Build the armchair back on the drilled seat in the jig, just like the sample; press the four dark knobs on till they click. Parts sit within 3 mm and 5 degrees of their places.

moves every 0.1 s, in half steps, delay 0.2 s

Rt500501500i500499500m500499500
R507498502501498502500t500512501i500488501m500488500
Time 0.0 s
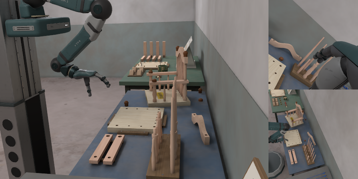C515 R453589586547588492584453475096t515488623i521606624m504606625e463493579

R516494505499496503500t500512501i500486501
R537488510498492507500t500514501i500487500m500488500
R560482517497486511500t500512500i500488500m500488500
R579472524496482514500t500512500i500488500m500488500
R591464530497480516500t500512500i500488500m500488500
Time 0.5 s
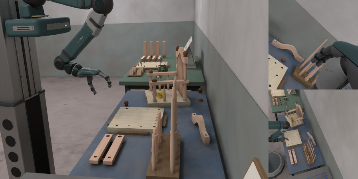C515 R458587588544590494587456479073t515503625i521589625m504592625e465487581

R592454538495480518500t500511500i500488500m500488500
R585444545495478518500t500510500i500490500m500488500
R575434552493478519500t500509500i500495500m500495500
R563428556493478517500t500503500i500497500m500495500
R552422559493478517500t500503500
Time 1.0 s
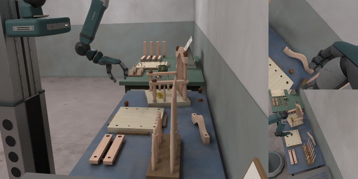C515 R481576597531595496595469499037t515520625i521571625m504573625e465454593

R540416561493478517500t500506499i500494499m500496499
R527412561495478516500t500501500i500499500m500499500
R515410562495480516500i500501500
R505408561492480515500t500498500
R495406558492478515500
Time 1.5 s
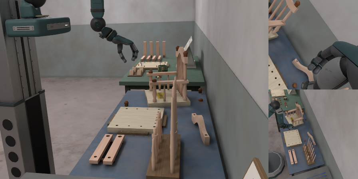C515 R492554613517598494597485520028t515525624i521567625m504569625e449421604

R484406555492480515500
R474406552494480514500
R467408548493480513500
R459408544492480513500
R452410540492480515500
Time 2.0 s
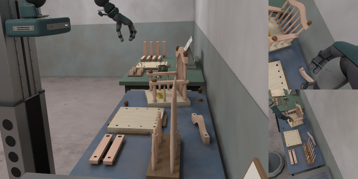C515 R488529627506599489592499539030t515524624i521569625m504569625e423400608

R444412536492482513500
R438416530493482513500
R434418525492482513500
R435424520493482513500
R441432519493484511500
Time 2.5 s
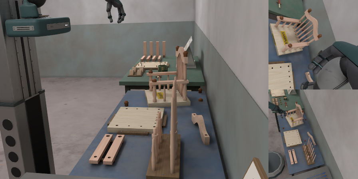C515 R473505635498598482583512555030t515524624i521569625m504569625e395390603

R454450514494486508500
R470468511496492508500
R486484509499496504500
R495494506
hold
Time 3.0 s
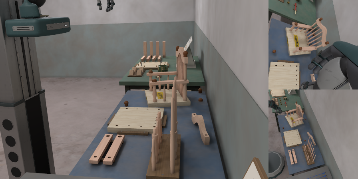C515 R461491638493597477575520563030t515524624i521569625m504569625e377389596

R500500500
hold
R503500495500502500500
R504500486501508502500
R510500472503516501500
R517500453504524501500
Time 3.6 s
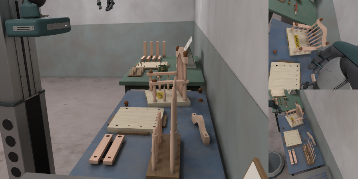C515 R461491638493597477575521563030t515524624i521569625m504569625e376389595

R523500432505534503500
R529500413507544502500
R530500403507550502500
R525500394507554502500
R517500388506554500500
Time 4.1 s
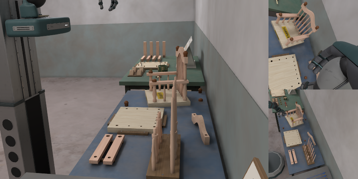C515 R466491623485598485590520538030t515524624i521569625m504569625e375389596

R510500386506554500500
R503500384506554500500
R499500383506554498500
R491500383506554498500
R483500384506554498500
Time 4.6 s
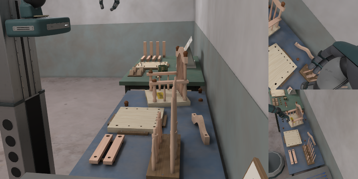C515 R469491596480598503598520492030t515524624i521569625m504569625e374389599

R475500386506554498500
R467500389506554498500
R460500391505554496500
R453500391505554496500
R448500395505552496500
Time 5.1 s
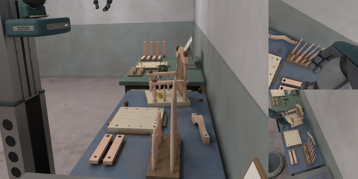C515 R464491570488597519582521447030t515524624i521569625m504569625e374389601

R444500400505550496500
R443500413503546497500
R448500428503538497500
R460500447501528497500
R473500462499518498500
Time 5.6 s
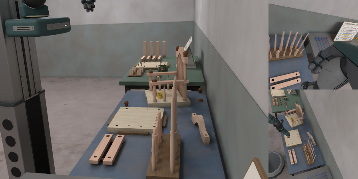C515 R453491547502596527552522417030t515524624i521569625m504569625e376389604

R482500476500510500500
hold
hold
hold
hold
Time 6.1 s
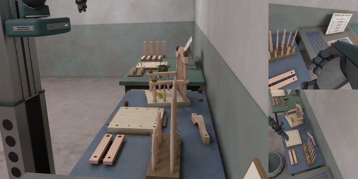C515 R448491540506596527542522412030t515524624i521569625m504569625e376389605

hold
R508506500498496501500t500501500m500499500
R521516502497492499500t501508499i500496499m500497499
R539530505496486499500t500503500i500498500m500498500
R559542507494478500500t501509498i500494499m500497499
R574554508493474498500t500498500i500501500m500501500
R585564511491472497500i500501501m500500501
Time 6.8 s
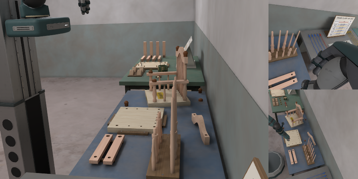C515 R452494540505596526547521414023t516529624i521567625m504567625e380389601

R590566512491472497500i500502501m500500501
R590568512491472497500
R588568512490474495500t500499501
R589568510490476495500
R588568508490478495500
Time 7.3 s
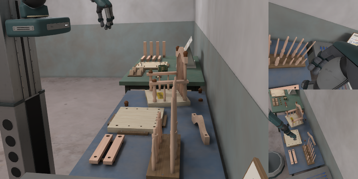C515 R473510542500598519567514428025t515527624i521567626m504567626e401392586

R588570506490478495500
R587570504490480495500
R585570503490482495500
R585572503490482495500
R584572499490482495500
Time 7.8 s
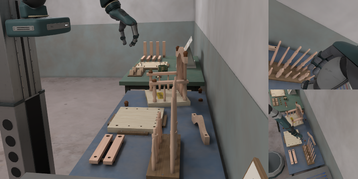C515 R496529543500599511581506442025t515526625i521567626m504566626e425404575

R583572497492484496500
R582574495492486496500
R582574495492486494500
R582572493490486495500
R580570494490486495500
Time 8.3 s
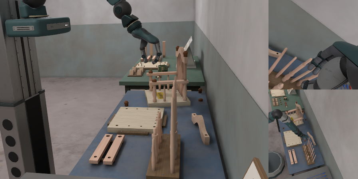C515 R518549542501600503589500455025t515526625i521567626m504566626e445423570

R576570495492488494500
R561568495494492495500
R541564498494494495500
R520562498
R506562500
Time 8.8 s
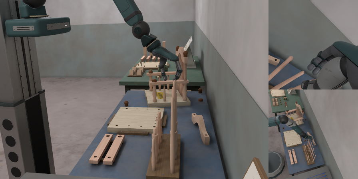C515 R538568540504600496594495466025t515526625i521567626m504566626e458447568

R500550500
R500534500
R500518500
hold
hold
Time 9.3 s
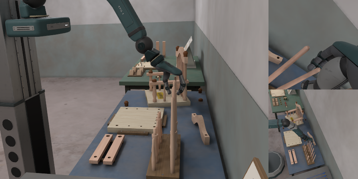C515 R541582540505600495594493467025t515526625i521567626m504566626e461460568

hold
R501500502t500506500i500494500m500494500
R501502502
Rt500506500i500494500m500494500
Rt500505500i500494500m500494500
Rt500505500i500494500m500494500
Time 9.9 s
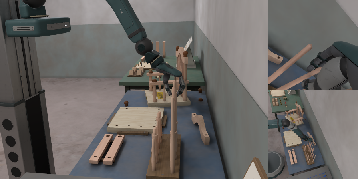C515 R541583540506600495594493467017t515530625i521562626m504562626e461461568

Rt500505500i500494500m500494500
Rt500505500i500493500m500494500
Rt500503499i500497499m500499499
Rt501506497i499495497m500499498
Rt501507497
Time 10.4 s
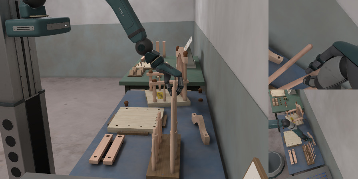C515 R541583540506600495594493467003t515536625i521555627m504553626e461461568

Rt501508497
R500498500t501508498i500495498m500498500
R500492500t501507498
R500484500
R498478501i499494498
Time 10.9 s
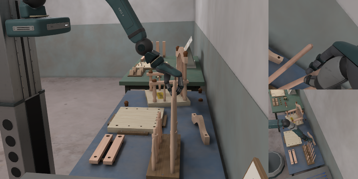C515 R541583540506600495594493467001t515538624i521555625m504553625e461461568

R498472501
R500458500
R501444502
R497420505
R492404509500498500500
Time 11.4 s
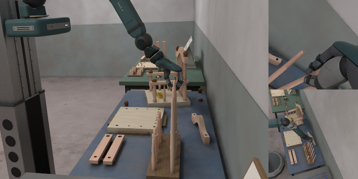C515 R541576540506600495594493467000t515538624i521555626m504553625e460455568

R483400514
R477404520500498500500t501508498i500493497
R473408527499496498500i500492497m500498499
R469412535t501509497
R465430549500494500500t502510497m500497498
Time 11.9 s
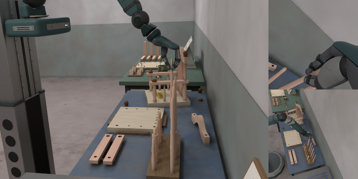C515 R538552543507600494594492468000t515538624i521554626m504553625e453434572

R465454561499492498500t501510497
R468486573499488498500
R474508579500486500500
R484504589501484502500t501507498m501497499
R488490596501484502500t501505498i499496499
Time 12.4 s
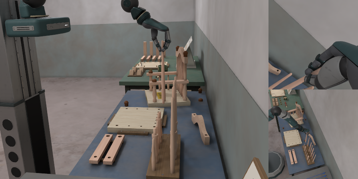C515 R529537557510599494596489475000t515540624i522552625m503553625e444418580

R494496602500482500500t501506498
R500516607501480502500
R506534607501480502500
R510544606501480502500t501507498i499495498
R508548606501480502500t501508497i499494497m500496498
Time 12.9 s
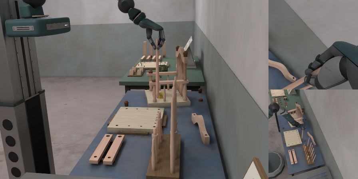C515 R525538582510599495599490491000t515540624i522552625m504554626e444415590

R508548606501480502500t501509497
R508548606501480502500
R508548605501480502500i499494498m501496498
R508546598500482500500
R507546590502484499500
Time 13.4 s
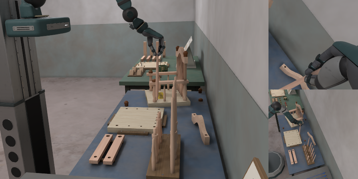C515 R528551610508600497599492510000t515540624i522552625m503553625e452424602

R505548576500488500500
R503546562501490502500
R502542547500492500500
R501536537500494500500
R501536523500496500500t501506499i499496499m500497499
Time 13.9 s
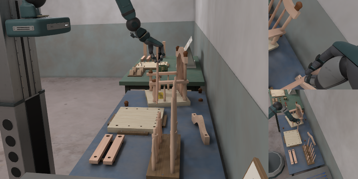C515 R529564631507600498597493523000t515540624i522552625m504554625e457436613

R499538511
R499536503t501506498
R500526500t501507497i499494498m501495498
R500512500
hold
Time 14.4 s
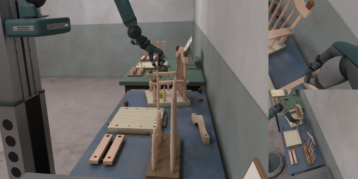C515 R530574637507600499596494527000t515540624i521553626m503554626e460445617

hold
R501502504
R504506507
R507508510500498500500
R507506508
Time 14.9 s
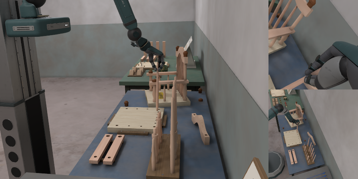C515 R530576637507600499596493527000t515539624i521552625m504553626e461446617

R504504505
R501500502
hold
hold
R500504500
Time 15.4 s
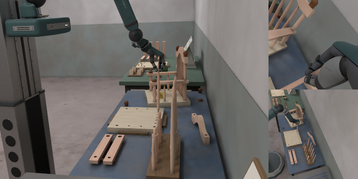C515 R531577639507600499596494528000t515539624i521552625m504553626e461448618

R500508500
R500512500
R500512500
R500512500
R497510499
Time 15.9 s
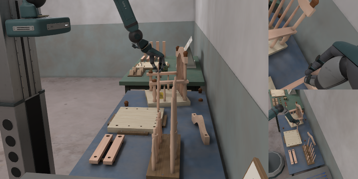C515 R531579639507600499596494528000t515539624i521552625m504553626e462450618

hold
R500500500
hold
hold
R499506496
R496512495t501508498
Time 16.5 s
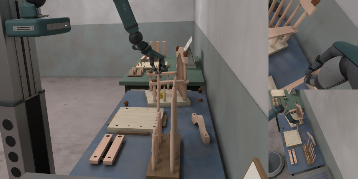C515 R531581639507600499596493528000t515539624i521552625m504553626e462451618

R496514493t501503499i500500499m500500499
R496512493t501494500i500509500m500508500
R499508496t500489500i500514500m500513499
Rt500488501i500514500m500512500
Ri499511500m501509500
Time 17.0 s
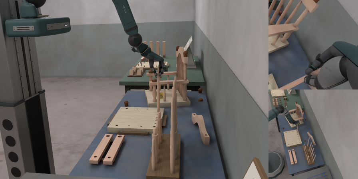C515 R530583638507600499596493527005t515537624i522556625m504558625e463453618

Rt500497500i499504500m500504500
R499496498i499500500m501500500
R499486498i500498500m500498500
R500472500
R499450498
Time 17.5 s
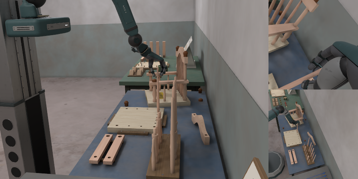C515 R530583637507600499596494527026t515527624i520568625m504568625e463453618

R500434494500502500500
R500440475500506500500
R502456451500510500500
R504468425500514500500
R506474404500518500500
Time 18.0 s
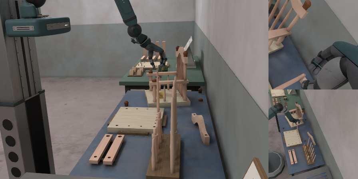C515 R530570634508600499597493525025t515527624i521567625m504567625e460442616

R504474392500520500500
R504476386500522500500
R504474386500522500500
R505476387500520500500
R505474387498520501500
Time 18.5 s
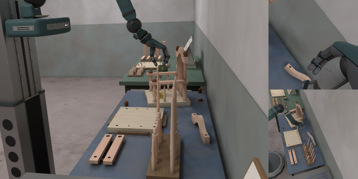C515 R532563608507600498599493507025t515527624i521567625m504567625e458435603

R504476386498520501500
R503478384500522500500
R502482384500522500500
R502484384500520500500
R502486384498520501500
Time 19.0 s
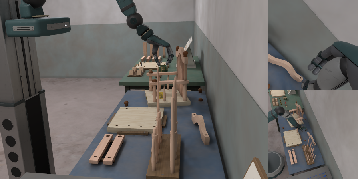C515 R533556578507600497599493488025t515527624i521567625m504567625e455431588

R499492383498520501500
R499496383499520498500
R499498383499520498500
R499498383498518501500
R497502384498518501500
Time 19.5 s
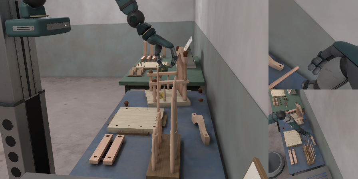C515 R534554548506600495595492469025t515527624i521567625m504567625e453432574

R495506384500518500500
R493510385500518500500
R495510384500516500500
R495510384498516501500
R494512389497516499500
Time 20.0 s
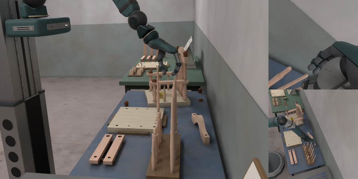C515 R533555517505600495588493454025t515527624i521567625m504567625e451439561

R495522403499512498500
R496538426500510500500
R496562455
R497584478497502499500
R500584492
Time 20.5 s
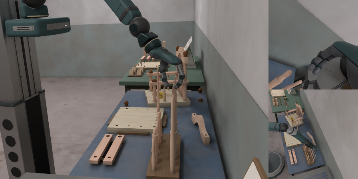C515 R532562493503600494583494444025t515527624i521567625m504567625e450453550

R499574498
R500554500
R498538501
R498518501
R500506500
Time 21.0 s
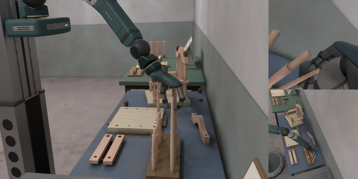C515 R532581491504600493582493444025t515527624i521567625m504567625e451472547

hold
hold
R499500503t500504500i500496500m500495500
R499502504
Rt500504500i500496500m500495500
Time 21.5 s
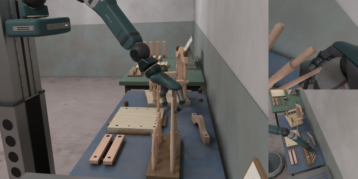C515 R532583491504600493582493444024t515527624i521567625m504566625e451474547

Rt500504500i500496500m500495500
Rt500504500i500496500m500495500
Rt500504500i500495500m500495500
Rt500504500i500495500m500495500
Rt500504500i500495500m500495500
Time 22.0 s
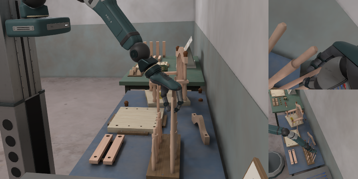C515 R532583492504600493582493444010t515534624i521560625m504558625e451474547

Rt500504500i500495500m500495500
Rt500501500i500497500m500498500
Rt500504499i500498499m500499499
Rt501509497i500496498m500499498
Rt501511496i500494497m500498498
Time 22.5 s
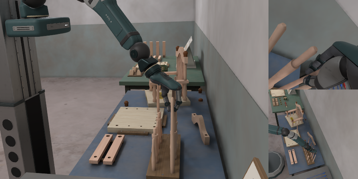C515 R532583492504600493582493444003t515536625i521555626m504553626e451474547

Rm500497498
Rt501508498m500497499
Rt501506498i499495498
R500498500
R500492500
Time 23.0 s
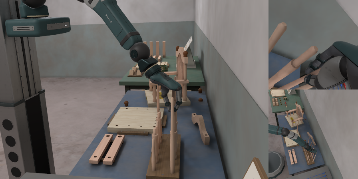C515 R532583492504600493582493444000t515539624i522555625m504552625e451474547

R500484500
R500478500
R500472500
R498462501
R500446500
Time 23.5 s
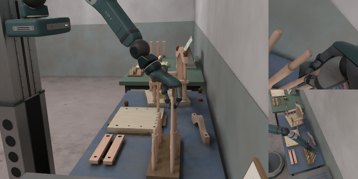C515 R532580492504600493582493444000t515538624i521555625m504552625e451471547

R500424500
R500404500
R500392500
R500390500t501508497i499494498
R497392503t502509497i499493498
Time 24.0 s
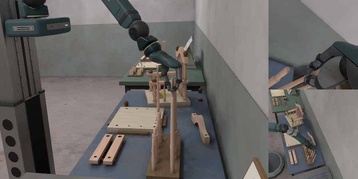C515 R532560492505600493582492444000t515538624i521555625m504552625e450456549

R495398506t502510497
R490422514503500501500i500492497
R484452522503500503500t501508498i500493498
R476488531501498504500t501506499i499494498
R469514541501498504500t501506498
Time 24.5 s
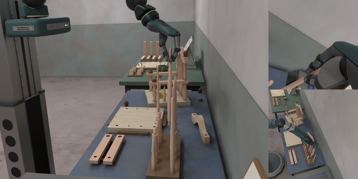C515 R530536494504600494582493444000t515539624i521554625m504552625e444436553

R461504550503498503500m500499500
R455486558503496503500
R451496570501494504500
R447520579503494503500t502508497m501498499
R453540584504492505500t502510497i500493497
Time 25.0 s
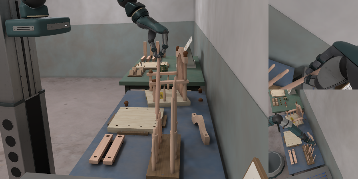C515 R520534507502600495584496446000t515538624i521554626m504552625e440425558

R462552585504490505500
R469554589503488503500
R477554595503486501500
R487550598500484500500
R498548601500482500500
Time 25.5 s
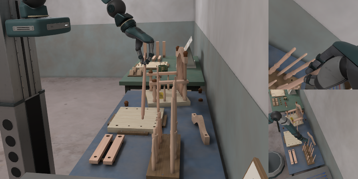C515 R509546529499600497589499454000t516539624i521554625m504552625e439420565

R509542604500480500500
R517538608499480498500
R525532607501478497500
R530528608501478497500
R533524607501478496500
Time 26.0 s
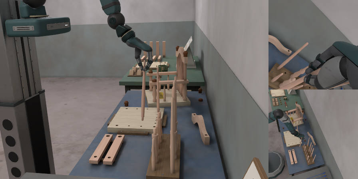C515 R510558556501600496595498470000t516539624i521554625m504552625e447424574

R532522603499478496500
R532520595499480496500
R529520585501482496500
R525518572501486496500
R519518559501488497500
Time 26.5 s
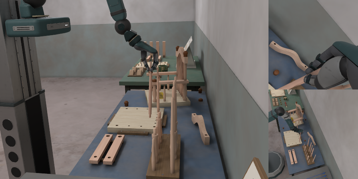C515 R518564582504600496599495490000t516539624i521554625m504552625e455430587

R514516546499490498500
R511518534
R506524519501496497500
R501534510
R501532504500500500500
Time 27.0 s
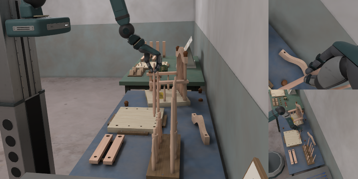C515 R523569595507600497600493499000t516539624i521554625m504552625e459436594

R500524500
R499512498
hold
R500500500
hold
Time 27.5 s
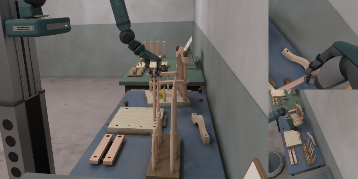C515 R523575595507600497600493499000t516539624i521554625m504552625e461442595

hold
R503502501
R504504501
R505506503500500500500
R505508503
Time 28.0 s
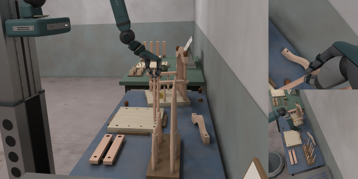C515 R523576596507600497600493499000t516539624i521554625m504552625e461442595

hold
hold
hold
R500502500
R500506500
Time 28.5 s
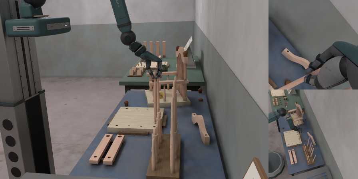C515 R524577596507600497600493499000t516539624i521554625m504552625e462443595

R499512498
R497514499
R497512499
R500510500
hold
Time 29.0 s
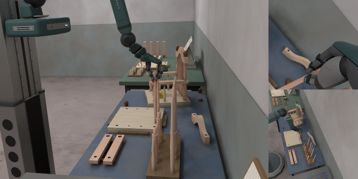C515 R524580596507600497600493499000t516539624i521554625m504552625e463445595

hold
hold
R498506501
R498512501t501507498i499494498
R498514501t500502499i500498499m500499499
R498514501t500499500i500501500m500501500
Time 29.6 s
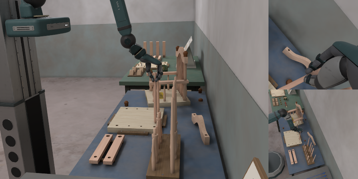C515 R524581596507600497600493499000t516539624i521554625m504552625e463447595

Rt500497500i500503500m500503500
Rt500495500i500505500m500506500
Rt500488500i500512500m500516500
Rt500491500m500513500
Rt500495500i500506500m500507500
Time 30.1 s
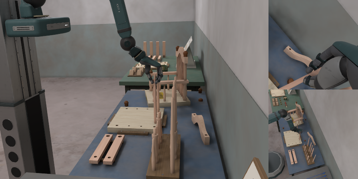C515 R523584596507600497600493499006t515535624i522558625m504555625e464449595

hold
R500490500
R500478500
R499458498
R499440498
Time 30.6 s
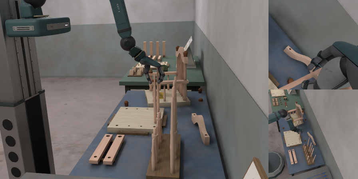C515 R523583596507600497600493499025t515527624i522567625m504567625e464448595

R506436486500502500500
R513444469500506500500
R526452448500510500500
R532456429501514502500
R538464415500516500500
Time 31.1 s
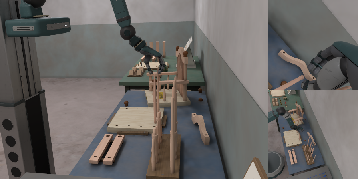C515 R525569593507600497600493497025t515527624i522567625m504567625e459437593

R540474408500516500500
R542488405500516500500
R543500403500514500500
R538508408498512501500
R532510421499512498500
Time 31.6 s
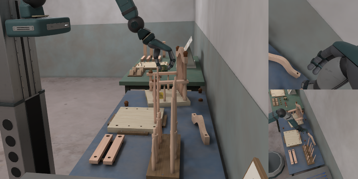C515 R535561571506600496598493483025t515527624i522567625m504567625e457435583

R522520443499508498500
R512532465499504498500
R505546484
R502554493
R499550498500500500500
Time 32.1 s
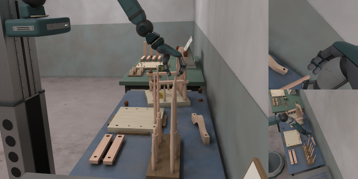C515 R543566554506600496596493475025t515527624i522567625m504567625e459445575

R499536498
R500518500
R500506500
hold
hold
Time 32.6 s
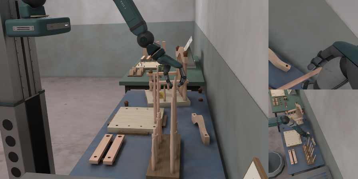C515 R543576553506600495596493474025t515527624i522567625m504567625e462454574

R498500501t500503500i500497500m500497500
R498502501t500505500i500495500m500496500
Ri500495500m500496500
Rt500504500i500495500m500496500
Rt500504500i500495500m500496500
Ri500495500m500496500
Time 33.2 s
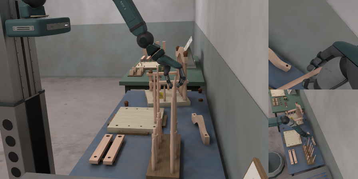C515 R543577553506600495596493474017t515531624i522563625m504563625e462455574

Rt500504500i500495500m500496500
Rt499504500i499494500m500496500
Rt499504500i499494500m500496500
Rt500504500m500496500
Rt500501500m499500500
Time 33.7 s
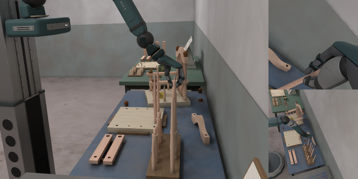C515 R543577553506600495596493474005t515536624i521555626m504557625e462455574

R498498501t501505498i500496498m500500499
R498494501t501510496i500494497m500498498
R500486500t501509497i500496498
R500478500t500505498i500498499m500496498
R500474500
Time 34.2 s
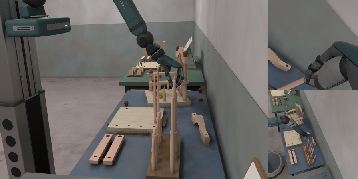C515 R543576553506600495596493474000t515539624i521550625m504557625e462454574

R500468500
R501460502i500499500
R499464509t500504499i499498499m501496499
R497472516500498500500
R494476529500494500500
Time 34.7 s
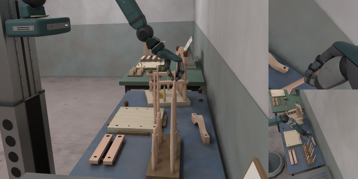C515 R543568553506600495596493474000t515539623i521550625m504556625e460447575

R492478542500492500500
R490478555500492500500
R487478567500490500500
R486482582499486498500
R485486593499484498500t500506498m500496498
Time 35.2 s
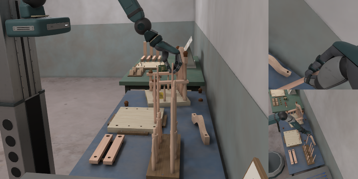C515 R541562562507600496598493479000t515539624i520549624m504556625e458440579

R482492602500482500500
R480498605500482500500i500498500
R481500607500482500500t500506498m500495498
R481500607501482502500t500507498i500497499
R478500605501480502500
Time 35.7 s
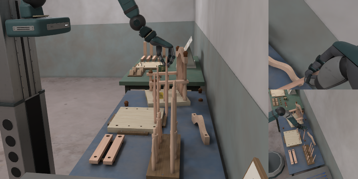C515 R536559586508600496599491494000t515539624i520549624m504556625e457433591

R477500601501482502500t500508498i500496498m501495498
R481504594501484502500
R484508583501484502500t500507498
R486512569500486500500t500506498i499497499
R488512556502490499500t499504499i500499500m500495498
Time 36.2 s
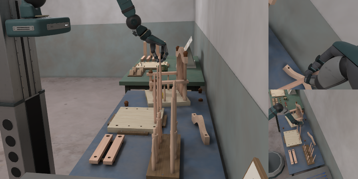C515 R531559613508600498599493511000t515539624i521549624m504556625e456431604

R490512541502494499500
R492514530501494502500t500505498
R497524516t500507498i499497499
R500532508
R501532502
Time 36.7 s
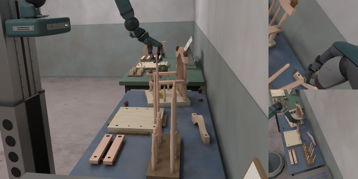C515 R528562626507600498598493520000t515539624i521548624m504556625e457434610

R498524501
R498512501
hold
hold
R499500498
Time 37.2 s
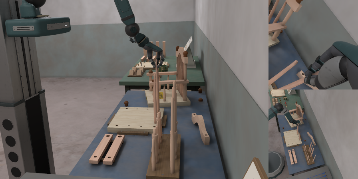C515 R528569627507600498598494521000t514539624i520548625m504556625e459439612

hold
hold
R498502501
R496506501
R496512501
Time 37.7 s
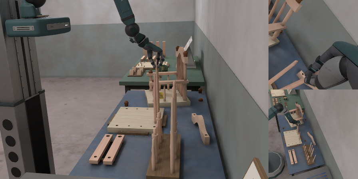C515 R528569627507600499598493520000t514539624i520548625m503556625e459439611

R498514501
R498516501
R498514501499500498500
R500510500
R502508499
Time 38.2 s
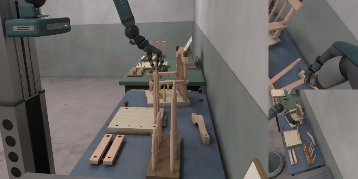C515 R527573627507600499598494521000t514539624i520548625m503556625e460441612

R500506500500500500500
hold
hold
R499498498
hold
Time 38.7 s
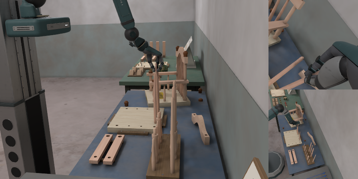C515 R527574627508600499598493521000t514539624i520548625m503556625e461443612

hold
R503506501
R505512503t501505498i500498499m501496498
R506514505t500502500i500499500m500499500
R505512503t500499500i500501500m500501500
R503508501t500497500i500504500m500503500
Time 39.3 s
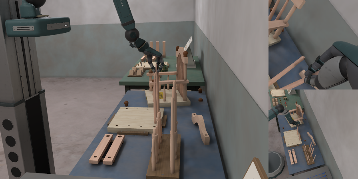C515 R528576628508600499598493521000t514538624i521548624m504556625e461444612

Rt500495500i500507501m500505500
Rt501487499i500519500m500513499
R500500500t501491500i500515501m500509500
Rm500504500
R500496500
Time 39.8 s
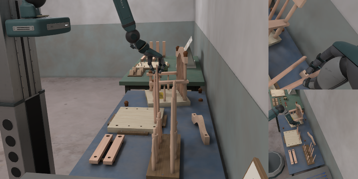C515 R528577628508600499598493521019t514529624i521561625m504566625e462446612

R500486500
R500470500
R499448498
R500432492
R500442473500504500500
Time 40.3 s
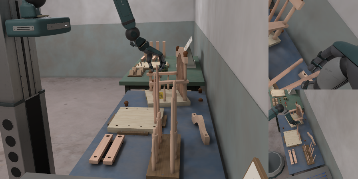C515 R528573628508600499598493521026t515526625i521567626m504567625e461444612

R501462449501510502500
R503474422501516502500
R502478401500518500500
R501480391500520500500
R501480389500522500500
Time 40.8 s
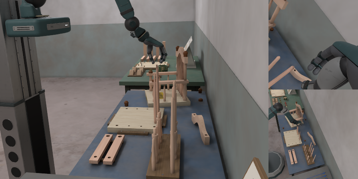C515 R529561615507600498599493512026t515526625i521567626m504567625e457432606

R502480386500522500500
R502482386498522501500
R502484384499520503500
R502486384499520503500
R502488384500522500500
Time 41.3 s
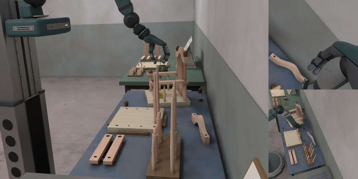C515 R529556586507600497599493492026t515526625i521567626m504567625e454428592

R499492383499522498500
R499496383499520498500
R499498383498520501500
R502500384500520500500
R499502383500520500500
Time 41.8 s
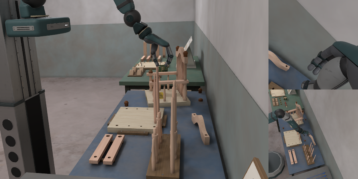C515 R530554556506600496596493473026t515526625i521567626m504567625e452429578

R497506384498518501500
R497506384497518499500
R497506384499518498500
R500504385500516500500
R500506385498516501500
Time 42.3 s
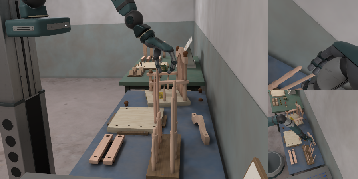C515 R530555525505600495590493457026t515526625i521567626m504567625e450435564

R498506385497516499500
R498506385497516499500
R498506387499514498500
R497510398500512500500
R497518417498510501500
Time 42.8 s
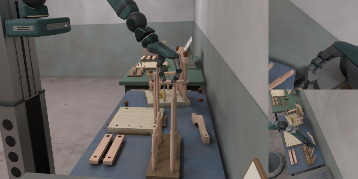C515 R530556495504600494583493444026t515526625i521567626m504567625e448447552

R498540446497506499500
R499560471
R501568489
R499566496
R497552499
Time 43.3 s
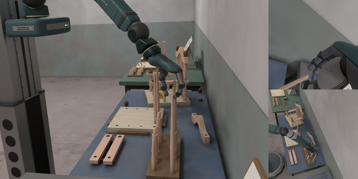C515 R530566479503600494579494439026t515526625i521567626m504567625e448464544

R498534501
R501516502
R501506502
hold
hold
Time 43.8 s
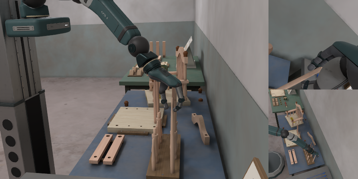C515 R530576479504600493579493439026t515526625i521567626m504567625e448475543

R500500500t500506500i500494500m501495500
hold
Rt500506500i500493500m500494500
Rt500505500i500493500m500494500
Rt500505500i500494500m500494500
Rt500505500i500493500m500494500
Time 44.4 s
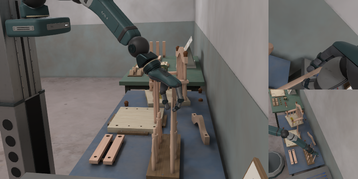C515 R530577479504600493579493439015t515532625i521561626m504562626e448475543

Rt500505500i500494500m500494500
Rt500505500m500494500
R498502501t500504498i500496498m500499499
Rt501509497i500495498m500499498
R500502500t501512495i500495498m500497497
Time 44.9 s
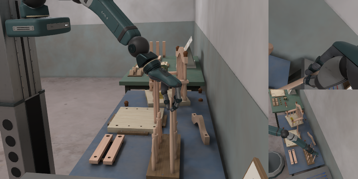C515 R530577479504600493579493439002t515537625i521552626m504554627e448475543

Rt501510497i500500499
Rt501510497i500501500m501493497
hold
Rt502509497
hold
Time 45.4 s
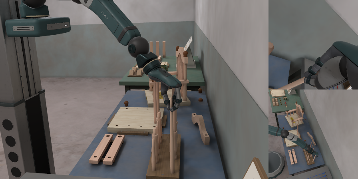C515 R530577479504600493579493439000t514539624i521546624m504555626e448475543

R500498500
R500492500m500493497
R500486500
R501478502
R501472502
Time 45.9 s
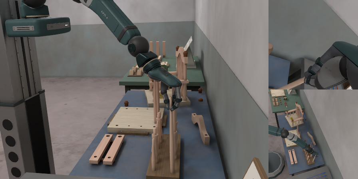C515 R530576479504600493579493439000t514538624i521546624m504555626e448474543

R500464500
R501460502t501509498
R507462508i500498499m501495498
R512468517500498500500
R519472528499496498500t502509497
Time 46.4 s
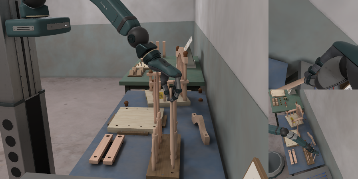C515 R530567479504600493579493439000t514538625i521546624m504555626e448467544

R528470537499492498500
R536470547497490499500
R543470558497490497500
R553468569499488496500
R560468578499486496500
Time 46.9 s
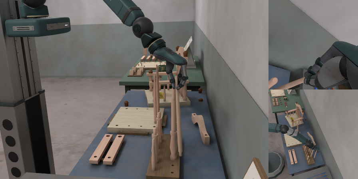C515 R537559489506600492583491444000t514538625i521546624m504555626e450459548

R562468583496484495500
R562470585496484495500
R559470588498484494500
R557470589498484494500
R552474593498484494500
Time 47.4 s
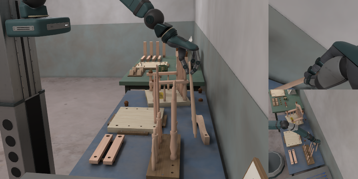C515 R553551510511599491589486456000t514537625i521546624m504555626e455454558

R546480594499484496500
R537484599499484498500
R526488603501484497500
R512496605501486497500
R499500605501486497500t502510497
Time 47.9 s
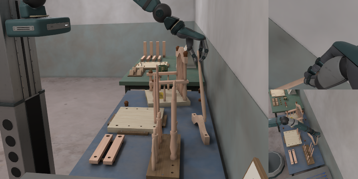C515 R565545535516598491594482470000t514537625i521546624m504555626e459450569

R484500602501486502500
R470498599501486504500t502509497
R458500599501486504500t502510497m500494497
R450502595501486504500t502512497i499497499
R442506589502488506500t502513496
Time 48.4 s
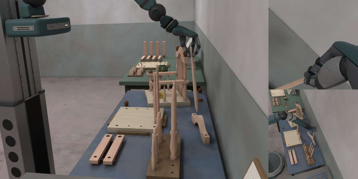C515 R561545562517598493597482482000t514537625i521546624m504555626e459441580

R435510585502488506500
R432514584502488508500i500495498m501493497
R430518583502488508500
R430520578502488508500
R434520571500488506500
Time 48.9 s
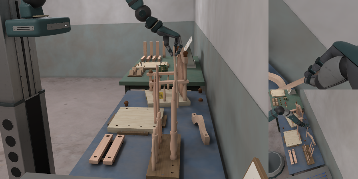C515 R544547585513599496599487493000t514539625i521547625m504555626e455430590

R444518562500488506500t501511497i499496499
R452518555502490506500t501509497m500493497
R461520544501492504500i499497499
R469524535501494504500
R479540526501496502500
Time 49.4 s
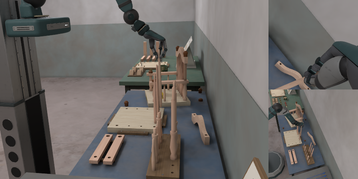C515 R528552601509600497600491503000t514538625i521547624m504555626e453425598

R488554514501496502500
R495556506
R501550502
R500538500
R500526500
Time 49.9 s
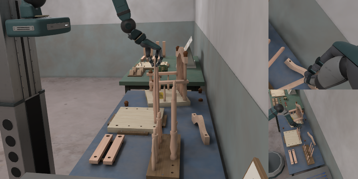C515 R524565606507600497600493507000t514538625i521547625m504555626e457432600

hold
R500504500
hold
hold
R499502498500500500500
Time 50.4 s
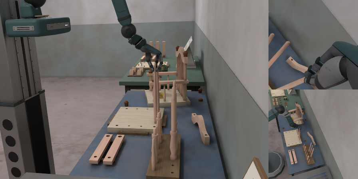C515 R524569606507600498600493507000t514538625i521547625m504555626e459437600

R501504496
R502506493500502500500
R502506493
hold
R501502497
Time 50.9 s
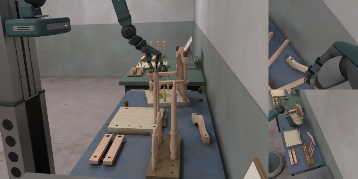C515 R525570605507600498600493506000t514538625i521547625m504555626e460438600

hold
R500500500
hold
R500502500
R500506500
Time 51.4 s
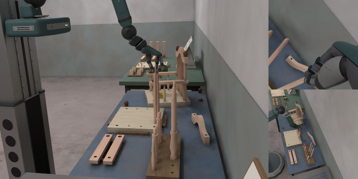C515 R525571605507600497600493506000t514538625i521547625m504555626e460438600

R502512499
R502514499
R502512499
R502508499
R500504500
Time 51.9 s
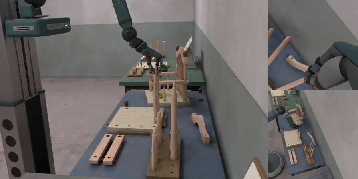C515 R525573605507600497600493506000t514538625i521547625m504555626e461440600

hold
hold
hold
R501506502
R500512506500498500500t501507498m500495498
R499514511t500502499i500499499m500498499
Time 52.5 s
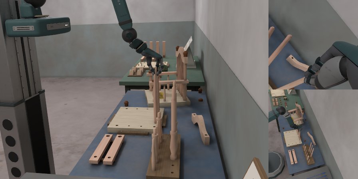C515 R525574605507600497600493506000t514538625i521547625m504555626e461442600

R497514511500498500500t500499500i500501500m500501500
Rt500497500i500504501m500503500
Rt501496500i500510503m500505500
Rt501489499i501520502m501513499
Rt501492500i500519501m501511499
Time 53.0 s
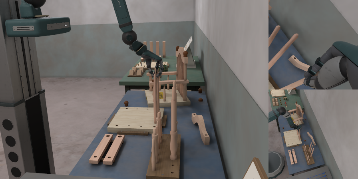C515 R525577607507600497600493507002t513535625i521546624m504557626e462444601

Ri500513499m500506499
R500498500
R500486500m500499500
R500468500
R499446498
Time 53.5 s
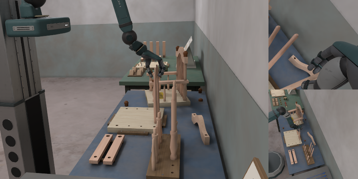C515 R525577607507600498600493507026t515526625i521567626m504568625e462444601

R500432492500502500500
R500440473500506500500
R503454449500510500500
R505464423500516500500
R507466403500520500500
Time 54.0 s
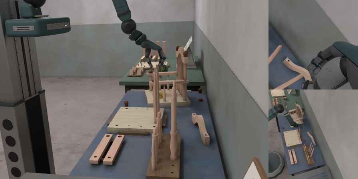C515 R525563603508600497600492504026t515526625i521567626m504567625e457433600

R506468391501520502500
R507470387498520501500
R508480386500520500500
R512488385500522500500
R514496385500520500500
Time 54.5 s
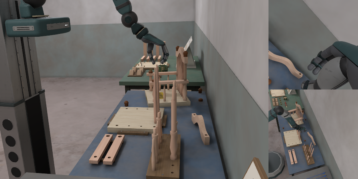C515 R527554577507600496599493486026t515526625i521567626m504567625e453427587

R516502384498520501500
R514508385500518500500
R515512386500518500500
R517514386499516498500
R515512386497516499500
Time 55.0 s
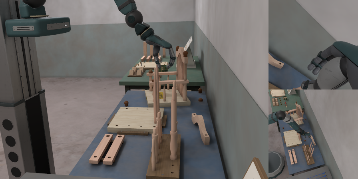C515 R532555547505600496595494468026t515526625i521567626m504567625e452431574

R514512391499514498500
R512514406500512500500
R510522430500510500500
R505532456
R502548480497502499500
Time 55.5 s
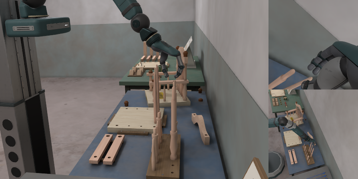C515 R536558520504600495590494456026t515526625i521567626m504567625e453443561

R500558494
R499552498
R499536498
R498516501
R498504501
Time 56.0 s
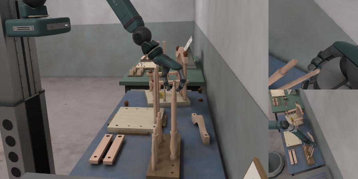C515 R537571516504600494589493454026t515526625i521567626m504567625e455454558

hold
hold
R501502502t500507500i500494500m500495500
R499502503
Rt500506500i500494500m500495500
Rt500506500i500494500m500495500
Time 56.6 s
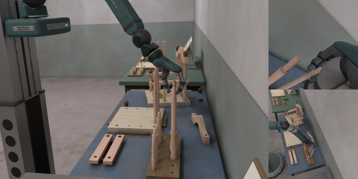C515 R537573516505600494589493455020t515530625i521564626m504564625e455456557

Rt500506500i500494500m500495500
Rt500506499i500493499m500495500
Rt500506499i500493499m500495500
Rt500501499i500498499m500495500
Rm500495500
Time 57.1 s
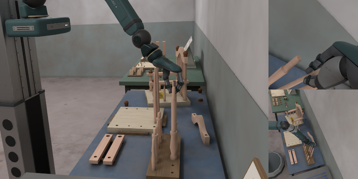C515 R536573516505600494589493455004t515537625i521556626m504557625e455456557

Rt501505499i500496499m500500499
Rt501510497i500493498m500501499
Rt501510497m500500499
Ri499494498
Rm500498499
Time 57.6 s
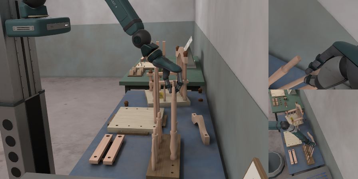C515 R536573516505600494589493455001t514539624i522554626m504555625e455456557

hold
Ri499494498
R500498500
R500492500
R500484500
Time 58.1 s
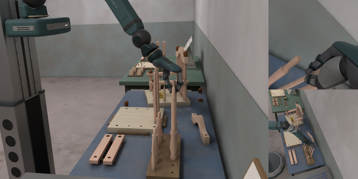C515 R536573516505600494589493455000t514539624i521554626m504555625e455456557

R500478500
R500472500
R500462500500500500500
R501456502
R511456507500498500500
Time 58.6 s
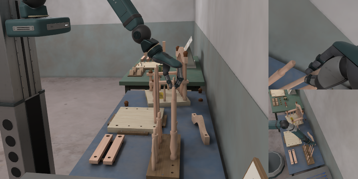C515 R536567516505600494589493455000t514539624i521554626m504555625e455453558

R519460513499496498500
R531458520499496496500
R540454527499494496500
R551452534496492495500
R561452542496490493500
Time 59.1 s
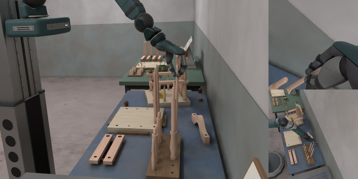C515 R542555519507600493590491457000t514539624i521554626m504555625e454445561

R572450549496488493500
R576454556498488492500
R577456564497488490500
R573460572497486490500
R560472578497486490500
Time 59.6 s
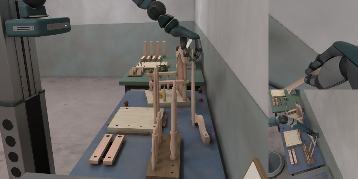C515 R560543532514599492593484467000t514539624i521554626m504555625e456444568

R547484582498486492500
R529496587499486496500
R512506591499486498500
R490502595499486498500
R474494596501488502500
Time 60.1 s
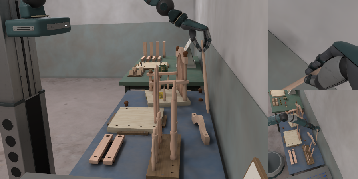C515 R572538553521598492595478479000t514539624i521554626m504555625e460446577

R456498593501488504500
R445510591502488506500t501508497i499493497
R437520587502488508500t502509497i499492497m500497499
R432526584502488508500t502510497
R427530582500488508500
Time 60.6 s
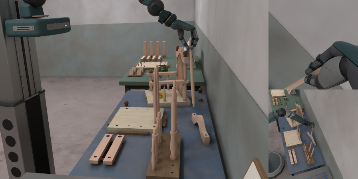C515 R562539578519598494598480491000t514539624i521554626m504555625e458436587

R427530582500488508500
R429530581500488508500
R430530578500486508500
R435532573500488508500
R443530566500488508500
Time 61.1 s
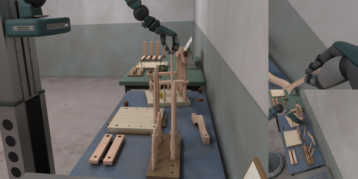C515 R542547599513599497599487502000t514540624i521554626m504554625e454428596

R453530557500490506500
R462528545501492504500
R469526535501494504500
R477526526501494504500
R488532514
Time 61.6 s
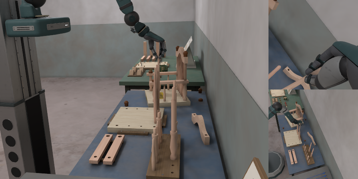C515 R529555613509600498599492511000t514540624i521554626m504554625e454427603

R496540508
R499536503
R498526501
R500512500
hold
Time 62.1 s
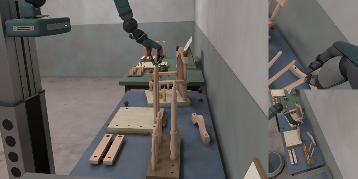C515 R526564616507600498599493513000t514540624i521554626m504554625e457433606

R500500500
hold
R500500500
R505502503500498500500
R509504508
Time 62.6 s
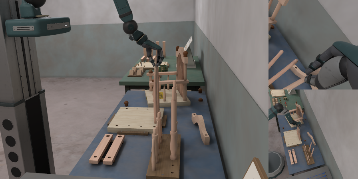C515 R526565616507600498599493513000t514540624i521554626m504554625e458434606

R511508509500498500500
R509508510
R506504506
hold
hold
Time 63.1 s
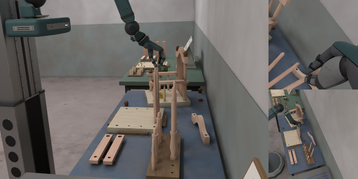C515 R528567618507600498599493515000t514540624i521554626m504554625e459436607

R500502500
R500506500
R500512500
R497514499
R497512499
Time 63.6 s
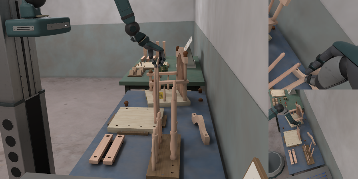C515 R529568618507600498599493515000t514540624i521554626m504554625e459437607

R500508500
R500504500t501509497
hold
hold
Rt501506498i500494498m500498499
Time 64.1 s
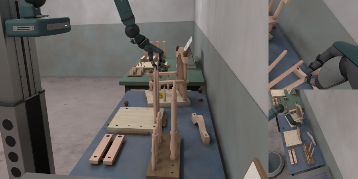C515 R528570618507600498599493515000t514540624i521554626m504554625e460439607

hold
R497506497
R494512494t501505499i499496499
R493514492t500502500i500499500m500499500
R493514492t500499500i500502500m500501500
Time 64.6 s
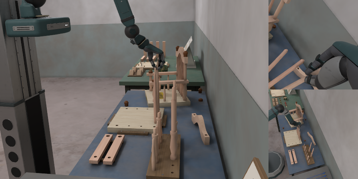C515 R528571618507600498599493514000t514539624i522553625m503554625e460440607

Rt500497500i500504500m500503500
R497502499500500500500t500495500i500505500m500505500
Rt501488500i500514500m500513500
Rt501491500i500511500m501510500
Rt501494500i499507500
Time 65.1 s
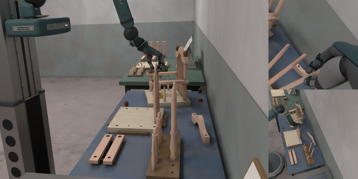C515 R527573617508600498599493514009t513535624i522558626m503559625e461441606

R500496500t501498500i499501500
R502484499
R500468500
R499446498
R499436490500502500500t500496500i500503500m500503500
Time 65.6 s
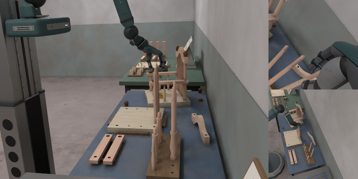C515 R527571617508600498599493514025t515527624i521567626m504567625e460440606

R501448470500506500500
R502468447501510502500
R507480420501516502500
R508486399501520502500
R509488388501522502500
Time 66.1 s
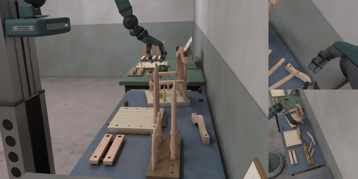C515 R527558609507600498599493508032t515523624i521570626m504570625e455430603

R508492386501522502500
R512498383498520501500
R516502384498520501500
R516504384500520500500
R516506384500520500500
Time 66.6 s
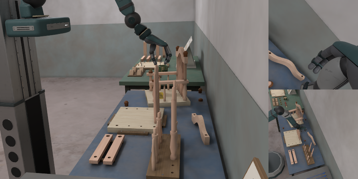C515 R530557580505600496599494489032t515523624i521570626m504570625e454429589

R516510384500520500500
R519508385500518500500
R519508385498518501500
R515510388500516500500
R515512399500514500500
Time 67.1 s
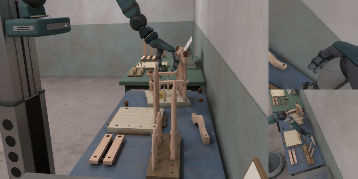C515 R536559550504600496596495471032t515523624i521570626m504570625e455436575

R512522417500512500500
R508544445
R504562472497504499500
R501570489
R499566498
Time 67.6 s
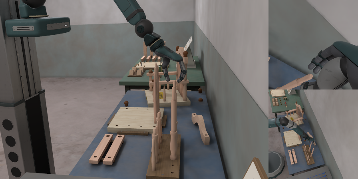C515 R539566529502600496592496461032t515523624i521570626m504570625e456447564

R498552501
R498532501500500500500
R498516501
R500504500
hold
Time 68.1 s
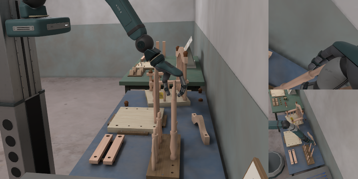C515 R539580528503600496592496461032t515523624i521570626m504570625e459460562

hold
Rt500506500i500493500m500495500
R500502500
Rt500506500i500493500m500495500
Rt500505500i500493500m500495500
Rt500504500i500493500m500495500
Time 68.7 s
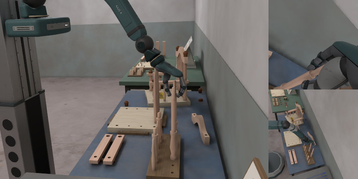C515 R539580528503600496592496461022t515528625i521564626m504566625e459461562

Rt500505500i500493499m500495500
Rt500500499i500498499m500495500
Rm500495500
Rm500495500
Rt501501500m500495500
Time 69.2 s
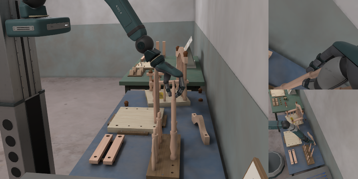C515 R539580528503600496592496461013t515530625i521559626m504558625e459461562

Rt501505499i500497499m500500499
Rt501511497i500493498m500499498
Rt501513497i500493498m500498498
Rt500511497
Ri499493497
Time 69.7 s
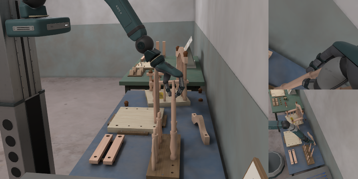C515 R539580528503600496592496461011t515531624i521557625m504556625e459461562

Ri499492497m500496498
hold
hold
R500492500
R498484501
R498478501
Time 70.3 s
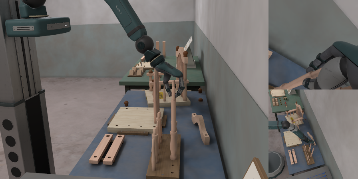C515 R539580528503600496592496461010t515532624i521557625m504556625e459461562

R500472500
R500464500t501511497
R501460502t501512497i499491497
R502468508500498500500t501514496i499490496
R503478518500496500500t501515495m501495498
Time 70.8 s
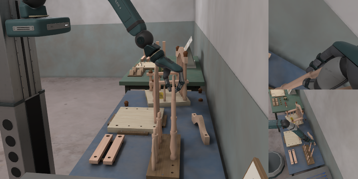C515 R539574528503600496592495461010t515532624i521557625m504556625e458455563

R508484531500494500500
R512484544499492498500
R514486558499490498500
R518484570499488498500
R522482583499486498500
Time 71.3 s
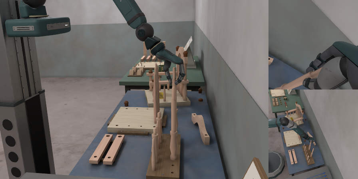C515 R541568535504600495593495464010t515532624i521557625m505556625e458449566

R524484595499484498500
R526484603499482498500
R527484607499482496500
R525484607501482496500
R527484607501482496500
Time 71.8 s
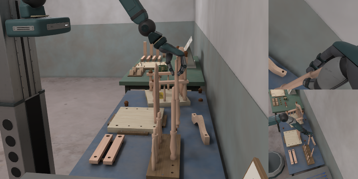C515 R546563557507600495597493478010t515532624i521557625m505556625e460445577

R528484609501482497500
R528484609501482497500
R525484607499482496500
R521486609499482496500
R515488608501482497500
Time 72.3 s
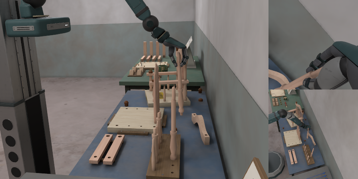C515 R553559585510599496599490494010t515532624i521557625m505556625e462443591

R508492606502482499500
R495500604500484500500
R484502602500484500500
R470500597501484502500
R458496593501484504500
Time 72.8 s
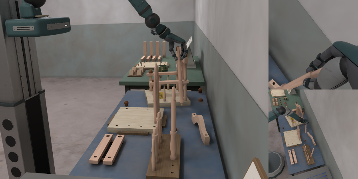C515 R556557613512599498599488511010t515532624i521557625m505556625e462443604

R446500588499484504500
R441504579500484506500
R441510567500486506500
R446512555500490506500
R453514544499492504500
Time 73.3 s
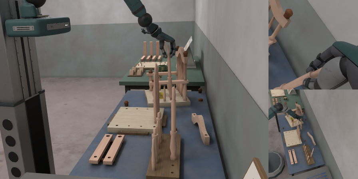C515 R544558637509600499596491525010t515532624i521557625m505556625e459439615

R463516535499492504500
R474524525
R484534517501496502500
R492542509
R497544503
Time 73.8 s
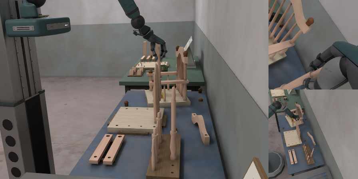C515 R533562647506600499594495533010t515532624i521557625m505556625e457438621

R498538501
R500526500
R500512500
hold
hold
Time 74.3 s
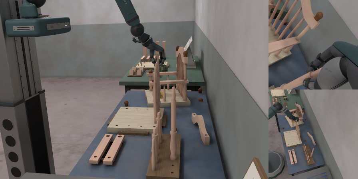C515 R532572649505600499594495533010t515532624i521557625m505556625e459446622

R499498498
hold
hold
R501502502
R501506504
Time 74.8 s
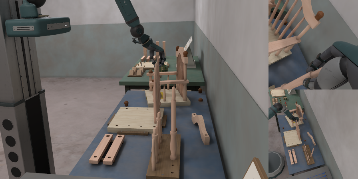C515 R532573649506600499594495533010t515532624i521557625m505556625e459446622

R501512502
R503514501
R502514499
R500514500
R498512501
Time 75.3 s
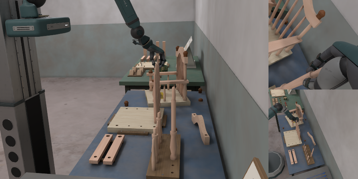C515 R532575649505600499594495534010t515532624i521557625m505556625e460448623

R498508501
hold
hold
hold
R500506500
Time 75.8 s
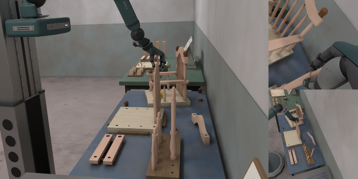C515 R532578649505600499594495534010t515532624i521557625m505556625e461451623

R499512498t502511497i500492497m500496498
R501514497t500504499i500497499m500499499
R502512499t500499500i500501500m500501500
Rt500497500i499503500m500503500
Rt500495500i500505500m500505500
Rt500490500i500513500m500514500
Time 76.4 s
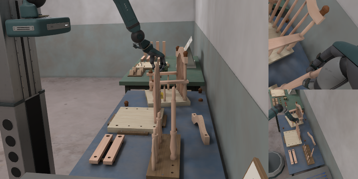C515 R532580649505600499594495533012t515531624i521558625m505557625e461453623

R499502498t500493500i500510500m500511500
Rt500497500i500506500
hold
R500492500t501501500
R500478500
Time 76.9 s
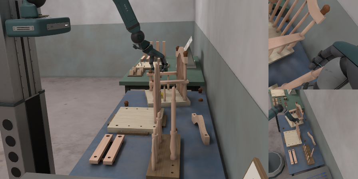C515 R532581649505600499594495533033t514522624i521570625m504570625e462453623

R500456500
R500430500
R498418492
R498422480500504500500
R498440454500508500500
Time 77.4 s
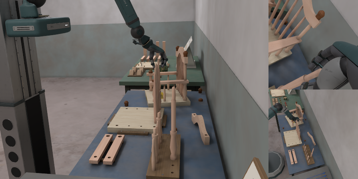C515 R532572649506600499594495533032t515523624i521570625m504571625e459446622

R499460425499512503500
R499472404499516503500
R498476394500520500500
R499478389500520500500
R498480387500520500500
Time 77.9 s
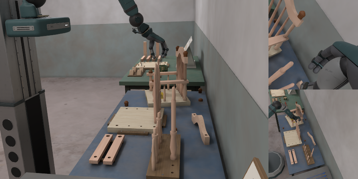C515 R532557634505600498597495525032t515523624i521570625m504571625e455432614

R500482385500522500500
R499486383500522500500
R501490382498522501500
R501494382498520501500
R502500384498522501500
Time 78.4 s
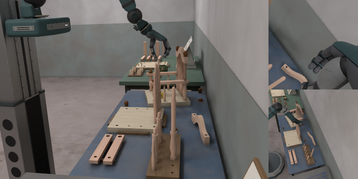C515 R532552605505600498600495505032t515523624i521570625m504571625e453426600

R502504384500522500500
R501508382500522500500
R502510384498520501500
R503510384498520501500
R503512384500520500500
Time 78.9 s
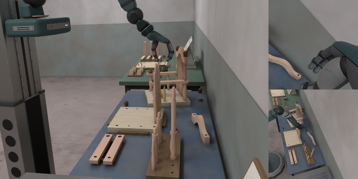C515 R532552575504600497599495485032t515523624i521570625m504571625e453428586

R503512384500520500500
R502512384500518500500
R500512385497518499500
R500512385497518499500
R502512384500518500500
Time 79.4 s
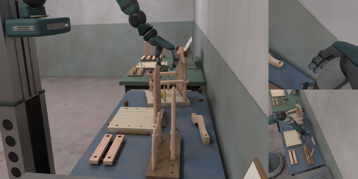C515 R534556545503600496595496468032t515523624i521570625m504571625e453434571

R502512384500516500500
R501514391497514499500
R501516403497512499500
R499530425499510498500
R499552456499506498500
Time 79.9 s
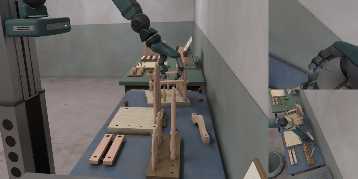C515 R534559515502600495588496454032t515523624i521570625m504571625e452445558

R500568479
R500570492
R499560498500500500500
R500544500
R500528500
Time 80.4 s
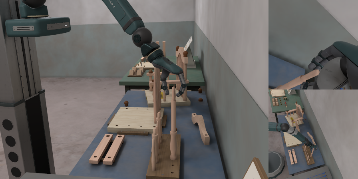C515 R535573504502600495586496449032t515523624i521570625m504571625e453461552

hold
hold
hold
R500502500t500504500i500495500m500496500
hold
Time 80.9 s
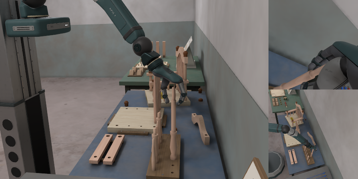C515 R535580504502600495586496449032t515523624i521570625m504571625e454467552

Ri500495500m500496500
Rt500503500i500495500m500496500
Rt500503500i500495500m500496500
Rt500503500i500495500m500496500
Rt500503500i500495500m500495500
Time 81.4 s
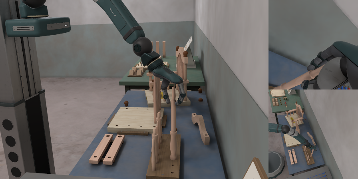C515 R535580504502600495586496449021t515528624i521563625m505565625e454467552

Rt500503500i500495500m500496500
Rt500499500i500498500m500495500
Ri500500499m500495500
Rm500495500
Ri500501500m500495500
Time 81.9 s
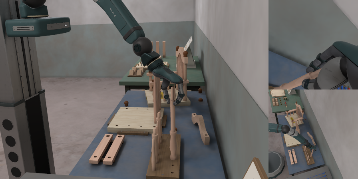C515 R535580504502600495586496449014t515529624i521558626m505558625e454467552

Rt500506499i500497499m500500499
Rt500511498i500494499m500500499
R500492500t500509498
R500484500t501508498i500493498m500498499
R498478501t501509498i499492497m500497498
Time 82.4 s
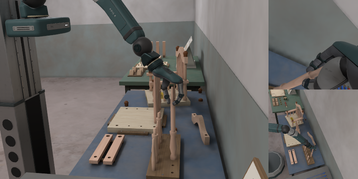C515 R535580504502600495586496449011t515531624i521558625m504556625e454467552

R498472501
R500462500t502511497i499491497m500496499
R501458502t502513496i500490496
R501466510499498498500t502515496i500489496
R505478522i499488496
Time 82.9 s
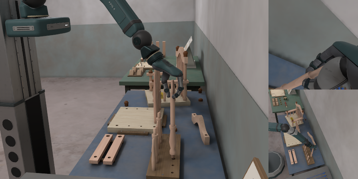C515 R535572504502600495586495449010t515531624i521558625m504554624e453461552

R507486536499494498500
R511486549497492497500
R511486563496490495500
R511484576496488495500
R508484592498486494500
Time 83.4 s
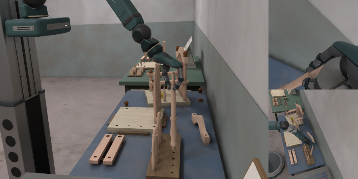C515 R536567512505600493588492453009t515531624i521558626m504554625e454454556

R505482603499484496500
R500480607499484496500
R492478607499484498500
R483478608501484502500
R475478608501484504500
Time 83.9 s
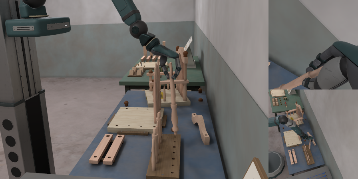C515 R537562538511599492593487466009t515531624i521558626m504554625e456443567

R469478608501484504500
R463478604502484506500
R463488595502486508500
R464498587502486508500
R469500575502488506500
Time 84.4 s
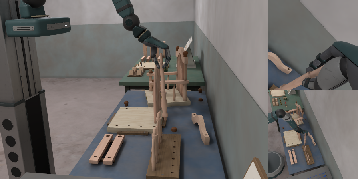C515 R529556565509599494598490480009t515532624i521558626m504554625e454431580

R474498563501490504500
R480500550501492504500
R484508536501494504500
R491532524501496502500
R496556514501498502500
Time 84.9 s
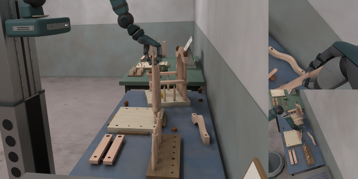C515 R521557582505600496599494490009t515532624i521558626m504554625e452426588

R500562506
R501554502
R500540500t502515495i499487495m500498499
R498526501
R500512500
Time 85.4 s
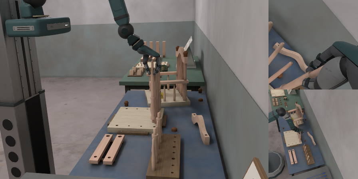C515 R521570585504600497600496491009t515532624i521558626m504554625e458435589

R500504500
hold
hold
R503502501
R507506502
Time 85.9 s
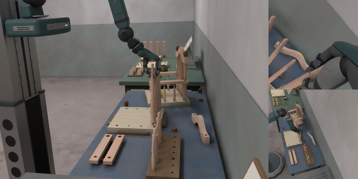C515 R520573585504600497600496491009t515532624i521558626m504554625e459438589

R509508503500498500500
R509506503
hold
hold
hold
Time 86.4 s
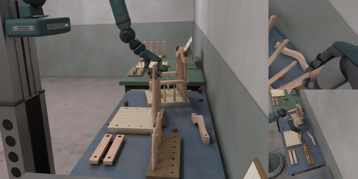C515 R522574585504600497600496492009t515532624i521558626m504554625e460440589

R500504500
R500508500
R498512501
R498512501m500499500
R500510500
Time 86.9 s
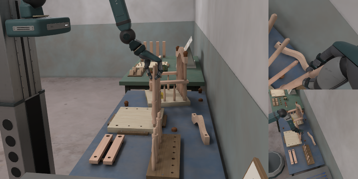C515 R522575585504600497600496492009t515532624i521558626m504554625e461441589

R500508500
hold
Ri499486494
R500500500
hold
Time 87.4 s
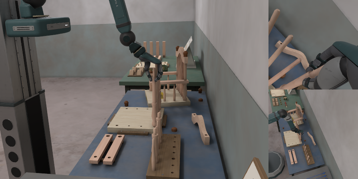C515 R522578585504600497600496492009t515532624i521558626m504554625e462443589

hold
R497506499
R494512495t502511497i499490496
R494514495t501504499i499496499m500499500
R497512497t500499500i500501500m500501500
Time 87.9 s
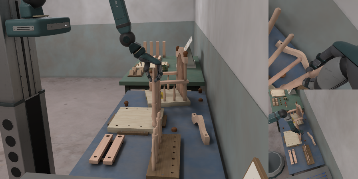C515 R522579585504600497600496492009t515532624i522557625m504554625e462444589

R497508499500502500500t500497500i500503500m500504500
Rt500495500i500505500m500506500
R499502498500500500500t500489500i500513500m500516500
Rt500493500i500511500m500513500
Rt500498500i500506500
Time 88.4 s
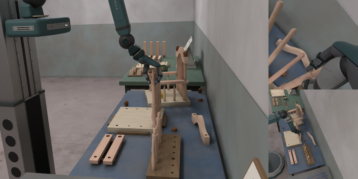C515 R521581585504600497600495491019t515527624i522562626m504559625e462446588

R500498500
R500488500i499500500
R500476500
R498452501
R500430500
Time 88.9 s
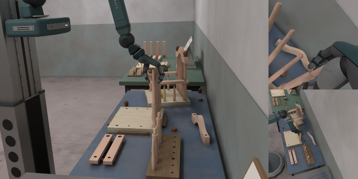C515 R521579584504600496600495492033t515523624i521571626m504571625e462445588

R498428494500502500500
R497440484500504500500t500504500i500496500m500496500
R497464463500508500500i500497499m500499499
R496490440500512500500i500497500m500497500
R497518423499514498500t500504499i500496499m500498500
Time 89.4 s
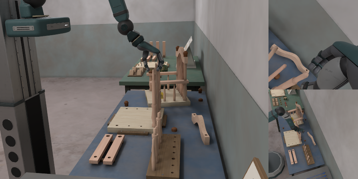C515 R521563582505600496599495490029t515525624i521569626m504569625e456432588

R498540415499516498500t500501500i500499500
R505562423499514498500
R512582438499512498500
R515592449499508498500t500499500
R516596457499506498500
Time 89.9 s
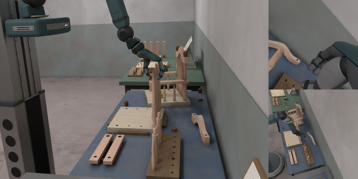C515 R521573563505600496597494477024t515528624i521566625m504567625e457438578

R514598464499506498500
R512602471499504498500
R507602483
R502598493
R499586498
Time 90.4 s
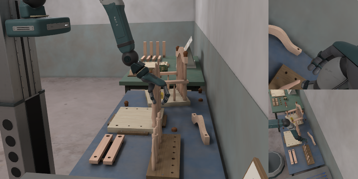C515 R525599554505600495596493472025t515527624i521566625m504567625e463464571

R499572498499500498500
R500552500
R498534501
R500518500
R500506500
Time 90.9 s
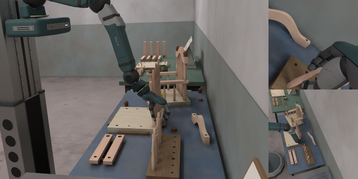C515 R526618553506600495596493471025t515527624i521566625m504567625e463485571

hold
hold
Rt500504500i500496500m500496500
R500502500
Rt500504500i500496500m500495500
Rt500504500i500496500m500495500
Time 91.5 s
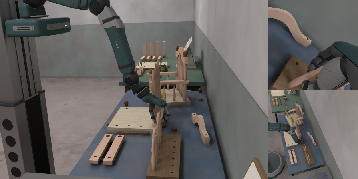C515 R526620553506600495596493472023t515528624i521565625m504566625e462488571

Ri500496500m500495500
Rt500503500i500496500m500495500
Rt500504500i500496500m500495500
Ri500496500m500495500
Rt500499500i501500500m500495500
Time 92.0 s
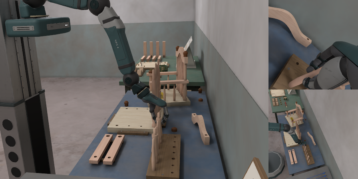C515 R526620553506600495596493472010t515533624i521559625m504558625e462488571

Rt500502499i500498499m500500499
Rt501506498i500496498m500500499
Rt501510497i499494498m500500499
R500492500t501507499i500496499
R500484500t501506499i499495499
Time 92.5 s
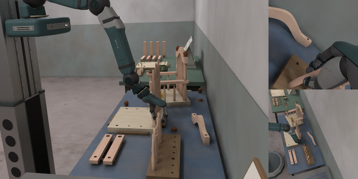C515 R526620553506600495596493472005t515535624i521557625m504553624e462488571

R500476500
R498472501t501506498i499493498m500498500
R499464503t501507498
R495458504
R482464516499498498500
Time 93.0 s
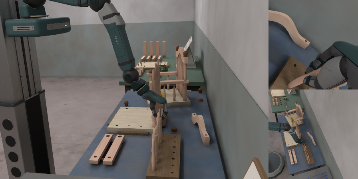C515 R525616553506600495596492472004t515536624i521557626m504553625e463483571

R464470532499496496500
R445472551498494492500
R431468568497492490500t502509497i500493497
R426468578497488490500t502510497i500492497m501498499
R432470584498486492500
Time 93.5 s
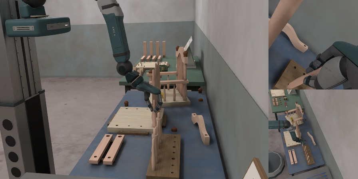C515 R518606560510599494596489474003t515536624i521557626m504552625e464471573

R448478596498482494500
R464486608499478496500
R487494613500474500500
R504502614501474504500
R515508615502474506500
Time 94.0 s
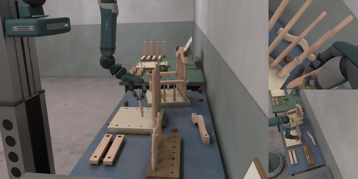C515 R503599583518598494598481489003t515536624i521556625m505552625e466464585

R523510614502474506500
R526510616500474506500
R526510616500474506500
R525510614500476506500
R525510614500478506500
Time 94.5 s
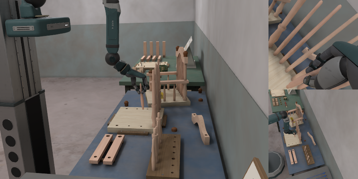C515 R506601613514599498598486513003t515536624i521556625m505552625e467464606

R525510614500478506500
R523510608499480504500
R517510589501484504500
R512514565501490502500
R506526538501494502500
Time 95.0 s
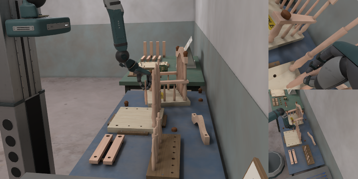C515 R513604642509600499594492533003t515536624i521556625m505552625e464468623

R501536516t502509498i499493498
R499534504t502506498i499494498
R501526502
R500514500
Rt502507498
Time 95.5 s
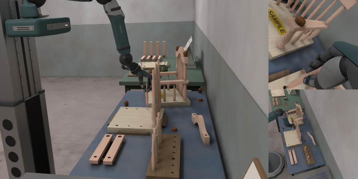C515 R515611651507600500592494538003t516536624i521557626m505552625e463476628

hold
hold
R501502502
R501506502
R501512502
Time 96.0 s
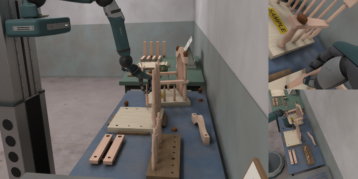C515 R515613651507600500592493538003t516536624i521556626m505552625e462478628

R501514502
R500514500
R500514500
R500510500
R500508500
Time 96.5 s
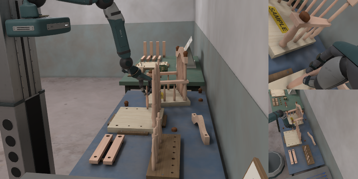C515 R515616652507600500592493538003t516536624i521556626m505552625e462481628

hold
hold
hold
R497506499
R497512499t501505499i500496499
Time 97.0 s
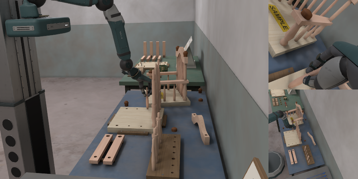C515 R515618652507600500592493538003t516536624i521556626m505552625e462483628

R499514498t500502500i500499500m500499500
R499512498t500499500i500501500m500501500
R497508499t500497500i500503500m500503500
Rt500495500i500505500m500506500
R500502500t500490499i500510499m500513500
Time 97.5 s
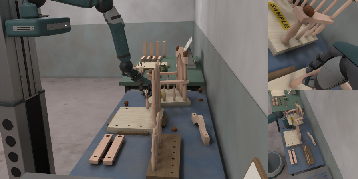C515 R515621651507600500592493538006t516534625i521558626m505552625e462485628

Rt499494500i500508500m500512501
Ri500504500
R500494500
R500482500
R500464500
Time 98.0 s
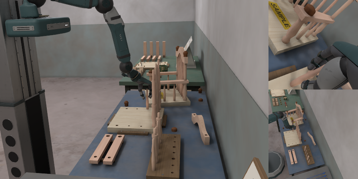C515 R515621651507600500592493538026t515526624i521567626m505566625e462486628

R500440500
R498422494
R493418483500502500500
R487430464500506500500
R480456441500510500500
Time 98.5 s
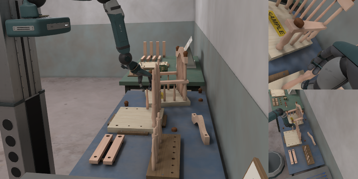C515 R514607651508600500592493538025t515526625i521567626m505567626e463473628

R472482423500514500500
R467500408500516500500
R465508400500518500500
R463512396500520500500
R465512396500522500500
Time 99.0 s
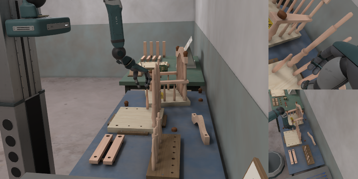C515 R507599632509600499596492527025t515526625i521567626m505567626e464461619

R469512394500524500500
R472510391500524500500
R480506389498526501500
R488504388498526501500
R494502389498526501500
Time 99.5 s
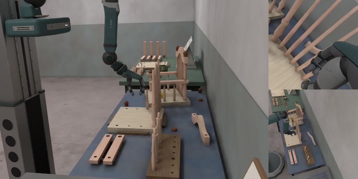C515 R499602605508600498599492506025t515526625i521567626m505567626e467463602

R503498390500526500500
R512494390500526500500
R520490389498524501500
R527488391498522501500
R534486393500520500500
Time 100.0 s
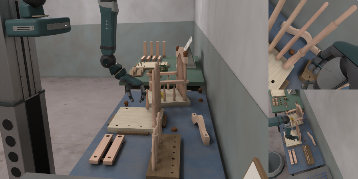C515 R500601576507600496598492482025t515526625i521567626m505567626e466463582

R539484396500518500500
R542482399500516500500
R542482399500516500500
R542484401500514500500
R540486406498512501500
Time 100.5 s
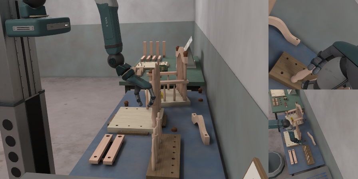C515 R511597549506600495593492465025t515526625i521567626m505567626e461461567

R536496415498510501500
R527518433500508500500
R517544455500506500500
R507570477
R502584493
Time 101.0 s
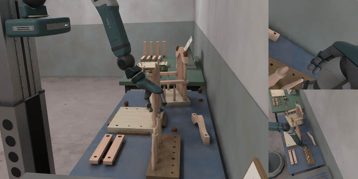C515 R520598528505600494589493456025t515526625i521567626m505567626e457466558

R500580500
R498564501
R498546501
R498530501
hold
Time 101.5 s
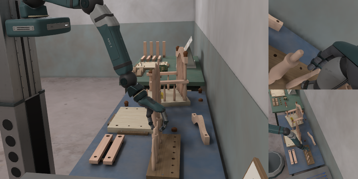C515 R521617526504600494589493455025t515526625i521567626m505567626e456487557

R500504500
hold
hold
R501500502t500506500i500494500m500495500
hold
R500502500t500506500i500494500m499494500
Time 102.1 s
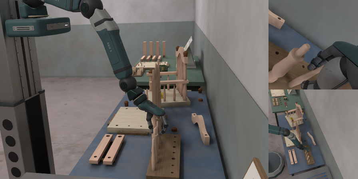C515 R521620526505600494589493455025t515526625i521567626m505567626e456491558

Rt500505500i500494500m499494500
Rt500505500i500494500m500494500
Rt500505500i500493500m500494500
Rt500501500i500498500m500494500
Rt500502499i500496499m500499499
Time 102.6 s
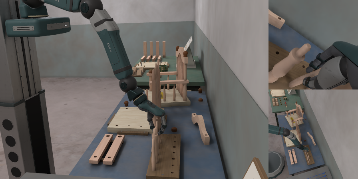C515 R521620526505600494589493455008t515535625i521558626m504558626e456491558

Rt501507498i499494498m500499499
Rt501511496i499492497
Rt501510497i499493497m500499499
R498498501t501508498
R500492500t502508498
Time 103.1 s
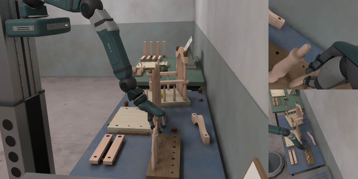C515 R521620526505600494589493455004t515536624i521556626m504554625e456491558

R500484500
R500478500
R498472501
R500458500
R500446500
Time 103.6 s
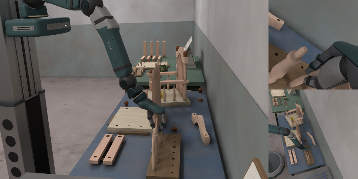C515 R521617526505600494589493455004t514536624i521556626m504554625e456488557

R497430505
R491422511
R477440528500498500500t502509497
R462468547500496500500t502510497i499492498
R446496567501494502500t502511496i499491497m500498499
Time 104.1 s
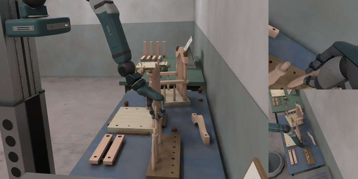C515 R520602527505600494589492455004t514536624i521556626m504554625e457471557

R435512581501492502500
R433520588500490500500
R439520592500488500500
R449518598501484502500
R459516603501482502500
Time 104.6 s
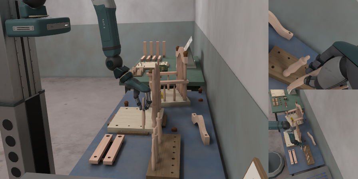C515 R505600545506600494592492461003t514537624i521556626m504554625e459463562

R469514610500478500500
R481510613500476500500
R494506615500474500500
R502504615500472500500
R505504616501472502500
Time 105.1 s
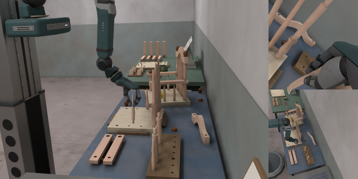C515 R495604572507600495597492479003t514537624i521556626m504554625e465465577

R507502617503472501500
R509502617502472499500
R507502617502472499500
R507504617500472500500
R507504617500472500500
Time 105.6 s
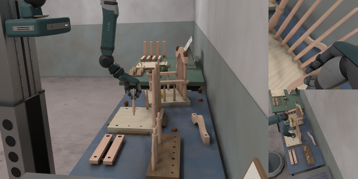C515 R496604602507600497600493504003t514537624i521556626m504554625e467466599

R507502617500472500500
R505502618502474499500
R505502616502476499500t503511497i499490496m501499500
R505502610501478502500
R503502591500482500500
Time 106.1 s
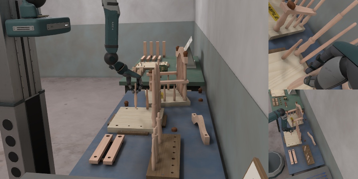C515 R498605633508600499595493530003t514537624i521556626m504554625e465467620

R503506568502486499500
R500518542502492499500
R500530519
R500532506
R499524503
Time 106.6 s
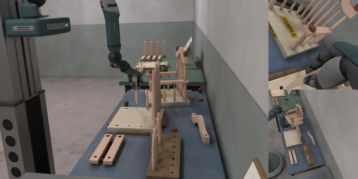C515 R499608653508600500590493544004t515537624i521556626m504555625e461470632

R498512501
hold
hold
R502504499
R503508503
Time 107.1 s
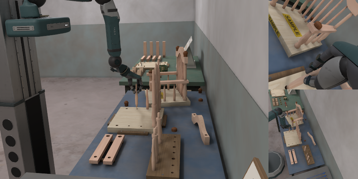C515 R499613654508600501590493544004t515537624i521556626m504555625e460475633

R501512504500498500500
R501514502
R500514500
R500514500
R500510500
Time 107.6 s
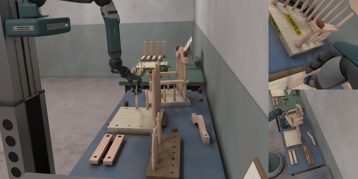C515 R499616655508600500589493544004t515537624i521556626m504555625e460477633

R500508500
R500504500500500500500
Rt504511497
hold
hold
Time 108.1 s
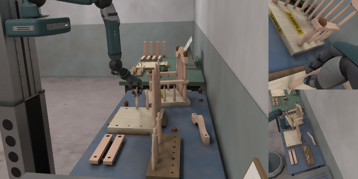C515 R499618655508600500589493544004t515537624i521556626m504555625e460480633

R499506498
R497512497t502508497i499492497
R497514497t501503499i500497499m500499500
R497512499t500499500i500501500m500501500
R497508499t500497500i500503500m500504500
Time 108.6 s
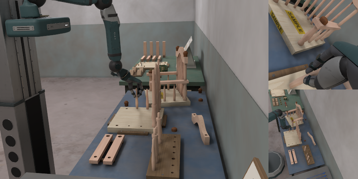C515 R499620654508600500589493544004t515536624i521556626m504554625e460481633

Rt500495500i500505500m500506500
R500502500t500489500i500512499m500513500
Rt500493500i500509499m500509500
Ri500505500
R500496500
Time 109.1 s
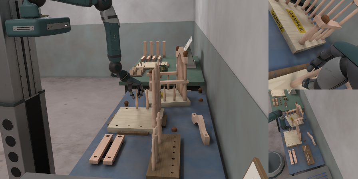C515 R499621654508600500589493544022t515528625i521565626m504564625e460483633

R500484500i500499500
R500468500
R500446500t500501500
R501428496
R500432481500504500500
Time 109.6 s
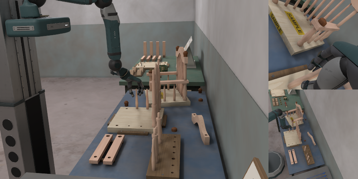C515 R499616654508600501589493544026t515526624i521567625m504567625e460480633

R498448461500508500500t500494500i500506500m500506500
R499466435500514500500
R499480410500520500500
R497488396500522500500
R498488392500524500500
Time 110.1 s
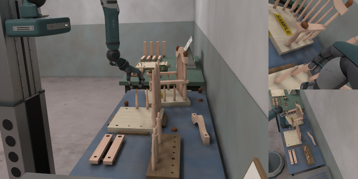C515 R498602644508600500592492537035t515522624i521572625m504572625e462464629

R499488389500526500500
R498488385500526500500
R498488385500526500500
R500488385500528500500
R504488386500528500500
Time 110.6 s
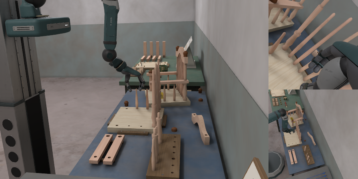C515 R498599615508600499599492515037t515521624i521573625m504573625e466461610

R508490386498526501500
R515492386498526501500
R522494388500526500500
R531498390501524502500
R537500390499522503500
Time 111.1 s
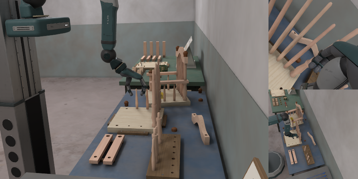C515 R500596586508600497599492490037t515521624i521573625m504573625e466458589

R542502395499520503500
R548502399501518502500
R552504400501516502500
R556504403501514502500
R550506411501512502500
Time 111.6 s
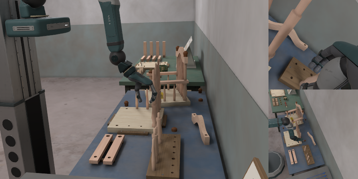C515 R512597559505600497595495471037t515521624i521573625m504573625e463459573

R542510426501510502500
R526528450500506500500
R514548472
R505562488
R501562496500500500500
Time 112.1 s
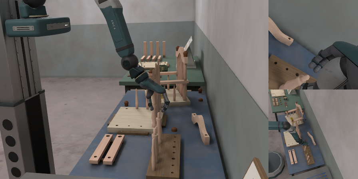C515 R523602541502600497593497462037t515521624i521573625m504573625e461468564

R497550499
R498534501
R500516500499500498500
hold
hold
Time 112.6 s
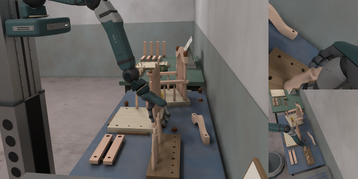C515 R523615540502600497592497462037t515521624i521573625m504573625e460482564

Rt500502500i500499500m500499500
R500500500t500506500i500495500m500495500
R500502500
Rt500505500i500495500m500495500
Rt500504500i500495500m500495500
Rt500504500i500495500m500495500
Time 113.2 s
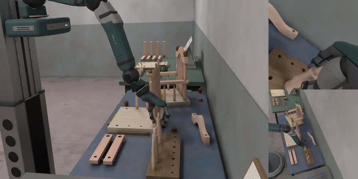C515 R523615540503600497592496462027t515526624i521568625m504568625e460483564

Rt500504500i500495500m500495500
Rt500504500i500495500m500495500
Rt500504500i500494500m500495500
Rt499500500i500499500m500495500
Rm500495500
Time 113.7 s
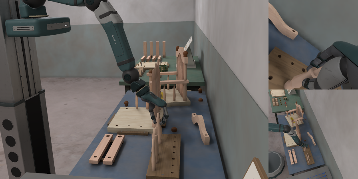C515 R523615540503600497592496462015t515531625i521561626m504561625e460483564

Rt500505499i500496499m500499500
Rt501511497i499493498m500499499
Rt501510498m500500499
Rt501509497m500498498
R500492500t501509497i500493498
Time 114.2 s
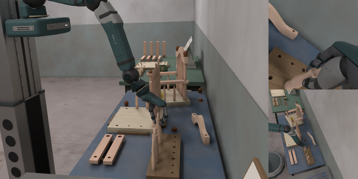C515 R523615540503600497592496462012t515532625i521560626m504559626e460483564

R500484500
R500478500t501510498
R498474501
R500464500
R497462503t501510497m500497499
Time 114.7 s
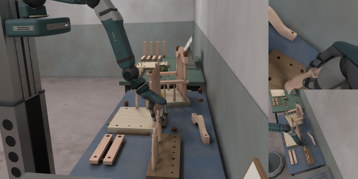C515 R523612540503600497592496462012t515532624i521559626m504559625e460481564

R490468516501498502500i499492497
R483480533501496504500
R472488557502492506500t501511497
R459492578502490506500
R452490588502488508500
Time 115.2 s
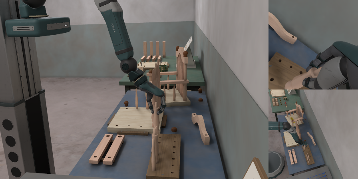C515 R520604544501600497593498464012t515532624i521559626m504559625e461471565

R450490595502486508500t502512496i500491497
R451492599502484508500
R454492600502482508500
R457492604502480506500i499491497m500496498
R459494605501478504500
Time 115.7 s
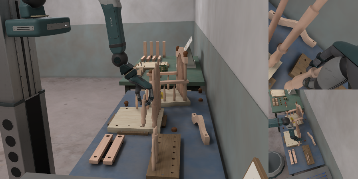C515 R507601569496600499597504477011t515533624i522559626m504559625e464462575

R462494606501476502500
R464496608501476502500
R467496609502476499500
R471496610501474497500
R474498611501472497500
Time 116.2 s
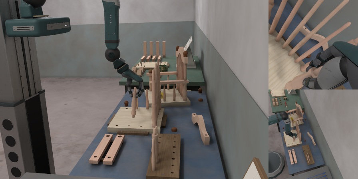C515 R496600596494600498600506498011t515533624i522559626m504558625e466457592

R476500612501472496500
R476500612503472495500
R476500612503472495500
R476498612503472495500
R476498612503472495500
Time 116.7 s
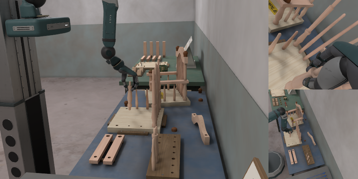C515 R490599624498600497597502524011t515533624i522559626m504558625e465458613

R475498608503474495500
R477500600503476495500
R483506579503482497500
R488512554501488497500
R492524530502492499500
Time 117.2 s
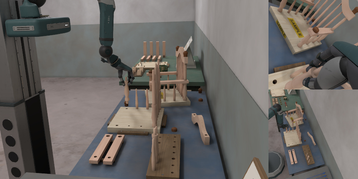C515 R484599651503600499589497546011t515533624i522559626m504558625e459459633

R496534514
R497534505
R498526501
R500512500
hold
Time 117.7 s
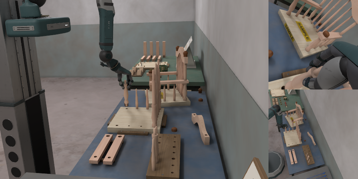C515 R483607657504600500586497550011t515533624i522559626m504558625e457466639

R500500500
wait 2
R501502502
R499506504
R499510504500498500500
R499514503
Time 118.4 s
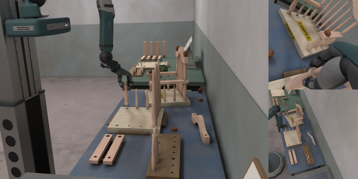C515 R483608658504600500586497550011t515533624i522559626m504558625e457468639

R498516501
R500514500i499490497m501497499
R500510500
R500508500
R500504500
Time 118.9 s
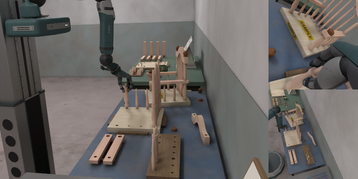C515 R483612658504600500586497551011t515533624i522559626m504558625e457472640

hold
hold
R501506497
R503512495t501509497i499493497m500498499
R503514495500502500500t500503499i500497499m500499500
R501514496t500499500i500501500m500501500
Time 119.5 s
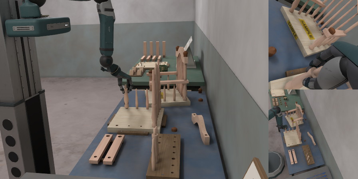C515 R483614658504600500586497551011t515533624i522559626m505559625e457473640

R501508497t500497500i500503500m500503500
Rt500496500i500505500m500505500
Rt500488500i500515500m500514500
Rt500490500i500512500m500512500
Rt500495500i499507500m500507500
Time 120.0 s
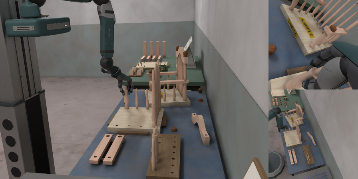C515 R483616657504600500586497550020t515528624i522564626m504563625e458476639

R500496500
R500486500i500499500
R500468500
R499446498
R500432494t500505500i500494500m500495500
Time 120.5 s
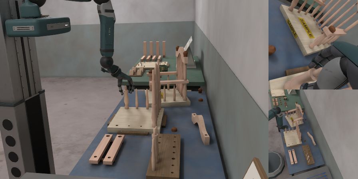C515 R484614657504600500586497550037t515521624i521573626m504573625e458475639

R502442479500504500500
R506462458500510500500t500505500m500495500
R512482431502518499500i500497499m500499499
R518492409502522499500t501507498i500495498m500498499
R517496394499526498500t500501500i499500500m500499500
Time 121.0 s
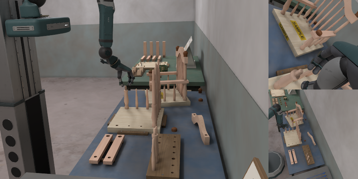C515 R484600651505600500589496546026t515526624i521567626m504567625e458461636

R519494387499528498500i500502501m500500501
R519494385499528498500t500497501
R521494387499528498500
R520496385499530498500
R520496385499530498500
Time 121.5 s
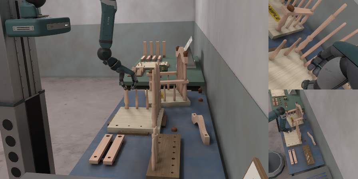C515 R489599623506600499597494522025t515527624i521567626m504567625e465460617

R520496385499528498500
R522496384498528501500
R524498383498528501500
R524500383499526498500
R523502386499526498500
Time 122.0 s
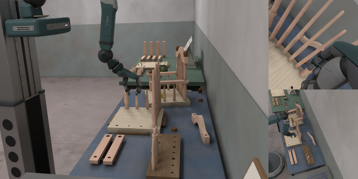C515 R495598594506600498600494495025t515527624i521567626m504567625e466459594

R525504387497524499500
R527504387498522501500
R527506387498522501500
R527508387499522498500
R528508389499520498500
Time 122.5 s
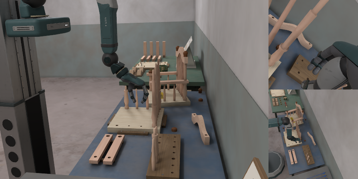C515 R503599564506600496596493473025t515527624i521567626m504567625e463460575

R531508390498518501500
R532510389498516501500
R531510390498516501500
R531510390500516500500
R527510399499514498500
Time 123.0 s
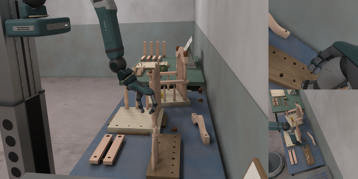C515 R512601535505600495590493457025t515527624i521567626m504567625e458466560

R523514413497510499500
R516528438497506499500
R510544465500504500500
R503558484
R501562496
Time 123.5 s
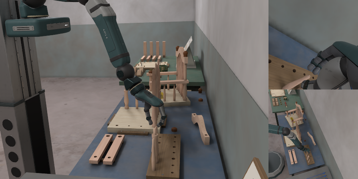C515 R518607513504600494585493448025t515527624i521567626m504567625e454477552

R498552501
R498536501
R500518500
hold
hold
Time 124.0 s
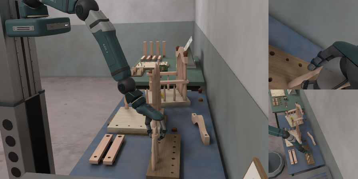C515 R518620512504600494585494448025t515527624i521567626m504567625e452493552

Rt500502500i500498500m500498500
R498500501t500505500i500494500m500495500
R499502503t500505500m500495500
Rt500505500i500494500m500495500
Rt500504500i500494500m500495500
Rt500504500i500494500m500495500
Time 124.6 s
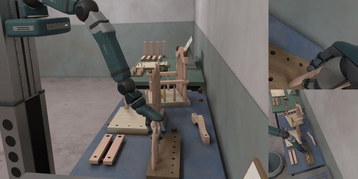C515 R518620512504600494585493448016t515531624i521561626m504562626e452494552

Rt500504500i500493500m500494500
Rt500505500i500493500m500494500
Rt500501499i500497499m500499499
Rt500506498i499496498m500499499
Rt501510497i499496498m500498498
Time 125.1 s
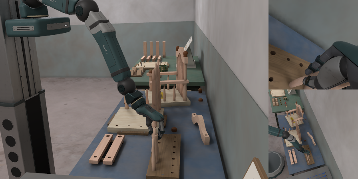C515 R518620512504600494585493448005t516535625i522554627m504556626e452494552

Rt500508498i500500499
Rt500509498i500500499m500494498
R500492500
R500484500m500493498
R499478498i500498498
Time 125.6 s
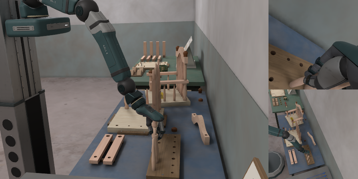C515 R518620512504600494585493448000t515537624i521548625m504557626e452494552

R498474501t500509497
R500466500t500510497i500497499m501493497
R499460503t500511497i500497499
R495464516500498500500t500510497i500498499
R488472535500496500500
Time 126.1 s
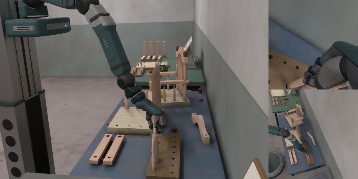C515 R518613512505600494585493448000t515537625i521547624m504556626e453487552

R477476560500492500500
R471478580501490502500
R469478594501488502500t500512497i499497499
R468480598501486502500t500513496m500493497
R470484604501484502500i499496498
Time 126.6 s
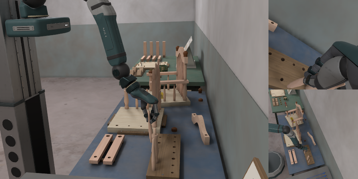C515 R513605527505600494588493453000t515537625i521546624m504556626e456474555

R475490606500484500500
R482496608500482500500
R486502609501480502500m501492496
R490506610500478500500
R494510609500478500500
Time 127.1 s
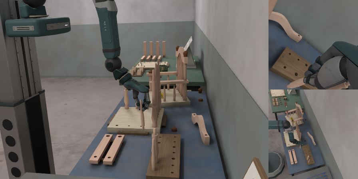C515 R505602554506600495594493468000t516538625i520548625m503556626e461465566

R496512606502478499500
R496514602502478499500
R497514585500482500500t499508497i500497499m501493497
R498514561500486500500
R501522535
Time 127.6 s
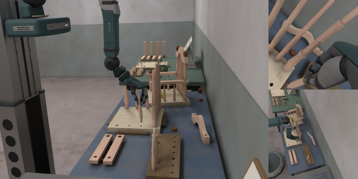C515 R503605581507600496599493487000t516538625i520548625m504556626e466466582

R501530516502498499500
R500530506
R501524502
R500514500
R500504500
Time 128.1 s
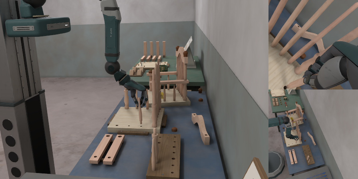C515 R503612587507600496599493492000t516537625i521548625m504556626e467473588

hold
hold
R502504499
R502508499
R502510499
R502512499
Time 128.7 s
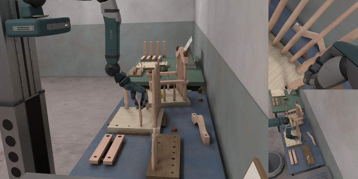C515 R504614588507600497599493492000t516537625i521548625m504556626e467475588

R502514499
R499514498
R499512498
R502508499
R500504500
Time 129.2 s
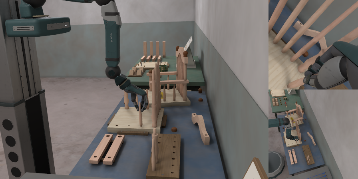C515 R504617587507600497599493492000t516537625i521548625m504556627e467478588

hold
hold
hold
R500494500
R500488500
R502484499
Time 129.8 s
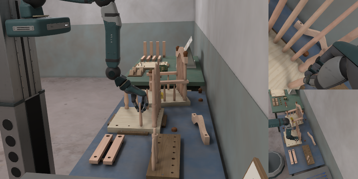C515 R504618587507600497599493492000t516537624i521548625m504556627e467479588

R500484500
hold
R500498500
hold
hold
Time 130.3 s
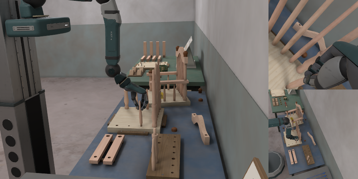C515 R504615587507600497599493492000t516537624i521548625m504556627e467476588

R499498503497496499500
R499496504494492500500
R500494508489486499500
R499494511487484498500
R499496509489486497500
R498496507493490498500
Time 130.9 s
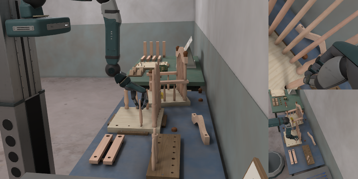C515 R504614589508599492600491500000t516537624i521548625m504556627e467476589

hold
hold
hold
R500506500
R498512501
R498516501
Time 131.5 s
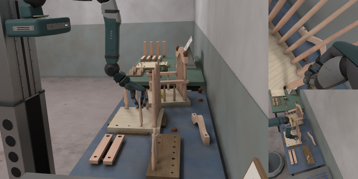C515 R504613589510599488599490506000t516537624i521548625m504556627e468475591

R498518501
R500516500
R500512500
R500506500
hold
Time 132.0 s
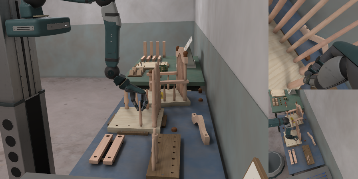C515 R504617590510599488599491506000t516537624i521548625m504556627e467479591

hold
R500494500
R500488500
R500484500
R500486500
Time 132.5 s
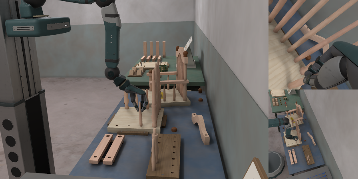C515 R504618590510599488599491506000t516537624i521548625m504556627e467480591

R500490500
hold
hold
hold
R499504498
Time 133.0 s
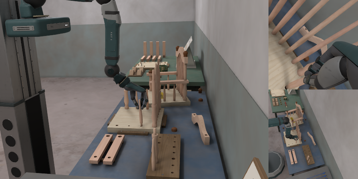C515 R504615590510599488599490506000t516537624i521548625m504556627e468477591

R499508498
R499512498
R502514499
R502512499
R500508500
hold
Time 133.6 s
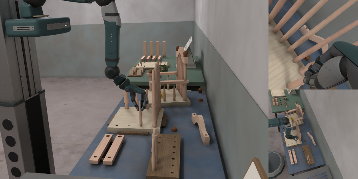C515 R504617589510599488599491506000t516537624i521548625m504556627e467479590

hold
hold
R499494498
R499488498
R500484500
R500486500
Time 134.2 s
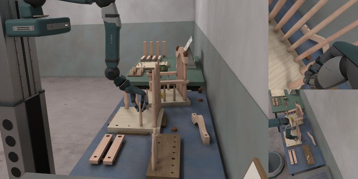C515 R504618589510599488599491506000t516537624i521548625m504556627e467480590

R500492500
hold
hold
R500502500
R500506500
R502510499
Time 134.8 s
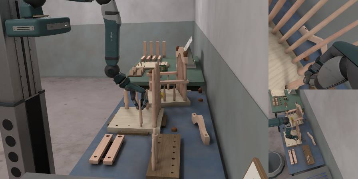C515 R504615589510599488599491506000t516537624i521548625m504556627e467477590

R502514499
R500512500
R500508500
hold
hold
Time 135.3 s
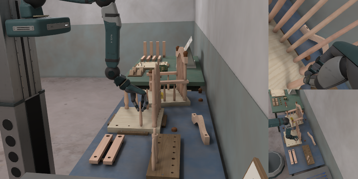C515 R504618589510599488599491506000t516537624i521548625m504556627e467480590

R499500498
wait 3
R500494500
R500488500
R500484500
R500486500t499508498m500492496
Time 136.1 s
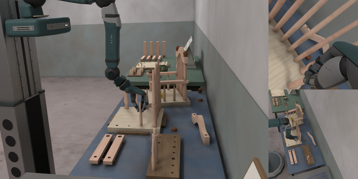C515 R504618589510599488599491506000t516537624i521548625m504556627e467480590

R500492500
Rt499506499i500497499m500493497
Ri500498499
Rm501494497
hold
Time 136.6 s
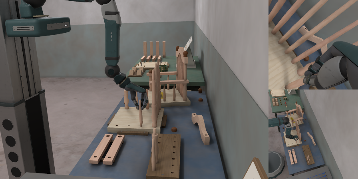C515 R504615589510599488599491506000t516537625i521548625m504556626e467477590

R502502499
R502506499
R499512498
R499514498
R502510499
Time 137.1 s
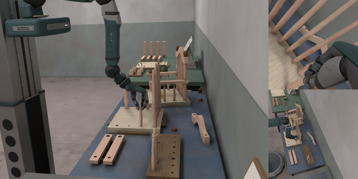C515 R504616589510599488599491506000t516537625i521548625m504556627e467478590

R502508499
hold
hold
hold
R500494500
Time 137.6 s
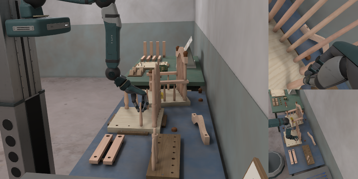C515 R504618589510599488599491506000t516537625i521548625m504556626e467480590

R500488500
R500484500
R499486498
R499490498
hold
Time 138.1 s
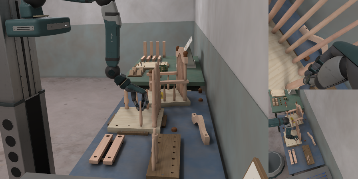C515 R504616589510599488599491506000t516537625i521548625m504556626e467478590

R500500500
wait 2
R500506500
R500514500
R500520500
R499520498t499505499m500495498
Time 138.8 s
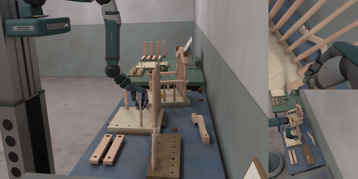C515 R504616589510599488599491506000t516537625i521548625m504556626e467478590

R499520498t500502500i500499500m500498500
R500516500t500499500i500501500m500501500
R500510500t500497500i500504500m500503500
Rt500495500i500506500m500505500
Rt500487499i500517501m500513499
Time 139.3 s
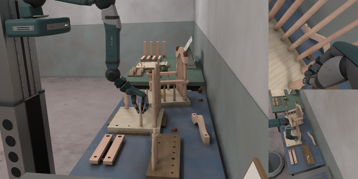C515 R504621589510599488599491506001t516536626i521548625m504556627e467483590

Rt500491499m500509499
Rt499496499m500505499
Ri500504500
R500494500
R500482500m500499500
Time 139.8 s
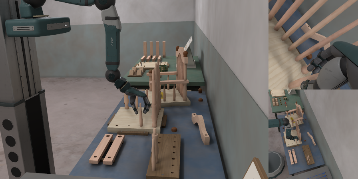C515 R504621589510599488599491506026t515526625i521565626m504568626e467483590

R500462500
R499438498
R497428490500502500500
R492438475501508502500
R487452452503514501500
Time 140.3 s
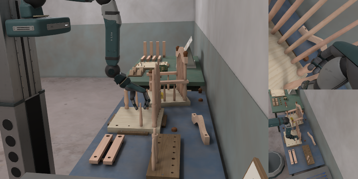C515 R504613589510599488599490506025t515526625i521566625m504567626e468475590

R481462424505522503500
R479470406505528503500
R482474395504530501500
R489478390504530501500
R500486387504530501500
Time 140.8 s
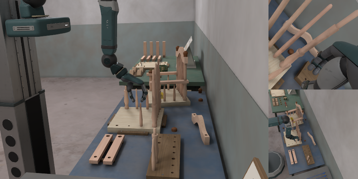C515 R500600574507599489599492490025t515526625i521566625m504567626e465462580

R510490384502526499500
R514494385502524499500
R519498387502522499500
R519500387500520500500
R519498387500520500500
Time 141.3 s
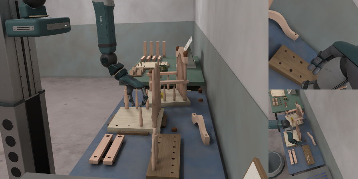C515 R501596545505600491593492465025t515526625i521566625m504567626e458459562

R519498387502518499500
R520498389502518499500
R522496388499516498500
R520498389499516498500
R520498389501516497500
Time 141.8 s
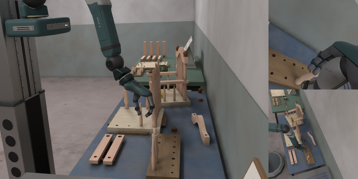C515 R507596516503600493585493448025t515526625i521566625m504567626e452464550

R518504398501514497500
R514516418499510498500
R509538443500506500500
R504564467500504500500
R502580487
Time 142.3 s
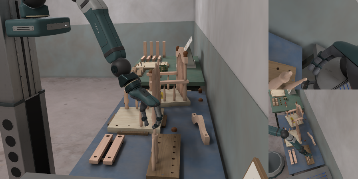C515 R513598489503600493578493437025t515526625i521566625m504567626e447476542

R499578496
R498564501
R499548503
R501530502
R500514500
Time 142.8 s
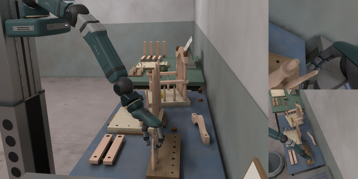C515 R514615484503600494576494436025t515526625i521566625m504567626e443501544

hold
R500500500
hold
Rt500506500i500495500m500494500
R501502502
Rt500505500i500495500m500494500
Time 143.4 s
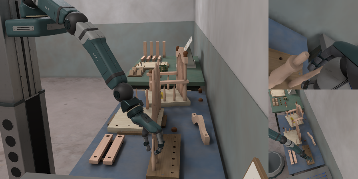C515 R514620484503600493577493436025t515526625i521566625m504567626e441507545

Rt500505500i500494500m500494500
Rt500505500i500495500m500494500
Rt500505500i500494500m500494500
Rt500505500i500494500m500494500
Rt500502499i500498499m500498499
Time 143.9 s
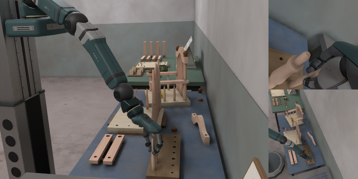C515 R514620485503600493577493436008t515534625i521558626m504557626e441507546

Rt501506498i500497498m500498498
Rt501511496i500495497m500497497
Rt501512496i499494498
hold
R500496500i499494498m501496498
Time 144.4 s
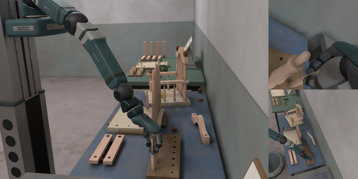C515 R514620485503600493577493436003t515536624i521555625m504554625e441507546

R500490500t500508498i500494498
R500482500t500507498i500495498m501497499
R500478500
R500470500
R498460501i500496499
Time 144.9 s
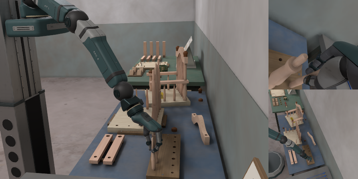C515 R514618485503600493577493436003t515537624i521555625m504555625e442504545

R498446501
R495432506500500500500
R488434514t501509497i499495498m500496498
R474452531500498500500t501510497i499494498m500495498
R459476550500498500500
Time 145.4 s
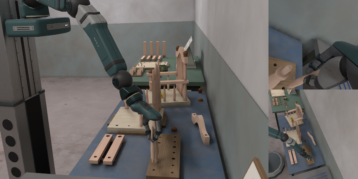C515 R513605485504600493577493436003t515537624i522555625m504555626e445487542

R446496567499498498500
R437510579497498499500
R433514582497496499500
R436514585497496499500
R440514590499494498500
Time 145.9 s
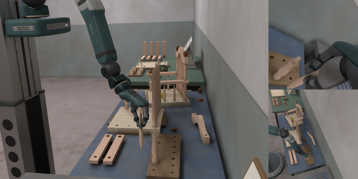C515 R501600499506599491577490437003t515537624i521555625m504555626e447469542

R449512591500492500500
R459510597500490500500
R469510602500486500500
R478510605501484502500
R490508608503480501500
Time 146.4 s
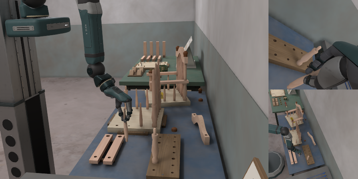C515 R486603523508599490581488443003t515537624i521555625m504554626e450466547

R501506609503478501500
R507504609501476502500
R511504608501474504500
R511504610503472503500
R514502611503472501500
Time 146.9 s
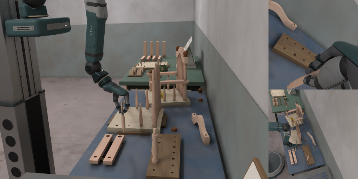C515 R483604551508599492591489459003t515537624i521555625m504554626e458467560

R513502609503472501500
R514502605501472504500
R512504591501476504500
R509506570503482501500
R505512549502488499500
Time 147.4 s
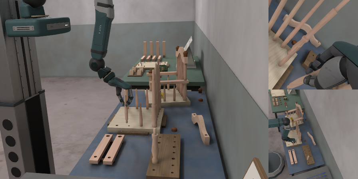C515 R486605579507600495598492484003t515537624i521555625m504554626e466467580

R502524527
R501532510
R501528502
R500520500
hold
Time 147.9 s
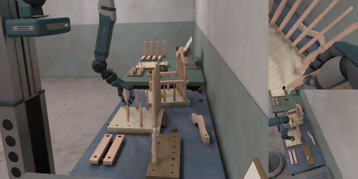C515 R487610590507600496599493493003t515537624i521555625m504554626e467472589

hold
hold
R501504502
R501508504500498500500
R501510504
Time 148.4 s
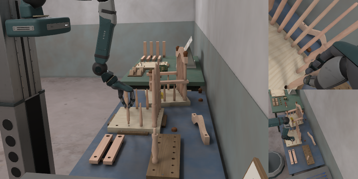C515 R488613590507600496599493493003t515537624i521555625m504554626e467475589

R503512501
R501514502
R498514501
R500512500
R502508499
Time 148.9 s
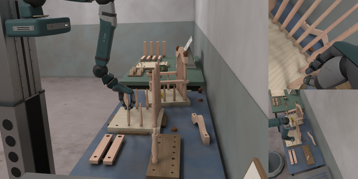C515 R488616591507600496600493494003t515537624i521555625m504554626e467478590

R500504500
hold
hold
R500506500
R498512501t501508497i499495498m500497498
R497514499t500503499i500498499m500499499
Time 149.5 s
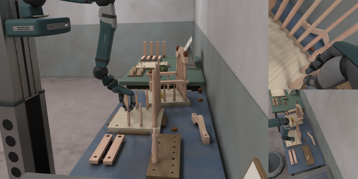C515 R488617591507600496600493494003t515537624i521555625m504554626e467479590

R499512498t500499500i500501500m500501500
R500508500t500497500i500503500m500503500
Rt500495500i500505500m500505500
R500502500t500489500i500512500m500513500
Rt500492500i500510500m500510500
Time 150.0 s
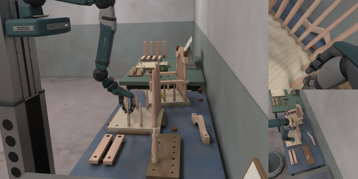C515 R488620591507600496600493494006t515535624i521556625m504556626e467482590

Rt500496500i500506500
R500496500i500501500m500501500
R500484500
R500468500
R500444500
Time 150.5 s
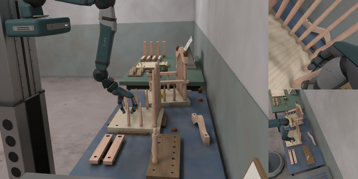C515 R488620591507600496600493494026t515526624i521567625m504567625e467482590

R503430495t500494500i500506500m500506500
R506434479500506500500
R510448459501510502500
R519460433501516502500
R525468413501522502500
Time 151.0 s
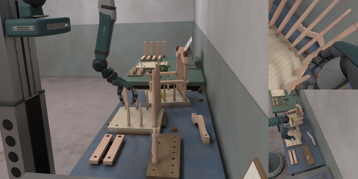C515 R488606589507600496599492492034t515522624i521571625m504572625e467468588

R530470403501524502500
R531470398501522502500
R528474395501522502500
R529480392500522500500
R531488392500520500500
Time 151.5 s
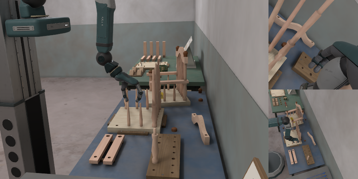C515 R495597567505600496596494474037t515521624i521573625m504573625e463458574

R531496392500518500500
R529502392500518500500
R529506392500516500500
R529510392500514500500
R529512392500514500500
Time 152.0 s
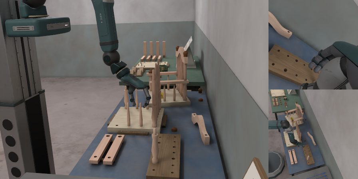C515 R504595539503600496590495456037t515521624i521573625m504573625e457458560

R530510394500514500500
R530510396500512500500
R526510404500510500500
R521514420500508500500
R514528445499506498500
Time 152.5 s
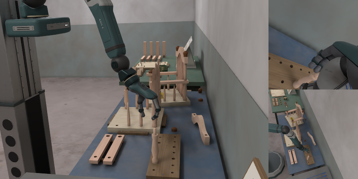C515 R512598511502600496583497445037t515521624i521573625m504573625e452468549

R507544468
R503558489
R501560497
R498548501
R498532501
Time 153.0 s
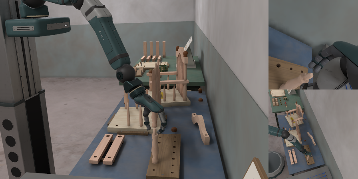C515 R516607498501600496580497441037t515521624i521573625m504573625e449484546

R500516500
R500504500500500500500
hold
hold
R500502500t500506500i500495500m500495500
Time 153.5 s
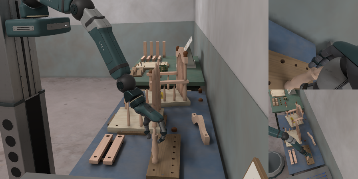C515 R516615498501600496580497441037t515521624i521573625m504573625e448492547

hold
Rt500505500i500495500m500494500
Rt500504500i500495500m500494500
Rt500504500i500495500m500494500
Rt500504500i500495500m500494500
Rt500504500i500495500m500494500
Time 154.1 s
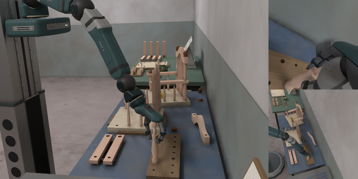C515 R516615498501600496580497441025t515527624i521567625m504566626e448493547

Rt500504500i500495500m500494500
Rt500502500i500494500m500494500
Rt500502499i500498499m501499499
Rt500508497i499496498m501499498
Rt501513496i499495497m500498498
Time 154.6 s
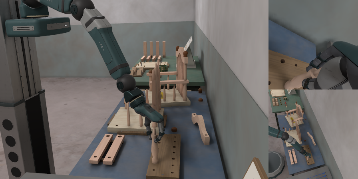C515 R516615498502600496580496441014t515530625i522560626m504558626e448493547

R499500498i499493498
R499498498t501509498i500494498
R500492500t501507499i500495499
R500484500m501497499
R500478500t501507498
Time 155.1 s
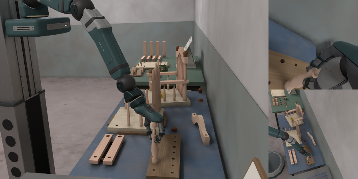C515 R516615498501600496580497441012t515533624i521560625m503559625e448493547

R500472500
R498464501
R499460504
R491466519500498500500
R485476540500496500500
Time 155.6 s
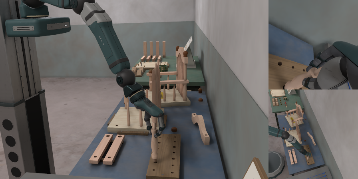C515 R516608498502600496580496441012t516532624i522560626m504559626e449485546

R475482567500494500500
R466484586500492500500
R463482595501490502500
R463482602501488502500t501509498i499494498
R461484604501488502500t501510497i499493497m500496498
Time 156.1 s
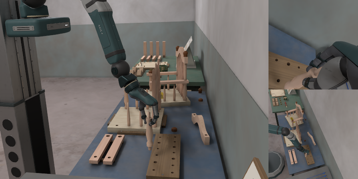C515 R511602512503600496583495444012t516532624i522560626m504559626e452471549

R461484604501486502500t501511497
R461484604500486500500
R461484604500484500500
R461486604501484502500
R459490603503484501500
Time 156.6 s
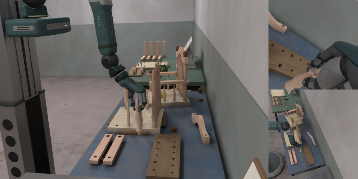C515 R500597538503600496589496455012t516533624i521560625m504559625e456459558

R456496602502482499500
R453504603500480500500
R450510602501480502500
R449516600503480501500
R446520596503478501500
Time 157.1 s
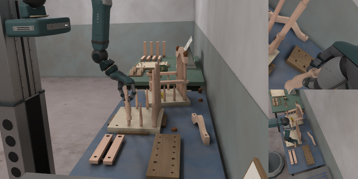C515 R488595565504600496595495470012t516533624i521560625m504559625e461455571

R448522590500478500500
R456520574500480500500
R468518558502484499500t500509497i500494498
R482526535t500507498i500495499m500497499
R493534517503496501500
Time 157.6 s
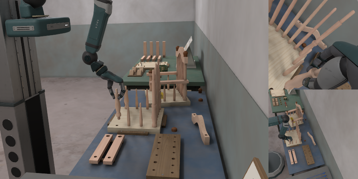C515 R474600589504600497599496489012t516533624i521560625m504559625e466463586

R499532504
R501524502
R498514501
R500504500
hold
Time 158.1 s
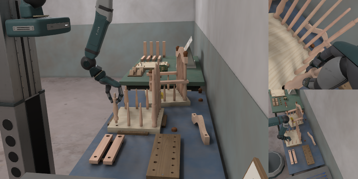C515 R471607593503600498600497493012t515532624i522560625m504559625e467471590

hold
R501502502
R503506501
R503512501
R502514499
R500514500
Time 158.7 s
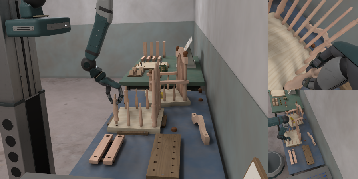C515 R472608594503600498600497493012t515532624i522560625m504559625e468472590

R500512500
R500510500
R500508500
hold
hold
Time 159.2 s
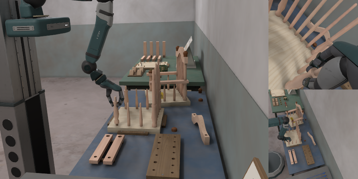C515 R472612594503600498600497493012t515532624i522560625m504559625e468476591

hold
R499506498
R499512498t501505499i499496499m500498499
R499516498t500502500i500499500m500499500
R501514497t500499500i500501500m500501500
Rt500497500i500503500m500503500
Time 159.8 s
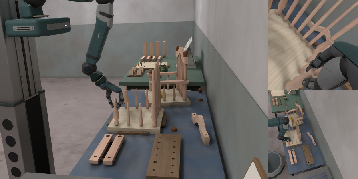C515 R472614594503600498600497493012t515532624i522560625m504559625e467478590

R500502500500500500500t500495500i500505500m500506500
Rt500488500i500513500m500514500
Rt500491500i500510500
Rt500495500m501507500
hold
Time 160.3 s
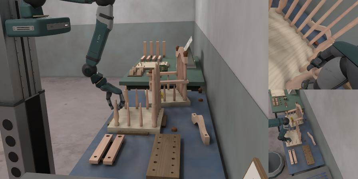C515 R472616593503600498600497493026t515526625i522567626m503566626e467479590

hold
R500492500
R500480500
R500460500
R499436498
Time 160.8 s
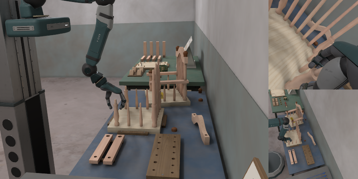C515 R472614593503600498600497493038t515520624i522573626m504573626e467479590

R498430488498502501500t500495500i500505500m500505500
R498440473496502501500
R497450449492506500500
R497454423490508501500
R497456409487510504500
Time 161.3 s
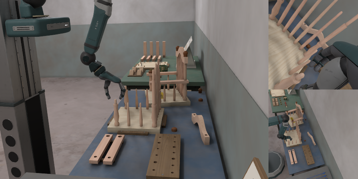C515 R472599590503600495600497492046t515517625i522577626m504578626e467464588

R495456403487510504500
R498456400485510505500
R499458398485508507500
R503460396486506509500
R505462396486504509500
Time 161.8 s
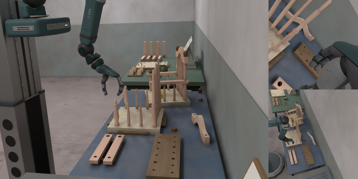C515 R471587565499599483599498484047t515516624i522578626m504578626e459450570

R507466401486502509500
R507470410488500508500
R506478427490498507500
R503484451493498504500
R500492475
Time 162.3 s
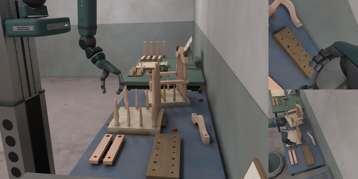C515 R473578539491596472598504481047t515516624i522578626m504578626e448438557

R501496489498500501500
hold
hold
hold
R498504501
R498512501e500512500
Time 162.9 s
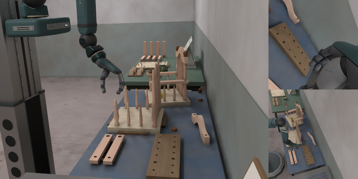C515 R473576534490595470598505482047t515516624i522578626m504578626e445436555

R500522500e500522500
R500532500e498532501
R502540499e500540500
R500550500e502550499
R500554500e503554497
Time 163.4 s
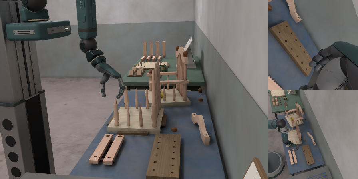C515 R473582534490595470598505482047t515516624i522578626m504578626e445441555

R500552500e504552499
R500542500e500542500
R500538500e498538501
R500540500e500540500
R500540500e500540500
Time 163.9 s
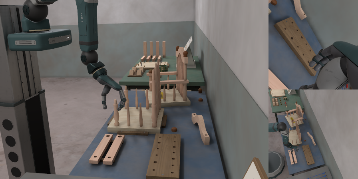C515 R473595534490595470598505482047t515516624i522578626m504578626e446454554

R500542500e500542500
R498544501e500544500
R498544501e500544500
R500542500e500542500
R500540500e500540500
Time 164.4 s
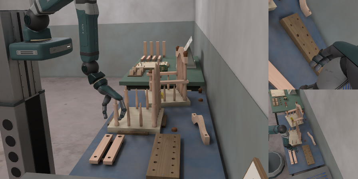C515 R473607534490595470598505482047t515516624i522578626m504578626e446465554

R500540500e500540500
R500542500e500542500
R500540500e500540500
R500536500e500536500
R500534500e498534501
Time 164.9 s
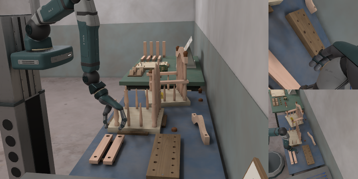C515 R473618534490595470598505482047t515516624i522578626m504578626e446476554

R500534500e499536503
R500532500e497532503
R500522500e497522503
R500510500
hold
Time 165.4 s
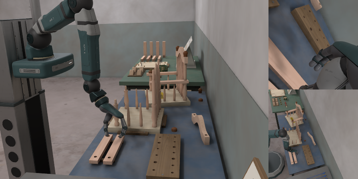C515 R473627534490595470598505482047t515516624i522578626m504578626e446486555

hold
hold
hold
R500512500
R500522500
R500526500
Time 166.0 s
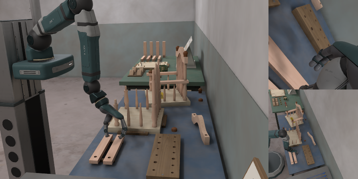C515 R473628534490595470598505482047t515516624i522578626m504578626e445487555

R498524501
R500516500
hold
hold
hold
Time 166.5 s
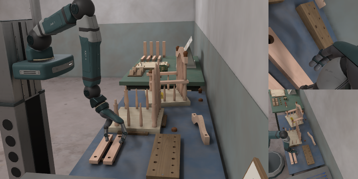C515 R473633534490595470598505482047t515516624i522578626m504578626e447492553

R500510500
R500522500
R502532499502502499500
R502536499t500507500i500494500m500495500
R500532500
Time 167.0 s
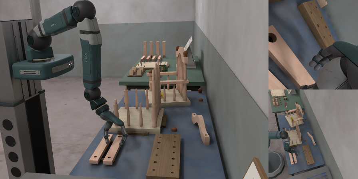C515 R473636534490595470598505482047t515516624i522578626m504578626e448495553

R500524500t500506500i500494500m500495500
R500514500t500500499i500494500m500494500
Rt500499500i500499500
Rt500503499i499497499m500499499
Rt501512498i499494498m500499499
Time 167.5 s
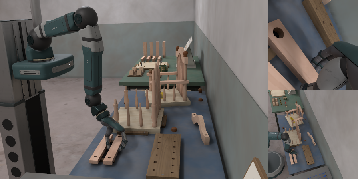C515 R474643534490595470598505481036t515520624i522571626m504571626e450502552

Rt502518497i499490498m500497499
Rt502519496i500489497m500495498
hold
Rt501517496i500488497
hold
Rm500495499
R500498500
R500486500
R500474500
R499462503503502501500
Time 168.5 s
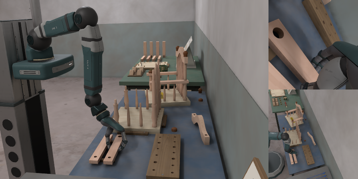C515 R474642534490595470598505481033t515523624i521570625m504571625e450502552

R496454508506506500500
R495452516515514500500
R490454528523522501500
R485446540530532503500
R484436549537542503500
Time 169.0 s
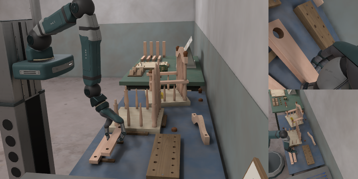C515 R472631537488597479596507474033t515523624i522570625m504571625e447491554

R483432552539546505500
R481432554538550507500
R481436554537550510500
R481438554533552513500
R481442554532554515500
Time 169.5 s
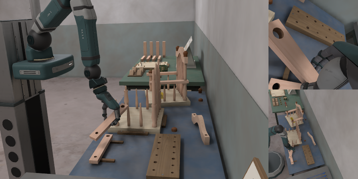C515 R468615552483597517579524443033t515523624i522570625m504571625e439472563

R481446554528554516500
R481450554527554519500
R481454554523552520500
R486460548517548520500
R487466540512540519500
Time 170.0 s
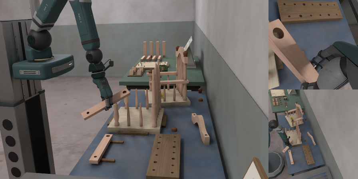C515 R462600567487586550539550423033t515523624i522570625m504571625e429458574

R492476528509528514500
R495484518505518509500
R497492509502508506500
R499498503
hold
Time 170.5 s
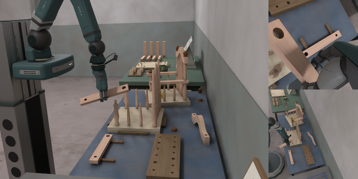C515 R460593576493580560510560421033t515523624i522570625m504571625e424453581

hold
B503500500
B511500499
B522500498
B534500497
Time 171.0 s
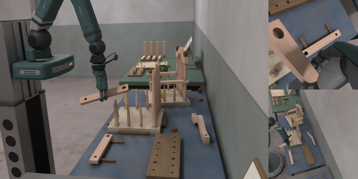C515 R460592576492580560509560421033t515523624i522570625m504571625e425453581

Rt503517496 B544500497
B552500496
B559500495
B564500495
B567500495
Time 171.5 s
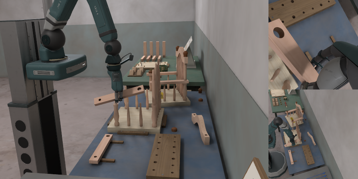C515 R481593569493580560509560421033t515523624i522570625m504571625e443453575

B567500495
B564500495
B559499495
R498498501500500500500 B554499495
B546500498
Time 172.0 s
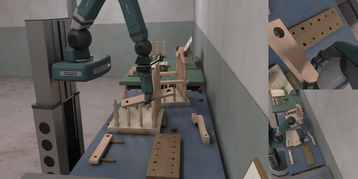C515 R514593557494580560507560421033t516523624i522570625m504571625e476453564

B536500499
B524500498
B512500499
B503500494
B500500480
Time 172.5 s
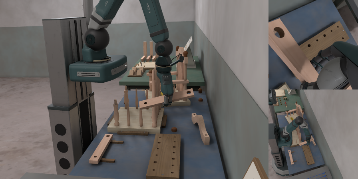C515 R533593550494580560506561421033t516523624i522570625m504571625e497453556

R499500498 B500500464
B501500458
B500500464
B500500481
R499498503
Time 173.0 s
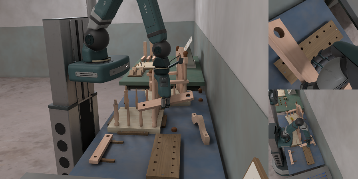C515 R530593540501580561498561420033t516523624i522570625m504571625e496453551

hold
hold
Rt501517496
hold
hold
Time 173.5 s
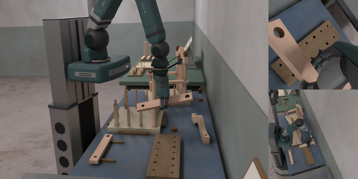C515 R529593539502580560496560420033t516523624i522570625m504571625e495453549

R498492507501502502500
R497480518501504504500
R494462535504508507500
R493448550505510511500
R490434562504512513500
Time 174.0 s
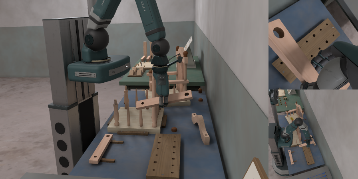C515 R529590542502579561494561421033t515523624i522570625m504571625e493451551

R488424569503512516500
R489420573503510518500
R489422573502508518500
R487426573500506519500
R486430576498504520500
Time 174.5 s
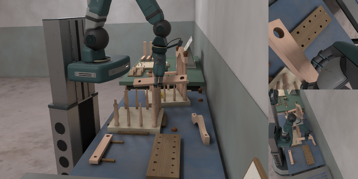C515 R526571560498578563477561424033t515523624i522570625m504571625e479443565

R485438580493500519500
R486444584491496519500
R485454586489492518500
R482464591487488519500
R479476595484488517500t499517496i499490498m500490497
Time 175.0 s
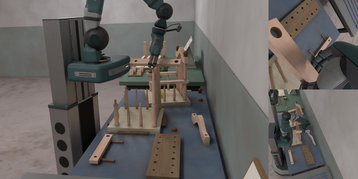C515 R522554584486581558467551421034t517523624i522570625m504573626e467440574

R477488593482486516500
R474498590481488514500i498489498m496484497
R477504581478490511500
R487510586479492507500t502517496i499486496m499499500
R489516592480490504500t498517496i499486496
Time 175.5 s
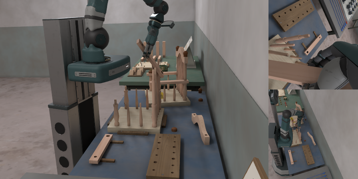C515 R515550613471587540474533409033t512523624i522569625m504571625e471441581

R487518598479492500500t496517496i499487497
R485516599479494498500t497516496i499486496m501497499
R486516595480496496500
R487514586482496495500
R489512566486498496500
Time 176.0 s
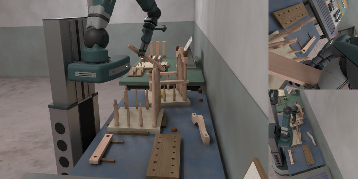C515 R509554640468593518481512403033t506523623i522569625m505573625e481448601

R493512546491500497500
R499514523i499487496
R502516508
R502512499
hold
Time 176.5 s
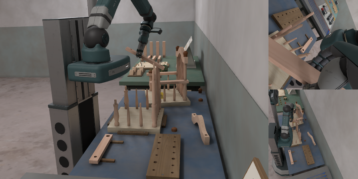C515 R507558653471595508481502402033t510523624i521570625m505572625e484456615

hold
hold
hold
R494496502500498500500
R488494502
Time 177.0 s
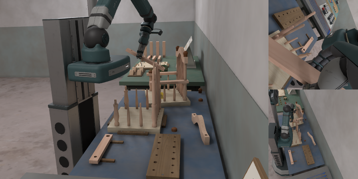C515 R507559652471595508481503402033t510523624i521570625m505572625e484456616

R483492499498496501500
R479490498498496501500i501485496
R477488499496496501500
R475488500496496501500
R471486503494494500500
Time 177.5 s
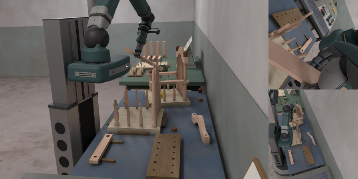C515 R503558652471595506483501401033t509523624i522570625m505572625e482455615

R466482504492492500500
R462480506490492501500
R463482503490492501500
R465482503492492500500
R469484501492492500500
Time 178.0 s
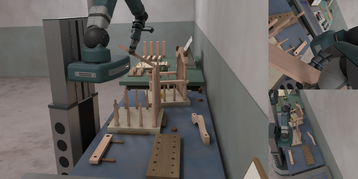C515 R495553652471596497489493401032t507523623i523569625m505572625e478454616

R477488501494494502500t503515497i498488497
R488492502496496501500
R496496499
hold
hold
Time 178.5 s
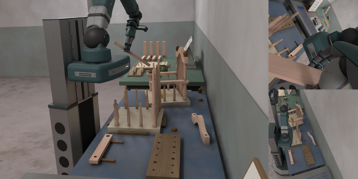C515 R488550653470595490494487401032t503524623i522568625m505573625e474454617

hold
hold
R501492502502500499500
R503484501504500499500
R505470503508500498500
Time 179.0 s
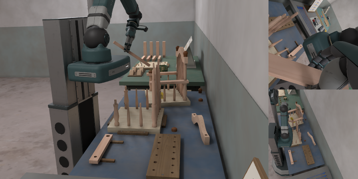C515 R489550652470595490494487401032t503524623i522568625m505573625e474454617

R508456504511502496500
R510440505515502493500
R512428505518502492500
R516422503519502494500
R518422503519502494500
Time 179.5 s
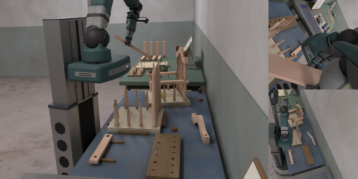C515 R491539654474596500493498400032t503524623i522568625m505573625e472450610

R526428496518506492500
R535434485517512493500
R547446471513516494500
R555460460509520495500
R564476449505526496500
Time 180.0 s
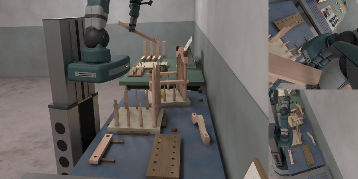C515 R499519653480596518486516402032t503524623i522568625m505573625e468444596

R569486439503530497500
R571492434503532497500
R571496434501532497500
R569498432499534498500
R566500431499534498500
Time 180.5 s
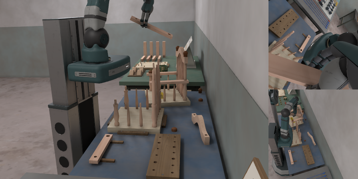C515 R518514637489595527462521410032t503524623i522568625m505573625e469442588

R561502428499532498500
R558504423499532498500
R550506419499532498500
R543508415499532498500
R538510413499532498500
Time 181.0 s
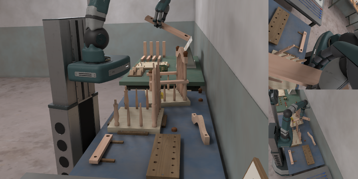C515 R537514616498595530437522426032t503524623i522568625m505573625e474442583

R533512410498532501500
R524516409498532501500
R517518415498530501500
R507510450498520501500
R500504487
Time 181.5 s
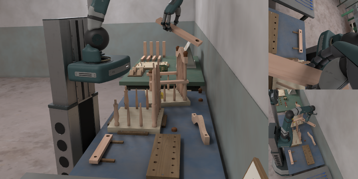C515 R547517590507595530418522447032t503524623i522568625m505573625e478443578

hold
Ri499487496m500495499
hold
hold
R504508459500512500500
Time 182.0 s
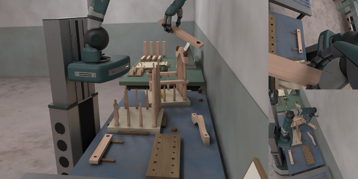C515 R547518586508595529415522452032t503524623i522568625m505573625e479443576

R507516416501526502500
R507524395501532504500
R502528399499532504500
R497536409499530504500
R492544414499528504500
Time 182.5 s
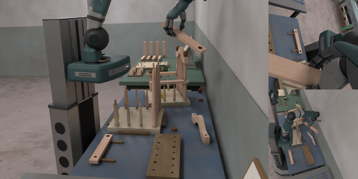C515 R548522568511595528407520468032t503524623i522568625m506573625e481443573

R485556419499526504500
R479566427500524506500
R472572437500522508500
R467578448502520508500
R463582455502518508500
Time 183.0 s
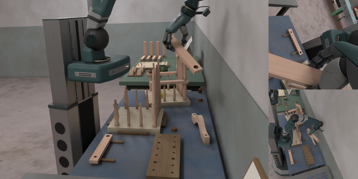C515 R544537545513596526401515493032t503523623i522568625m506573625e487446564

R460584460503518510500
R462586466503518510500
R465588469502516508500
R469588476502512506500
R477586480501510504500
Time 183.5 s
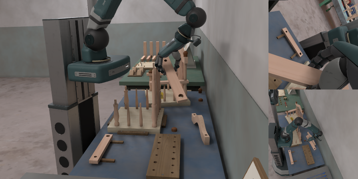C515 R534560532510596528401507510032t503523623i522568625m506573625e495452553

R483582486501508504500
R488580489501506504500
R492578494
R495576497498502501500
R498566501
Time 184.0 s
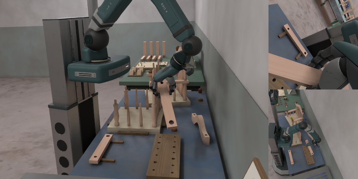C515 R528583527508595530402502518032t503523623i522568625m506573625e504462542

R500554500
R503538501
R500522500
R498510501
hold
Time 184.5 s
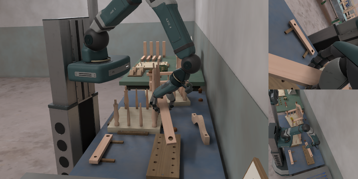C515 R528598527508595529402502519032t503523623i522568625m506573625e512471537

hold
hold
R500504500500500500500
R500512500
R498524501
R496534501
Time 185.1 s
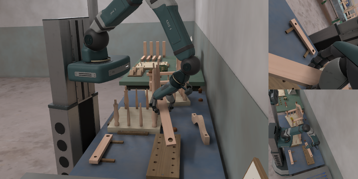C515 R528599527508595529402503519032t503523623i522568625m506573625e512472536

R496544501
R496550501
R499546503
R499538503
R499530503
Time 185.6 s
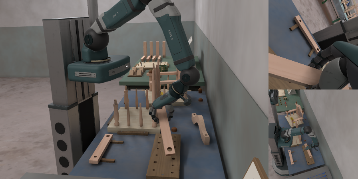C515 R527610527508595529402503519032t503523623i522568625m506573625e516479534

R499526503
R498524507498500501500i498486496m500496499
R498526513496502501500
R499526517494502500500
R499526517494500500500
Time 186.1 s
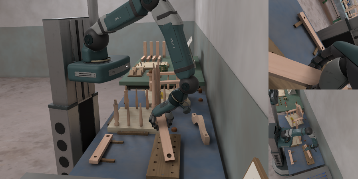C515 R527618529508596528402502519032t503523623i521568625m506573625e520486532

R498526515496500499500
R498528513496502501500
R497528511496502501500
R499528511496502501500
R497526509496502501500
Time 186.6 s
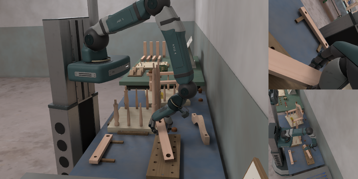C515 R526626533507597524402502520032t502523623i521567625m506572625e524490534

R498524507496502499500
R497522505496502499500
R499522504496502501500
R499522503496504501500
R499520503
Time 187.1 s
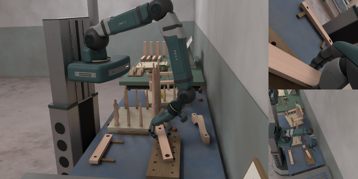C515 R526633535507598519402503522032t502523623i521567625m506572625e527495535

R498516501497502499500
R498512501
R498506501
hold
Ri499489496
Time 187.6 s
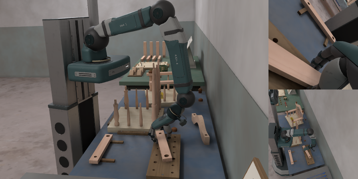C515 R526638536508598517403503523032t502523623i521567625m506572625e528499536

hold
hold
R499496498
R497494499
R490494501501502502500
R482496502
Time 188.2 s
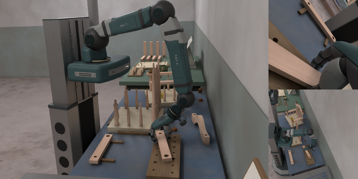C515 R526637536508598517403503523032t502523623i520567624m506572625e528499536

R476498503500504500500
R474500504
R478502503500502500500
R484504503500502500500t505512498i500491498m500498500
R490506501t502504500i500497500m500499500
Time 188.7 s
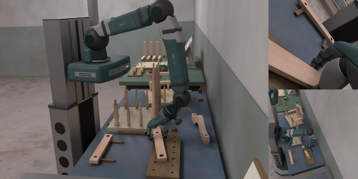C515 R521637537508598517403503525032t502523623i520567624m506572625e527498534

R496506499t500499500i500501500m500501500
Rt500497500i500503500m500503500
R500502500t500495500i500505500m500505500
Rt507490501i500511501m499508500
Rt510493501m499505499
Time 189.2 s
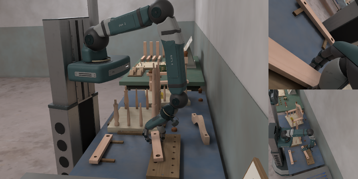C515 R519638537508598517404503526036t502521623i521569625m506574625e527498533

Rt510497501m499502500
hold
Rt504501500
Rt502500500
R500498500
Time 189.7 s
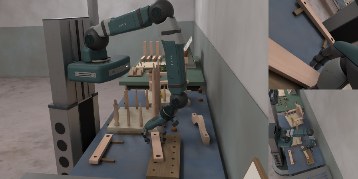C515 R519638537508598517404503526052t513513624i521580626m505580625e527499534

R500488500
R499478498t501501500i500499500
R501472496504498501500t501506500i500496500m500498500
R501472491510492499500t501501500i500499500m499499500
R504474480520486498500t501507499i500496499m500497499
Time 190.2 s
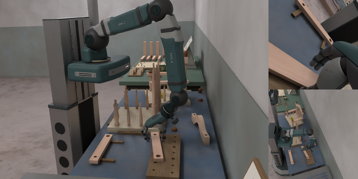C515 R519635537508598517404503526051t515514624i521579626m505580626e526496534

R506478473528478495500t500499500i501500500m500499500
R503486470536476493500
R499494471536476493500
R500500479527482494500i500501500
R500502487517488495500
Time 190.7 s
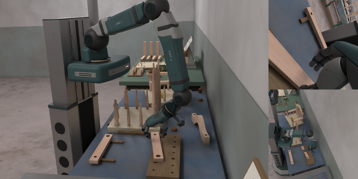C515 R520629532506591541401502510047t515516624i522577625m504578625e522495528

R499502496508494498500
hold
R500500500
hold
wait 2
R500510500
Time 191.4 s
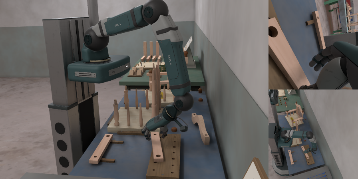C515 R520629530505586551400505503048t515516624i521578625m504578626e521498524

R499522498
R497532499500502500500
R497536499t500505500i500495500m500495500
R500532500
R502524499i500495500m500495500
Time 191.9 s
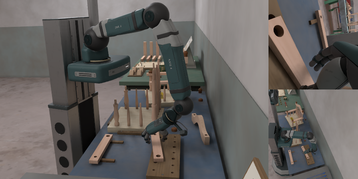C515 R519634529505586551400504503047t515516624i521578625m504578626e521502523

R500514500t500500501i500495500m500495500
Rt500498500i500495500m500495500
Ri500495500m500494500
Rt501504499i500498499m500499499
Rt501513498i499496499m500499499
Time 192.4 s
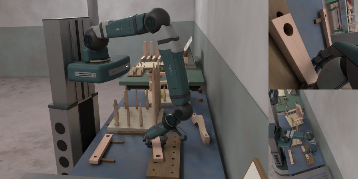C515 R519638529506586551400505504037t515518624i521570626m504570626e522506522

Rt502519497i499493498m500497498
Rt502514498i500494499m500497499
Ri500493499m500495499
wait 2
R500488500
R501474502
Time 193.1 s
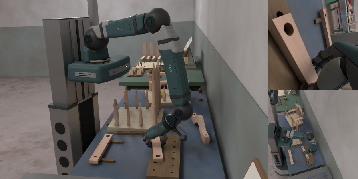C515 R519638529506586551400505503034t515521624i521569626m504570626e522506522

R506450505500498500500
R511430509500496500500
R521414514500492500500t500514497i500491497
R530406522500488500500t500515497i500490497m500495498
R535406525500486500500t500517496i499489497m500494498
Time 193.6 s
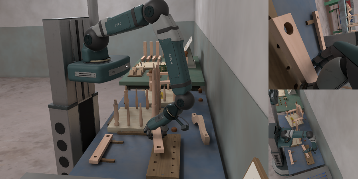C515 R521626531505586551400505501034t516521624i521570626m504570626e521497525

R535406525502486499500
R532404523502486499500
R532404523502486499500
R532404523502486499500
R534404523501486502500
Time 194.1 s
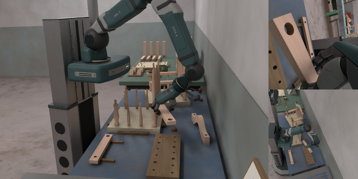C515 R530600537499586550401505488033t515521624i521569625m504569625e518478539

R532406523501488502500
R532406523500488500500
R532406528502486499500
R528408535503486501500
R521412546501484502500
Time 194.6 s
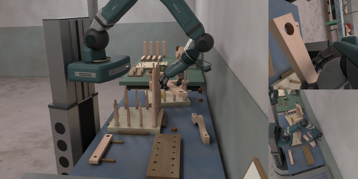C515 R539575545493587550403505476033t515521624i521569625m504569625e512464551

R511418555501482502500
R503432558502480499500
R498448553503482501500
R497466539503486501500
R496480522501492502500
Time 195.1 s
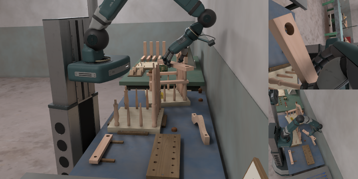C515 R542553559484587548408505460033t515521624i521569625m504569625e504455563

R499492509
R498498501
R499500498502500499500
hold
hold
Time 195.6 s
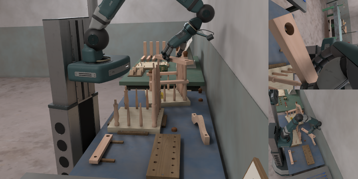C515 R542550564481586547411504455033t515521624i521569625m504569625e502453566

B499500508
B496500521
R499498503500500500500 B494500537
B492500550
B490499561
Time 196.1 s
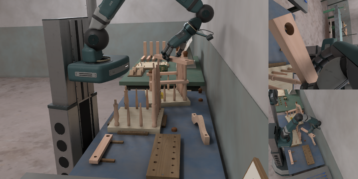C515 R541550568479586546412505452033t515521624i521569625m504569625e501453568

R501500502 B489499568
Rt500517497 B488499572
B488499573
B488499570
B489499565
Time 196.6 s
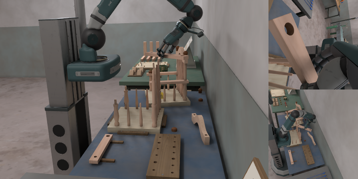C515 R536550594468586540427504432033t514521624i521569625m504569625e497453584

B490500555
B493500544
R501500497 B495500530
B497500515
R501500497 B499500510
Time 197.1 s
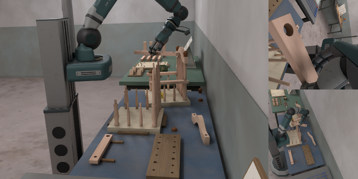C515 R526549615461586532442504418033t514521625i521569625m504570625e490453597

B499500521
B497500539
B496500553
B495500560
B495500560
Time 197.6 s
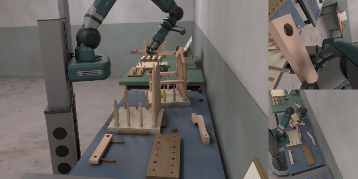C515 R521550623458586529450505413033t514521625i521569625m504570625e487453602

B496500552
B498500537
B499500518
hold
hold
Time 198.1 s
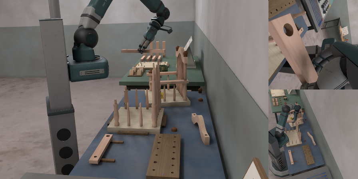C515 R510550639454586520467504406033t514521625i521569625m504570625e480453612

hold
hold
R498498507500498500500
R496498514500496500500
R492498528500492500500
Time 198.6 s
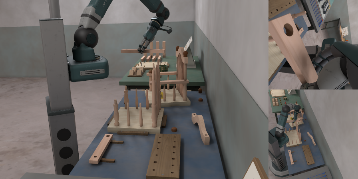C515 R510550639453586520467505406033t514521625i521569625m504570625e480453613

R489498539500488500500
R488498548500486500500
R488500550500486500500
R494508540500488500500
R498516526503492501500
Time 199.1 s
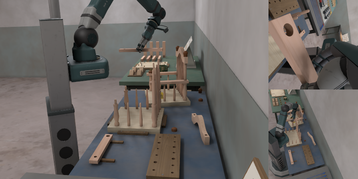C515 R507549648452586515477504403033t514521625i521569625m504570625e479454618

R501518510
R503514501
R501508497
hold
hold
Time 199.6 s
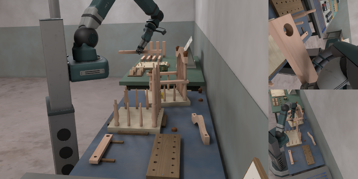C515 R507553653451586513482505402033t514521625i521569625m504570625e480457622

hold
R500506500
R500514500497502499500
R497524499
R497528499497502499500
R499530498
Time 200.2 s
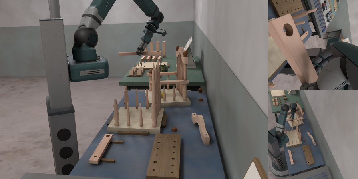C515 R507555653451586513481504402033t514521625i521569625m504570625e480458623

R499530498498502501500
R500526500
R500522500
R500520500
R500518500
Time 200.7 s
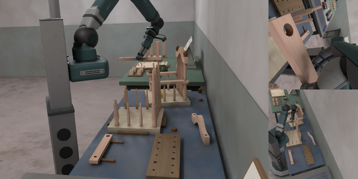C515 R506563653451587512480502402033t514521625i521569625m504570625e483461626

R500520500
R500526500
R500536500
R500544500
R500552500
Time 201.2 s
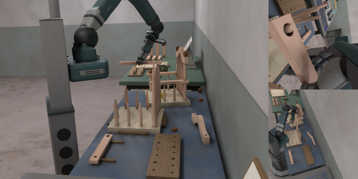C515 R506570653451587512480502402033t514521625i521569625m504570625e485464628

R500556500
R500558500
R500558500
R500558500
R499558498
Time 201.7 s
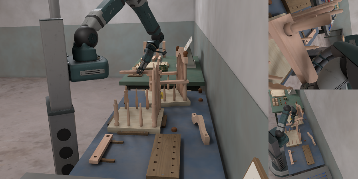C515 R506585653451586512480502402033t514521625i521569625m504570625e490471632

R499552498
R500544500
R500532500
R500520500
R500508500t501517496i501490498
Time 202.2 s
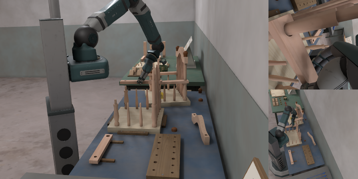C515 R506599653451586512480502402033t514521625i521569625m504570625e495480637

hold
hold
R500500500
R500502500
R500506500497502499500
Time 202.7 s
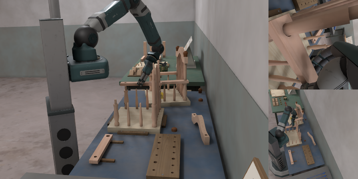C515 R507600653451587512480502402033t514521624i522569625m504570625e495482637

R500510500496502499500
R500512500
R500514500
R500516500
R500516500500500500500
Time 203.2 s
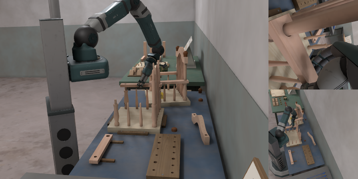C515 R507603653452587511479501402033t514521624i522569625m504570625e496484638

R500516500
R500516500
R500514500
R500512500
R500508500t502517496
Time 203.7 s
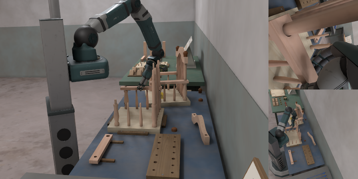C515 R506607653451587511479500402033t514521624i522569625m504570625e497487640

R500504500
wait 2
Rt502509499i499495499m500497499
R500502500t500500501i500499500m500499500
Rt500498500i500502500m500502500
Rt500496500i501504500m500504500
Rt501493499i500510500m500510500
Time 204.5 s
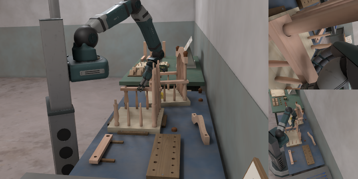C515 R507609653452587511479501402035t513520625i522569626m504570626e498489640

Rm500508500
Rt501497500i499505500m500504500
Rt501500500
R499496498
R499486498
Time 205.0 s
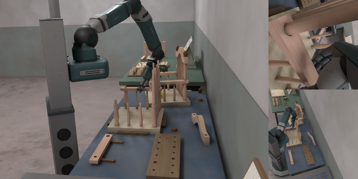C515 R507609653452587511479501402051t514513624i522579626m504580626e498489640

R500472500
R502454499502498499500
R503436497506498500500t500505500i500495500m500494500
R508422493513494500500
R515414489521490502500t500505500i500494500m500494500
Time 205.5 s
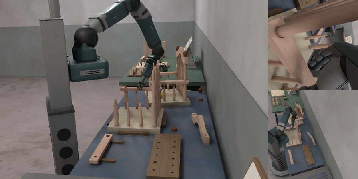C515 R507603653452587512479501402051t515514624i521579626m504579626e496484638

R519404486527486500500t500504500i500494500m500495500
R521396485531484499500t500504500i500496500
R522394483530482497500t500504500
R523396480530482497500i500497499m500498499
R531402471530482495500i499500500m500500499
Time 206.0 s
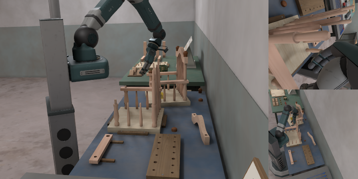C515 R511579650451583524489522403035t515521624i521571626m504571626e488464625

R538408461532482490500m500501500
R547424443532482488500i500501500
R554440431531484484500
R560462423528488481500
R560482418523490480500
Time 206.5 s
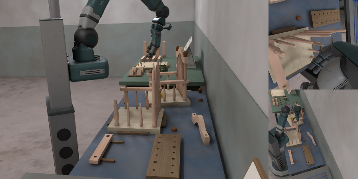C515 R520553641451578540508549413032t515523624i521570625m504570625e476449606

R560500416519490479500
R560508418514492479500
R556510426510492478500
R549510434507494481500
R534508454504496486500
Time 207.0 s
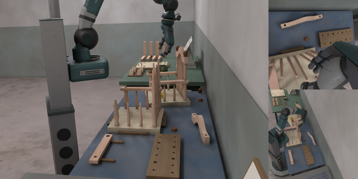C515 R537548618461577551527562427032t515523624i521570625m504571625e472445593

R521506474501496491500
R510504491501498496500
hold
hold
hold
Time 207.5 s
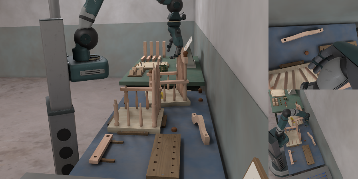C515 R546550607467579552537562430032t515523624i521570625m504571625e473446590

R500500500
B499500501
B493500506
B481500514
B467499523
B455499531
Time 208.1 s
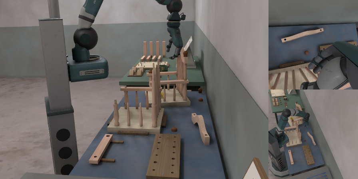C515 R544550608466579552537562431032t515523624i521570625m504571625e472446590

B446498536
B440498541
B438498543
B439498541
R500500500 B443498539
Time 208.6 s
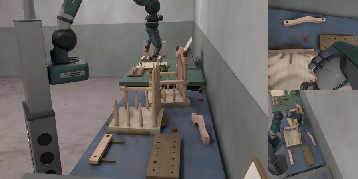C515 R515550612460579547546561436032t515523624i521570625m504571625e448446585

B451498534
B461499526
B473499517
R506502500 B488500508
B498500509
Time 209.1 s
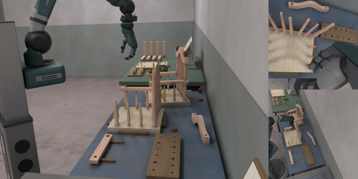C515 R485550612455579542554561442032t515523624i521570625m504571625e422446577

B502500522
B503500541
R494498500 B504500555
B505500561
B504500560
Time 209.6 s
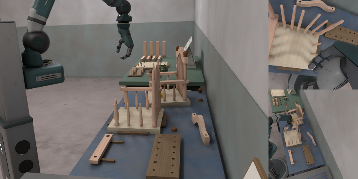C515 R480550621451579537559561447032t515523624i521570625m504571625e418446579

R501500502 B503500553
B503500538
R501500497 B502500519
hold
R503500497
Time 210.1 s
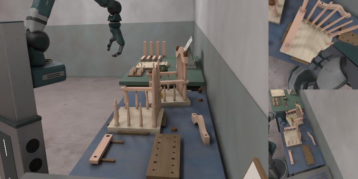C515 R467550641445579528568561459032t515523624i521570625m504571625e414446588

hold
hold
hold
R510498497501496497500
R520498492505492494500
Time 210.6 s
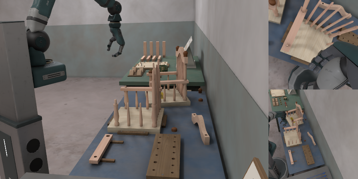C515 R467550640445579528567561459032t515523624i521570625m504571625e414446588

R539496484508486487500
R556494478513480481500
R573494473513470473500
R589496468511464467500
R594498466507460462500
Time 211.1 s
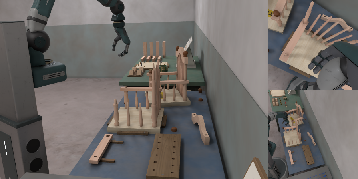C515 R477549637450583526578556473032t515523624i521570625m504571625e415445586

R592502467504460459500
R589504468500460458500
R589506468495462458500
R587510471491462459500
R581514472489464459500
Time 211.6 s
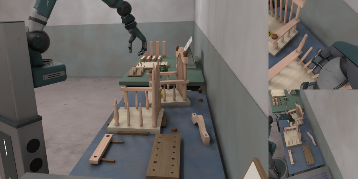C515 R502550628474595515596526508032t515523624i521570625m504571625e419447583

R570514476488470462500
R557512480488476468500
R539510486491484478500
R524506490493490485500
R511504495
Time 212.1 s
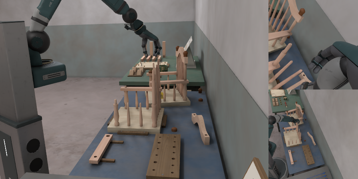C515 R522553622503600502594497534032t515523624i521570625m504571625e427450583

hold
hold
hold
R497504499t500505500i500496500m500495500
R497512499
R495522497499500498500i500496500m500495500
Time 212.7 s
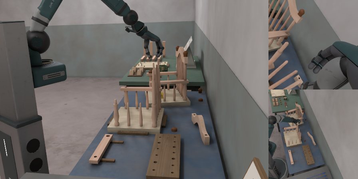C515 R524554621507600500593493537032t515523624i521570625m504571625e429451583

R494528495i500499500m500499500
R494532495t500506499i500496499m500498499
R497532499t500501500i500499500m500499500
R500532500t500504499i500497499m500498499
R500530500t500499500i500501500m500499500
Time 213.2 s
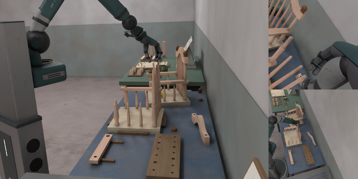C515 R523561620508600500593493537019t515531624i521564625m504565625e431452584

R500524500t500504499i500498500m500499500
R500516500t500502501i500498501m500496501
R500508500
Rt500502501i500496500m500495500
Rt500504500i500495500m500494500
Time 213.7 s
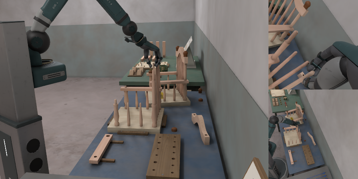C515 R523567620508600500593493537014t515533624i521562625m504562626e434454585

Rt500505500i500495500m500494500
Rt500505500i500495500m500494500
Rt500505500i500495500m500495500
Rt500501499i500499499m500499499
Rt500505498i500497499m500499499
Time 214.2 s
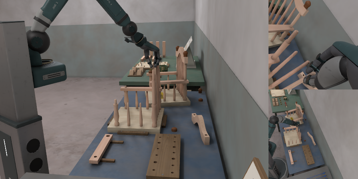C515 R523567620508600500593493537002t515538625i521556626m504553626e435455585

R501500497t501509497i499495498m500498498
R505500494500502500500t501511496i499494497m500497498
R508500491
R510500491500502500500t500508498i500495498m500497499
R509500489500504500500t500505499i500495499
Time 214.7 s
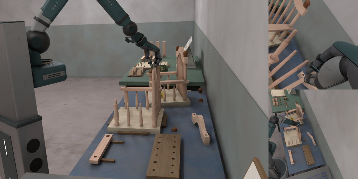C515 R524567619508600500593493536000t516540624i521555625m504553625e435455585

R509500489
R507500489500502500500
R508500491500502500500t500505498i500497499m500498499
R505502494t500502500i500499500m500499500
R501504497t500499500i500501500m500501500
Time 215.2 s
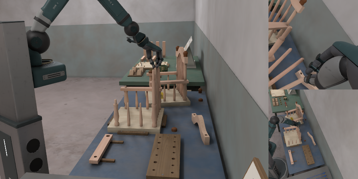C515 R526567617508600500594493534000t515540624i521555625m504553625e436455584

Rt500497500i500504500m500503500
R500504500t500495500i500506500m500506500
Rt500490500i500511500m500513500
Rt500492500i500507500m501510500
R500494500i500503500m501505500
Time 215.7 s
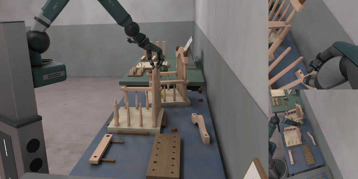C515 R526568616508600500594493534008t515536624i522560625m503557625e436456584

R500486500t500499500
R500474500m500499500
R500464500
R500460500
R500462500
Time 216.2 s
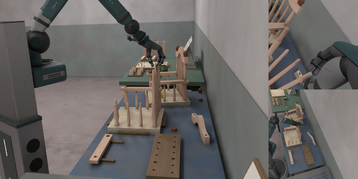C515 R526564616508600500594493534020t515529624i522565625m504565625e435455584

R500472500
R500482500
R500490500
hold
hold
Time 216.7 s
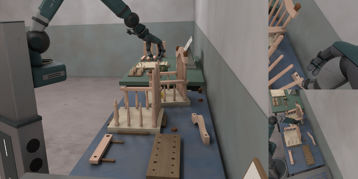C515 R526556616508600500594493534020t515529624i522565625m504564625e431452582

hold
R492502507502500499500t500493500i500507500m500507500
R481504519504500501500t500486500i500513500m500514500
R465510536505498503500m500512500
R451518551508498504500
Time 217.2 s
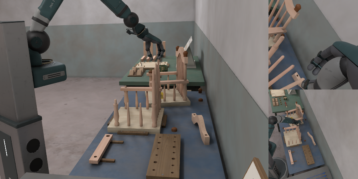C515 R525557618508600500594492534028t515526625i522568625m504568625e430451582

R442534562510498505500
R439548565511498507500
R444564562511500507500
R453574557511500507500
R462576547509500508500
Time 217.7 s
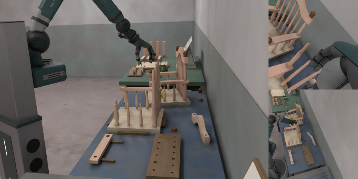C515 R511565632503600509594494535047t515516624i522578625m504578625e428451587

R470572539506502506500
R477554526506502505500
R486532515
R492514509
hold
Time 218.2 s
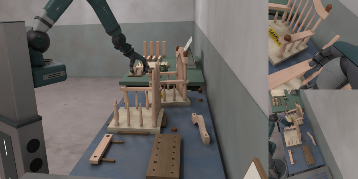C515 R503583642498599515594497533047t515516624i522578625m504578625e435458596

R501500502500500500500
R500500500
hold
B494500501
B485500502
B474500503
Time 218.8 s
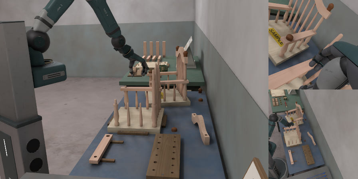C515 R502584642498599515594497534047t515516624i522578625m504578625e436459597

B464500503
B455500504
B447500505
B440500506
B436500507
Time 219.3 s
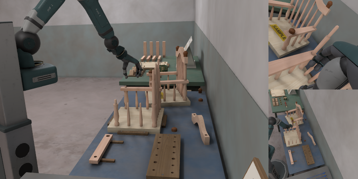C515 R492584632498599515594497535047t515516624i522578625m504578625e426459586

B433499508
B432499508
B433500506
B436500505
B440500506
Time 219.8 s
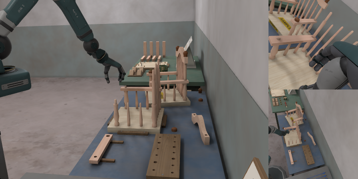C515 R468584609497599515593497537047t515516624i522578625m504578625e403459560

B446500506
B453500505
B462500505
B472500503
B483500502
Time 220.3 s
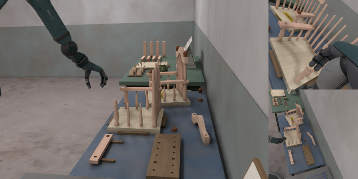C515 R447583586497599515592497539047t515516624i522578625m504578625e384459537

B494500499
B500500489
B502500472
R501500497 B503500455
B503500443
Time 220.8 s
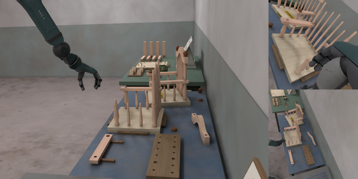C515 R443584579497599515592497539047t515516624i522578625m504578625e379459530

R502500499 B504500436
B504500435
B504500440
B503500452
B502500468
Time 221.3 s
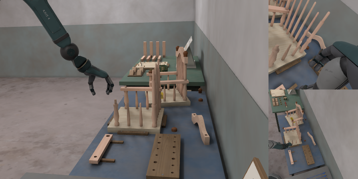C515 R461584554500599515598497519047t515516624i522578625m504578625e388459519

B500500485
R499500503
hold
hold
hold
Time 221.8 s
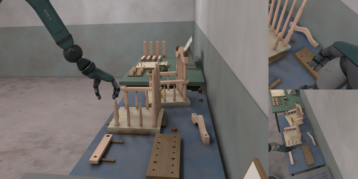C515 R467584540502599515600497509047t515516624i522578625m504578625e391459513

hold
R496512499503502501500
R493528498504506501500
R488554495508510504500
R482576491510514505500
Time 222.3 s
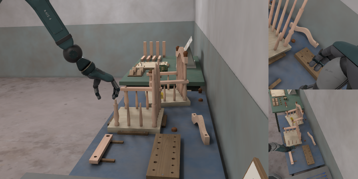C515 R467585541502599516600497508047t515516624i522578625m504578625e392460513

R480594490510516505500
R479606488510516505500
R481610487509516503500
R481610485509516503500
R483602486508514504500
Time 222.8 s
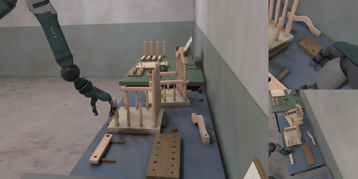C515 R462606539499597524600502496047t515516624i522578625m504578625e404472516

R486588488507510502500
R491564492504506501500
R497540497
R501518497
hold
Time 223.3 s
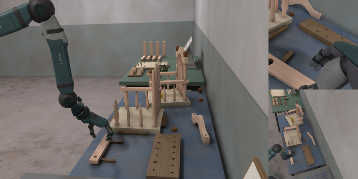C515 R458631536500595530599505485047t515516624i522578625m504578625e416493518

R499500498500500500500
hold
hold
hold
R500510500
R502520499
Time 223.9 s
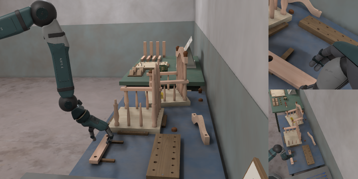C515 R458633536500595530599505485047t515516624i522578625m504578625e416495518

R501530497
R501534497t500506500i500495500m500495500
R499532498
R500526500t500506500i500495500m500495500
R500514500t500505500i500495500m500495500
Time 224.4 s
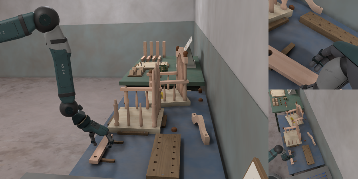C515 R458640536500595530599505485042t515518625i522575625m504575625e418501518

Rt500499500i500495500m500495500
Rt500503499i499498499m500499499
Rt500511498i499495499m500498499
Rt501518496i499493498m500497498
Rt501518496i500491498m500495499
Ri500489497m500494498
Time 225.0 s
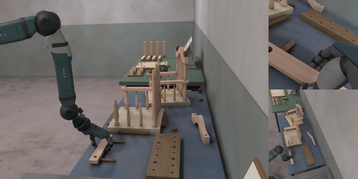C515 R458642536500595530599505485035t515521624i521571625m504571625e419504518

hold
Ri500489498
hold
R500498500
R500488500
R499470498
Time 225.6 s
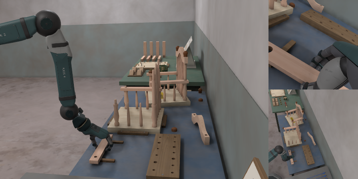C515 R459642536500595530599505485033t515523624i521570625m504571625e419504518

R496444493500502500500
R491422486
R485408478500504500500
R480400471500506500500
R477398465500508500500
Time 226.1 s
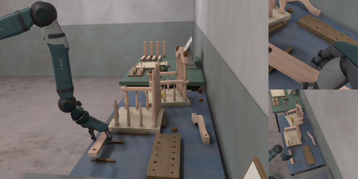C515 R458631534500595530599505484033t515523624i522570625m504571625e416494517

R476398464500508500500
R476398464500508500500
R476400464500508500500
R476400464500508500500
R477398461500508500500
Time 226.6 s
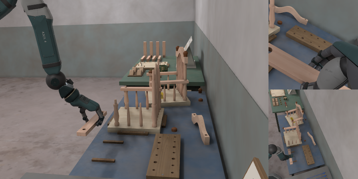C515 R452604525503595530597504477033t515523624i522570625m504571625e402468509

R475400460501510502500
R474400458501510502500
R474400458498510501500
R474400458498510501500
R474400458500510500500
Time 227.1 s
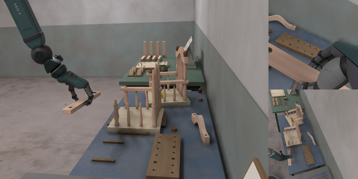C515 R445577515506595530595504468033t515523624i522570625m504571625e375448502

R474402458500512500500
R477408459501512502500
R480418464499510503500
R485440473498506501500
R492462482500504500500
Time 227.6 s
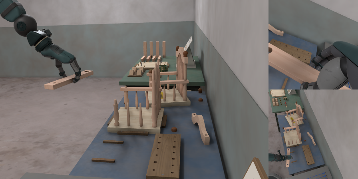C515 R438551504510595529591504459033t515523624i522570625m504571625e343440498

R497482490
hold
hold
R502500499500500500500
hold
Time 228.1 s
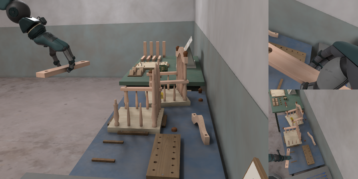C515 R436542500510595529590504456033t515523624i522570625m504571625e332440499

Rt502517496i499489497m500494499 B500500508
B501500522
R498498501 B502500538
B502500551
B503500561
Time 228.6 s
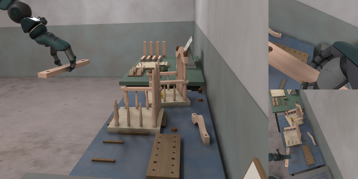C515 R436542505509595529591504459033t515523624i521570625m504571625e333440499

R500500500 B503500568
R501500502 B503500572
B503500573
B503500569
B503500560
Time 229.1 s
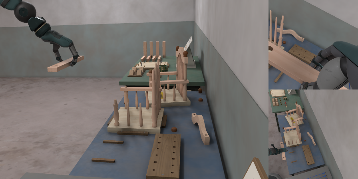C515 R430542532502595531598504483033t515523624i521570625m504571625e331440501

B503500550
B502500537
B501500522
R499498498
R501500497 B504500500
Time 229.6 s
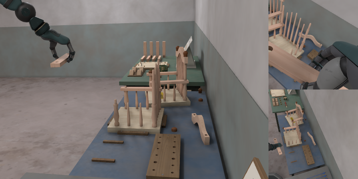C515 R421542552496595530600504502033t515523624i521570625m504571625e330440503

R502500499 B511500498
B518500499
B524500500
B530500500
B536500500
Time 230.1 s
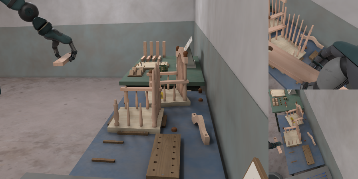C515 R424542556496595530600504502033t515523624i521570625m504571625e332440507

B541500501
B547500501
B552500501
B556500500
B561500500
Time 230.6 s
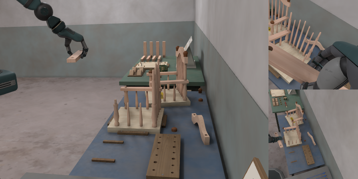C515 R434542576496595530600503502033t515523624i521570625m504571625e341440525

B564500500
B567500500
B570500500
B571500500
B572500500
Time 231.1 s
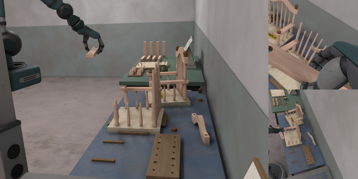C515 R449542606496595530600503502033t515523624i521570625m504571625e356440554

B574500500
B574500500
B574500500
B572500500
B571500500
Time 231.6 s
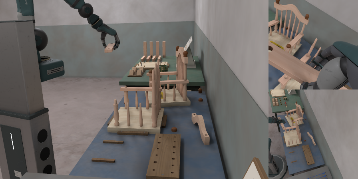C515 R467542641496595530600504502033t515523624i521570625m504571625e374440589

B570500500
B567500501
B563500501
B560500500
B556500500
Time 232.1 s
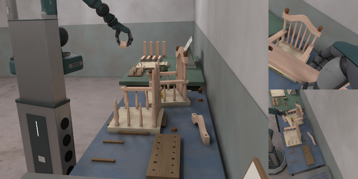C515 R484542675496595530600504502033t515523624i521570625m504571625e391440623

B552500500
B547500500
B541500500
B535500500
B529500500
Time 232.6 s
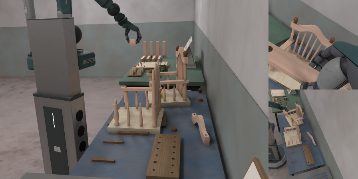C515 R497542700496595530600504502033t515523624i521570625m504571625e405440649

B523500500
B517500500
B511500500
hold
B504500494
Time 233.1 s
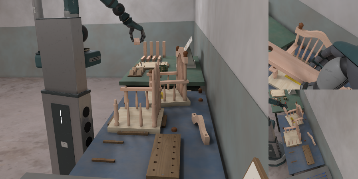C515 R503542712496595530600504502033t515523624i521570625m504571625e411440662

B507500483
B513500470
B519499459
R502500499 B524499448
B528499440
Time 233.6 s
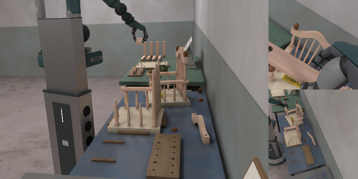C515 R509542710498595530600503496033t515523624i521570625m504571625e414440666

B531498434
B533498426
R502500499t501517496m500494498 B535498423
B536497422
B536497422
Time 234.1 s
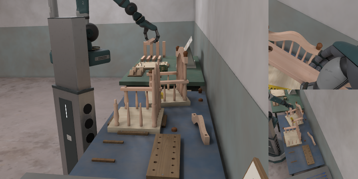C515 R529542698505595530596503472033t515523624i521570625m504571625e425440677

B536497425
B534498430
B531498435
B526498442
B522499451
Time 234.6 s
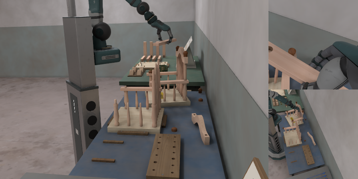C515 R548542678513595527584504446033t515523624i521570625m504571625e443440688

B518499462
B513499473
R498498501 B507499484
R498498501
hold
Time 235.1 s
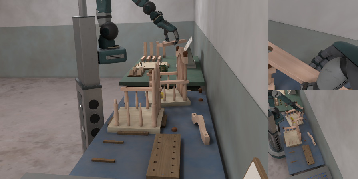C515 R555542666517595525575504434033t515523624i521570625m504571625e454440691

hold
hold
R500498492500502500500 B500500500
R497498482500506500500
R494496468500510500500
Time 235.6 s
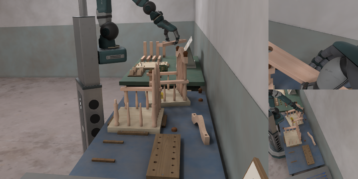C515 R555542666518595525575504434033t515523624i521570625m504571625e455440692

R494496454500514500500
R489494432500518500500
R484494417500522500500
R478494404499526498500
R472494398497528499500
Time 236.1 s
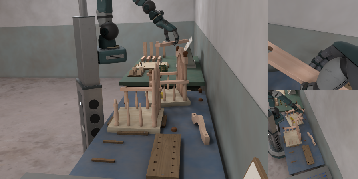C515 R554541653521595523566504425033t515523624i521570625m504571625e456440692

R463496396498528501500
R453498397498530501500
R442502403498530501500
R435504407497530499500
R427508414498530501500t500517496
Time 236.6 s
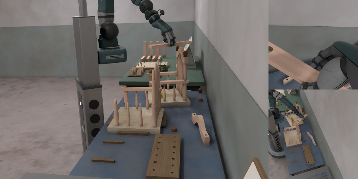C515 R546540628526595517545503411033t515523624i521570625m504571625e460440690

R419510421498530501500
R411512429498530501500
R407514437498530501500
R402516443498530501500
R401518445499528503500
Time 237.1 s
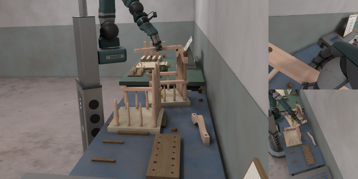C515 R527543608531595509519503402033t514523624i521570625m504571625e462440688

R404516446499528503500
R407516451501528502500
R418514459500524500500
R432512465498518501500
R450516474499514503500
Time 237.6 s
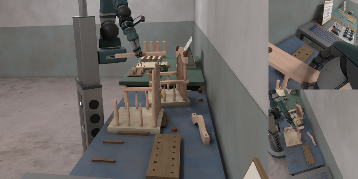C515 R504547594532595501494503400033t514523624i521570625m504571625e462440686

R466520484
R481520491498504501500
R491518497
R496510499500502500500t502516497
hold
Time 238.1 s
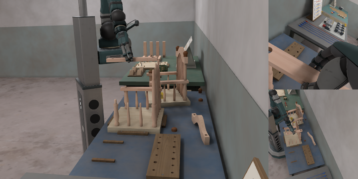C515 R495552589531595497485502401033t514523624i521570625m504571625e463440680

hold
hold
R500508500
R500516500
R500526500502500499500
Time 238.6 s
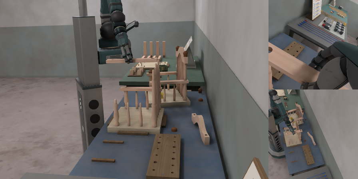C515 R494553589531595497484503401033t514522624i521570625m504571625e463440679

R498532501502502499500
R498532501502502499500
R500528500
R500524500
R500522500
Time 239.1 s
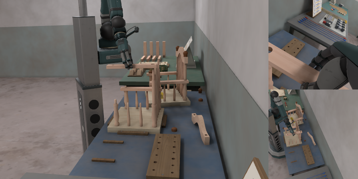C515 R494561589532595499484504401033t514522624i521570625m504571625e465442673

R498522501t502517496
R500524500
R500530500
R500538500
R500550500
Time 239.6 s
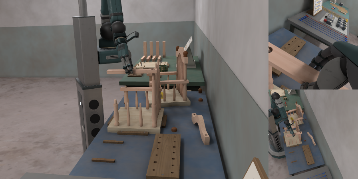C515 R494567589532595499484504401033t515522624i521570625m504571625e467443666

R500558500
R498564501
R498564501
R500562500
R500562500
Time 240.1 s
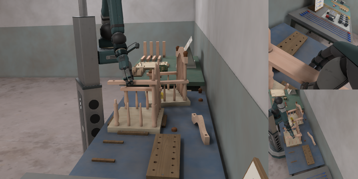C515 R494582589532595499484504401033t515522624i521570625m504571625e470449652

R500558500
R498552501
R498538501
R498524501
hold
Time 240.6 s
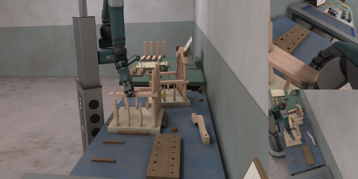C515 R494598589532595499484504401033t515522624i521570625m504571625e474460636

R500502500
hold
hold
R500502500
R498506501501498502500
R500510500
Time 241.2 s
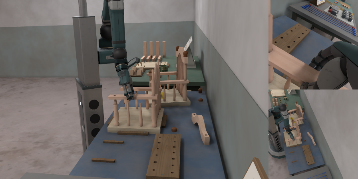C515 R494600589532595499484504401033t515522624i521570625m504571625e475463633

R500514500
R500516500
R500516500
R500514500
R500514500
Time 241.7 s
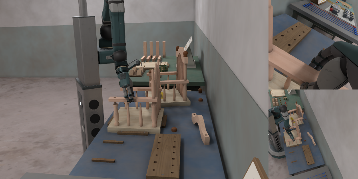C515 R494603589531595499484504401033t515522624i521570625m504571625e476466630

R500514500
R500514500
R498512501
R498508501
hold
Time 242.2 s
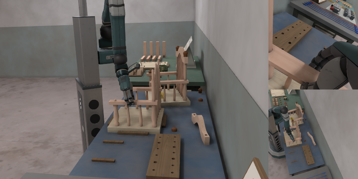C515 R494607589531595499484504401033t515522624i521570625m504571625e477469627

hold
Rt501509498i500495499m500497499
Rt499500500i500499500m500499500
Rt500498500i500502500m500502500
Rt500496500i500504500m500504500
Rt500493500i500509500m500509500
Rm500507500
Rt500496500i500504500
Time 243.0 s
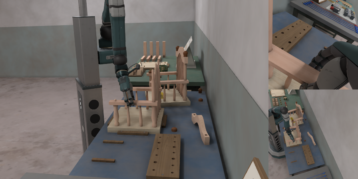C515 R494608589531595499484504401038t515519625i521572625m504573625e477470626

Rt500499500
R500496500
R500486500
R500474500
R504458499498498501500
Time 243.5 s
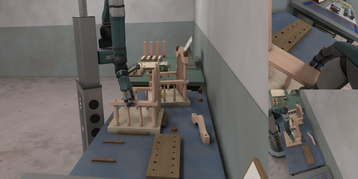C515 R494608589531595499484504401051t515514625i521579625m504580625e477470626

R506448494499496503500t500501500
R517456480498488507500t500506500i500497500m500498500
R530468463495480510500t500503500m500497500
R547474443492470515500t500506499i500496500
R558472431490462520500t500500499i500499500m501500500
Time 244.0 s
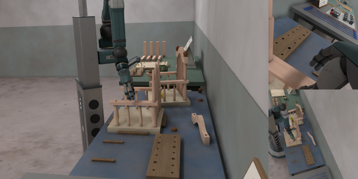C515 R495598587529596499488502401049t515515625i521579625m504579625e475461635

R565468425486458523500t500499500m500499500
R571468425487456525500
R580474433487454525500m500499500
R588482445487450527500
R596492466487448527500
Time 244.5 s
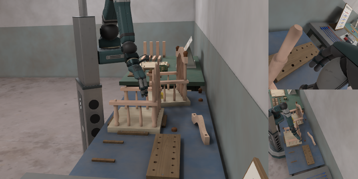C515 R510590569510599496523494403044t515517624i521576625m504577625e480462636

R603502487489448526500
R605514507491448524500
R606524523493450523500
R602530539494452521500
R599532549496454520500
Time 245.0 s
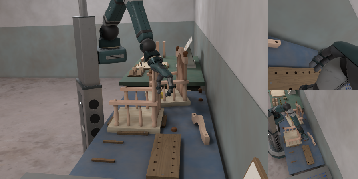C515 R534589561489598486567497426044t515517624i521576625m504576625e492468634

R596534552495454518500
R596536552495456518500
R596536552495456518500
R593536550495456516500
R581546544494462514500
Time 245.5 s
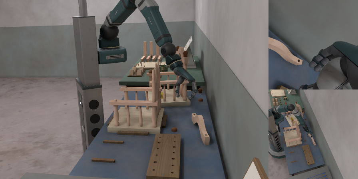C515 R560598572479594474591510461044t515517624i521576625m504576625e506476636

R564560537495470510500
R544572526498482507500
R526576515499490503500
R511560507
R504538505
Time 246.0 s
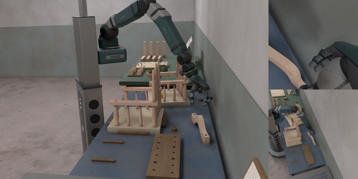C515 R578612582477590463597521490044t515517624i521576625m504576625e519490638

R501516504
R501506502500500500500
hold
hold
R500508500
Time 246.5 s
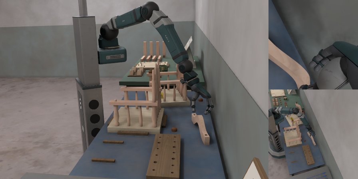C515 R580621582477590463597521491044t515517624i521576625m504576625e522497637

R500520500
R500532500
R502536499t500505500i500495500m500495500
R501530502
R501524502t500505500i500495500m500495500
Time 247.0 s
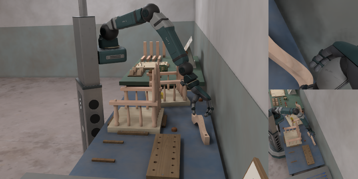C515 R580625582477590463597521491044t515517624i521576625m504576625e523501636

Rt500504500i500495500m500495500
R500504500t500504500i500495500m500495500
Rt500504500i500495500m500495500
Rt500504500i500495500m500495500
Rt500504500i500495500m500495500
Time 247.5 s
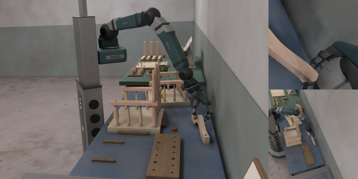C515 R580631582477590463597521492029t515524624i521568625m504568625e524505635

Rt500505500i500495500m500495500
Rt500501500i500499500m500499500
Rt500506499i500497499m500499499
Rt501511497i500494498m500498498
Rt501514496i500492497m500496498
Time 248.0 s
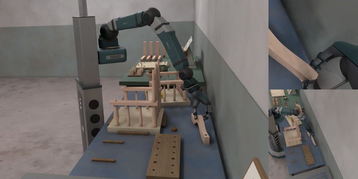C515 R580630582477590463597521492021t515527625i521563626m504563626e524505635

hold
Ri499490497m500494498
hold
R500490500
R500478500
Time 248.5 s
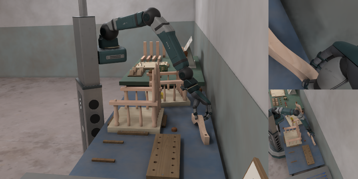C515 R580631582477590463597521491018t515529624i521562625m504563625e524505635

R500458500
R498440501
R500418500
R498404501
R493394504
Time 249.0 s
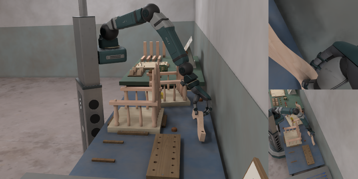C515 R580623583478590463597521492017t515529624i521561625m504562625e522498637

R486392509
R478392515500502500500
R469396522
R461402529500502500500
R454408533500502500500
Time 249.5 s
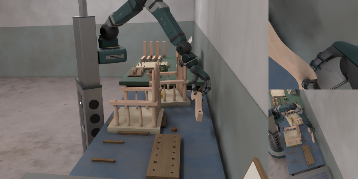C515 R577595585478590462598520491017t516529624i521561625m504562625e514477643

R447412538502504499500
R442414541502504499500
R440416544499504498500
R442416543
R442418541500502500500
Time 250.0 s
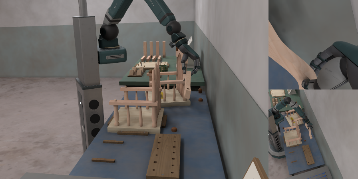C515 R565571594479590463598519489017t516529624i521561625m504562625e499456656

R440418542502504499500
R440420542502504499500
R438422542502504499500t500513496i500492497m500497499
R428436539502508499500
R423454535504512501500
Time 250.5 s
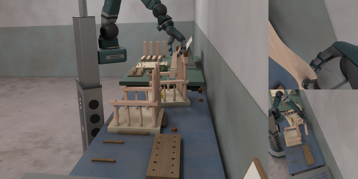C515 R549549606480591463598516486017t516529624i521561625m504562625e478443674

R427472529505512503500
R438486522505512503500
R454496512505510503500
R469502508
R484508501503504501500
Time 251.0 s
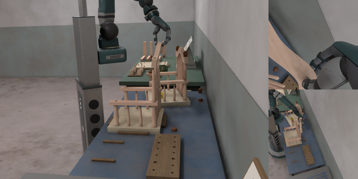C515 R531538616477592467596516478017t515530624i521562625m504562625e461440690

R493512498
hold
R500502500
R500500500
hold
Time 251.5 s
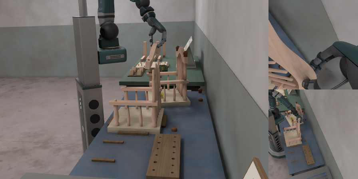C515 R527540617475592470595518475017t515530624i521562625m504562625e459440691

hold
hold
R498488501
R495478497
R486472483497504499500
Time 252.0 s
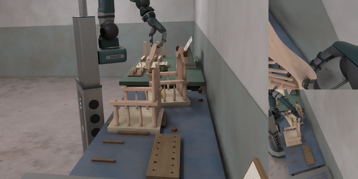C515 R527540617475592470595518475017t515530624i521562625m504562625e460440691

R473470469495510497500
R457464451494518495500
R444460436492522496500
R442466430491522497500
R446476433491520497500
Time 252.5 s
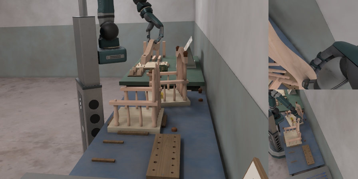C515 R522533611475592469593515468017t515530624i521562625m504562625e457440694

R457488451491514499500
R471494467493508498500
R484496484
R492498494498502501500
hold
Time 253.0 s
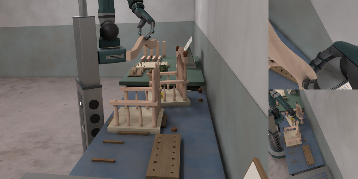C515 R511527597473590467588509453017t515530624i521562625m504562625e458440695

hold
hold
B492500501
B479500504
R495498497 B465500507
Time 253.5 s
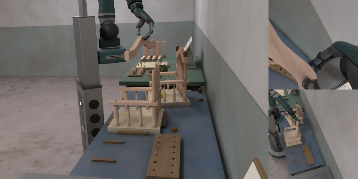C515 R510527596473590466588509453017t515530624i521562625m504562625e458440695

Rm501495499 B454500509
B445499511
B440499512
B440499511
B444500510
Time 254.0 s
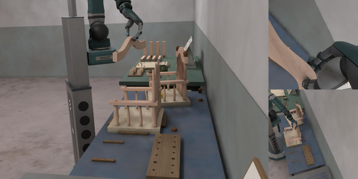C515 R494527590473590465589509455017t515530624i521562625m504562626e439440688

B452500509
B463500508
B477500506
B491500503
B505500509
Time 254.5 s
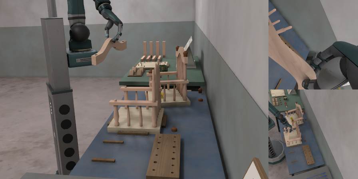C515 R471527582475590465591509458017t515529624i521561625m505562626e414440678

B516500523
B526501540
R503498503 B534502554
B541502563
B545503568
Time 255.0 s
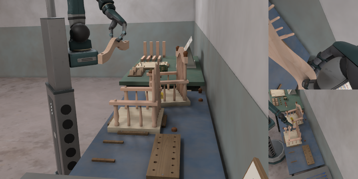C515 R480527589478590463593509465017t515529624i521561625m505562626e416440680

R501500502500500500500 B546503571
B544503568
B541502561
B534502551
B525501540
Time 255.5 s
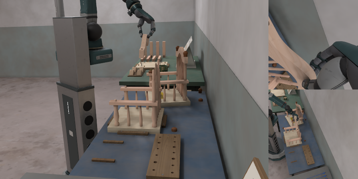C515 R517527624487590459599509489017t515529624i521561625m505562626e432440695

R497498497 B515500524
hold
Rt502513497i499492498m500495497
hold
hold
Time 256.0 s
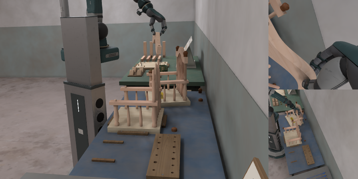C515 R532527644493590457600509502017t515529624i521561625m505562626e438440704

hold
hold
hold
R498502492500502500500
R497506484497504499500
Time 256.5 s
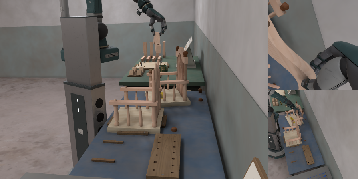C515 R532527643493590457600509501017t516530624i521562625m505562625e438440704

R496512468497506499500t500512496
R491518452495508497500
R490524436492510496500
R487530426493512498500
R487530426493512498500
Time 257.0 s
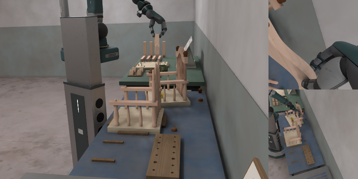C515 R531530637492589456600507497017t516529624i521562625m505562625e441440703

R488526435493510498500
R489522451495508497500
R490518468496506499500
R494516481
R498514494
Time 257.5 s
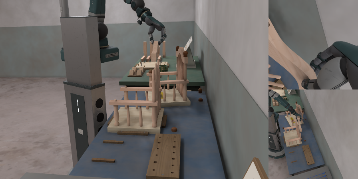C515 R528537620489587452599505487017t516529624i521562625m505562625e450440695

R497508499t499512497m500496499
R498502501
hold
hold
R500508500496502495500
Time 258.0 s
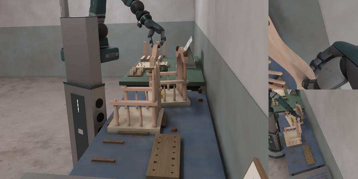C515 R528540618489587452599505486017t515529624i521562625m504562625e452441693

R498514501493502492500
R497516499493502492500
R497516499494502494500
R498510501496500495500
hold
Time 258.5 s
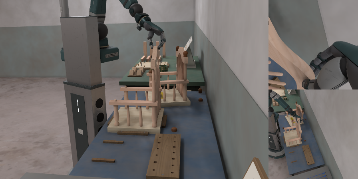C515 R528543618493586449599500485017t515529624i521562625m504562625e452441693

hold
R500498500500500500500
hold
R500500500
R499504498499502498500
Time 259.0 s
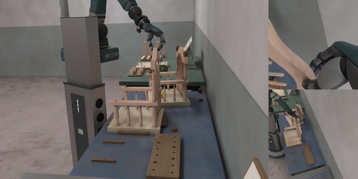C515 R527544618494585447599497485017t515529624i521562625m504562625e453441692

R499510498
R500514500
R500516500
R500520500
R500526500
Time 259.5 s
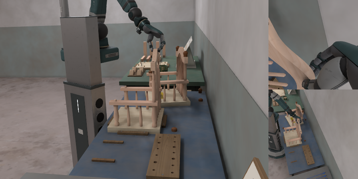C515 R528546617495585447599496484017t515529624i521562625m504562625e454441691

R500530500
R500524500
R499514503
R499506503
hold
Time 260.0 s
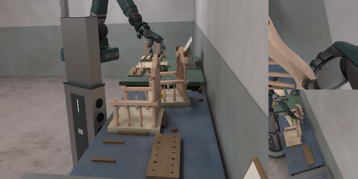C515 R528553617495585447599496484017t515529624i521562625m504562625e458442687

hold
hold
R500502500
R500506500499500498500
R500510500
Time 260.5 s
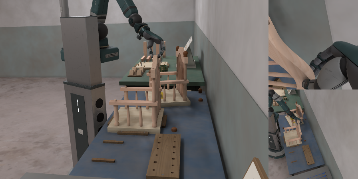C515 R527554618495585447599496484017t515529624i521562625m504562625e459442687

R500514500
R500514500
R500514500
R498512501
R498508501
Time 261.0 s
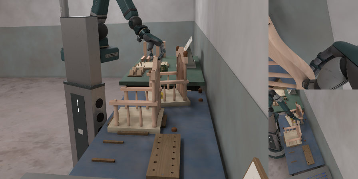C515 R528557617495585447599495484017t515529624i521562625m504562625e461443685

hold
R500502500
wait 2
Rt501509498i500494498m500496499
R500500500t500503499i500498499m500499499
Rt500499500i500501500m500501500
Rt500497500i500503500m500503500
Rt500495500i500505500m500505500
Rt500485500i500516500m500516500
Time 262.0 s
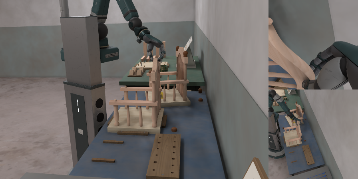C515 R527559617495585447599495484019t515528624i521562625m504563625e462444684

Rt500489500i500513500m500513500
hold
Rt501499500
R500496500
R500486500
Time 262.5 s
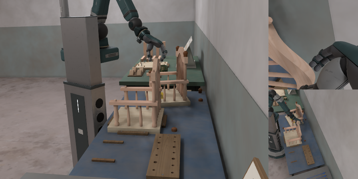C515 R527559617495585447599495484047t514516624i521577625m504578625e462444684

R500474500
R499460504500498500500
R502458512499496503500t500492500i500508500m500508500
R505470530500490506500t500480500i500520500m500520500
R510482551501484510500t500475499i500524499m500525500
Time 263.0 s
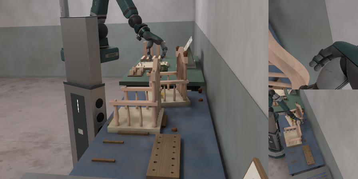C515 R528553618495585447599495484047t515516624i521578625m504578625e458442687

R515488575502478512500t500482499i500517499
R518488591502472514500i500507499
R520488598503468516500m500502500
R522488604501464516500
R523488606502462518500
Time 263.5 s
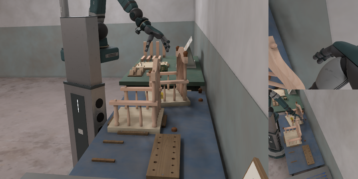C515 R530548633497584446600505501096t515490624i521604625m504604625e451440696

R521488609502462518500
R519488609501460516500
R519488609499458517500
R520488611500458519500
R518488612500458519500
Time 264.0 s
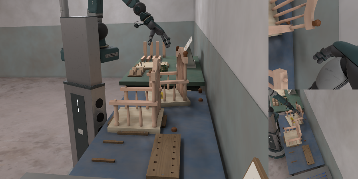C515 R535544660502584446592520535096t515489623i521604625m504605626e443440701

R518488610497456518500
R514488605497458516500
R514490592498464513500
R511494574497472511500
R508496552499482509500
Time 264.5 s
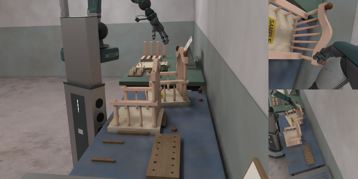C515 R539541686510583445567535565096t515489623i521604625m504605626e442440701

R504498534499490504500
R502500518501494502500
hold
hold
hold
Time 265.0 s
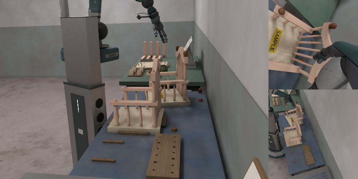C515 R540540698513583445553541574096t515489623i521604625m504605626e445440701

B500500498
B497500491
B493500477
B489500462
R499498496 B486501448
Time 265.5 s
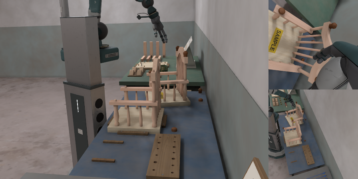C515 R540540696512583445554541574096t515489623i521604625m504605626e444440701

B482501437
R499500498500502500500 B480501430
B478502424
R500500500500500500500 B477502420
R500500500 B477502422
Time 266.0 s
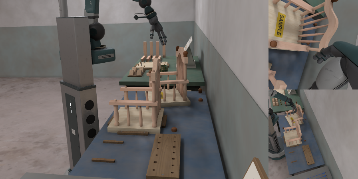C515 R533540668501583444568541561096t515489623i521604625m504605626e441440693

B479502426
B481502433
B483501443
B486501454
B490501467
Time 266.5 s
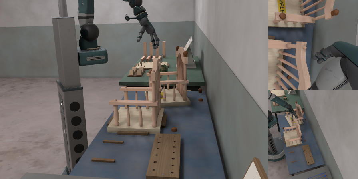C515 R515540635486583446582541541096t515489623i521604625m504605626e433440683

R503500501 B495501483
B501501493
R501500502 B509501488
B520500473
B530500457
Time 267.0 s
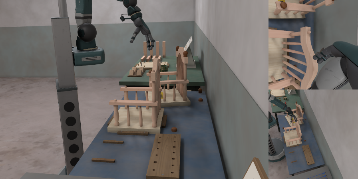C515 R508540625481583447585540533096t515489623i521604625m504605626e430440680

B538499445
B543498435
R499500496 B548497428
B549497428
B549497430
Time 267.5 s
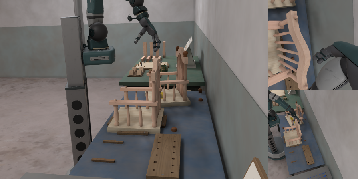C515 R515540612472583452590540517096t515489623i521604625m504605626e446440681

B546498434
B540498442
B532499452
R498498501 B522499466
B512500482
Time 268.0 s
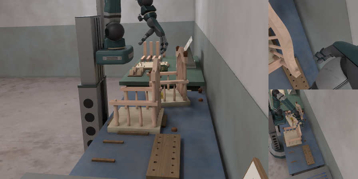C515 R521540593461583460591541494096t515489623i521604625m504605626e470440677

hold
R499500503
hold
hold
hold
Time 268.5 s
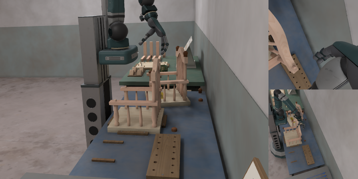C515 R521540590459583462591540490096t515489623i521604625m504605626e476440675

hold
hold
R509502508500496500500
R518504517501490502500
R535506533503482503500
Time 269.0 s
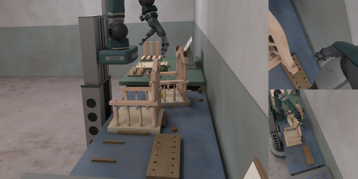C515 R521540590459583462591540491096t515489623i521604625m504605626e476440675

R551510549503476503500
R568514563504468505500
R577514572504462505500
R583514579504458507500
R586516582504458507500
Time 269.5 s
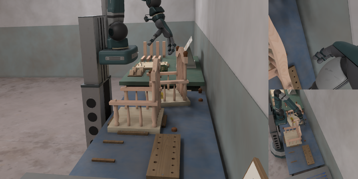C515 R533542602465582455589544511096t515489623i521604625m504605626e476440675

R586518582502460508500
R586518582502460506500
R586518586502460506500
R582518588502460508500
R578522589502462508500
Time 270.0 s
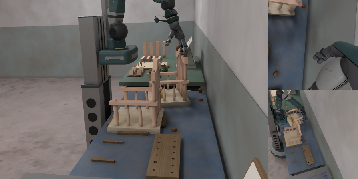C515 R555547621478581446575549544096t515489623i521604625m504605626e482440672

R576526589502462508500
R572528591500464508500
R571530593500464508500
R565532595500464508500
R561536594500464508500
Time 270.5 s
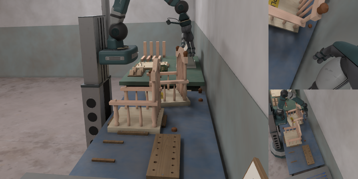C515 R575553643491581442551554567096t515489623i521604625m504605626e496443670

R559538595500466508500
R555540596499468509500
R551542595499468511500
R551544595499468511500
R549544596499470509500
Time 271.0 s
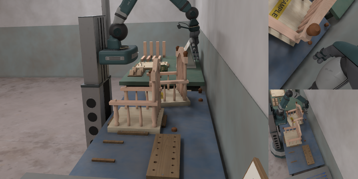C515 R591563667503580440523557579096t515489623i521604625m504605626e514449675

R548544592499470509500
R543538583498474507500
R537536570498478507500
R526540549499486504500
R515542527501492502500
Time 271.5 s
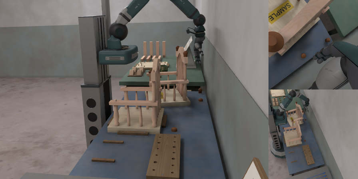C515 R603574690511580441497560580096t515489623i521604625m504605626e531461685

R505540509500496500500
R501532502
R500518500
hold
hold
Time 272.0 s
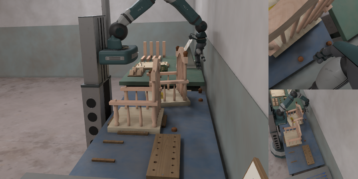C515 R606584696512580441491560580096t515489623i521604625m504605626e538469690

hold
R500506500
R501516502
R503532503501498502500
R506546505499498503500
R506560505499498504500
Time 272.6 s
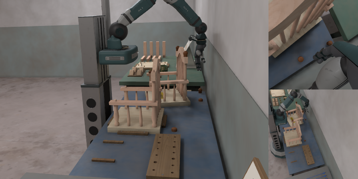C515 R606586696513580441491560580096t515489623i521604625m504605626e539470690

R506566506499496503500
R506570506499496503500
R506570505
R503568503501498502500
R503564503
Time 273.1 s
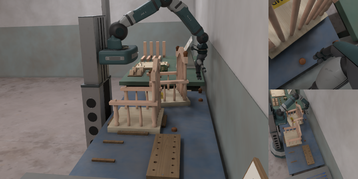C515 R608603697511580441487560579096t515489623i521604625m504605626e547481692

R503562503500498500500
R501562502
R500562500
R500560500
R500552500
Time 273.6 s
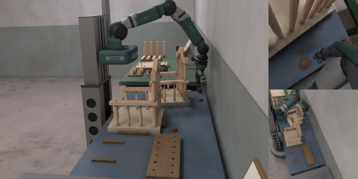C515 R609621698511580441485560579096t515489623i521604625m504605626e553494694

R500544500
R499536498
R500530500
R498524501
R500518500
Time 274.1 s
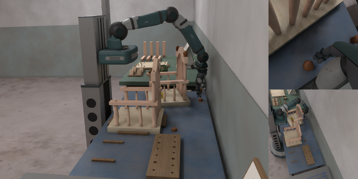C515 R609633698511580441485560579096t515489623i521604625m504605626e556504695

R500510500
hold
hold
hold
R498500494
R499500490500502500500
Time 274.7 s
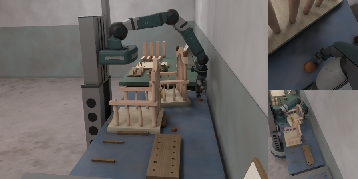C515 R609636698512580441486560579096t515489623i521604625m504605626e557508695

R498500486
R498500482500502500500
R497498478500502500500
R499498475
R497500470501502502500
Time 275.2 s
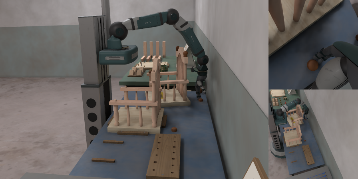C515 R608637695511580441487560579096t515489623i521604625m504605626e557507693

R496502466501504502500
R495500464500504500500
R495500464500504500500
R495500464500506500500
R495500464500506500500
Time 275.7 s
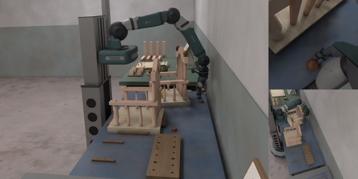C515 R607636686509580440488560579096t515489623i521604625m504605626e558506688

R496498466500504500500
R494498468500504500500
R495500476499502498500
R498500486
R498500494
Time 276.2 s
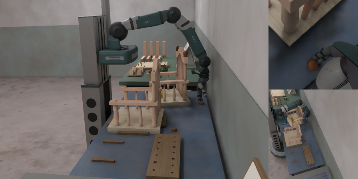C515 R606636677506580440492560579096t515489623i521604625m504605626e558505683

R499500498
hold
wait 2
R498500494500502500500
R496500489499504498500
R493500479501504496500
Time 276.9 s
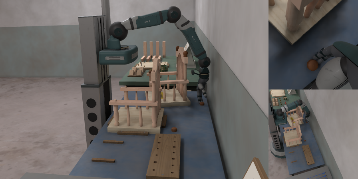C515 R605636676507580440492560579096t515489623i521604625m504605626e558504681

R490500469500506494500
R490498461500508494500
R489498457500510494500
R489500457501514496500
R489500459501516497500
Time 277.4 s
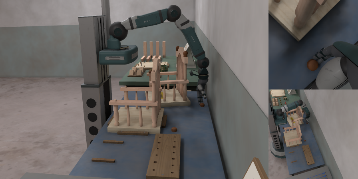C515 R604636669507580440499560580096t515489623i521604625m504605626e558502677

R489500457500518500500
R485500452500518500500
R484500448500516500500
R484500450500514500500
R486500456500510500500
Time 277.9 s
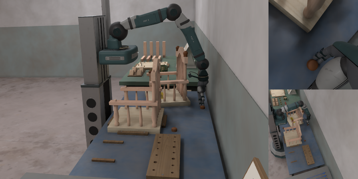C515 R600636657500580440512560579096t515489623i521604625m504605626e557500669

R487500460500508500500
R484500457500512500500
R483500453500514500500
R481498447500512500500
R479498446500510500500
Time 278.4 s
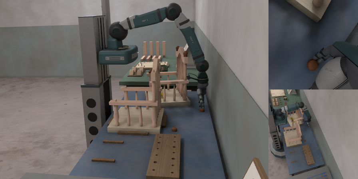C515 R596637645493580440521560577096t515489623i521604625m504605626e556500661

R476500445500508500500
R476500445500508500500
R476500445500508500500
R477500446500508500500
R477500453500508500500
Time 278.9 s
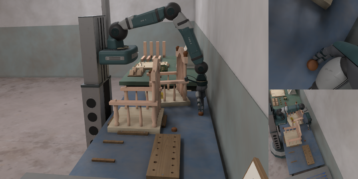C515 R590636631487580441528560575096t515489623i521604625m504605626e553499652

R482500462
R487500473500502500500
R493500483500502500500
R499498496
R502494506500498500500
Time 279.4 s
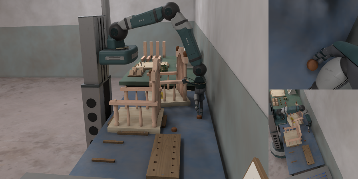C515 R585636619484579441532560573096t515489623i521604625m504605626e550499644

R503494510
R505494509500498500500
R504496505
hold
hold
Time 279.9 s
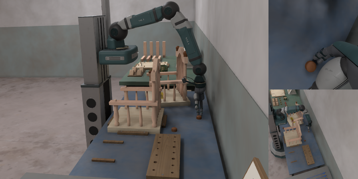C515 R585635620485579441531560573096t515489623i521604625m504605626e550498645

R500490500
R500478500
R501458502
R500440506
R505426515499498498500
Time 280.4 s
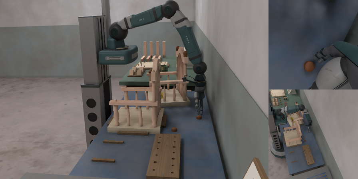C515 R586633620485579441531560573096t515489623i521604625m504605626e549496645

R508420527499498498500
R514424544499498498500
R520432557499498496500
R522440564501498496500
R523444568501496496500
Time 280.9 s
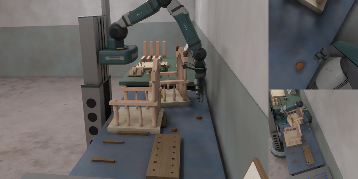C515 R588614626487579441531560574096t515489623i521604625m504605626e544480651

R522448571500496494500
R522448571500496494500
R523450573501496496500
R523454574501496496500
R524460578501496497500
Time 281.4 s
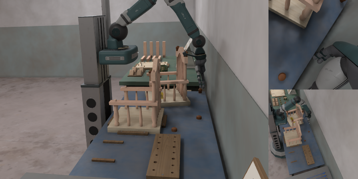C515 R594599645494580440532558575096t515489623i521604625m504605626e539469664

R523464581501496497500
R522468583501494497500
R522474585501494497500
R521482588502494499500
R522486590502494499500
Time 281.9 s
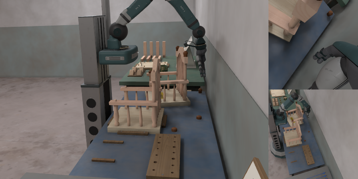C515 R600588666499581441530556577096t515489623i521604625m504605626e535464675

R520492590503492501500
R520498590503492501500
R518504591501492504500
R518506591501494504500
R518508591501494502500
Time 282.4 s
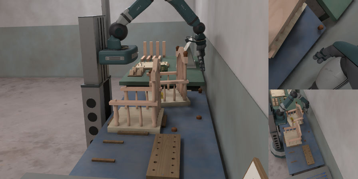C515 R606585690502582443525555580096t515489623i521604625m504605626e536466686

R518508591501492502500
R518508591501494502500
R517510589501494502500
R515512589501494504500
R515518588
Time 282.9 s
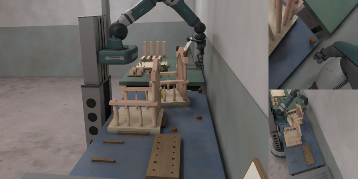C515 R611587714503583444518555582096t515489623i521604625m504605626e540474697

R516530583501496502500
R514540573501496502500
R512550557501498502500
R509556541
R506562527
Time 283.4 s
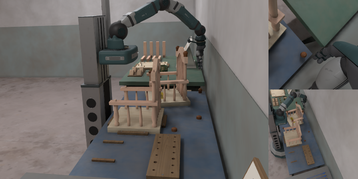C515 R615593736503583444513555582096t515489623i521604625m504605626e545487709

R504564520500498500500
R501566510
R499568504
R500566500
R500560500
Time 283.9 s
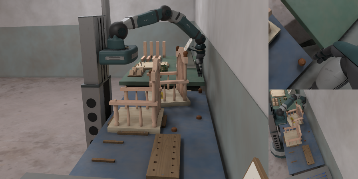C515 R616610744502583444511556582096t515489623i521604625m504605626e549503714

R500546500
R500528500
R500512500
R500504500
hold
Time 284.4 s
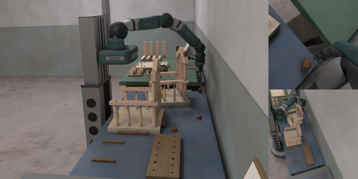C515 R616624744503583444512556582096t515489623i521604625m504605626e551514715

hold
R499504498
R499510498
R500520500
R500528500
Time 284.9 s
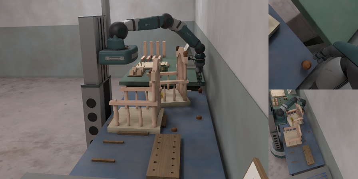C515 R616625744503583444512555582096t515489623i521604625m504605626e551514715

R500528500500498500500
R500526500
R500522500
R500520500
R500520500
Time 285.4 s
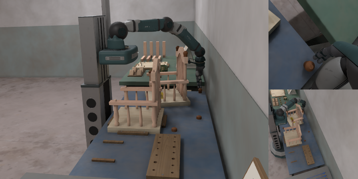C515 R616631744503583444511556582096t515489623i521604625m504605626e551520716

R499520498
R498514494
R497508490
R498504488500502500500
R498502486
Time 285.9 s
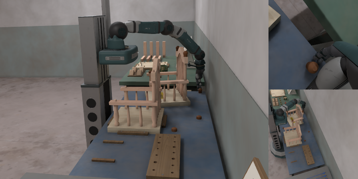C515 R616636743503583444511556582096t515489623i521604625m504605626e551525716

R497500484
R497498482
R495498478498500501500
R494500475499500503500
R495500472499500503500
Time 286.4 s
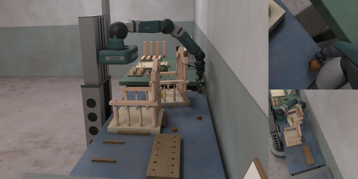C515 R615637740503583444512556582096t515489623i521604625m504605626e552522714

R495498470499500503500
R494498468499498503500
R494500468499498503500
R494500468499498503500
R494498468499498503500
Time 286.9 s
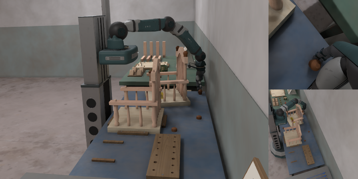C515 R614637732502582443510557582096t515489623i521604625m504605626e553519711

R495498470
R495500472499500503500
R497500478
R498500486
R498498492500498500500
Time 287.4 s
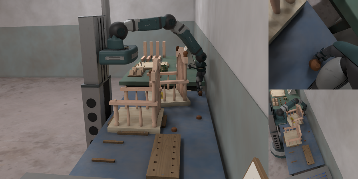C515 R613637724501581442508558581096t515489623i521604625m504605626e554516707

hold
R500500500
hold
hold
R499500496
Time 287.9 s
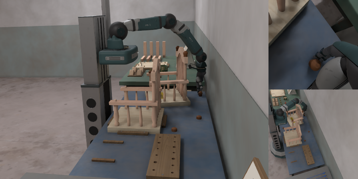C515 R612637722501581441507558581096t515489623i521604625m504605626e555515706

R498500492
R497500482
R495500472499500503500
R493498464499498503500
R493498458499496503500
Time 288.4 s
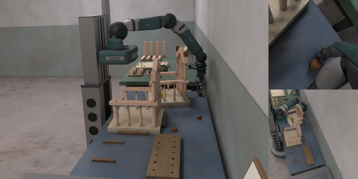C515 R612637720501581441507558581096t515489623i521604625m504605626e555514706

R492500454499494503500
R491500450499494503500
R491500452499492503500
R491498452499492503500
R491498452499490503500
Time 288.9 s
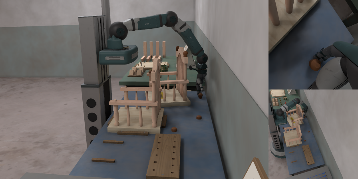C515 R610637709501580440503559580096t515489623i521604625m504605626e556511700

R494500454501488502500
R494502456500488500500
R497500457500488500500
R497498457501490502500
R495500458501492502500
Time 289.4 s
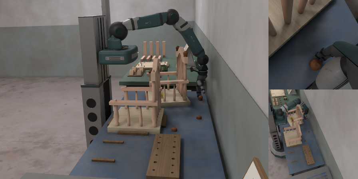C515 R608637696506580440494560580096t515489623i521604625m504605626e557508693

R496500459
R496500459500502500500
R494500460500506500500
R493500458500508500500
R492498461500512500500
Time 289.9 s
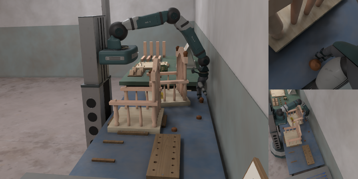C515 R607637685509580440489560579096t515489623i521604625m504605626e558506687

R490498461500514500500
R489500459499514498500
R489500459501512497500
R485500459501512496500
R485500459500512494500
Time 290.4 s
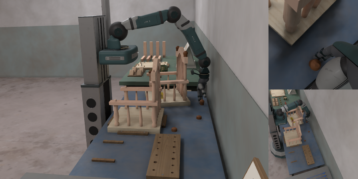C515 R605636674503580440498560580096t515489623i521604625m504605626e558504680

R482500457500512494500
R482498455501510496500
R484500455499508496500
R486500454
R486500454499506498500
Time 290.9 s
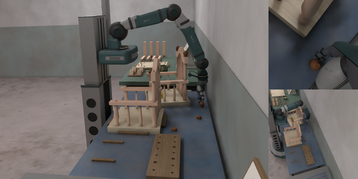C515 R601636662500580440510560579096t515489623i521604625m504605626e557500673

R485498452500508500500
R484500455500508500500
R482500455500508500500
R482500455500508500500
R484500455500508500500
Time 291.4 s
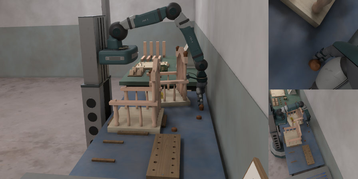C515 R597636650498580440516560578096t515489623i521604625m504605626e556499665

R484500457500506500500
R486500462500504500500
R490500474500504500500
R493500483
R496498493
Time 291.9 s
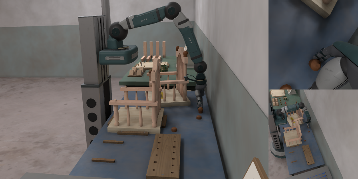C515 R592636639494579440520560577096t515489623i521604625m504605626e554498657

R500498500
R502498506500498500500
R504496511500496500500
R504496511
R505496509500498500500
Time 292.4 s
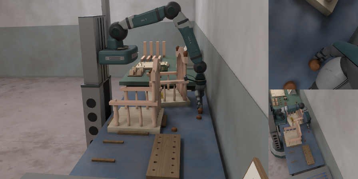C515 R591636637494579440521560577096t515489623i521604625m504605626e554498656

hold
hold
R500498500
R500486500
R500474500
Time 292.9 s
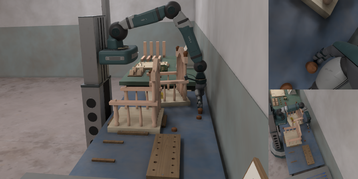C515 R592635639495579439520560577096t515489623i521604625m504605626e554497657

R498462501500502500500
R497456499501506502500t500508501i500494501m500495500
R496466493503520503500t500514501i500485501m500489500
R494480487504534505500t500513500m500489499
R491488484504546507500t500510500i500490500m500489500
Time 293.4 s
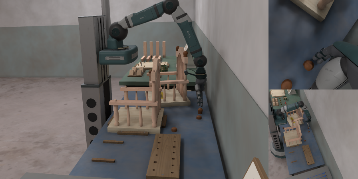C515 R592627639492580440522560577091t515494625i521599625m504602626e552491658

R488488483504554507500t500511500i500490500m500488500
R486488481502556508500t500513500i500489500m500488500
R487486479502556508500i500491500m500488500
R487486479502556508500t500503500i500499500m500499500
R485488479502558508500t500501500i500498500m500496500
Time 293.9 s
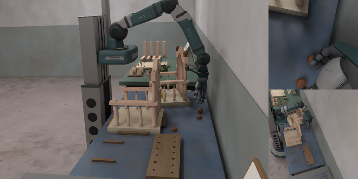C515 R588623635462580453551560562052t515514625i521580626m504582625e550490654

R485488479500558506500t500502500i500496500m500499500
R485488479500556508500t500507499i500492499m500496499
R485488479500556508500t500502500i500498500m500499500
R485490478500556508500t500499500i500502500m500499500
R485488478499556509500
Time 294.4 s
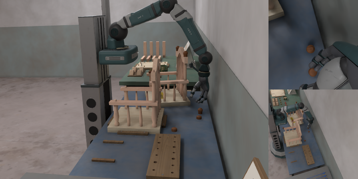C515 R583620631438577481571564529040t515520624i521573625m504577625e548490648

R483488478499556509500
R483488480499556509500
R481488481497556509500
R481490479497556509500
R481490479497556511500
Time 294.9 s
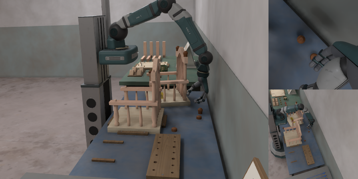C515 R578617626432571516571570489044t515518624i521576626m504577625e545489642

R481492479497556511500
R481492481497554511500
R481494481495556512500
R481496479495556512500
R479498479495554512500
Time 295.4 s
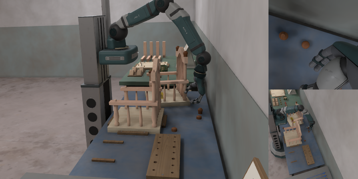C515 R573614621442566548548575455044t515518624i521576626m504577625e541488636

R481498481495550512500
R490500488496532508500
R497500497
hold
hold
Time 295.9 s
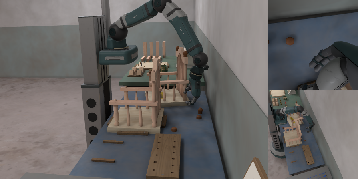C515 R569613617459564566519576438044t515518624i521576626m504577625e538488631

hold
hold
R491500490498524507500
R481502481496546514500
R478504476494554514500
R478506477494554514500
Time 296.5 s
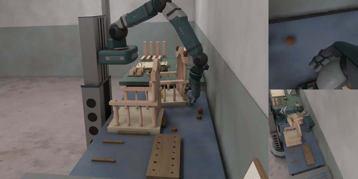C515 R569613617462563568514576437044t515518624i521576626m504577625e537488631

R479508479493554517500
R479510479493554517500
R481510479493554517500
R481512479493554519500
R481514479491552519500
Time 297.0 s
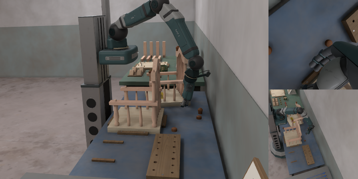C515 R564615611491564576470571437044t515518624i521576626m504577625e534490625

R481516479491552519500
R481516479492552521500
R483518478492552521500
R483518478490552522500
R483518480490552522500
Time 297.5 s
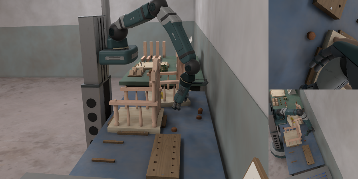C515 R559619604516570570430558457044t515518624i521576626m504577625e531493620

R483518480491550524500
R483518478491550524500
R483518478489550524500
R483518478489550526500
R485518478489550526500
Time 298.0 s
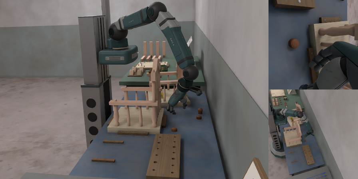C515 R555625597529581551408538493044t515518624i521576626m504577625e529499616

R485520478488548529500
R487518477488548529500
R487518477488548529500
R487518479488544529500
R488518481489540526500
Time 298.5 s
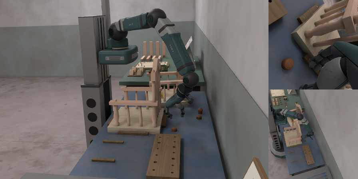C515 R550630590525592529407515534044t515518624i521576626m504577625e528508612

R491518484490532520500
R495520489494522514500
R496522495498510507500
R499524498
R500516500
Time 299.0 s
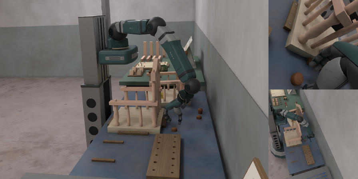C515 R547635584511598514421500562044t515518624i521576626m504577625e528518610

hold
hold
hold
R501506502
R501512502
R501520502
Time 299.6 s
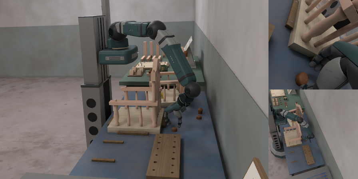C515 R546639584511598514422500563044t515518624i521576626m504577625e528521609

R501524502t500505500i500494500m500495500
R501522502
R501516502t500505500i500494500m500495500
Rt500504500i500494500m500495500
R500502500t500504500i500494500m500495500
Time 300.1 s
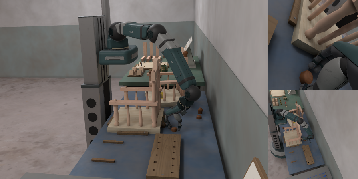C515 R547643584511598514422500562036t515521624i521571626m504573625e528526609

Rt500504500i500494500m500495500
Rt500504500i500494500m500495500
Rt500499500i500499499m500495500
Rt500499500i500499499m500495500
Rt500506499i500495499m500501500
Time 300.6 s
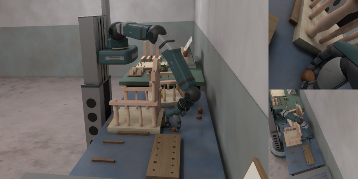C515 R546644585511598514422500562025t515525625i521565626m504566625e528527609

Rt501511498i500492499m500501500
R500500500500500500500t501511498m500500499
Rt501510498m500498499
R500500500t501510498
R500490500i499493498
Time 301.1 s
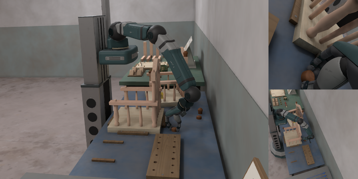C515 R546644585511598514422500562024t515525625i521563626m504565625e528527609

R500476500
R498462501499498496500i499492497
R498454501500494492500t501511497
R497444499502486485500
R496432499502478479500m500498499
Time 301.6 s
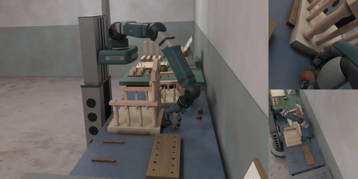C515 R546640585512598513422501562023t515525625i521563626m504564625e528521609

R494416500499470471500t501512497i500491497
R493404498497462465500
R493396498497458465500
R493394498496456466500
R494396500492454469500
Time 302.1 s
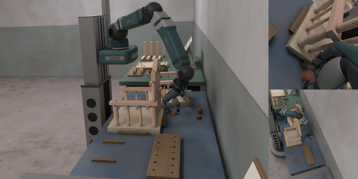C515 R546620584530594517412521542023t515526624i521563625m504564625e523495612

R492396500490454469500
R490394501489452472500
R490394501488450474500
R490394501487448477500
R490396501485448478500
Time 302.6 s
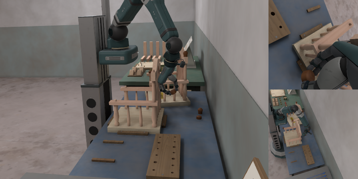C515 R544591584547584527413549501023t515526624i521563625m504564625e510467624

R489398504481448481500t502511498
R489402505483450484500
R491418505484458490500
R494434502487466492500
R496456499490478495500
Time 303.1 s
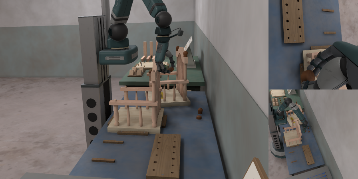C515 R541563586547580538435560454023t515526624i521563625m504564625e497450642

R498474501495486497500
R500488500
R500496500500498500500
R500500500
hold
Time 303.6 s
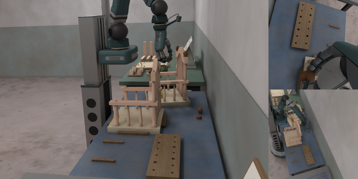C515 R540552586543581540448559438023t515526624i521563625m504564625e491446650

B500500499
B499500491
B497500476
R497500499 B495500459
Rt503512498i499491498 B494500447
R497500499 B493500438
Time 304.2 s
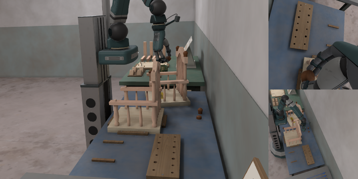C515 R537552584544581539446559440023t515526624i521563625m504564625e490446649

B492501432
B491501431
B492500437
B494500447
B496500459
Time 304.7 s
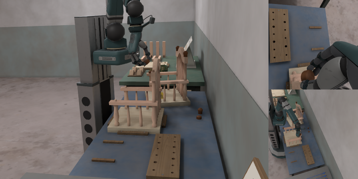C515 R508552570552581528433559454023t516526625i521564626m504564625e478446644

Rt500511497i500489497 B497500474
B497500491
R503500501 B489500505
B474500517
B459499527
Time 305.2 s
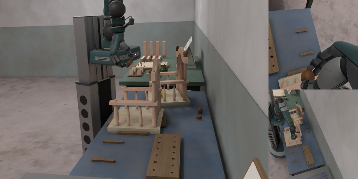C515 R491552565555581521428559463023t516526625i522563626m504564625e471446643

R494496506 B449498534
B445498535
B447498532
B454499528
B466499520
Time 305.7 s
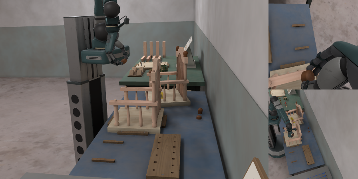C515 R484552581553581526432559456023t515526625i522563626m504564625e456446656

B481499511
R503502497
hold
R501500497
hold
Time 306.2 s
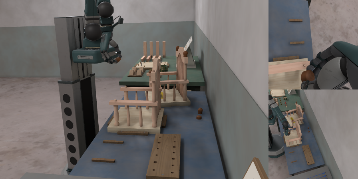C515 R477552591551581529435559452023t515526625i522563626m504564625e445446664

Rt503512497m500499500
hold
hold
hold
R498504501497494499500 B500500500
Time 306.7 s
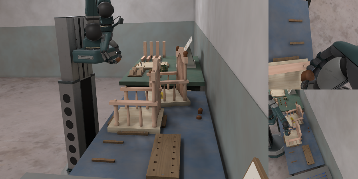C515 R477552590551581529435559452023t516526625i522563626m504564625e445446664

R499512503494486500500
R499522504487476500500
R499530504483464499500
R498536507479456500500
R496540508475452501500
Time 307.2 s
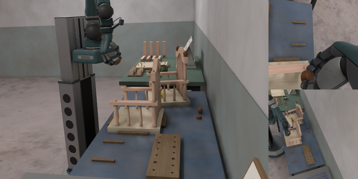C515 R477555591549582530440557443023t516526625i522563626m504564625e445445664

R496542508474452504500
R498542507473452506500
R498544507473452508500
R498544507474454510500
R499544504472454511500
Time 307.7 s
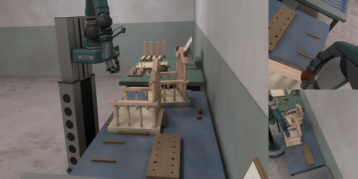C515 R475566593533590529471539413023t516526625i522563626m504564625e445446664

R499544504471454513500t501511498
R497548505471456515500
R499548504471456515500
R499550503470456518500
R499550503471458520500
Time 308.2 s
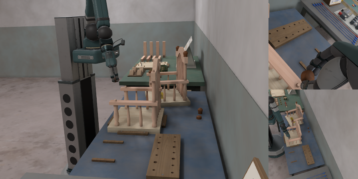C515 R474578593512598515510514401023t516526625i522563626m504564625e447448658

R499550504471462520500
R499546504471464520500
R499538503476472516500
R501528502485480511500
R501524502492490507500
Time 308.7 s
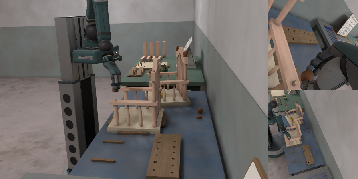C515 R473592593493599488546493411023t516526625i522563626m504564625e452456646

R498522501
R500512500
R500504500
hold
hold
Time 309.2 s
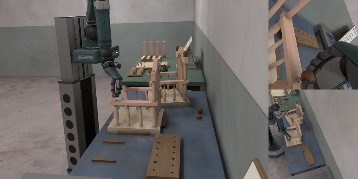C515 R473598593489597479554489417023t516526625i522563626m504564625e455462639

R500502500
R499508498
R499512498
R497514499
R498516501
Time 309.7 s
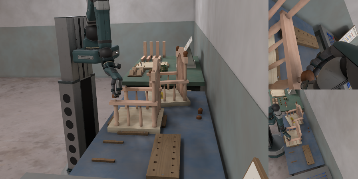C515 R473598593489597479554489417023t516526625i522563626m504564625e455463639

R500514500
R500512500
R500508500
R500504500
hold
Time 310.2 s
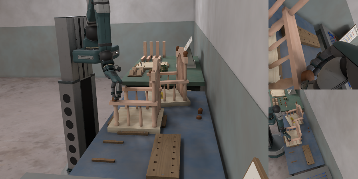C515 R472602593489597479554489417023t516526625i522563626m504564625e456466636

hold
R500502500t501509498i499492498
Rt500503499i500497499m500499500
Rt500499500i500501500m500501500
Rt500497500i500503500m500504500
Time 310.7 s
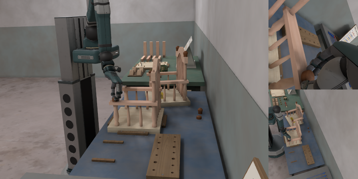C515 R472603593489597479554489417023t515526625i522563626m504564625e456466635

Rt500495500i500505500m500506500
Rm500504500
R500498500503504497500t500499500i500505500
R500494500508510493500t500502500i499503500
R497490499513516489500t500503500i499501499
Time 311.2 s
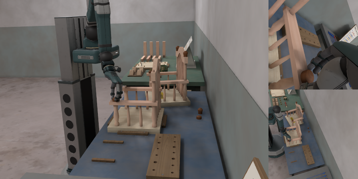C515 R472603593489597480554489416034t515521625i522569626m504570625e456467635

R497486499515520489500t500507500i499492499m500495500
R497486499517520488500t500507500i500493500
R499488498515520489500t500506500i500495500m500495500
R499490498513518489500t500505500i500496500m500495500
R497492499510514493500t500508498i500494498m500497499
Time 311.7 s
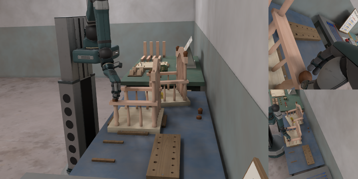C515 R472600593496600494539496408022t515528625i521564626m504565625e454463638

Rt500501500i500499500m500499500
R500500500t499500500i500501500m500499500
R500506500i500501501
R500510500
R500516500
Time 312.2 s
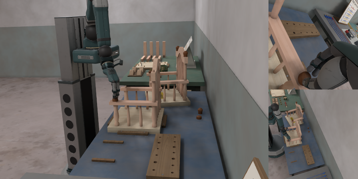C515 R472599593500600500531500405014t515532624i521561625m504562625e453461640

R500520500
R501522502m500501501
R499524504t501501500m500502502
Ri500501500
Rm500503504
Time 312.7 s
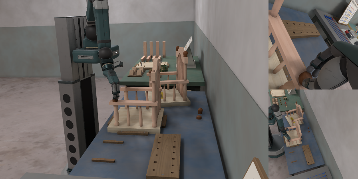C515 R472601593500600498531498405014t515531624i521561626m504560623e454463638

hold
Rm500504505
Rt501502500m499504505
R500514506m499505505
R500504506t501496500i500507500m499513505
R501494504t500492500i500508500m499517504
R502484499t500491500i500507500m500510500
R501484502t500495500m501500498
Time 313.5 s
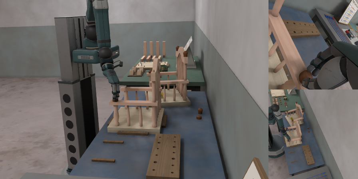C515 R472601593500600499531500405022t516530625i521565625m504568628e454463638

R501496502t500499500i500501500m501496498
R501508497
R499516498
R499520498
R499520498t500506500i500494500m500494500
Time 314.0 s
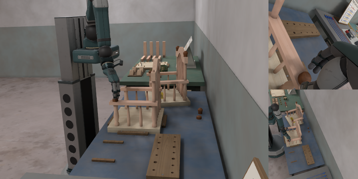C515 R472600593500600500531500405032t515524625i521570626m504570626e453461640

R499514498
R500506500t500506500i500494500m500494500
Rt500500499i500499499m500494499
Rt500505499i500496499m500498499
Rt501512497i500493498m500498498
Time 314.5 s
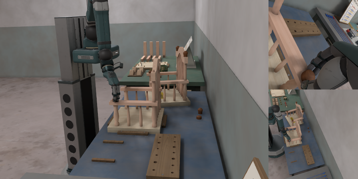C515 R472603593500600500531500405024t515526625i521566626m504565626e454464636

Rt501516496i500491498m500497498
Rt501512497i499493498
Ri499492498
Rt501512497
R500498500
R500494500
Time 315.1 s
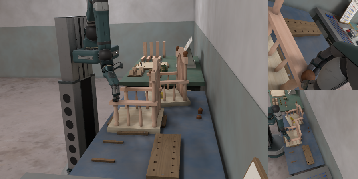C515 R472603593500600500531500405023t515527624i521566626m504565625e454464636

R500494500i499491498
R499492498t501513497
hold
hold
Rt501514496i500490497m500495498
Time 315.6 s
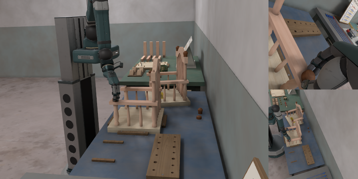C515 R472602593500600500531500405023t515528624i521566626m504565625e454464637

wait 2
R500502500i499490497
R500506500t501511497i499492498m500496499
R500508500t500504499i500497499m500499499
R498508501t500499500i500501500m500501500
Rt500497500i500503500m500504500
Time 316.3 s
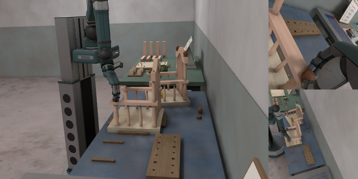C515 R472603593500600500531500405022t515528624i521565626m504564625e454464637

Rt500495500i500505500m500505500
Rt500495500i500506500m500506500
Rt500498500i500504500m500503500
R500498500i500501500
R500486500m501500500
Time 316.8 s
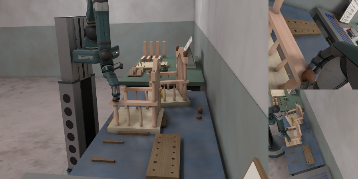C515 R472604593500600500531500405033t515522624i522571626m503570625e454465636

R500470500
R503444501
R508420500
R523406499500494500500
R538402501500490500500t500495500i500504500m500505500
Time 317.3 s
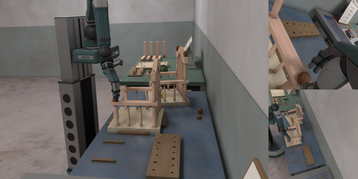C515 R472597593500600500531500405035t515522624i522572626m504571625e453460642

R556408499500486500500
R573418498500484500500
R587432498502480499500
R596442499500480500500
R602446499499480498500
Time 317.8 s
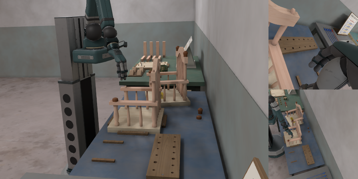C515 R484573593500600499540499408043t515518624i522575626m504576625e449447662

R605448501499480498500
R606454503500480500500
R606460504500480500500
R610468510499480498500
R612478515499480498500
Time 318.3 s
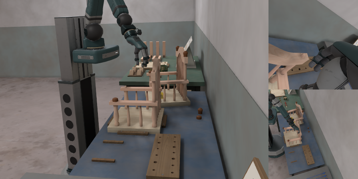C515 R510558592500600499557499418044t515517624i522576626m504576625e454446667

R610496524499480498500
R609514533499480498500
R600534540499482498500
R593548544499482498500
R582562548499484498500
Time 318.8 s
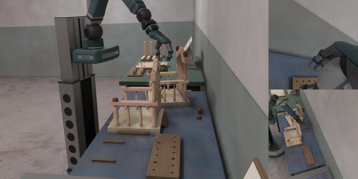C515 R538555597500600499571499430044t515517624i522576626m504576625e464450665

R572574551500484500500
R563582554500486500500
R557584554499486498500
R553586555499488498500
R552586553500488500500
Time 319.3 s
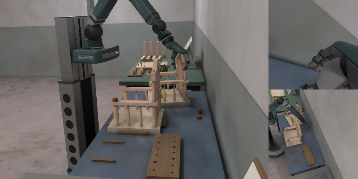C515 R559571609500600499581500442044t515517624i522576626m504576625e480460661

R552586553500488500500
R552586553500488500500
R552586553499488498500
R552586553499488498500
R552586553500488500500
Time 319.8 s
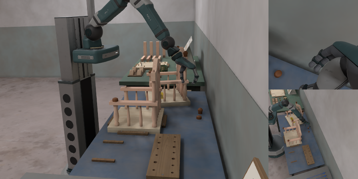C515 R573594623500600500588500452044t515517624i522576626m504576625e496474660

R552586553500488500500
R552586553500488500500
R549582550499488498500
R541574544499490498500
R532566534499494498500
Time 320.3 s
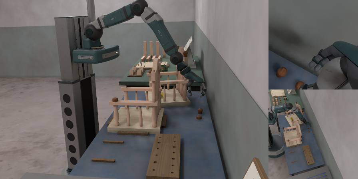C515 R587617636499600500593501462044t515517624i522576626m504576625e510494664

R519552519
R506534506500498500500
R501516502
R500506500
hold
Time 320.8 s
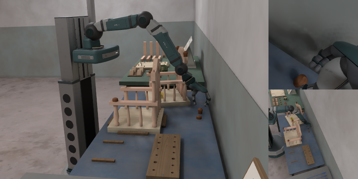C515 R594633643500600500595500468044t515517624i522576626m504576625e515510666

hold
R499508498
R499516498499502498500
R499526496
R499530496t500507500i500494500m500495500
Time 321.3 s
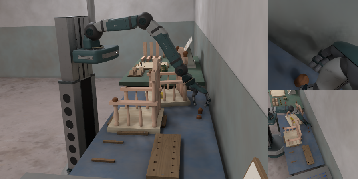C515 R594634643500600500595500468044t515517624i522576626m504576625e515511666

R499526498
R500520500t500506500i500493500m500495500
Rt500505500i500493500m500495500
Rt500504500i500493500m500495500
Rt500504500i500493500m500495500
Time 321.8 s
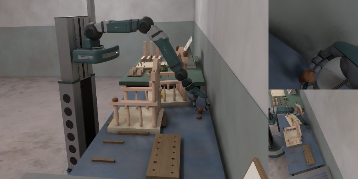C515 R594641643500600500594500467032t515524625i522570626m504571625e516517666

R500500500t500500499i499498499m500495500
Rm500495500
Rm500495500
Rt500503500i500497500m500500499
Rt500508499i500494499m500500499
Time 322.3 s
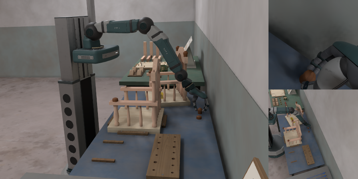C515 R594641643500600500594500467024t515525624i521564626m504564625e516518666

Rt501510499
Rm500498499
R500498500i500494498
R500486500
R500470500
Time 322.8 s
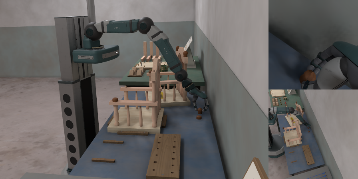C515 R594641643500600500594500467023t515526624i521563626m504564625e516518666

R497446497
R491422492500502500500
R482406483500504500500
R470402472501506502500t501509498
R458408459501510502500t501511497i499493498m500497499
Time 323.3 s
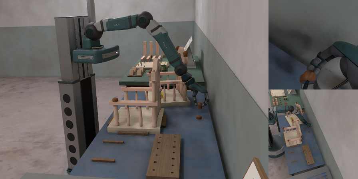C515 R593630642501600500594499467022t515526625i522563625m504564625e515507666

R448418449501512502500i499492498
R443424445501514502500
R442426441501514502500
R439426438501514502500
R439428438500514500500
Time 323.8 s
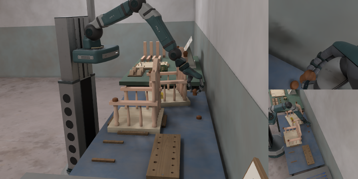C515 R582607631501600500591499458022t515527624i521563626m504563625e504485662

R439428438500516500500
R439428439501516502500
R439426439501514502500
R439426438501514502500
R439428438501516502500
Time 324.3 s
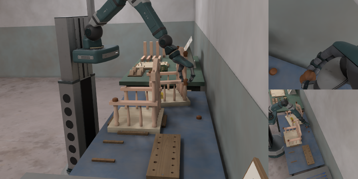C515 R566587616501600500584499446022t515527624i521563626m504563625e490469659

R439428438500516500500
R435430439500516500500
R431432440501516502500
R423440442501518502500
R414450447500518500500
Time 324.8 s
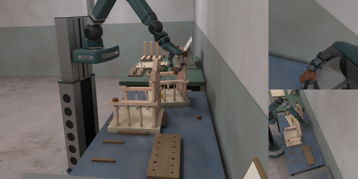C515 R550568600501600500575499434022t515527624i521563626m504563625e475457660

R410462453500518500500
R412470460501518502500
R432480469501514502500
R452490479501508502500
R473504487500504500500t501509498i500493498m500498500
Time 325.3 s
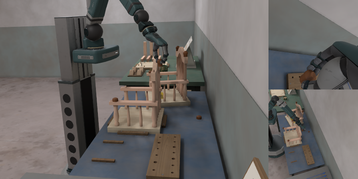C515 R529555587501600500563500422022t515527624i521563626m504563625e462450662

R489514493500502500500t501507498i500494498m500499500
R497514497
hold
hold
hold
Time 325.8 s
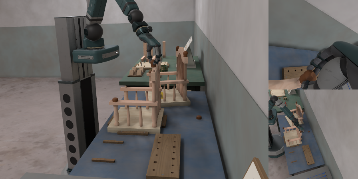C515 R522556584500600500560500420022t515526624i522563625m504564625e460450661

R500502500
R497508499
R497512499
R497514499500500500500
R500516500
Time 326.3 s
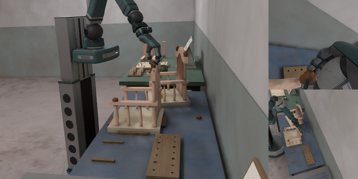C515 R522557584500600500560500420022t515526624i522563625m504564625e460450661

R500516500
R500512500
R500508500
hold
hold
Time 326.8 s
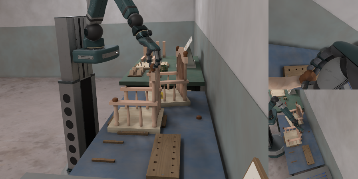C515 R522561584500600500560500420022t515526624i522563625m504564625e461451659

hold
Rt501506499i499496499
R500502500t500502500i500499500
Rt500499500i500501500m500501500
Rt500497500i500503500m500504500
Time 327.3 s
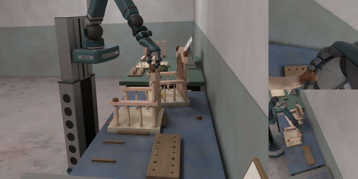C515 R522561584500600500560500420023t515526624i521563625m504564625e461451659

Rt500497500i500503500
hold
R498492501t500501500i500504500m500503500
R498484501t501506500i500495500m500495500
R499482503m500495500
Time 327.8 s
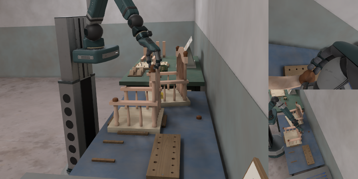C515 R522561584500600500560500420030t514523624i521567626m504568625e462451659

R499482503t500505500m500495500
Rt500504500m500497500
Rt500504500
R500506500t500502499i500497499
R500512500t501509498i499493498m500496499
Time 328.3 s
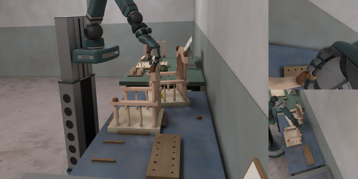C515 R521557585500600500560500420017t515530624i521562626m504562625e460450661

R500518500t500502499i500498499m500499499
R500524500t500504499i500497499m500499499
R499530503
R499532503
R499532503
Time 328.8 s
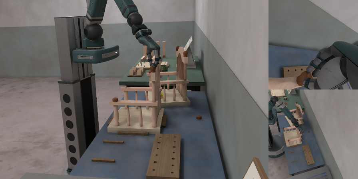C515 R522559584501600499560499420013t515532623i521559625m504561624e461451660

R499530503
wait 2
R499520503
R499510503t500503500i499497500m500498500
R498500501t500501500i500499500m500499500
R498492501t500499500i500501500m500501500
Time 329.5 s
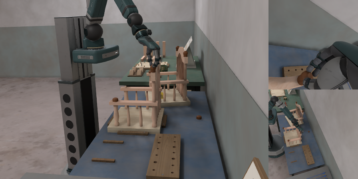C515 R522559584501600499559499420013t515533623i522560625m504562625e461451660

R500492500t500497500i500503500m500503500
R500496500t500495500i500505500m500506500
R500506500t500495500i500507500m500506500
R499514498t500495501i500506500
R501518497m500503500
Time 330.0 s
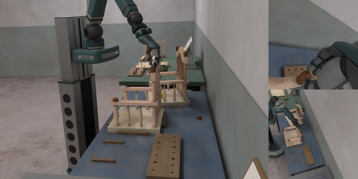C515 R521558585500600500560500420021t515529623i521564625m504566625e460450661

R501516497t500503501i500496500m500495500
R500510500i500496500m500495500
Rt500505500i500496500
R500504500t500499500i500501500m500495500
Rt501504499i499498500m500499500
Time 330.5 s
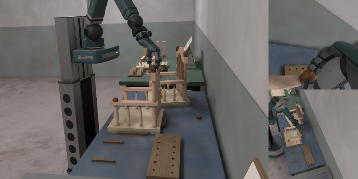C515 R521562584500600500560500420024t515527625i522566625m504565625e461451659

R500502500t501510497i499494498m501498499
Rt501513497i499493498
Rt501511497i500493498
hold
Rm500497499
R500496500t500511497
R500494500
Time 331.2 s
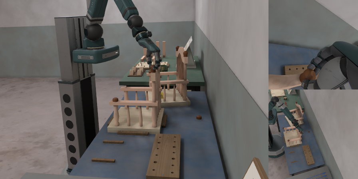C515 R521562584500600500560500420022t515528624i521566625m504564625e462451659

R500492500t500512497i499492498
R500492500t501513497i499491498m500496499
R500494500t501514496i499490497m500496498
hold
hold
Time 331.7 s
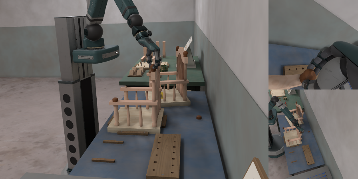C515 R521561584500600500560500420022t515529624i521566625m504564625e461451659

R500500500
R500504500t501511497i500493498m500497499
R500506500t500504500i500498500m500499500
R500506500t500499500i500501500m500501500
R500504500t500497500i500503500m500503500
Rt500495500i500505500m500505500
Rt500495500i500505500m500506500
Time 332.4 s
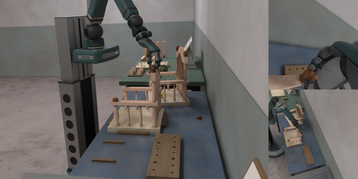C515 R521562584500600500560500420023t515527625i521567626m504565625e462451659

Ri500502500
R500498500t501499500
R500488500
R500474500
R503454501
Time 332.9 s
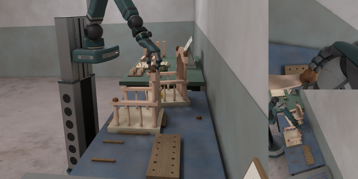C515 R521562584500600500560500420034t515522624i521571625m504571625e462452659

R510444505500498500500t500495500i500505500m500505500
R525460513500494500500
R539486519501490502500
R560516525503488501500
R574540536503486501500
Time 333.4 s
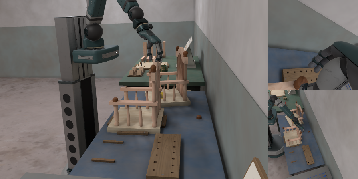C515 R524552586500600500561500421041t515519625i521575625m504575625e459449663

R583550539503482501500
R587554542503482501500
R585560543503484501500
R580564542503484501500
R576568541500484500500
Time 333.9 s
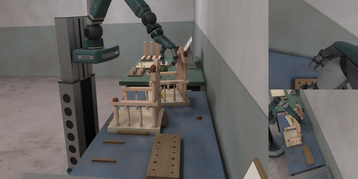C515 R543561594498600502572503430044t515517625i521576625m504576625e470455660

R570574543500486500500
R566580542502488499500
R561584540503488501500
R556586539500488500500
R552588538500490500500
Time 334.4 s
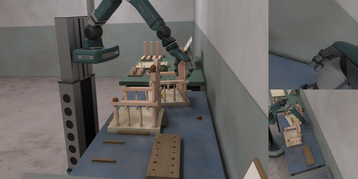C515 R562580605496600503580505441044t515517625i521576625m504576625e486467656

R549590537500490500500
R547590536500490500500
R547590538500490500500
R549592537503492501500
R547592536503492501500
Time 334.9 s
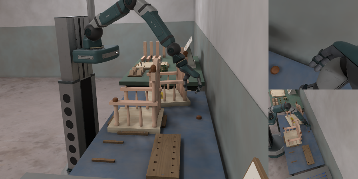C515 R576604615494600503586507450044t515517625i521576625m504576625e501485655

R543592531500492500500
R531590524499494498500
R519582515
R508560506499498498500
R503538501
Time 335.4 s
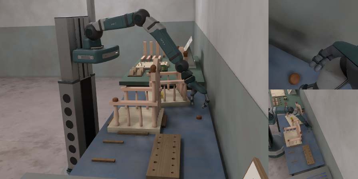C515 R587629623492600504589509456044t515517625i521576625m504576625e511508656

R500518500
hold
hold
hold
R497506499
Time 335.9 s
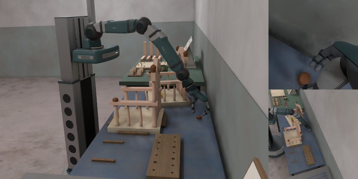C515 R588638624492600504590508457044t515517625i521576625m504576625e512517656

R497514499
R499522496
R501524496500502500500t500507500i500495500m500495500
R499522498
R500514500500500500500t500506500i500495500m500495500
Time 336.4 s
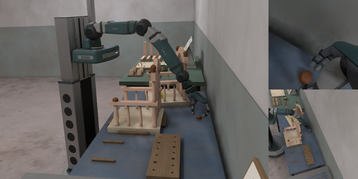C515 R588642623492600504590508457043t515518625i521576625m504576625e512520656

R500508500t500505500i500495500m500495500
Rt500504500i500495500m500495500
Rt500504500i500495500m500495500
Rt500505500i500494500m500495500
Rt500500499i500499500m500495500
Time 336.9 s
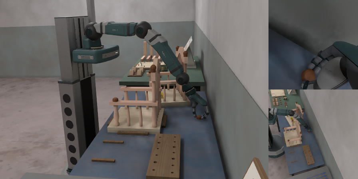C515 R588644623492600504589508456026t515527625i521568626m504567625e512523656

Rt500502499i500497499m501500500
Rt500507498i499495498m500500499
Rt501512498i499493498m500499499
Rt501513497i499493498m500497499
hold
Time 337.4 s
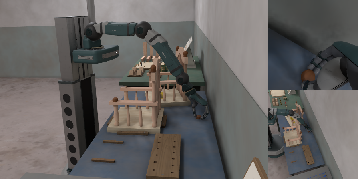C515 R588644623492600504589509456024t515527624i521566625m504565625e512523656

R500498500t501511497i500492498
R500490500
R498476501
R494460506
R488448516500498500500
R475440533500496500500
R462434547500496500500
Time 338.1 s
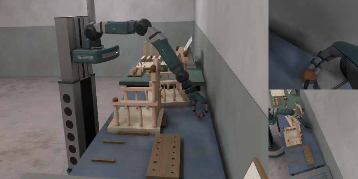C515 R587640624492600504590509456023t515528624i522567625m504565625e512518656

R457428555501494502500
R455426558501494502500
R453426559501494502500
R451426559501494502500
R452426561501492502500
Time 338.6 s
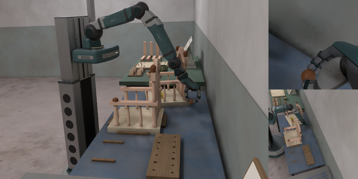C515 R578622636493600503591508460023t515528624i522567625m504565625e509494662

R450428562501492502500
R448430560501492502500
R446430561501492502500
R445432559501492502500
R443434560501492502500
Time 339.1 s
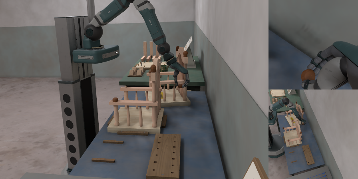C515 R564602651493600502594508467023t515528624i522567625m504565625e498471671

R439434561501492502500
R438436561501492502500
R437438560501490502500
R439440559501490502500
R444442555501490502500
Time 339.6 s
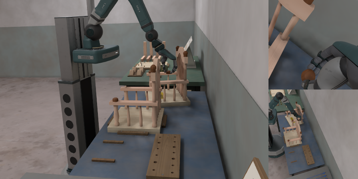C515 R548584667493600502596508474023t515528624i522567625m504565625e480453681

R450450549501492502500
R465466536501494502500
R480480523501496502500t502510498
R493490513
hold
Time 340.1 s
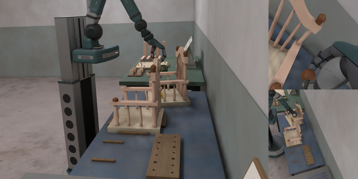C515 R533571679492600501598508482023t515528624i522567625m504565625e460443689

R501498502501500502500
hold
R500500500
B499500499
B495500489
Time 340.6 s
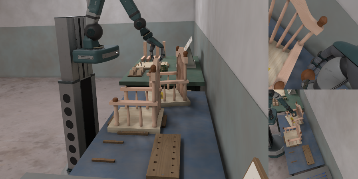C515 R532570681491600501598509483023t516528624i522566625m504565625e458443690

B487500472
B479501455
R496498499 B473501444
B472501441
B475501447
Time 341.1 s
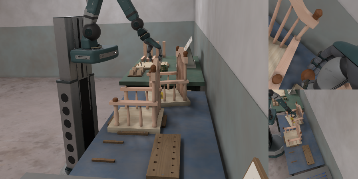C515 R526570675491600502597509476023t516528624i522566625m504565625e453443689

B482501460
B490500479
R502500499 B492500488
B484500480
B470501462
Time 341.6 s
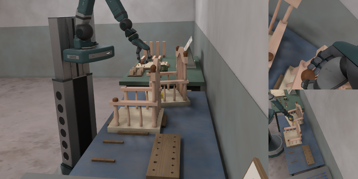C515 R510569663492600503591509460023t516528624i522566625m504565625e441443690

B459502447
R496498501 B453503439
B453503439
B458502446
R500500500 B468502459
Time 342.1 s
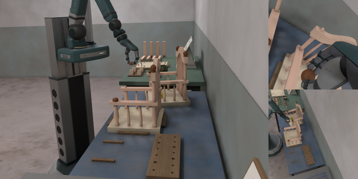C515 R490569660492600505584509447023t516528624i522566625m504565625e425443697

B481501475
R503502497500500500500
hold
hold
hold
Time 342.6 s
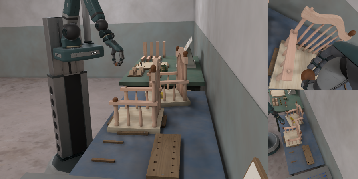C515 R473569659493600505577509436023t516528624i522566625m504565625e413443704

R499498503
hold
hold
hold
R502508499
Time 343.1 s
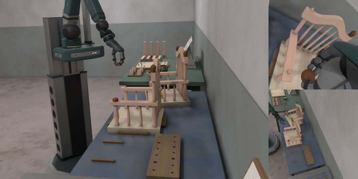C515 R473570659493600506577509437023t516528624i522566625m504565625e413443704

R508520498
R516540497500498500500
R522558495500496500500
R529572493500496500500
R532580494500496500500
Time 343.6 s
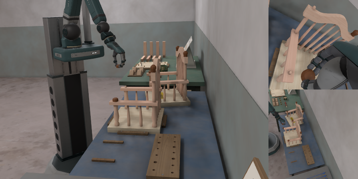C515 R475574659493600506577509437023t516528624i522566625m504565625e418444701

R530578495499496498500
R524566497
R514546498
R504528501500498500500t500511497
R501514502
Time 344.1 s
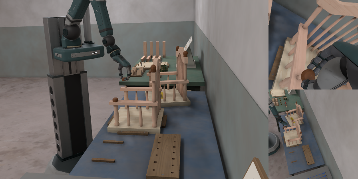C515 R483594657493600505579509440023t516528624i522566625m504565625e436456688

R500504500
hold
hold
R500500500497498499500
R500502500495496497500
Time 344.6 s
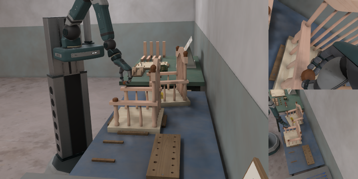C515 R483598657493600505580509440023t515528624i522566625m504565625e439459686

R499504503492494494500
R499504503487490493500
R497506503483486493500
R499508503482486491500
R499508503485490492500
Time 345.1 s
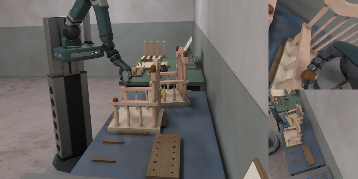C515 R483598657497600497584501445023t515528624i522566625m504565625e440460685

R499506503488492495500
R498510501
R500514500497498499500
R500514500
R500510500
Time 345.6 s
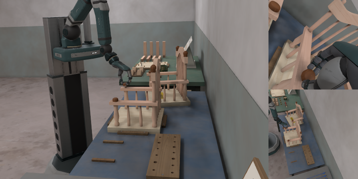C515 R483601657502599486587492452023t515528624i522566625m504565625e443463683

R500506500
R500502500
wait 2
R500502500t501505499i500496499m500498499
Rt500499500i500499500m500499500
Rt500498500i500502500m500502500
Rt500497500i500504500m500504500
hold
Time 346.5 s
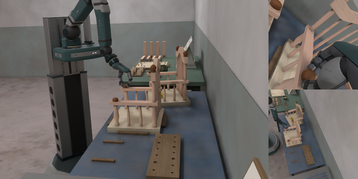C515 R483603657502599486587491452024t515527624i522567625m504565625e445465682

hold
R500496500504504501500i499500500m500502500
R499490498511510501500
R499486498513512500500i500499500
R502484499513514500500t500506500i500495500m500496500
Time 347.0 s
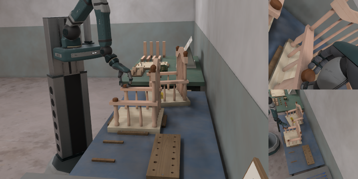C515 R483603657502599488587492451031t515524624i521570625m504569625e445465682

R502486499513514500500
R499490498511512503500i500495500m500496500
R499494498507506502500t500504500i500495500m500495500
Rt500500499i500499500m501500500
R500504500t501508498i500495499m500498500
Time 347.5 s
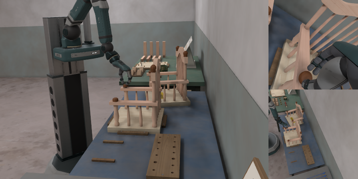C515 R483599658500600499580499441021t515529624i521565625m504566625e441461684

R500510500t500501500i500498500m500498500
R500518500t501508498i500494498m500497499
R500520500t501514495i499490496m500495498
R498518501t501510497i500493498m500496499
R498522501t500504499i500496499m500498499
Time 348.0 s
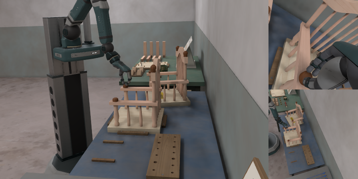C515 R483601657500600500580500440012t516534624i521560625m504563625e442462683

R498522501
Rt500505499
Rt501506499i499495499m500497500
Rt501507499
R497518503t501508498i499494498m501497499
R497510503t501510498i500493498m501496499
R498500501t501510497
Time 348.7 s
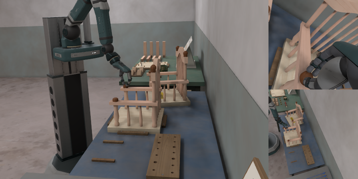C515 R484601657501600499580499440013t515534623i521560625m504563625e443463683

R498490501t501505499i500497499m500498499
R498484501t500496500i499504500m500503499
R498486501t500488501i500511501m500507500
R500496500t499487502m500508501
R502508499
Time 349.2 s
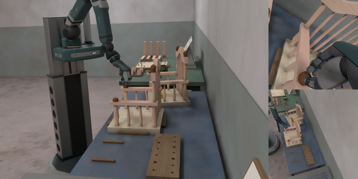C515 R483599658500600500580500440013t516535623i521561625m504564624e441461684

R501516497i500502500
R499520498
R499520498t500508500i500495500m500495500
R500514500t500507500
R502506499t500507500i500495500m500495500
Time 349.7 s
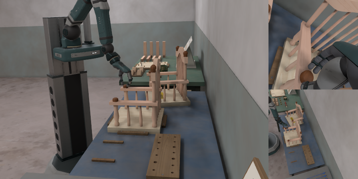C515 R483602657500600500580500440030t515524625i521569625m504570625e443463683

R500502500t501504498i500498499m500499499
Rt501510497i499495498m500498499
Rt502516495i499492497m500496498
Rt501516495i499490497
hold
Rt501515496
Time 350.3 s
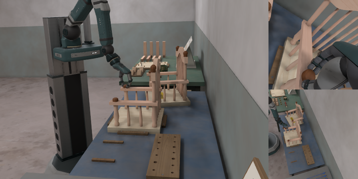C515 R483603657500600500580500440022t515529624i521567625m504567625e444464682

hold
R500498500
R500496500
R500494500
R500492500
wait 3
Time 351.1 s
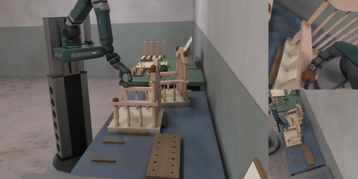C515 R483602657500600500580500440022t515529624i521567625m504567625e443463683

R500502500
R500506500t501511497i500493498
R499506498t500504499i500498499m500499499
R499506498t500499500i500501500m500501500
R500504500t500497500i500503500m500503500
Rt500496500i500504500m500505500
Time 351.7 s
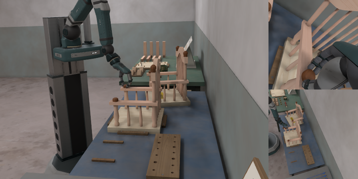C515 R483603657500600500580500440023t514529624i521567625m504567625e444464682

Rm500504500
Rt500497500i500501500m500501500
R498498501
R498490501t501498500
R500478500
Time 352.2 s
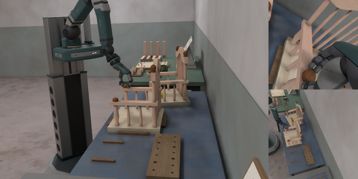C515 R484604657500600500580500440032t514524624i521571625m504572625e444465682

R501468504
R505464509500498500500t500495500i500505500m500505500
R512476526501492502500t500495500
R521492542501488502500
R527506559501484502500
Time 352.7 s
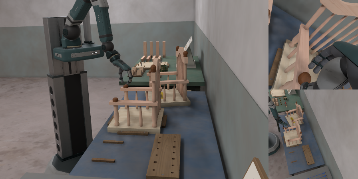C515 R484597658500600500580500440036t515522624i521572625m504572625e440460686

R524518570501480502500
R509536575501482502500
R493554571502484499500
R481566567499486498500
R475574562499488498500
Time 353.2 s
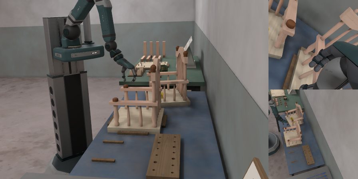C515 R488600673498600500588502453043t515518624i521576625m504576625e446461692

R477582555499490498500
R482588543499492498500
R488584529499494498500
R493576517
R496554508
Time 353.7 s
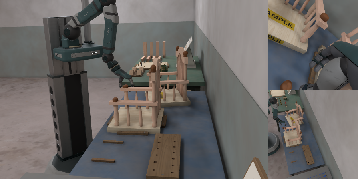C515 R483621688500600500593500463043t515518624i521576625m504576625e463480691

R499534503
R501514502500500500500
R500504500
hold
hold
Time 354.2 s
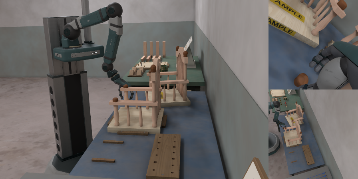C515 R482634690500600500594500465043t515518624i521576625m504576625e471495690

R500508500
R500516500
R502524499
R499528498t500506500i500496500m500495500
R499526498
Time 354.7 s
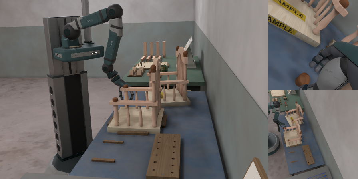C515 R482636690500600500594500465043t515518624i521576625m504576625e471497690

R500520500t500505500i500496500m500495500
Rt500504500i500496500m500495500
R500502500t500504500i500496500m500495500
Rt500504500i500496500m500495500
Rt500504500i500496500m500495500
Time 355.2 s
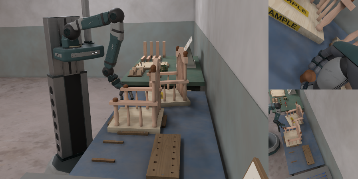C515 R482641690500600500594500465030t515525624i521570625m504569625e473503689

Rt500504500i500496500m500495500
Rt500499500i500496500m501500500
Rt500503499i500499500m500499499
Rt501508498i500498499m500498499
Rt501511498i500497499m500497499
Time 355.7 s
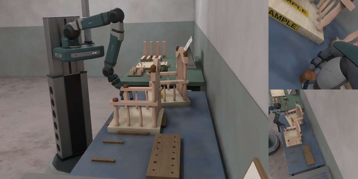C515 R482641690500600500594500465024t515526625i521565625m504565626e473503689

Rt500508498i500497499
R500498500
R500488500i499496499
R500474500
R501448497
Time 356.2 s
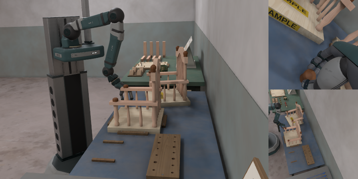C515 R482641690500600500594500465022t515528624i522566625m504565625e473503689

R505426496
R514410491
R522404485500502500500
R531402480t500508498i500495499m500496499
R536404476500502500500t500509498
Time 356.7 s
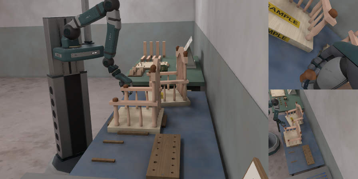C515 R484623688500600500593500464022t515528624i521566625m504565625e467486691

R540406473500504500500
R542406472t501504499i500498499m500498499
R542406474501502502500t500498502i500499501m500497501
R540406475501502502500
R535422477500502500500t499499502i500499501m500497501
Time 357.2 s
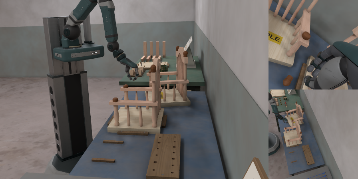C515 R495597682500600500593500462008t516538622i521561624m504560624e448461697

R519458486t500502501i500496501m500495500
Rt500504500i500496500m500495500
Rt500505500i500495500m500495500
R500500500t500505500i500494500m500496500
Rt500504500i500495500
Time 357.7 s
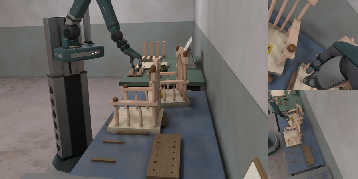C515 R500585678500600500592500461003t515538624i521557626m504554625e437452701

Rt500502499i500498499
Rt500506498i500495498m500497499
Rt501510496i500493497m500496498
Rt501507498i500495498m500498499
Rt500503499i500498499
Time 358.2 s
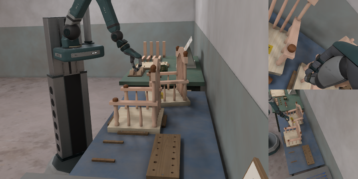C515 R500584678500600500592500461000t515542624i521552625m504550625e437452701

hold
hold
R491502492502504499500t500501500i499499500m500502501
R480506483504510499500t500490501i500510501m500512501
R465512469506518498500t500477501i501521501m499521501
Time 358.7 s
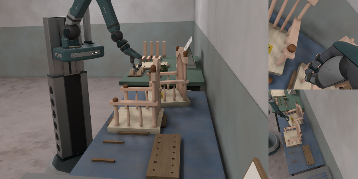C515 R500585678500600500592500461000t515542624i522553625m504549625e437452701

R450518455508528498500t500473500i500522500m500523500
R433524441510538497500i499518499m501516499
R420528431511544496500m501512499
R413530429511546495500
R410530427511548495500
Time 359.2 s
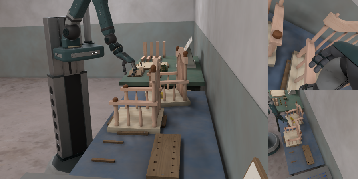C515 R488589668503600507579502439046t515516624i521578625m504575625e436453695

R406532429511550495500
R405532429508550493500
R403534430508550493500
R403532432508552491500
R402532434508552491500
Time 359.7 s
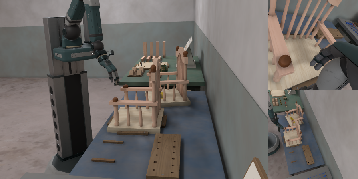C515 R465597650515598513545505411052t515514624i521580625m504581625e432457680

R399534437506550492500
R399534439506550492500
R400532441506550492500
R410530448504544492500
R425524461502536493500
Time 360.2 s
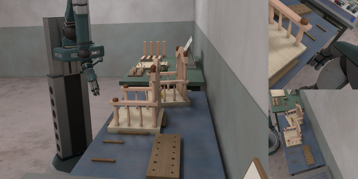C515 R441606634529595510500511401052t515514624i521580625m504581625e422465663

R445516471501524496500
R463510482501514497500
R481506491500506500500
R491502497500502500500
hold
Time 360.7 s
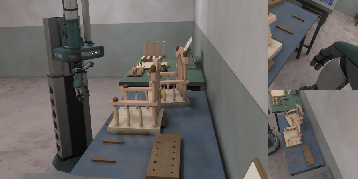C515 R427611626535593505476514404052t515514624i521580625m504581625e412471655

hold
B499500501
B495500506
B486500516
B474499532
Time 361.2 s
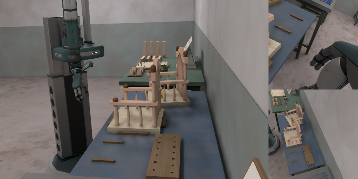C515 R426611626535594504476514404052t515514624i521580625m504581625e411471654

R499498504 B464498549
B455497562
R501500502 B447495569
B441494575
B436493578
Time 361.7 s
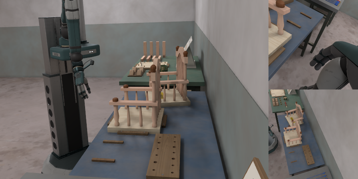C515 R428611645534594509487514402052t515514624i521580625m504581625e409471669

B432493579
R500500500 B431493578
B432493576
B434493572
B437493566
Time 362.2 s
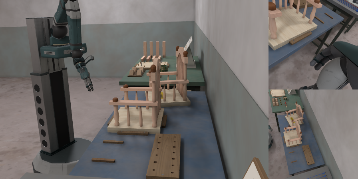C515 R426611686531594518515514402052t515514624i521580625m504581625e403471703

B443494557
B451495547
R501500497 B460496537
B469497528
B480497517
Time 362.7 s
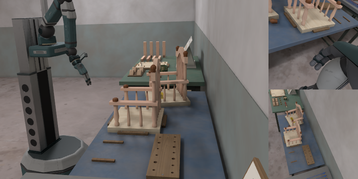C515 R415611719526594524538514408052t515514624i521580625m504581625e388471731

R501502497 B491498506
B503498505
B514498516
B525499535
R503500501 B535500554
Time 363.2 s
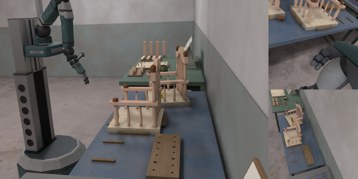C515 R412611724525594525541513410052t515514624i521580625m504581625e382471737

R503500501 B545501568
R503502501 B552503576
R503502501 B558504584
B562505586
B563505587
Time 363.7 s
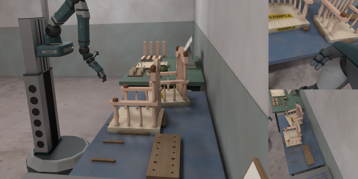C515 R443611739520593530557514419052t515514624i521580625m504581625e407471744

B562506585
B559506580
B555505571
B548505560
B539504550
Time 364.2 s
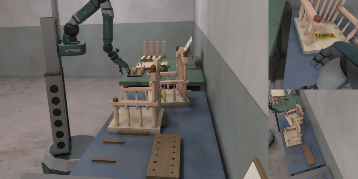C515 R482611772510594534578514439052t515514624i521580625m504581625e446471768

B528503535
R497498499 B517503519
R497498497
hold
hold
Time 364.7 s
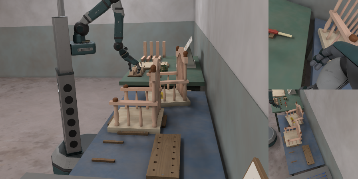C515 R497611792505594535586514450052t515514624i521580625m504581625e465471785

R500500500
hold
hold
hold
hold
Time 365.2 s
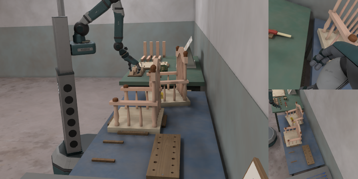C515 R497611792506594535585514450052t515514624i521580625m504581625e465471785

R501502491500504500500 B500500500
R503504476502510499500
R505506456504518501500
R509510436504526501500
R511514415506534500500
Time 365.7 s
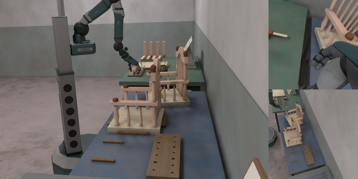C515 R497612788507593535583514445052t515514624i521580625m504581625e465471783

R512516398508540500500
R514516391508542500500
R512516390508540498500
R511518388508540498500
R511518388508538498500
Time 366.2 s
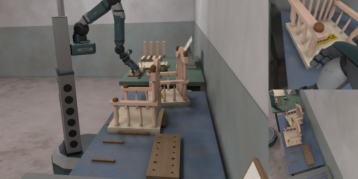C515 R501615765520590538560519422052t515514624i521580625m504581625e466475769

R511518388508538498500
R511518388508538498500
R509520388508536498500
R507520389507536496500
R507522389509536495500
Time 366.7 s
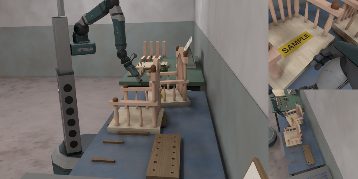C515 R506620736535587536530526408052t515514624i521580625m504581625e463481752

R508522391509534495500
R508522391508534493500
R506524393508534493500
R504522400507530496500
R504520411507526496500
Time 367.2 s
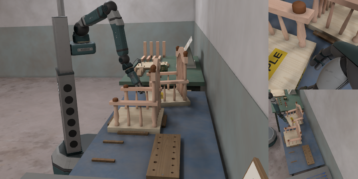C515 R510626707550582529501533406052t515514624i521580625m504581625e460490739

R502518432505520496500
R499518456501512497500
R497520478499506498500
R498522492
R497516499
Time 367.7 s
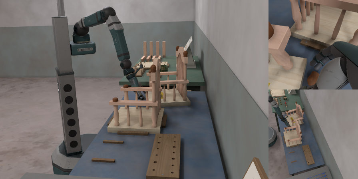C515 R511632690557579524485538409052t515514624i521580625m504581625e457500731

hold
hold
hold
R498500501494500495500
R496500501488500489500
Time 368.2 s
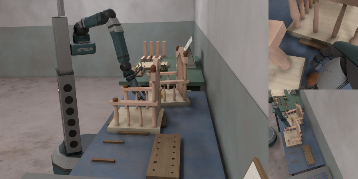C515 R511634689557579523484538409052t515514624i521580625m504581625e457503730

R493504504476498478500
R493508504465498469500
R492514507463498468500
R492520507466498471500
R494526506477498480500
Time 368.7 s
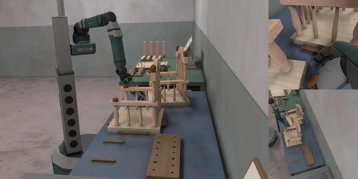C515 R510635689570570509491522403052t515514624i521580625m504581625e458507729

R497528503488500489500t500506500i500495500m500496500
R500528500
R500524500t500506500i500495500m500495500
R500514500t500504500i500496500m500496500
Rt500503500i500496500m500496500
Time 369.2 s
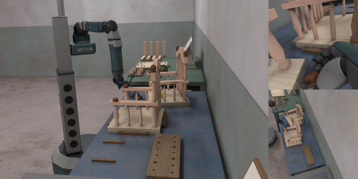C515 R510641690579562500494508401043t515518624i521576625m504577625e459521727

Rt500503500i500496500m500496500
Rt500504500i500496500m500496500
Rt500504500i500496500m500496500
Rt500499500i500501500m500496500
Rm500496500
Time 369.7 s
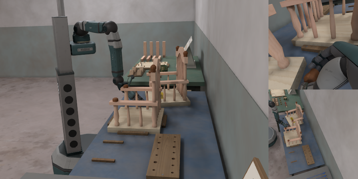C515 R510643690579562500494508401033t515523624i521570625m504571625e459523727

Rt500503499i500498500m500501500
Rt500508499i500494500m500500499
Rt501509499i500494499
R498498501m500499500
R498494501501500502500t500506499
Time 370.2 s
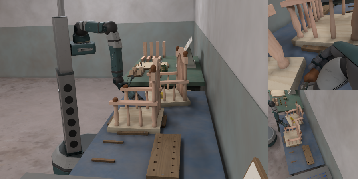C515 R510642690579562500494508401029t515524624i521569626m504569624e459523727

R496488501500498506500m500497500
R492488502501492516500m500496499
R487492504502488527500t500505499i500497500m500495499
R480496508503484537500
R478496509504480541500t500506499
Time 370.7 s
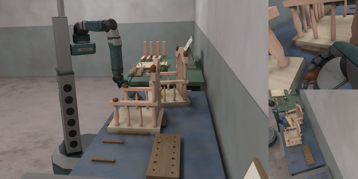C515 R508641690573568503497508400027t516527624i521566625m504570625e459519727

R479496507506478540500
R479496507508476539500t500507498m501495498
R481498506508478533500t500508498i500497499m501494498
R487500504506482525500t500509498
R492506502505488515500t500507498i500498499
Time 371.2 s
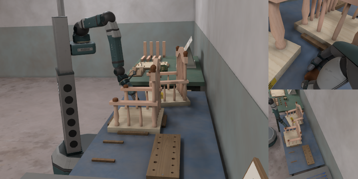C515 R501641693543588519512515402025t516527624i521565625m504570625e456507727

R496512499t500504499i499500500m500496499
Rt500501500i500501500m500499500
R500502500t500499500i500501500m500501500
Rt500498500i500504500m500504500
Rt500496500i500506500m500506500
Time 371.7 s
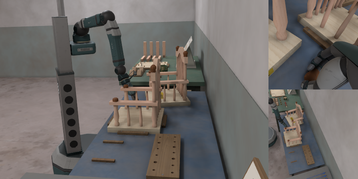C515 R499642693533591523518518403026t516526624i521565625m504570625e456506727

Rt499492500i500512501m500509500
R500500500500500500500m500504500
Ri500505500
hold
hold
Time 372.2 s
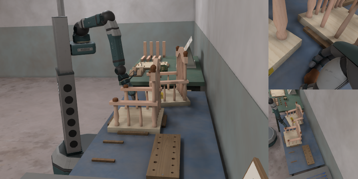C515 R499643693533591524518519403044t515518624i522576625m504577625e456506727

hold
Rm500499500
R500496500
R500486500
R500474500
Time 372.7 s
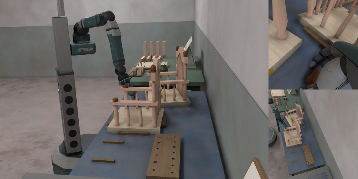C515 R499642693533591524517519403044t515517624i522576625m504576625e456506727

R501462502
R499460503498496501500
R501472502493488504500
R501488502488478508500
R502498506480466510500
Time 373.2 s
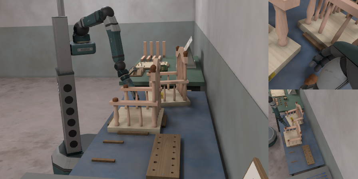C515 R499634694532592523520517403044t515517624i522576625m504576625e455499728

R502502508474460512500
R500504508473456515500
R500504508471456515500
R502504508469456516500
R502502508469458516500
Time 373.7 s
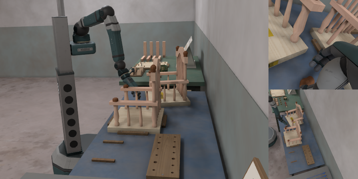C515 R498634694515598511550502414044t515517624i522576625m504576625e455498730

R501502510469458516500
R500504508469458516500
R500504508467460516500
R500502508467460516500
R500502506468460518500
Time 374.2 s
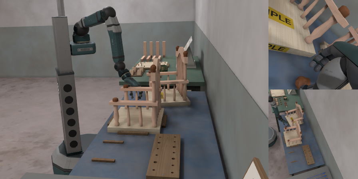C515 R498635695501599484580490441044t515517624i522576625m504576625e457500731

R502502506466460519500
R500502506466462517500
R500502506466464517500
R499504504467466516500
R499502504469470516500
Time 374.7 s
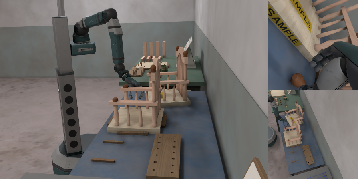C515 R498635696497589454597492477044t515517624i522576625m504576625e460502733

R499502503478478511500
R499502503487488506500
hold
hold
R499508498496498501500
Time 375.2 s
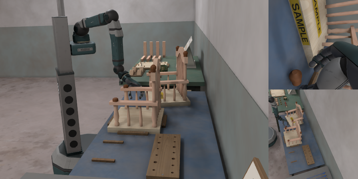C515 R498636696499577436600500499044t515517624i522576625m504576625e462505733

R495518497494496500500
R493528498492496500500
R493534498492496500500t500505500i500496500m500495500
R496532499494498500500
R498524501i500496500m500495500
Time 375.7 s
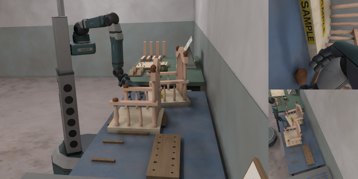C515 R497640695501574432600500501044t515517624i522576625m504576625e462509733

R500512500t500504500i500496500m500495500
Rm500495500
Rt500503500i500497500m500495500
Rt500503500i500497500m500495500
Rt500504500i500497500m500495500
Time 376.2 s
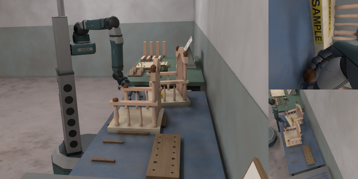C515 R496644695501572431600500502030t515524624i521570625m504567625e463515732

Ri500497500m500495500
Rt500499500i500497500m500499500
Ri500496501m500501500
Rt500503499i500501500m500498499
Rt501508499i499499499m500497499
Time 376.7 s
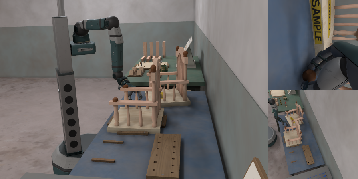C515 R496644695501572431600500502025t515525624i521566625m504563626e463515732

R500498500t501512498i499497499m500495499
R500488500i500495499
R500476500t500510498i500494498m501495498
R502460499501502497500i500493498m501494498
R503446497505506494500
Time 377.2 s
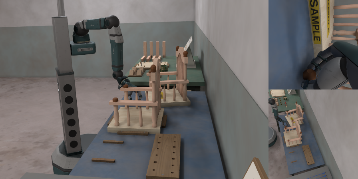C515 R496642695501572431600500502022t516528624i521566625m504562626e462514732

R503436491513514489500t500507498i500497499m500496498
R505426484520522483500
R508414479524528478500t500508498
R507402477530532474500m500496499
R509394474531536471500
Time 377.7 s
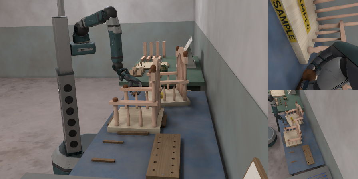C515 R498626693501580439599490489022t516527624i521566625m504562625e459499733

R508394472531536471500
R511398469531536471500
R515402466531536471500
R519406461529536472500
R524410457528534470500
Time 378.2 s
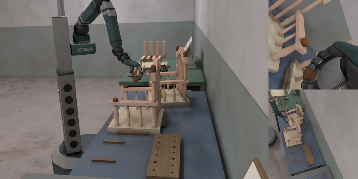C515 R501599687508593464584474453022t516527624i521566625m504562626e449476739

R529416451528534470500
R534422447528536470500
R538426442528534468500t500509498i500496499
R544430438528534468500t500510498i499495499m500495498
R547436435528534468500t500511498
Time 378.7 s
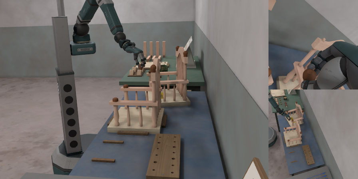C515 R509576675526595485556472422022t516527624i521566625m504562626e440465743

R550440432528534468500
R549442430526532469500i500494499
R548444433524530469500
R543452443521526473500
R533464452516522478500
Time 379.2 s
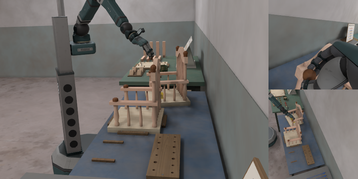C515 R524559658550587497522484404022t515527625i521566625m504562626e441467741

R523484466512516484500
R514502479507510489500
R507516489503506495500t499509498i500496499
R503522495501502497500t499507498i500497499m501496498
R500516500
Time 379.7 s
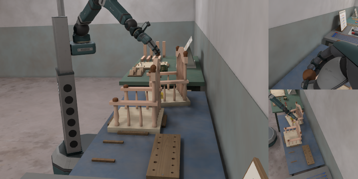C515 R532554649563578499505495400022t515527625i521565625m504562626e444474736

R498508501
hold
hold
R500502500501500502500
R500506500501498504500
R502510499502498506500t500509498i500496499
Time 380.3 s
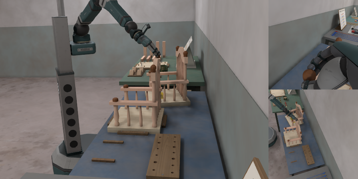C515 R532556648563578499504495400022t515527624i521565625m504562625e444475735

R502512499502498508500
R500514500502498506500
R501516502
R500514500
R500510500
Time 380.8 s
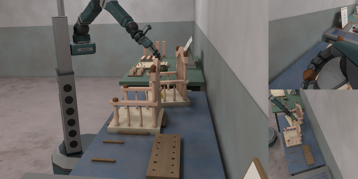C515 R532559648559581501506497400022t515527624i522565625m504562625e445477734

R500506500
hold
hold
hold
Rt500505499i500498499m500498499
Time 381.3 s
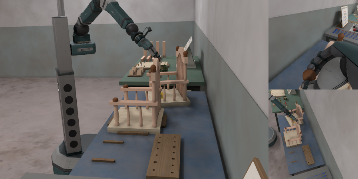C515 R532562648559581501506497400022t515527624i522565625m504562625e446478734

R500502500t500501500i500499500m500499500
Rt500498500i500502500m500502500
Rt500496500i500504500m500504500
Rt500491500i500510500m500513500
Rt500493500i500507501
Rt500497500m500507500
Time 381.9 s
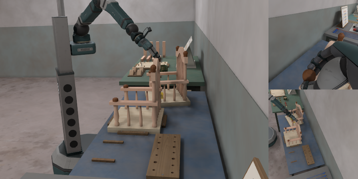C515 R532562648559581501506497400027t515524624i522567625m504564625e446479734

Ri499501500
hold
R498498501
R500486500
R500474500
R501462502501498502500
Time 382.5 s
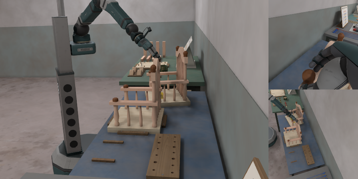C515 R532562648559581501506497400041t515519625i521575625m504575626e446479734

R501460502498496507500
R503472501494488514500
R504488501492482521500
R504500501491478526500
R504502501491476526500
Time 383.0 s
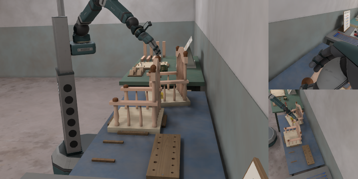C515 R532554648553585503513495401041t515519625i521575625m504575626e445475736

R504504501491474526500
R504504501491474526500t500507500i500494500m500493500
R504504501491474524500t500513500i500488500m500487500
R505504503491474524500t500512500i500488500
R505506503493472523500t501505499i500497499m500498499
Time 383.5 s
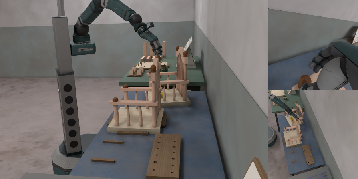C515 R532555649530595505537493407034t515522625i521571625m504571626e447479734

R505504503493472523500t502514496i500491497m500495498
R505506503493472523500t500502499i500497499m500498499
R505504503492472521500t501511496i500491498m500494498
R505504503495478516500t502518493i499487496m500492498
R503502501497484511500t502521491i499486495m500492497
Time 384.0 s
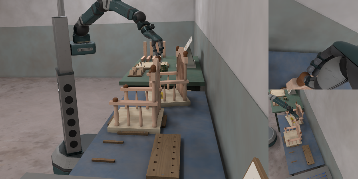C515 R532557649508600502560497420009t516536623i521559624m504561624e450484732

R501502502498492507500t499492503i500505502m500502501
Rt499487505i501507503m500508503
Rt499486504i501507502
R500504500t500489503i500503501m500503501
Rt500490503i500501500
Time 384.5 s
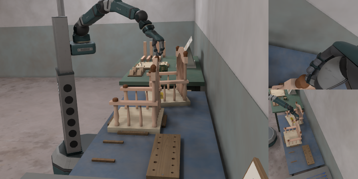C515 R533557649500600500568500427005t515540622i521559625m504560625e451487732

R500508500t500491503
R500514500
R500522500t500493502
R498532501
R499540503t500492501
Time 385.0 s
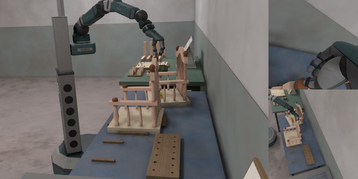C515 R533556649500600499568499427013t515534624i521561625m504562625e451488732

R498546501t500491502
R500552500t500489502
Rt500487503
Rt500484504
Rt499481505
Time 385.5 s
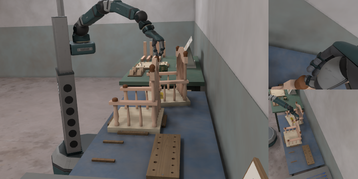C515 R533557649501600499568498427007t516540622i521561625m504562625e451488731

Rt499478506
Rt499476506
R497538499t499475506
R497530499t500467504i500507500m500507500
R499522498t500466502i500508500m500508500
R499514498t500471500i500507500
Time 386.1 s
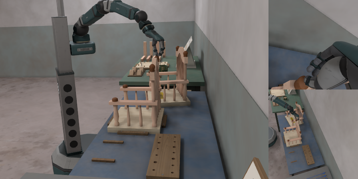C515 R533556649501600499568499427011t515536624i521561625m504562625e451488731

R496512501t499476499
R497498499t500507499
R498504501t500518499
R501514497t500519499
R501518497
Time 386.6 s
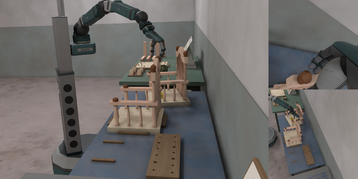C515 R533558649500600500568500427050t515505625i521570625m504570625e451488731

R499516498t500506499i500495500m500495500
R500510500t500505500
Ri500495500m500495500
Rt500504500i500495500m500495500
R500502500t500499500i500499500m500498500
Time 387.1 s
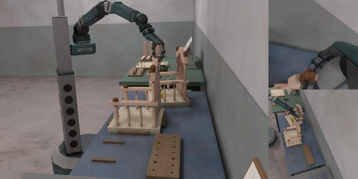C515 R533561649500600500568500427027t515525624i521566625m504566625e452489731

Rt500505499i500497499
Rt501512497i500495498m500498499
Rt501516496i499492497m500497498
Rm500496498
Ri499491497m500495498
R500496500i500491498
R500494500
R500492500
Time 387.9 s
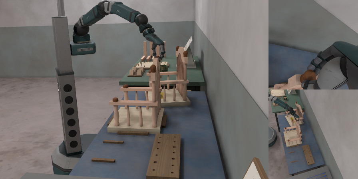C515 R533562649500600500568500427021t515528624i521564625m504564625e452490731

R501490502
hold
hold
hold
R498500501
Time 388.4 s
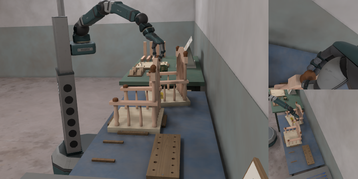C515 R533561649500600500568500427021t515528624i521564625m504564625e452489731

R498504501t501511498i499493498m501496499
R498506501t500504499i500498499m500499499
R500506500t500499500i500501500m500501500
R500504500t500497500i500503500m500503500
Rt500495500i500505500m500505500
Rt500495500i500507500m500506500
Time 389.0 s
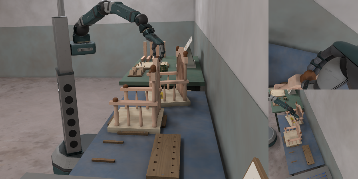C515 R533562649500600500568500427023t515526624i521565625m504565625e452490731

Rt500498500i500505500
Ri500502500
R500496500
R500484500
R500466500
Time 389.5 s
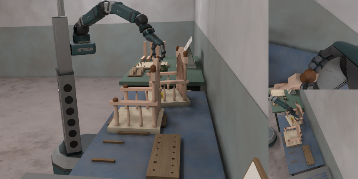C515 R533562649500600500568500427035t515522624i521572625m504571625e452490731

R501440502
R501418502t500492500i500508500m500508500
R500400500t500487500i500513500m500513500
R498396501
R498402501
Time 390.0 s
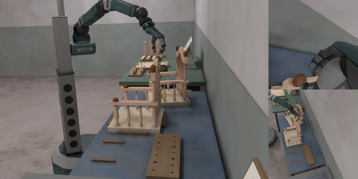C515 R533550649500600500568500427038t515521624i521573625m504573625e451486732

R500414500
R500442500
R500466500
hold
R501496502
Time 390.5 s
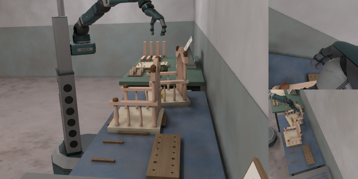C515 R533526649500600500568500427060t515509624i521584625m504584625e450486732

hold
hold
R489500504
R471496507500502500500
R445490517500506500500
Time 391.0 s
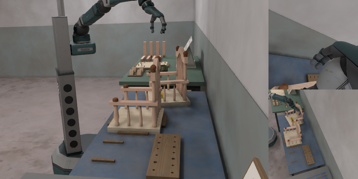C515 R533525649500600500568500427060t515509624i521584625m504584625e451486732

R422490526500506500500
R406488534500508500500
R398488536500510500500
R394488537500510500500
R392488538501510502500
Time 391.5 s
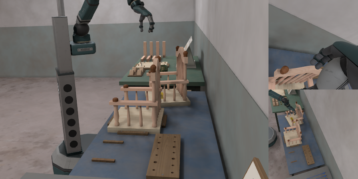C515 R514522655501600499564499423060t515509624i521584625m504584625e438465742

R392488538503510501500
R396490537503512501500
R402490535503512501500
R411492532501510502500
R436494522501506504500
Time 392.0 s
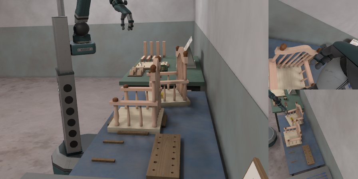C515 R486519665501600499555498417060t515509624i521584625m504584625e420448758

R460496513503504503500
R482500503
R493500498
R497500499500500500500
hold
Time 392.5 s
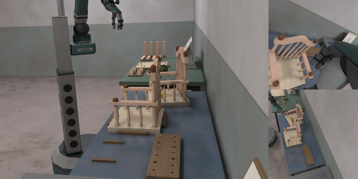C515 R474518670500600500551500414060t515509624i521584625m504584625e412443767

hold
hold
hold
hold
hold
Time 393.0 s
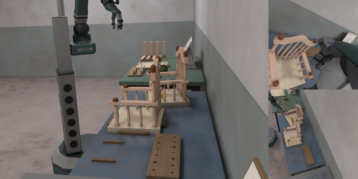C515 R474518670500600499551499414060t515509624i521584625m504584625e412443767

hold
hold
hold
hold
hold
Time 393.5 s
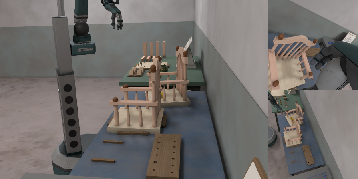C515 R474518670500600500551499414060t515509624i521584625m504584625e412443766

done
